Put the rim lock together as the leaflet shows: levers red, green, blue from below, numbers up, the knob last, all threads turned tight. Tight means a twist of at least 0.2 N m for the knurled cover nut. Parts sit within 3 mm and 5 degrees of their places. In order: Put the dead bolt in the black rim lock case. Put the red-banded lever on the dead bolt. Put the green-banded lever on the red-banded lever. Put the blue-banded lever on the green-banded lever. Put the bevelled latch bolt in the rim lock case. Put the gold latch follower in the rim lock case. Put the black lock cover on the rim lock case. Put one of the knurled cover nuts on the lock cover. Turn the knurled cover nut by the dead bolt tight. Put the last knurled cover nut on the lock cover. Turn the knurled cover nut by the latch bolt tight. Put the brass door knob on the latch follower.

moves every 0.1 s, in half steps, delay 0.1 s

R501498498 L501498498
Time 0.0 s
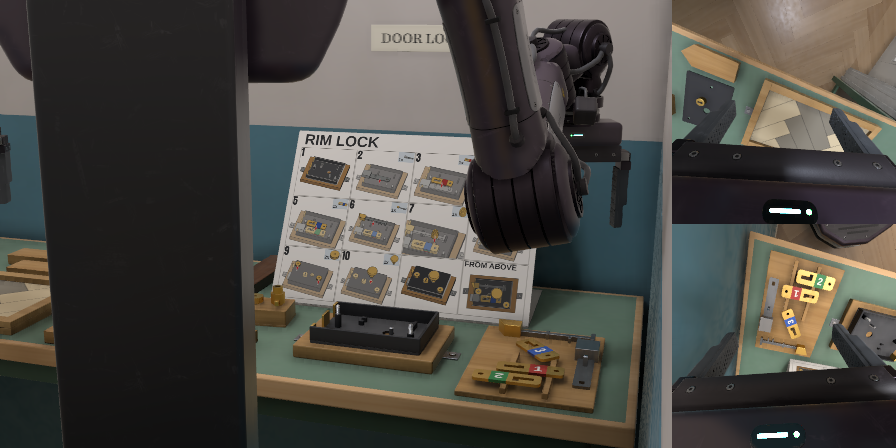C513 R573563530500600500400500503110e542537452 L369563574500600500400500503110e392529491

B502504500
B507513500
B514525500
B520536500
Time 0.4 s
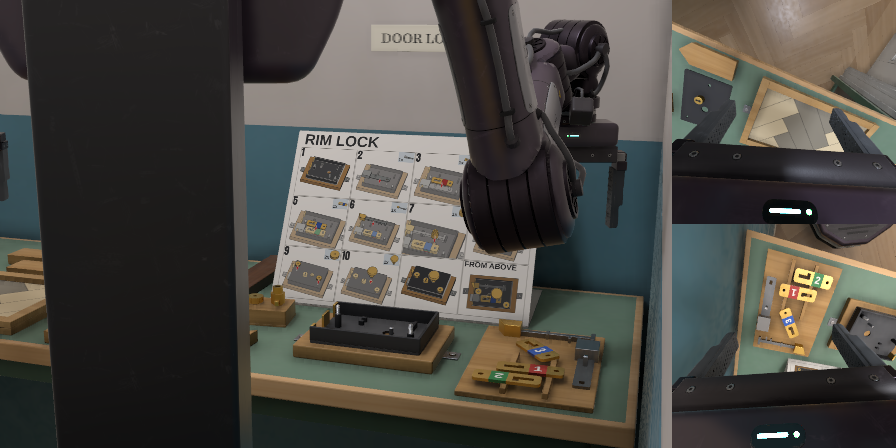C513 R569563532499600500400499503110e536537456 L365562576499600500400499503110e387529495

B524545500
B527550500
R497498497 B528552500
B527549500
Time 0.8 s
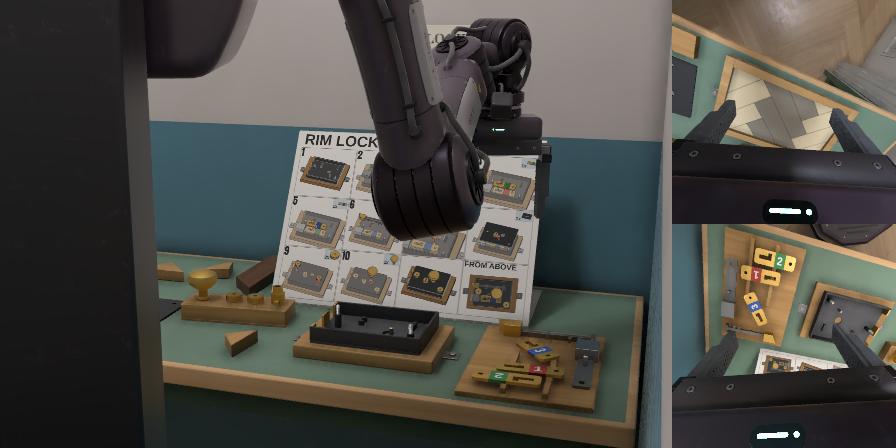C513 R546563546500600500400500503110e515537468 L341564590500600500400500503110e366529507

B523543500
B519535500
B513525499
B507513499
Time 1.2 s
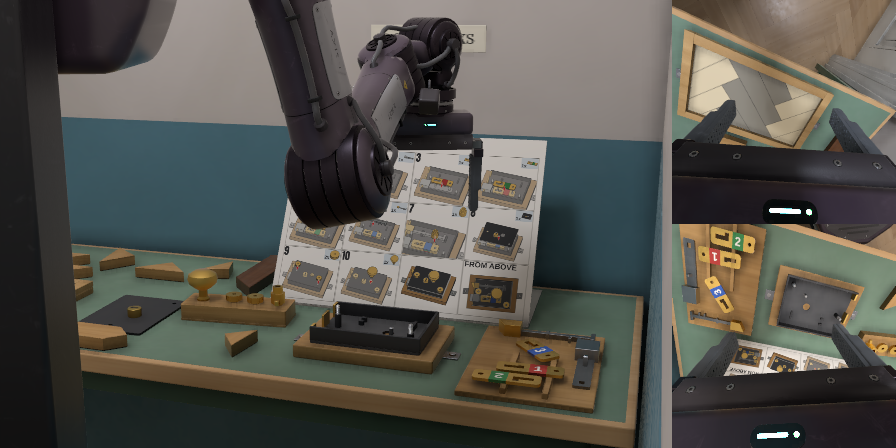C513 R529563555501600500400501503110e499537477 L325564599500600500400500503110e350529515

hold
L507494494
hold
hold
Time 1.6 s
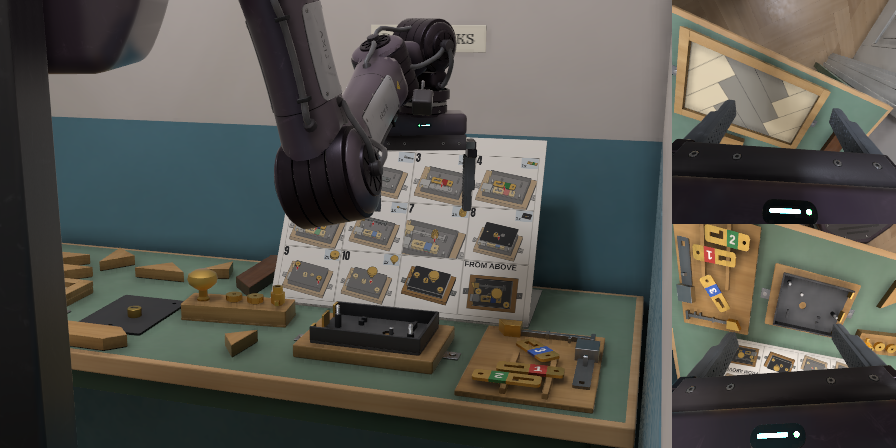C513 R531563554500600500400500503110e498537477 L326563599500600500400500503110e349529516

hold
hold
hold
hold
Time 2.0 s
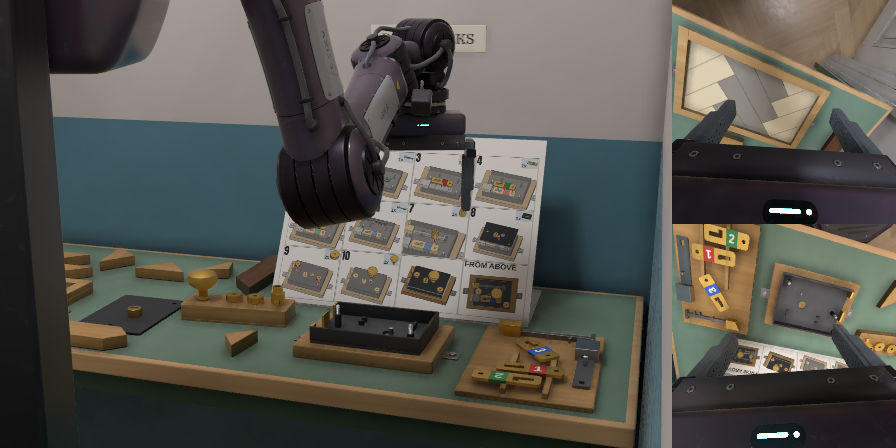C513 R529563555500600500400500503110e498537477 L325563599500600500400500503110e349529516

hold
R528500489500504500460
R556500482500510500460
R584498474500514500460
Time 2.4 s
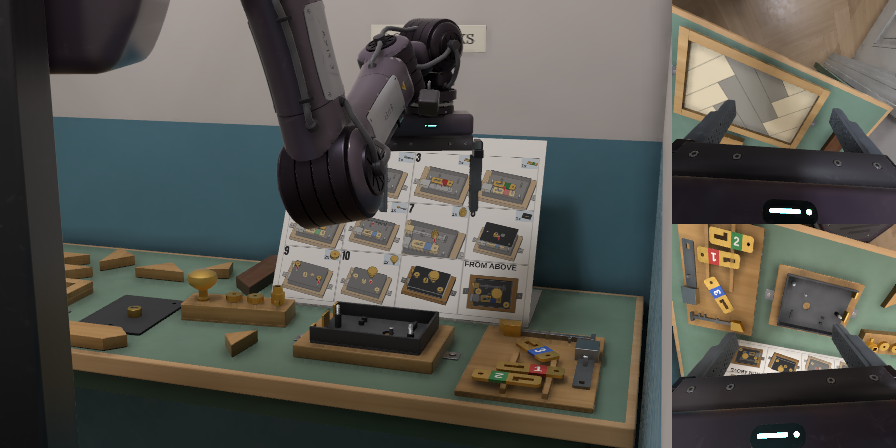C513 R538563552500600500400500508110e499537478 L325563599500600500400500503110e349529516

R604498466500518500500
R616502462500518500460
R619508461500518500460
R610528462500518500460
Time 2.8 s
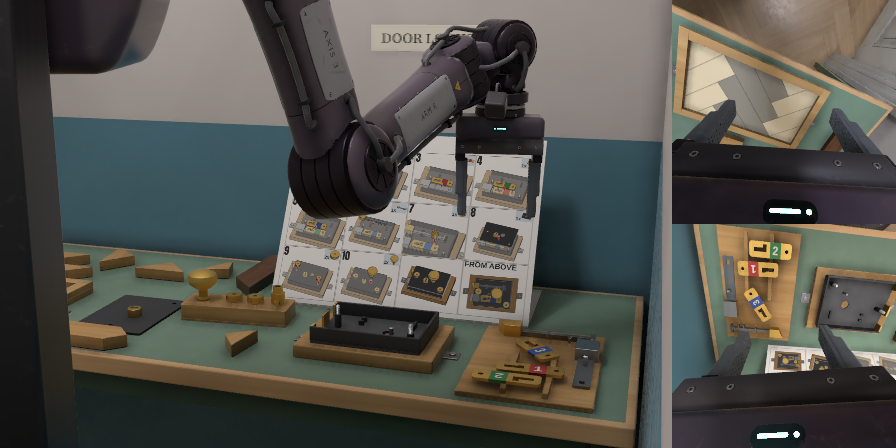C513 R560564545499600500402499520065e503535484 L326563599500600500400500503110e349529516

R600552466501518498464
R580580474501514498500
R559600479499510497500
R542608484499508497500
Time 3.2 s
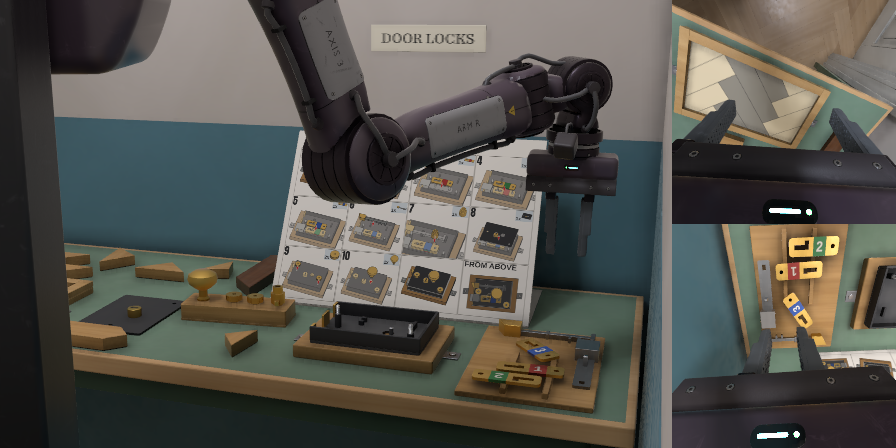C513 R579581539498600500405499531029e505534492 L326563599500600500400500503110e349529516

R530604488501506498500
R517586494
R508566496
R501536496
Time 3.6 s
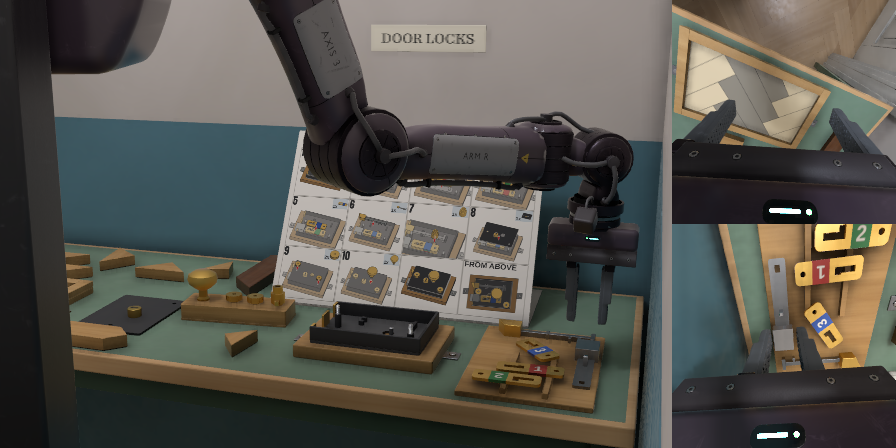C513 R584601538498600500406499533029e505532499 L326563599500600500400500503110e349529516

hold
hold
hold
hold
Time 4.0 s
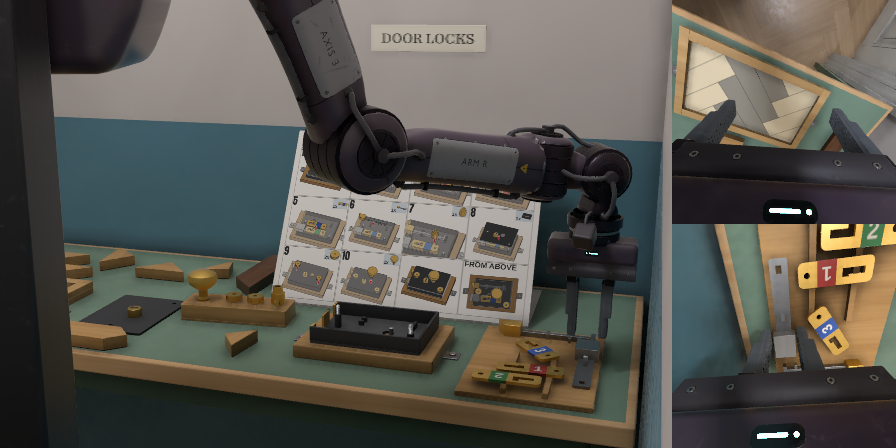C513 R584602538499600500406499533029e505532499 L326563599500600500400500503110e349529516

hold
hold
R499496497
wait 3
R499516497501502498500
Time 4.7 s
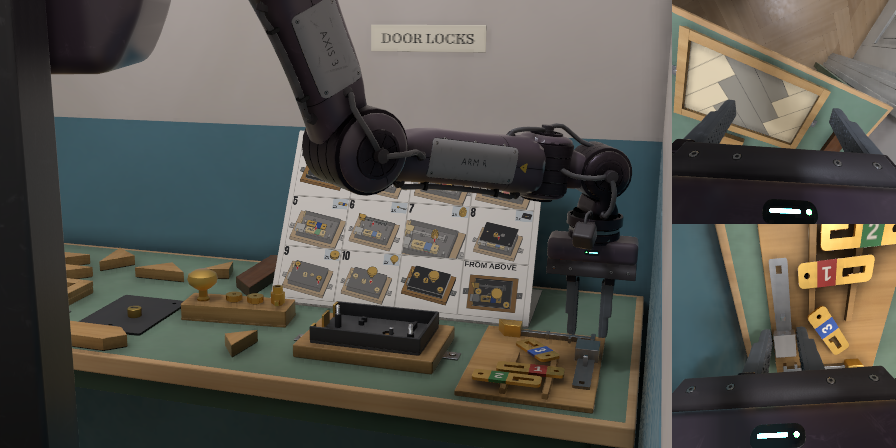C513 R584602538499600500406499533029e505532499 L326563599500600500400500503110e349529516

R500534500
R500540500
R501536498
R499528497
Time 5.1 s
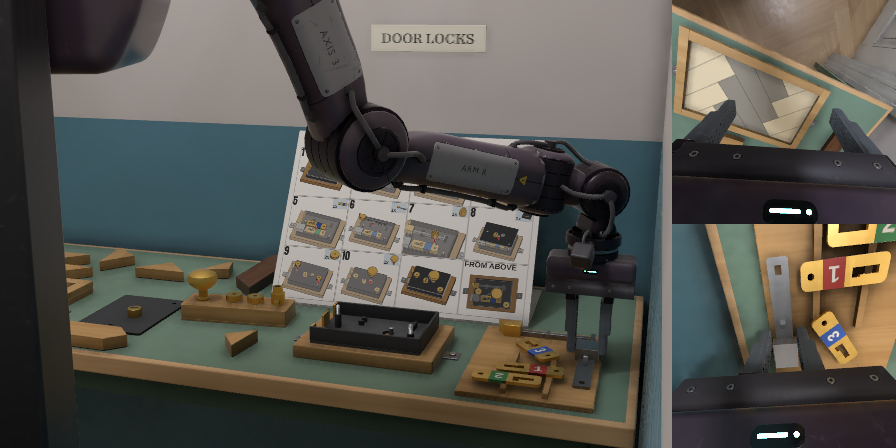C513 R584610538500600500406500534029e506531501 L326563599500600500400500503110e349529516

R499516497
R499506497
hold
hold
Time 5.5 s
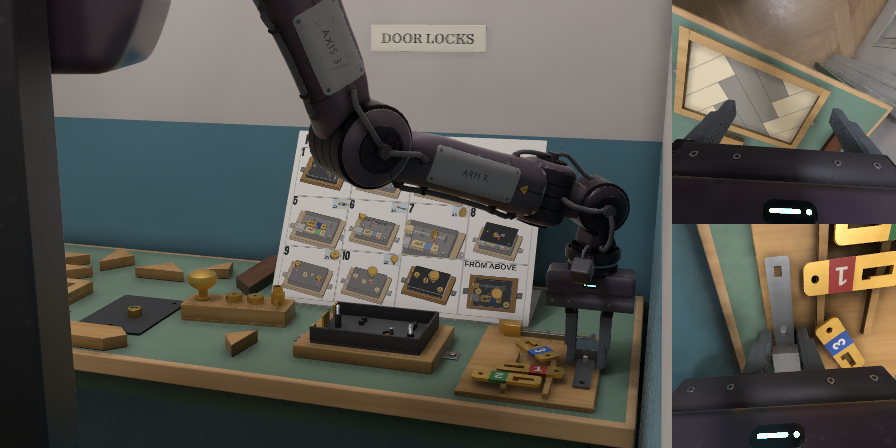C513 R584613538500600500406500534029e506531501 L326563599500600500400500503110e349529516

R496498499498500499472
R496500499
R499500497
hold
hold
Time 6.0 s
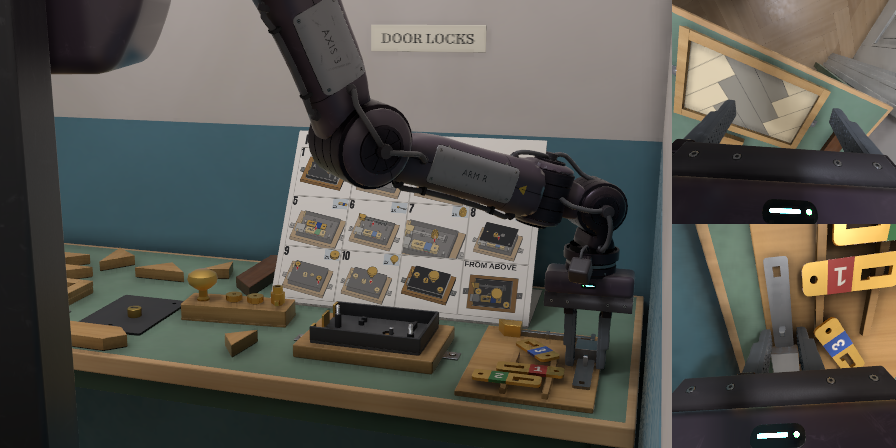C513 R584613538500600499406500534025e507531501 L326563599500600500400500503110e349529516

hold
hold
hold
R499470497
R496440499
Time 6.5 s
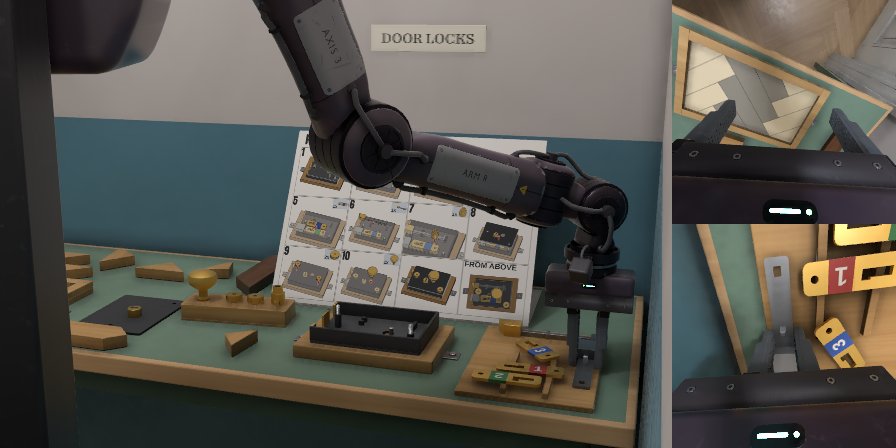C513 R584611538500600499406500534022e506531501 L326563599500600500400500503110e349529516

R489422500502496501500
R473422505502486501500
R437446515500466500500
R399476525500446500500
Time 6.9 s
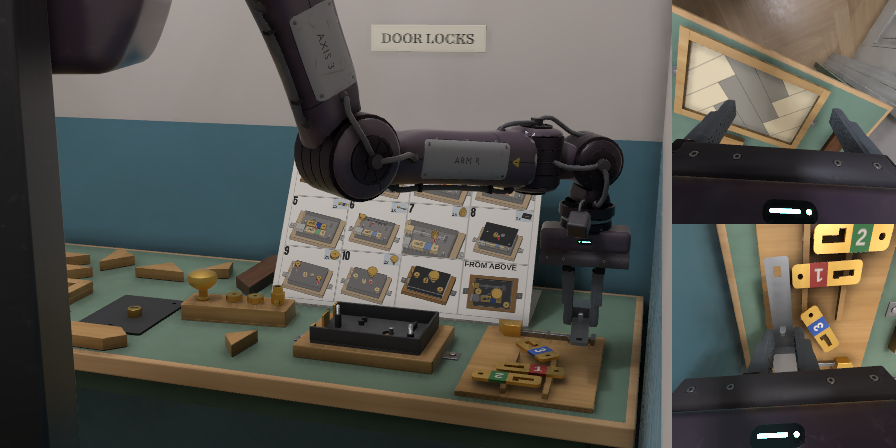C513 R577596540500600500402500521022e500535494 L326563599500600500400500503110e349529516

R381492529500434500500
R376496531500430500500
R374498530499430502500
R374498530499430502500
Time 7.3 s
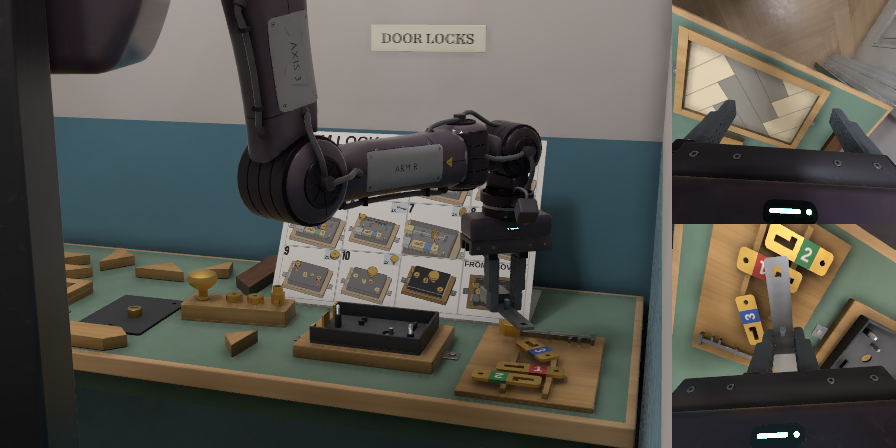C513 R550596547501600499405500469022e485539484 L325563599500600500400500503110e349529516

R376498531502430501500
R376500531502430501500
R376500531501430503500
R380500530499430502500
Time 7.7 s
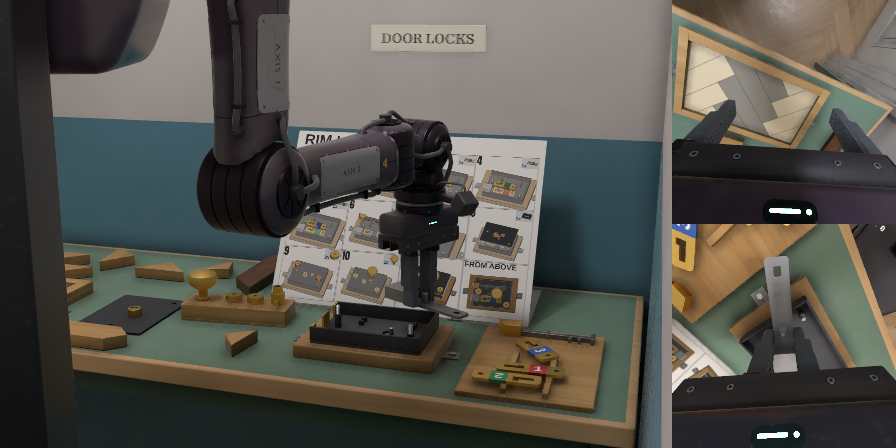C513 R522596554500600500434500425022e478539475 L325563599500600500400500503110e349529516

R397504526500440500500
R420514520502454501500
R455530511501472503500
R483540505
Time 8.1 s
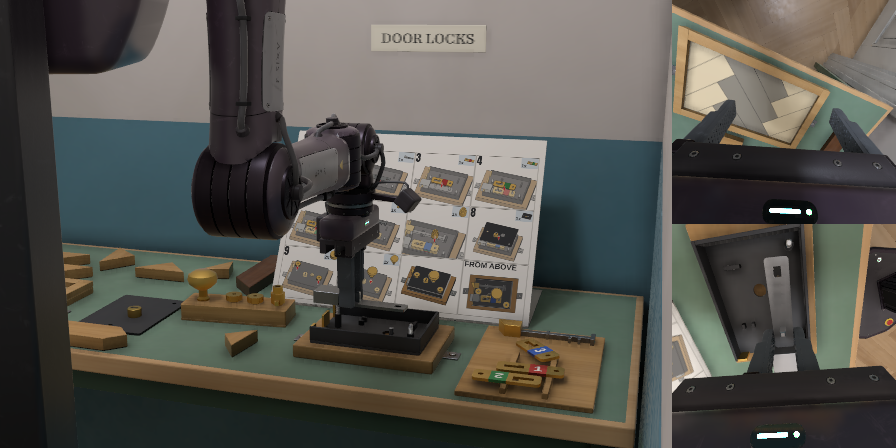C513 R504599559500600500464500407022e478539472 L325563599500600500400500503110e349529516

R497526501502498501500
hold
hold
R501498498500500500500
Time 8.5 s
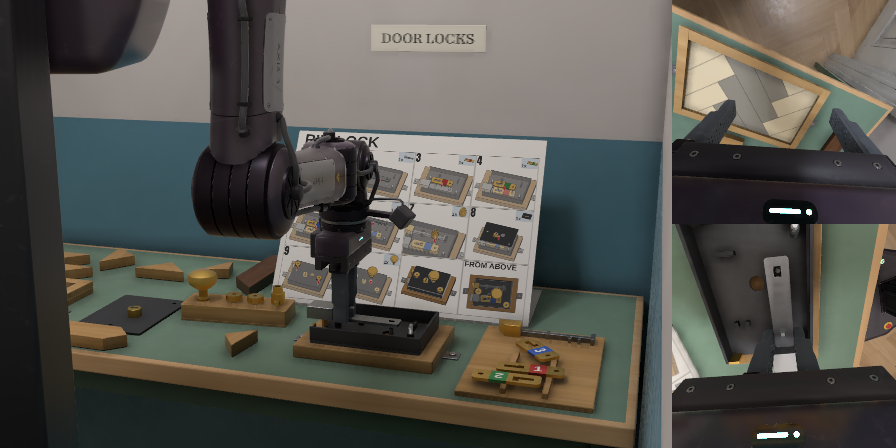C513 R504603559500600500465500406022e478539472 L325563599500600500400500503110e349529516

hold
hold
R501498498
R501502496
R501510496
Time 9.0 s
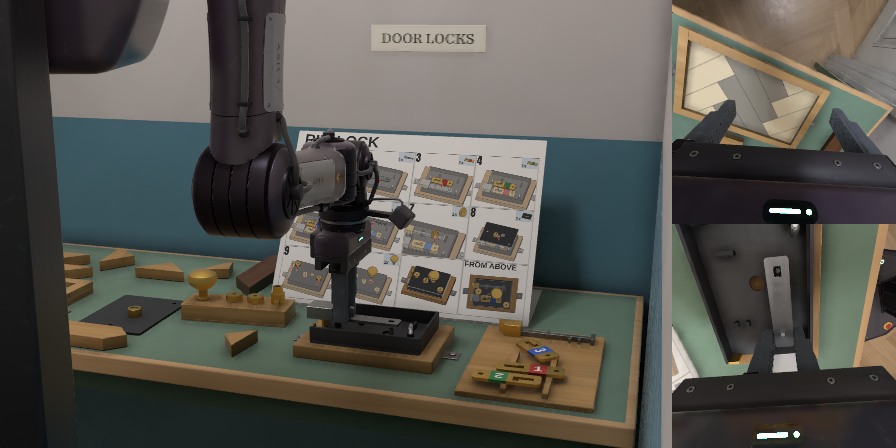C513 R504603559500600500465500406022e478539472 L325563599500600500400500503110e349529516

R500518496
R501520498
R501518498
R501512498
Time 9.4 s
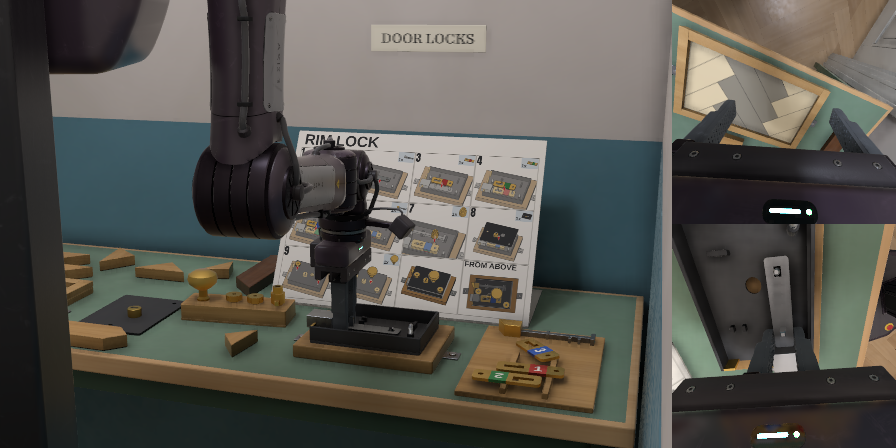C513 R504608559500600500465500406022e478539473 L325563599500600500400500503110e349529516

R501506498
hold
hold
hold
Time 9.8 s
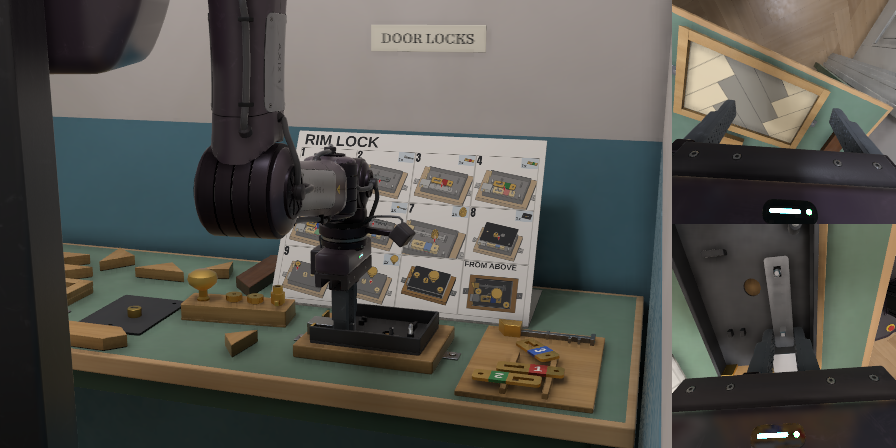C513 R504609559500600500465500406022e478539473 L325563599500600500400500503110e349529516

hold
hold
hold
hold
R501500498500500500510
R501500498500500500507
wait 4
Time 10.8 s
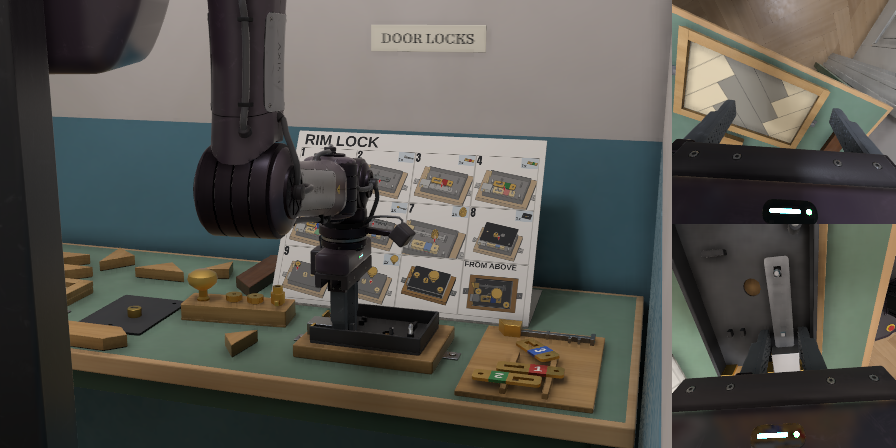C513 R504609559500600500465500406031e478539473 L325563599500600500400500503110e349529516

R501486498
R501464498
R512446492
R532436482
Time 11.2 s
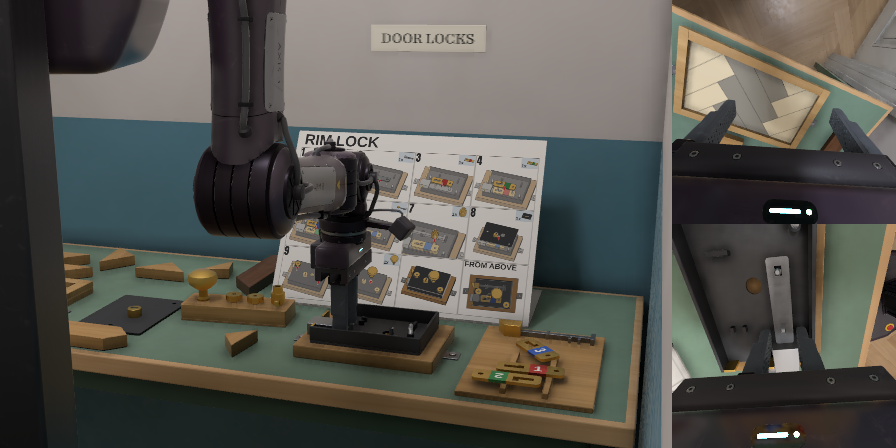C513 R505602558500600500465500406029e478539472 L325563599500600500400500503110e349529516

R558448470499500502505
R585478459499498502500
R601496452
R606500450500498500500
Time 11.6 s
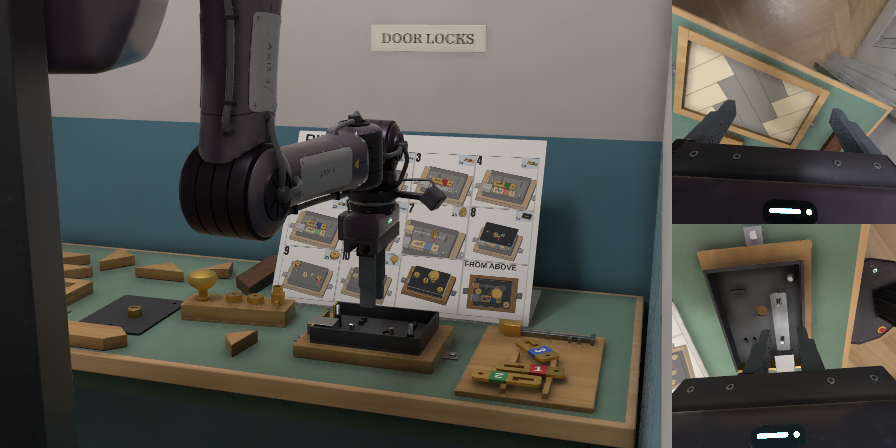C513 R522596550499600500466500406034e475539473 L325563599500600500400500503110e349529516

R606500450
R606498450
R604498449499498497500
R604500449
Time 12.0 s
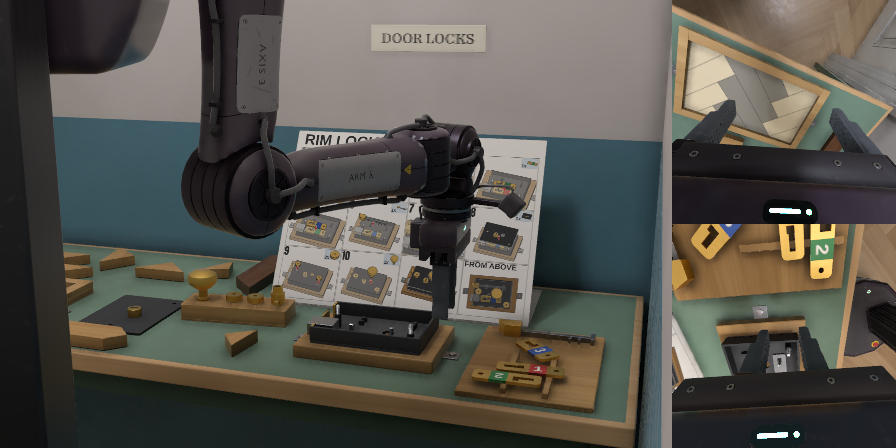C513 R542596540499600500467500406034e478539479 L325563599500600500400500503110e349529516

R604498449
R602498448500498500500
R584508456
R557524472
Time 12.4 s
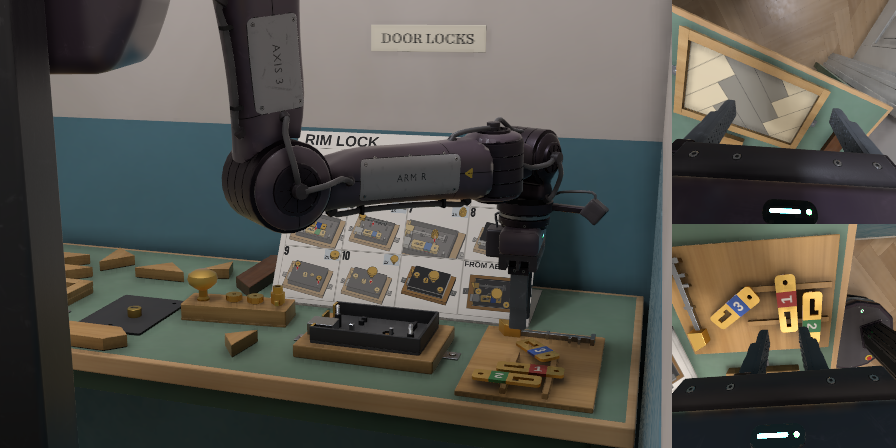C513 R565596529499600500469499405034e489538485 L326563599500600500400500503110e349529516

R530524483501500498500
R509510493
hold
hold
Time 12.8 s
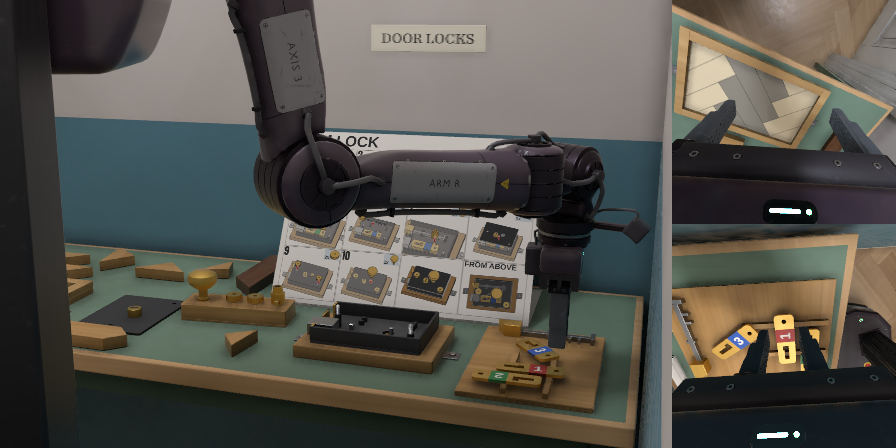C513 R571600527500600500469500405034e492538485 L326563599500600500400500503110e349529516

hold
hold
R499518497
R497536497
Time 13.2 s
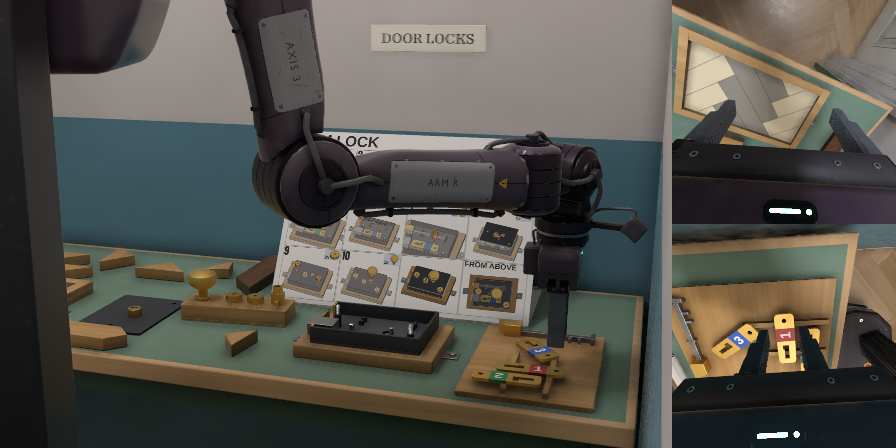C513 R571602527500600500469500405034e492538484 L326563599500600500400500503110e349529516

R499542497
R501536498
R498526499
R498518499501500498466
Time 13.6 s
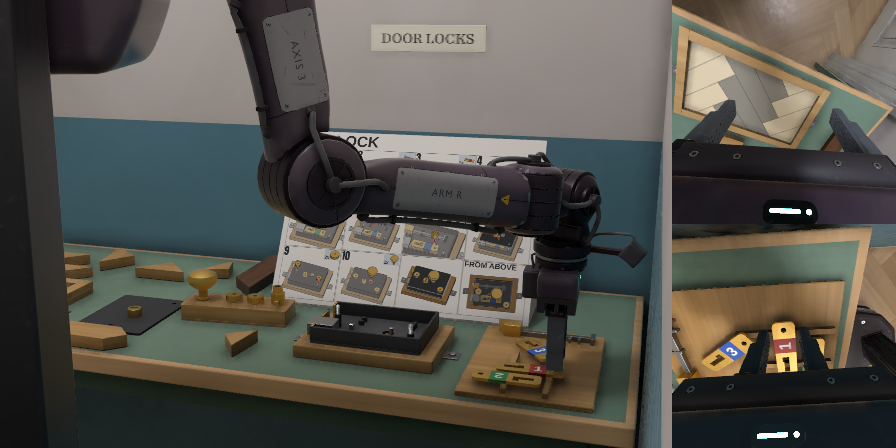C513 R571609527500600500469499405034e494538483 L326563599500600500400500503110e349529516

R499508497
R499502497
hold
hold
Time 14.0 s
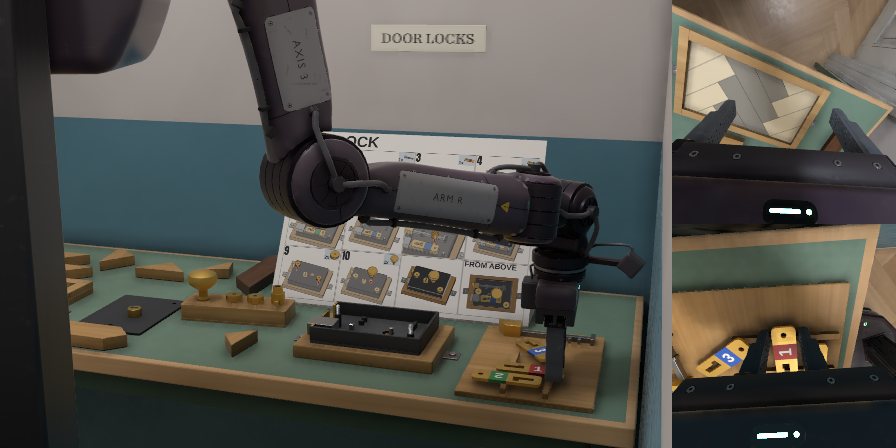C513 R570611527500600500469500405028e494538483 L326563599500600500400500503110e349529516

hold
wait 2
R498472499
R496444500
R485430507
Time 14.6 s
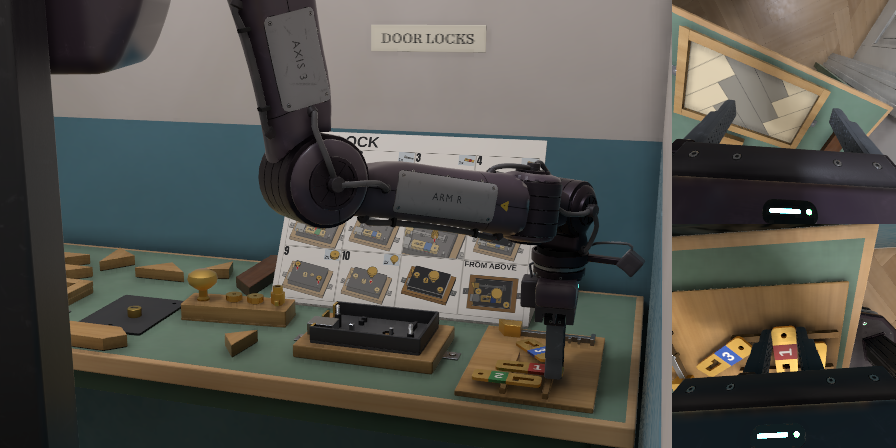C513 R570605527501600500469500405028e492538483 L326563599500600500400500503110e349529516

R464432517
R430456534499502502500
R399484548
R386498554
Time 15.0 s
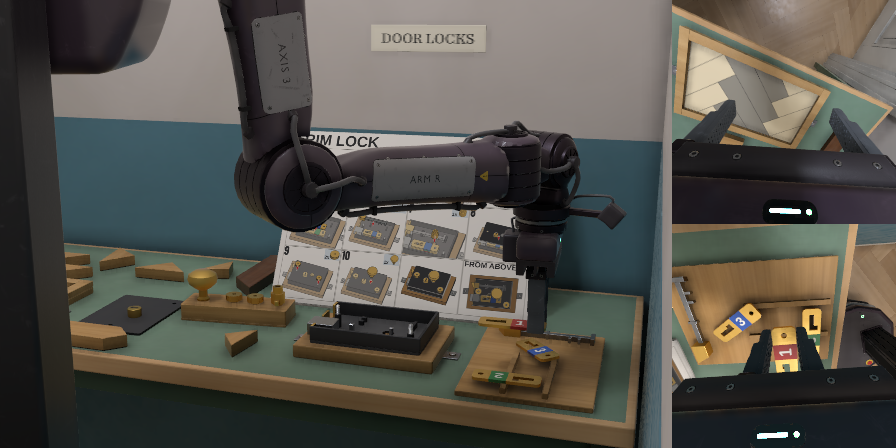C513 R559596533500600500468500405028e483539482 L326563599500600500400500503110e349529516

R386498556500502500500
R387498557502504501500
R391500554
R404506546
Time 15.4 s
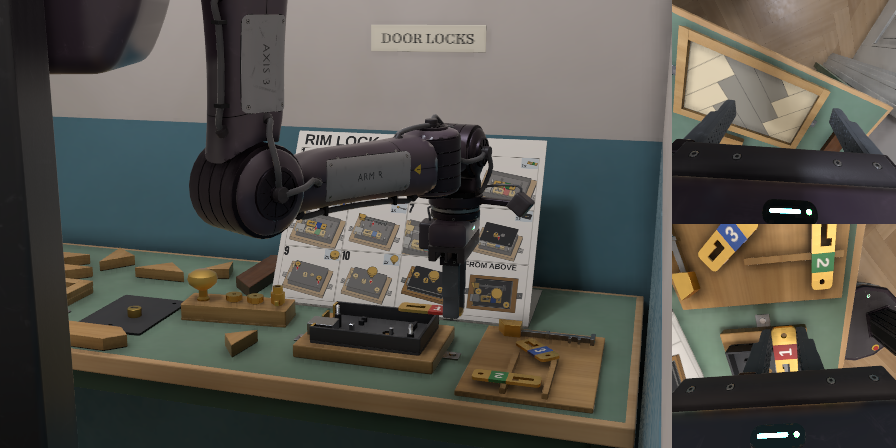C513 R531596547501600500466500406028e476539475 L325563599500600500400500503110e349529516

R422516537499502502500
R456530522
R485540507
R498528499
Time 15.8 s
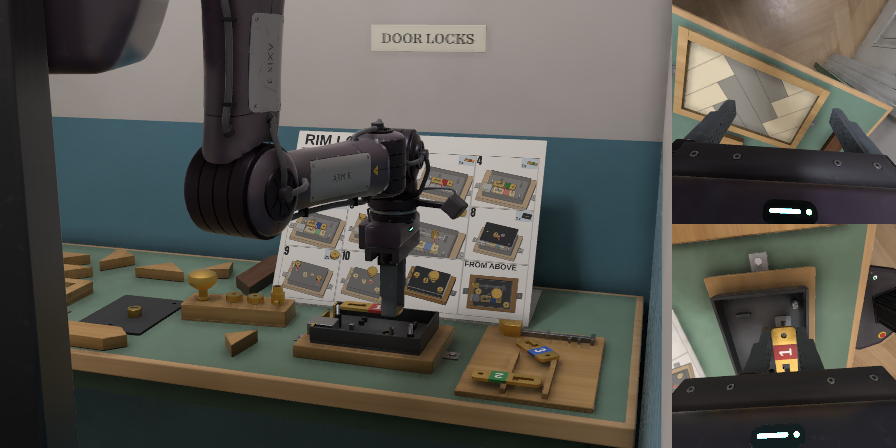C513 R520601553500600499465499406028e477539474 L325563599500600500400500503110e349529516

hold
hold
hold
hold
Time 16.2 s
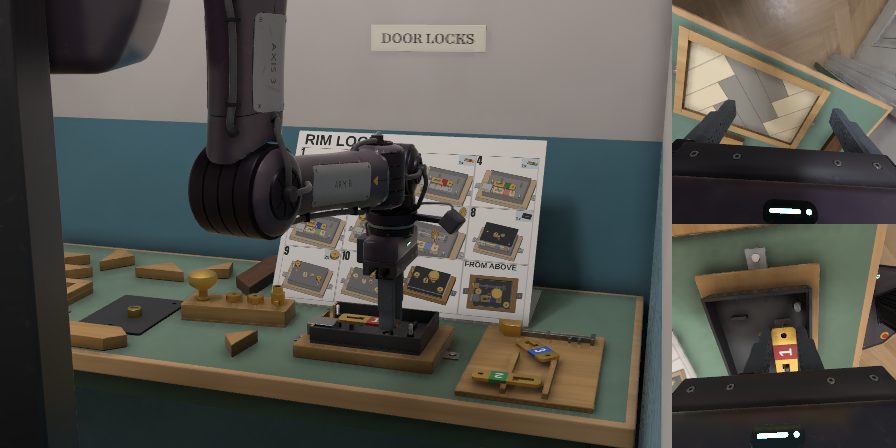C513 R519603553500600500465500406028e477539473 L325563599500600500400500503110e349529516

R500502500
R500510500502500501500
R501514498
R501516498
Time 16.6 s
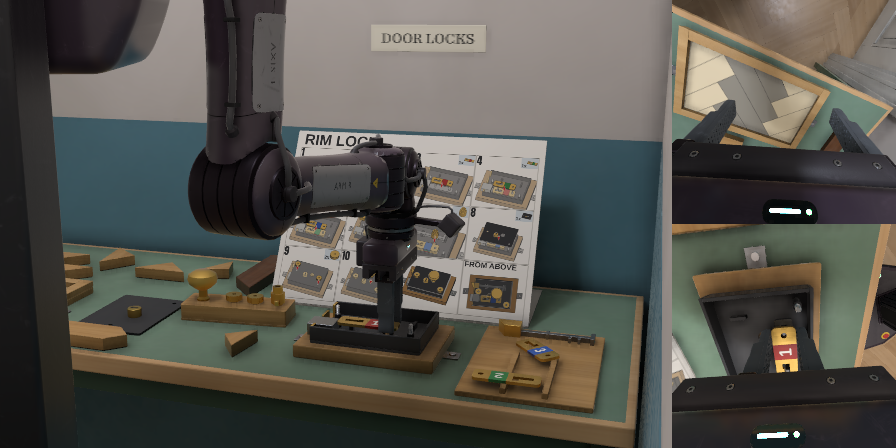C513 R519606553500600500465500406028e477539474 L325563599500600500400500503110e349529516

R501516498
R501510498
R501504498
hold
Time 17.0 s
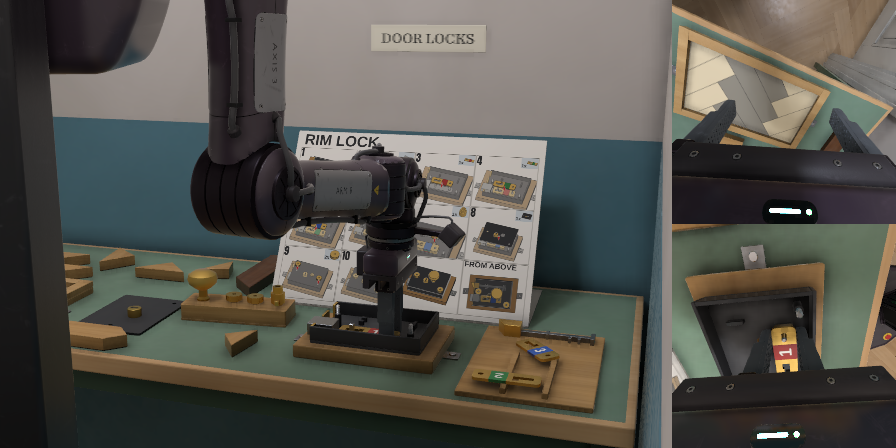C513 R519608553500600500465500406028e478539474 L325563599500600500400500503110e349529516

hold
R501500498500500500510
R501500498500500500507
hold
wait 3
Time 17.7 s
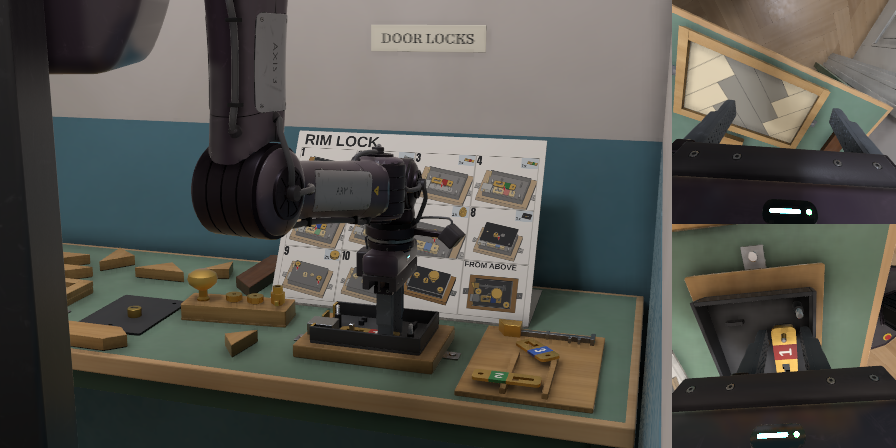C513 R519608553500600500465500406038e478539474 L325563599500600500400500503110e349529516

R499494497
R499476497
R504456495
R517444483
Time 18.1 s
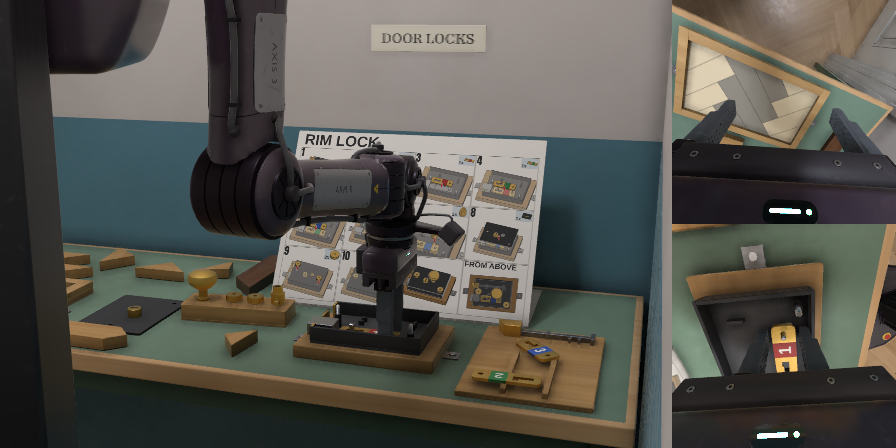C513 R520603553500600500465500406035e477539473 L325563599500600500400500503110e349529516

R535444468500498500507
R557466449
R574488433
R582498428
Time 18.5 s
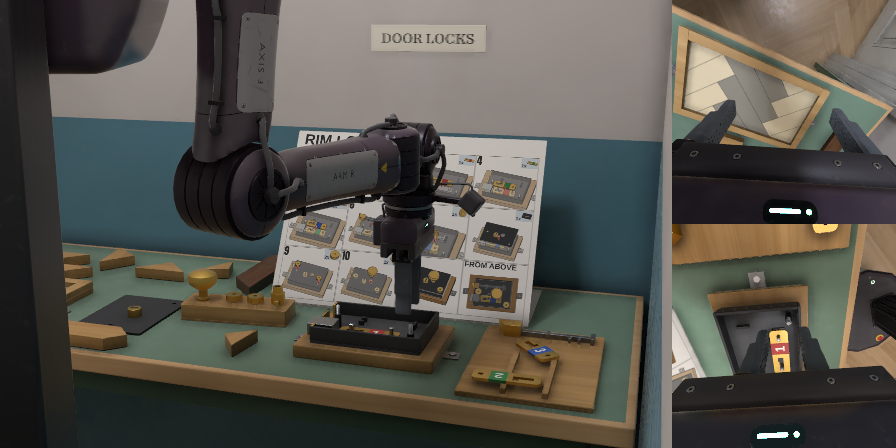C513 R529596544500600500466500406035e473538474 L325563599500600500400500503110e349529516

R584500429
R580500427
R574502431
R555516450
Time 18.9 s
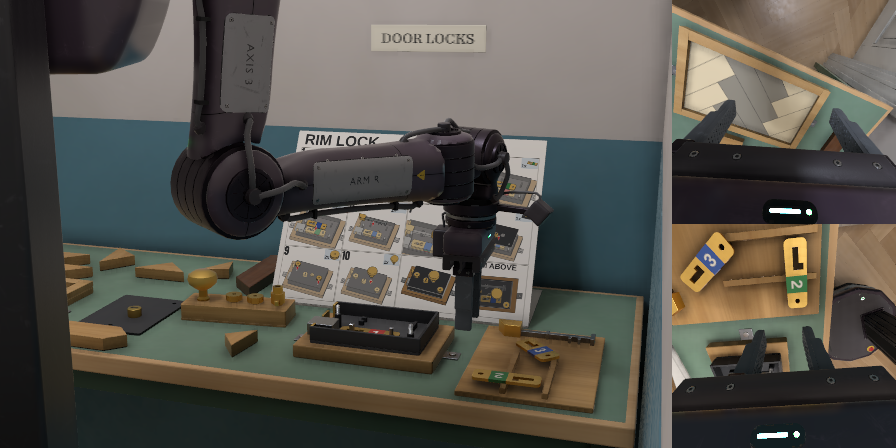C513 R549596527499600500466500406042e474539478 L326563599500600500400500503110e349529516

R534528470
R516520487
R504506495
hold
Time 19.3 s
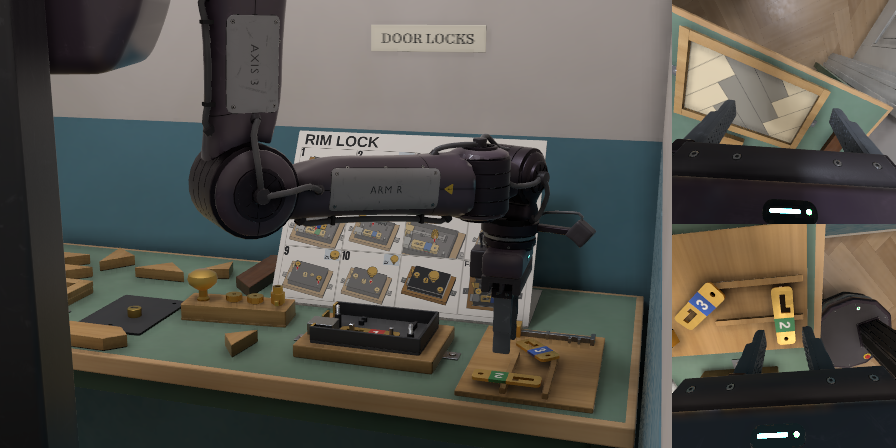C513 R553600523500600500466500406042e476539478 L326563599500600500400500503110e349529516

hold
R499498497
hold
R499510497
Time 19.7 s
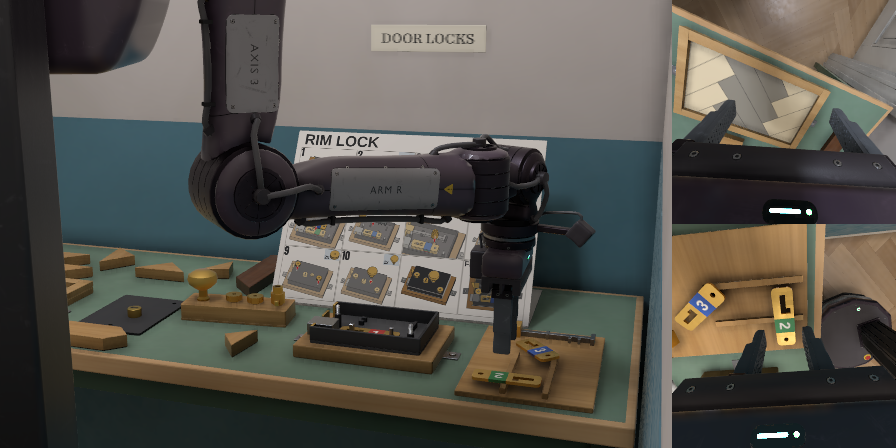C513 R553600523500600500466500406042e476539478 L325563599500600500400500503110e349529516

R499526497
R499536497
R499540497
R501534498
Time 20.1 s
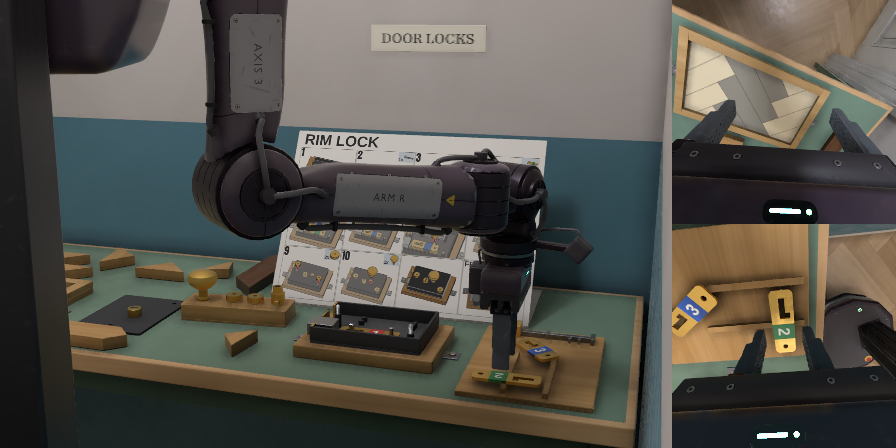C513 R553607523500600500466500406042e478539476 L325563599500600500400500503110e349529516

R501522498
R501512498
R499504497
hold
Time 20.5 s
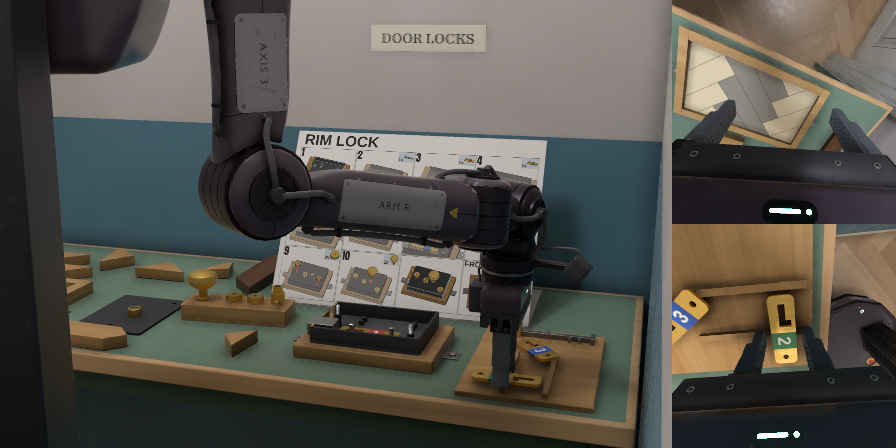C513 R553611523500600500466500406042e479539475 L326563599500600500400500503110e349529516

R499498497500500500460
R499500497500500500460
R501502498500500500460
hold
R500498500500500500469
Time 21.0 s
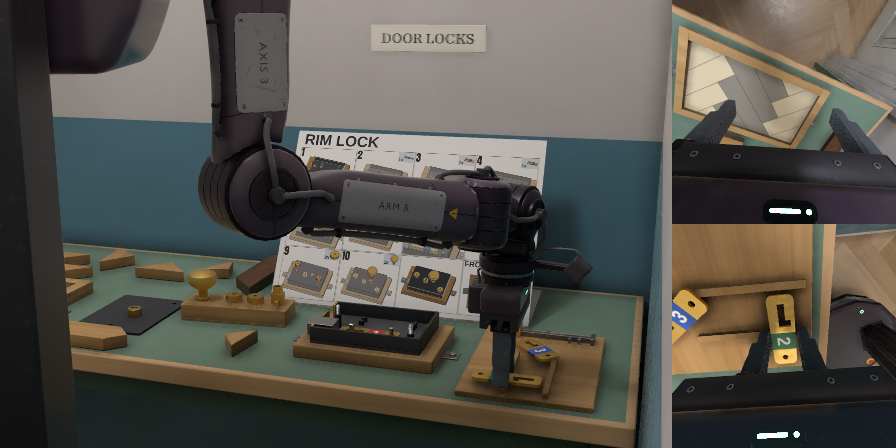C513 R553611523500600500466500406028e480539475 L325563599500600500400500503110e349529516

hold
hold
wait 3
R499472497
R499444497500502500500
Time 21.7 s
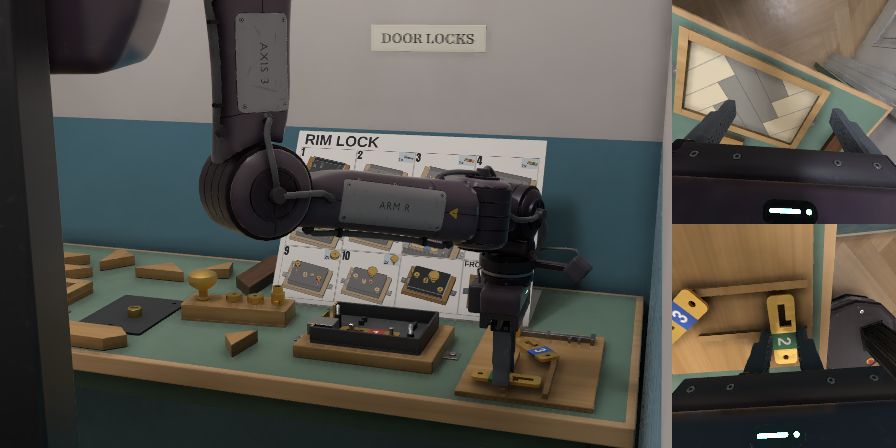C513 R553609523500600500466500406028e479539475 L326563599500600500400500503110e349529516

R492430504500516500500
R483434511500532500500
R476458519500554500500
R470484523500570500500
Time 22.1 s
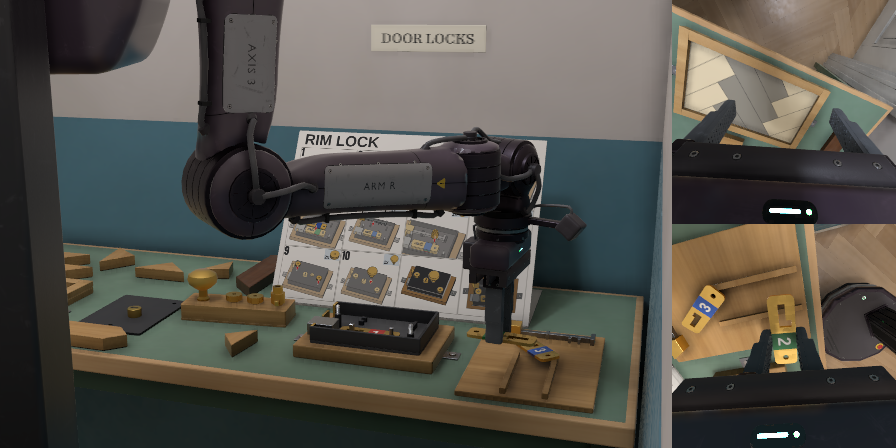C513 R550596526500600500444500417028e474539477 L325563599500600500400500503110e349529516

R466498524500576500500
R465500525500576500500
R465500525500578500500
R467498526500578500500
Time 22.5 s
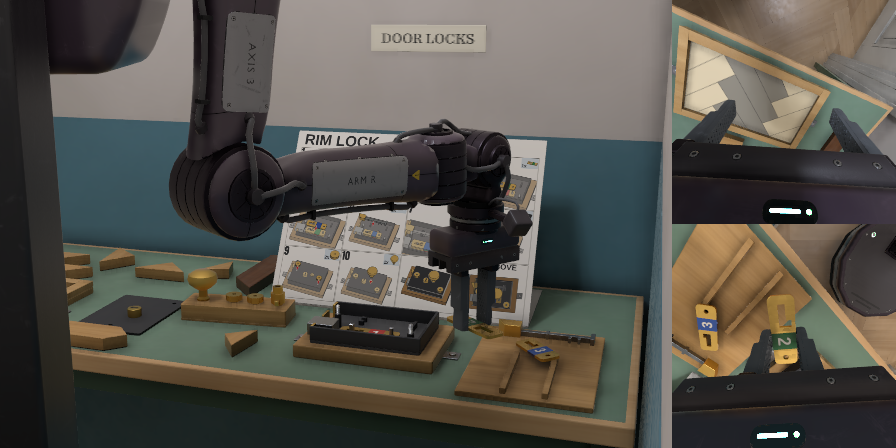C513 R541596532500600500404500471028e473538473 L326563599500600500400500503110e349529516

R467498526500576500500
R467498526502576501500
R465500525502578501500
R465500525499578502500
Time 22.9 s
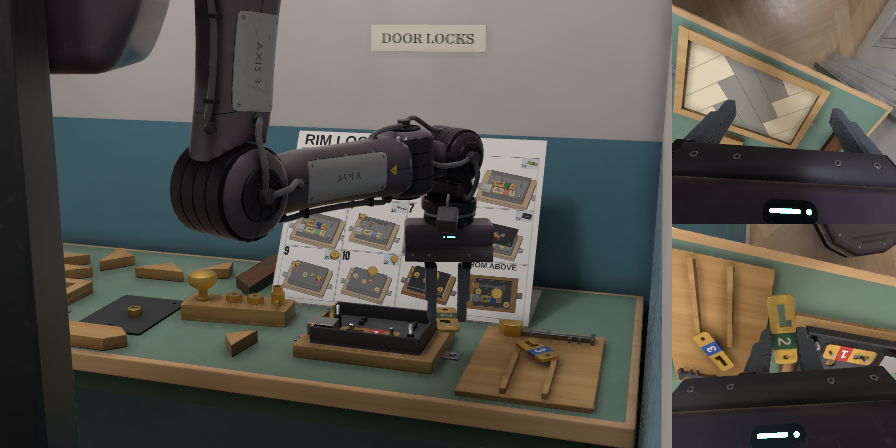C513 R535596538500600500403500523028e474538471 L325563599500600500400500503110e349529516

R465498525499576502500
R467498526500576500500
R465500525500578500500e526502510
R467498526500578500500
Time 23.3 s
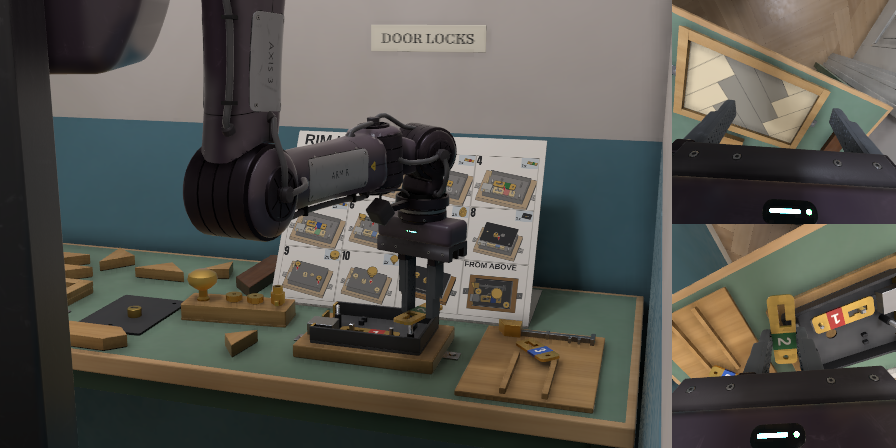C513 R527596544500600500432500574028e478539472 L325563599500600500400500503110e349529516

R467498526500578500500
R467498526500576500500
R465498525500576500500
R465500525500578500500
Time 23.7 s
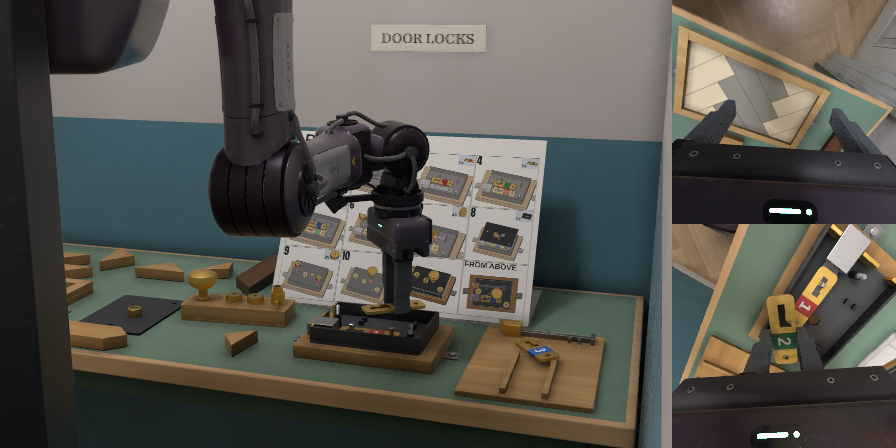C513 R519596550500600500486500599028e483539475 L325563599500600500400500503110e349529516

R468506524500574500500
R471514521502566501500
R483528513502542501500
R492538504500518500500
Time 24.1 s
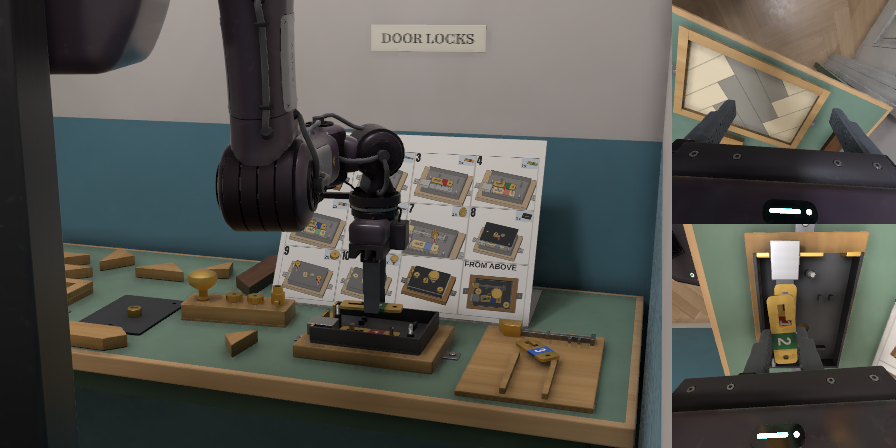C513 R513600555500600500532500595028e480539482 L325563599500600500400500503110e349529516

R496526499
hold
hold
hold
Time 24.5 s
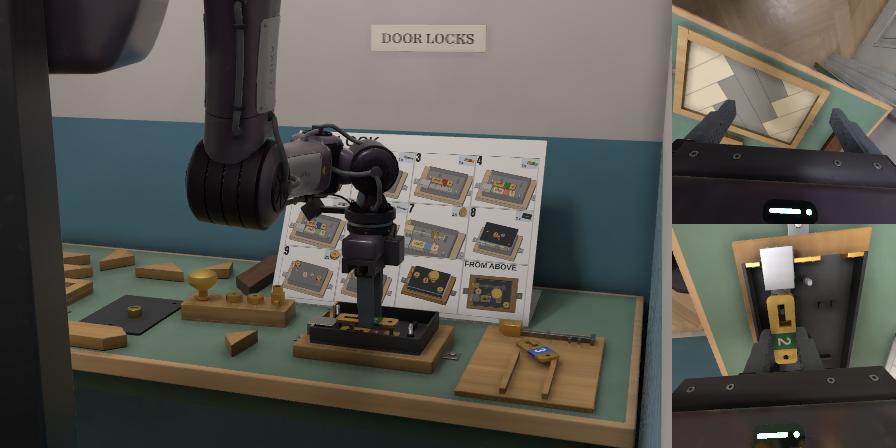C513 R513603555500600500534500594028e475539484 L325563599500600500400500503110e349529516

hold
hold
R503500499
R503502499
R501506498
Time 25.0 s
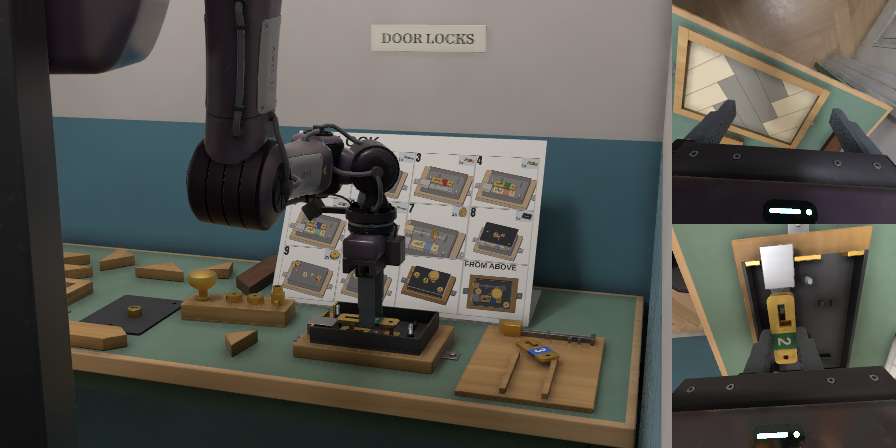C513 R513604555500600500534500594028e475539484 L325563599500600500400500503110e349529516

R501512496e486498503
R501514498e485498505
R501512498
R501508498
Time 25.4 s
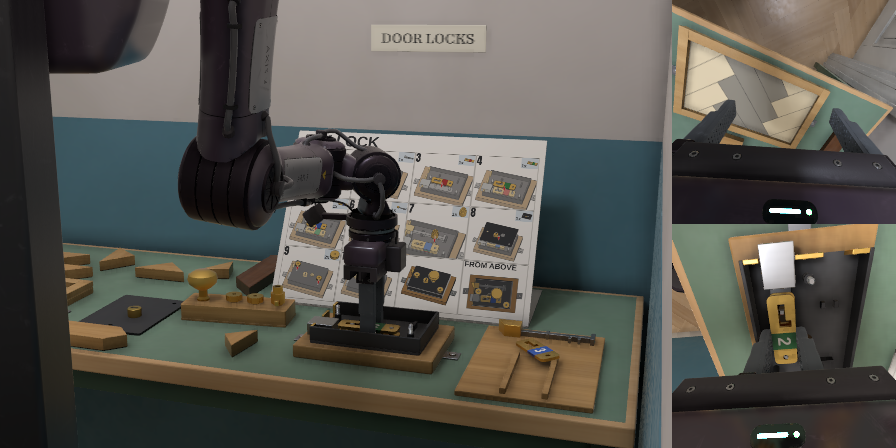C513 R513607555500600500534500594028e472538485 L325563599500600500400500503110e349529516

hold
R501500498
R501500498
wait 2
R501500498500500500510
R501500498500500500507
hold
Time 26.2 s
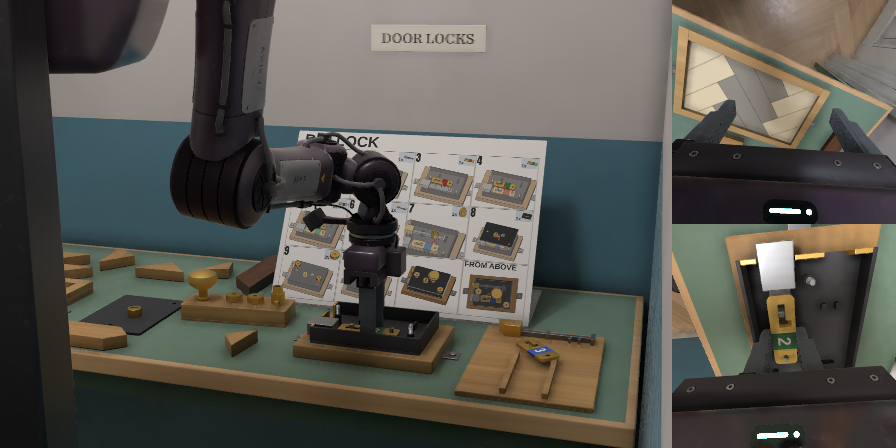C513 R513607555500600500534500594028e471538485 L325563599500600500400500503110e349529516

hold
hold
hold
R501484496
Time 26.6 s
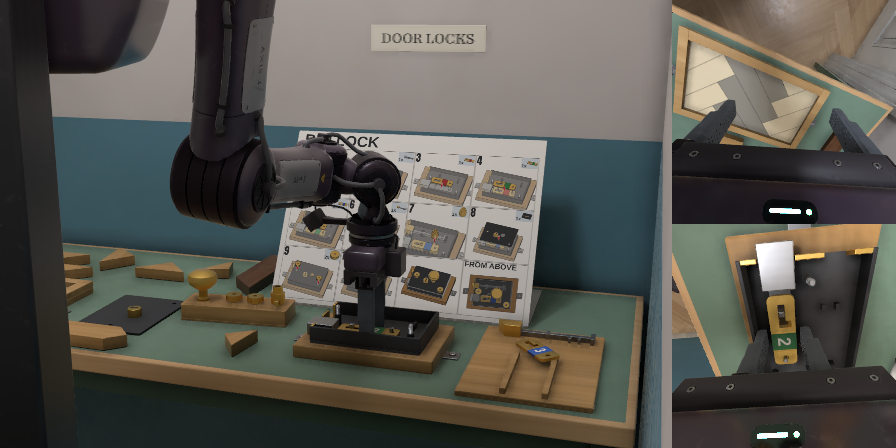C513 R513607555500600500534500594035e471538485 L325563599500600500400500503110e349529516

R503458497
R516446497500484500508
R538452495499458497500
R558466494499438497500
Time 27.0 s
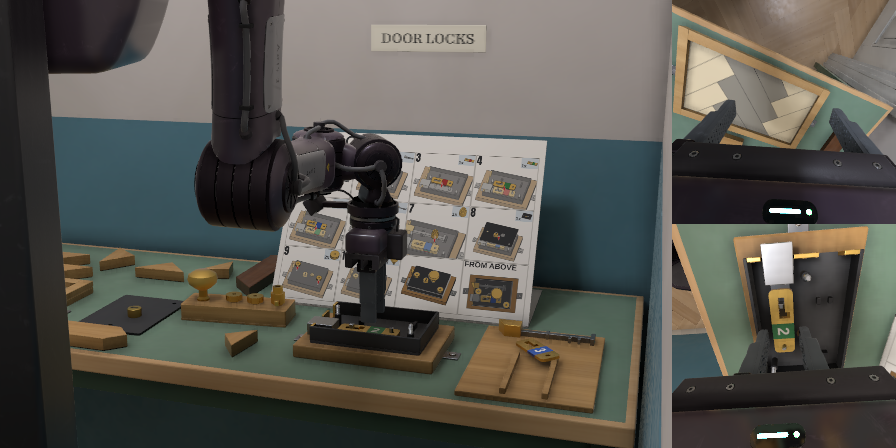C513 R515599555501600500525500597035e483539480 L325563599500600500400500503110e349529516

R565484496496428499500
R567496497497424497500
R568500495497424497500
R566500494495424496500
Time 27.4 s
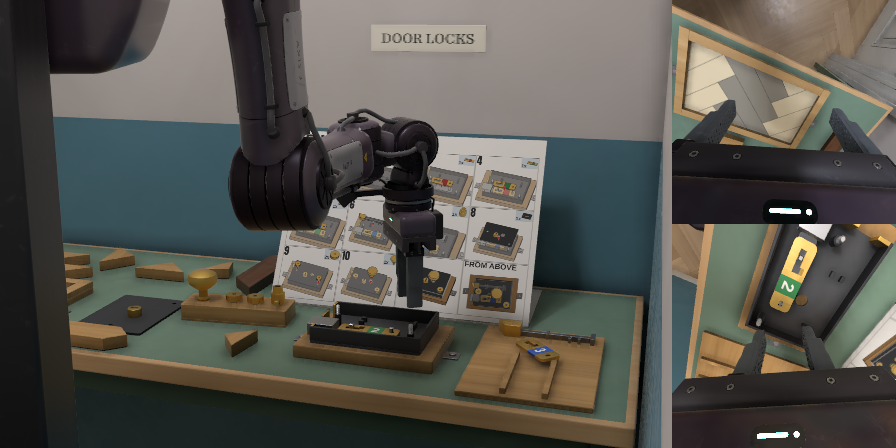C513 R532596554504600498463503593043e486539481 L325563599500600500400500503110e349529516

R568498495495424496500
R569498493495424496500
R569498493492424497500
R568498495492424497500
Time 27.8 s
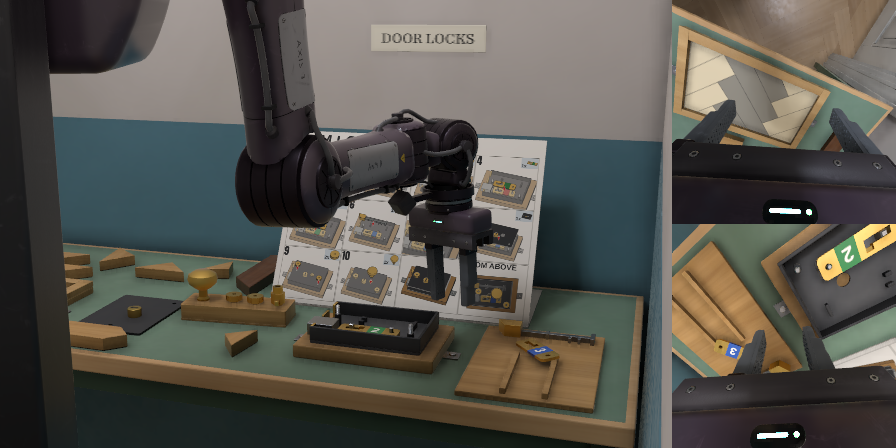C513 R547596553508600496417508556043e490538483 L325563599500600500400500503110e349529516

R566498494492424497500
R566498494492424497500
R568498495492424499500
R557510495492436499500
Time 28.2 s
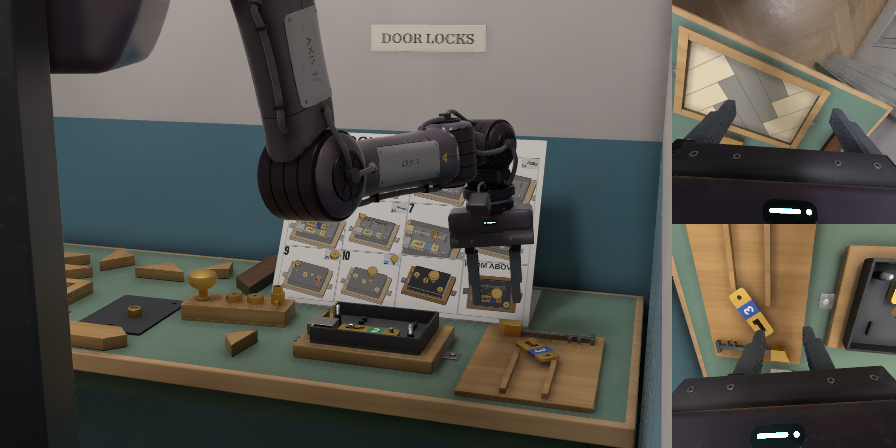C513 R560596553511599496401511507043e496537487 L326563599500600500400500503110e349529516

R538532495494456498500
R520532497496476499500
R508514496
hold
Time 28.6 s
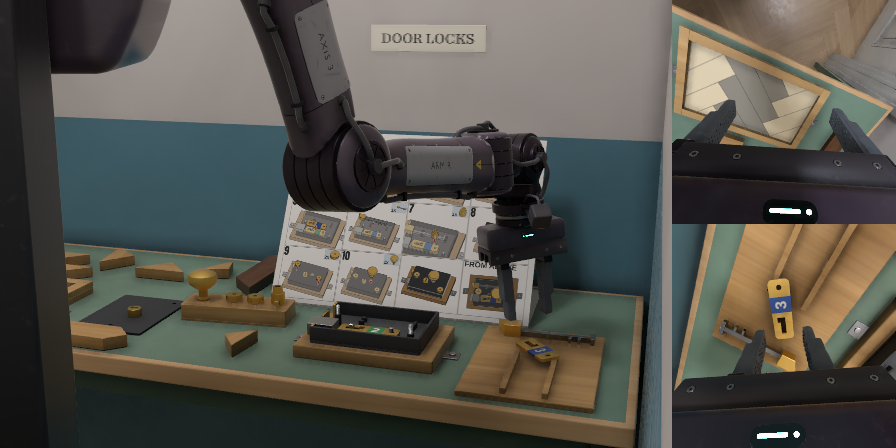C513 R568601552512599495403511477043e501536488 L326563599500600500400500503110e349529516

R497498497503500499500
hold
R499498497500500500500
R501508498
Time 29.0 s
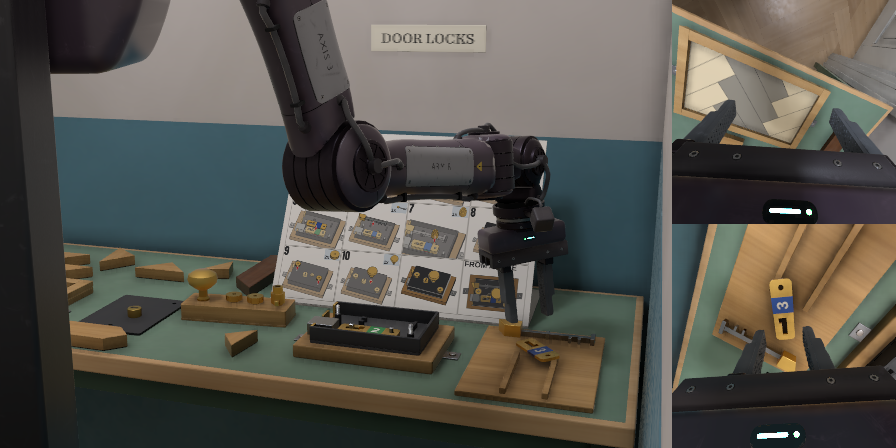C513 R568601552513599496403512477043e500536488 L326563599500600500400500503110e349529516

R502526501
R503538499
R503538497
R503530497
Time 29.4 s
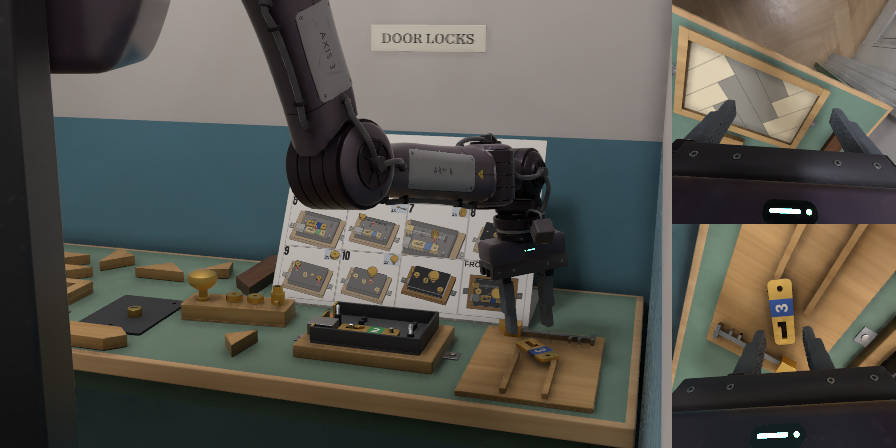C513 R568608552513599495403511477043e501535489 L326563599500600500400500503110e349529516

R503520497
R501512496500500500460
R499506497500500500460
R498500499500500500460
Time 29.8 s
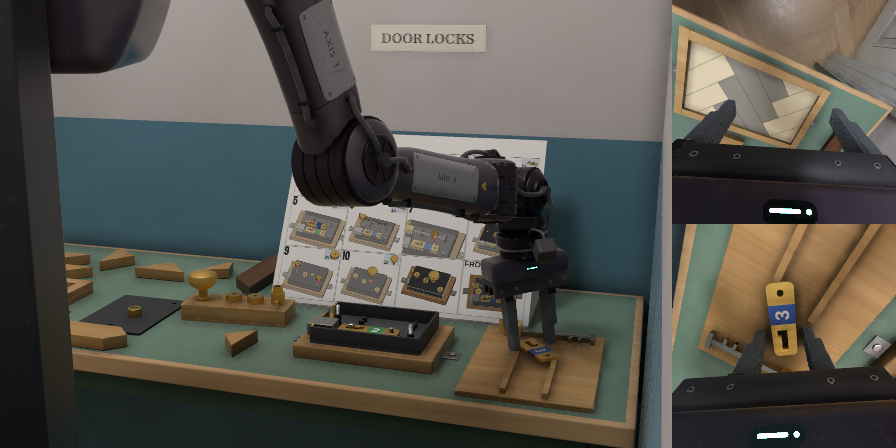C513 R569612552513599495403511477043e502535490 L326563599500600500400500503110e349529516

R498500499
hold
R501498498501500498472
hold
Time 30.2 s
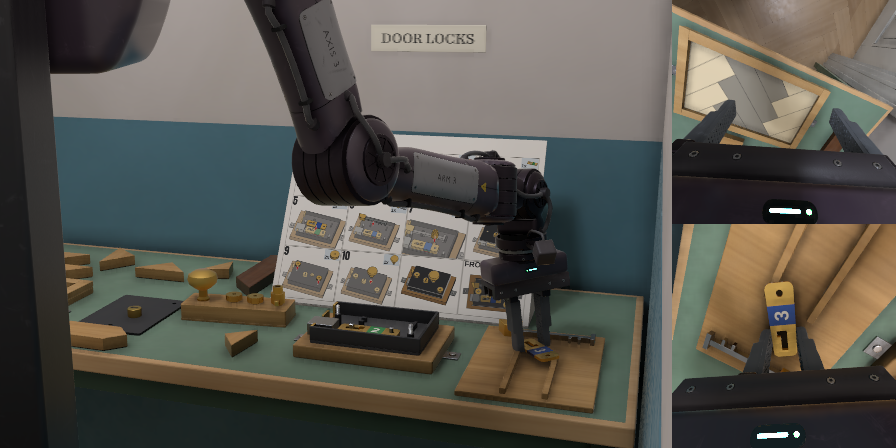C513 R569612552513599495403511477028e502535490 L326563599500600500400500503110e349529516

R499498497500500500500
hold
hold
R499498497
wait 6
R494480498
R494460500
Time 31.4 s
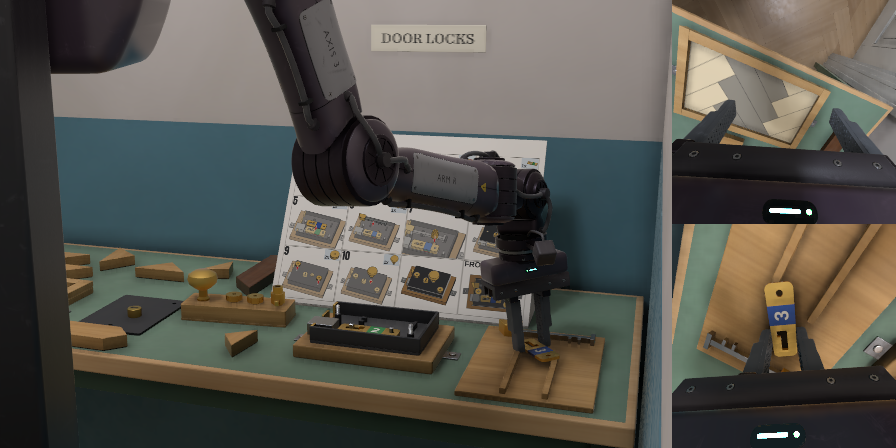C513 R569612552513599495403511477028e502535490 L326563599500600500400500503110e349529516

R494446498
R496438499
R496426499500498500500
R487422500499494502500
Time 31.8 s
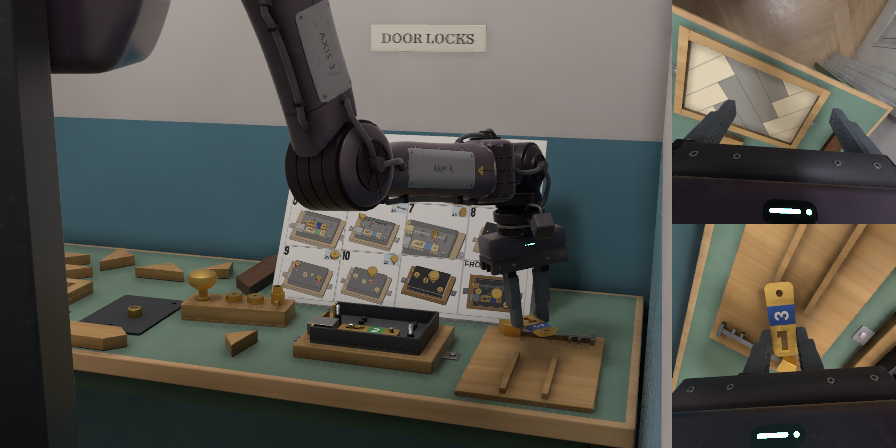C513 R568600552513599495403512477028e500536487 L326563599500600500400500503110e349529516

R452440502498478506500
R417464506497462508500
R391484507497450508500
R376494506497442509500
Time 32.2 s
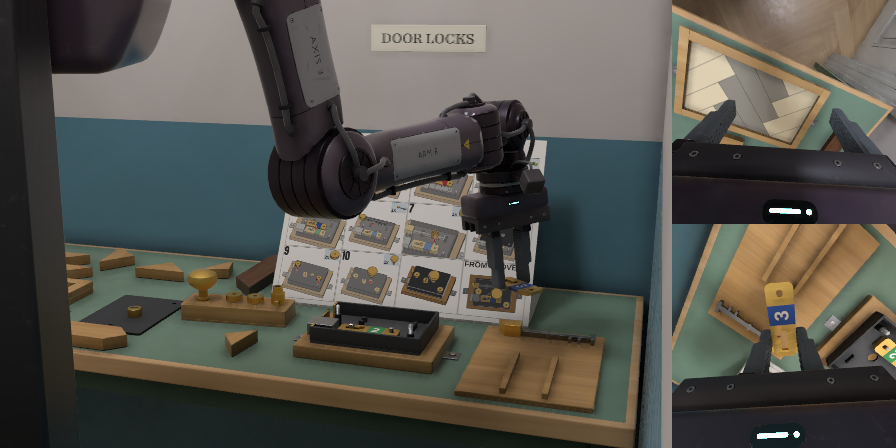C513 R555588553510599496410508457028e491538483 L326563599500600500400500503110e349529516

R372498506498440510500
R373500509498440510500
R376500507500442511500
R383502506500444511500
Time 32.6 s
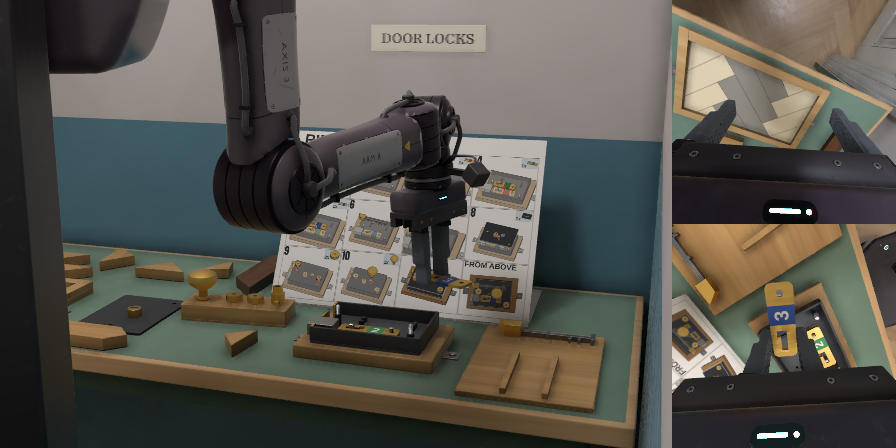C513 R527588556505600498438502421028e479539478 L325563599500600500400500503110e349529516

R406512506502454507500
R435524504500468504500
R466540500500484504500
R490550498
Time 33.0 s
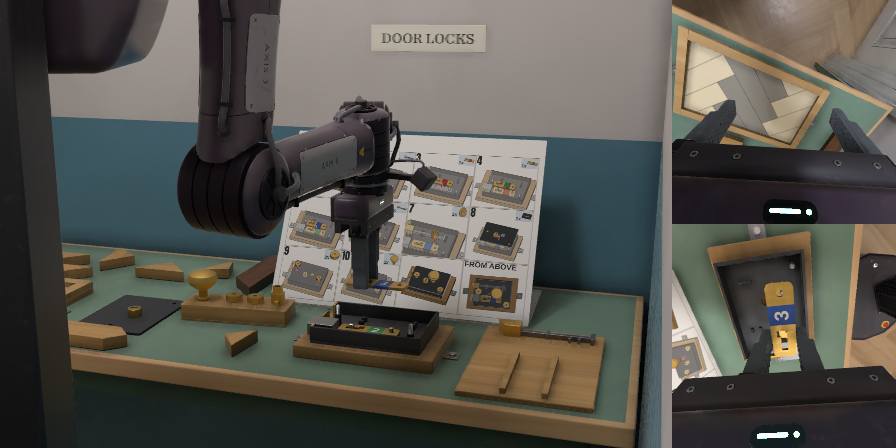C513 R509592557500600500465500406028e475539474 L325563599500600500400500503110e349529516

R501552498
R503546499
R501526498
R501508498
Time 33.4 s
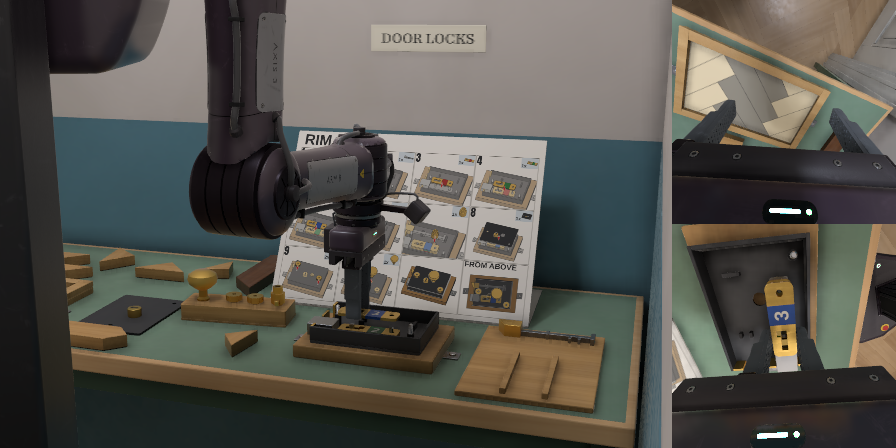C513 R508603557499600500465500406028e478539473 L326563599500600500400500503110e349529516

hold
hold
hold
hold
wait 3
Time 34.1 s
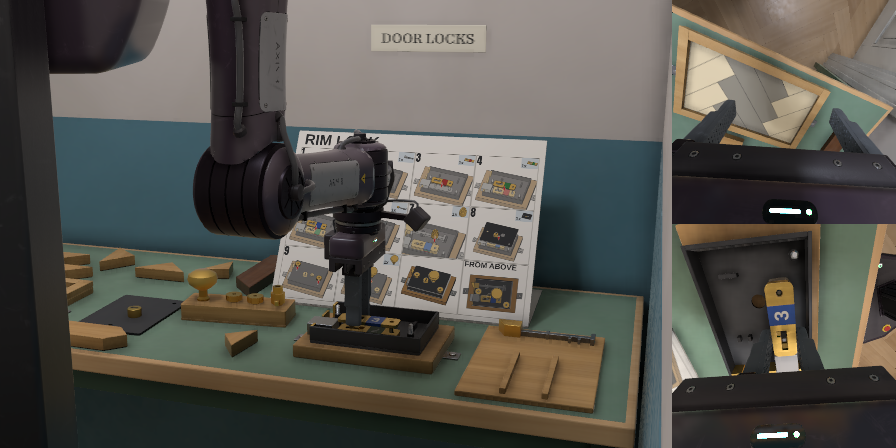C513 R508603557500600500465500406028e478539473 L325563599500600500400500503110e349529516

R500500500
R500502500499500502500
R500508500
R501514498
R501510498
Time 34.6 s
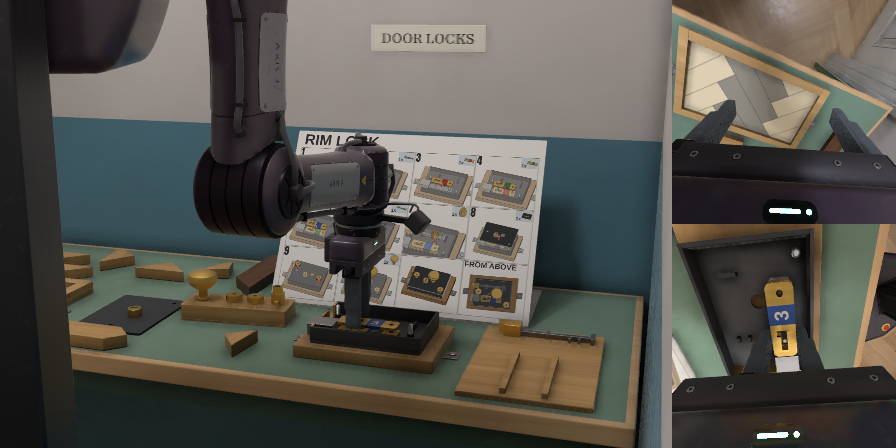C513 R508606557499600499465499406028e479539474 L325563599500600500400500503110e349529516

R501504498
hold
R501500498
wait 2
R501500498500500500510
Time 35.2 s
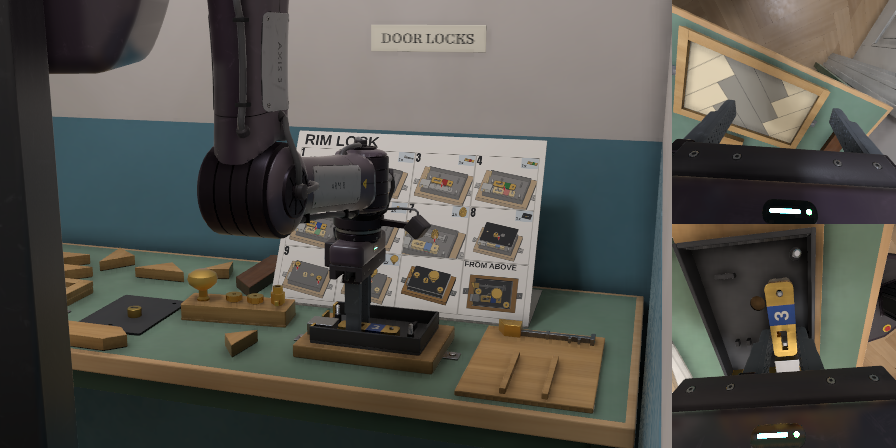C513 R508606557499600499465499406028e479539474 L325563599500600500400500503110e349529516

R501500498500500500507
hold
hold
hold
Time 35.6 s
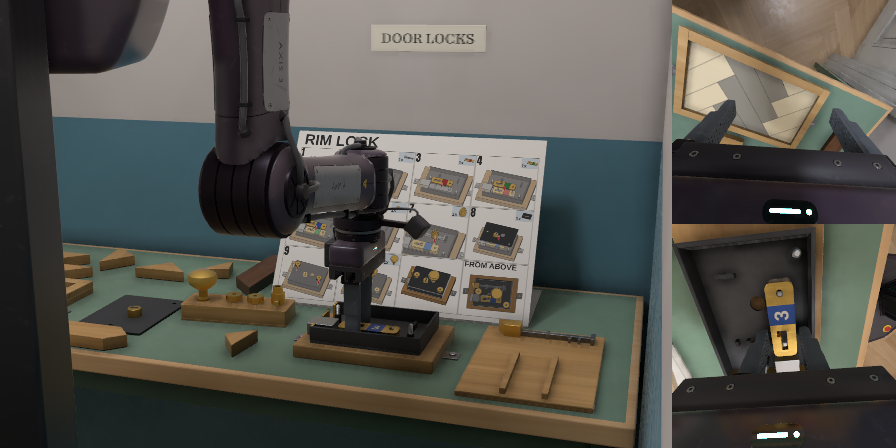C513 R508606557499600499465499406035e480539474 L325563599500600500400500503110e349529516

hold
R501486498
R503462499
R523450502500500500486
R556454506
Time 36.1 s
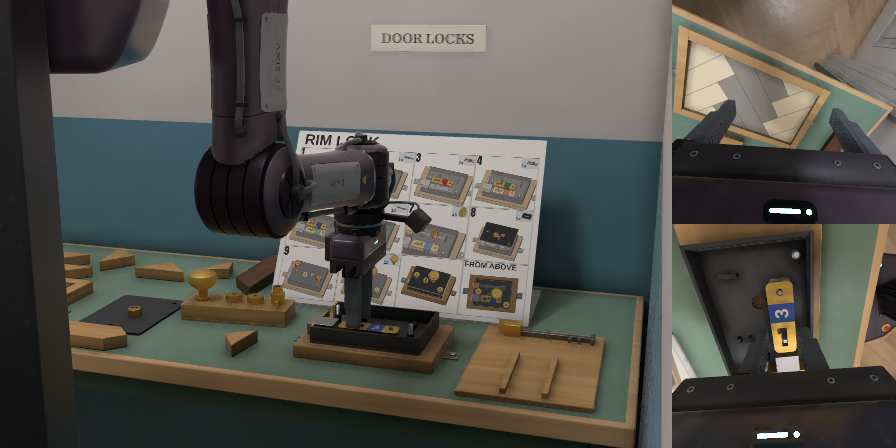C513 R509601557499600499465499406035e477539475 L325563599500600500400500503110e349529516

R586468510
R606486513
R616496515
R618498516
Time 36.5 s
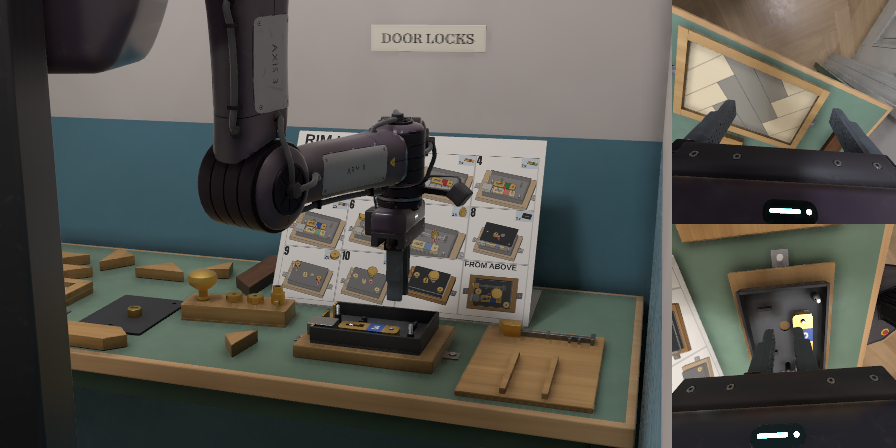C513 R529596560499600499465499406021e483539487 L325563599500600500400500503110e349529516

R617498513501498498500
R615498512
R612498514
R608500514e577468539
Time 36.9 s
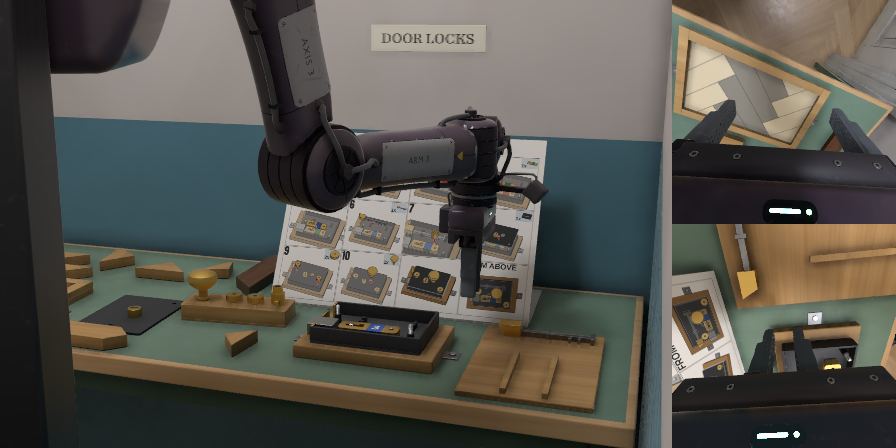C513 R558596564499600499466499406021e500534498 L326563599500600500400500503110e349529516

R588512511
R553532507
R525532501503500497500
hold
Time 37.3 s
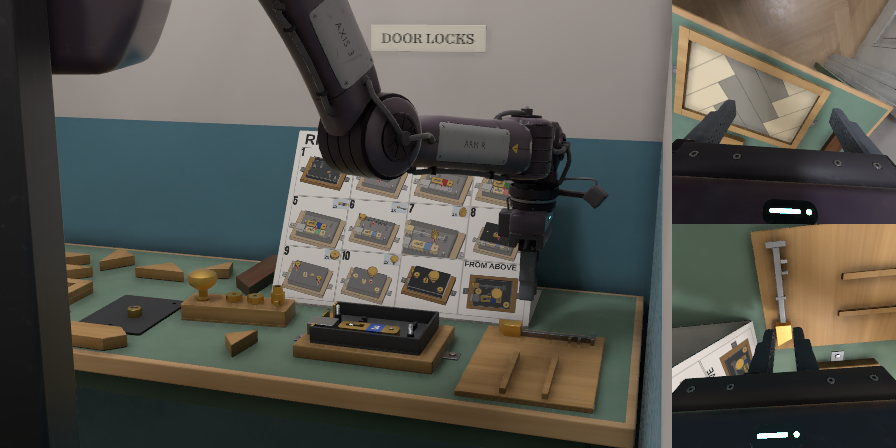C513 R571601566499600499466499406021e511528503 L326563599500600500400500503110e349529516

R497500497501500498500
hold
hold
hold
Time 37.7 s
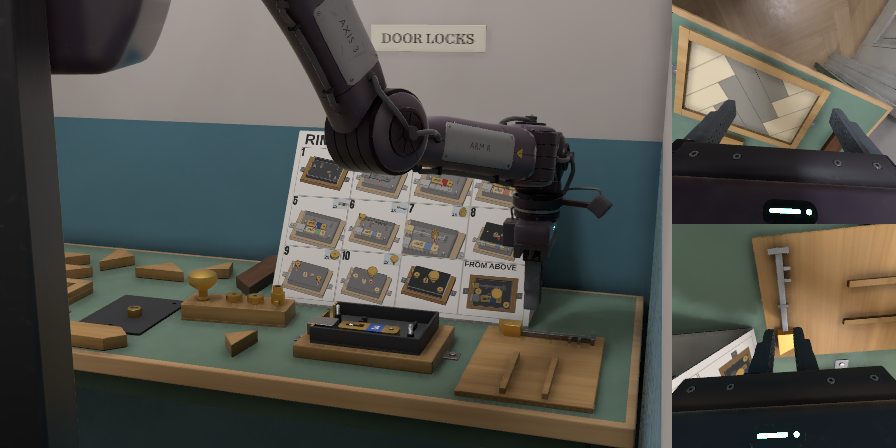C513 R572602566500600500466500406021e511529502 L326563599500600500400500503110e349529516

hold
hold
hold
R495518496
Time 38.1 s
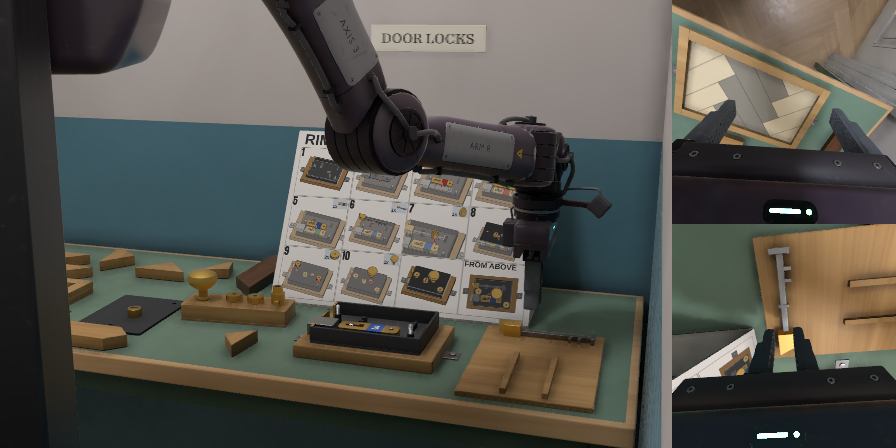C513 R572602566500600500466500406021e511529502 L326563599500600500400500503110e349529516

R496538494
R498544495
R498540499500500500479
R498526499
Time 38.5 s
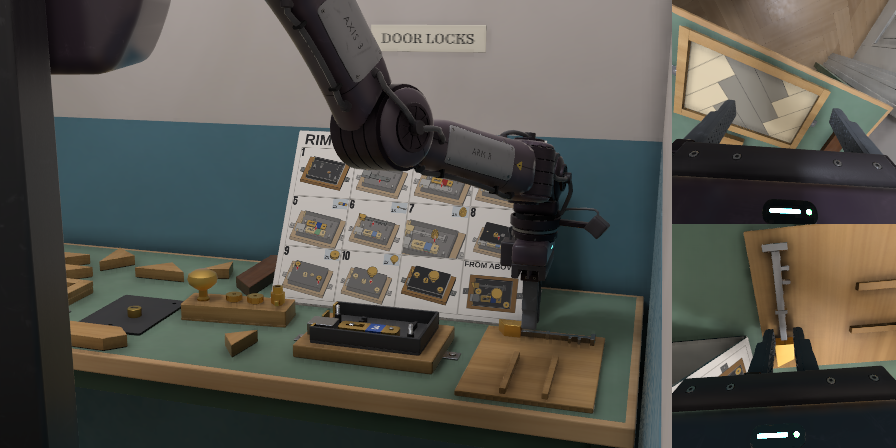C513 R571611566500600500466499406021e514527504 L326563599500600500400500503110e349529516

R499510497
hold
hold
hold
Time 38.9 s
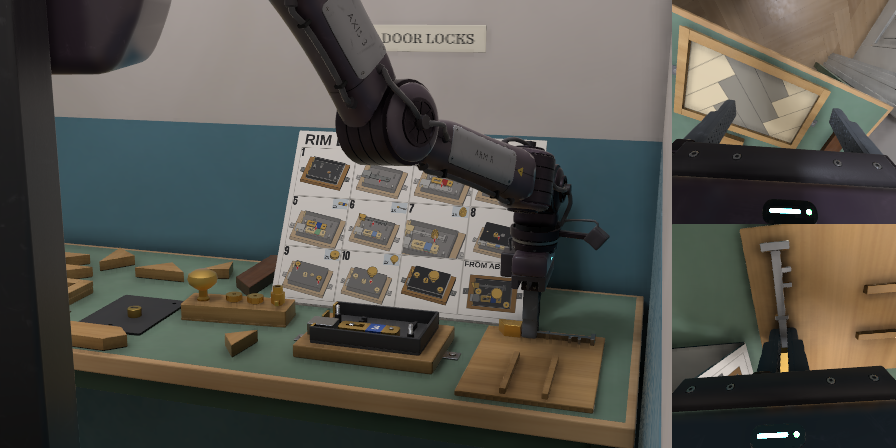C513 R571613566500600500466500406008e514527504 L326563599500600500400500503110e349529516

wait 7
R497470497
R496442499
R490428498
R477424498
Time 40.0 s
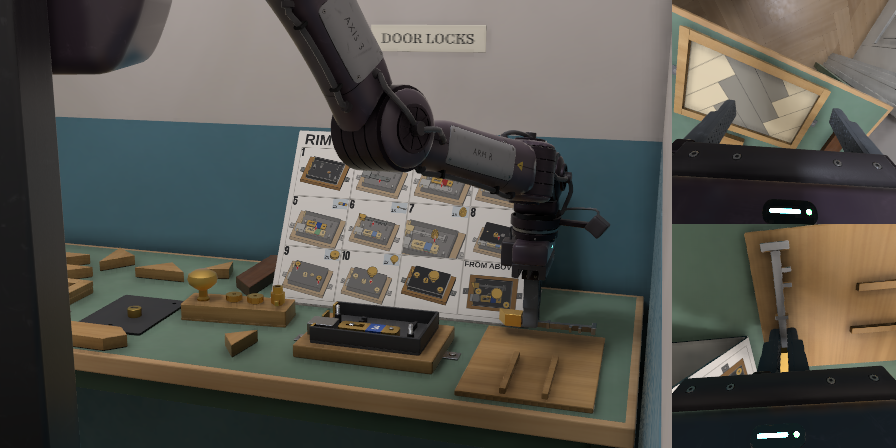C513 R571603566500600500466500406008e511529502 L326563599500600500400500503110e349529516

R442446502
R406472506
R385490507
R380494507500500500500
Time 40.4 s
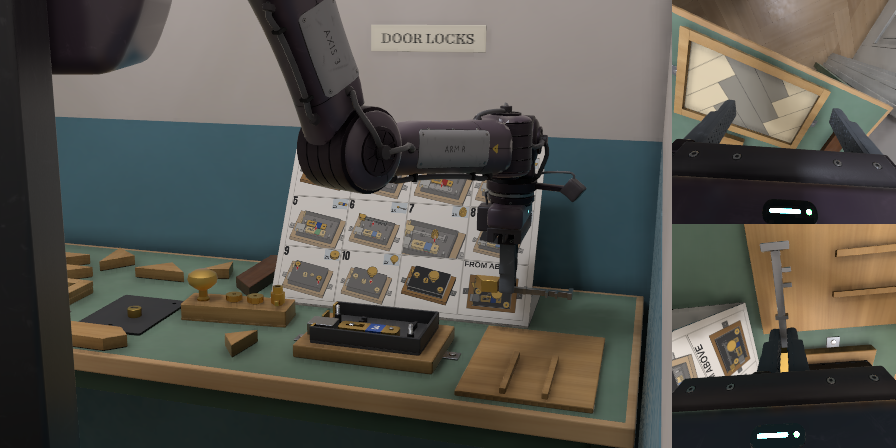C513 R553595567500600500466500406008e497535497 L326563599500600500400500503110e349529516

R378498508
R378500508
R380500507
R385500507
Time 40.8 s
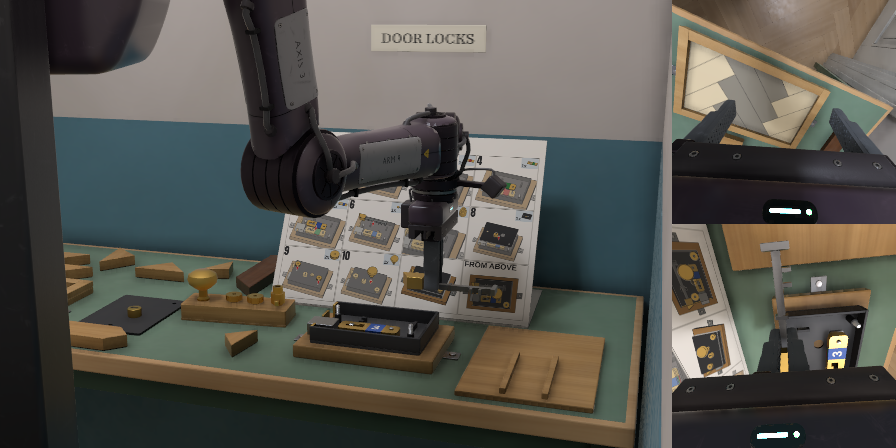C513 R529595569500600500466500406008e485538489 L325563599500600500400500503110e349529516

R400506506
R422516503
R457530501
R485536499
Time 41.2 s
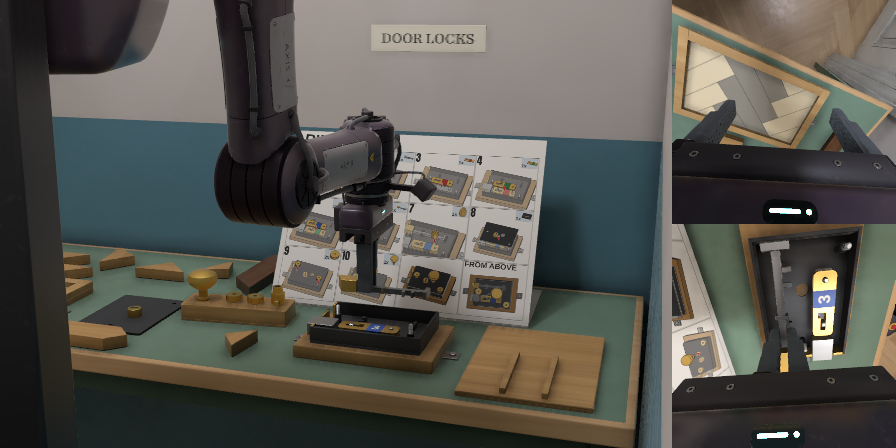C513 R509598571500600500466500406008e482539485 L325563599500600500400500503110e349529516

R501524498
hold
R501498498
R499498497
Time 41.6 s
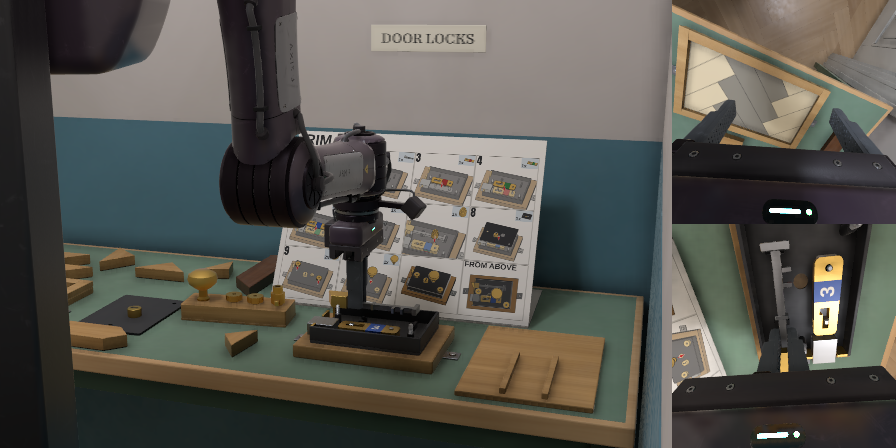C513 R509603571500600500466500406008e483539485 L326563599500600500400500503110e349529516

hold
hold
R501502496
R501506496
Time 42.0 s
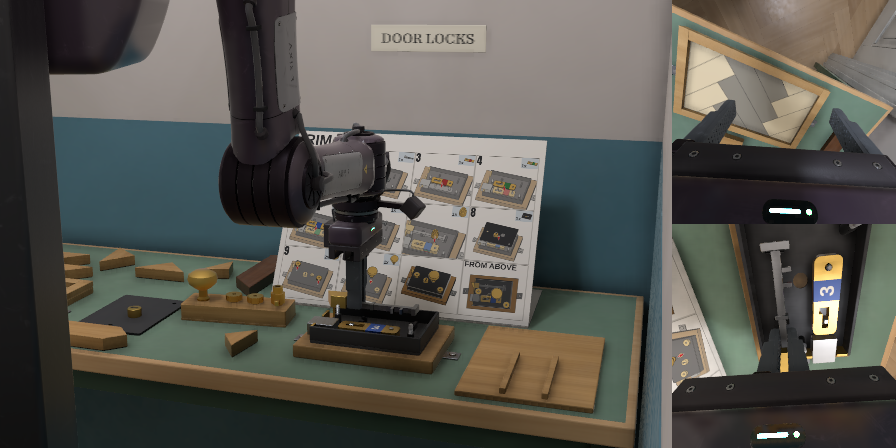C513 R508603571500600500466500406008e483539485 L325563599500600500400500503110e349529516

R501510498
R499508502
R499504504
R492502504
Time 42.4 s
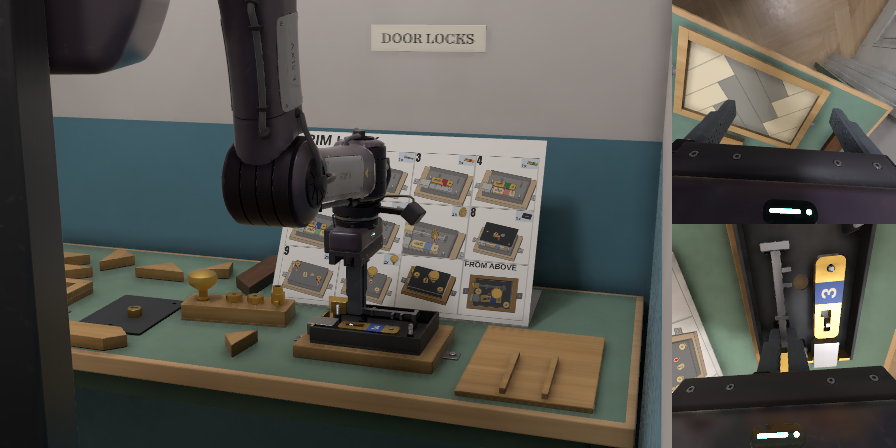C513 R508605571500600500466500406008e484539485 L325563599500600500400500503110e349529516

R488502504
R491502501
R496504499
R500510496
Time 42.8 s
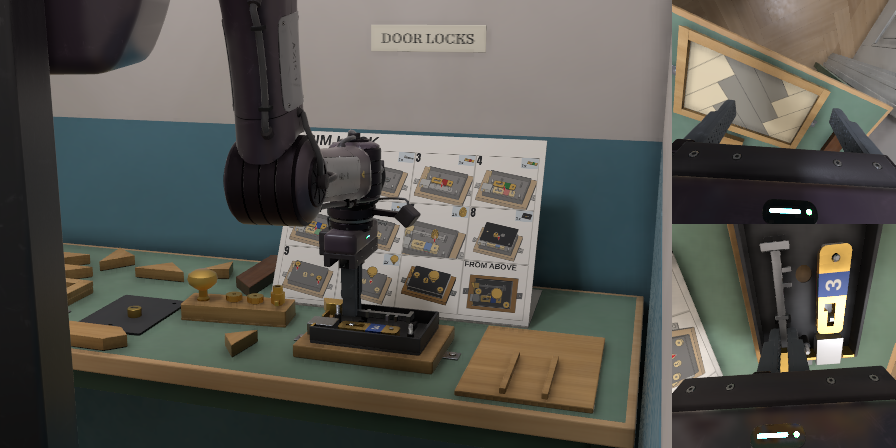C513 R507606572500600500466500406008e484539485 L325563599500600500400500503110e349529516

R501512496
R501510498
hold
hold
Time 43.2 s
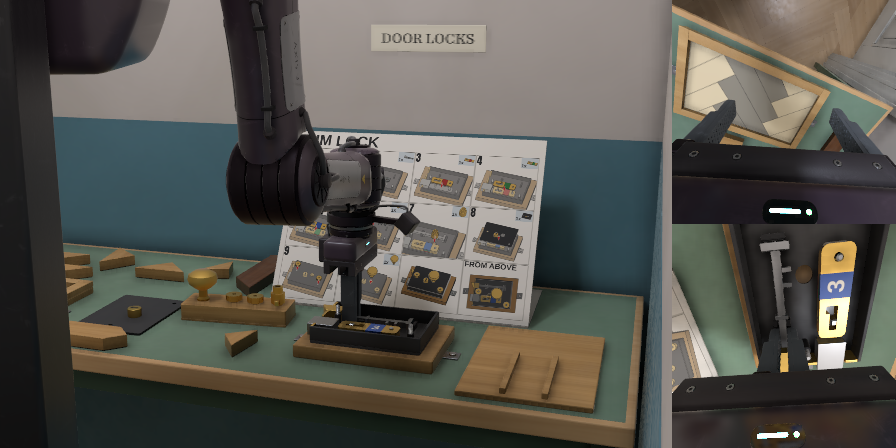C513 R507609572500600500466500406008e485539485 L325563599500600500400500503110e349529516

R501498498
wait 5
R503500497
hold
R501500498
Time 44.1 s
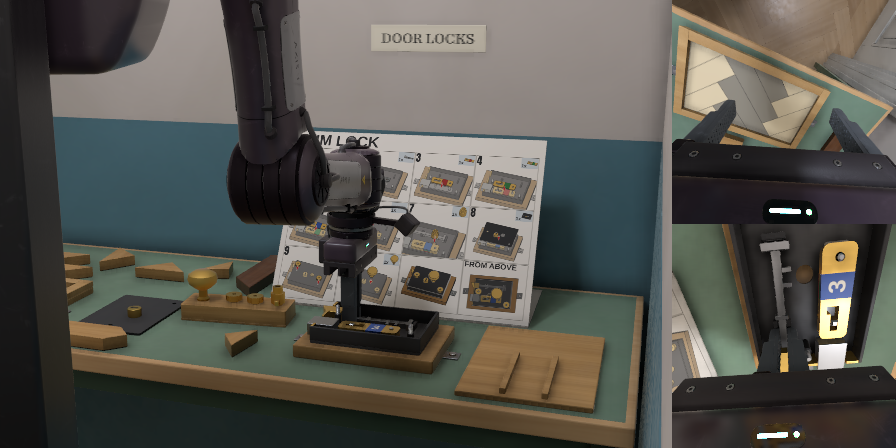C513 R507609572500600500466500406008e485539486 L325563599500600500400500503110e349529516

hold
hold
R501500498500500500510
R501500498500500500504
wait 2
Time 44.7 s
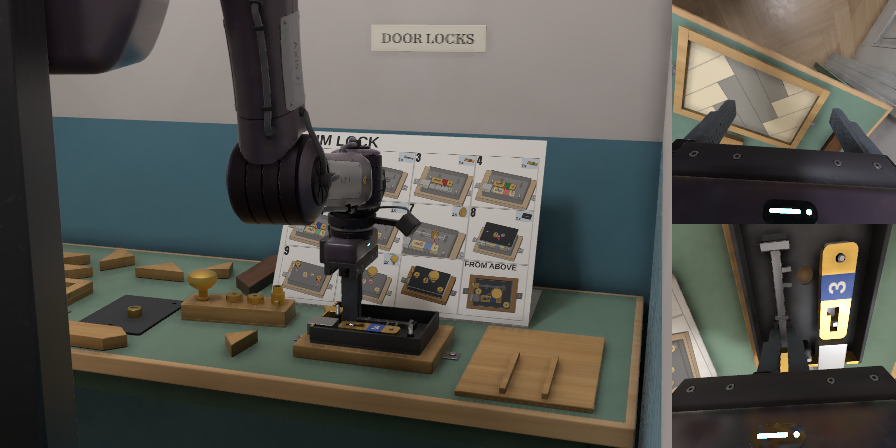C513 R507609572500600500466500406011e485539486 L325563599500600500400500503110e349529516

hold
hold
R501486498
R501464498
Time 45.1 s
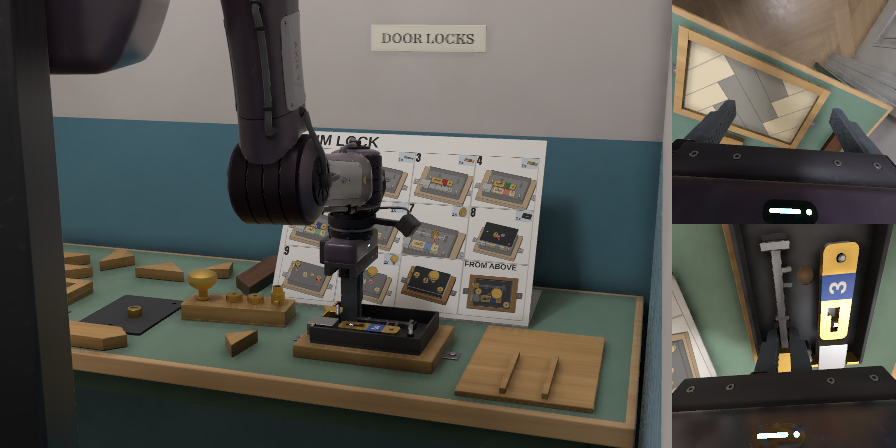C513 R507609572500600500466500406012e485539486 L325563599500600500400500503110e349529516

R493444502500506500500
R479432511500520500500
R463440525500538500519
R446462538500556500500
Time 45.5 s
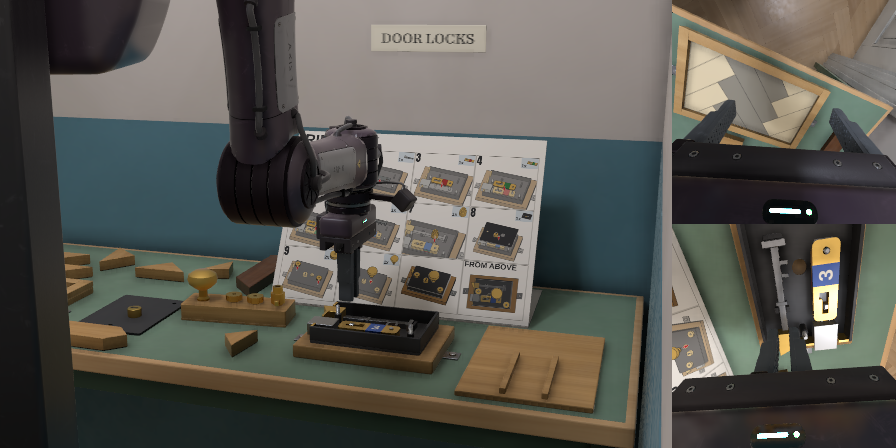C513 R504596574500600500455500410012e481539487 L325563599500600500400500503110e349529516

R437478543500568500500
R437482545500572500500
R437482545500570500500
R435482544500568500500
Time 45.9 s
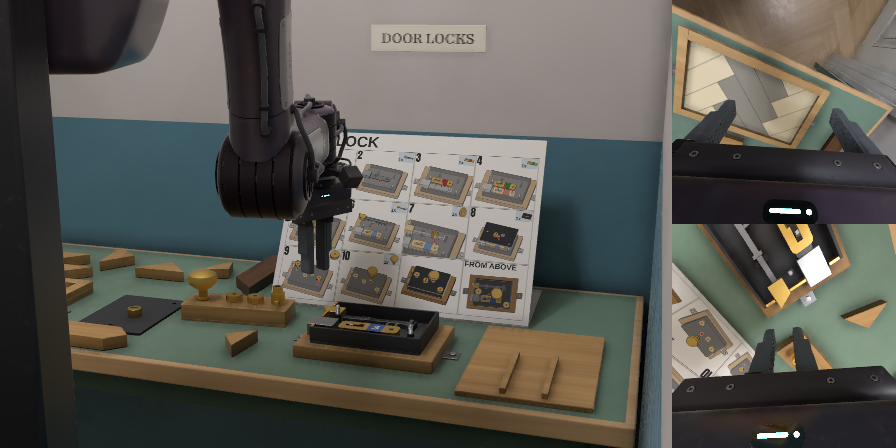C513 R488591585500600500414500450031e481538494 L325563599500600500400500503110e349529516

R446492538500558500500
R463510525500542500500
R479516511502524501500
R492508504502508501500
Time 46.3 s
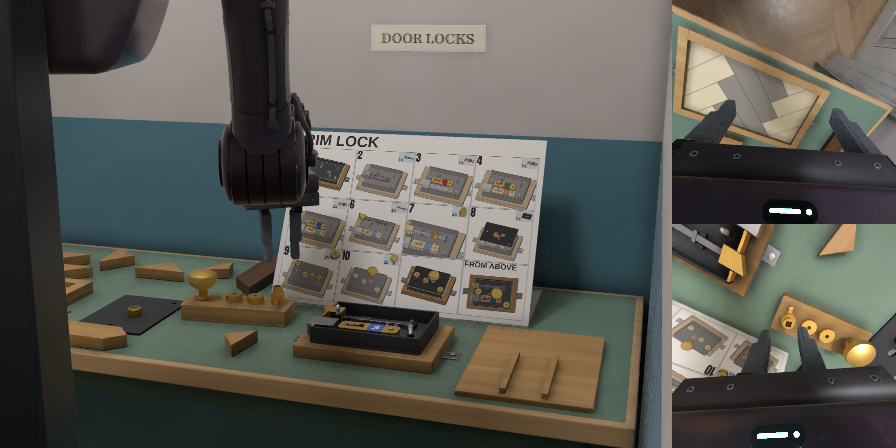C513 R479592591501600499402500480031e480536501 L325563599500600500400500503110e349529516

hold
hold
hold
hold
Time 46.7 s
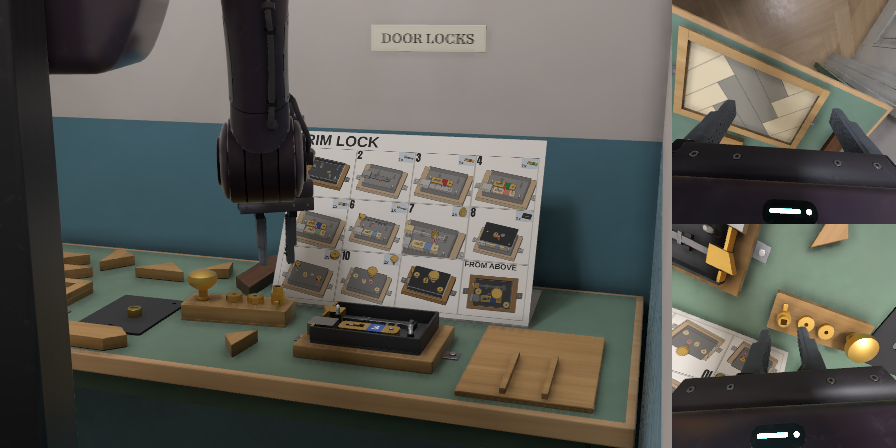C513 R479592592500600500402500482031e480536501 L325563599500600500400500503110e349529516

R501520496
R501540496499502502500
R501546496
R503540499502500501469
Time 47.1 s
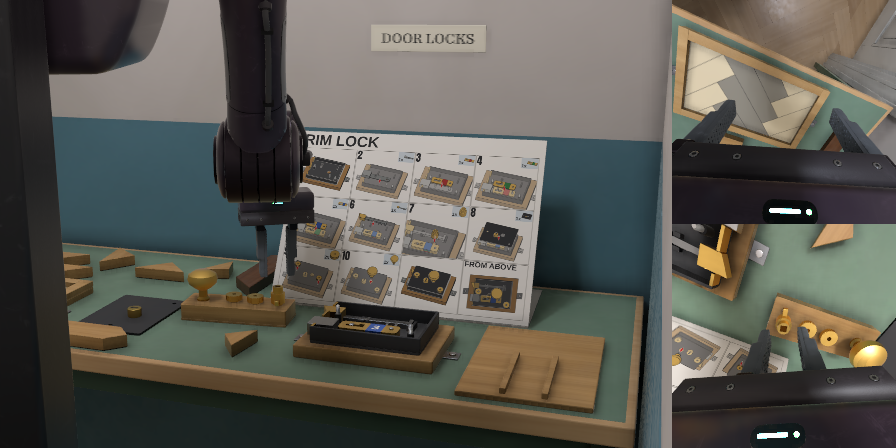C513 R479601592500600500402499482031e479536501 L325563599500600500400500503110e349529516

R503528499
R501512498
hold
hold
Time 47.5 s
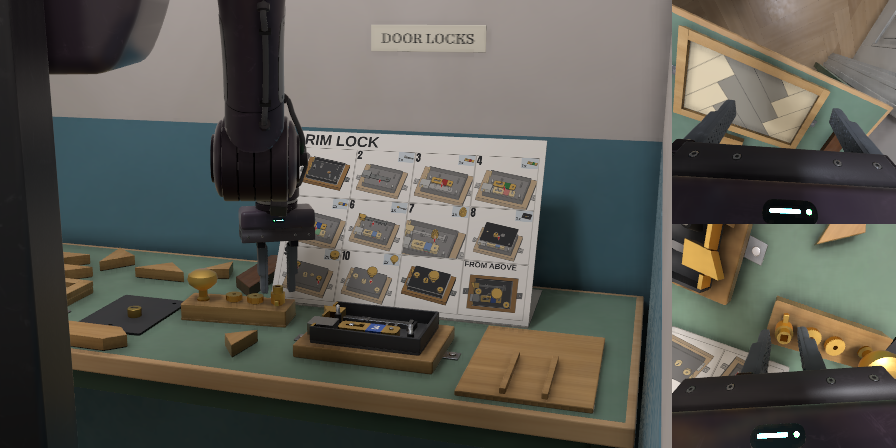C513 R479603592500600500402500482031e478536501 L325563599500600500400500503110e349529516

hold
hold
hold
hold
hold
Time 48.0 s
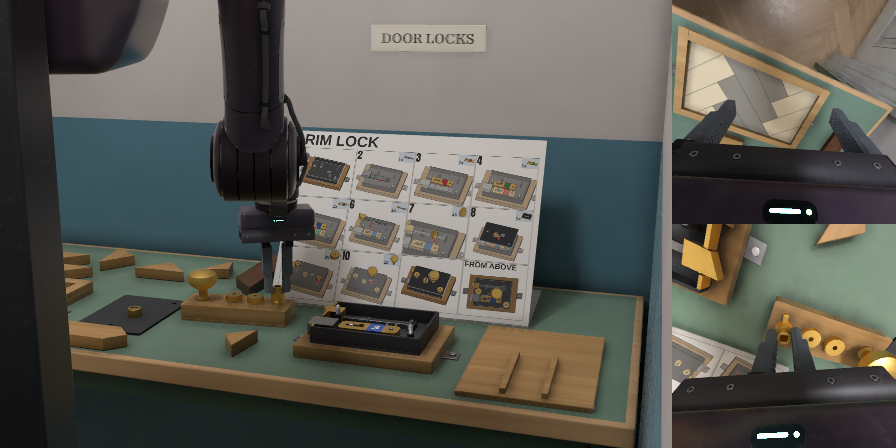C513 R479603592500600500402500482015e478536501 L325563599500600500400500503110e349529516

R503470497
R504444495500496500500
R515440488500474500500
R527450478498450499500
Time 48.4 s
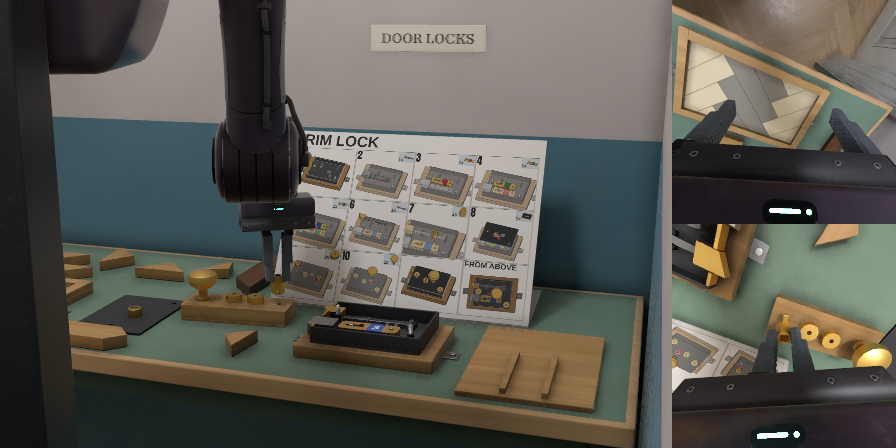C513 R480594591500600500404500474015e480536499 L325563599500600500400500503110e349529516

R536470471500432500500
R537492469500424500500
R539500470500422500500
R540498468500420500500
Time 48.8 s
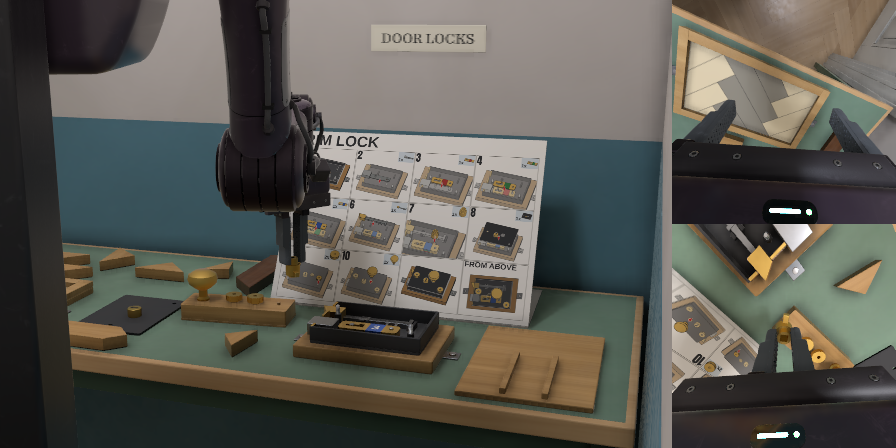C513 R487591585500600500427500432015e481538494 L325563599500600500400500503110e349529516

R540498466500420500500
R540498468500422500500
R540500468500422500500
R539500470500420500500e500500489
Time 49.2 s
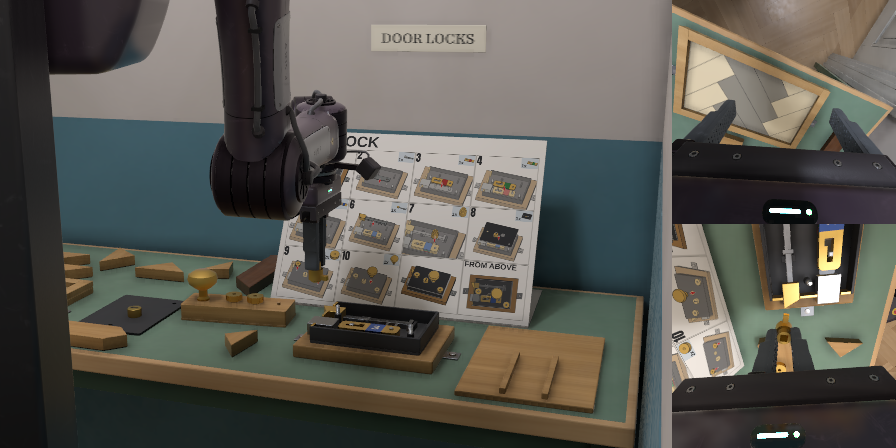C513 R496590578500600500480500402015e480538490 L325563599500600500400500503110e349529516

R539500470498420499500
R540498468500420500500
R540498468500420500500
R540498468500422500500
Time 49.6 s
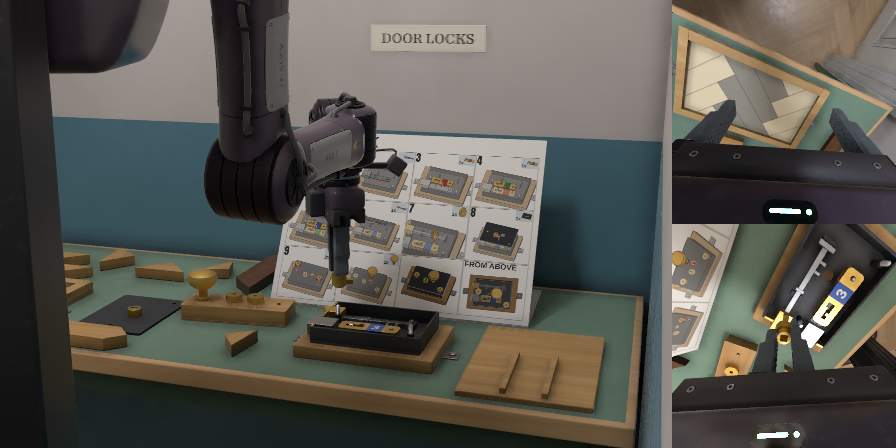C513 R504591572500600500541500409015e478538488 L325563599500600500400500503110e349529516

R540498468500422500500
R540498468500420500500
R539498470500420500500
R539502470498424499500
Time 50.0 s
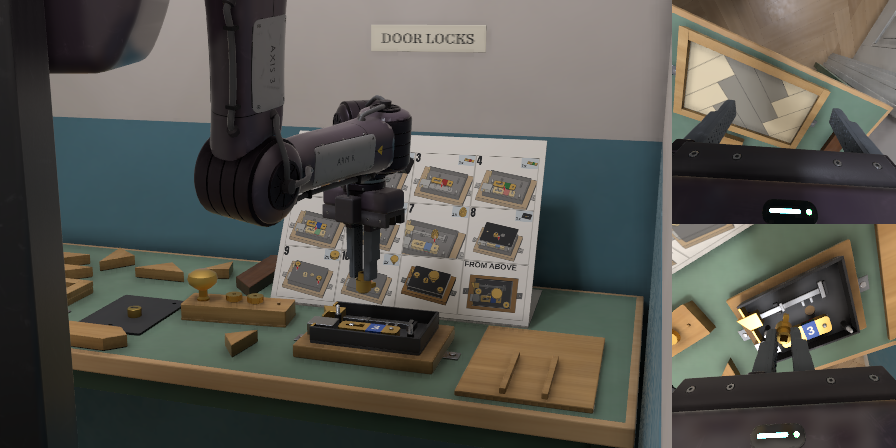C513 R513590565500600500586500449015e477538490 L325563599500600500400500503110e349529516

R531516473498436499500
R522532480499454502500
R512544490499476502500
R506544496500492500500
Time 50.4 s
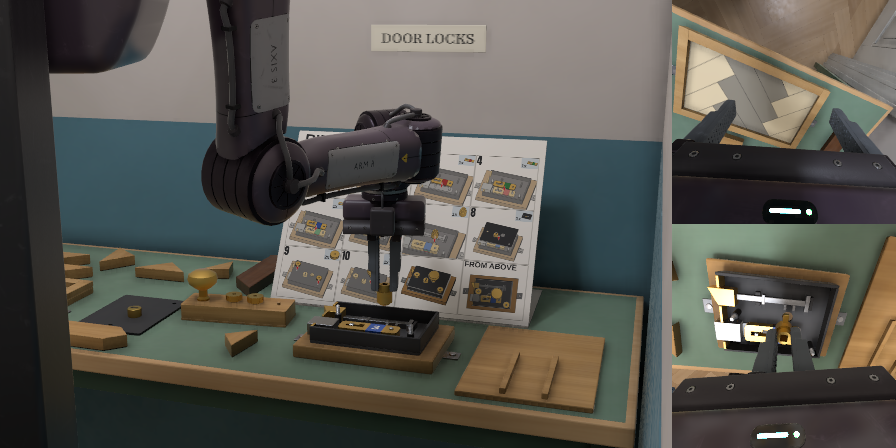C513 R519597560500600499600500491015e483538488 L325563599500600500400500503110e349529516

R501528496
R499508497
hold
hold
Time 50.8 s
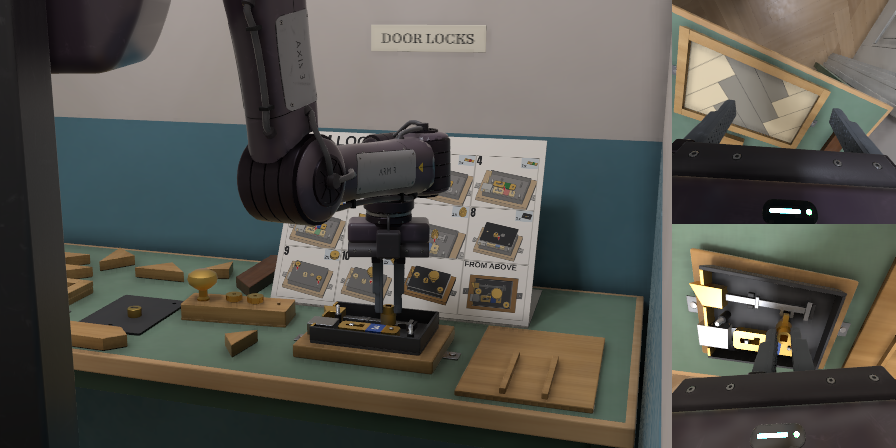C513 R519601560500600499600500491015e488538485 L326563599500600500400500503110e349529516

hold
hold
R501500496
R501502496503498499500
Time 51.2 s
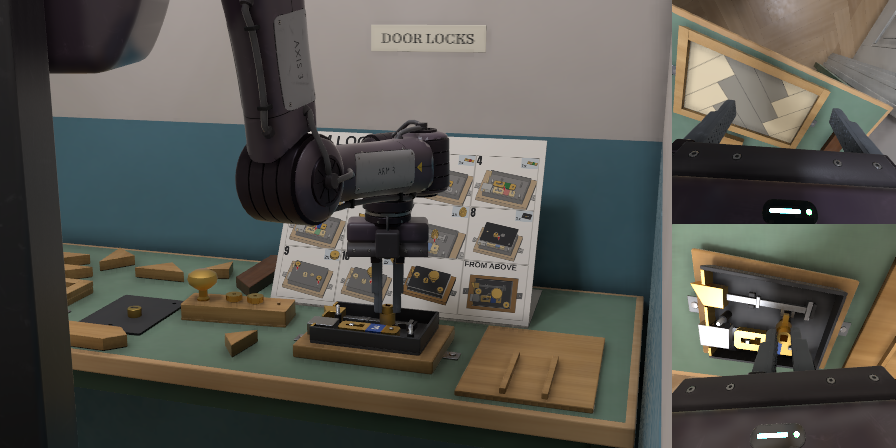C513 R519601560500600499600500491015e488538485 L325563599500600500400500503110e349529516

R501506496
R501510496
R499512497
R500512500
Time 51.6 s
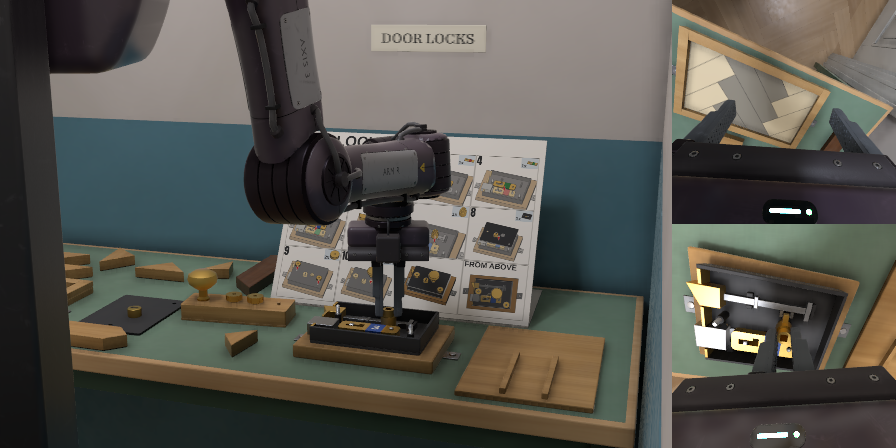C513 R519603560501600500600499492015e491538483 L325563599500600500400500503110e349529516

R501508498
hold
R501500498
hold
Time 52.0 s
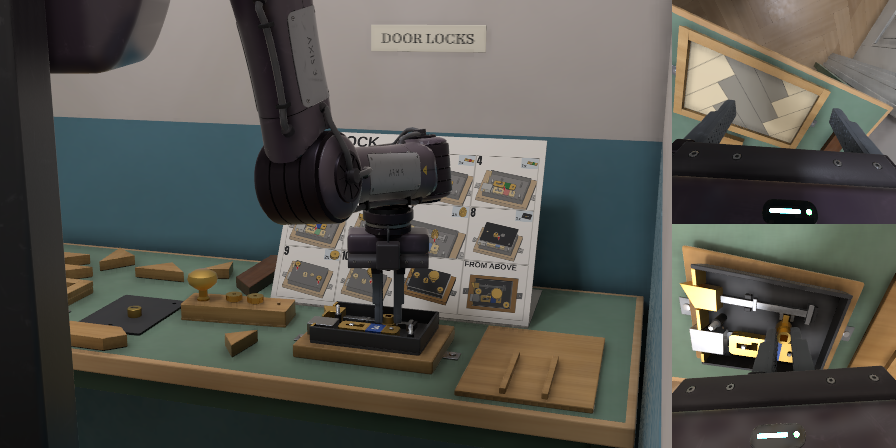C513 R519605560501600500600499492015e493538482 L326563599500600500400500503110e349529516

hold
hold
R501500498500500500510
R501500498500500500508
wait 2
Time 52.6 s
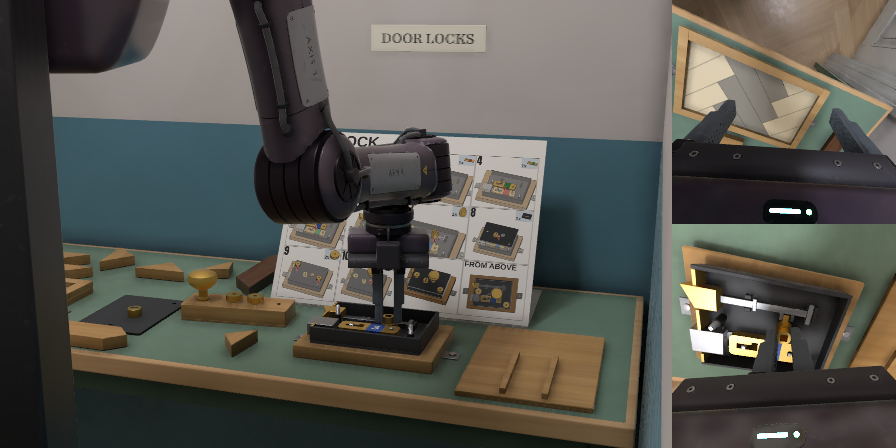C513 R519605560501600500600499492022e493538483 L325563599500600500400500503110e349529516

hold
hold
R498482499
R498456499
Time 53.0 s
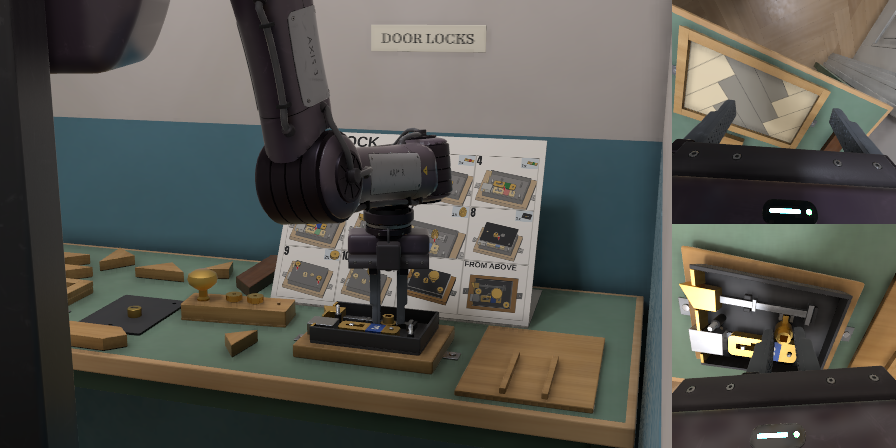C513 R519604560501600500600499492023e492538483 L326563599500600500400500503110e349529516

R498454499
R499476497
Re504498518
Re518498521
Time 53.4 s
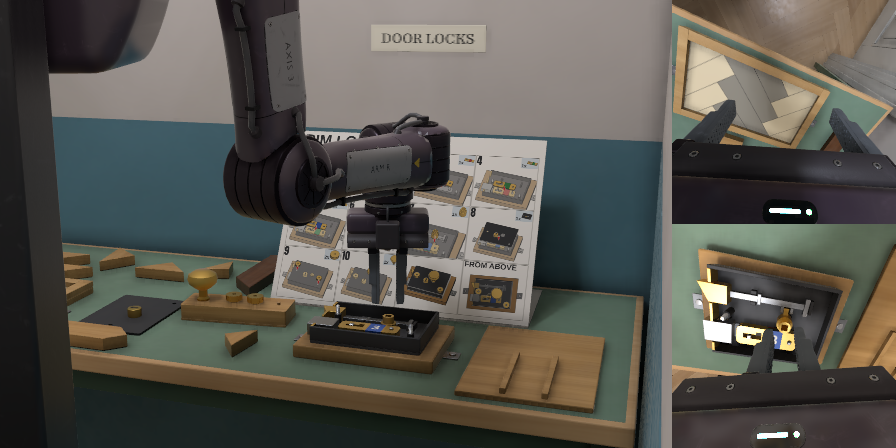C513 R519598560501600500600499492023e486538488 L325563599500600500400500503110e349529516

R493494502500504500513
R462474511499512502500
R428460522499522502500
R400472535500530500500
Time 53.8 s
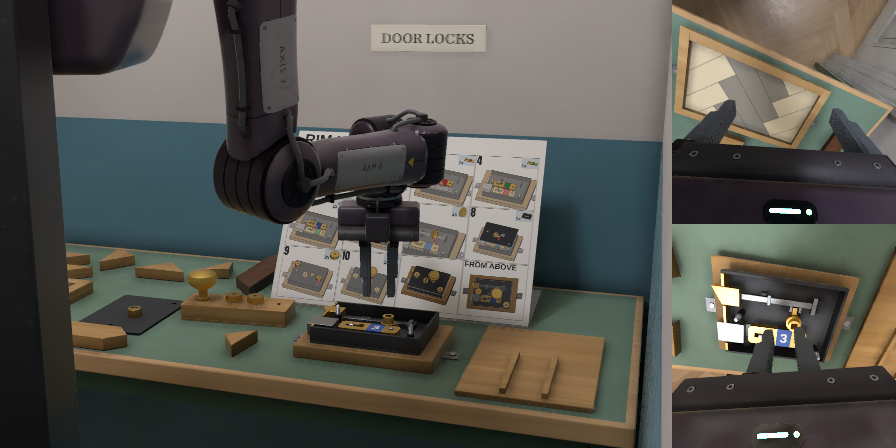C513 R508592564500600500598500480030e476538493 L326563599500600500400500503110e349529516

R385490541501534498500
R384500538500536500500
R386500539499536502500
R387500539499536502500
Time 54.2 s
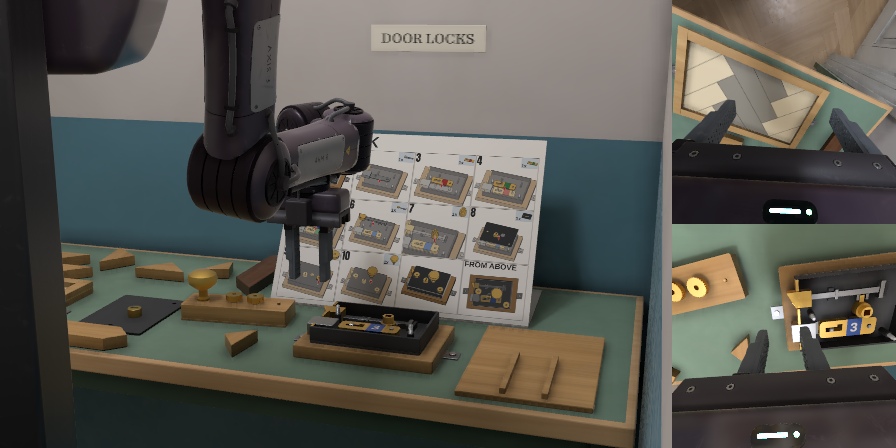C513 R485592573501600500590499457036e475538492 L325563599500600500400500503110e349529516

R385498541502536501500
R382498542502536501500
R385498541502536501500
R385498541501536503500
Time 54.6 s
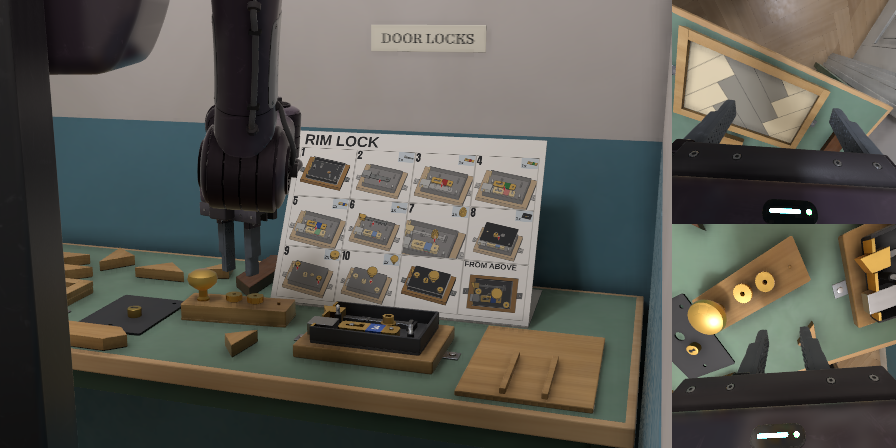C513 R459592582501600500575499434036e476537499 L325563599500600500400500503110e349529516

R385498541501536503500
R384498543502536501500
R389502540502534501500
R402512534501530503500
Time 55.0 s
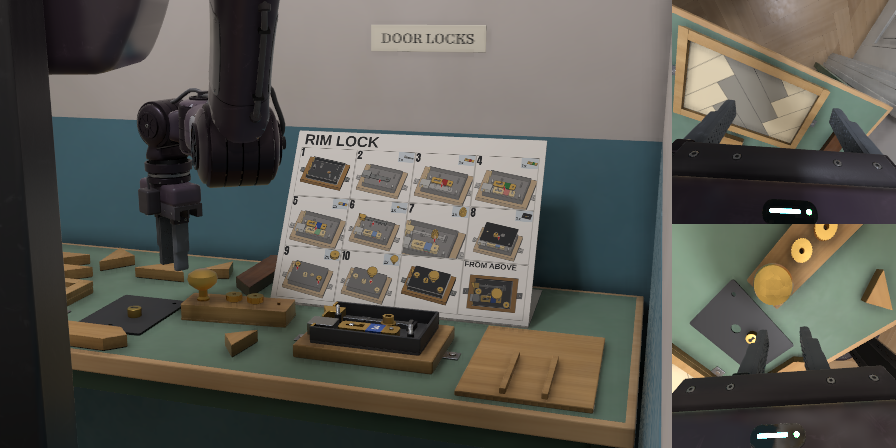C513 R433593592501600500554499416036e470531512 L325563599500600500400500503110e349529516

R425528525501524503500
R458542515502514501500
R485544505
R498526499
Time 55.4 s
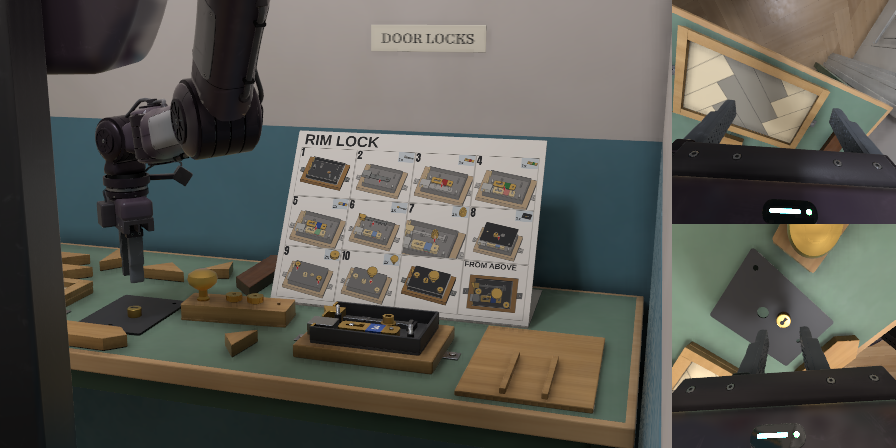C513 R422601596501600500543499410036e466525521 L325563599500600500400500503110e349529516

R501506496501500503500
hold
hold
R501518496
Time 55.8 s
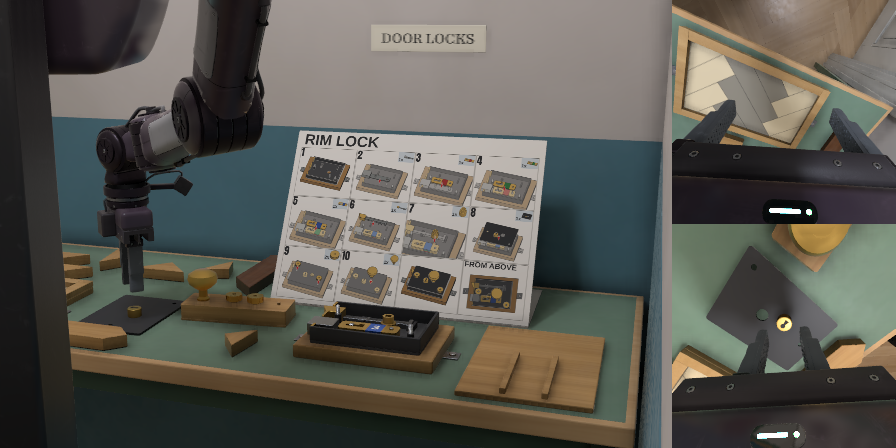C513 R422603596500600500543500410036e466526521 L325563599500600500400500503110e349529516

R501538496
R501544496
R501540496500502500464
R503524497
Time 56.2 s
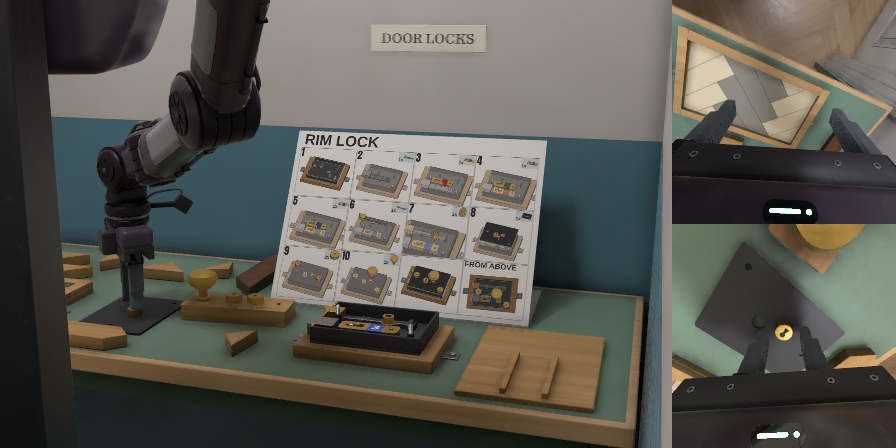C513 R422613596500600500543500409036e465523524 L325563599500600500400500503110e349529516

R501508496
R503500497
hold
hold
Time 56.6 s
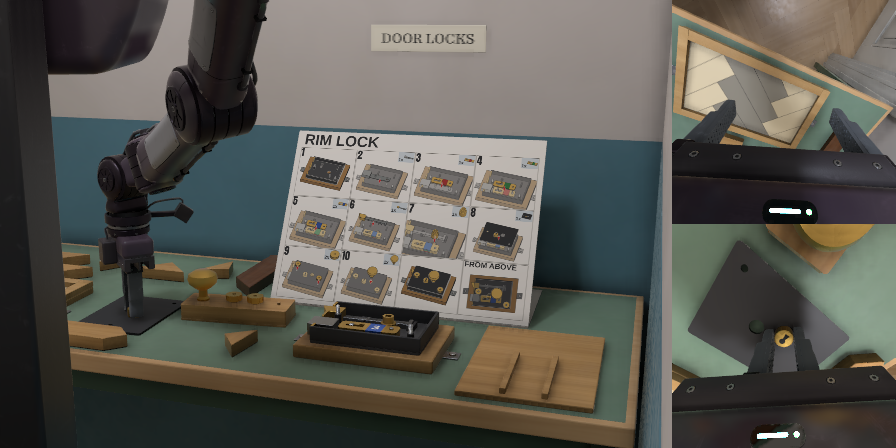C513 R422613596500600500543500410021e464522524 L325563599500600500400500503110e349529516

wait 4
R504498495
R506498496
hold
hold
hold
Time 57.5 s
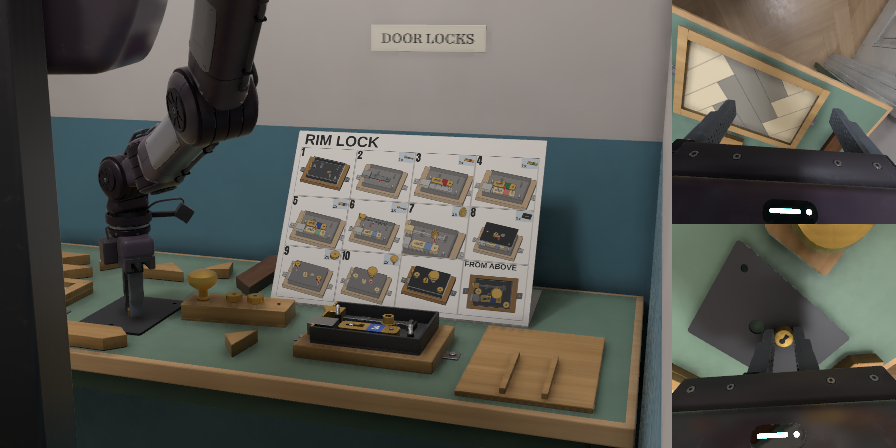C513 R422613596500600500543500410021e465523524 L325563599500600500400500503110e349529516

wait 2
Re500486517
R503484497
R503456497
R499426497
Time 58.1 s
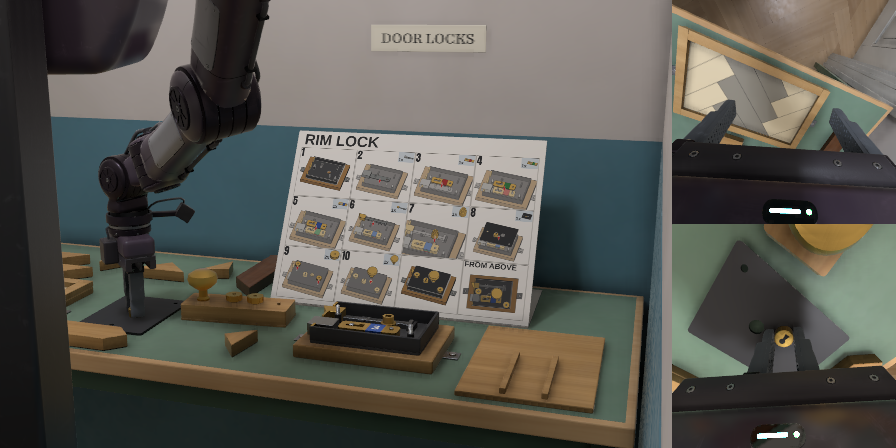C513 R423612595501600499542499409022e466523524 L325564599500600500400500503110e349529516

R499410497
R509404493501504503500
R526412488501512503500
R558438477500528500500
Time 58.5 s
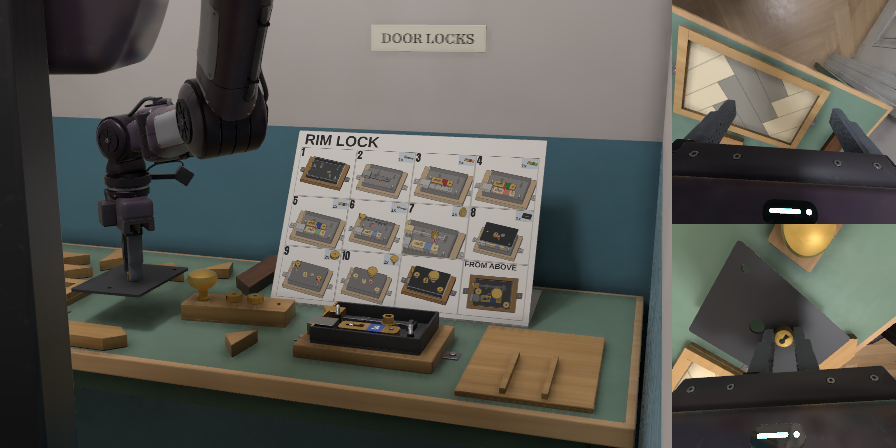C513 R424593594500600500540500408022e467528517 L325563599500600500400500503110e349529516

R592470464500546500500
R615490453500558500500
R623496449500562500500
R622494451500562500500
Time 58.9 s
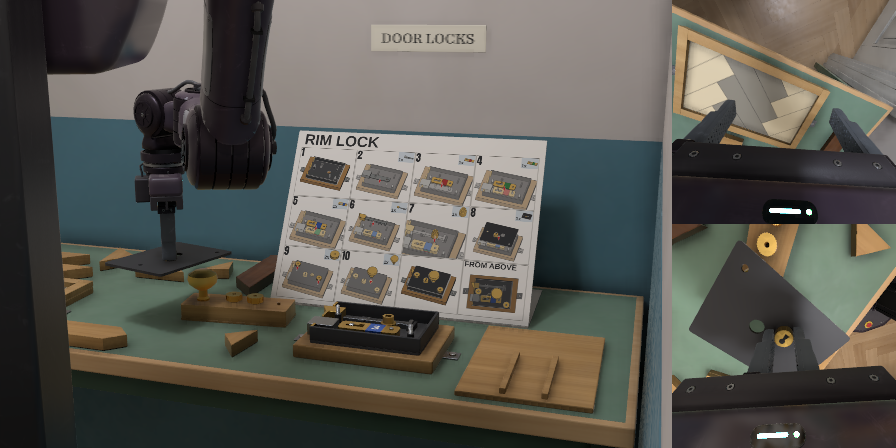C513 R445588586500600500504500400022e472536500 L325563599500600500400500503110e349529516

R621494451501560498500
R619494450501560498500
R620496453500562500500
R620496453500560500500
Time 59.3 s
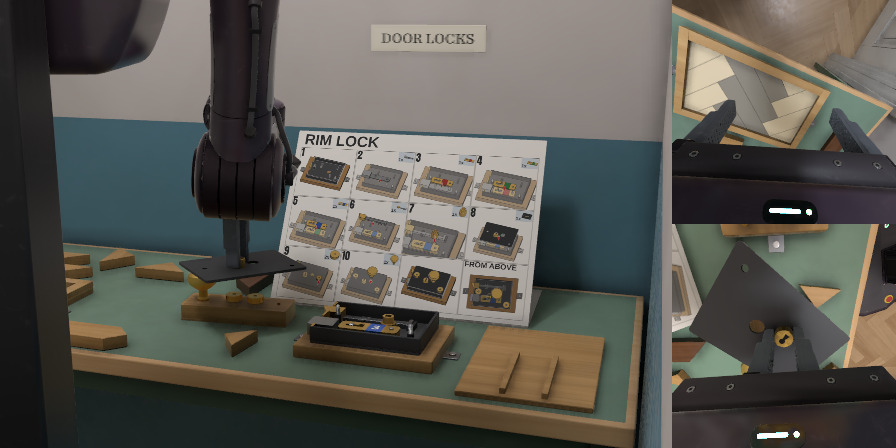C513 R475588574499600499453499412022e475539485 L325563599500600500400500503110e349529516

R621494451501560498500
R621494451501560498500
R617496454501560498500
R598504459500550500500
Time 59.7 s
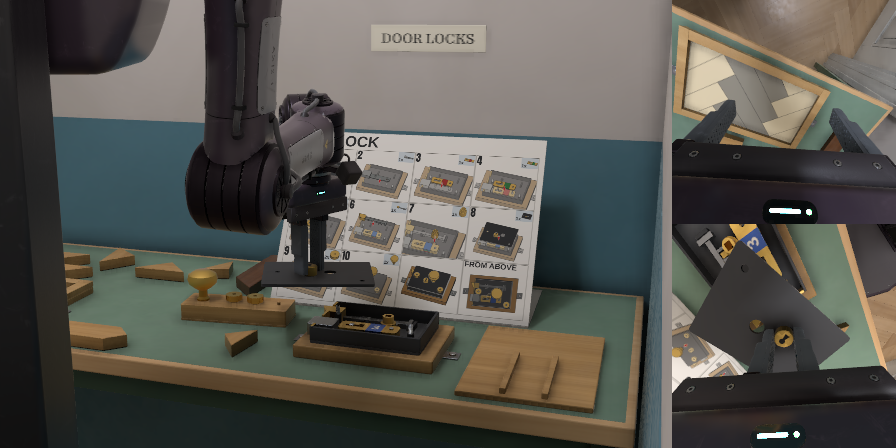C513 R501588563500600499418499442022e475539478 L325563599500600500400500503110e349529516

R571516471502536501500
R540530483501522498500
R517540494
R503532497
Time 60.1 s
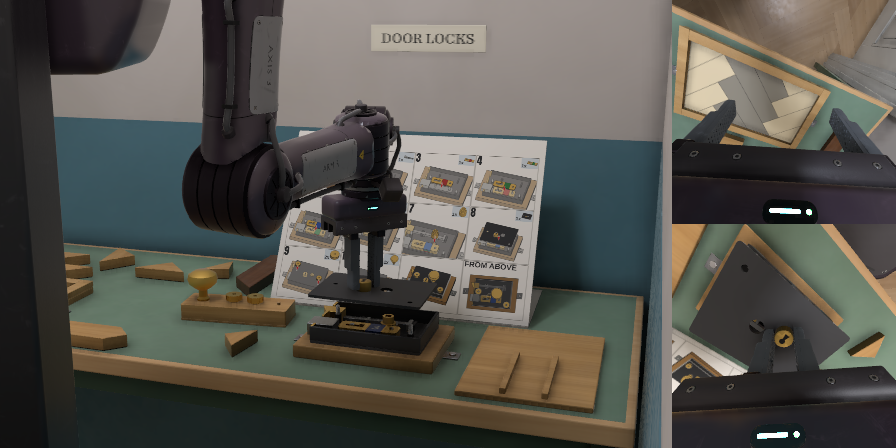C513 R512596559500600499409499458022e477539476 L326563599500600500400500503110e349529516

R501512498
hold
hold
hold
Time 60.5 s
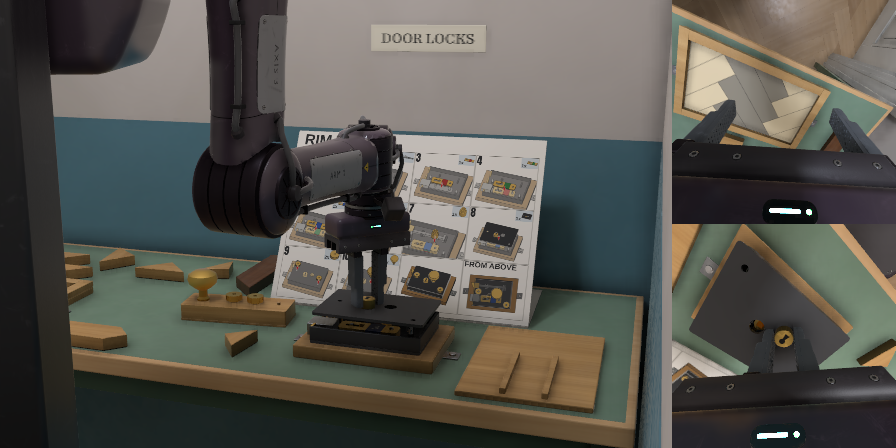C513 R512598559500600499409500458022e478539476 L326563599500600500400500503110e349529516

hold
R496494499
R496494500
hold
hold
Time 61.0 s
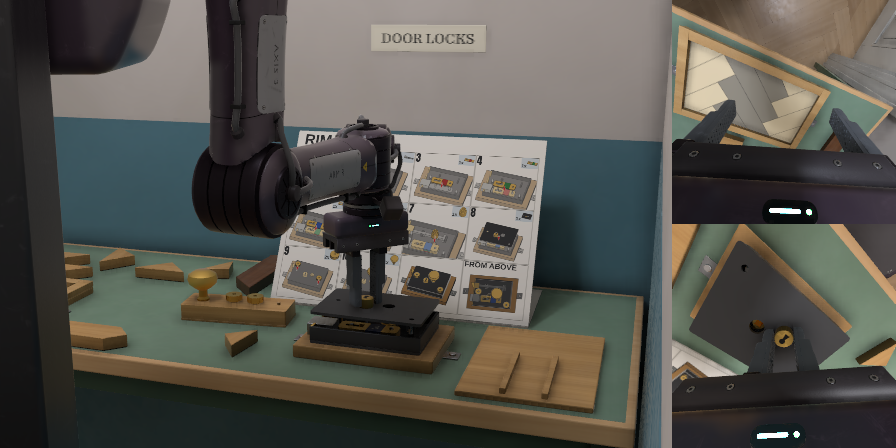C513 R511598559500600499409499458022e478539476 L326563599500600500400500503110e349529516

R498496499503500499500
R498500499503498497500
R501504498
R501508496
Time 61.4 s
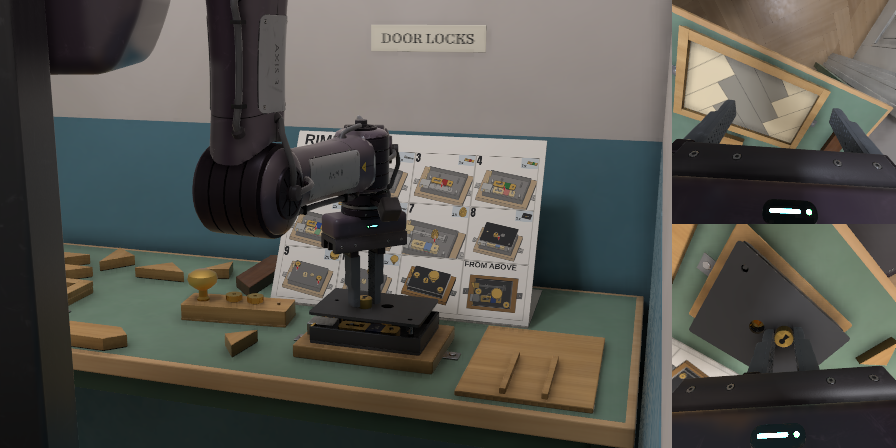C513 R511599560501600500410501457022e479539475 L325563599500600500400500503110e349529516

R501510498
R501510498
R499506497
R499502497
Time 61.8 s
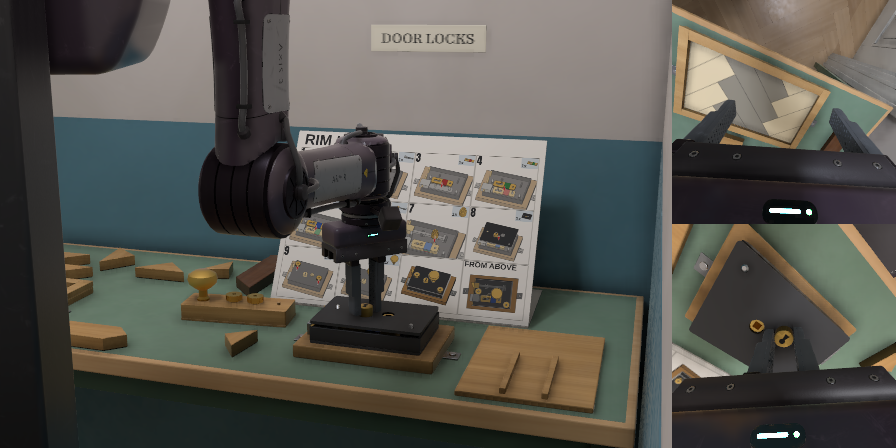C513 R511602560501600500410501457022e480539475 L326563599500600500400500503110e349529516

hold
hold
hold
R501500498500500500510
R501500498500500500508
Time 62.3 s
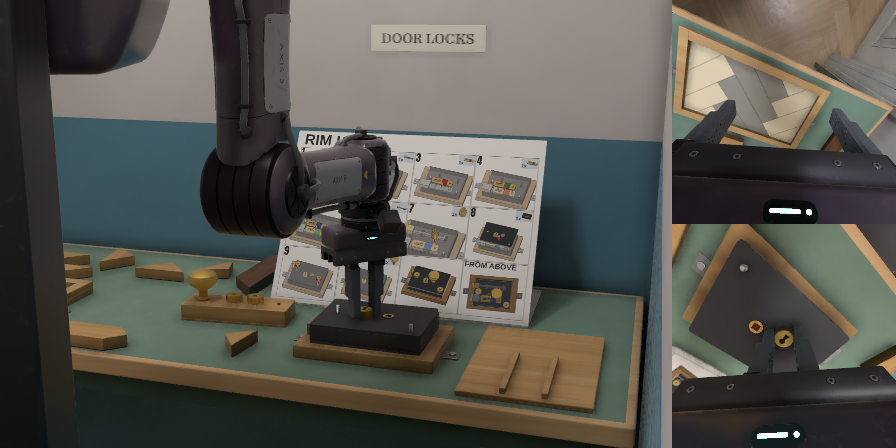C513 R511602560501600501410501457022e480539475 L325563599500600500400500503110e349529516

hold
hold
hold
hold
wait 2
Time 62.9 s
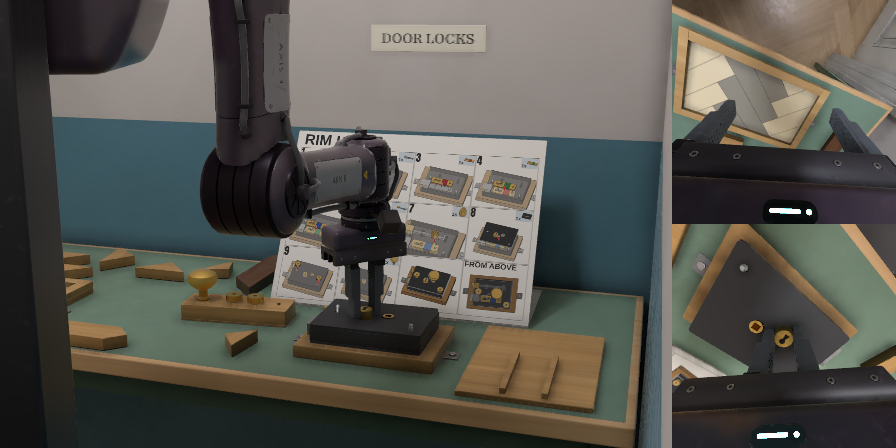C513 R511602560501600500410501457030e480539475 L325563599500600500400500503110e349529516

hold
hold
R498486499
R496464500
R477456517
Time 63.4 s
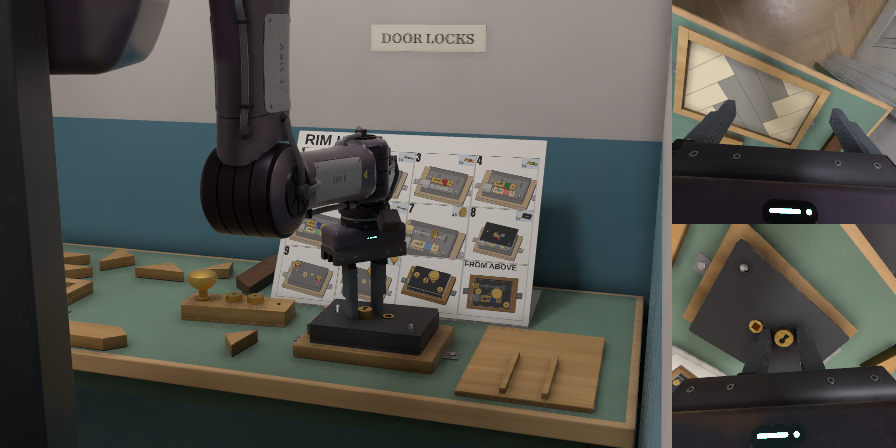C513 R510599560501600501410501457030e479539475 L325563599500600500400500503110e349529516

R449464541499498502500
R429476559
R420488566500496500500
R415496569500496500500
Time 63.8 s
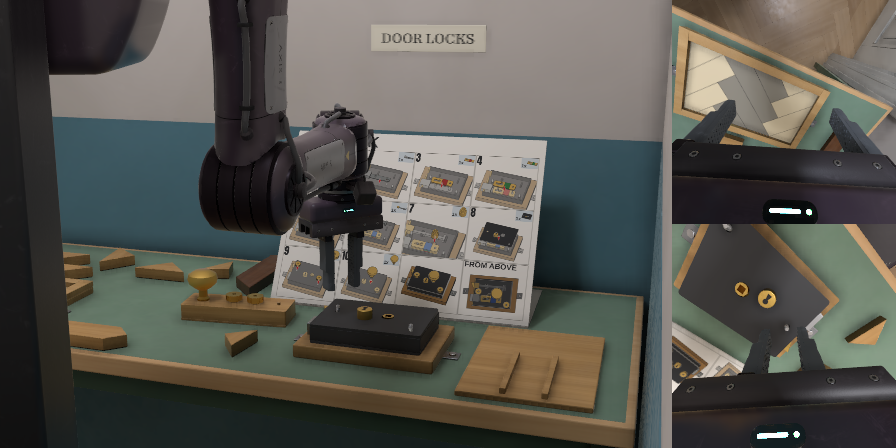C513 R498593570501600500410501456030e480539483 L325563599500600500400500503110e349529516

R413498568
R415498569501496503500
R416496567
R428504557
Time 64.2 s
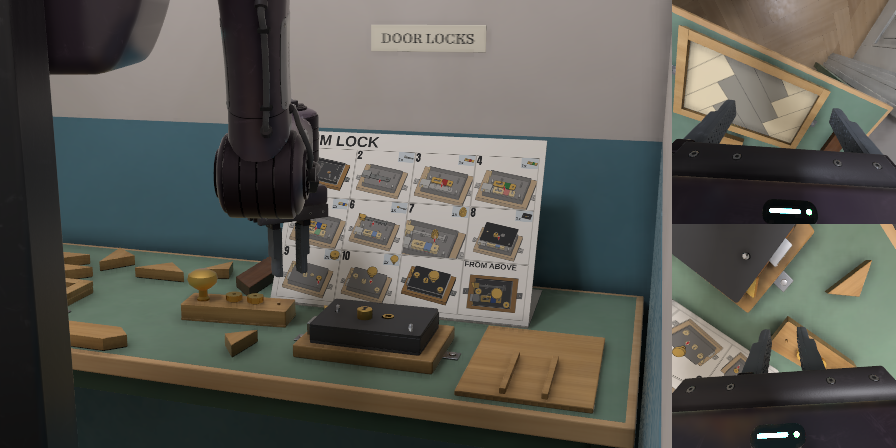C513 R479593586500600500411500453030e480537497 L325563599500600500400500503110e349529516

R452518538500498500500
R476522519
hold
hold
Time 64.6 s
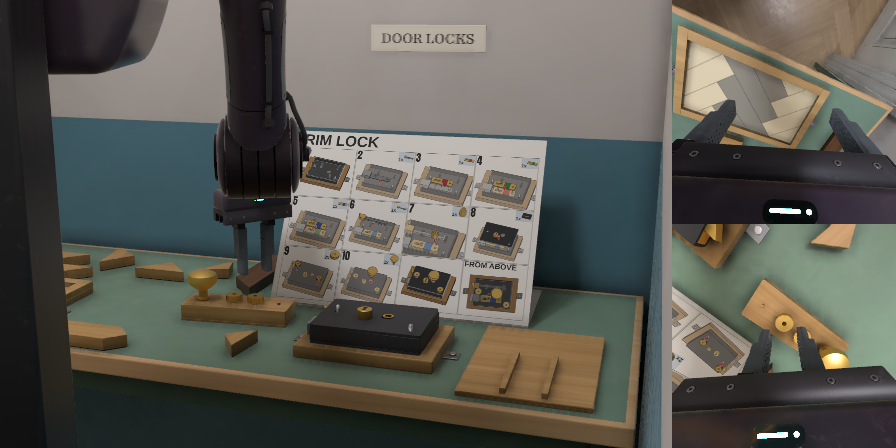C513 R470597594500600499412500453030e479535504 L325563599500600500400500503110e349529516

hold
hold
hold
hold
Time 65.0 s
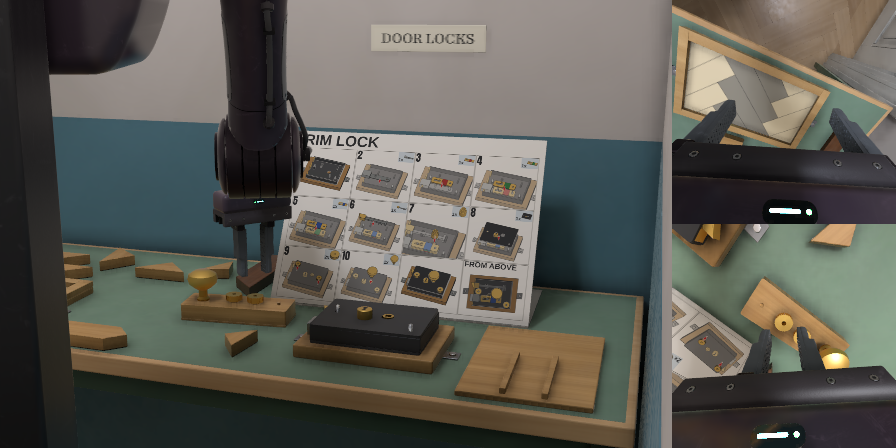C513 R470597594500600500412500453030e479535503 L325563599500600500400500503110e349529516

R503500499
hold
hold
hold
R501520496
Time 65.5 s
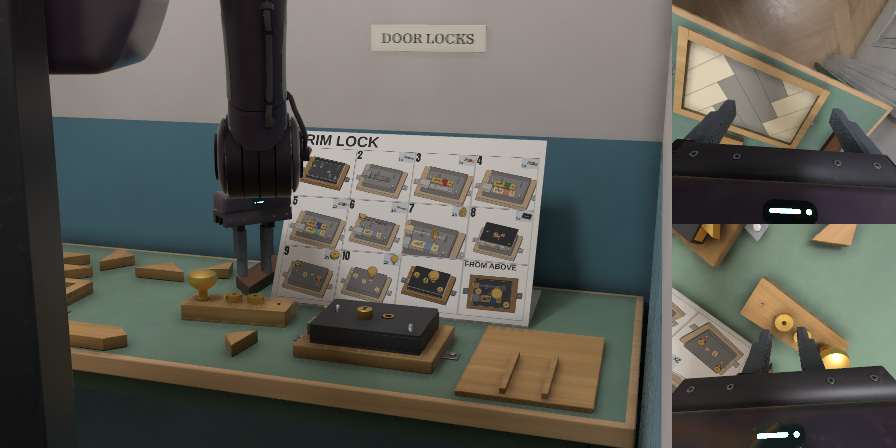C513 R470597594500600500412500453030e479535504 L325563599500600500400500503110e349529516

R501540496
R503546499
R503542499502500501471
R501526498
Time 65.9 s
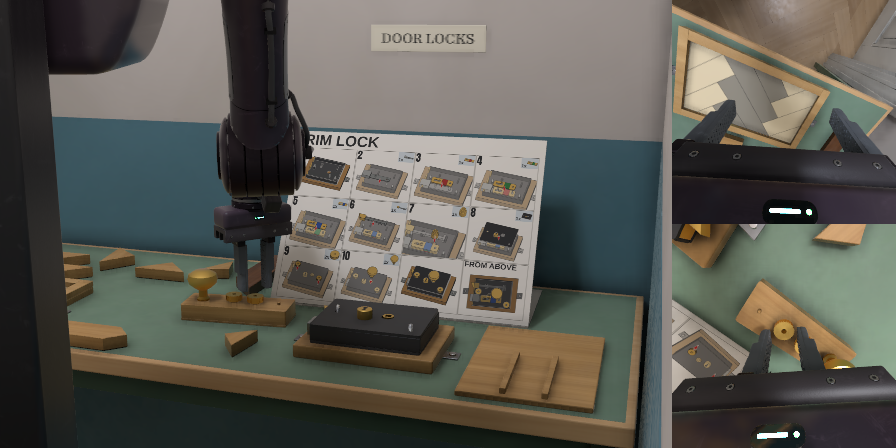C513 R470605594500600500412500453030e480535505 L325563599500600500400500503110e349529516

R501510498
hold
hold
hold
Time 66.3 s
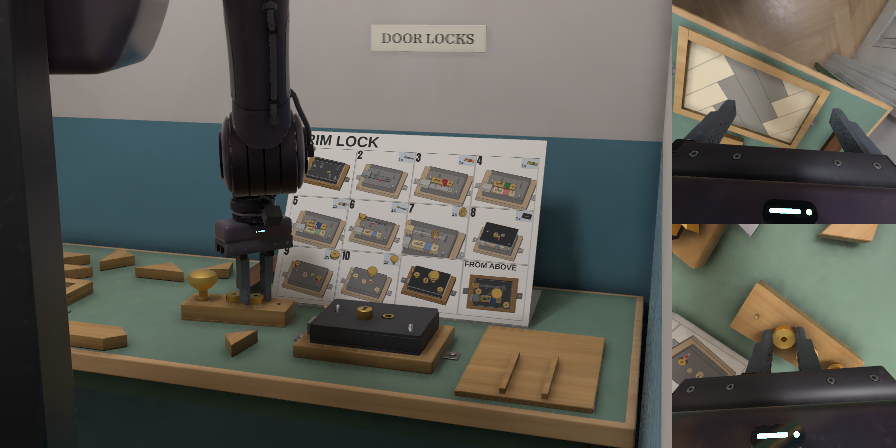C513 R470608594500600500412500453024e480535505 L325563599500600500400500503110e349529516

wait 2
R501470498
R504442495500496500500
R517434483500478500500
R536444466500454500500
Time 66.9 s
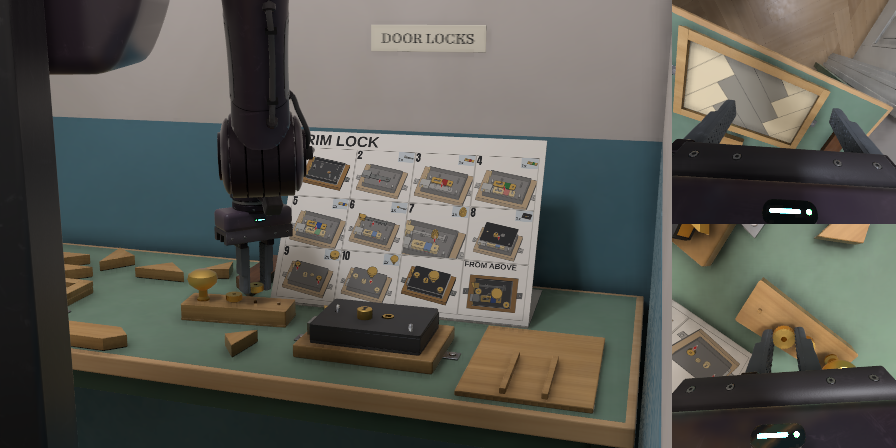C513 R471600593500600501414500449024e480536502 L325563599500600500400500503110e349529516

R558466451500428500500
R572490439498410499500
R577500435498402499500
R577500435500402500500
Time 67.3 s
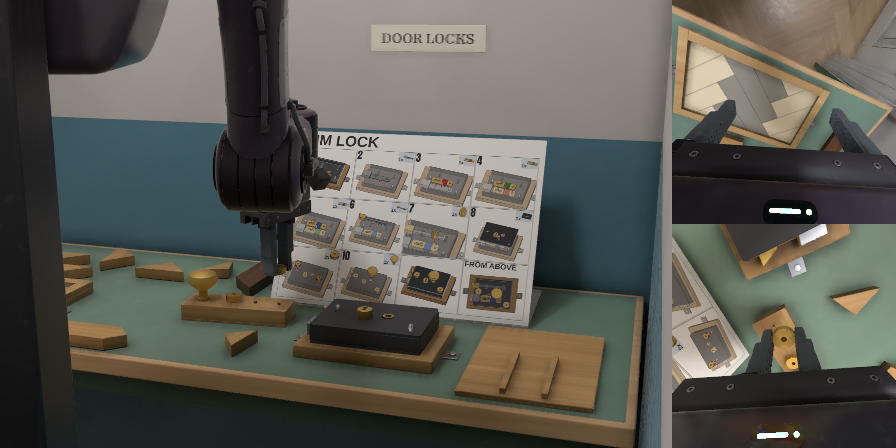C513 R486594580500600501465500406024e480538492 L325563599500600500400500503110e349529516

R577500435500402500500
R575500434498400499500
R575498434498400499500
R575498434500402500500
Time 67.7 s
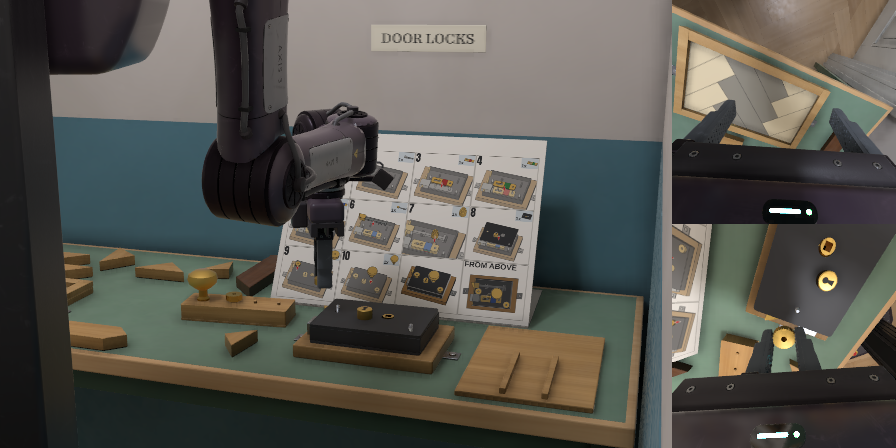C513 R500594568500600500531500405024e477539488 L325563599500600500400500503110e349529516

R575500436500404500500e491500490
R572500437500404500500e495500485
R570498438501406498500e497500490
R566502441501412498500e503502491
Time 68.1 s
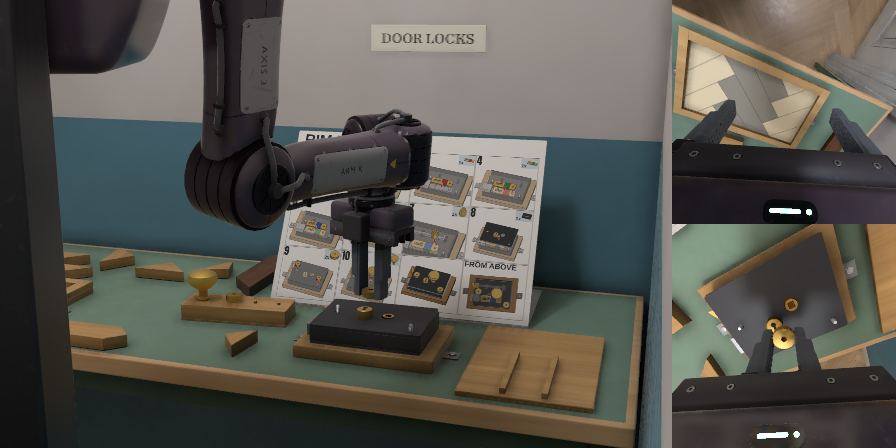C513 R519594552500600501591501458024e474539485 L325563599500600500400500503110e349529516

R549518459500436500500e523504479
R527532478500464500500
R513524488501484498500
R504508495500494500500
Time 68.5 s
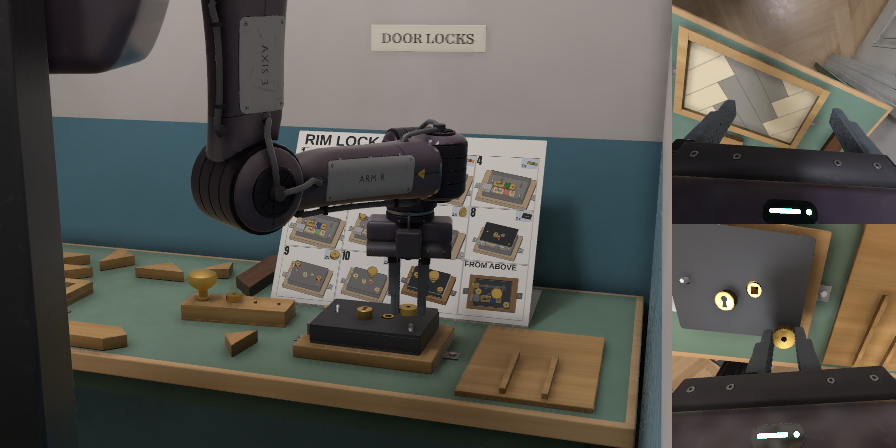C513 R526599546500600500600500490024e480539479 L326563599500600500400500503110e349529516

hold
hold
hold
hold
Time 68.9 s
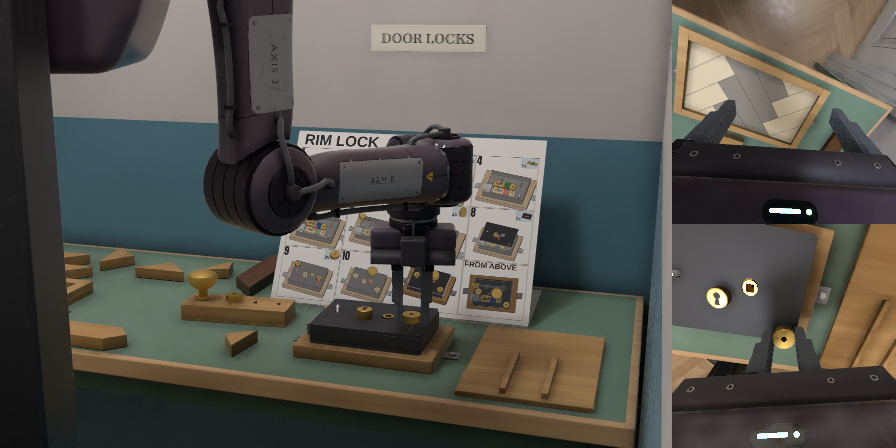C513 R526599546500600500600500491024e480539480 L325563599500600500400500503110e349529516

hold
hold
R499496497
hold
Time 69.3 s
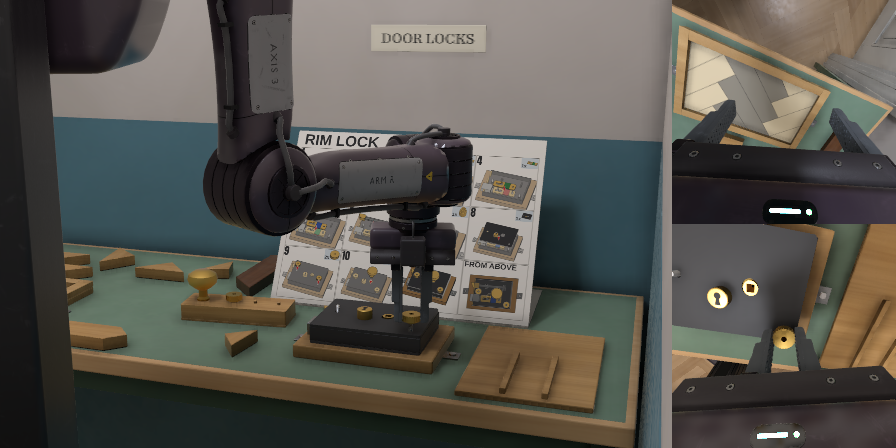C513 R526599546500600500600500491024e480539480 L326563599500600500400500503110e349529516

R501498498
hold
hold
R501500498
R500504500
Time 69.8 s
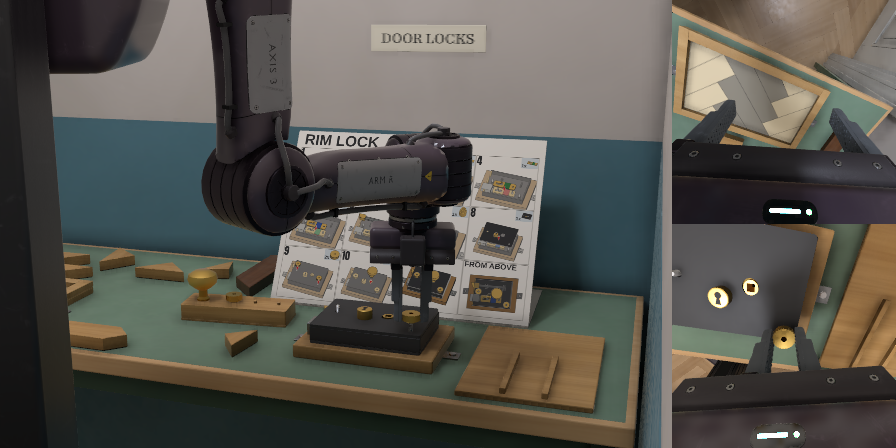C513 R526599546500600500600500491024e480539480 L325563599500600500400500503110e349529516

R500510500
R501512498
R499508497
R501502498500522500500
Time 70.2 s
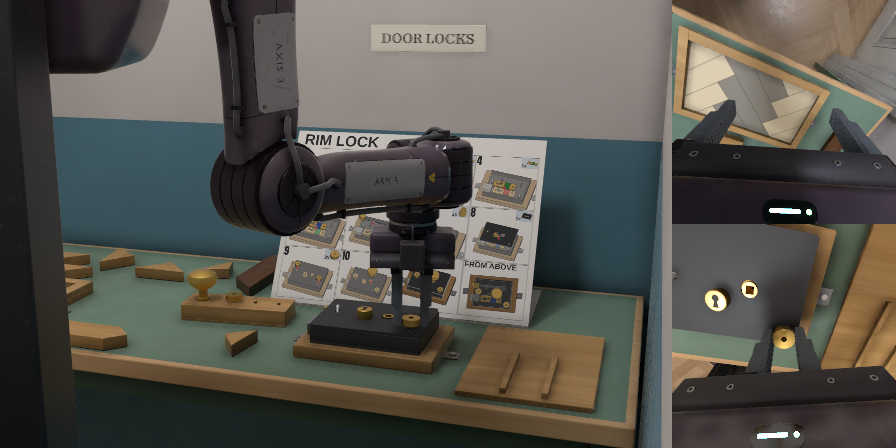C513 R526602546500600500600500491024e483539478 L325563599500600500400500503110e349529516

R501500498500568500500
R501500498500602500500
R501500498500612500500
R501500498500614500500
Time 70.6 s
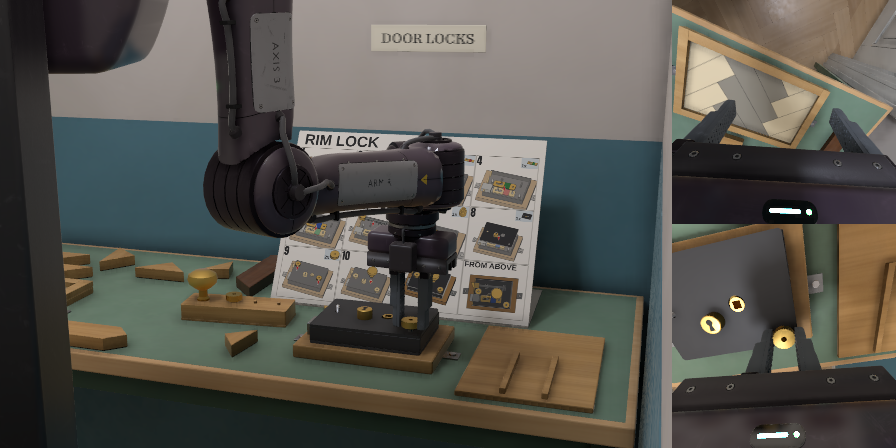C513 R526602546500600500579500439024e479539475 L325563599500600500400500503110e349529516

R501500498499614502500
R501500498499614502500
R501500498500614500500
R501500498500614500500
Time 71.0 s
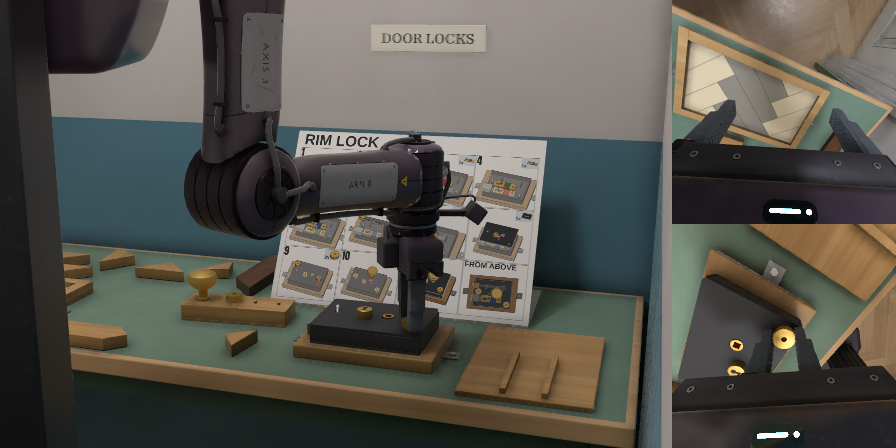C513 R526602546499600500503500400024e476539473 L325563599500600500400500503110e349529516

R501500498500614500500
R501500498500612500500
R501500498500612500500
R501500498499614502500
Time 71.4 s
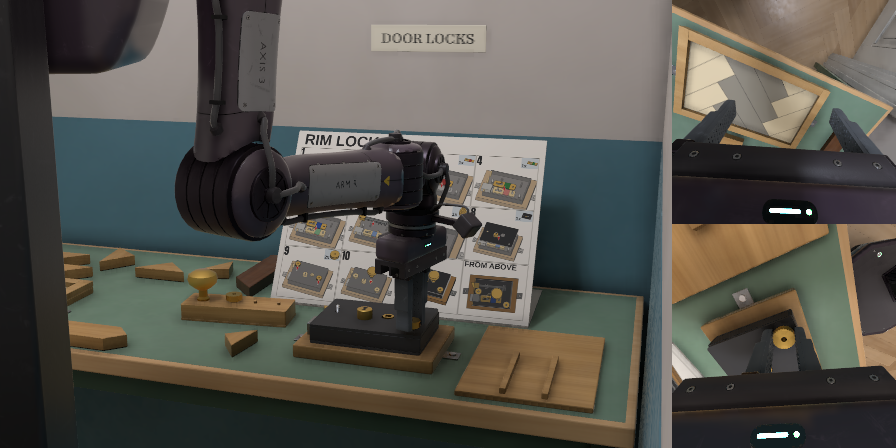C513 R526602546500600500425500434024e474538472 L325563599500600500400500503110e349529516

R501500498499614502500
R501500498500612500500
R501500498500612500500
R501500498499614502500
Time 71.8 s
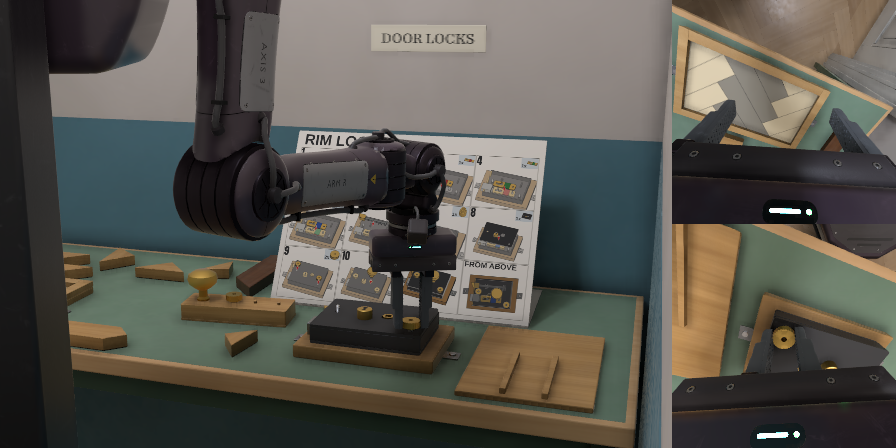C513 R526602546500600500404500526024e474538473 L325563599500600500400500503110e349529516

R501500498499614502500
R501500498500614500500
R501500498500612500500e511502528
R501500498500612500500
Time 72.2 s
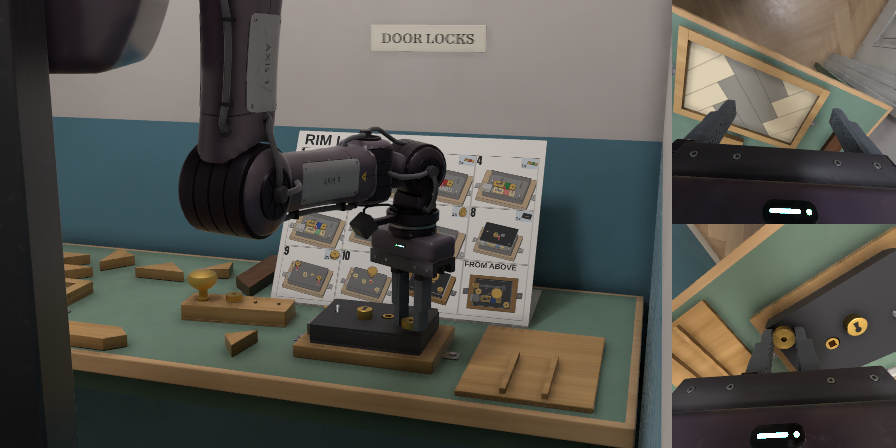C513 R526602546500600500459500591024e476539476 L325563599500600500400500503110e349529516

R501500498500614500500
R501500498500614500500
R501500498500614500500e503500531
R501500498500614500500e501500520
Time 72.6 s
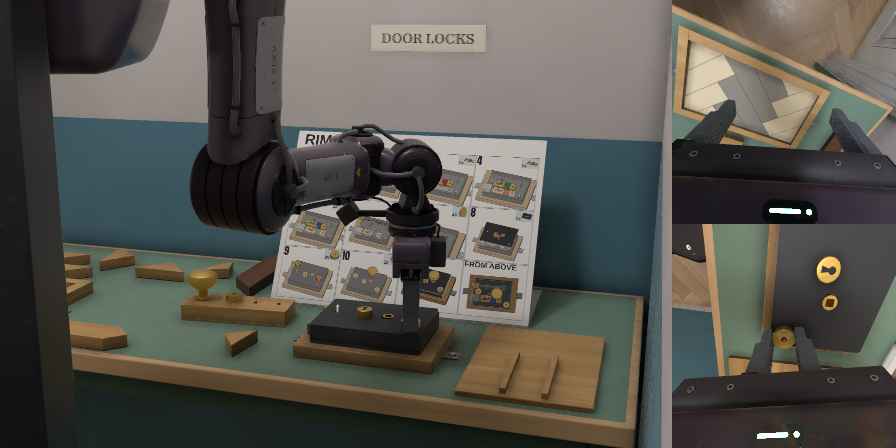C513 R526602546500600500534500594024e477539482 L325563599500600500400500503110e349529516

R501500498500614500500e501500509
R501500498500614500500e502500507
R501500498500612500500e500500504
R501500498500612500500e502500501
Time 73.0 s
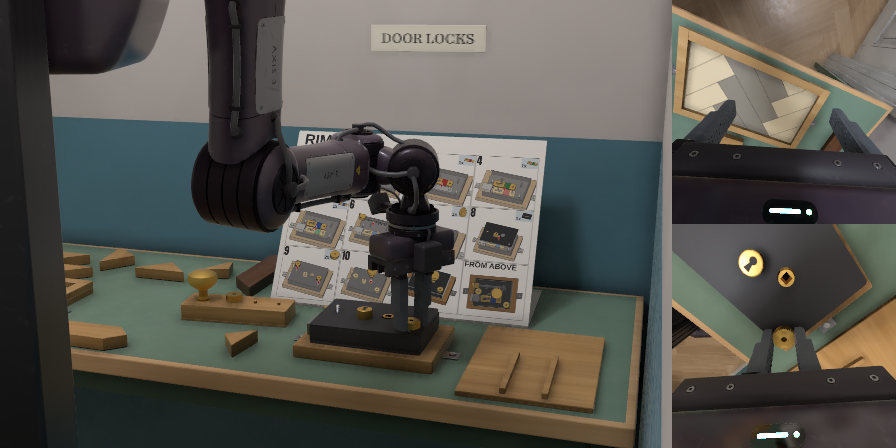C513 R526602546500600500594500534024e477539483 L325563599500600500400500503110e349529516

R501500498500614500500e501500503
R501500498500592500500e501500503
R501500498500546500500
hold
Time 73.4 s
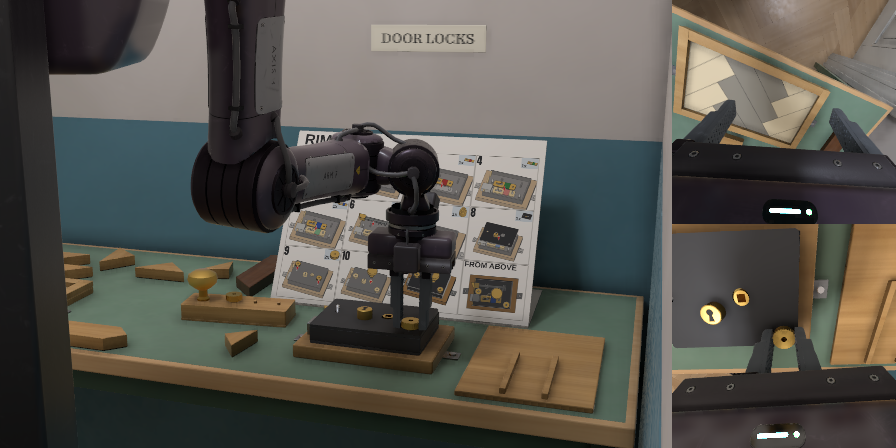C513 R526602546500600500593500462024e477539483 L325563599500600500400500503110e349529516

R501500498500502500500
hold
R501500498499500502510
hold
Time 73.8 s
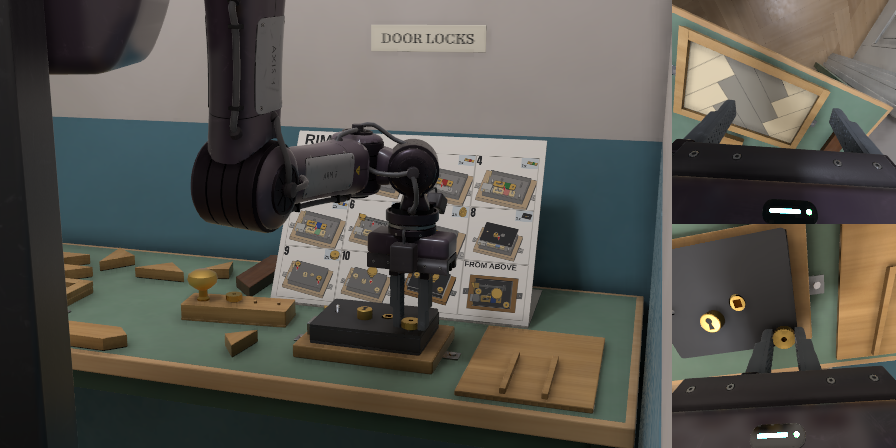C513 R526602546499600500592500460024e477539483 L325563599500600500400500503110e349529516

R501500498500500500500
hold
hold
R501500498
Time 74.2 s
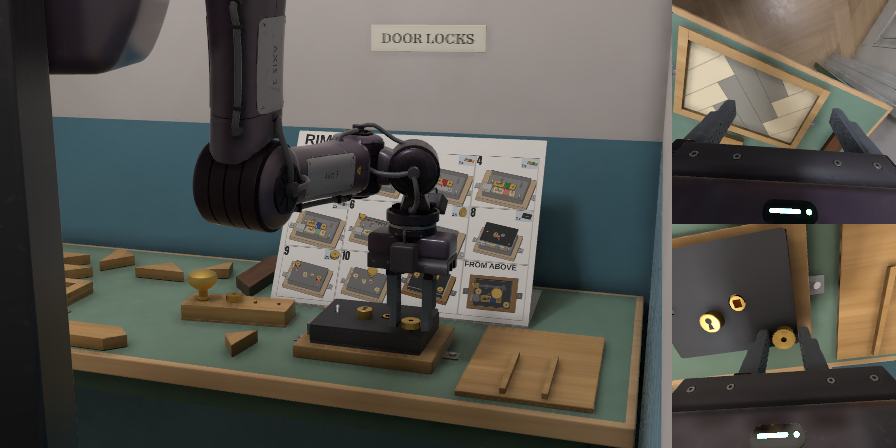C513 R526602546500600500592500460034e477539483 L325563599500600500400500503110e349529516

R501500498500478500500
R501500498500430500500
R501498496502396501500
R499498497502384501500
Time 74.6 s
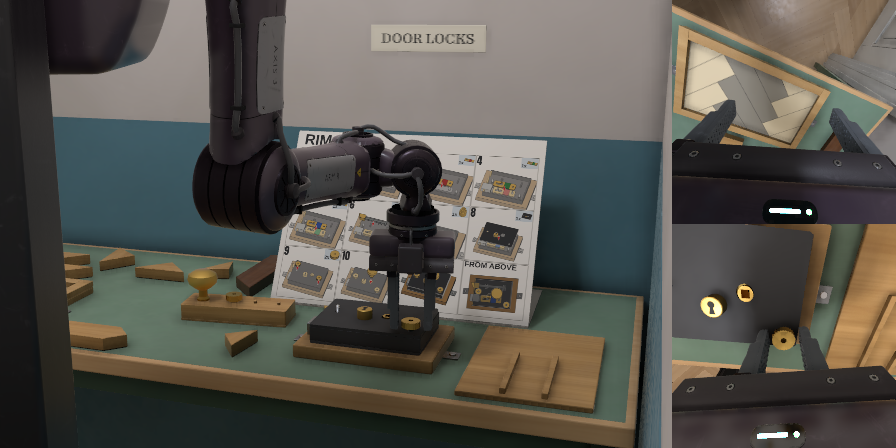C513 R526602546500600500600500506034e477539479 L325563599500600500400500503110e349529516

R499500497502384501500
R501500498502384501500
R501498498502384501500
R501498498502384501500
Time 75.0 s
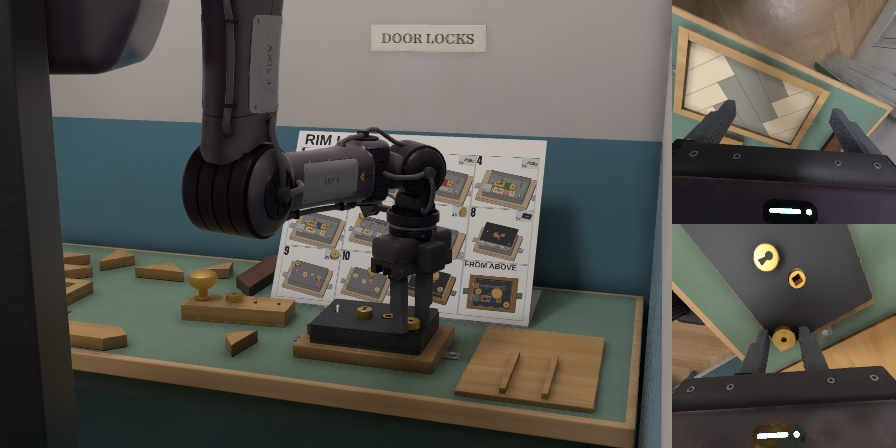C513 R526602546499600500557501582034e475539475 L325563599500600500400500503110e349529516

R501500498500384500500
R501500498500386500500
R501500498502386501500
R501500498502384501500
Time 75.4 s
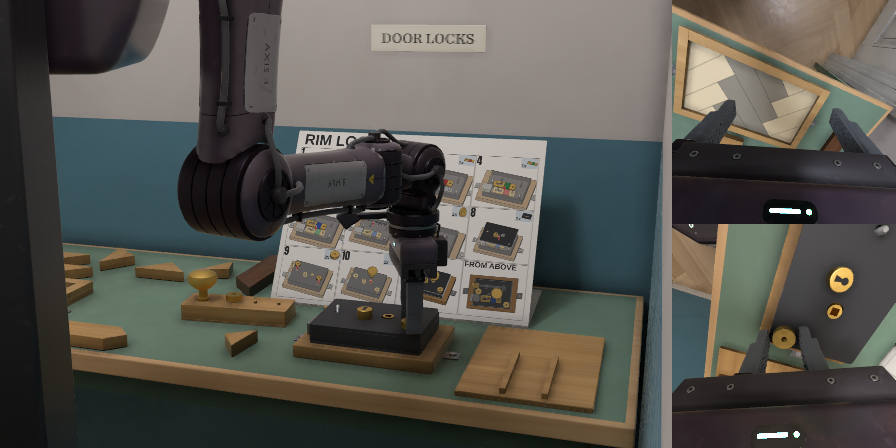C513 R526602546500600500461500592034e475539472 L325563599500600500400500503110e349529516

R501498498502384501500
R501498498500384500500
R500498500500384500500
R501500498502384501500
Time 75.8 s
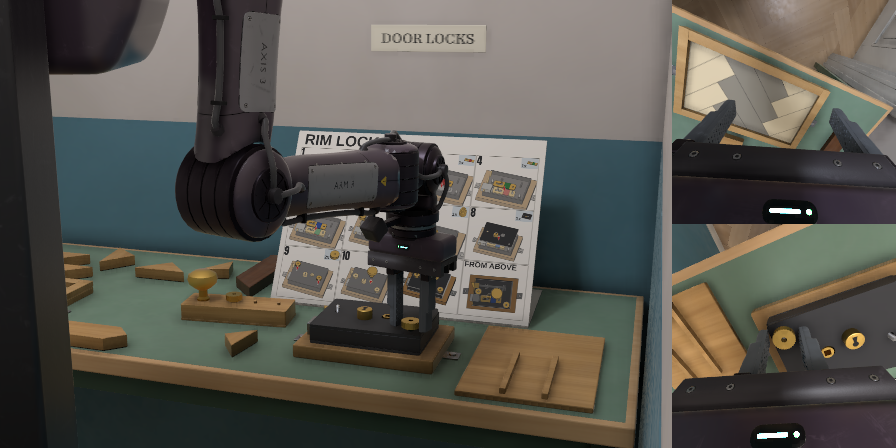C513 R526602546500600500407500537034e475539472 L325563599500600500400500503110e349529516

R501500498502384501500
R499500497500384500500
R501498498500386500500
R501498498500384500500
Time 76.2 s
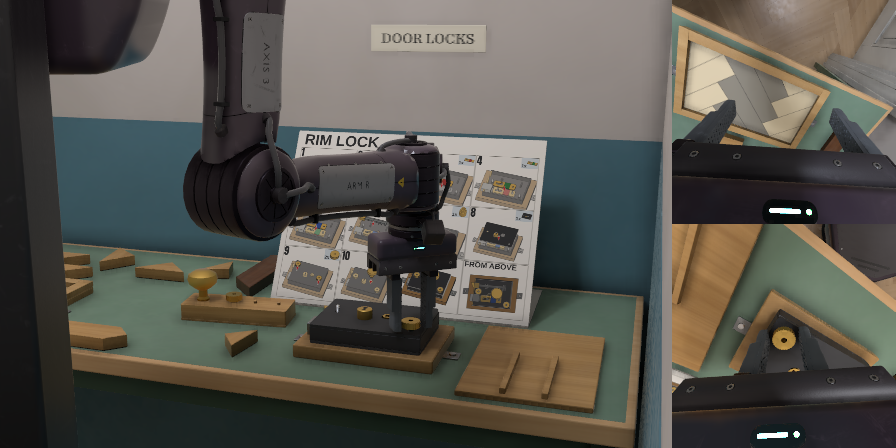C513 R526602546500600500413500451034e477539474 L325563599500600500400500503110e349529516

R501498498500384500500e528502521
R501500498499384502500
R501500498499384502500
R499500497502386501500e520498509
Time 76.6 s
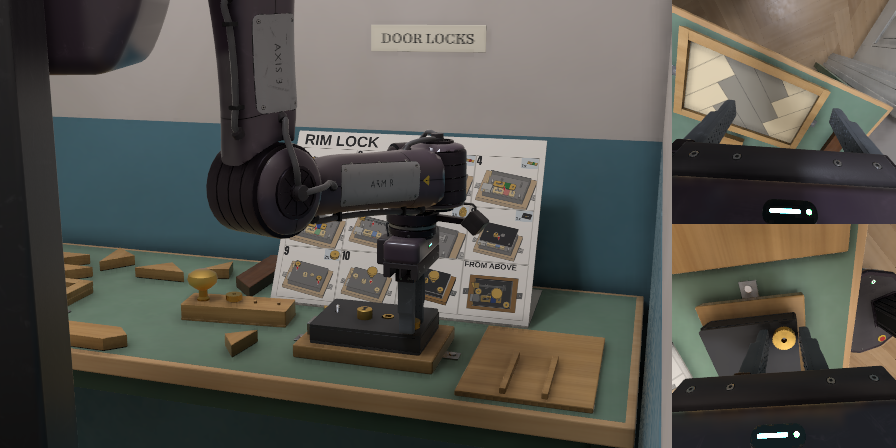C513 R526602546500600499485499401034e483539478 L326563599500600500400500503110e349529516

R499498497502386501500e509498505
R499498497500384500500e502498505
R500498500500384500500e500500504
R498500499500384500500e501500503
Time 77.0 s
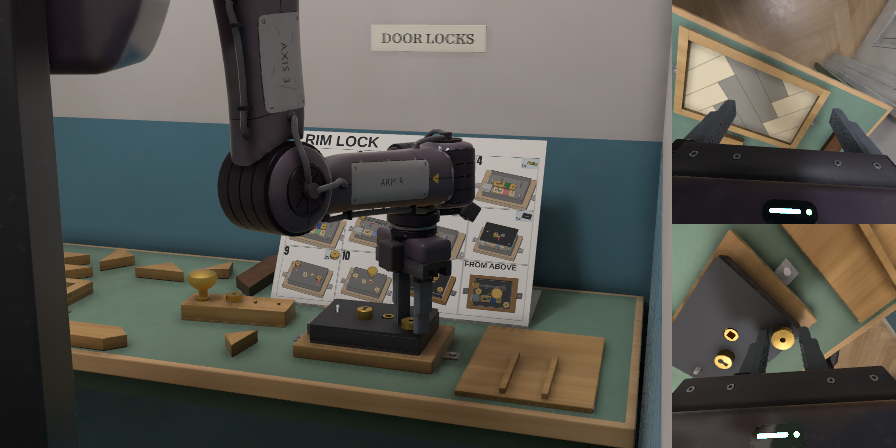C513 R526602546500600500567500426034e484539478 L325563599500600500400500503110e349529516

R501498498502398501466e501500503
R501498498502428501500e501498503
R501498498500460500500
R499500497500484500500
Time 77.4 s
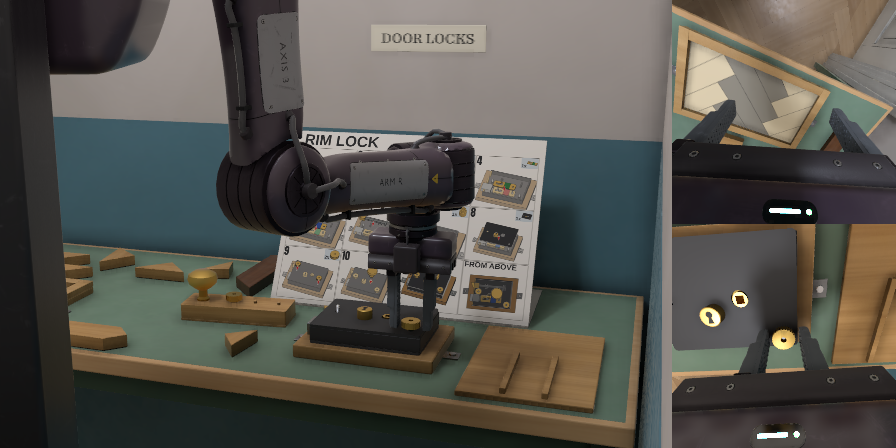C513 R526602546500600500597500475034e484539478 L325563599500600500400500503110e349529516

R501500498500496500500
hold
hold
hold
hold
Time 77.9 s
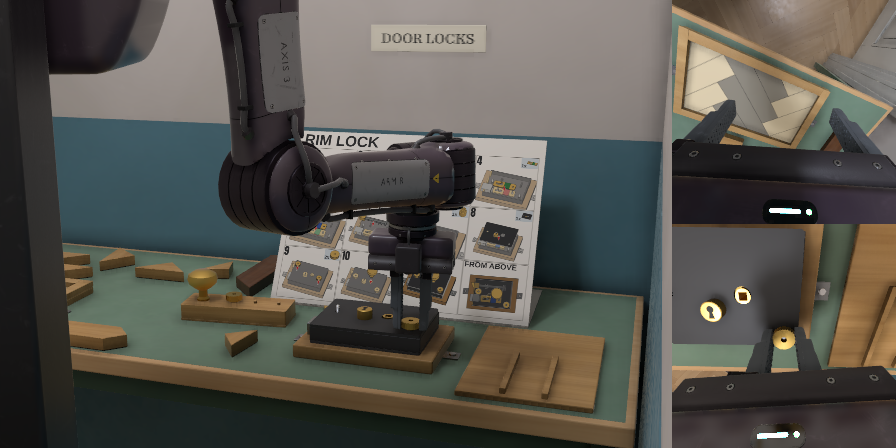C513 R526602546499600500597500476024e485539478 L325563599500600500400500503110e349529516

R501498498500550500500
R501500498500600500500
R501498498500616500500
R501498498500616500500
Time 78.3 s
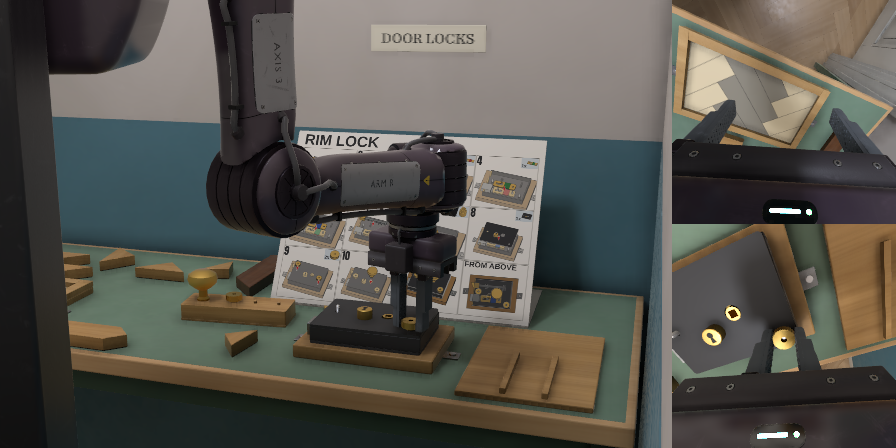C513 R526602546500600500558500419024e480539476 L325563599500600500400500503110e349529516

R501498498500616500500
R501498498500618500500
R501498498499616502500
R501498498499616502500
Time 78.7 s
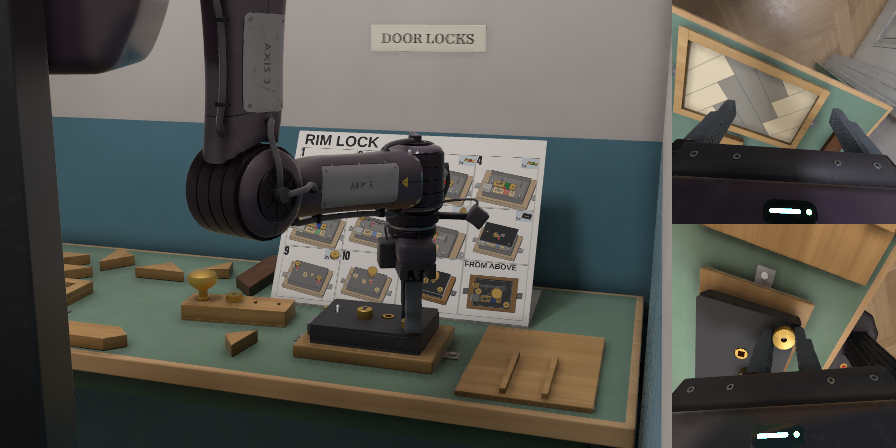C513 R526602546499600500483500401024e476539474 L325563599500600500400500503110e349529516

R501500498498616499500
R501500498498616499500
R501498498500616500500
R501498498500616500500
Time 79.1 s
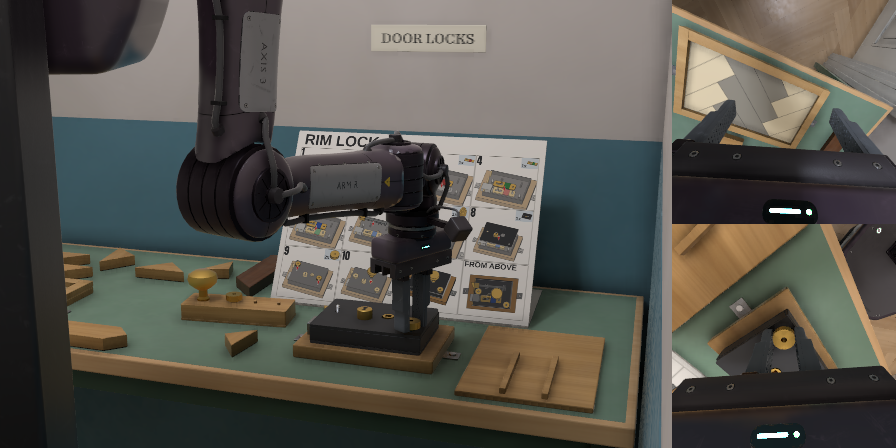C513 R526602546500600500412500452024e475539472 L325563599500600500400500503110e349529516

R501498498499616502500
R501498498500616500500
R501500498500616500500
R501500498500616500500
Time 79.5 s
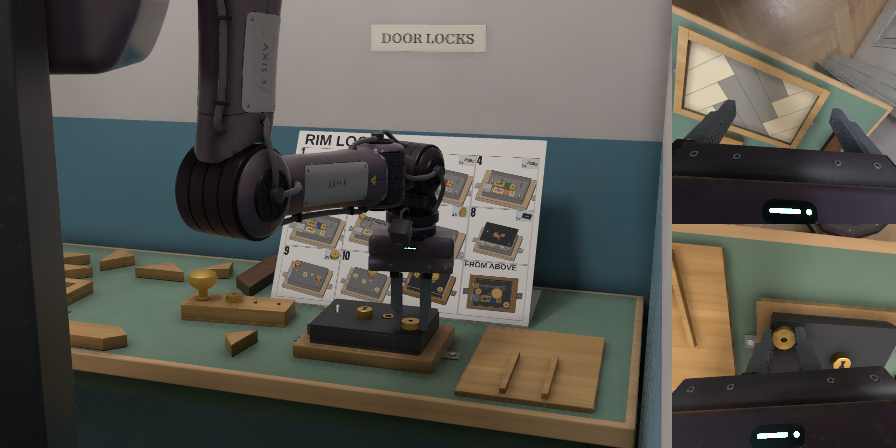C513 R526602546500600500408500539024e475539473 L325563599500600500400500503110e349529516

R501500498500614500500
R501500498500614500500
R501500498500616500500e509502529
R501500498500616500500
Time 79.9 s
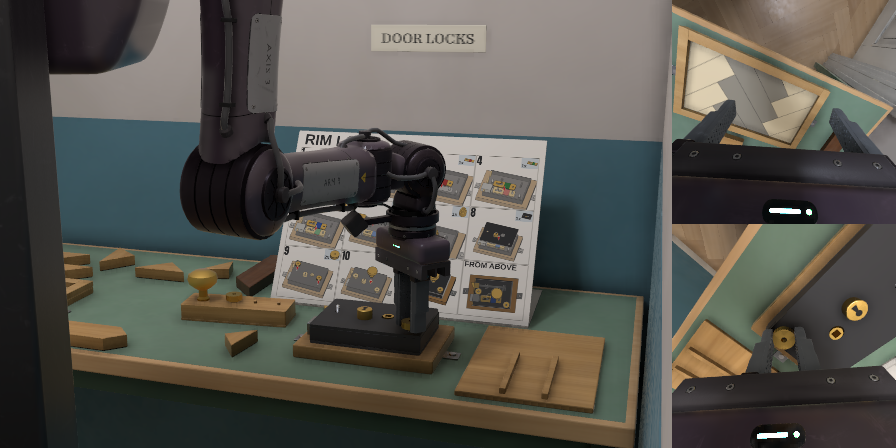C513 R526602546500600500484500599024e476539476 L325563599500600500400500503110e349529516

R501500498500616500500
R501500498500616500500
R501500498500616500500
R501500498500616500500e501500522
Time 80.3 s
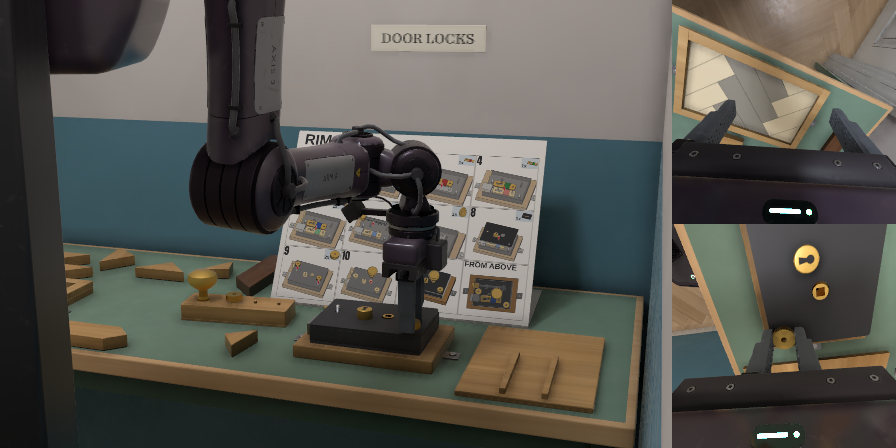C513 R526602546500600500558500581024e476539483 L325563599500600500400500503110e349529516

R501500498500616500500e500500504
R501500498500616500500e502500505
R501500498500616500500e502500505
R501500498500610500510e501500503
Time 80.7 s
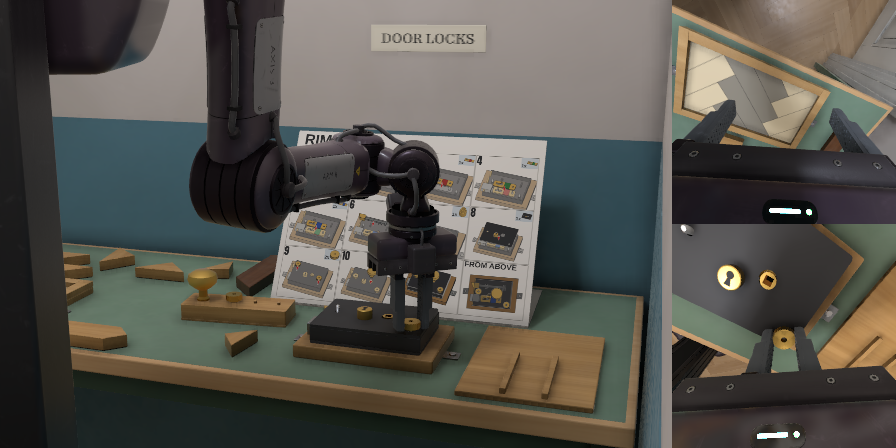C513 R526602546500600500600500505024e476539483 L325563599500600500400500503110e349529516

R501500498500584500500
R501500498500552500500e503498503
R501500498500526500500
hold
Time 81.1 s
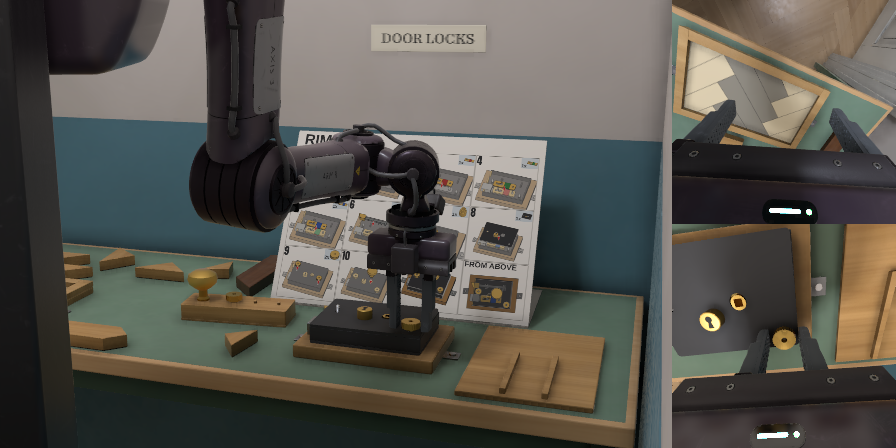C513 R526602546500600500592500461034e476539483 L325563599500600500400500503110e349529516

R501498498
hold
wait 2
R501498498500450500500
R501498498500400500500
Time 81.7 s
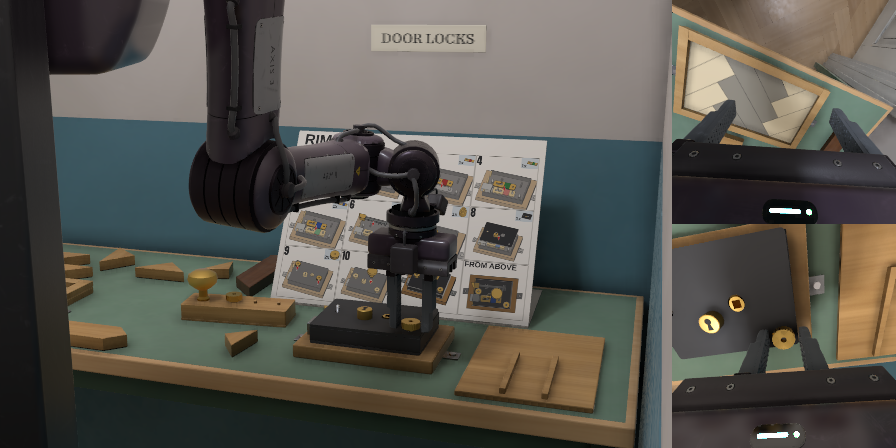C513 R526602546500600500597500475034e476539482 L325563599500600500400500503110e349529516

R501500496500384500500
R501500498502384501500
R499498497502384501500
R499500497502384501500
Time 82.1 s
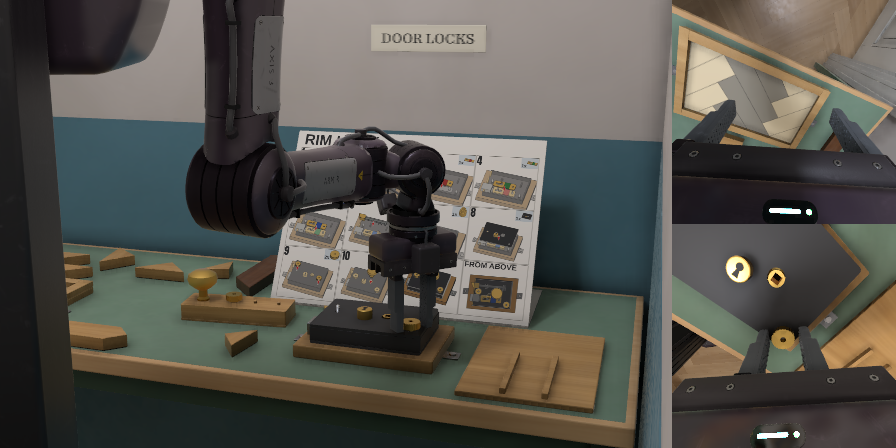C513 R526602546500600500580500561034e476539476 L325563599500600500400500503110e349529516

R501500498502384501500
R501500498500384500500
R501498498500386500500
R501498498502386501500
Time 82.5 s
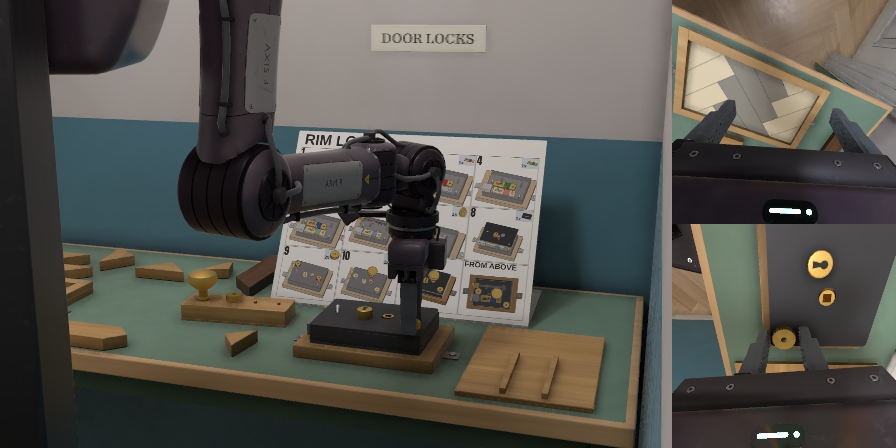C513 R526602546500600499502501600034e475539473 L325563599500600500400500503110e349529516

R499500497502384501500
R501500498500384500500
R501498498500384500500
R501498498502384501500
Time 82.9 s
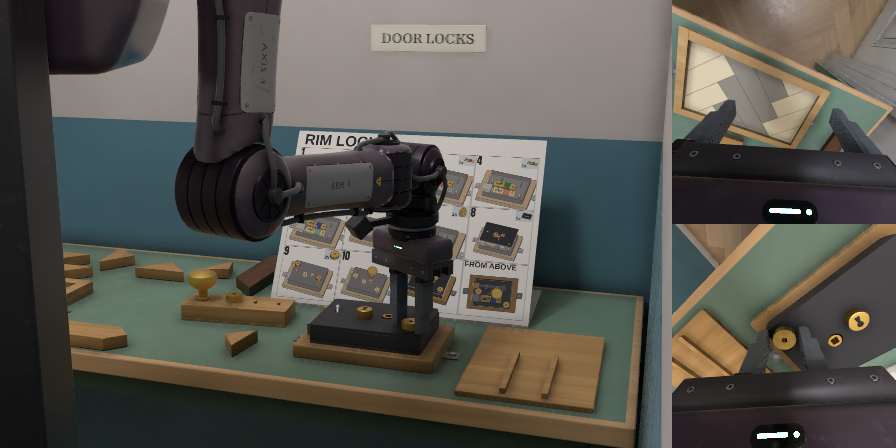C513 R526602546500600500423500564034e475539472 L325563599500600500400500503110e349529516

R500500500501384503500
R501500498500384500500
R501500498500384500500
R501500498500386500500
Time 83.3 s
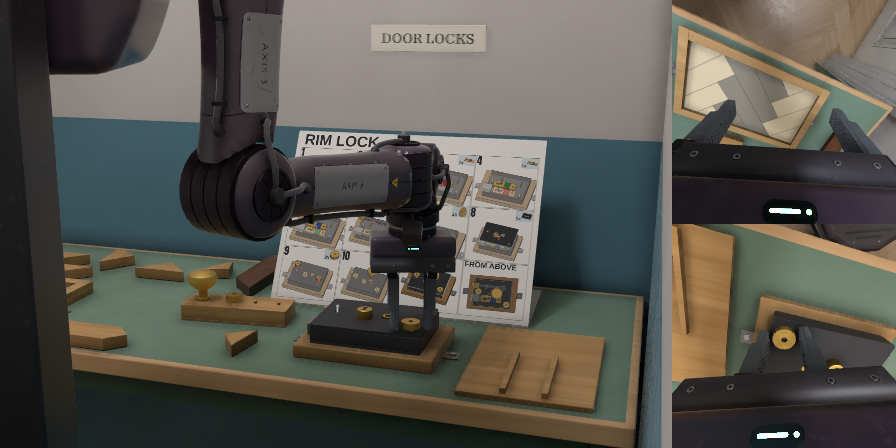C513 R526602546500600500405500469034e476539473 L325563599500600500400500503110e349529516

R501498498502386501500
R501498498502384501500
R501498498500384500500e533500521
R501500498500384500500
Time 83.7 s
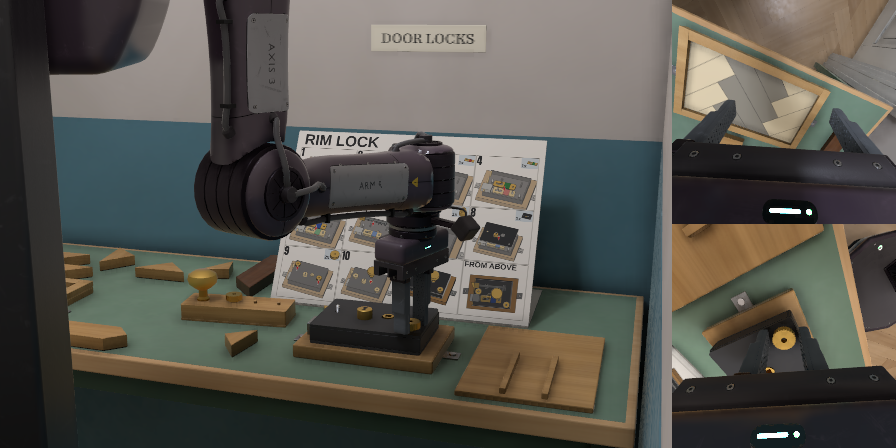C513 R526602546500600500465500406034e481539476 L325563599500600500400500503110e349529516

R501500498500384500500e529498515
R499500497499384502500e511500510
R499498497499386502500e503500510
R499498497502386501500e502500505
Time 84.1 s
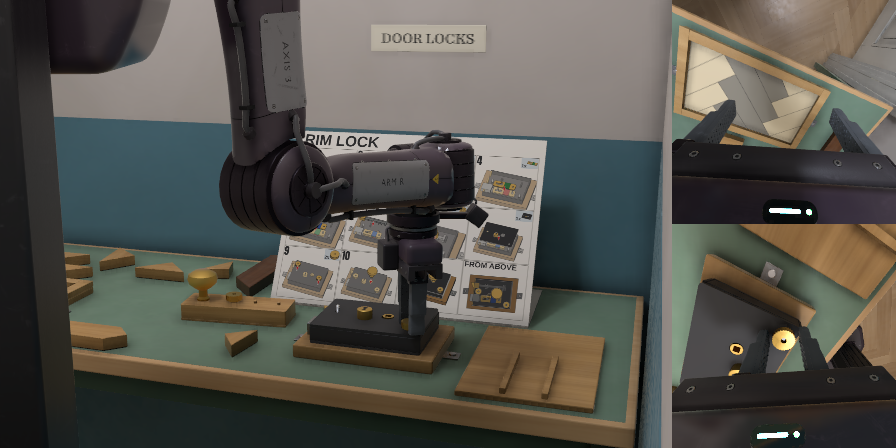C513 R526602546499600500551500414034e485539478 L326563599500600500400500503110e349529516

R501498498502384501500e499500502
R501498498500388500466e501500503
R500498500500416500500e504500501
R501500498500448500500
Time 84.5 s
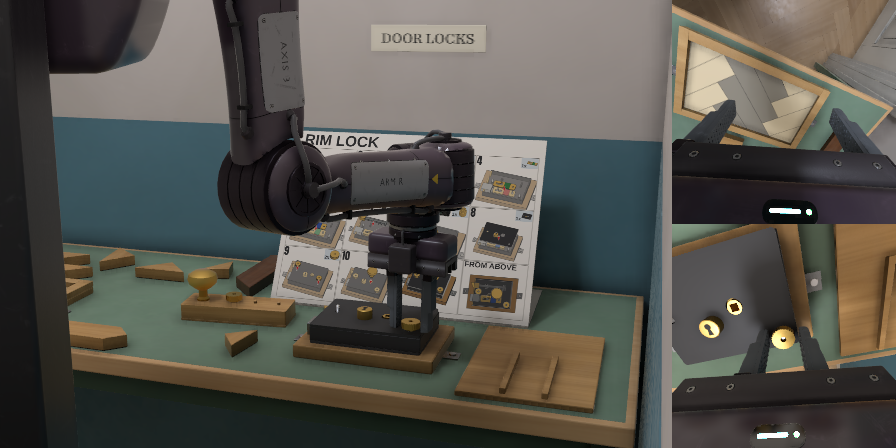C513 R526602546500600500594500465034e484539478 L325563599500600500400500503110e349529516

R499500497502474501500
R501498498
hold
hold
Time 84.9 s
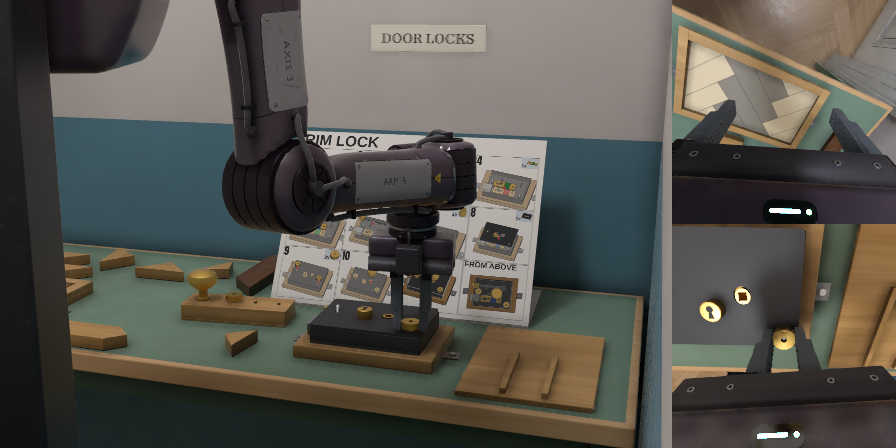C513 R526602546499600500597501477024e485539478 L325563599500600500400500503110e349529516

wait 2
R501498498500550500500
R501498498500600500500
R501498498500616500500
R501498498500616500500
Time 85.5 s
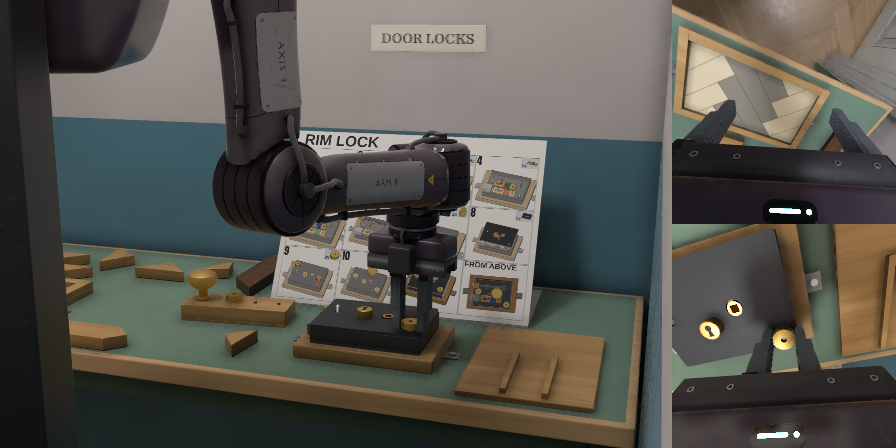C513 R526602546500600500575500434024e481539476 L325563599500600500400500503110e349529516

R501498498500616500500
R501498498499618502500
R501498498499618502500
R501498498498616499500
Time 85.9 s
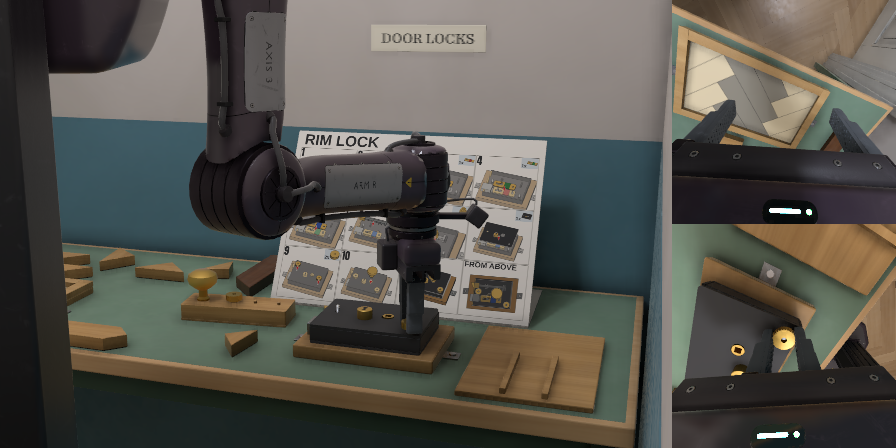C513 R526602546499600500483500402024e476539474 L325563599500600500400500503110e349529516

R501498498498616499500
R501498498500616500500
R501498498500616500500
R501498498500614500500
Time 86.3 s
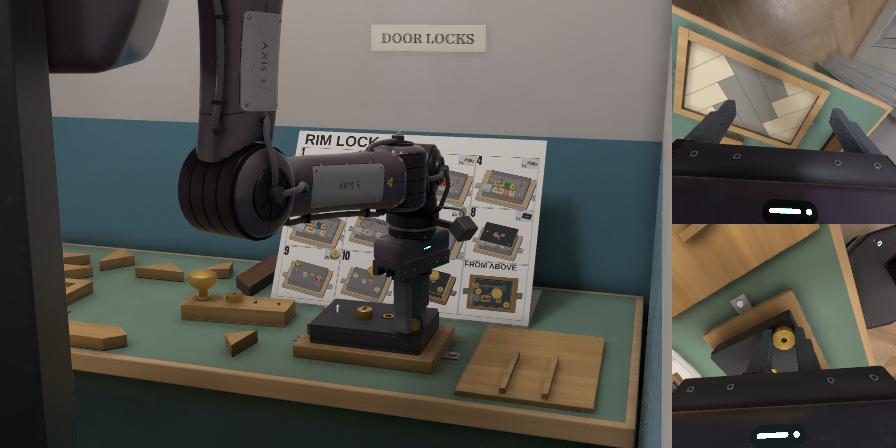C513 R526602546500600500412500452024e475538472 L325563599500600500400500503110e349529516

R501498498500614500500
R501498498500616500500
R501498498500616500500
R501498498500616500500
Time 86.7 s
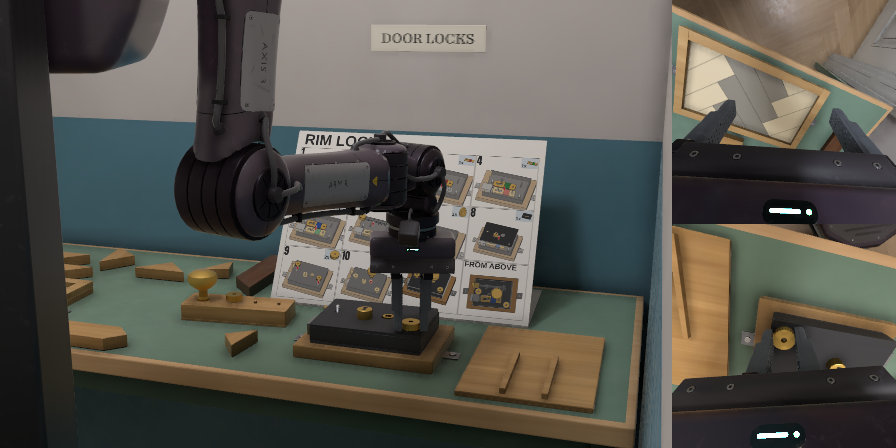C513 R526603546500600500404500528024e474538473 L325563599500600500400500503110e349529516

R501498498500616500500
R501498498500616500500
R501498498500616500500e510504529
R501498498500616500500
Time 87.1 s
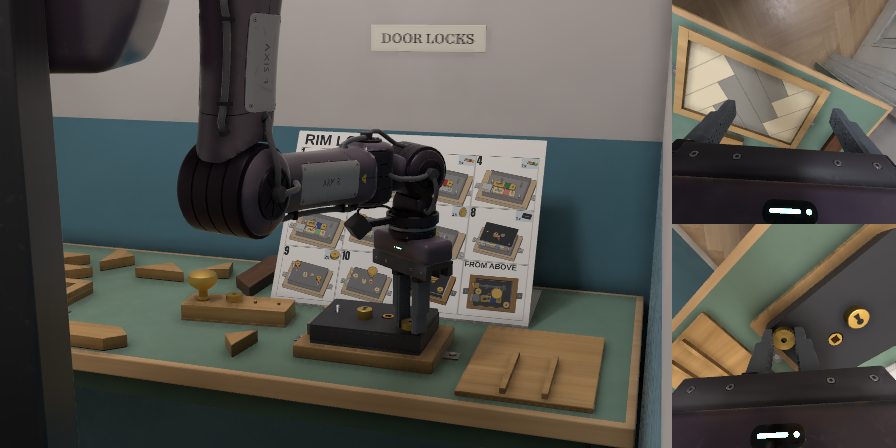C513 R526603546500600500473500596024e475539476 L325563599500600500400500503110e349529516

R501498498500616500500
R501498498500616500500
R501498498500616500500
R501498498500616500500e502498522
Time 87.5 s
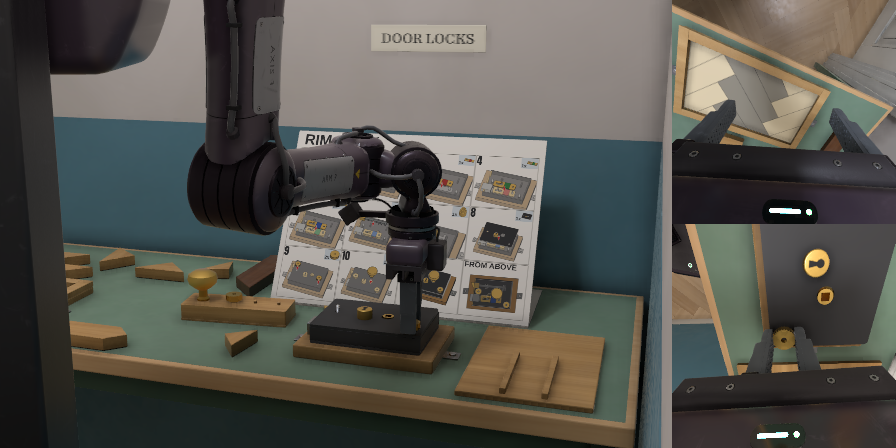C513 R526603546500600500559500581024e476539483 L326563599500600500400500503110e349529516

R501498498500616500500e501500503
R501498498500616500500e503500503
R501498496500616500500e503500503
R501498498500610500511e504500501
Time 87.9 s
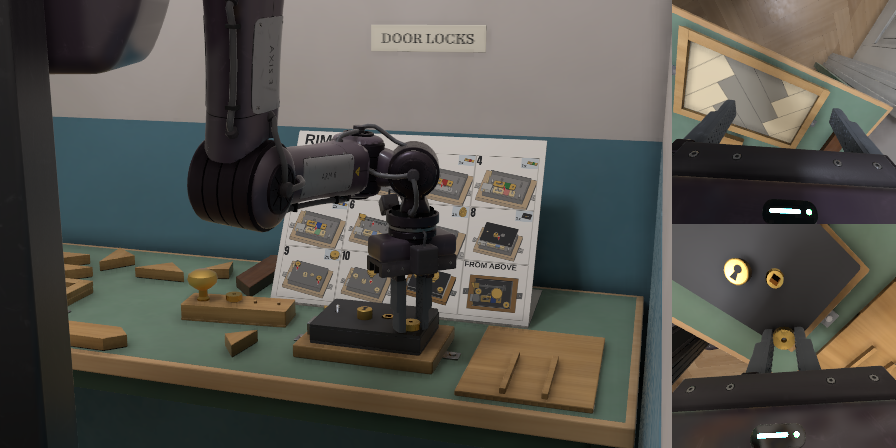C513 R526603546500600500599500516024e476539484 L325563599500600500400500503110e349529516

R501498498500584500500e506500502
R501498498500552500500
R501498498500526500500e504500501
hold
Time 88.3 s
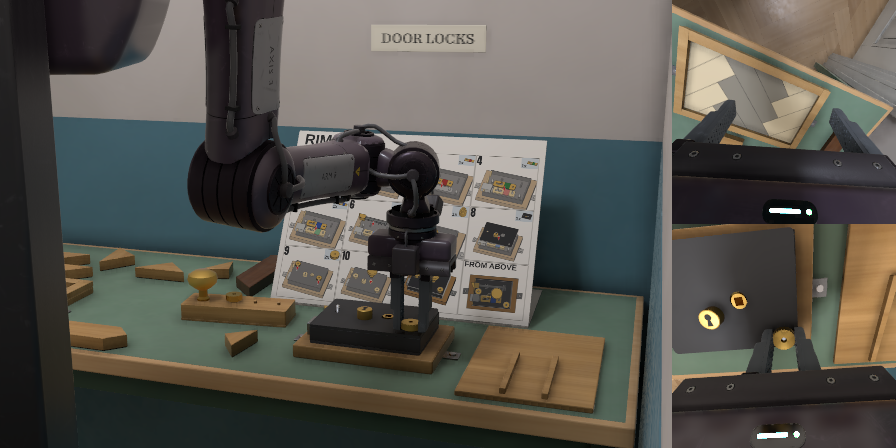C513 R526602546500600500592500460035e476539484 L325563599500600500400500503110e349529516

R500500496
hold
hold
hold
R501500498500452500500
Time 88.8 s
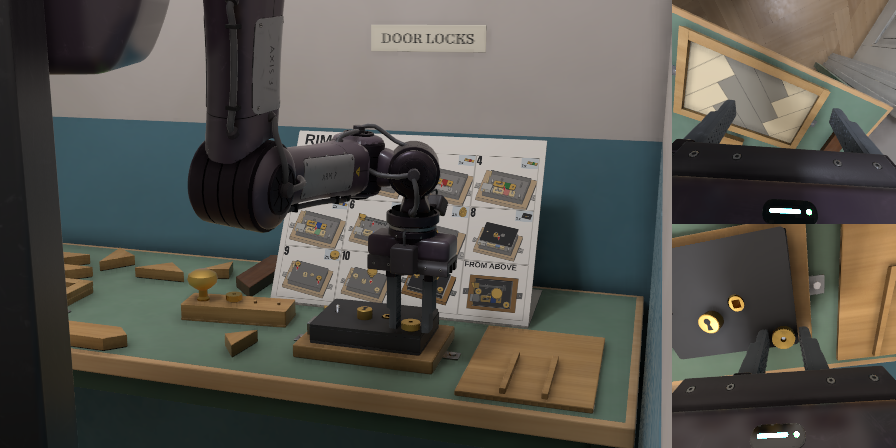C513 R526602546500600500592500460035e476539483 L325563599500600500400500503110e349529516

R501500498500402500500
R501498496500388500500
R501498498502388501500
R501498498502388501500
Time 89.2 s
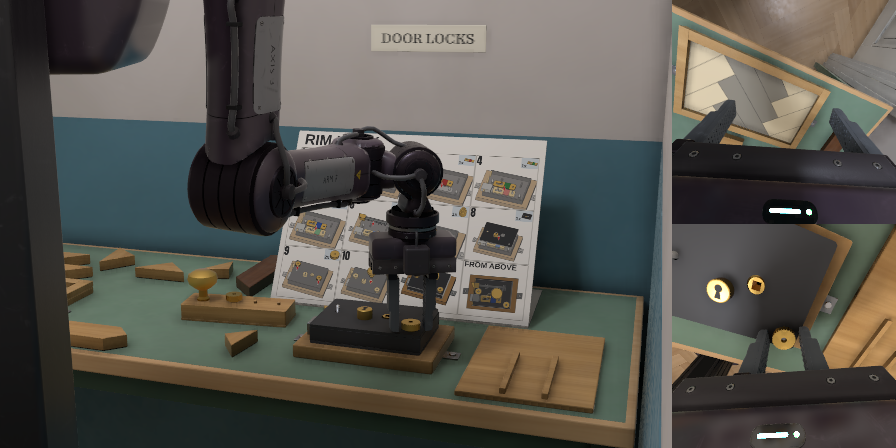C513 R526602546500600499596500528035e476539477 L325563599500600500400500503110e349529516

R499500497502388501500
R501500498502388501500
R501500498500388500500
R501498498500388500500
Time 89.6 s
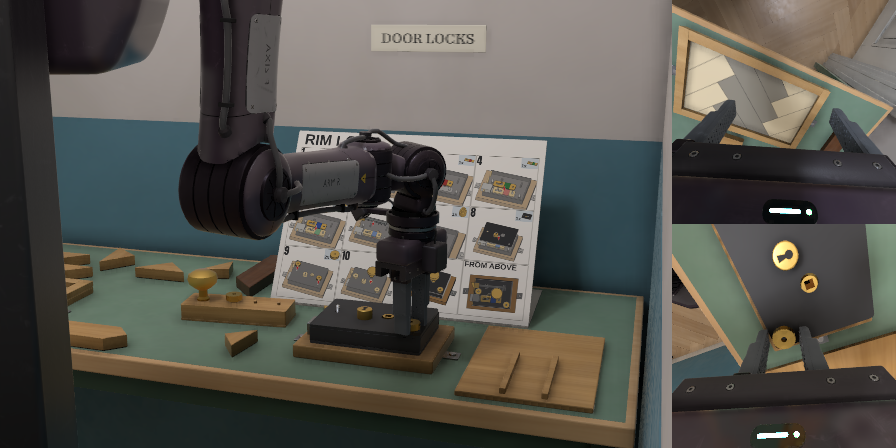C513 R526603546500600499530501595035e475539473 L325563599500600500400500503110e349529516

R501498498502386501500
R499500497501388503500
R501500498500388500500
R501500498502388501500
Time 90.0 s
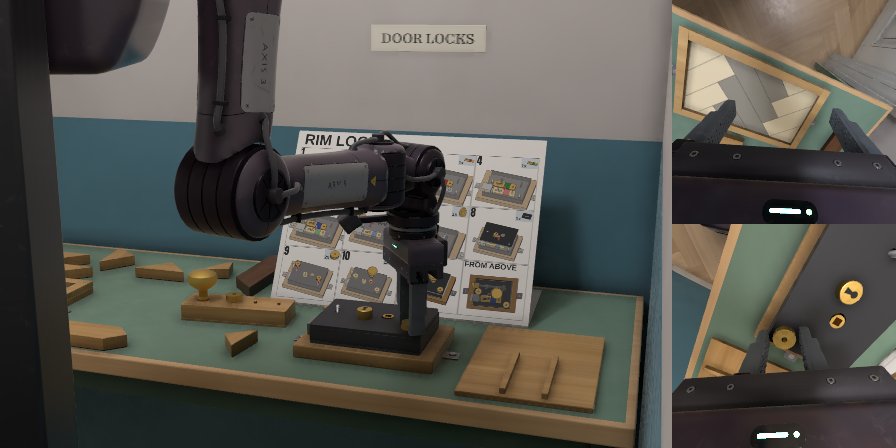C513 R526603546499600500455500589035e475539472 L325563599500600500400500503110e349529516

R501498498502388501500
R500498500500388500500
R501500498500388500500
R501500498500388500500
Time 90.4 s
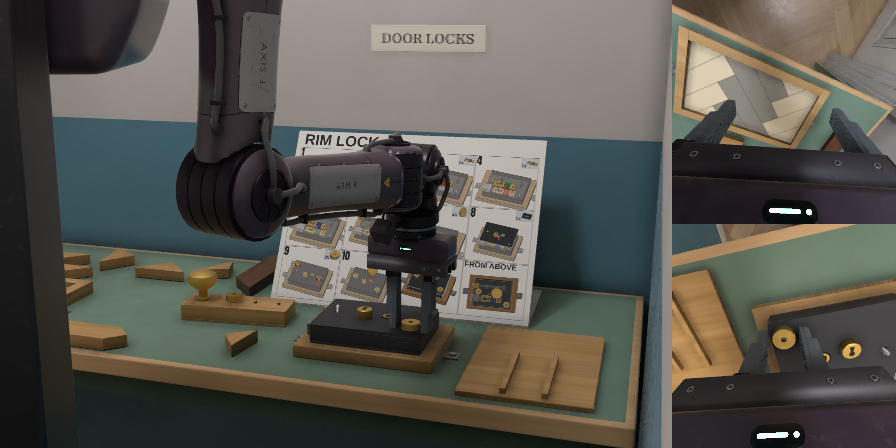C513 R526603546500600500401500513035e476539473 L325563599500600500400500503110e349529516

R501498498502388501500
R501498498501388503500
R501500498500388500500
R501500498500388500500
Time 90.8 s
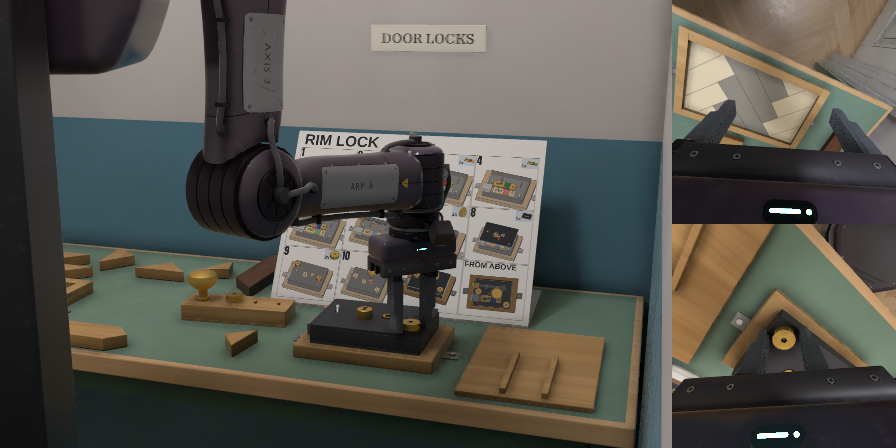C513 R526603546499600500420500440035e479539475 L325563599500600500400500503110e349529516

R499498497500388500500
R501498498502388501500
R501500498501388503500
R501500498499388502500e517500513
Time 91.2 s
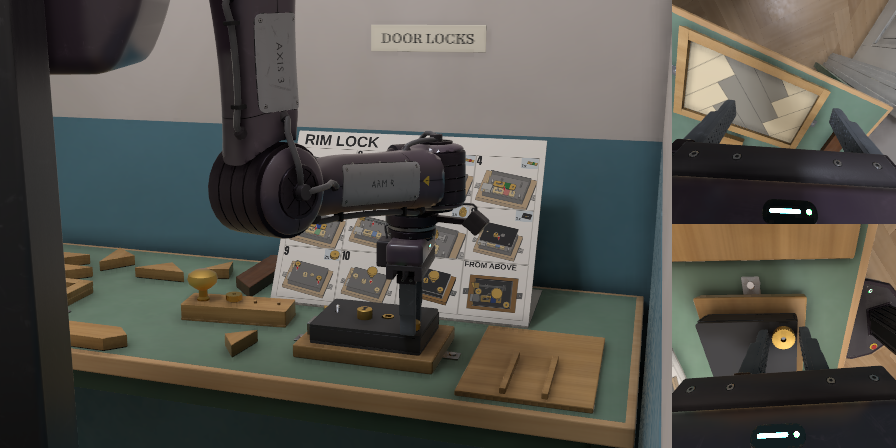C513 R526603546500600500494500400035e485539477 L325563599500600500400500503110e349529516

R501498498500388500500e501500503
R498498499502388501500e499500502
R499498497502388501500e501500503
R499498497500386500500e504500501
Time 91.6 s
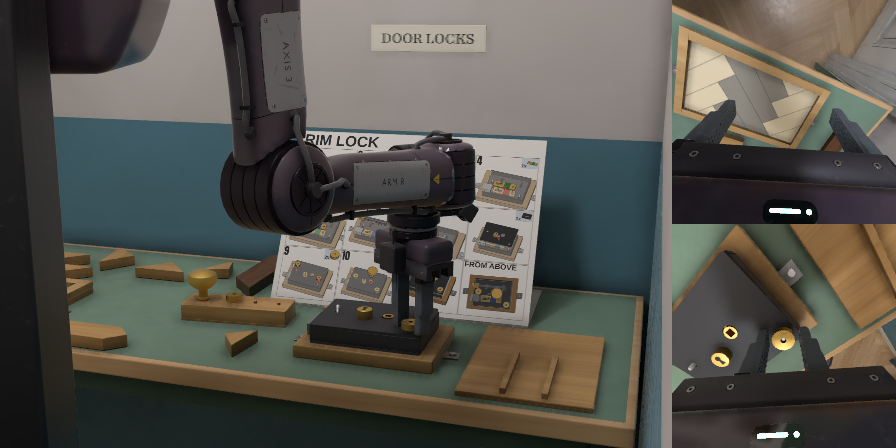C513 R526603546499600500579501439035e485539478 L325563599500600500400500503110e349529516

R501498498500394500466e508500503
R501500498500430500500
R501498498502468501500
hold
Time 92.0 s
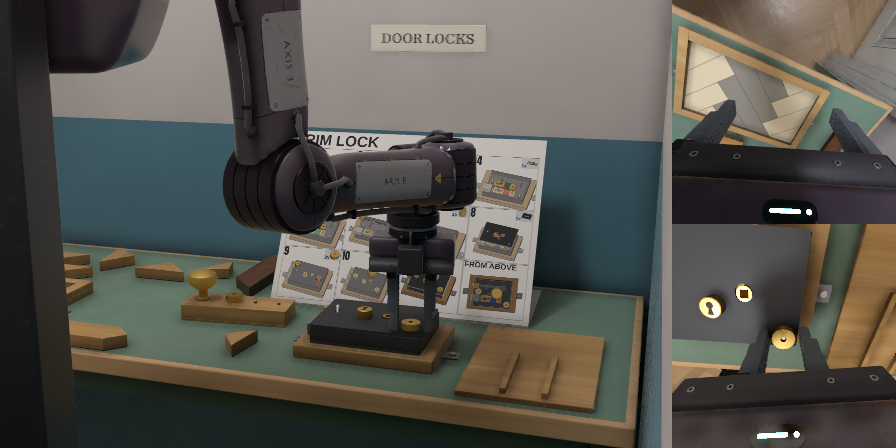C513 R526603546500600500599500488034e487539478 L325563599500600500400500503110e349529516

R501498498500498500500
hold
hold
hold
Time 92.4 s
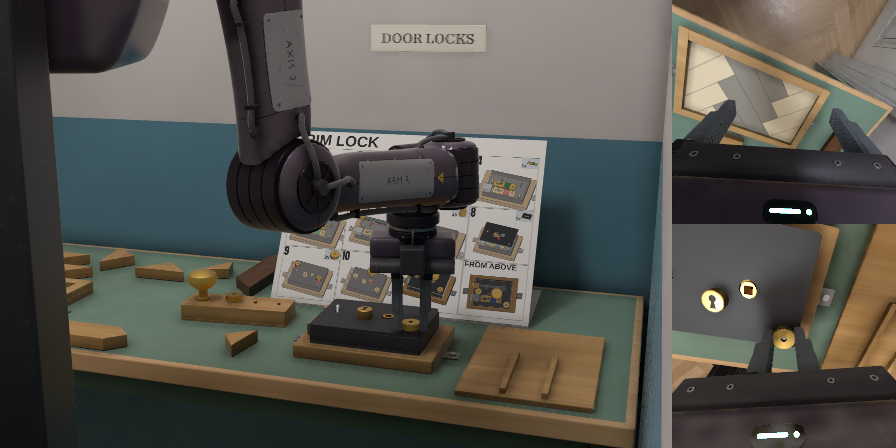C513 R526603546499600500600501491023e487539478 L325563599500600500400500503110e349529516

hold
R501498498500550500500
R501500498500600500500
R501498498500616500500
R501498498500616500500
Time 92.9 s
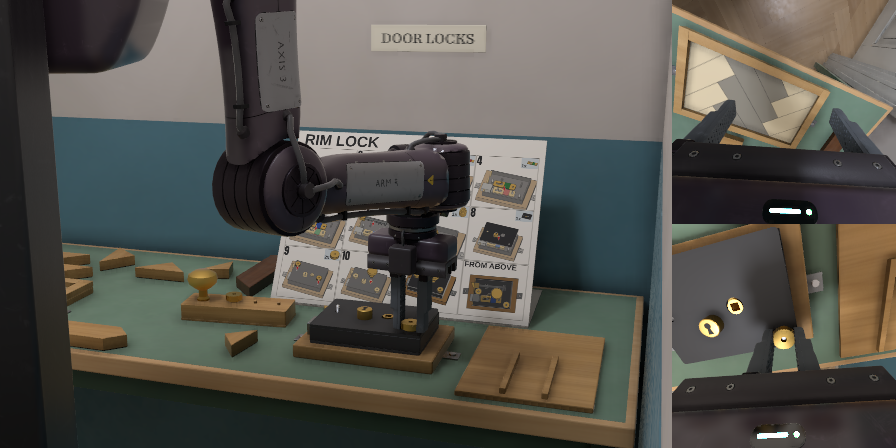C513 R526603546499600500577500436023e482539476 L325563599500600500400500503110e349529516

R501498498500616500500
R501498498500616500500
R501498498498616499500
R501498498498616499500
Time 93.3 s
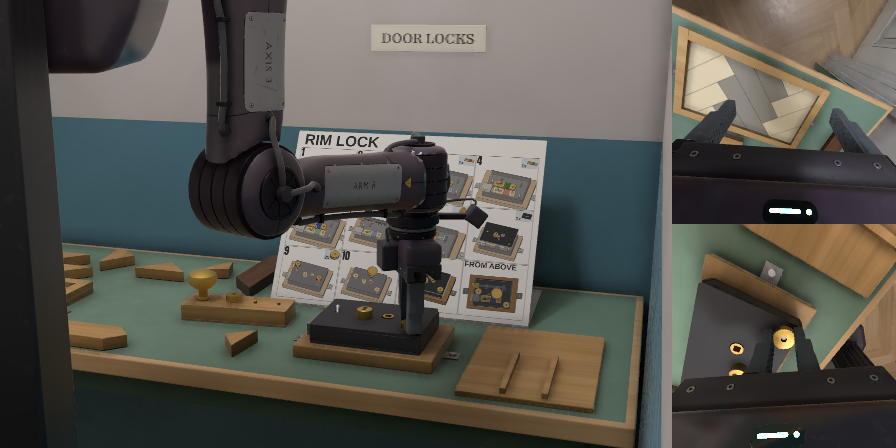C513 R526603546500600500486500401023e477539474 L325563599500600500400500503110e349529516

R501500498500616500500
R501498498500616500500
R501498498500616500500
R501498498500616500500
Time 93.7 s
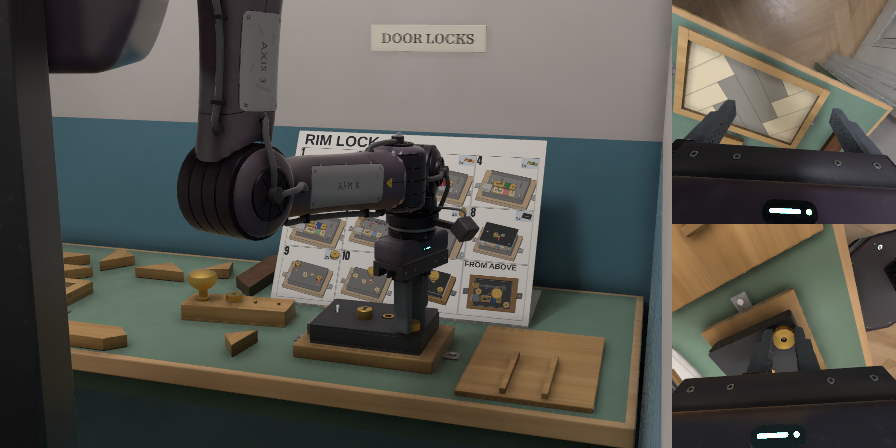C513 R526603546500600500420500440023e475538472 L325563599500600500400500503110e349529516

R501498498500616500500
R501498498499616502500
R501498498499616502500
R501500498500616500500
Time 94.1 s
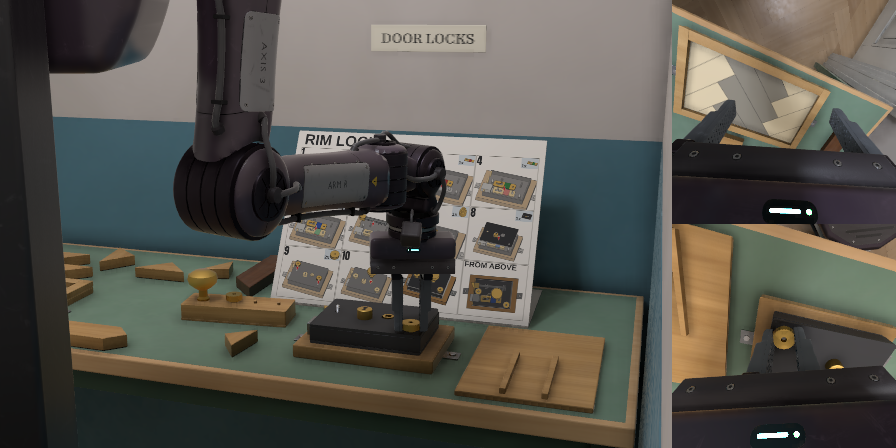C513 R526603546500600500407500536023e474538473 L325563599500600500400500503110e349529516

R501498498500616500500
R501498498499616502500
R501498498499616502500e510504529
R501500498500616500500
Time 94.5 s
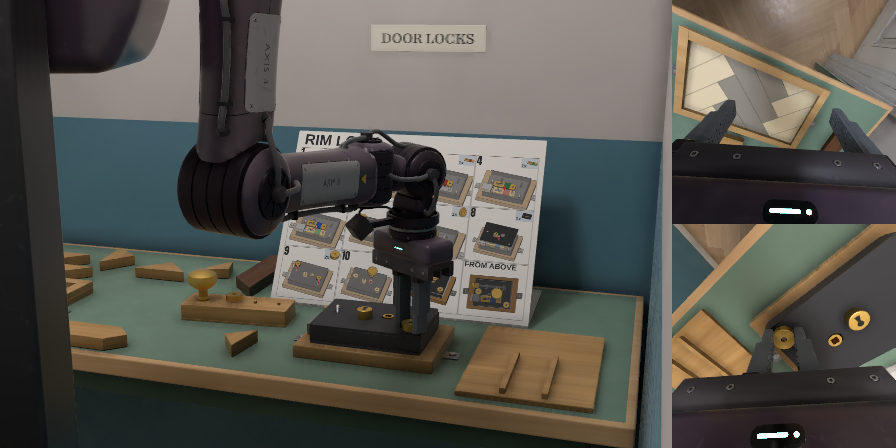C513 R526603546500600500459500591023e475539476 L325563599500600500400500503110e349529516

R501500498500616500500
R501500498500616500500
R501500498500616500500
R501500498500616500500e502498529
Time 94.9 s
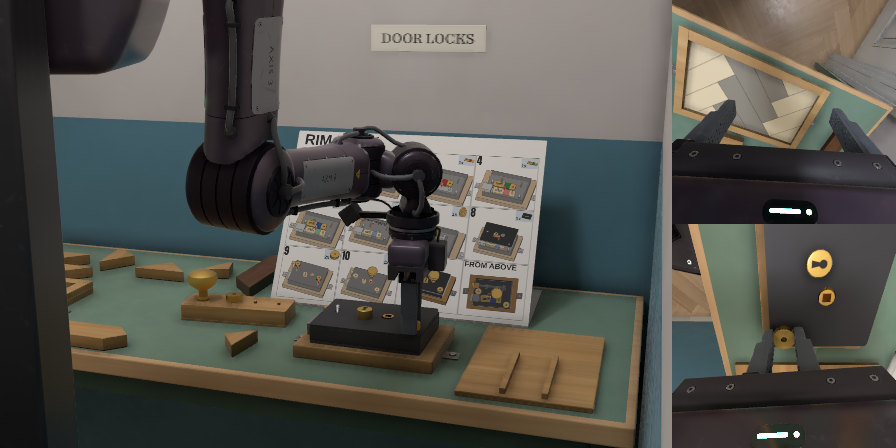C513 R526603546500600500556500583023e476539483 L325563599500600500400500503110e349529516

R501500498500616500500e502498511
R501500498500616500500e504498506
R501500498500616500500e503498503
R501500498500610500512e504498501
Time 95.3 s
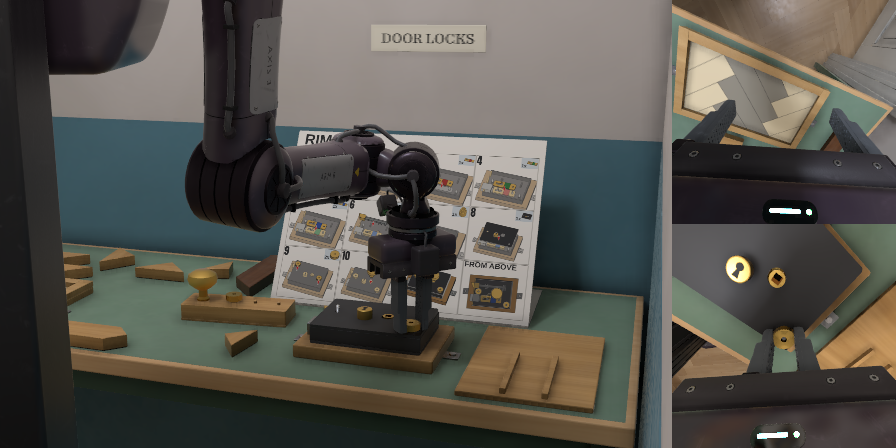C513 R526603546500600500598500520023e475539484 L325563599500600500400500503110e349529516

R501500498499584502500
R501500498499554502500e507500505
R501500498500528500500
hold
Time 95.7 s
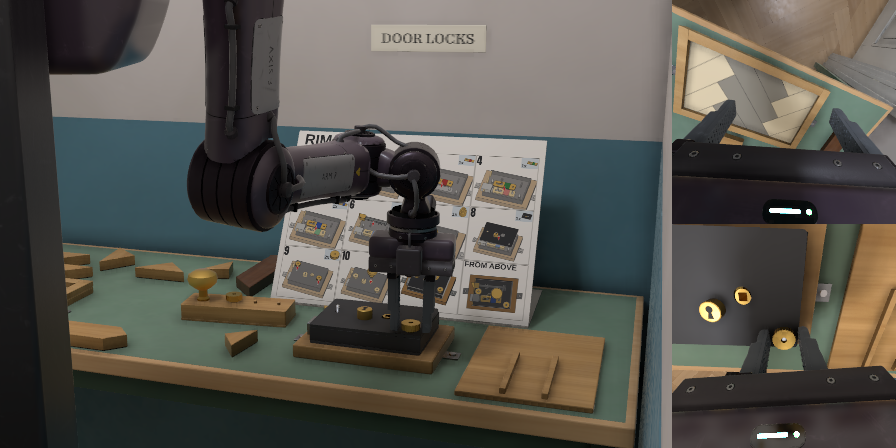C513 R526603546499600500597501474035e475539484 L325563599500600500400500503110e349529516

hold
hold
R501498498
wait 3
R501500498500482500500
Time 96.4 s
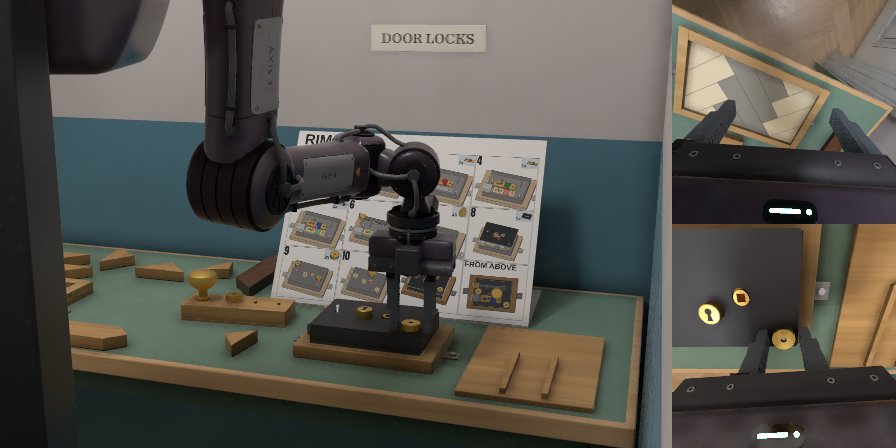C513 R526603546499600500597501474035e475539484 L325563599500600500400500503110e349529516

R501500498500468500466
R499498497500472500500
R499498497500482500500
hold
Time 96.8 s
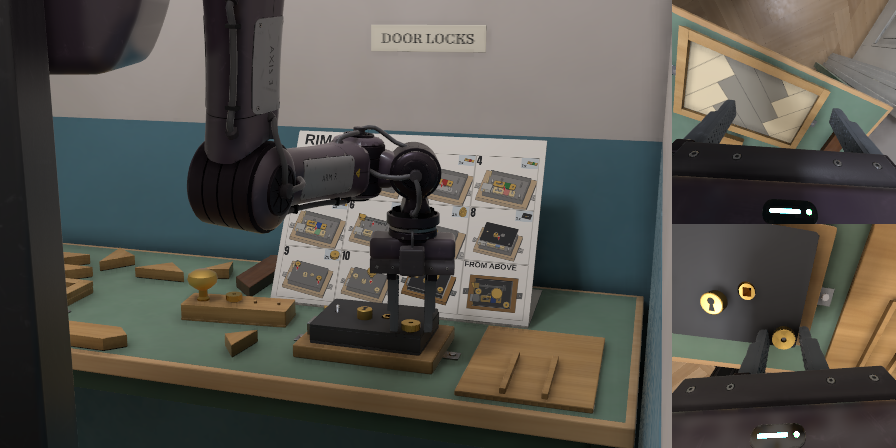C513 R526603546499600500600500493035e476539482 L325563599500600500400500503110e349529516

R501500498500498500500
hold
hold
hold
hold
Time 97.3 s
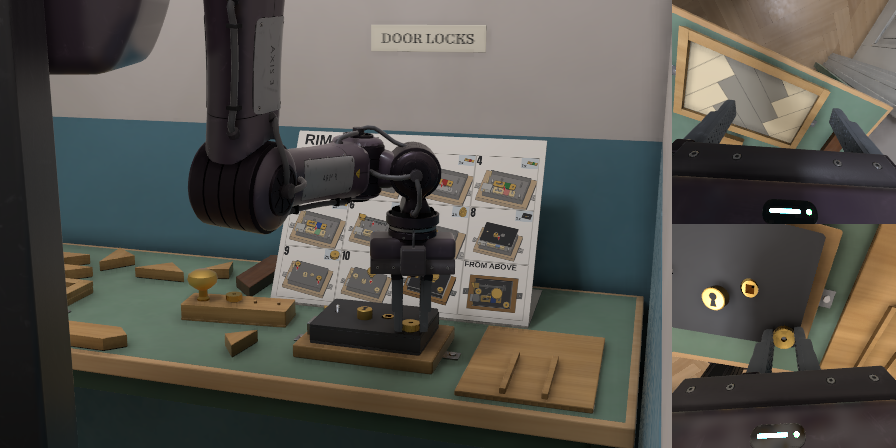C513 R526603546500600500600500495023e476539482 L325563599500600500400500503110e349529516

R501500498500546500500
R501500498500592500500e498498518
R501500498500610500500e499498508
R501500498500604500500e501500509
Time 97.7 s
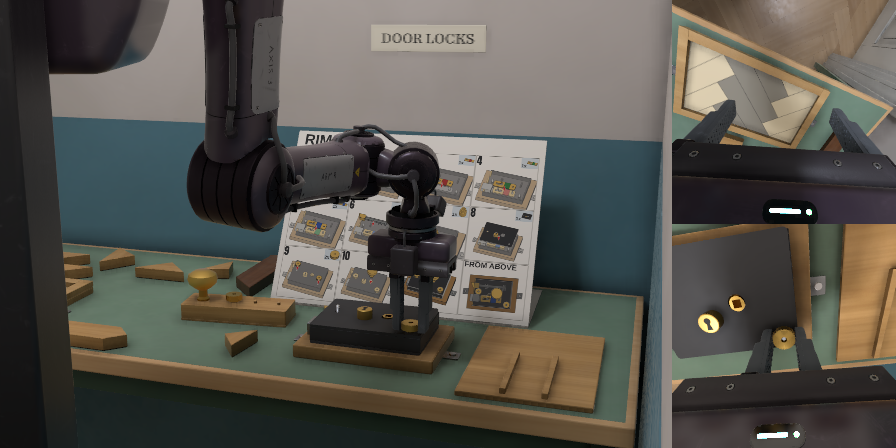C513 R526603546500600500582500443025e476539484 L325563599500600500400500503110e349529516

R501498498500564500500
R501498498500522500500
hold
hold
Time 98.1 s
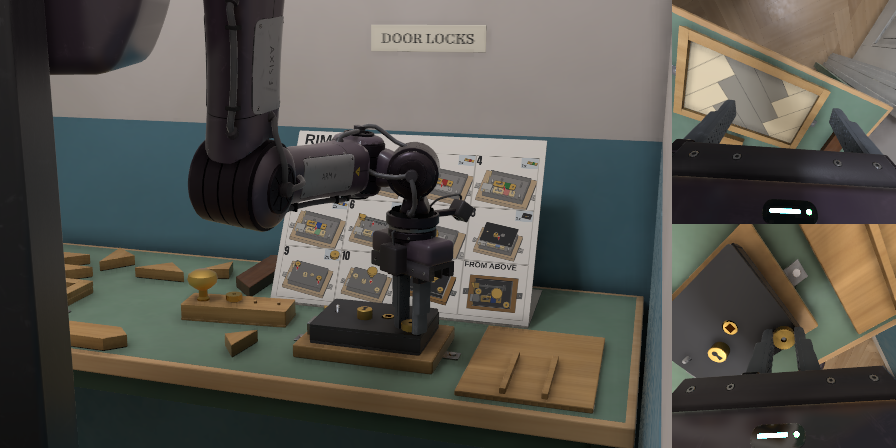C513 R526603546500600500563500422023e476539485 L325563599500600500400500503110e349529516

R501498498500522500500e501498503
R501498498500542500500
R501498498500530500500
R501498498500512500500
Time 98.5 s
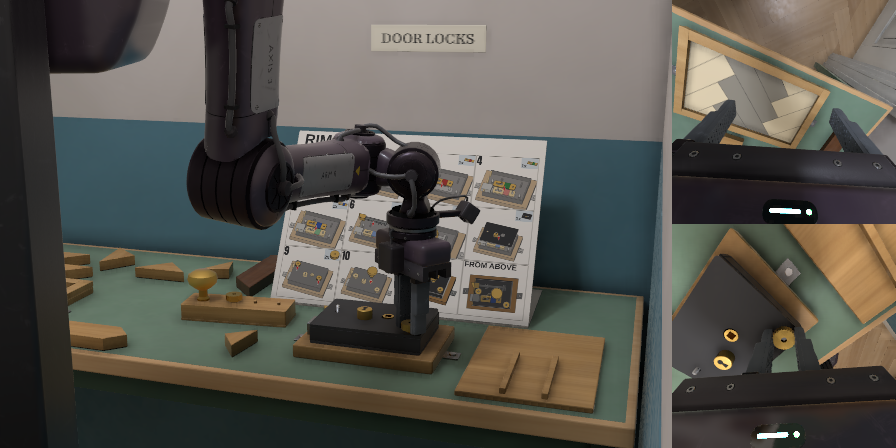C513 R526603546500600500547500412023e475539486 L325563599500600500400500503110e349529516

R501500498500504500500
hold
hold
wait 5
R501500496500524500500e500500504
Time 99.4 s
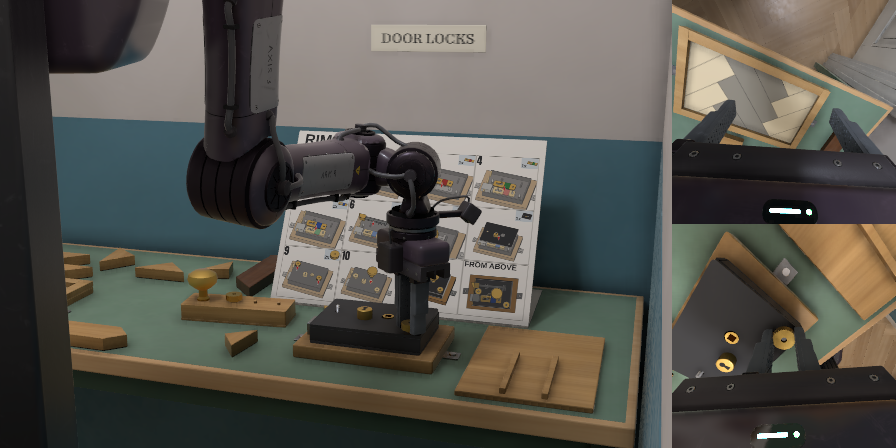C513 R526603546500600500546500411023e475539486 L325563599500600500400500503110e349529516

R501500496500544500500e498500506
R501500498500534500500
hold
hold
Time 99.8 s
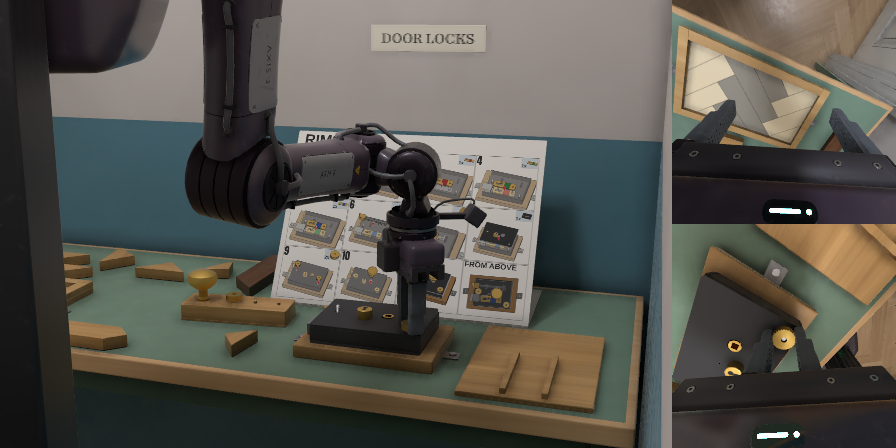C513 R526603546500600500526500403024e475538487 L325563599500600500400500503110e349529516

R501500498500526500500
R501500498500546500500e494498523
R501500498500534500500
hold
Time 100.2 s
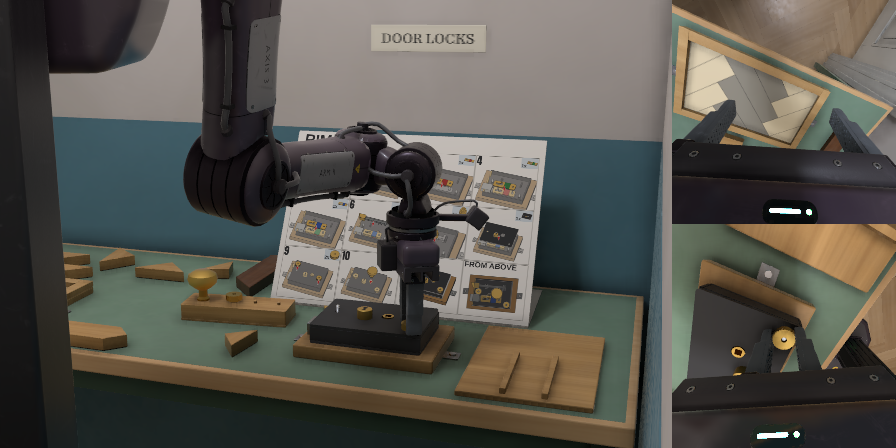C513 R526603546500600500506500400024e474538489 L325563599500600500400500503110e349529516

hold
R501500498500500500510
R501500498500500500509
hold
hold
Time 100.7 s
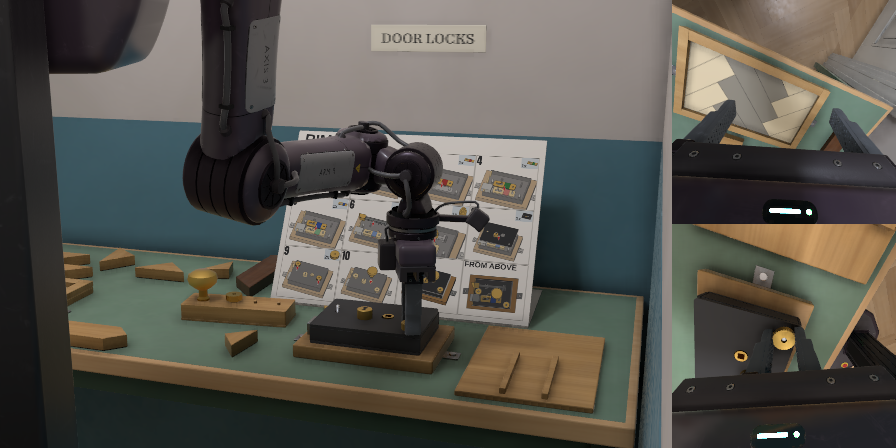C513 R526603546500600500503500400024e474538490 L325563599500600500400500503110e349529516

hold
hold
R501496498500496500500
R503478499502478501500e540506466
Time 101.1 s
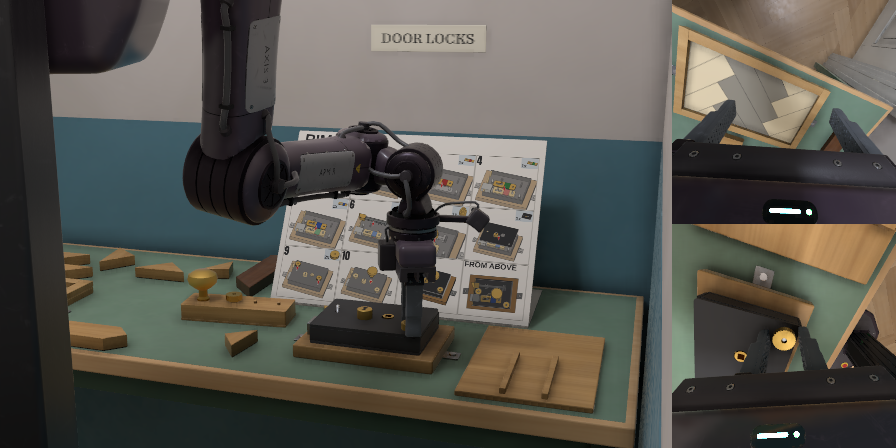C513 R526603546500600500505500400033e474538489 L325563599500600500400500503110e349529516

R503462499502456501500e567506435
R494454500500430500500e567500433
R485452507500410500506e550496452
R472470517500404500500
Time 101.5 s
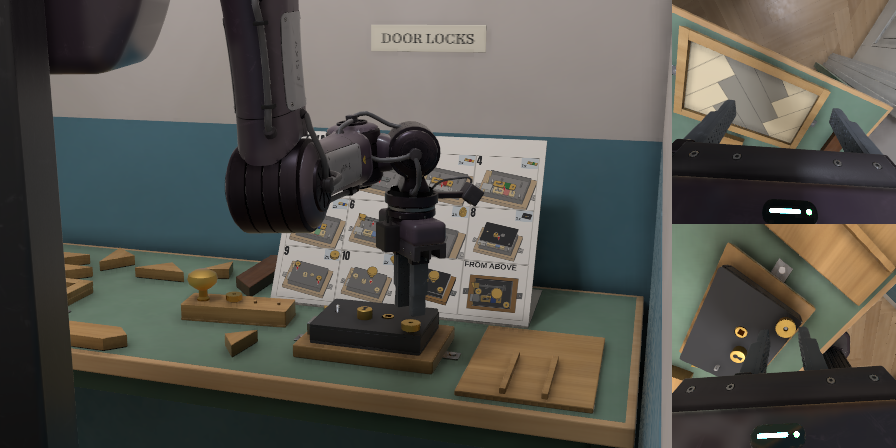C513 R525593547500600500552500415033e488539475 L326563599500600500400500503110e349529516

R462488529501402503500
R456496533501402503500
R456498533502402501500
R459500530502402501500
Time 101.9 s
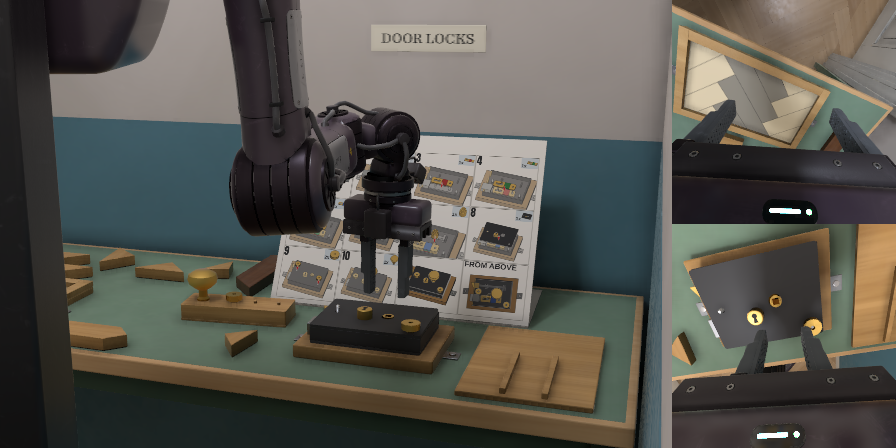C513 R516592554500600499597500475039e486539475 L325563599500600500400500503110e349529516

R460498528502402501500
R460498528502402501500
R459500530502402501500
R459500532502402501500
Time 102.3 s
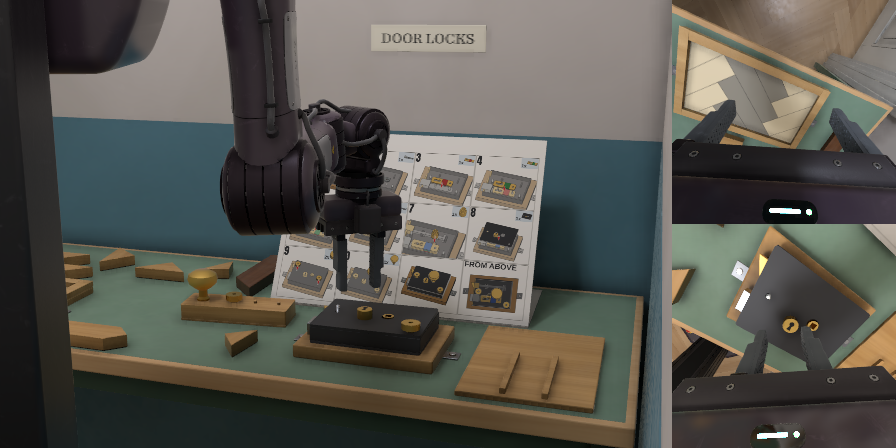C513 R505592562500600500582500557039e484539476 L325563599500600500400500503110e349529516

R459498532502402501500
R459498532500404500500
R459498530500404500500
R459498530502402501500
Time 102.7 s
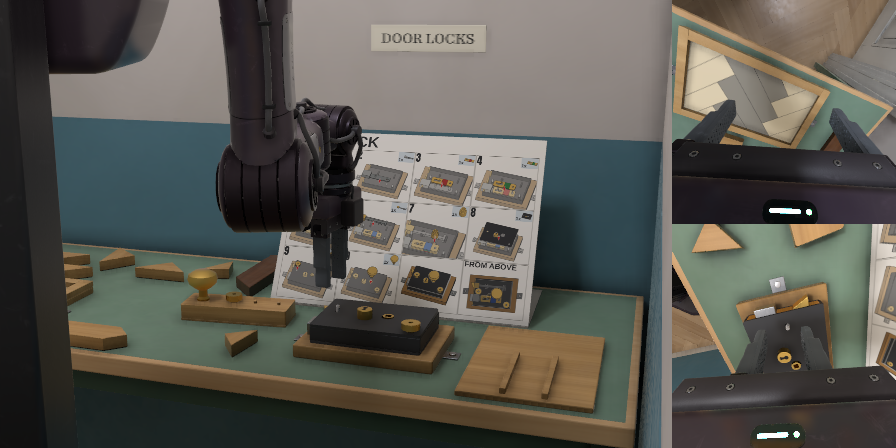C513 R496592570500600500520500598039e482539480 L325563599500600500400500503110e349529516

R459500530501402503500
R459498530499402502500
R459498530500402500500
R459498530502402501500
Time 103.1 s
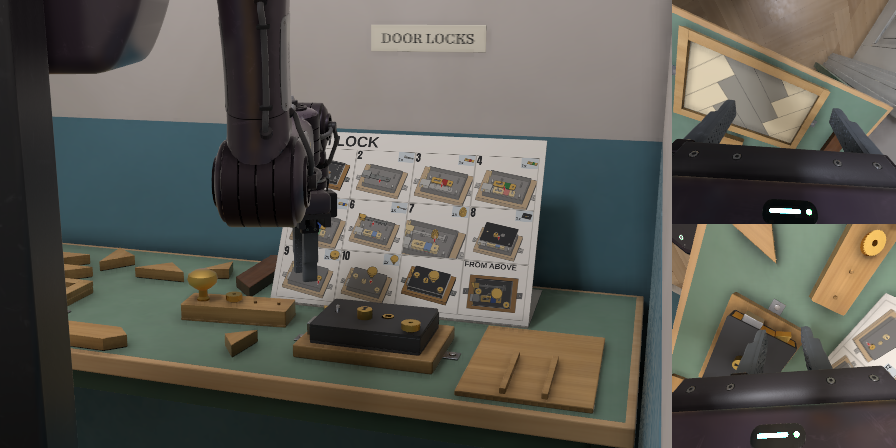C513 R486592577500600499447501585039e481539486 L325563599500600500400500503110e349529516

R459500530502402501500
R459498530502404501500
R459498530500404500500
R459498532500402500500
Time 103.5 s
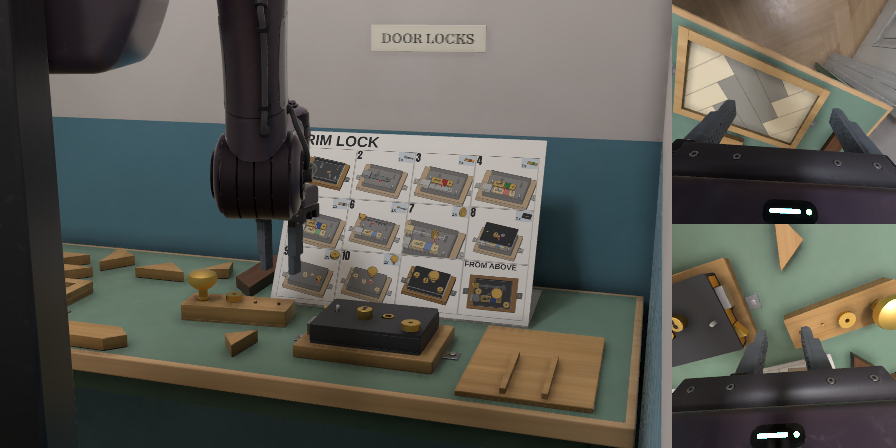C513 R478592583500600500406500534039e480538493 L325563599500600500400500503110e349529516

R459498532499402502500
R459498530499402502500
R459498530502402501500
R459498530502402501500e504480559
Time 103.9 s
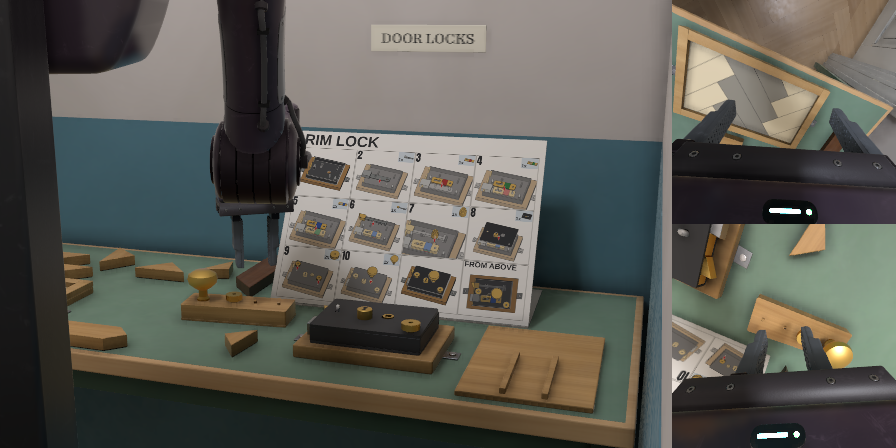C513 R469592591500600500409500459039e479535502 L325563599500600500400500503110e349529516

R462502527500406500500
R473518522500428500500
R483530513499452502500
R492522504499476502500
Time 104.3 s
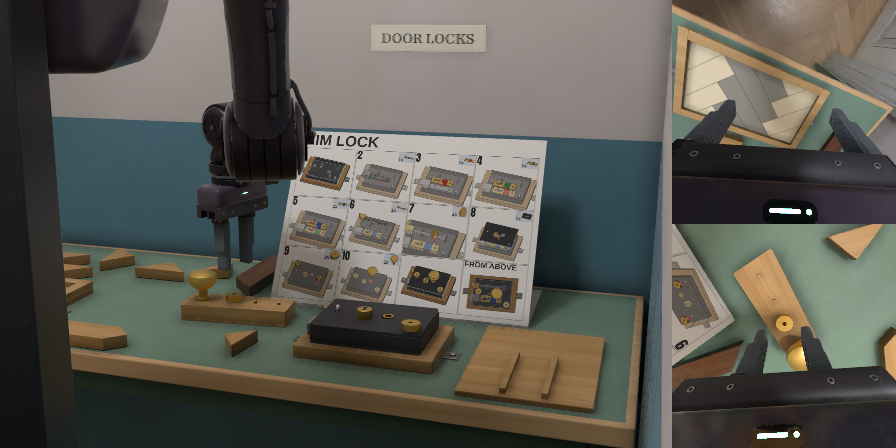C513 R461597596500600499447499415039e481531513 L325563599500600500400500503110e349529516

hold
hold
hold
hold
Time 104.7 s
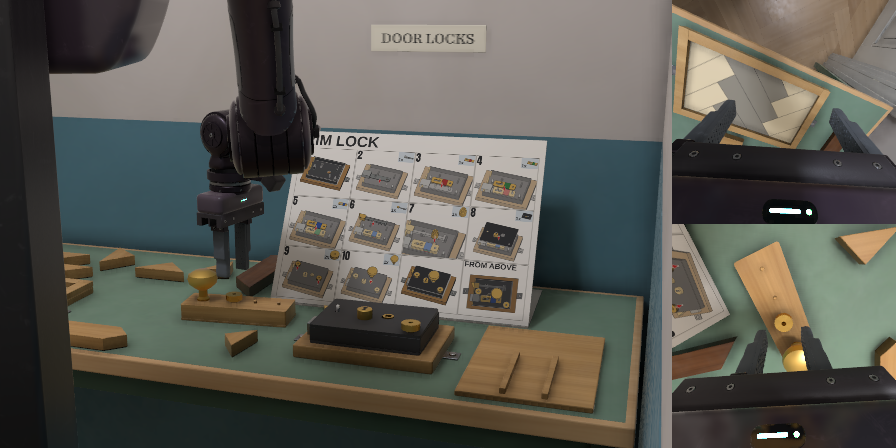C513 R461597596500600500448500415039e482531513 L325563599500600500400500503110e349529516

hold
R503482499
R503468499
R501476496
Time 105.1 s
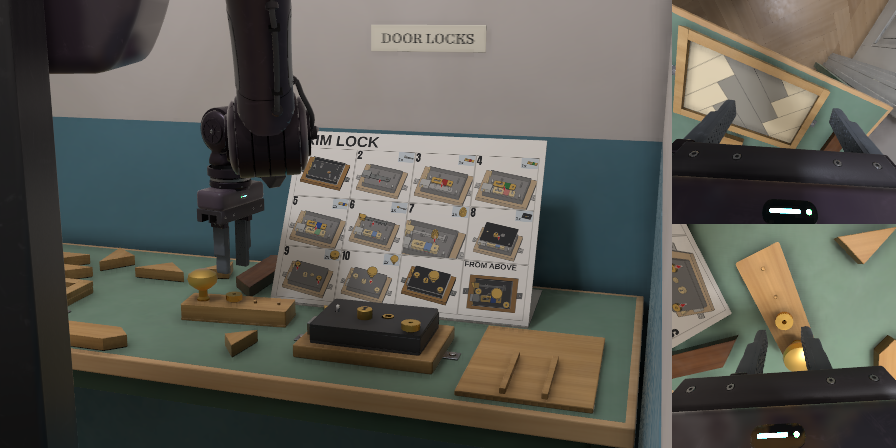C513 R462594596500600500448500415039e480531513 L325563599500600500400500503110e349529516

R501494496
R501514498
R503528499
R503520497 L503498499
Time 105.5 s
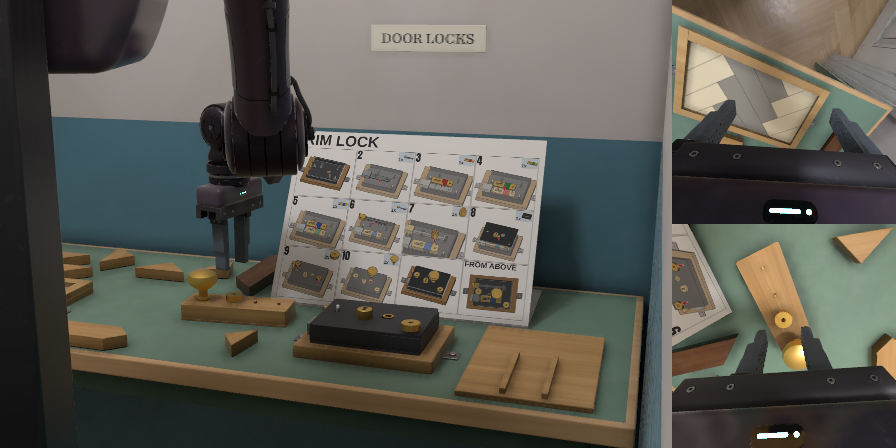C513 R461596596500600500447500415039e481531513 L325563599500600500400500503110e349529516

hold
hold
hold
hold
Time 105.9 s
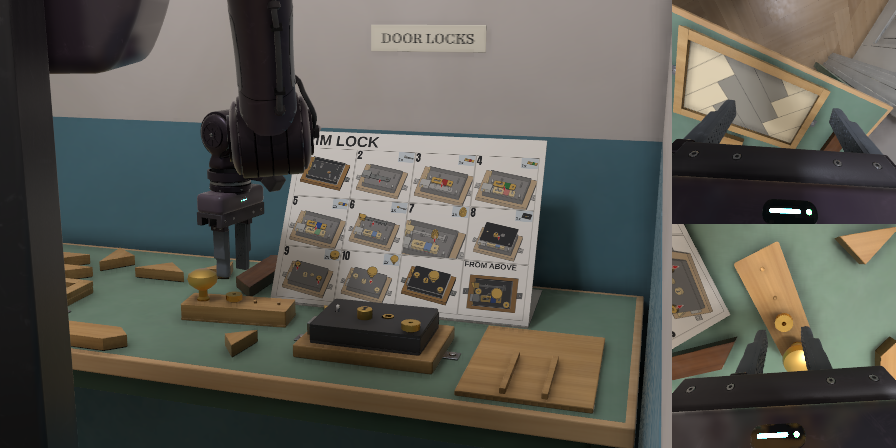C513 R461597596500600500448500415039e482531513 L325563599500600500400500503110e349529516

hold
hold
R501496498
hold
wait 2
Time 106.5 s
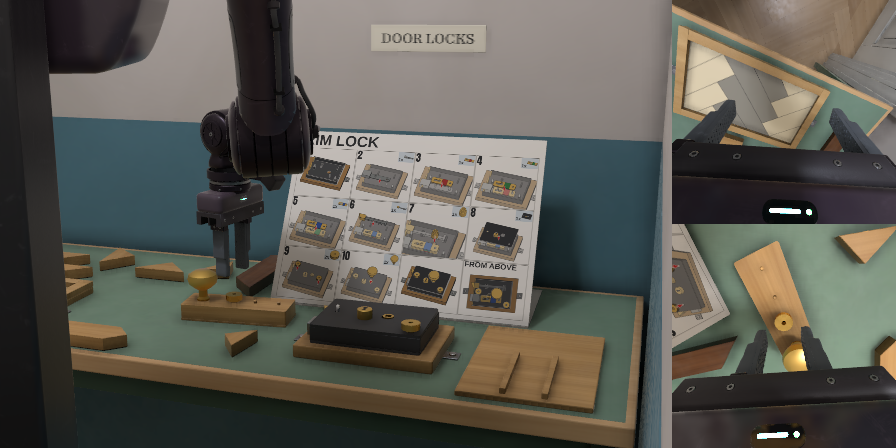C513 R461597596500600500448500415039e481531513 L325563599500600500400500503110e349529516

R503482497
R503470497
R499476497
R499494497
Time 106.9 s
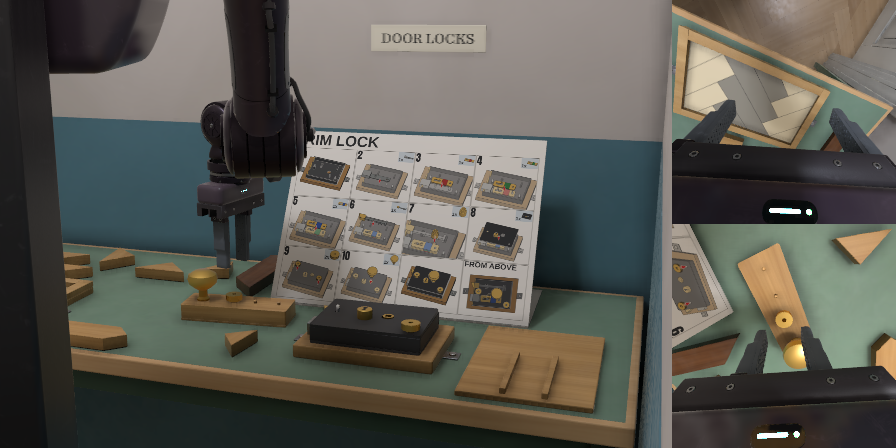C513 R461592596500600500447500415039e479531513 L325563599500600500400500503110e349529516

R501516498
R503528499
R503518497
R503504497
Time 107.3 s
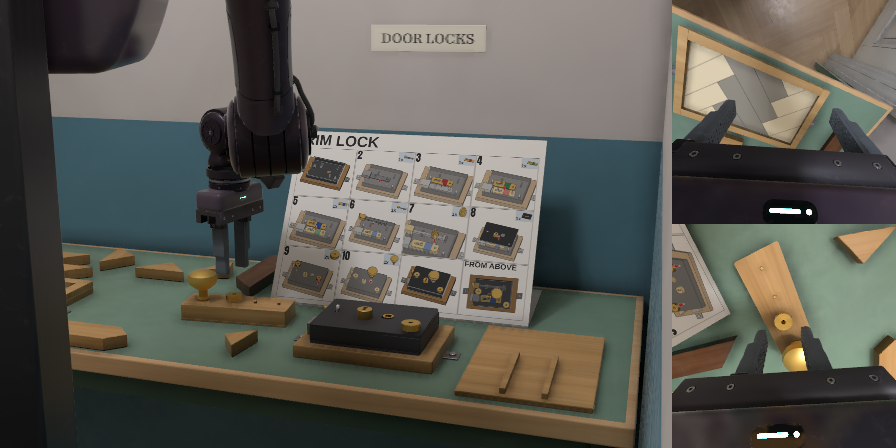C513 R461597596500600500448500415039e481531513 L325563599500600500400500503110e349529516

hold
hold
R499520497
R500540500
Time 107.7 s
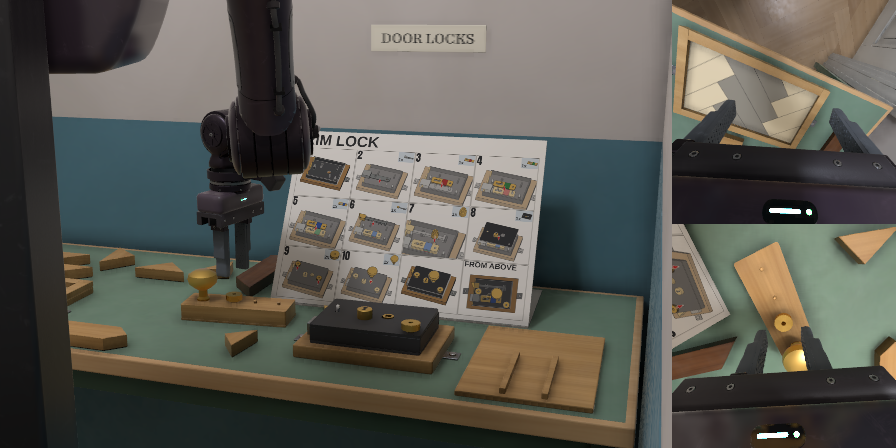C513 R461599596500600500448500415039e482531514 L325563599500600500400500503110e349529516

R503546499
R501542498502500501461
R503526497
R501510496
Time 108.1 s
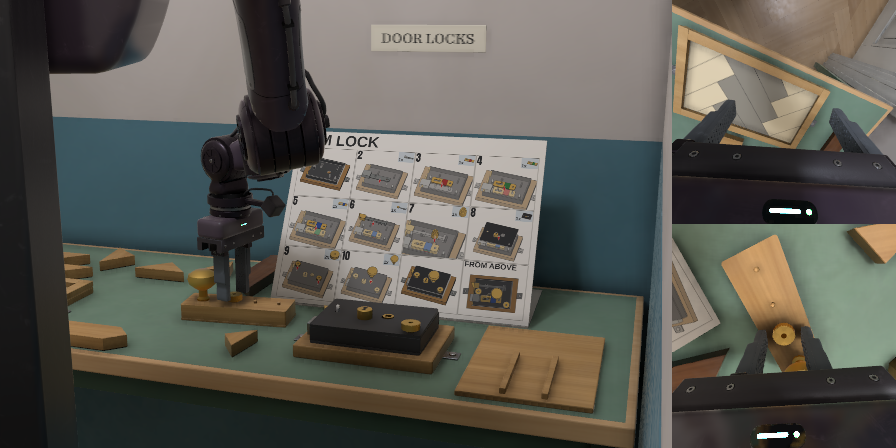C513 R461608596500600500447500415032e485530515 L325563599500600500400500503110e349529516

hold
hold
hold
R503498499
hold
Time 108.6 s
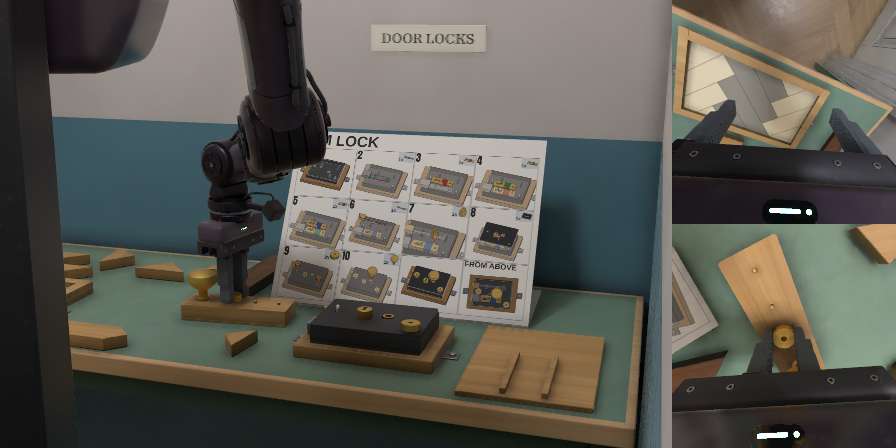C513 R461608596500600500448500415023e485530515 L325563599500600500400500503110e349529516

hold
hold
R501474496
R501446496500498500500
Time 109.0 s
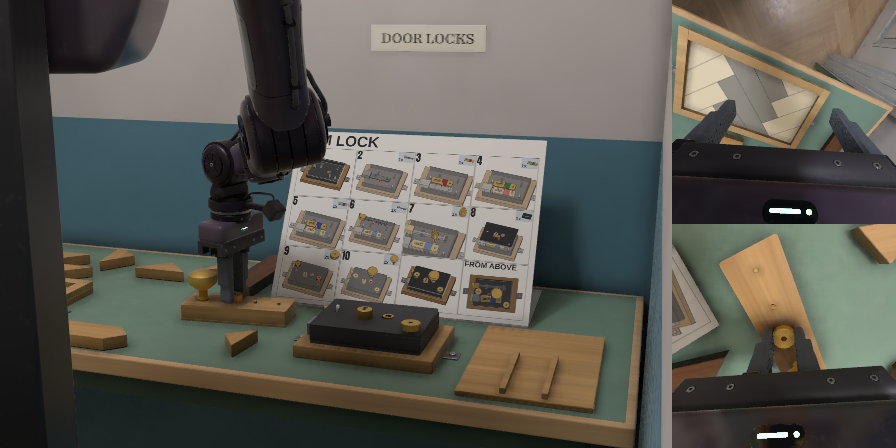C513 R461606596500600500448500415023e485530515 L325563599500600500400500503110e349529516

R504430495500494500500
R511430487500482500500
R533452474498454499500
R553476460498428499500
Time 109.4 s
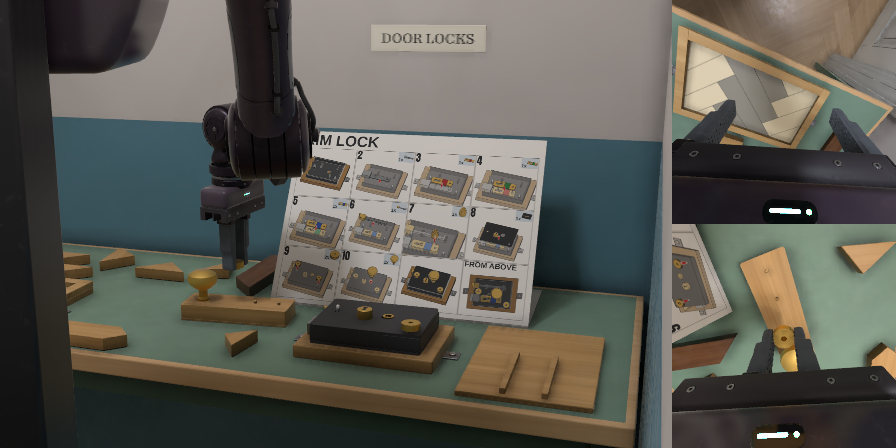C513 R465592594500600501464500407023e481532511 L325563599500600500400500503110e349529516

R562492454500414500500e499510478
R564498453500410500500e497512469
R564500453498410499500e493512468
R562498453500412500500e492510469
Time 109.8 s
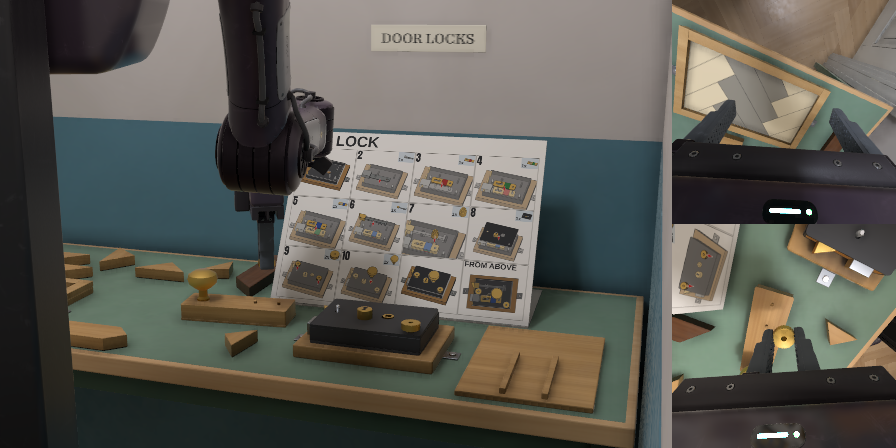C513 R478592584500600500530500405023e479535504 L325563599500600500400500503110e349529516

R562498453500410500500e491510471
R564500453501410498500e491508473
R562500453501410498500e492508476
R562500454500412500500e494504476
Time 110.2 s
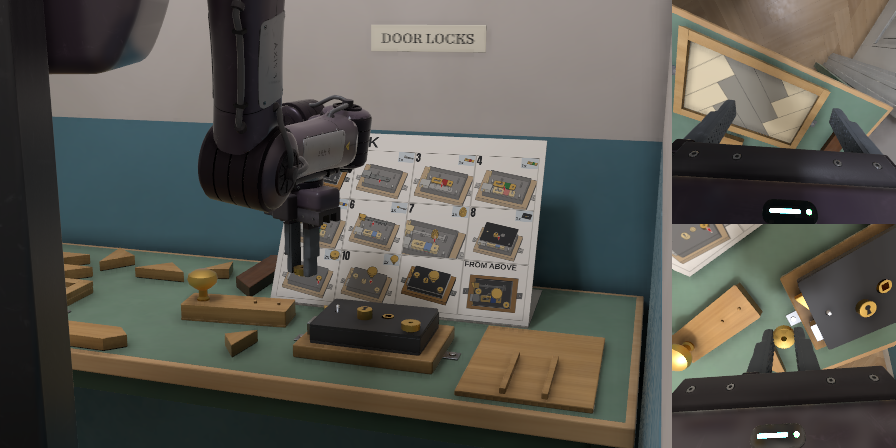C513 R494592573500600501588501453023e476537497 L325563599500600500400500503110e349529516

R553506460500424500500e508504477
R541518468500440500500e526506476
R526530482501464498500e546506472
R511536493501486498500e557504474
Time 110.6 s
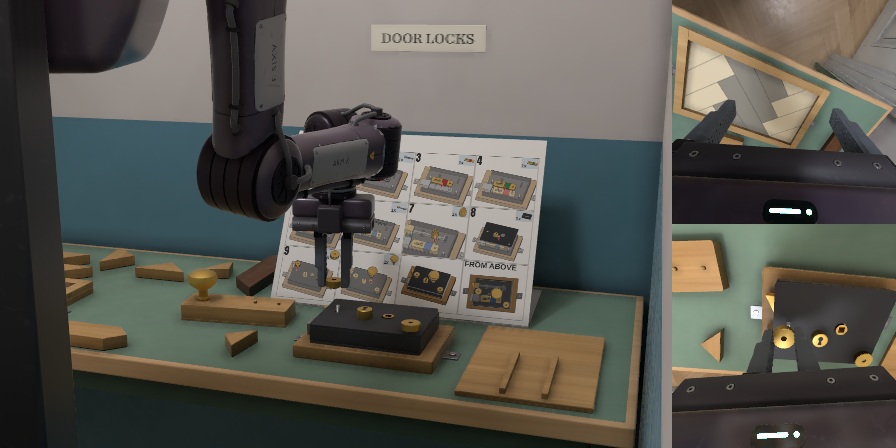C513 R501596567500600500599500487023e480538490 L325563599500600500400500503110e349529516

R504524495e539500487
R501508496e513498499
Re503498503
hold
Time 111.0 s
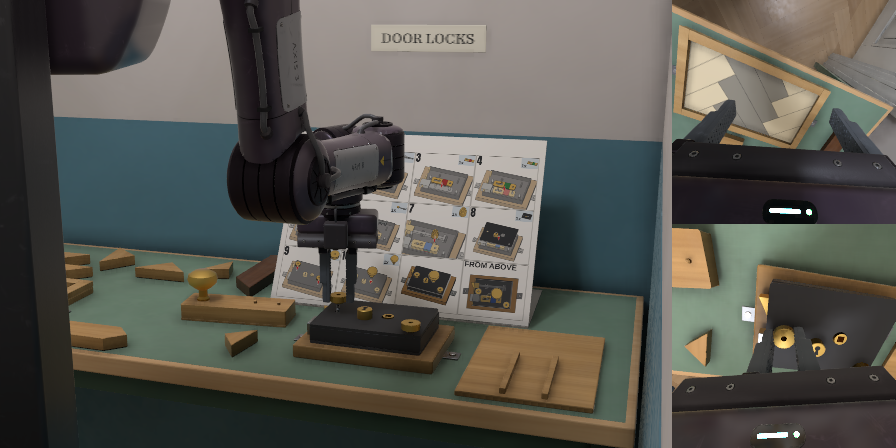C513 R502599567500600500599500489023e485539488 L326563599500600500400500503110e349529516

hold
hold
R499500497499500502500
R499502497
R499506497
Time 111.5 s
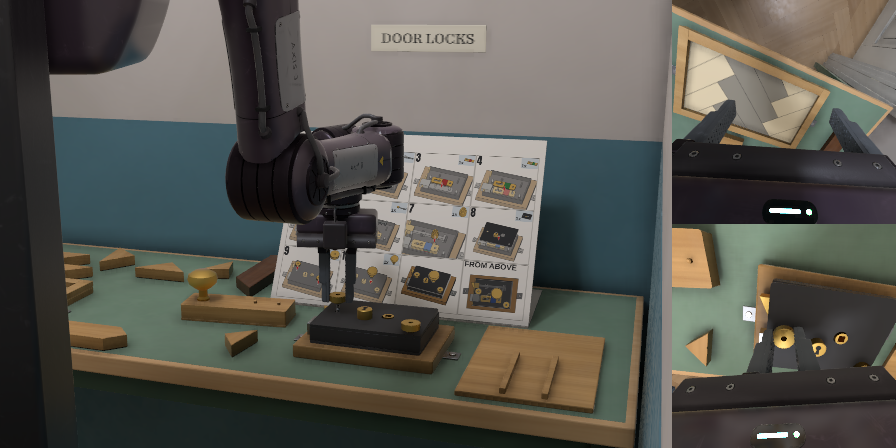C513 R501600567499600500599501489023e485539488 L325563599500600500400500503110e349529516

R501510496
R501510496
R501506498500508500500
R498502499500548500500
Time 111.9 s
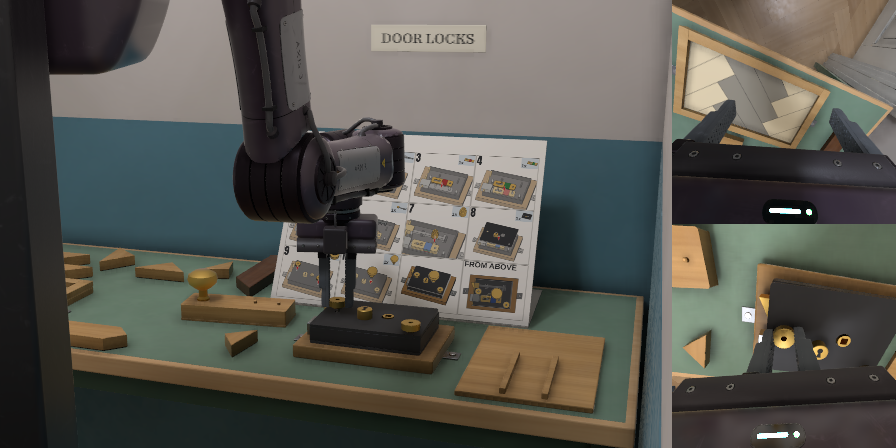C513 R502601567499600500599501488023e487538487 L325563599500600500400500503110e349529516

R499500497500592500500
R499500497500612500500
R499500497500614500500
R499500497498614499500
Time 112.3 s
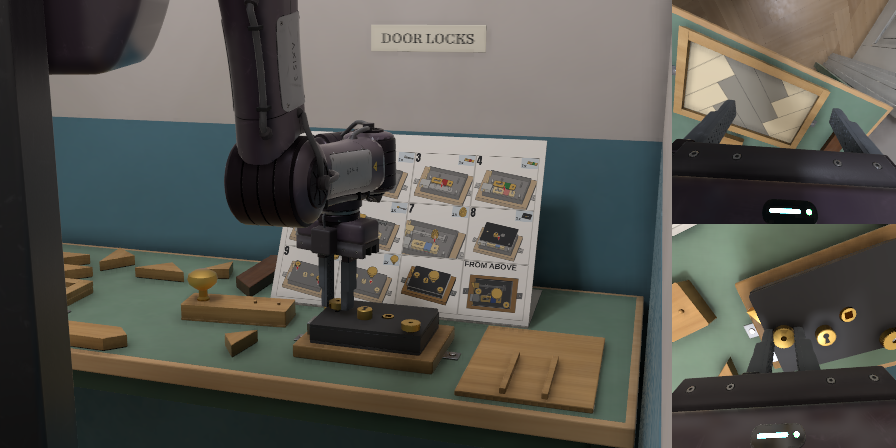C513 R501602567500600500569500428023e483539483 L325563599500600500400500503110e349529516

R501500498497616501500
R501500498500616500500
R501500496500614500500
R500500496499614502500
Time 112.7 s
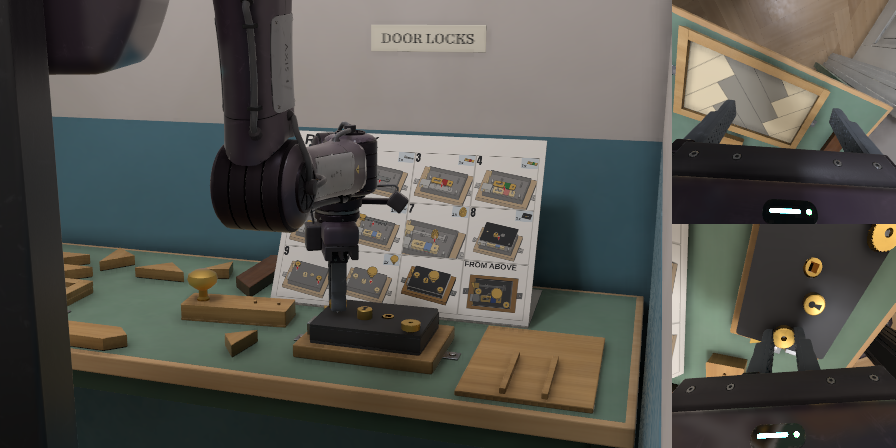C513 R501602567500600500488500401023e481539480 L325563599500600500400500503110e349529516

R500500496500614500500
R500500496498614499500
R500500496499614502500
R500500496499612502500
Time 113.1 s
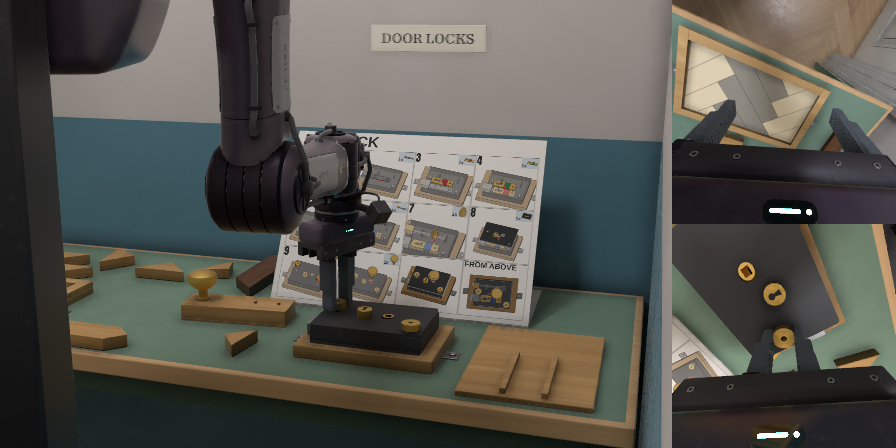C513 R501602567500600500410500456023e480539479 L325563599500600500400500503110e349529516

R500500496497614501500
R500500496497614501500
R498500495499614502500
R498500495499614502500
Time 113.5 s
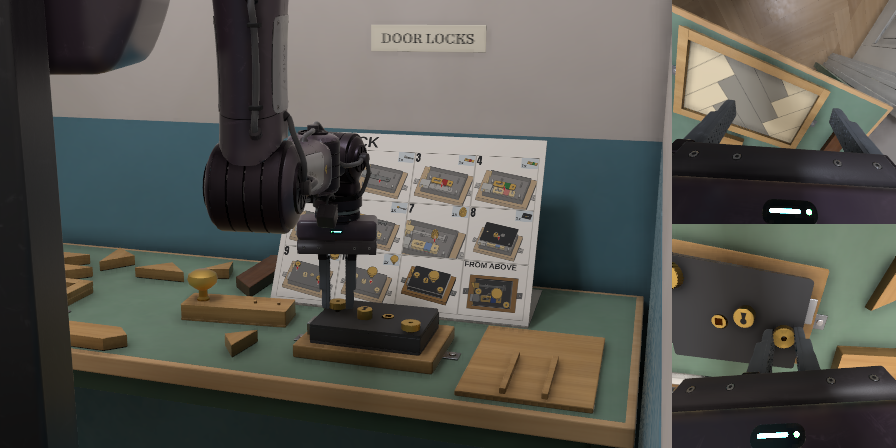C513 R502602567500600500405500531023e479539480 L325563599500600500400500503110e349529516

R498500495499612502500
R498500495499614502500e494498534
R498500495499614502500
R498500495499614502500
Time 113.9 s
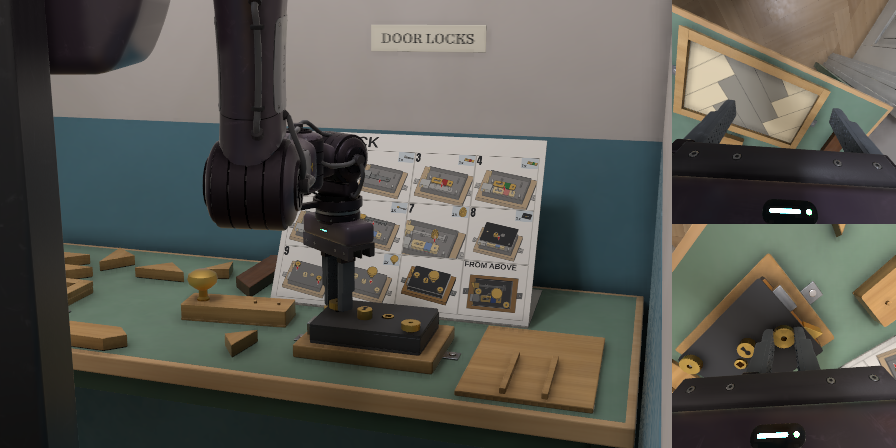C513 R502602567500600500463500593023e478539485 L325563599500600500400500503110e349529516

R497500497499614502500
R497500497499614502500
R497500497499614502500e487494523
R497500497499614502500e495498507
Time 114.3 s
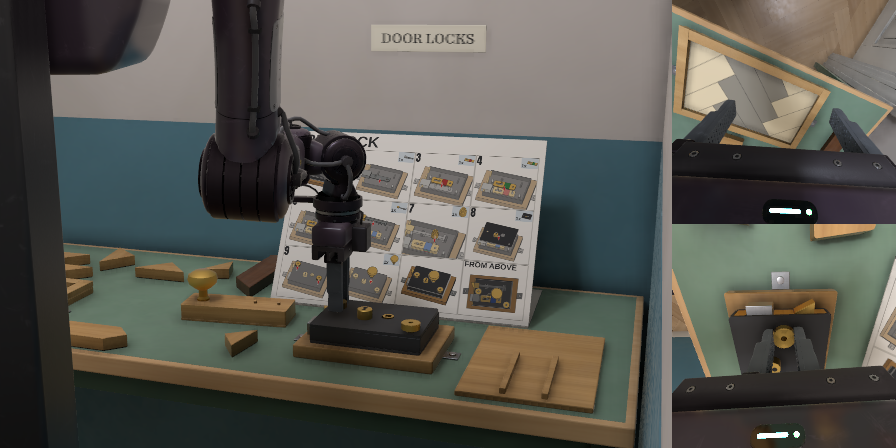C513 R502602567500600500557500582023e476538491 L325563599500600500400500503110e349529516

R497500497499614502500e498498506
R497500497499614502500e500500504
R497500497500614500500e498500506
R499500497500612500500e498500506
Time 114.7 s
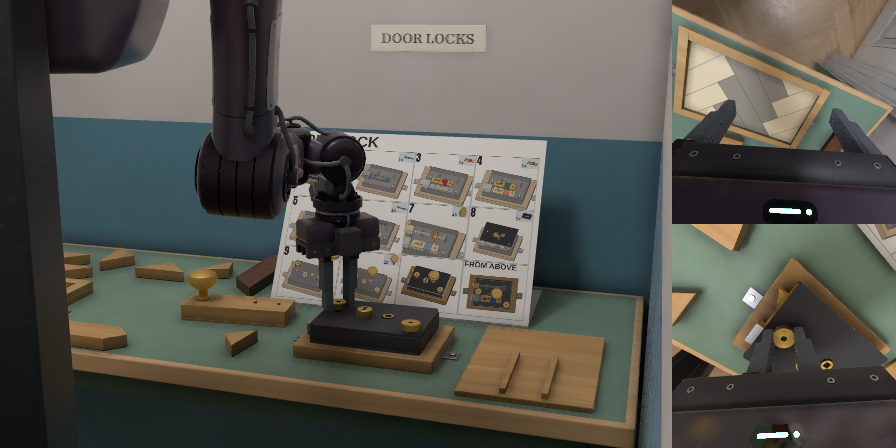C513 R502602567500600500598500519023e476538491 L325563599500600500400500503110e349529516

R499500497499606502500e499498504
R499500497500566500500
hold
R499500497499502502500
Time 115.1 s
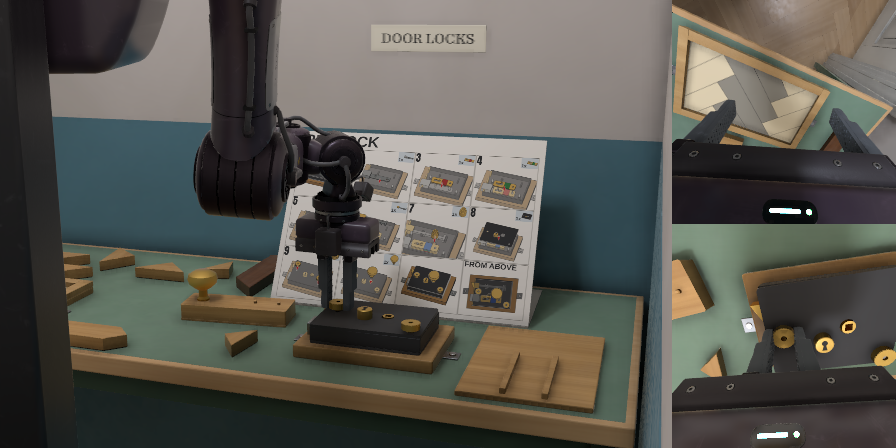C513 R501602567500600500591500458023e476538491 L325563599500600500400500503110e349529516

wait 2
R499500497500500500512
hold
R499500497499498502500
hold
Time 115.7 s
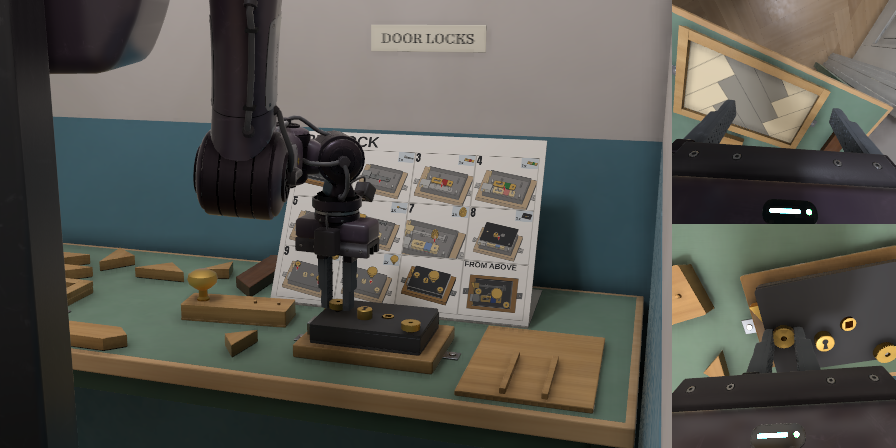C513 R501602567500600500591500458023e476538491 L325563599500600500400500503110e349529516

hold
hold
R503498499500492500500
R503498499500450500500
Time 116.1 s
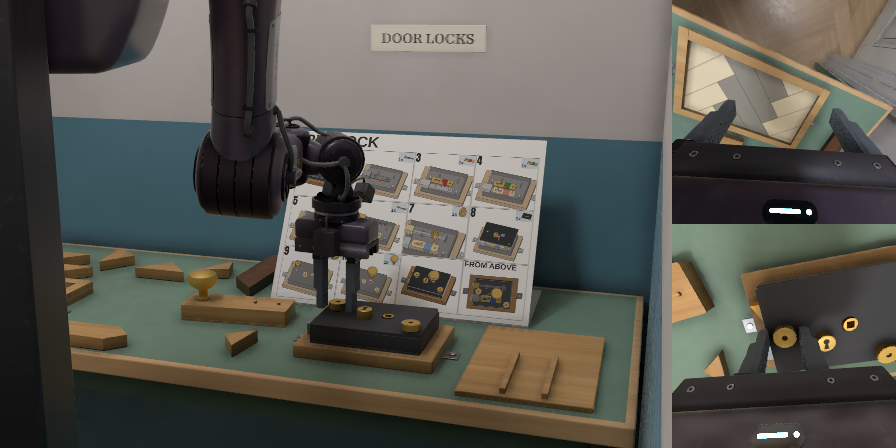C513 R501602567499600499592500461035e476538491 L325563599500600500400500503110e349529516

R503498499502406501500
R501500496502388501500
R501500496502384501500
R501498498502384501500
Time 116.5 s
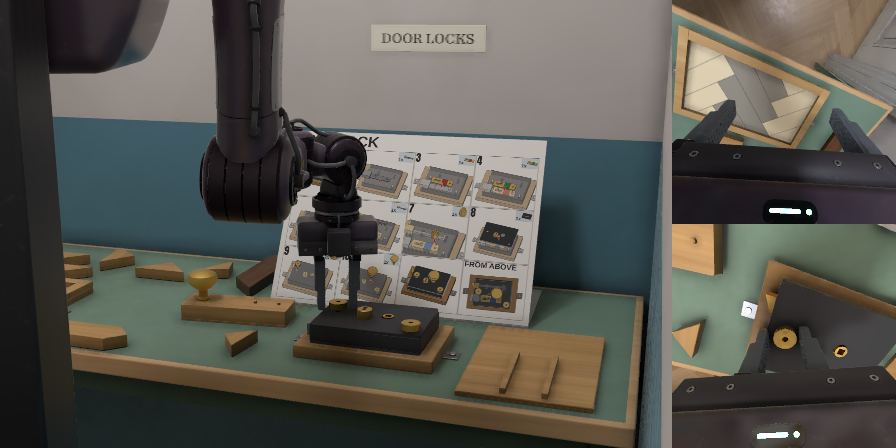C513 R501602567500600499596500528035e478539485 L325563599500600500400500503110e349529516

R501498498502384501500
R501500498502384501500
R501500498500384500500
R501498498500386500500
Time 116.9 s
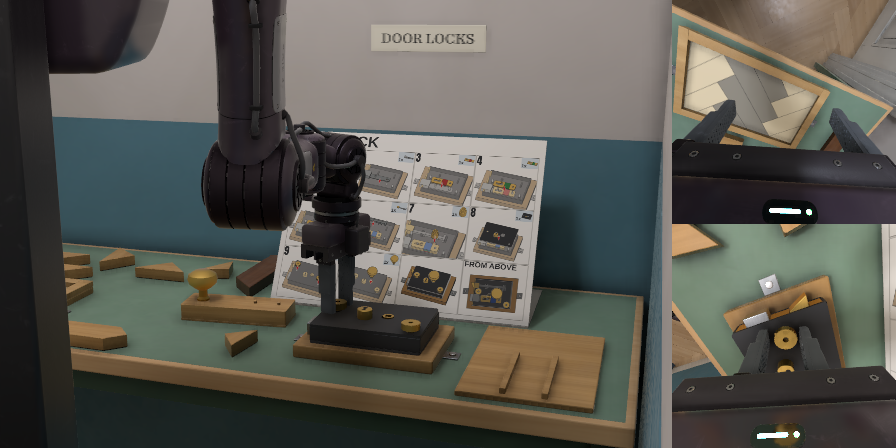C513 R501602567500600500537500593035e479539481 L325563599500600500400500503110e349529516

R503498499501386503500
R501498498501384503500
R501500498502384501500
R501500498500384500500
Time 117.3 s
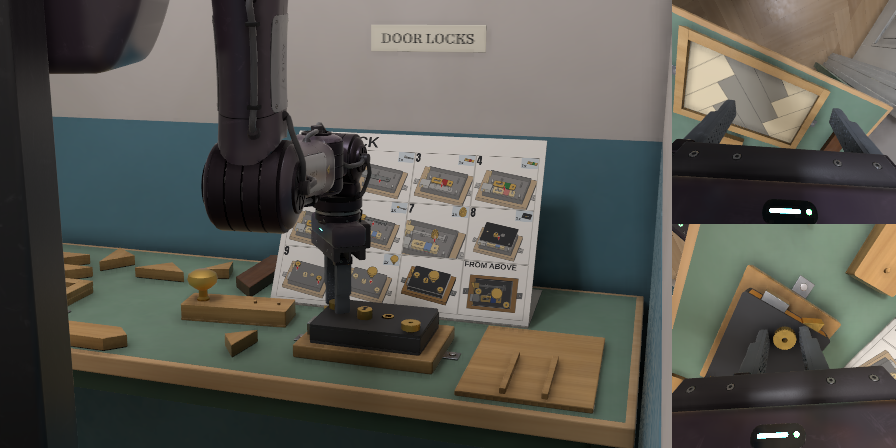C513 R501602567500600500441500581035e480539479 L325563599500600500400500503110e349529516

R501498498500384500500
R503498499502384501500
R501500498501384503500
R501500498500386500500
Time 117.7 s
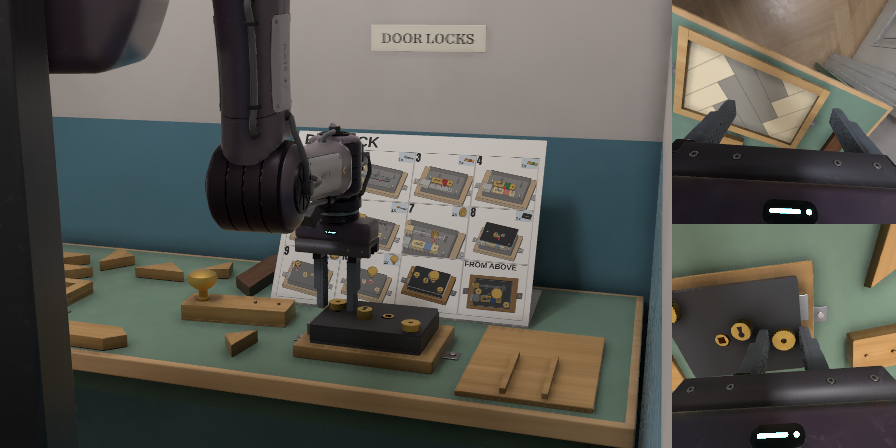C513 R501602567500600500401500515035e481539480 L325563599500600500400500503110e349529516

R501498498500386500500e519500524
R501498498500384500500
R501498498499384502500
R501500498499384502500
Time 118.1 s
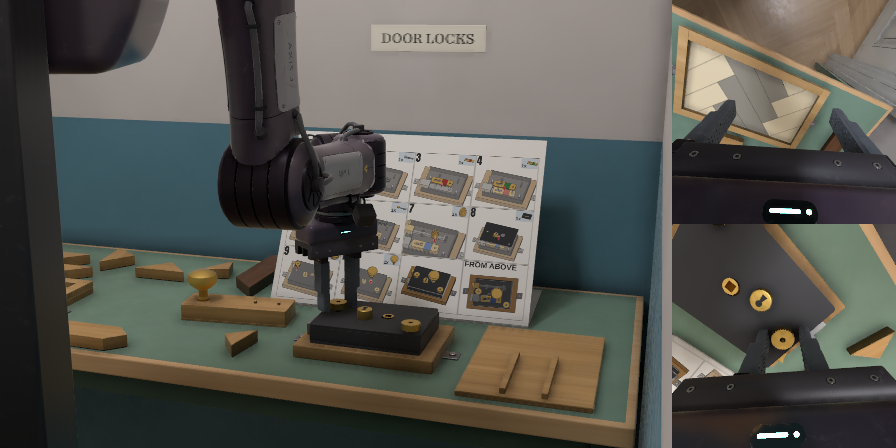C513 R501602567500600500426500432035e485539484 L325563599500600500400500503110e349529516

R500500500502384501500
R501500498502384501500e526496522
R500498496499386502500e510498514
R499498497500386500500e503498510
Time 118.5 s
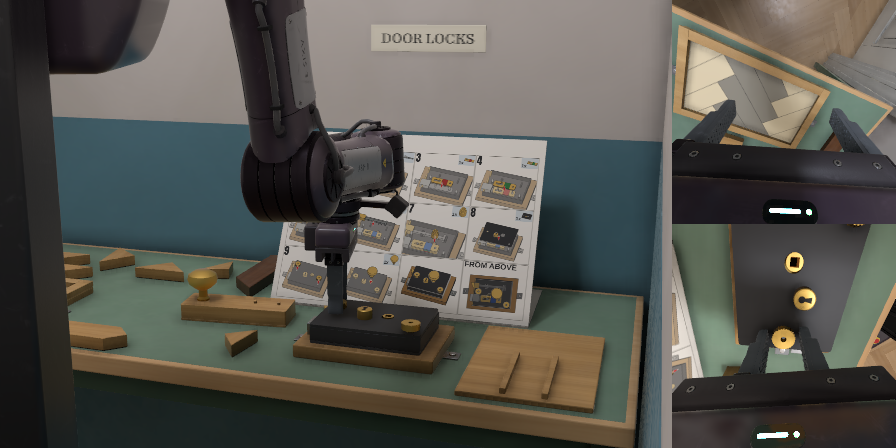C513 R502602567500600500518500402035e489538488 L325563599500600500400500503110e349529516

R499498497500384500500e502498505
R501498498500384500500e502498505
R499498497502388501466e504498506
R501500498502416501500e501500503
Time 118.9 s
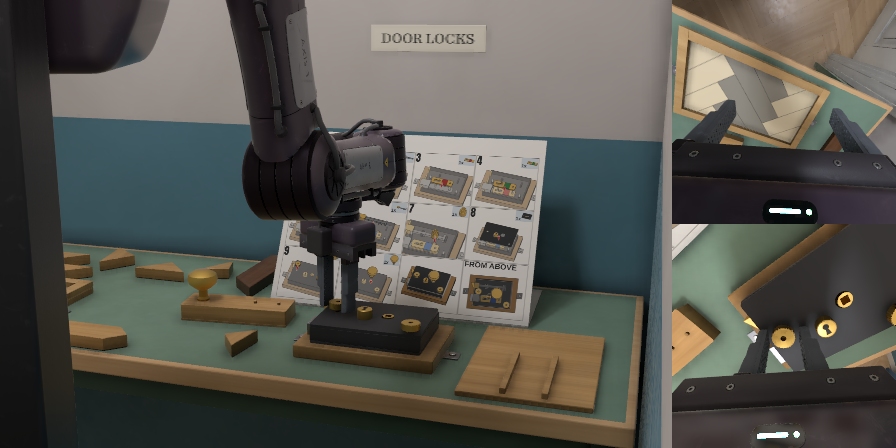C513 R501602567500600500582500443035e489538488 L325563599500600500400500503110e349529516

R501500498500448500500
R501498498500474500500
hold
hold
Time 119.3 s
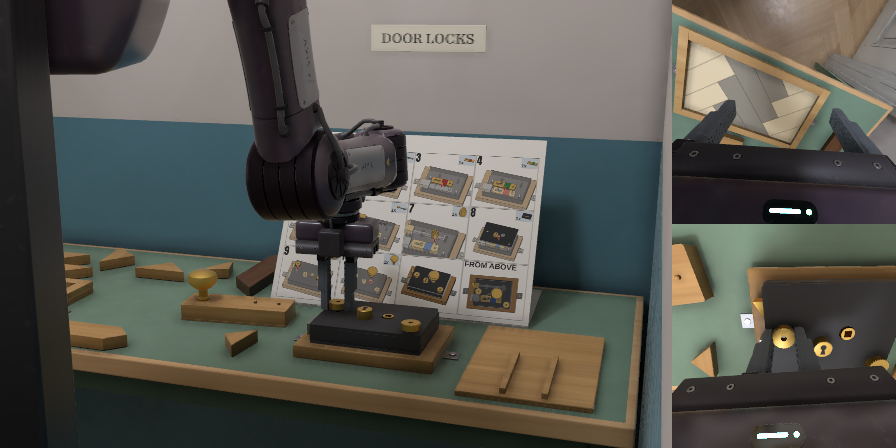C513 R501602567500600500597500475023e490538488 L326563599500600500400500503110e349529516

hold
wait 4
R499496502
hold
hold
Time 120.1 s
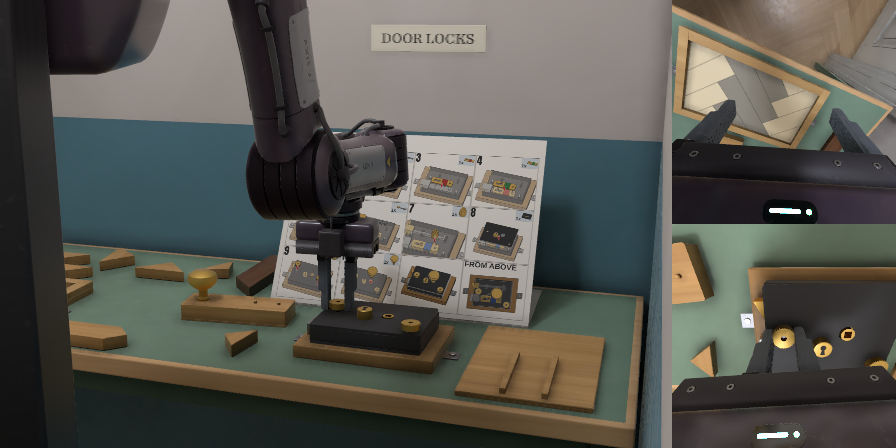C513 R502602567500600499597500474023e490538488 L326563599500600500400500503110e349529516

hold
R498496499500550500500
R498498499500600500500
R498498499500616500500
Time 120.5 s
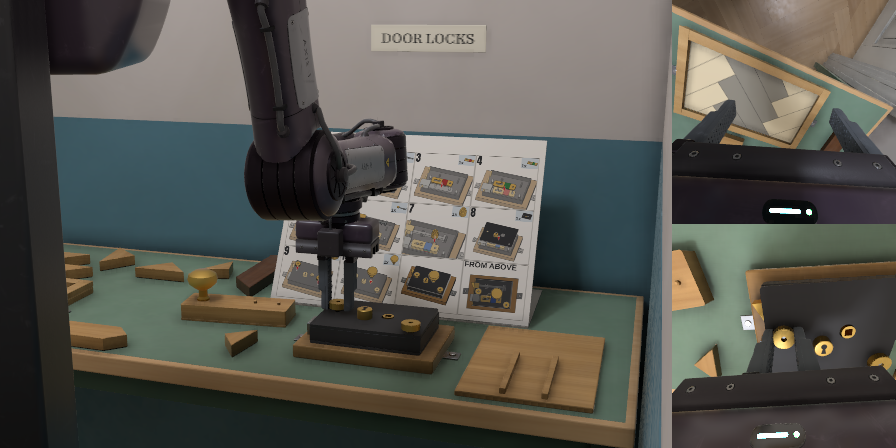C513 R501602567500600499581500441023e487539486 L326563599500600500400500503110e349529516

R498496499500618500500
R500496500500618500500
R501496498500618500500
R501496498500618500500
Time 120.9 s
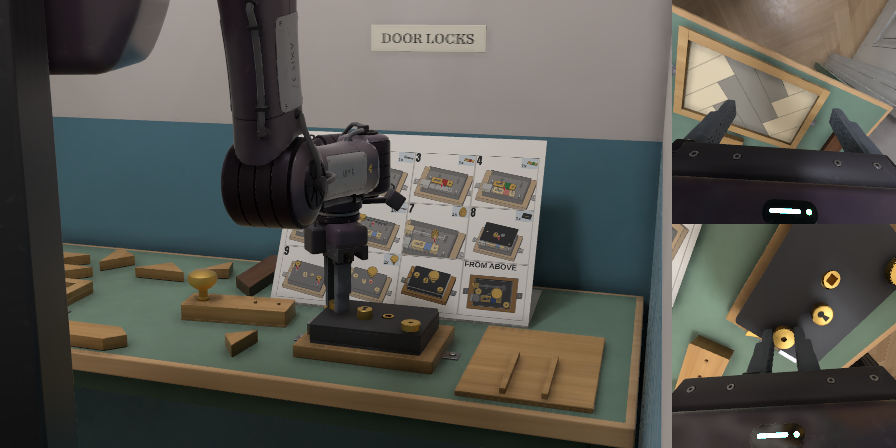C513 R501602567500600500515500401023e483539482 L325563599500600500400500503110e349529516

R499498497500618500500
R499498497500616500500
R499498497498616499500
R499498497498616499500
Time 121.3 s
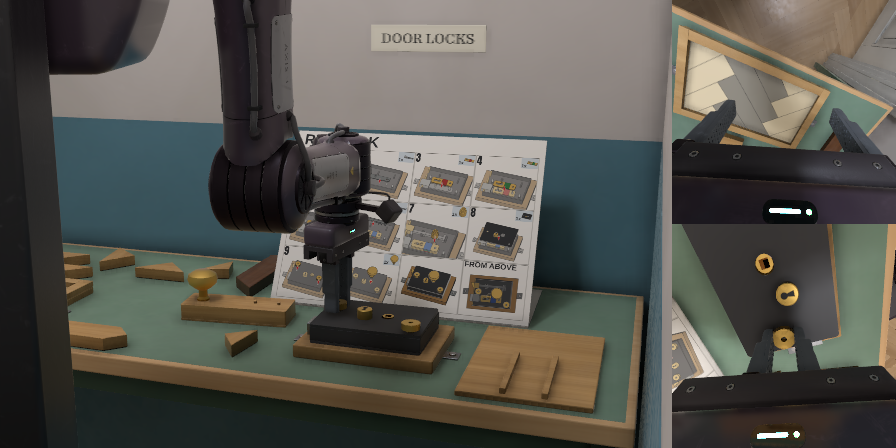C513 R501602567500600500432500427023e481539480 L325563599500600500400500503110e349529516

R499496497500616500500
R499496497499616502500
R499498497499616502500
R499498497500616500500
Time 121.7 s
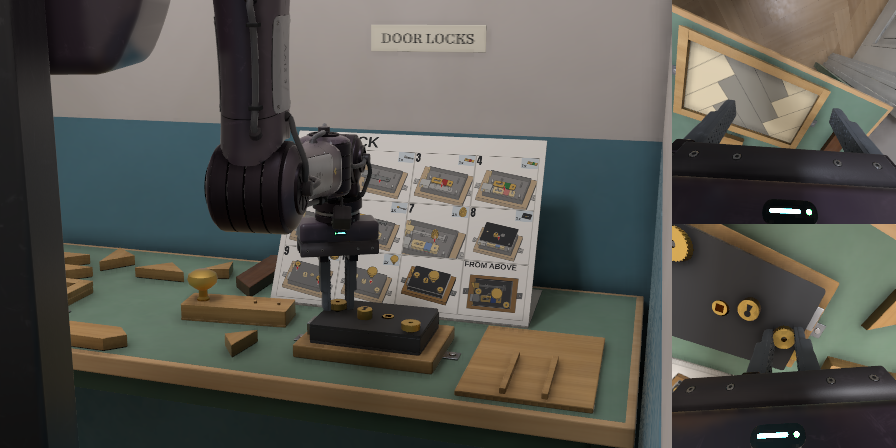C513 R502602567500600500400500508023e480539480 L325563599500600500400500503110e349529516

R497498497500616500500
R497498497500616500500
R497498497500616500500
R497498497499616502500e495498532
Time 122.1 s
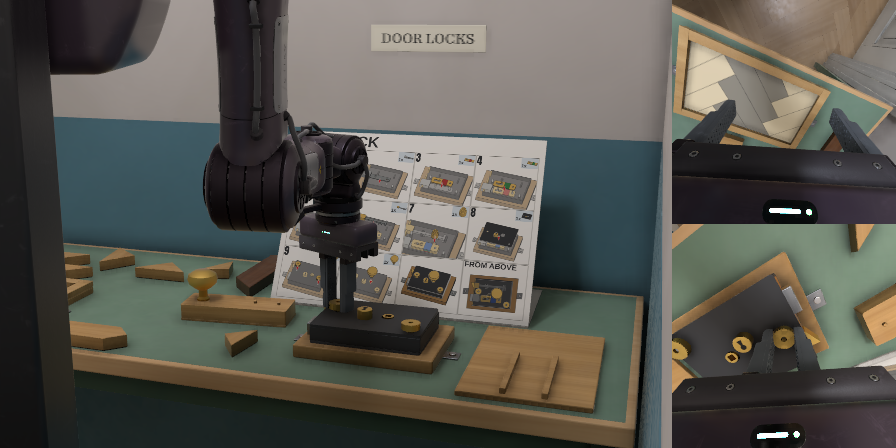C513 R502602567500600500445500583023e479539482 L326563599500600500400500503110e349529516

R497498497499616502500
R497498497500616500500
R496498499500616500500
R496498499499616502500
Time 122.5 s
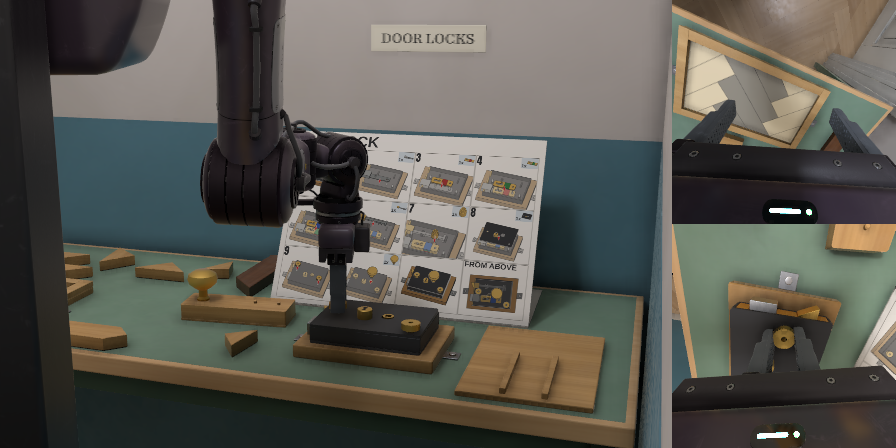C513 R502602567500600500541500591023e477539488 L326563599500600500400500503110e349529516

R496498499499616502500e490494528
R496498499499616502500e495496513
R498498499500616500500e499498508
R498498499500616500500e502498507
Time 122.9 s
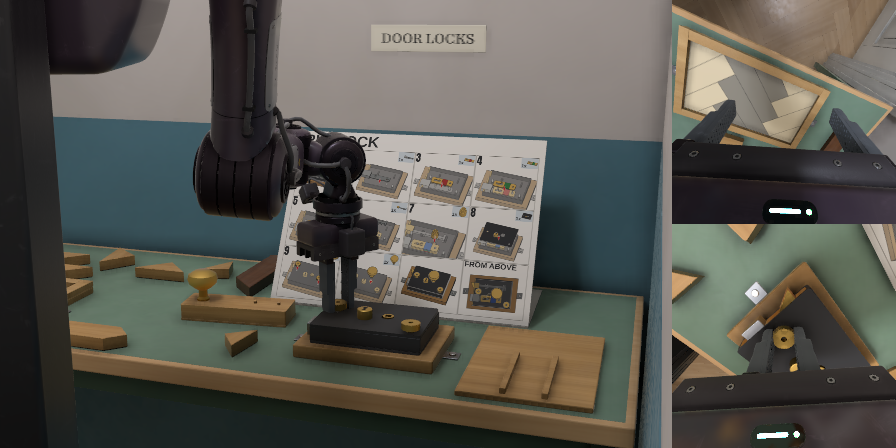C513 R502602567500600500597500524023e475538491 L325563599500600500400500503110e349529516

R498498499500610500512e502498507
R498498499500584500500e502498505
R498498499500552500500
R498498499500524500500e505500504
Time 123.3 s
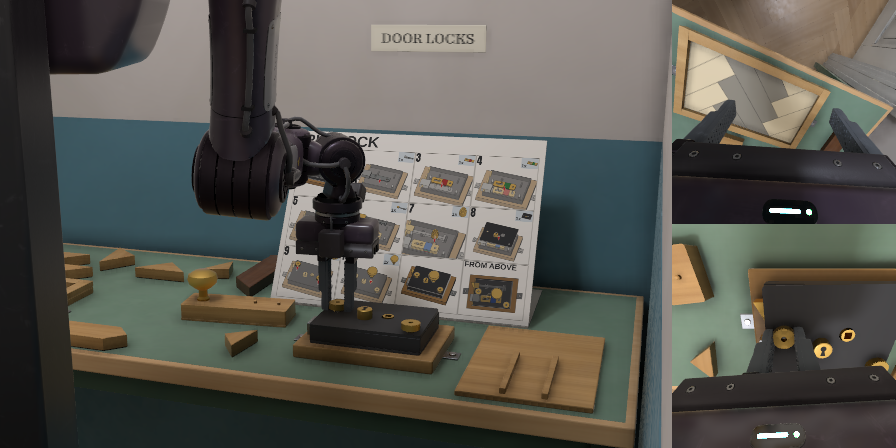C513 R501602567500600500593500464029e475538492 L325563599500600500400500503110e349529516

hold
hold
hold
hold
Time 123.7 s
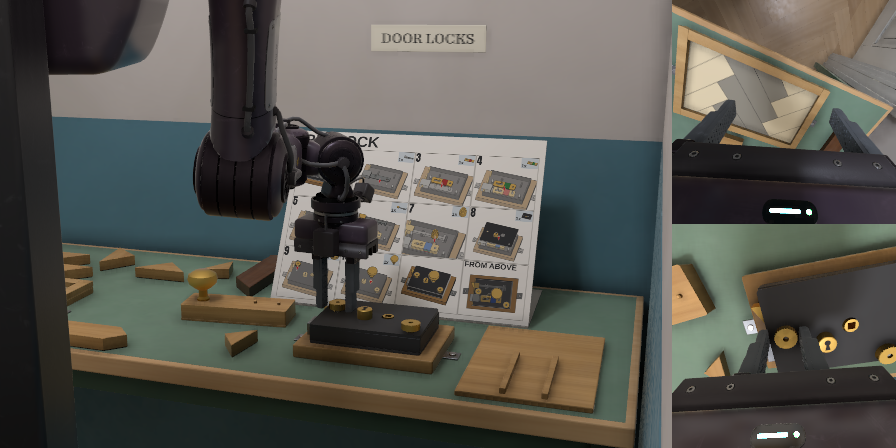C513 R501602567500600500591500458035e476538491 L325563599500600500400500503110e349529516

hold
R501498498
hold
hold
R503500497
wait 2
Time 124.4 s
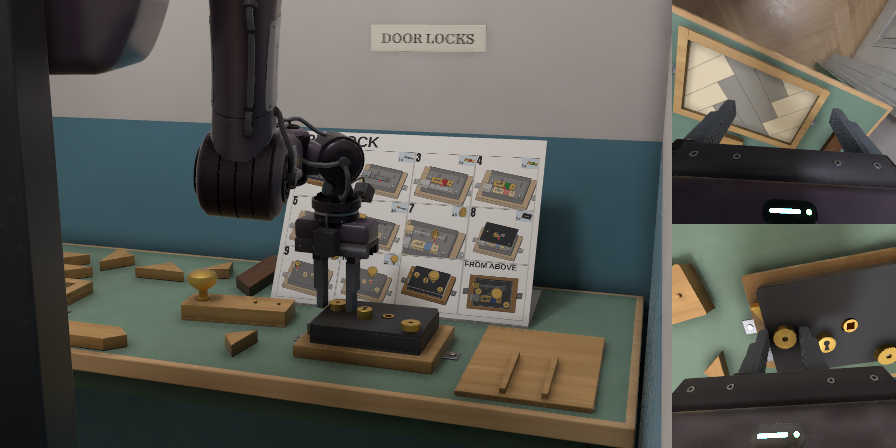C513 R501602567500600500591500459035e475538491 L325563599500600500400500503110e349529516

hold
R501498498500450500500
R501498498500400500500
R501498496501386503500
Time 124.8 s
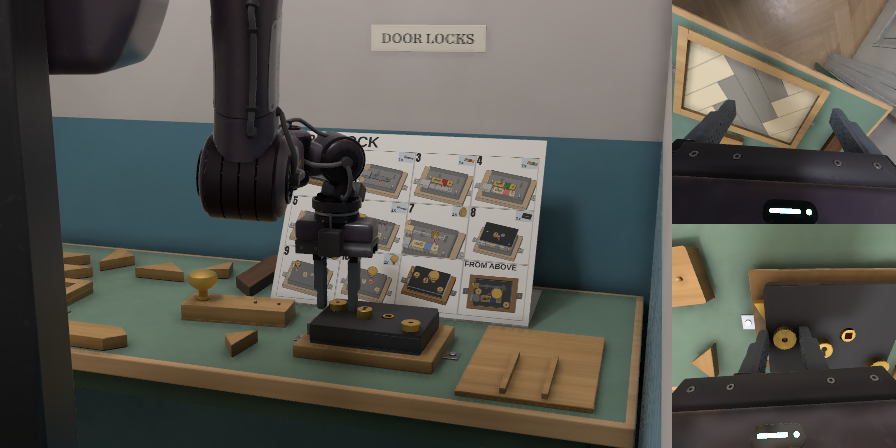C513 R501602567500600499600500495035e478539488 L325563599500600500400500503110e349529516

R501498496501384503500
R501500496502384501500
R501500498502384501500
R500498500502386501500
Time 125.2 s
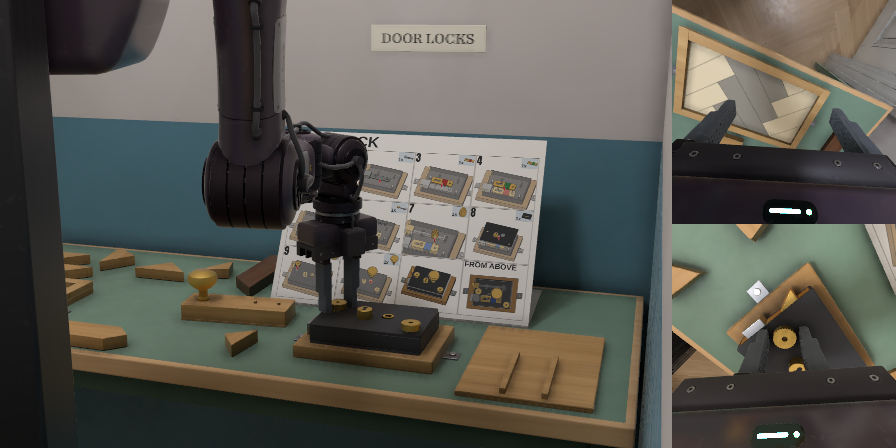C513 R501602567500600500566501575035e479539482 L325563599500600500400500503110e349529516

R501498498502384501500
R501500498500384500500
R501500498500384500500
R501498498501384503500
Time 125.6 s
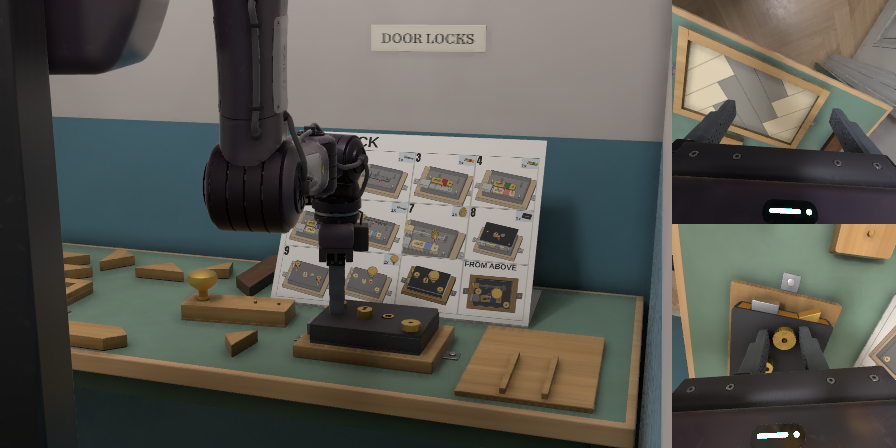C513 R501602567500600499482501598035e480539480 L325563599500600500400500503110e349529516

R501498498501386503500
R501500498502386501500
R501500498500384500500
R501498498500384500500
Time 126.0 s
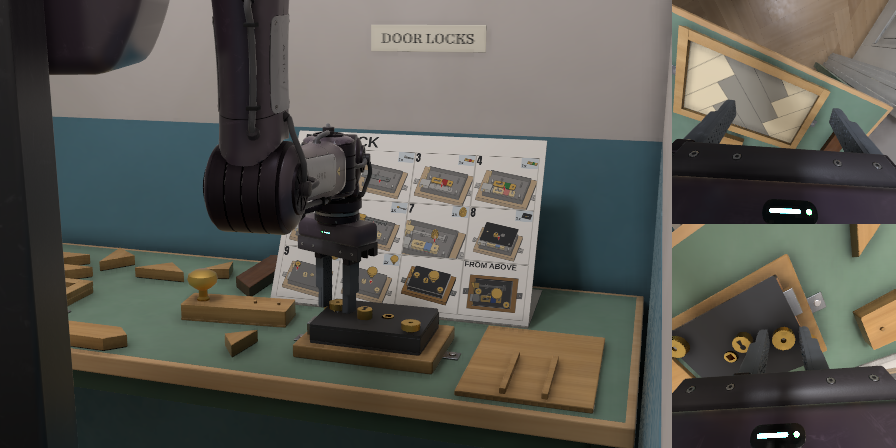C513 R501602567500600499407500537035e480539479 L325563599500600500400500503110e349529516

R501498498502384501500
R501500498502384501500
R501500498500384500500
R501498498499384502500e519498528
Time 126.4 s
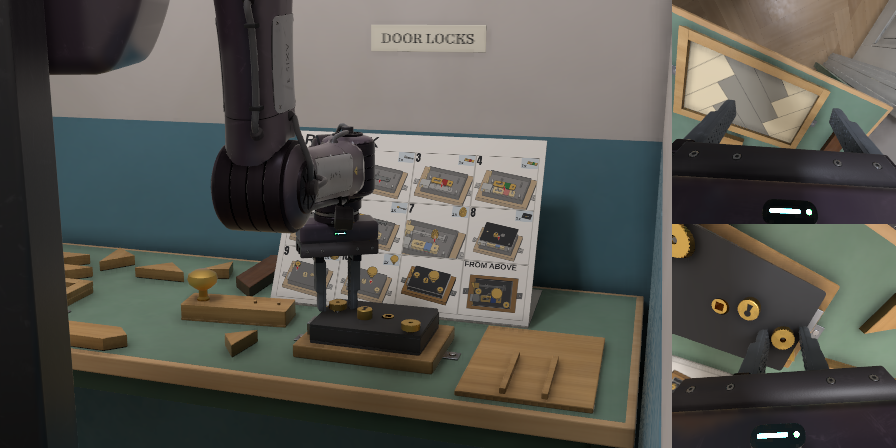C513 R501602567500600500408500460035e482539481 L325563599500600500400500503110e349529516

R501498498499386502500
R503500497500384500500
R501500498500384500500
R501498498499386502500e525496524
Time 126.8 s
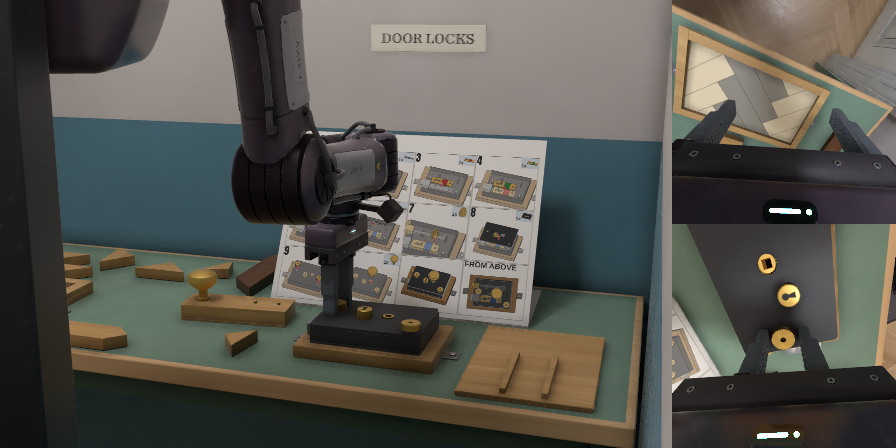C513 R501602567500600500474500403035e488538486 L325563599500600500400500503110e349529516

R501498498499386502500e515498518
R499498497501384503500e505500508
R499498497502384501500e500500504
R499498497502384501500e503500503
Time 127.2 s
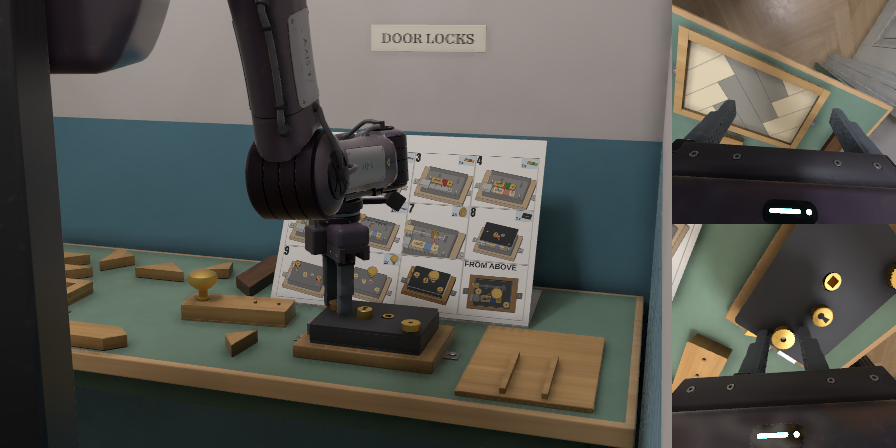C513 R501602567499600500559500419035e490538488 L325563599500600500400500503110e349529516

R501498498500388500466e502498505
R501498498500416500500e500498504
R501498498500448500500
R501498498502474501500
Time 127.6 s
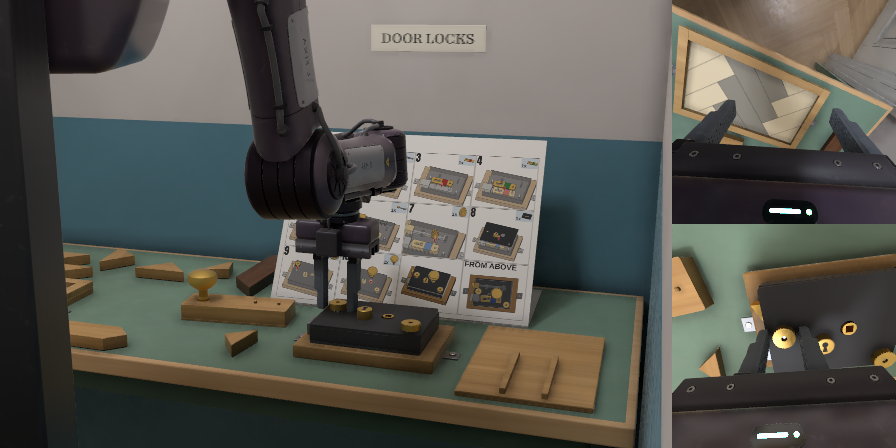C513 R501602567500600499596500471025e490538488 L325563599500600500400500503110e349529516

hold
R501500498500500500500
hold
hold
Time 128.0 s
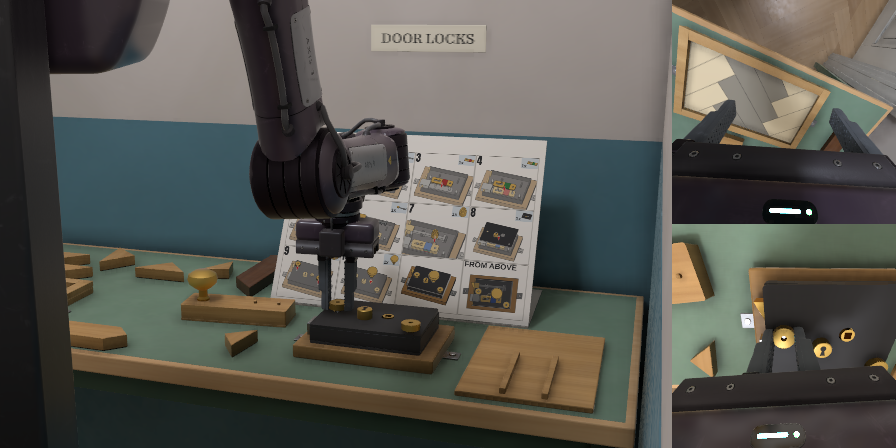C513 R502602567500600500597500475023e491538488 L325563599500600500400500503110e349529516

hold
R501500498500550500500
R501500498500600500500
R501500498500616500500
R501500498500618500500
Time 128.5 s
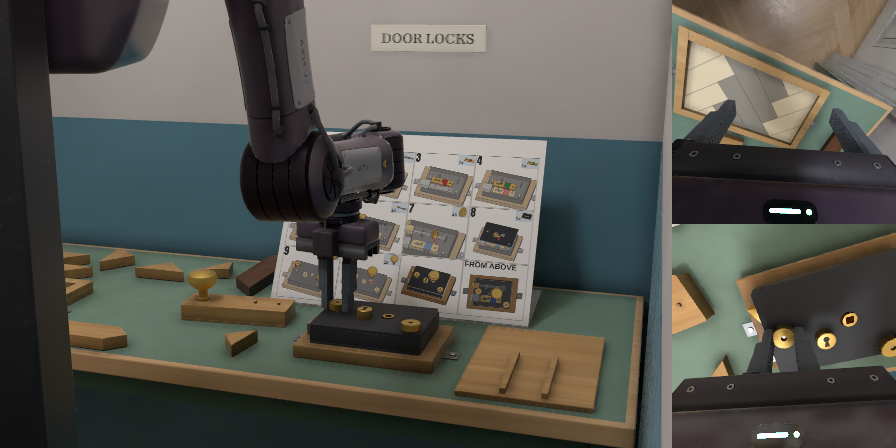C513 R501602567500600500566500425023e486539485 L325563599500600500400500503110e349529516

R501500498500618500500
R501500498498618499500
R501500498497616501500
R501500496499616502500
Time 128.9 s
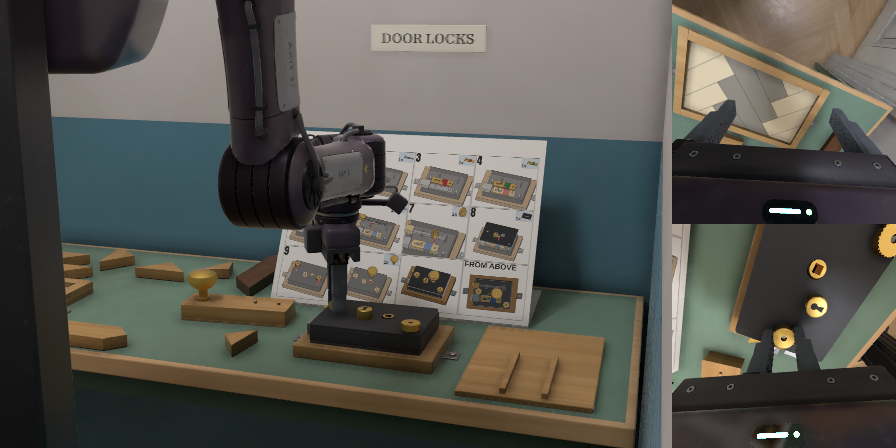C513 R501602567500600500492500400023e482539481 L325563599500600500400500503110e349529516

R501500496500616500500
R501500496498616499500
R501500496498616499500
R500500496500616500500
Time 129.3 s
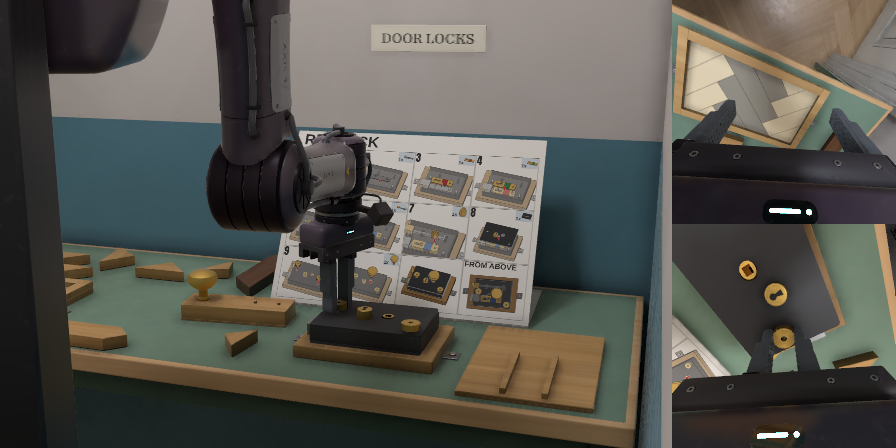C513 R501602567500600500411500454023e480539479 L325563599500600500400500503110e349529516

R500500496500616500500
R500500496499616502500
R500500496497616501500
R500500496497616501500
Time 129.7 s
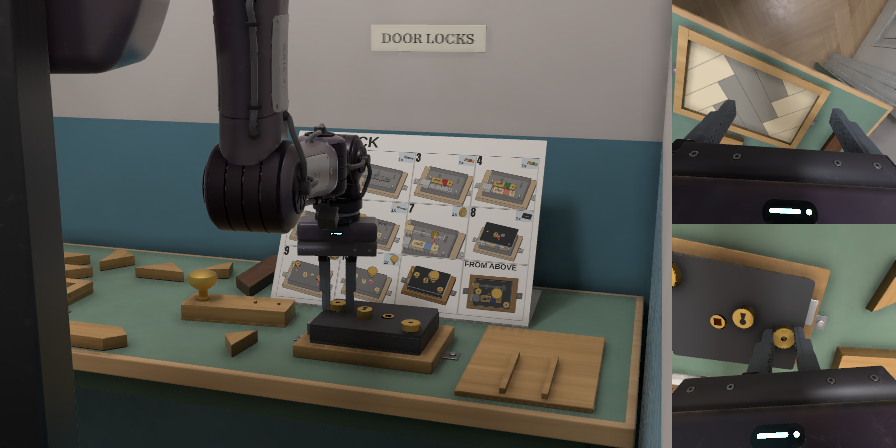C513 R502602567500600500409500541023e479539480 L325563599500600500400500503110e349529516

R498500495499616502500
R498500495500616500500
R498500495500616500500e495498532
R497500497499614502500
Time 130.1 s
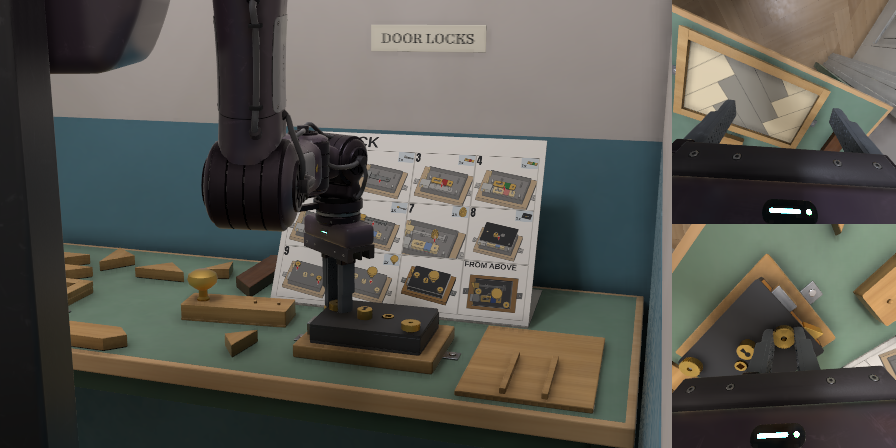C513 R502602567500600500476500597023e478539484 L326563599500600500400500503110e349529516

R497500497499614502500
R497500497499616502500
R497500497499616502500e484494537
R497500497499616502500e488494526
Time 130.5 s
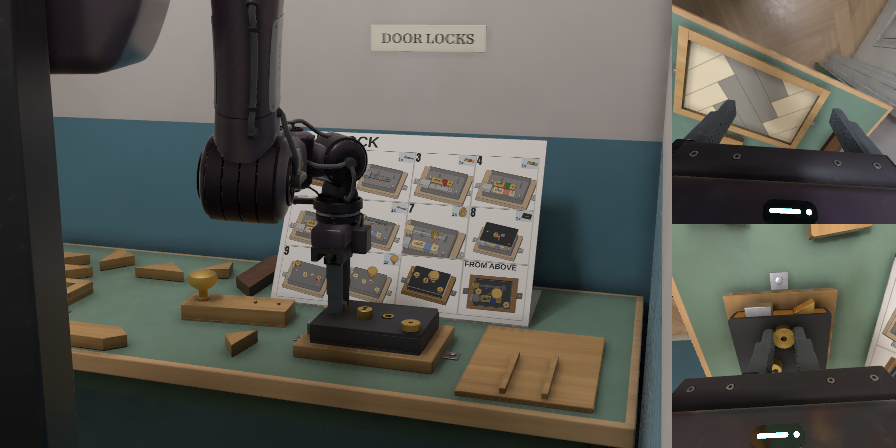C513 R502602567500600500551500586023e475538490 L325563599500600500400500503110e349529516

R499500497499616502500e494496515
R499500497499616502500e501498509
R499500497500616500500e502500507
R499500497500610500512e502498507
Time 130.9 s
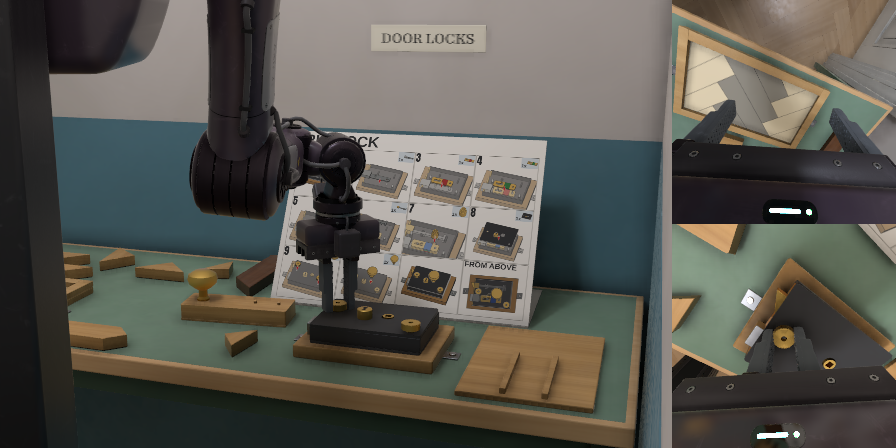C513 R502602567500600500599500513023e475538491 L325563599500600500400500503110e349529516

R499500497499582502500e502498507
R501500498499552502500
R501498498500526500500
R500498500
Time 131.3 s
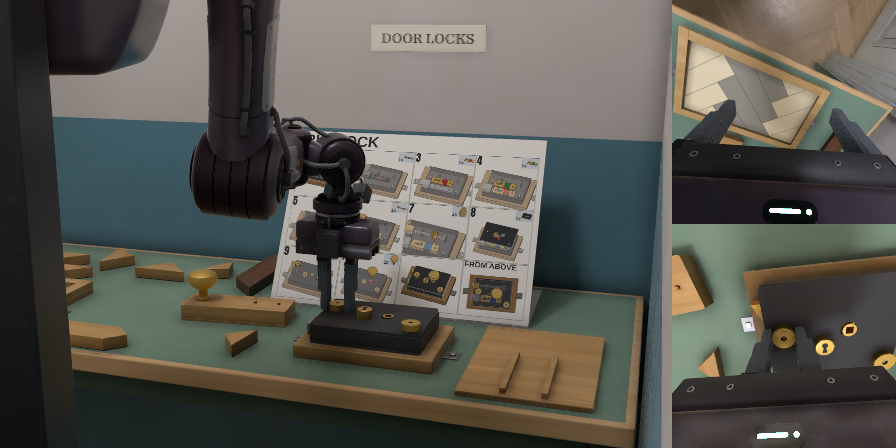C513 R501603567499600500591501459035e474538492 L325563599500600500400500503110e349529516

hold
hold
hold
hold
R501498498500452500500
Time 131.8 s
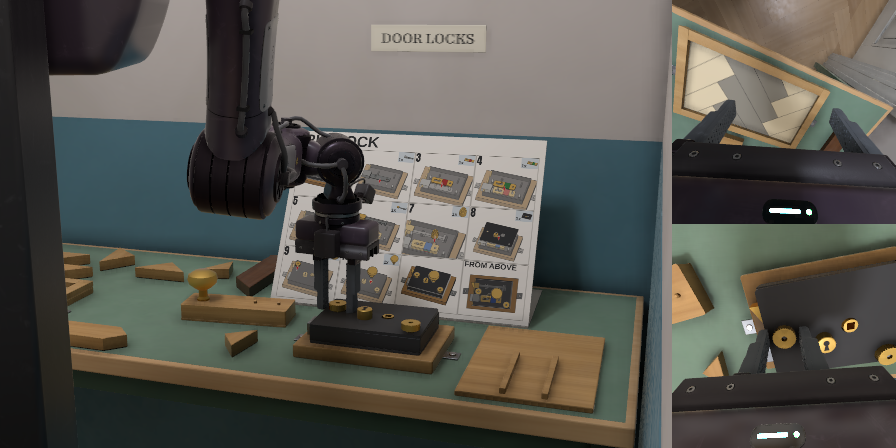C513 R501602567500600500593500463035e474538493 L325563599500600500400500503110e349529516

R501498498500402500500
R503500497500388500500
R501498496501388503500
R501498498502388501500
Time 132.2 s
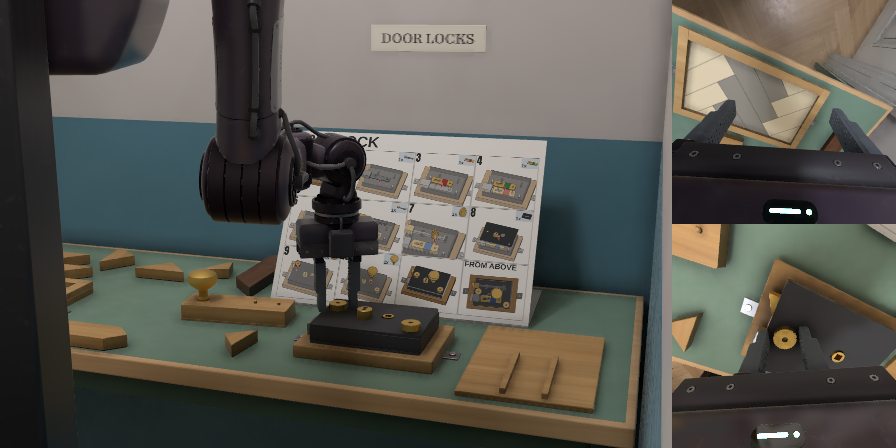C513 R501602567499600499593501537035e478539486 L325563599500600500400500503110e349529516

R501500498502388501500
R501500498500388500500
R501498498502388501500
R501498498501388503500
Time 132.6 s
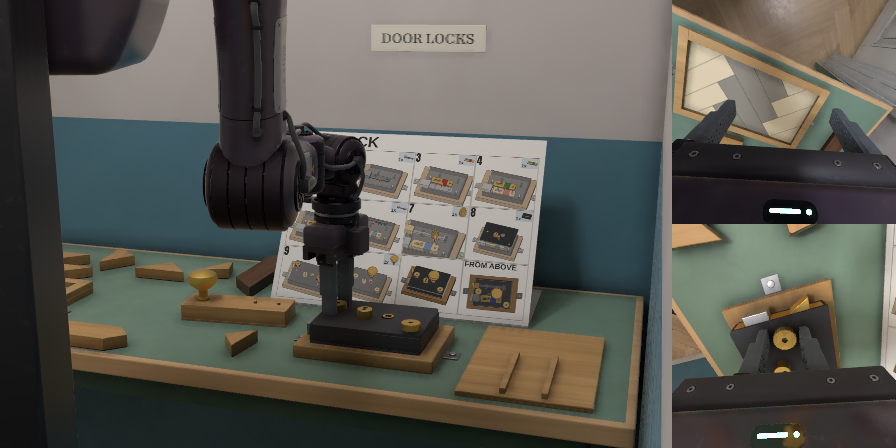C513 R501602567500600500521500598035e479539481 L325563599500600500400500503110e349529516

R501498498501388503500
R503500499502388501500
R501500498502388501500
R501498498500388500500
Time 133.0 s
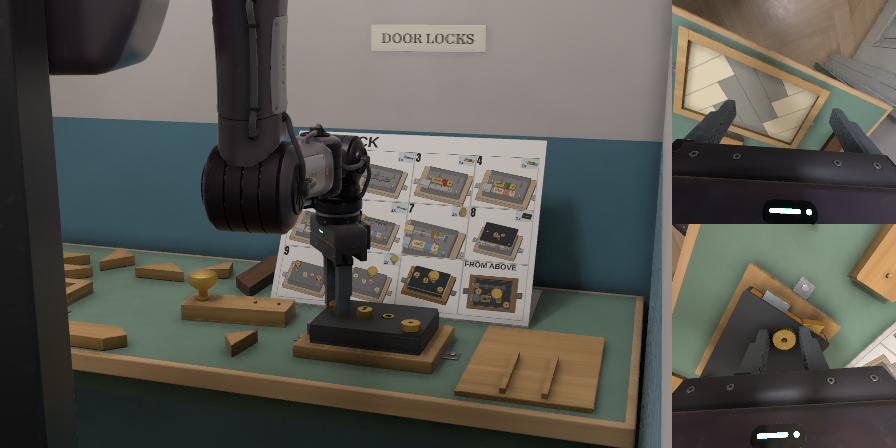C513 R501602567499600500448500585035e479539479 L325563599500600500400500503110e349529516

R501498498500388500500
R501500498502388501500
R501500498502388501500
R501498498500388500500
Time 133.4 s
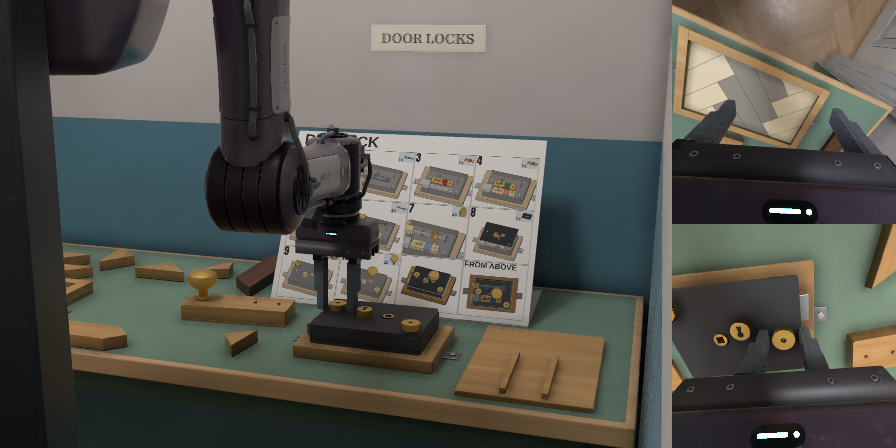C513 R501603567500600500401500515035e481539479 L325563599500600500400500503110e349529516

R503498499500388500500e517498523
R501500498499388502500
R501500498499388502500
R501498498500388500500
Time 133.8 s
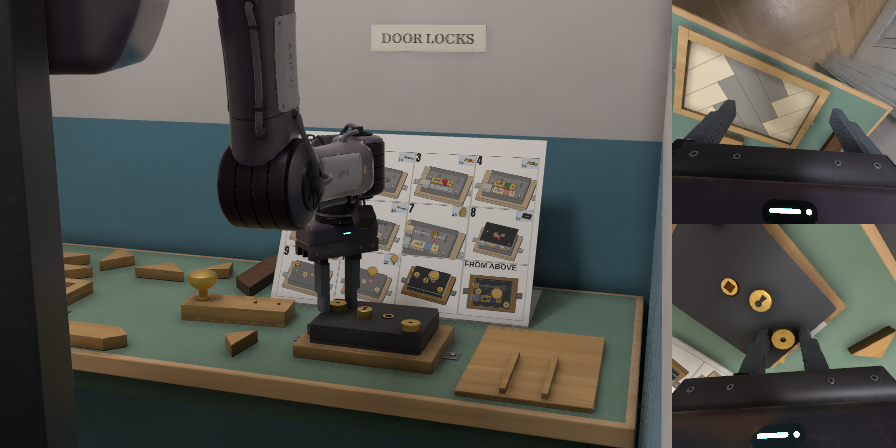C513 R501602567500600499425499434035e484539483 L325563599500600500400500503110e349529516

R499498497502388501500
R499500497501388503500
R501500498499388502500
R501498498500388500500e518496515
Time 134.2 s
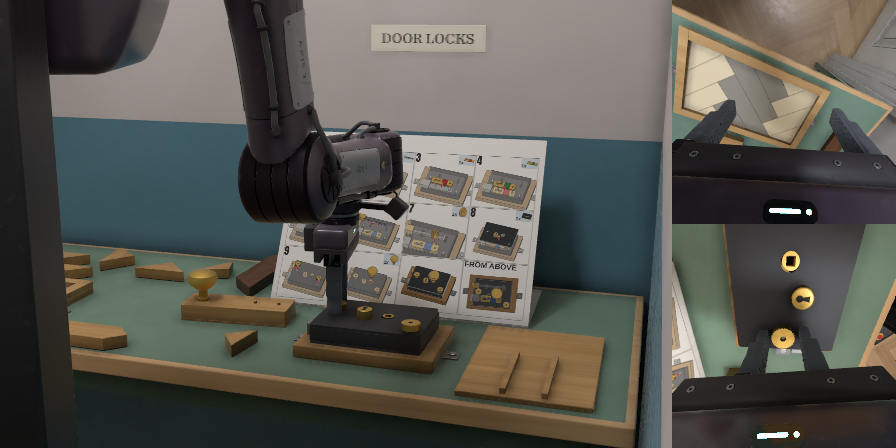C513 R501602567500600500503500400035e490538488 L325563599500600500400500503110e349529516

R501498498500388500500e504498506
R500498496500388500500e500500504
R501498498502388501500e500500504
R501498498501386503500e501498503
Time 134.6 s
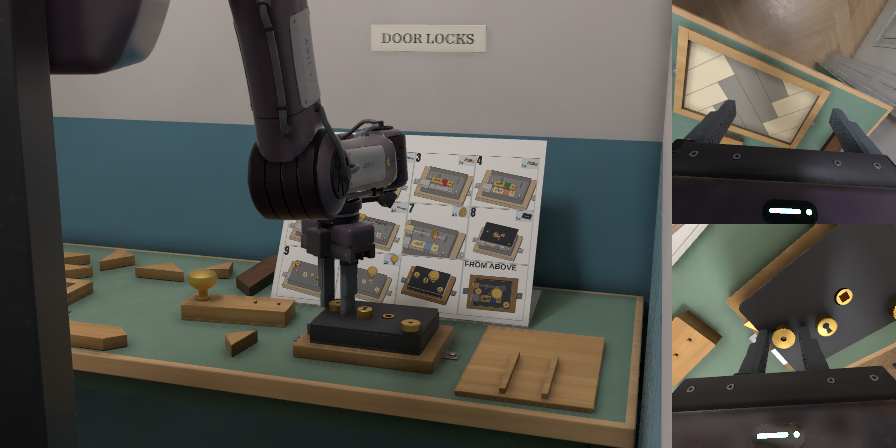C513 R501602567500600500578500437035e490538488 L325563599500600500400500503110e349529516

R501498498500394500466e501498503
R501500498500430500500
R501500498500468500500
hold
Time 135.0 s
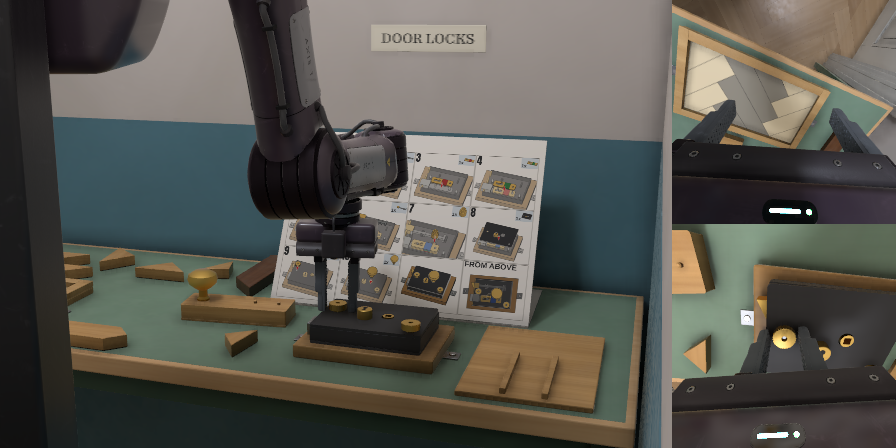C513 R502603567500600499599500488024e491538488 L325563599500600500400500503110e349529516

R499498497502498501500
hold
hold
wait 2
R499498497500550500500
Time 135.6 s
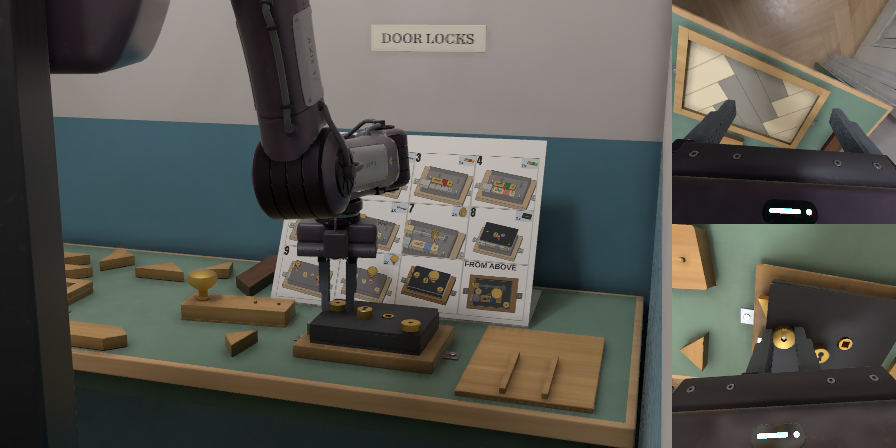C513 R502603567500600500599500489024e491538488 L326563599500600500400500503110e349529516

R499498497500600500500
R501498498500616500500
R501498498500618500500
R501498498500618500500
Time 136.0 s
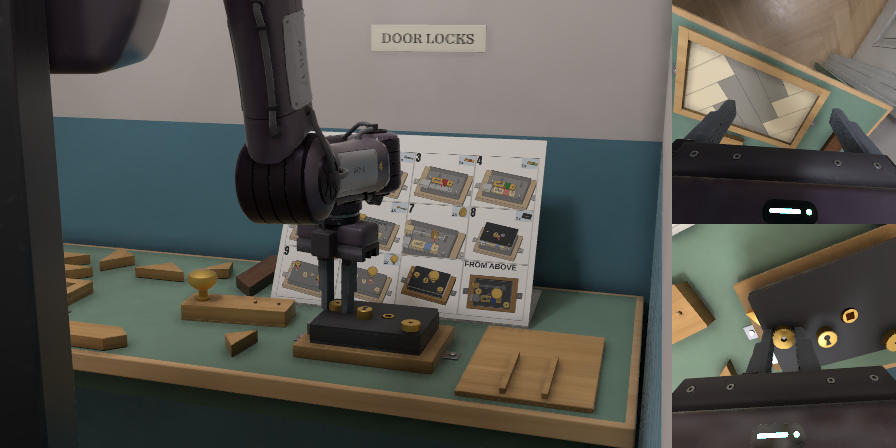C513 R501603567500600500568500427023e485539484 L325563599500600500400500503110e349529516

R501498498500616500500
R501498498500618500500
R501498498499618502500
R501498496499616502500
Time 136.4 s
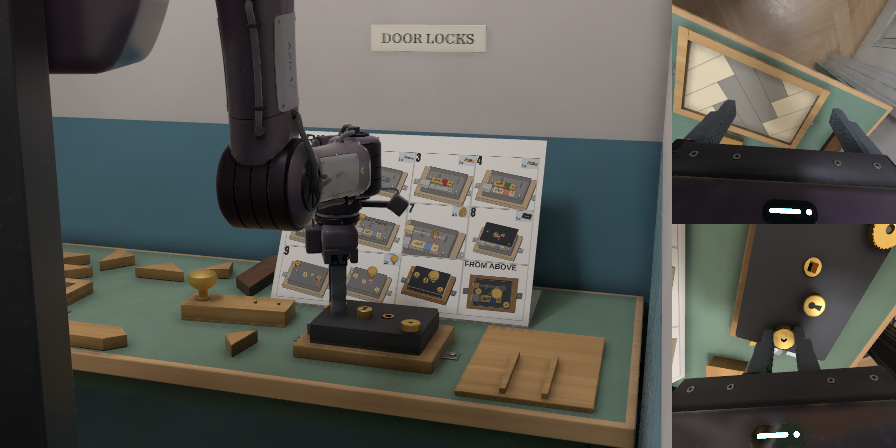C513 R501603567500600500485500401023e482539480 L325563599500600500400500503110e349529516

R500498496498616499500
R500498496498616499500
R500498496499616502500
R500498496499616502500
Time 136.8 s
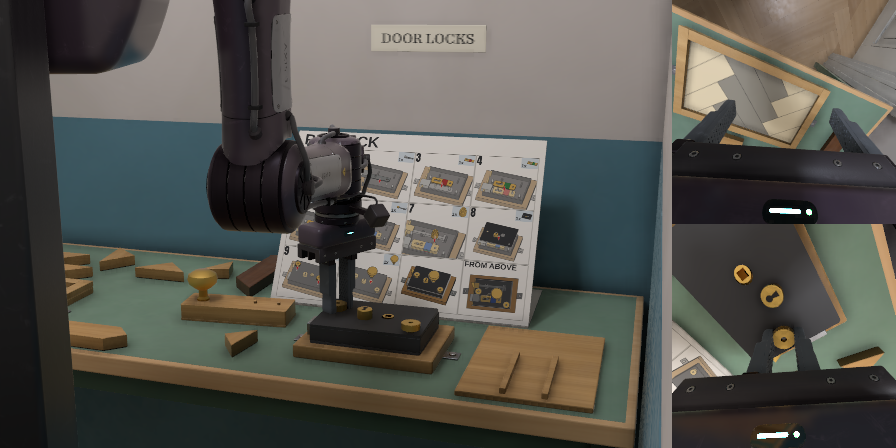C513 R502603567500600500413500451023e480539479 L325563599500600500400500503110e349529516

R500498496499616502500
R500498496497618501500
R500498496497616501500
R500498496500616500500
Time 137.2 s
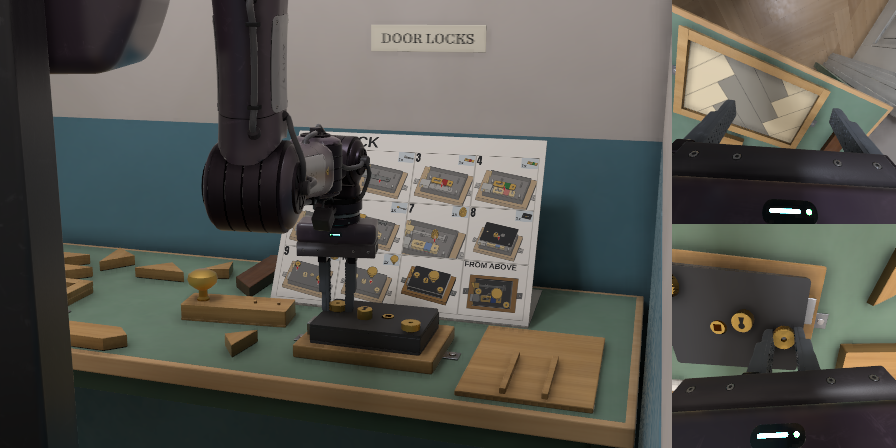C513 R502603567500600500407500538023e479539480 L325563599500600500400500503110e349529516

R500498496500616500500
R500498496499616502500e494498534
R499498497499616502500
R499498497499616502500
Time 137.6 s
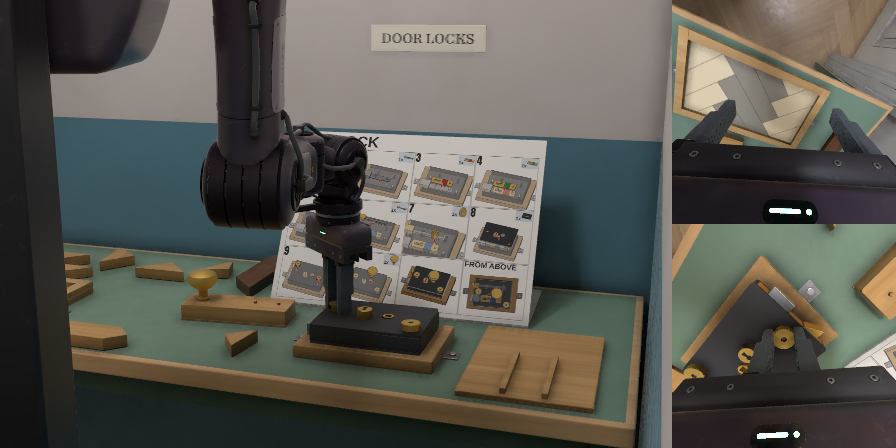C513 R502603567500600500472500596023e477539485 L325563599500600500400500503110e349529516

R499498497499616502500
R499498497500616500500
R499498497500616500500e487494529
R499498497499616502500e497496514
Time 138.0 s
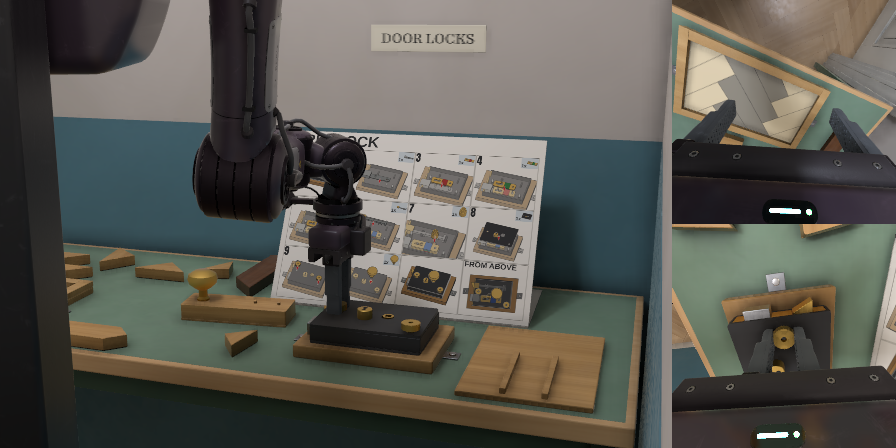C513 R502603567500600500566500575023e474538491 L325563599500600500400500503110e349529516

R499498497499616502500e504498506
R499498497499616502500e502498507
R499498497500610500512e502498507
R499498497500584500500e504500506
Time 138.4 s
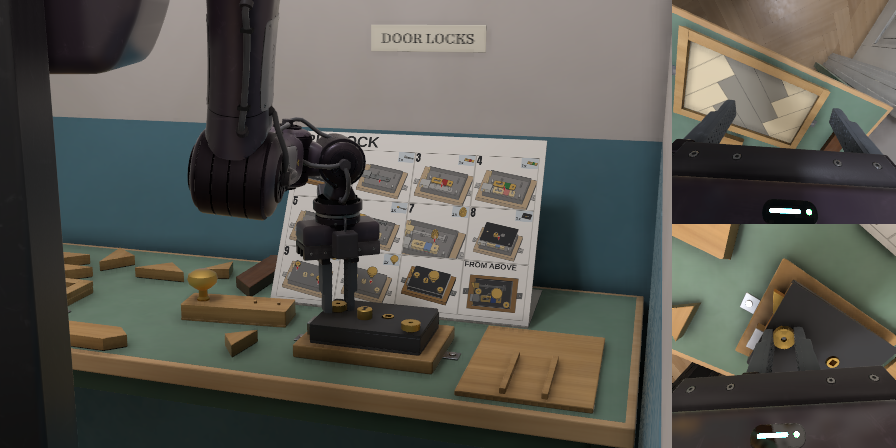C513 R502603567500600500600500506023e474538492 L325563599500600500400500503110e349529516

R499498497499552502500
R499498497499524502500
hold
R501498498500502500500
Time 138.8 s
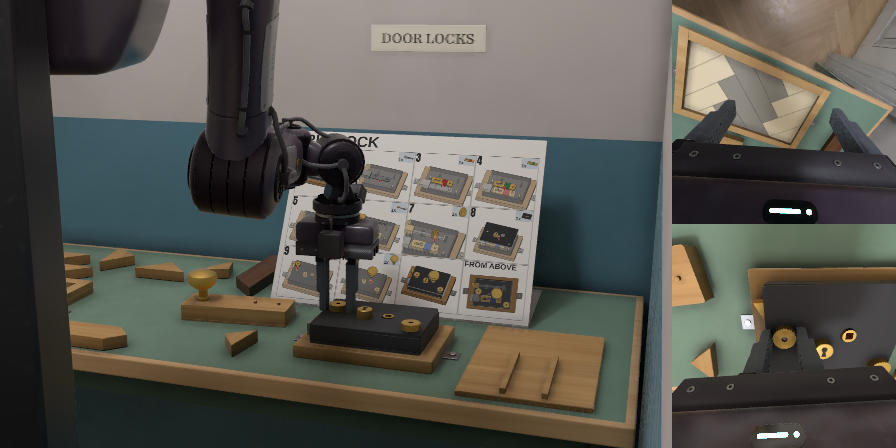C513 R501603567499600500596501472035e474538493 L325563599500600500400500503110e349529516

hold
hold
R503500499500498500500
hold
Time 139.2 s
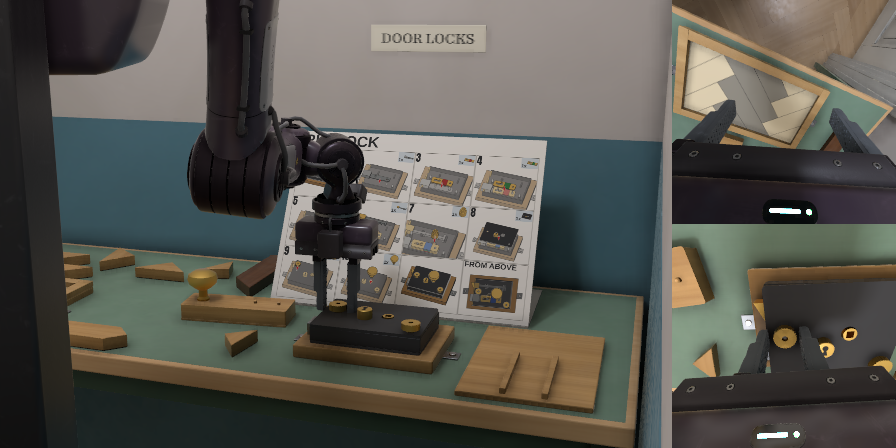C513 R501603567499600500596500472035e474538493 L325563599500600500400500503110e349529516

hold
R501498496500452500500
R501498496500410500466
R501498496502430501500
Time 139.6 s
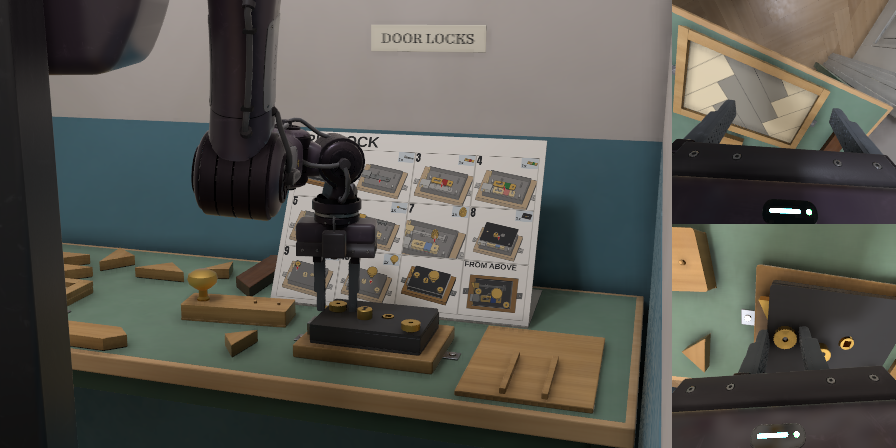C513 R501603567500600499599500513035e476539490 L325563599500600500400500503110e349529516

R501498498502468501500
hold
hold
R498500499500500500500
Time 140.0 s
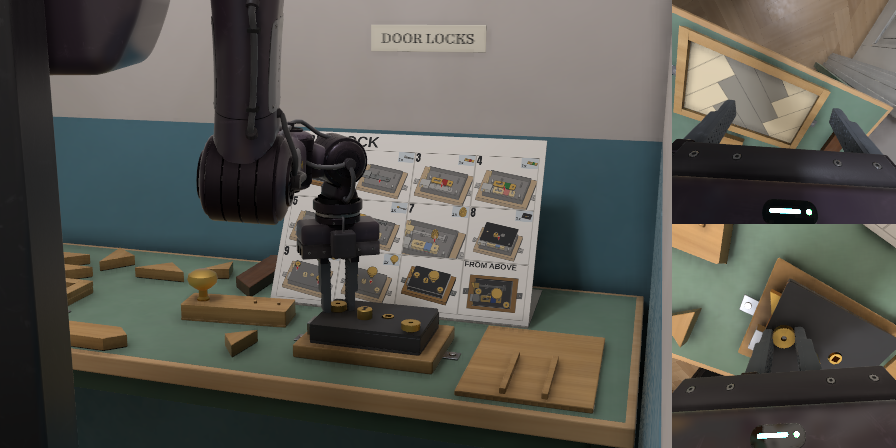C513 R502603567500600500598500521024e477539488 L325563599500600500400500503110e349529516

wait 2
R498500499500546500500e493496512
R498500499500594500500
R499500497499610502500e483494528
R499500497499602502500e494498515
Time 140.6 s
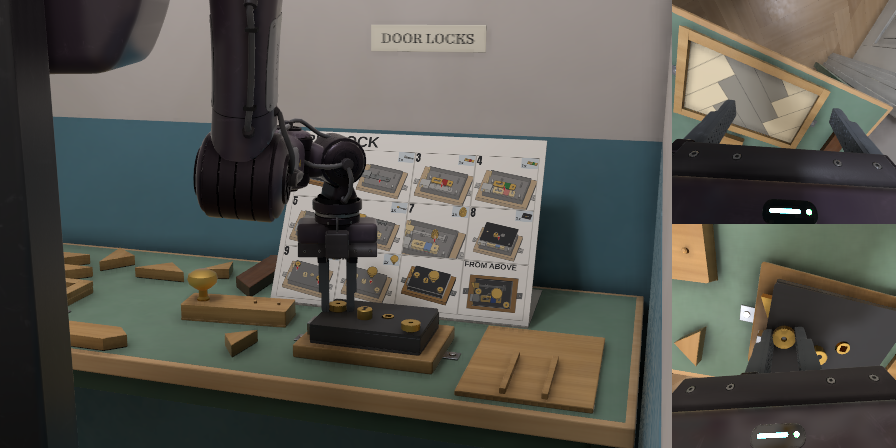C513 R502603567500600500597500476024e474538492 L325563599500600500400500503110e349529516

R499498497500564500500
hold
hold
hold
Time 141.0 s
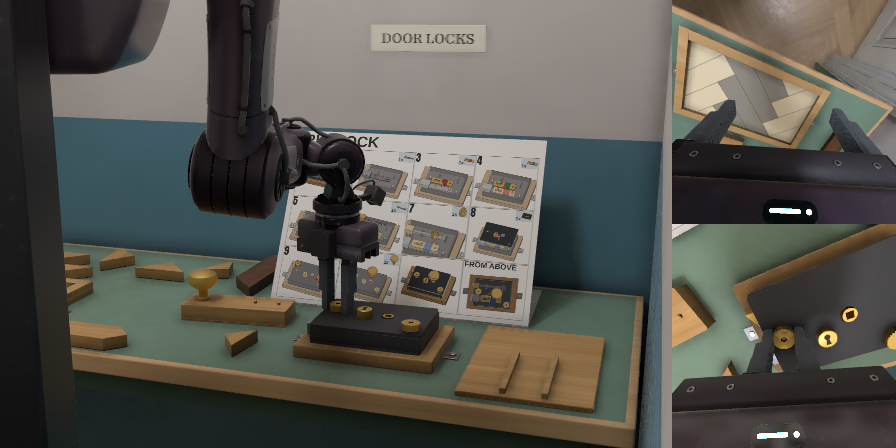C513 R502603567500600500581500442023e474538492 L325563599500600500400500503110e349529516

R499498497500502500510
hold
hold
hold
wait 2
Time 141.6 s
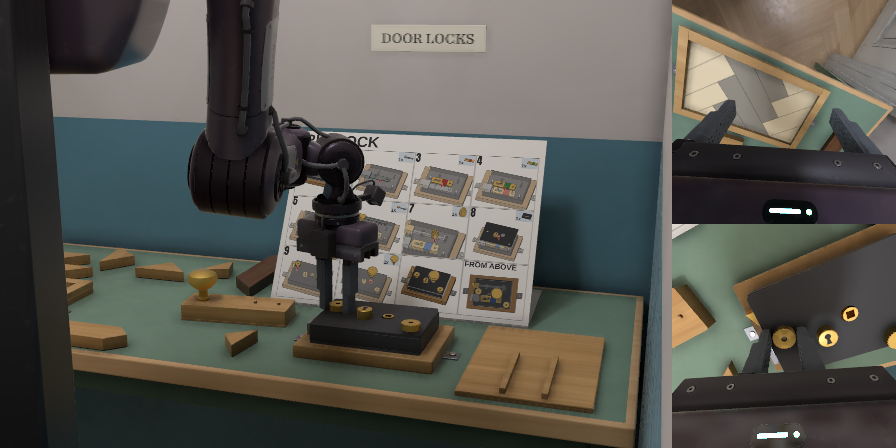C513 R501603567500600500581500441033e474538492 L325563599500600500400500503110e349529516

R503486499e525502496
R502462501e561504484
R486448508500486500529e573502488
R458450523499464502500e556496506
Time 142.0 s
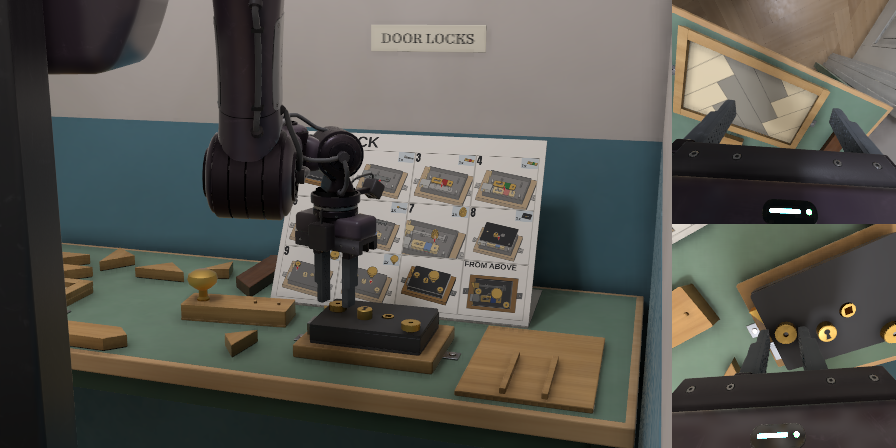C513 R501597568500600500582500442040e485538489 L325563599500600500400500503110e349529516

R433462537499446502500e523494525
R416478550500434500500e490494539
R407488555502428501500e468494546
R405490555501426503500e459492547
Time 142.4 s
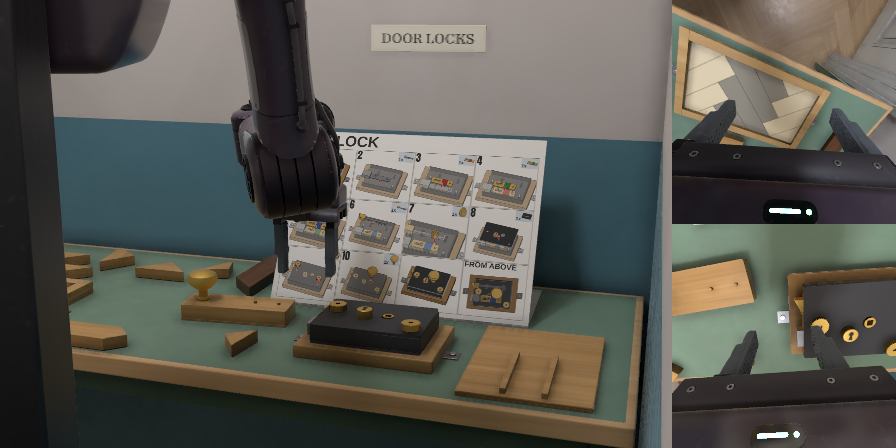C513 R485591577500600499598500482062e485537496 L326563599500600500400500503110e349529516

R405490555502426501500
R408490553502426501500
R410488554502428501500
R412490553502430501500
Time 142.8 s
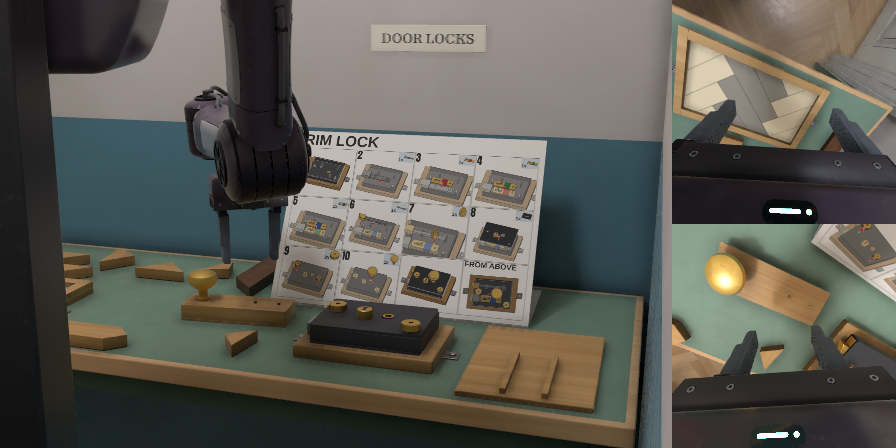C513 R464589590500600499592500539062e476534506 L325563599500600500400500503110e349529516

R427500543501442503500
R449514528501460503500
R474518514502478501500
R492510504502492501500
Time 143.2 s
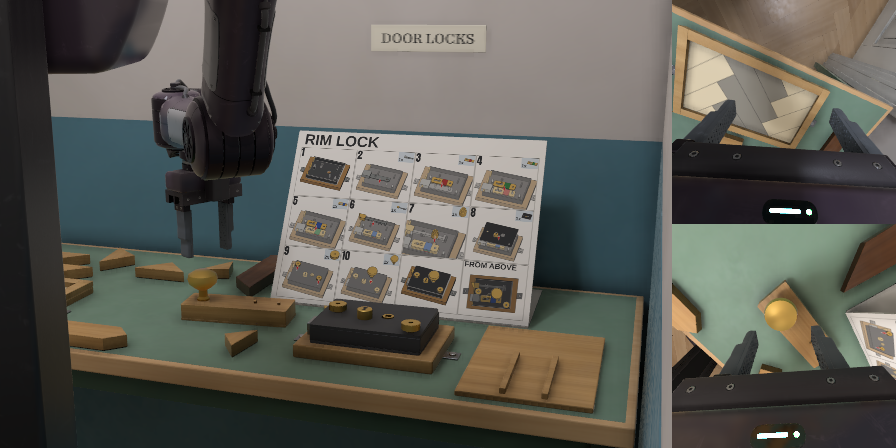C513 R450590598500600499571500571062e468530513 L325564599500600500400500503110e349529516

R501500498
hold
hold
hold
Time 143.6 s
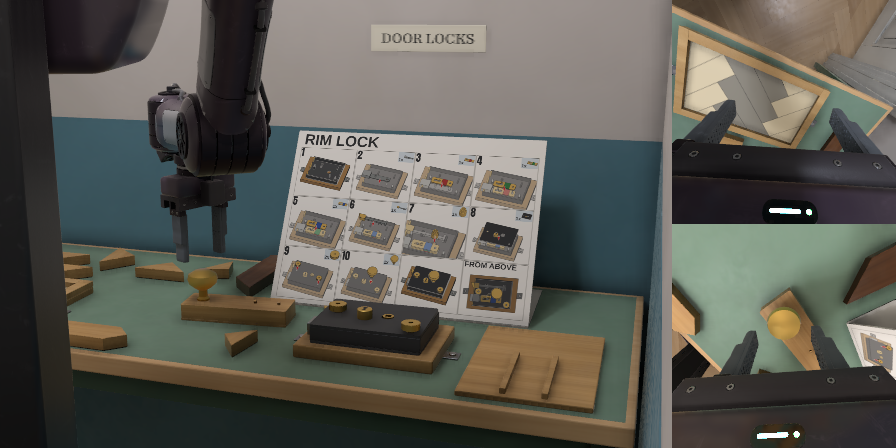C513 R449591599500600500569500572062e468530513 L325563599500600500400500503110e349529516

hold
Re504500500
hold
Re507502498
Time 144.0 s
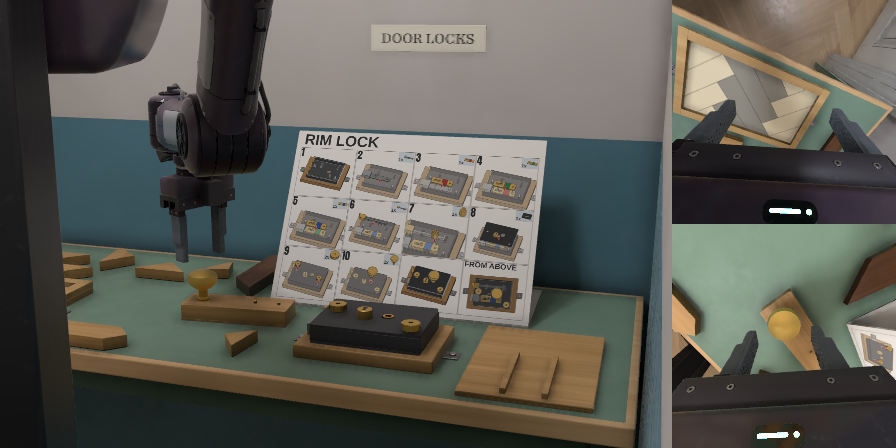C513 R449591599500600500570500572062e469531512 L325563599500600500400500503110e349529516

hold
R503512497
R501532498e495498502
R501544496499500502500e496498505
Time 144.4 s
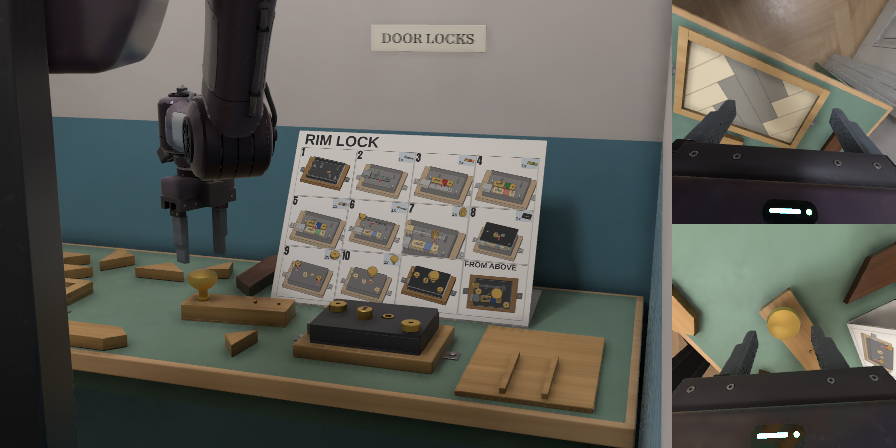C513 R449593599500600500570500572062e470531511 L325563599500600500400500503110e349529516

R503546497499500502460e495496509
R503534499502500501460
R503516499502500501460
R503504497
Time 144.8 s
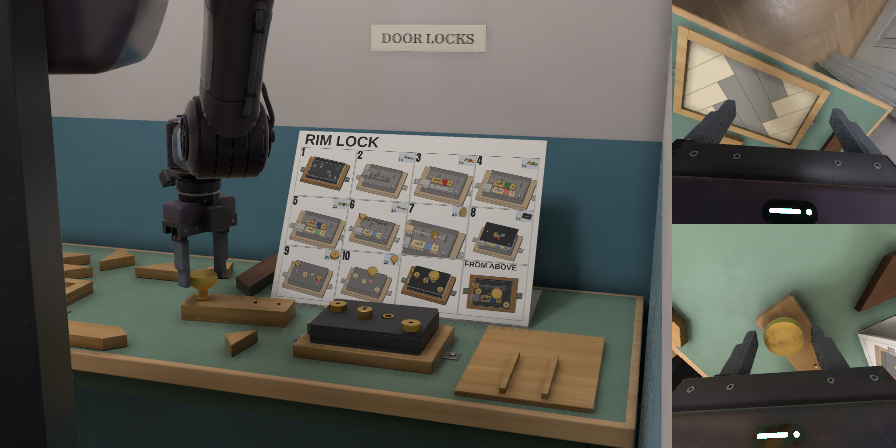C513 R449602599500600500570500572062e469531511 L325563599500600500400500503110e349529516

hold
R501500496500500500460
R501500498500500500490
R501500498500500500490
R501500498500500500490
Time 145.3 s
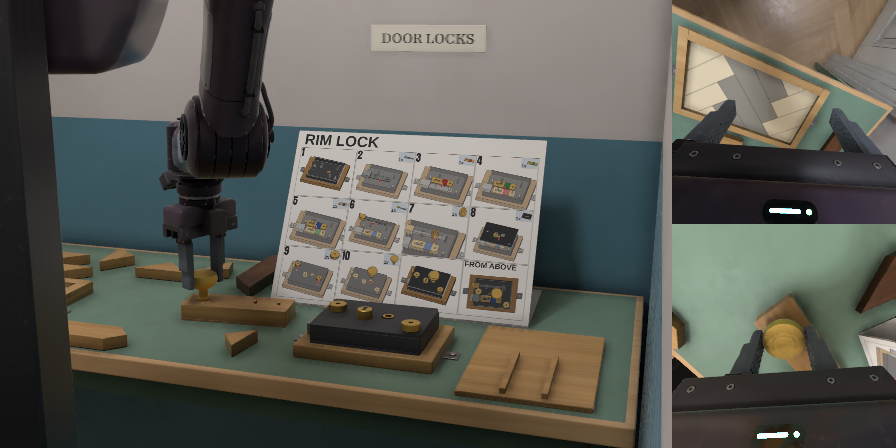C513 R449602599500600500570500572047e469531512 L325563599500600500400500503110e349529516

hold
hold
R503472497
R503444497
R506424496
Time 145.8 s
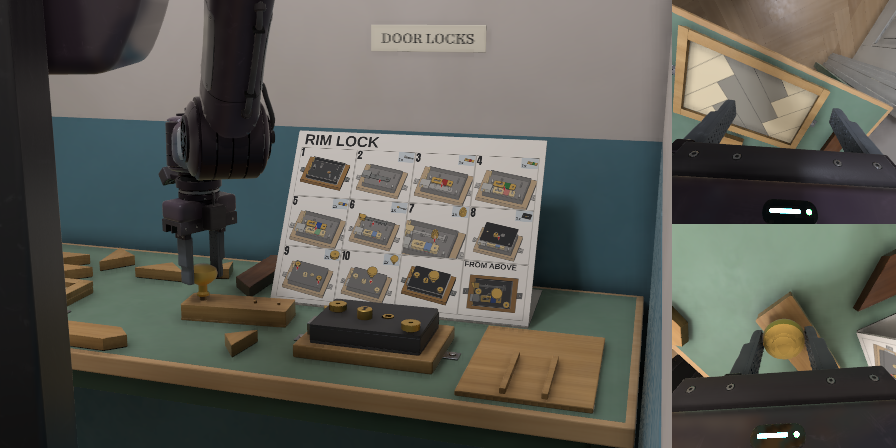C513 R449597599500600500570500572047e470532511 L325563599500600500400500503110e349529516

R514418490
R546438474500502500500
R581466455498504499500
R602486444498504499500
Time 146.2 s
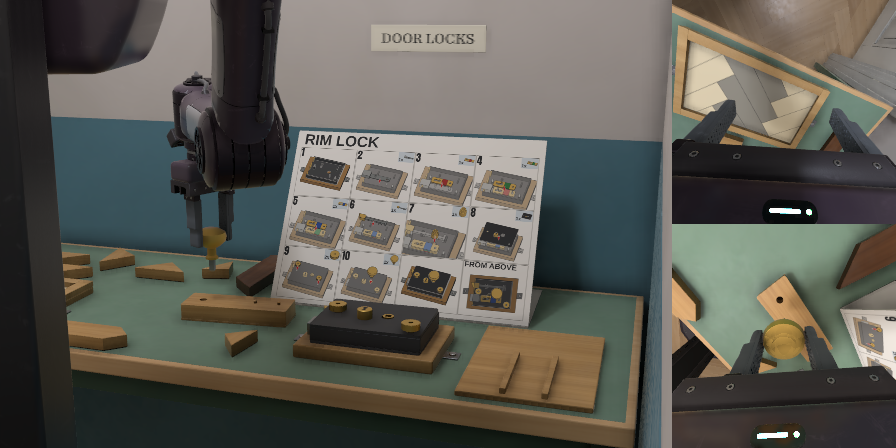C513 R461583592500600500571500571047e476535505 L325563599500600500400500503110e349529516

R612496439500504500500
R615500438500506500500
R613500437498506499500
R612500439498504499500
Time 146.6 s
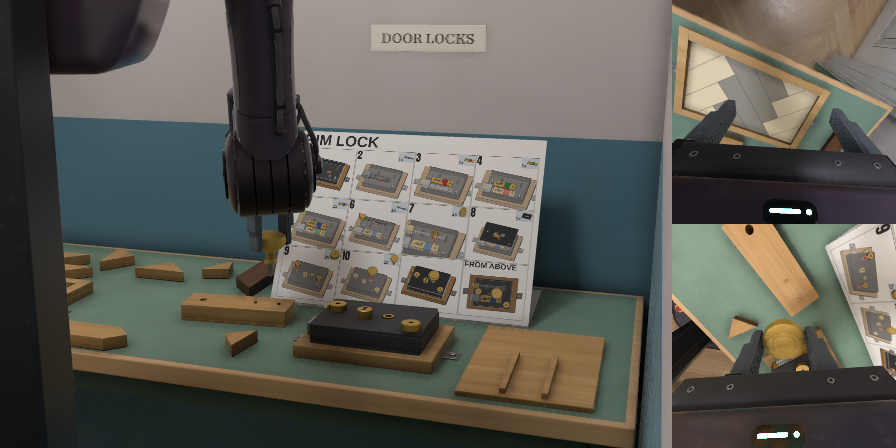C513 R483583580500600500573500568047e483538490 L325563599500600500400500503110e349529516

R612500439500504500500
R612500439500506500500e498502459
R610500438501506498500e495500468
R597504444499504497500e495500479
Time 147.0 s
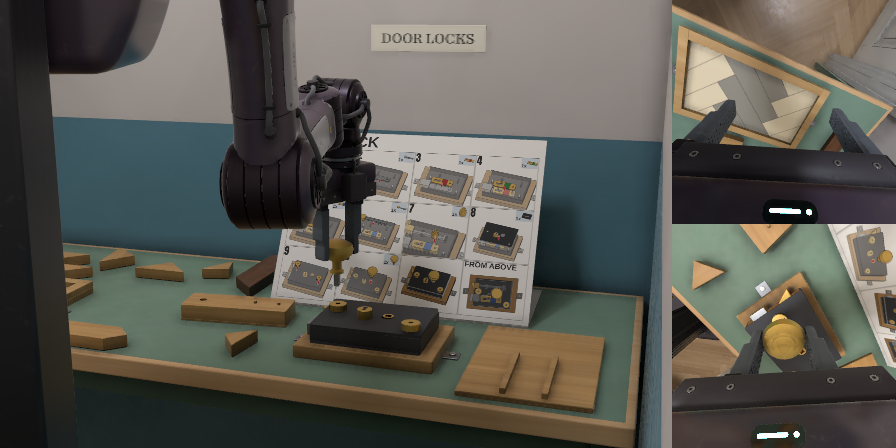C513 R508583567499600500576500565047e483539480 L325563599500600500400500503110e349529516

R581512455498504499500e495500490
R549528471e496500499
R519538488
R506524496
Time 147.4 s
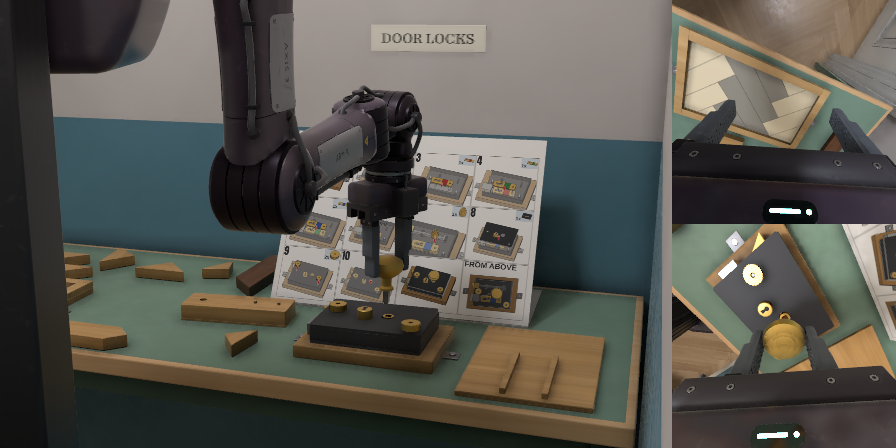C513 R519590560500600499577501564047e481539478 L326563599500600500400500503110e349529516

R501506498
hold
hold
R501500496
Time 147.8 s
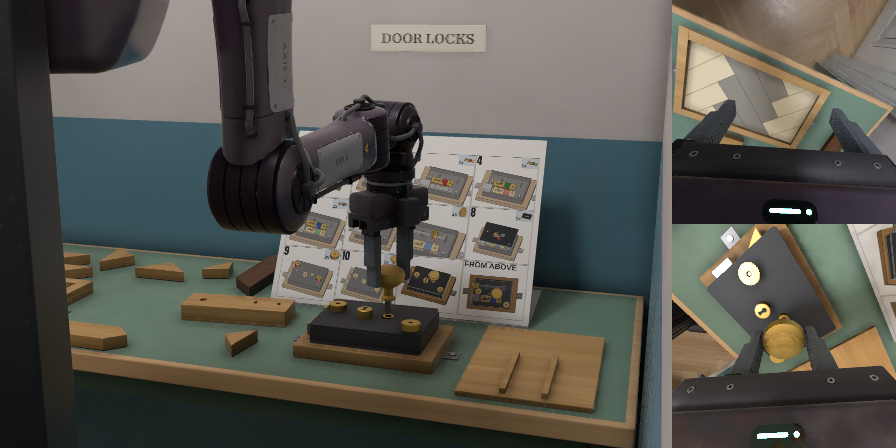C513 R519590560500600500577500564047e481539478 L325563599500600500400500503110e349529516

R501502496
R501510498
R501520498
R501522498
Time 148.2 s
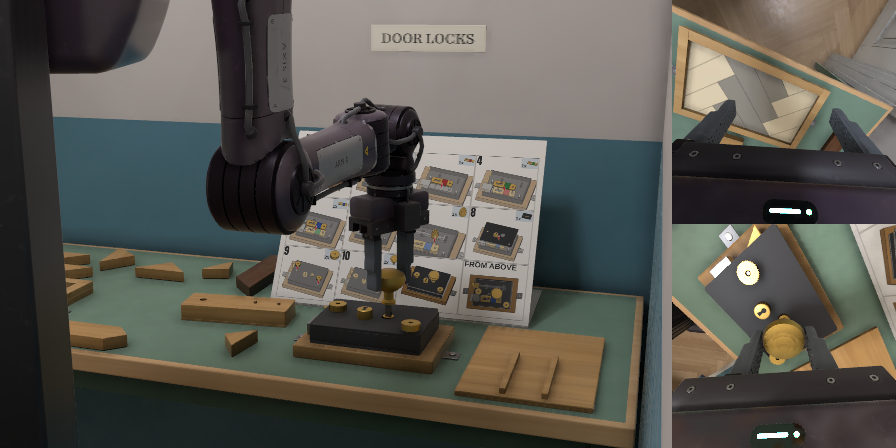C513 R519594560500600499577501564047e481539478 L325563599500600500400500503110e349529516

R499520497
R499514497
R501506498
hold
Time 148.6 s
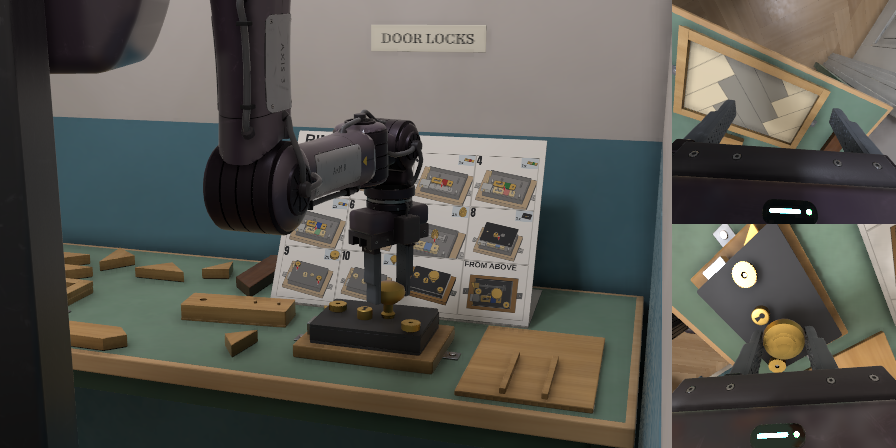C513 R519597560500600500577500564047e480539479 L325563599500600500400500503110e349529516

hold
hold
hold
R499500497
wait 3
R501502498502500501511
hold
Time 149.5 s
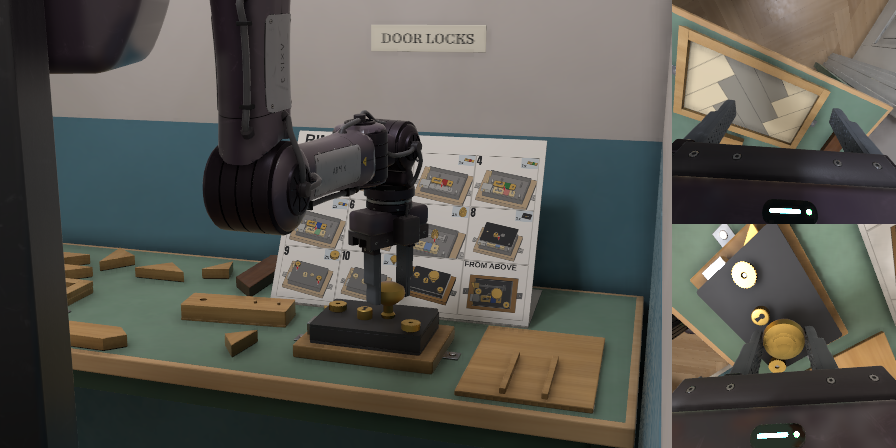C513 R519597560500600500577500564047e480539478 L325563599500600500400500503110e349529516

R501502498500500500500
hold
R501500498
hold
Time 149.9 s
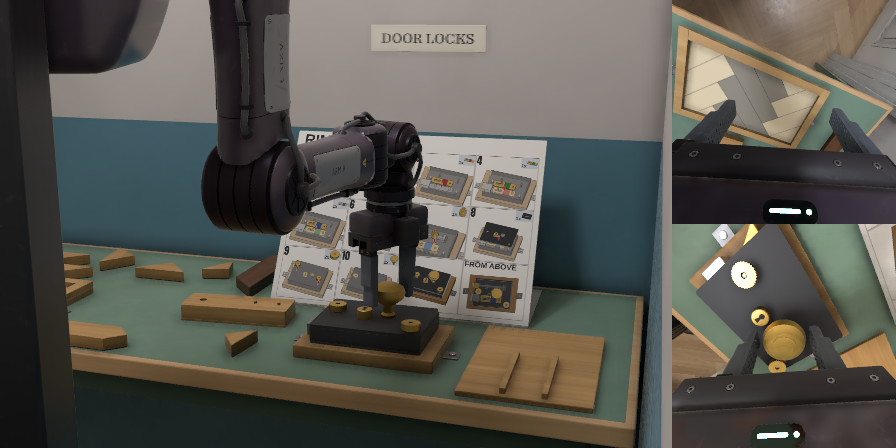C513 R519597560500600500577500564058e480539478 L325563599500600500400500503110e349529516

R499484497
R499462497
R501440496
R501424496
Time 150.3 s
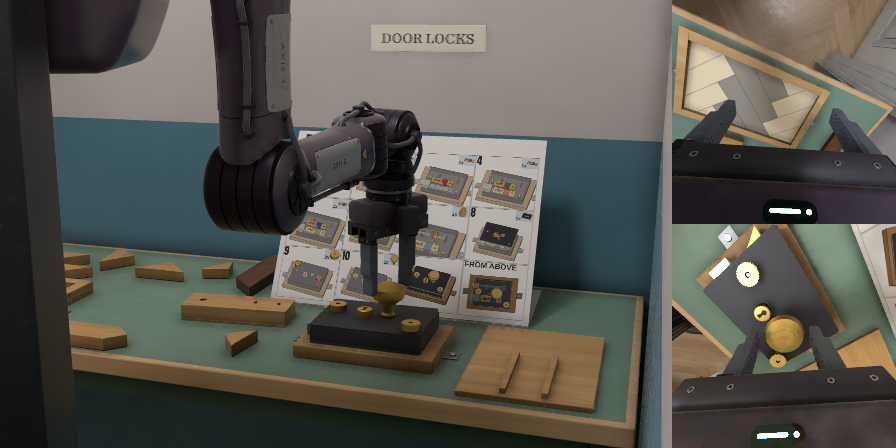C513 R519587560500600500577500564058e481539478 L325563599500600500400500503110e349529516

R501420498
R501432498
R503454499
R501480498
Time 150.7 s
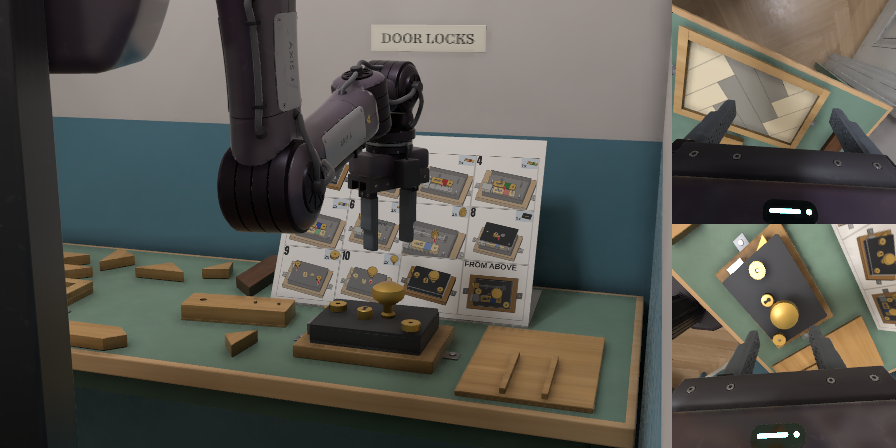C513 R519575560500600500577500564058e484539478 L325563599500600500400500503110e349529516

hold
R501500498
hold
hold
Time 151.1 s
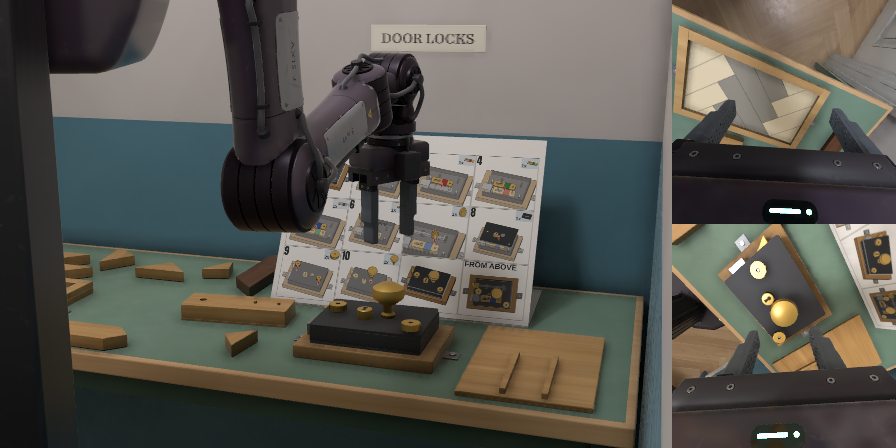C513 R519574560500600500577500564058e484539479 L325563599500600500400500503110e349529516

hold
hold
hold
hold
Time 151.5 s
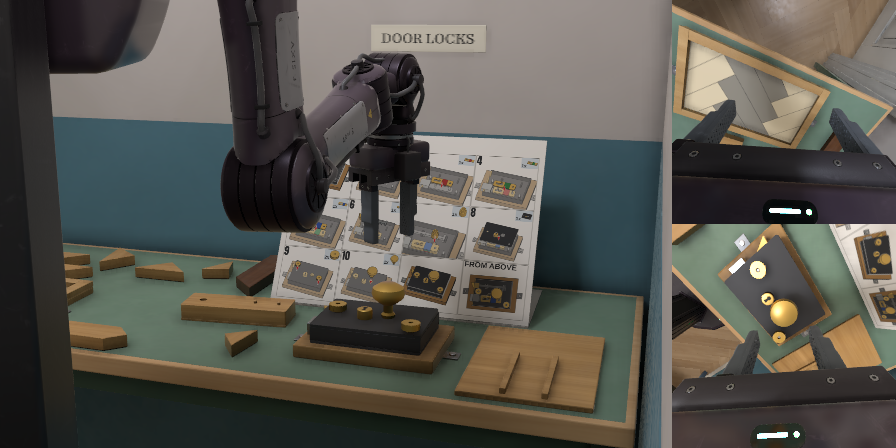C513 R519574560500600500577500564058e484539479 L325563599500600500400500503110e349529516

done
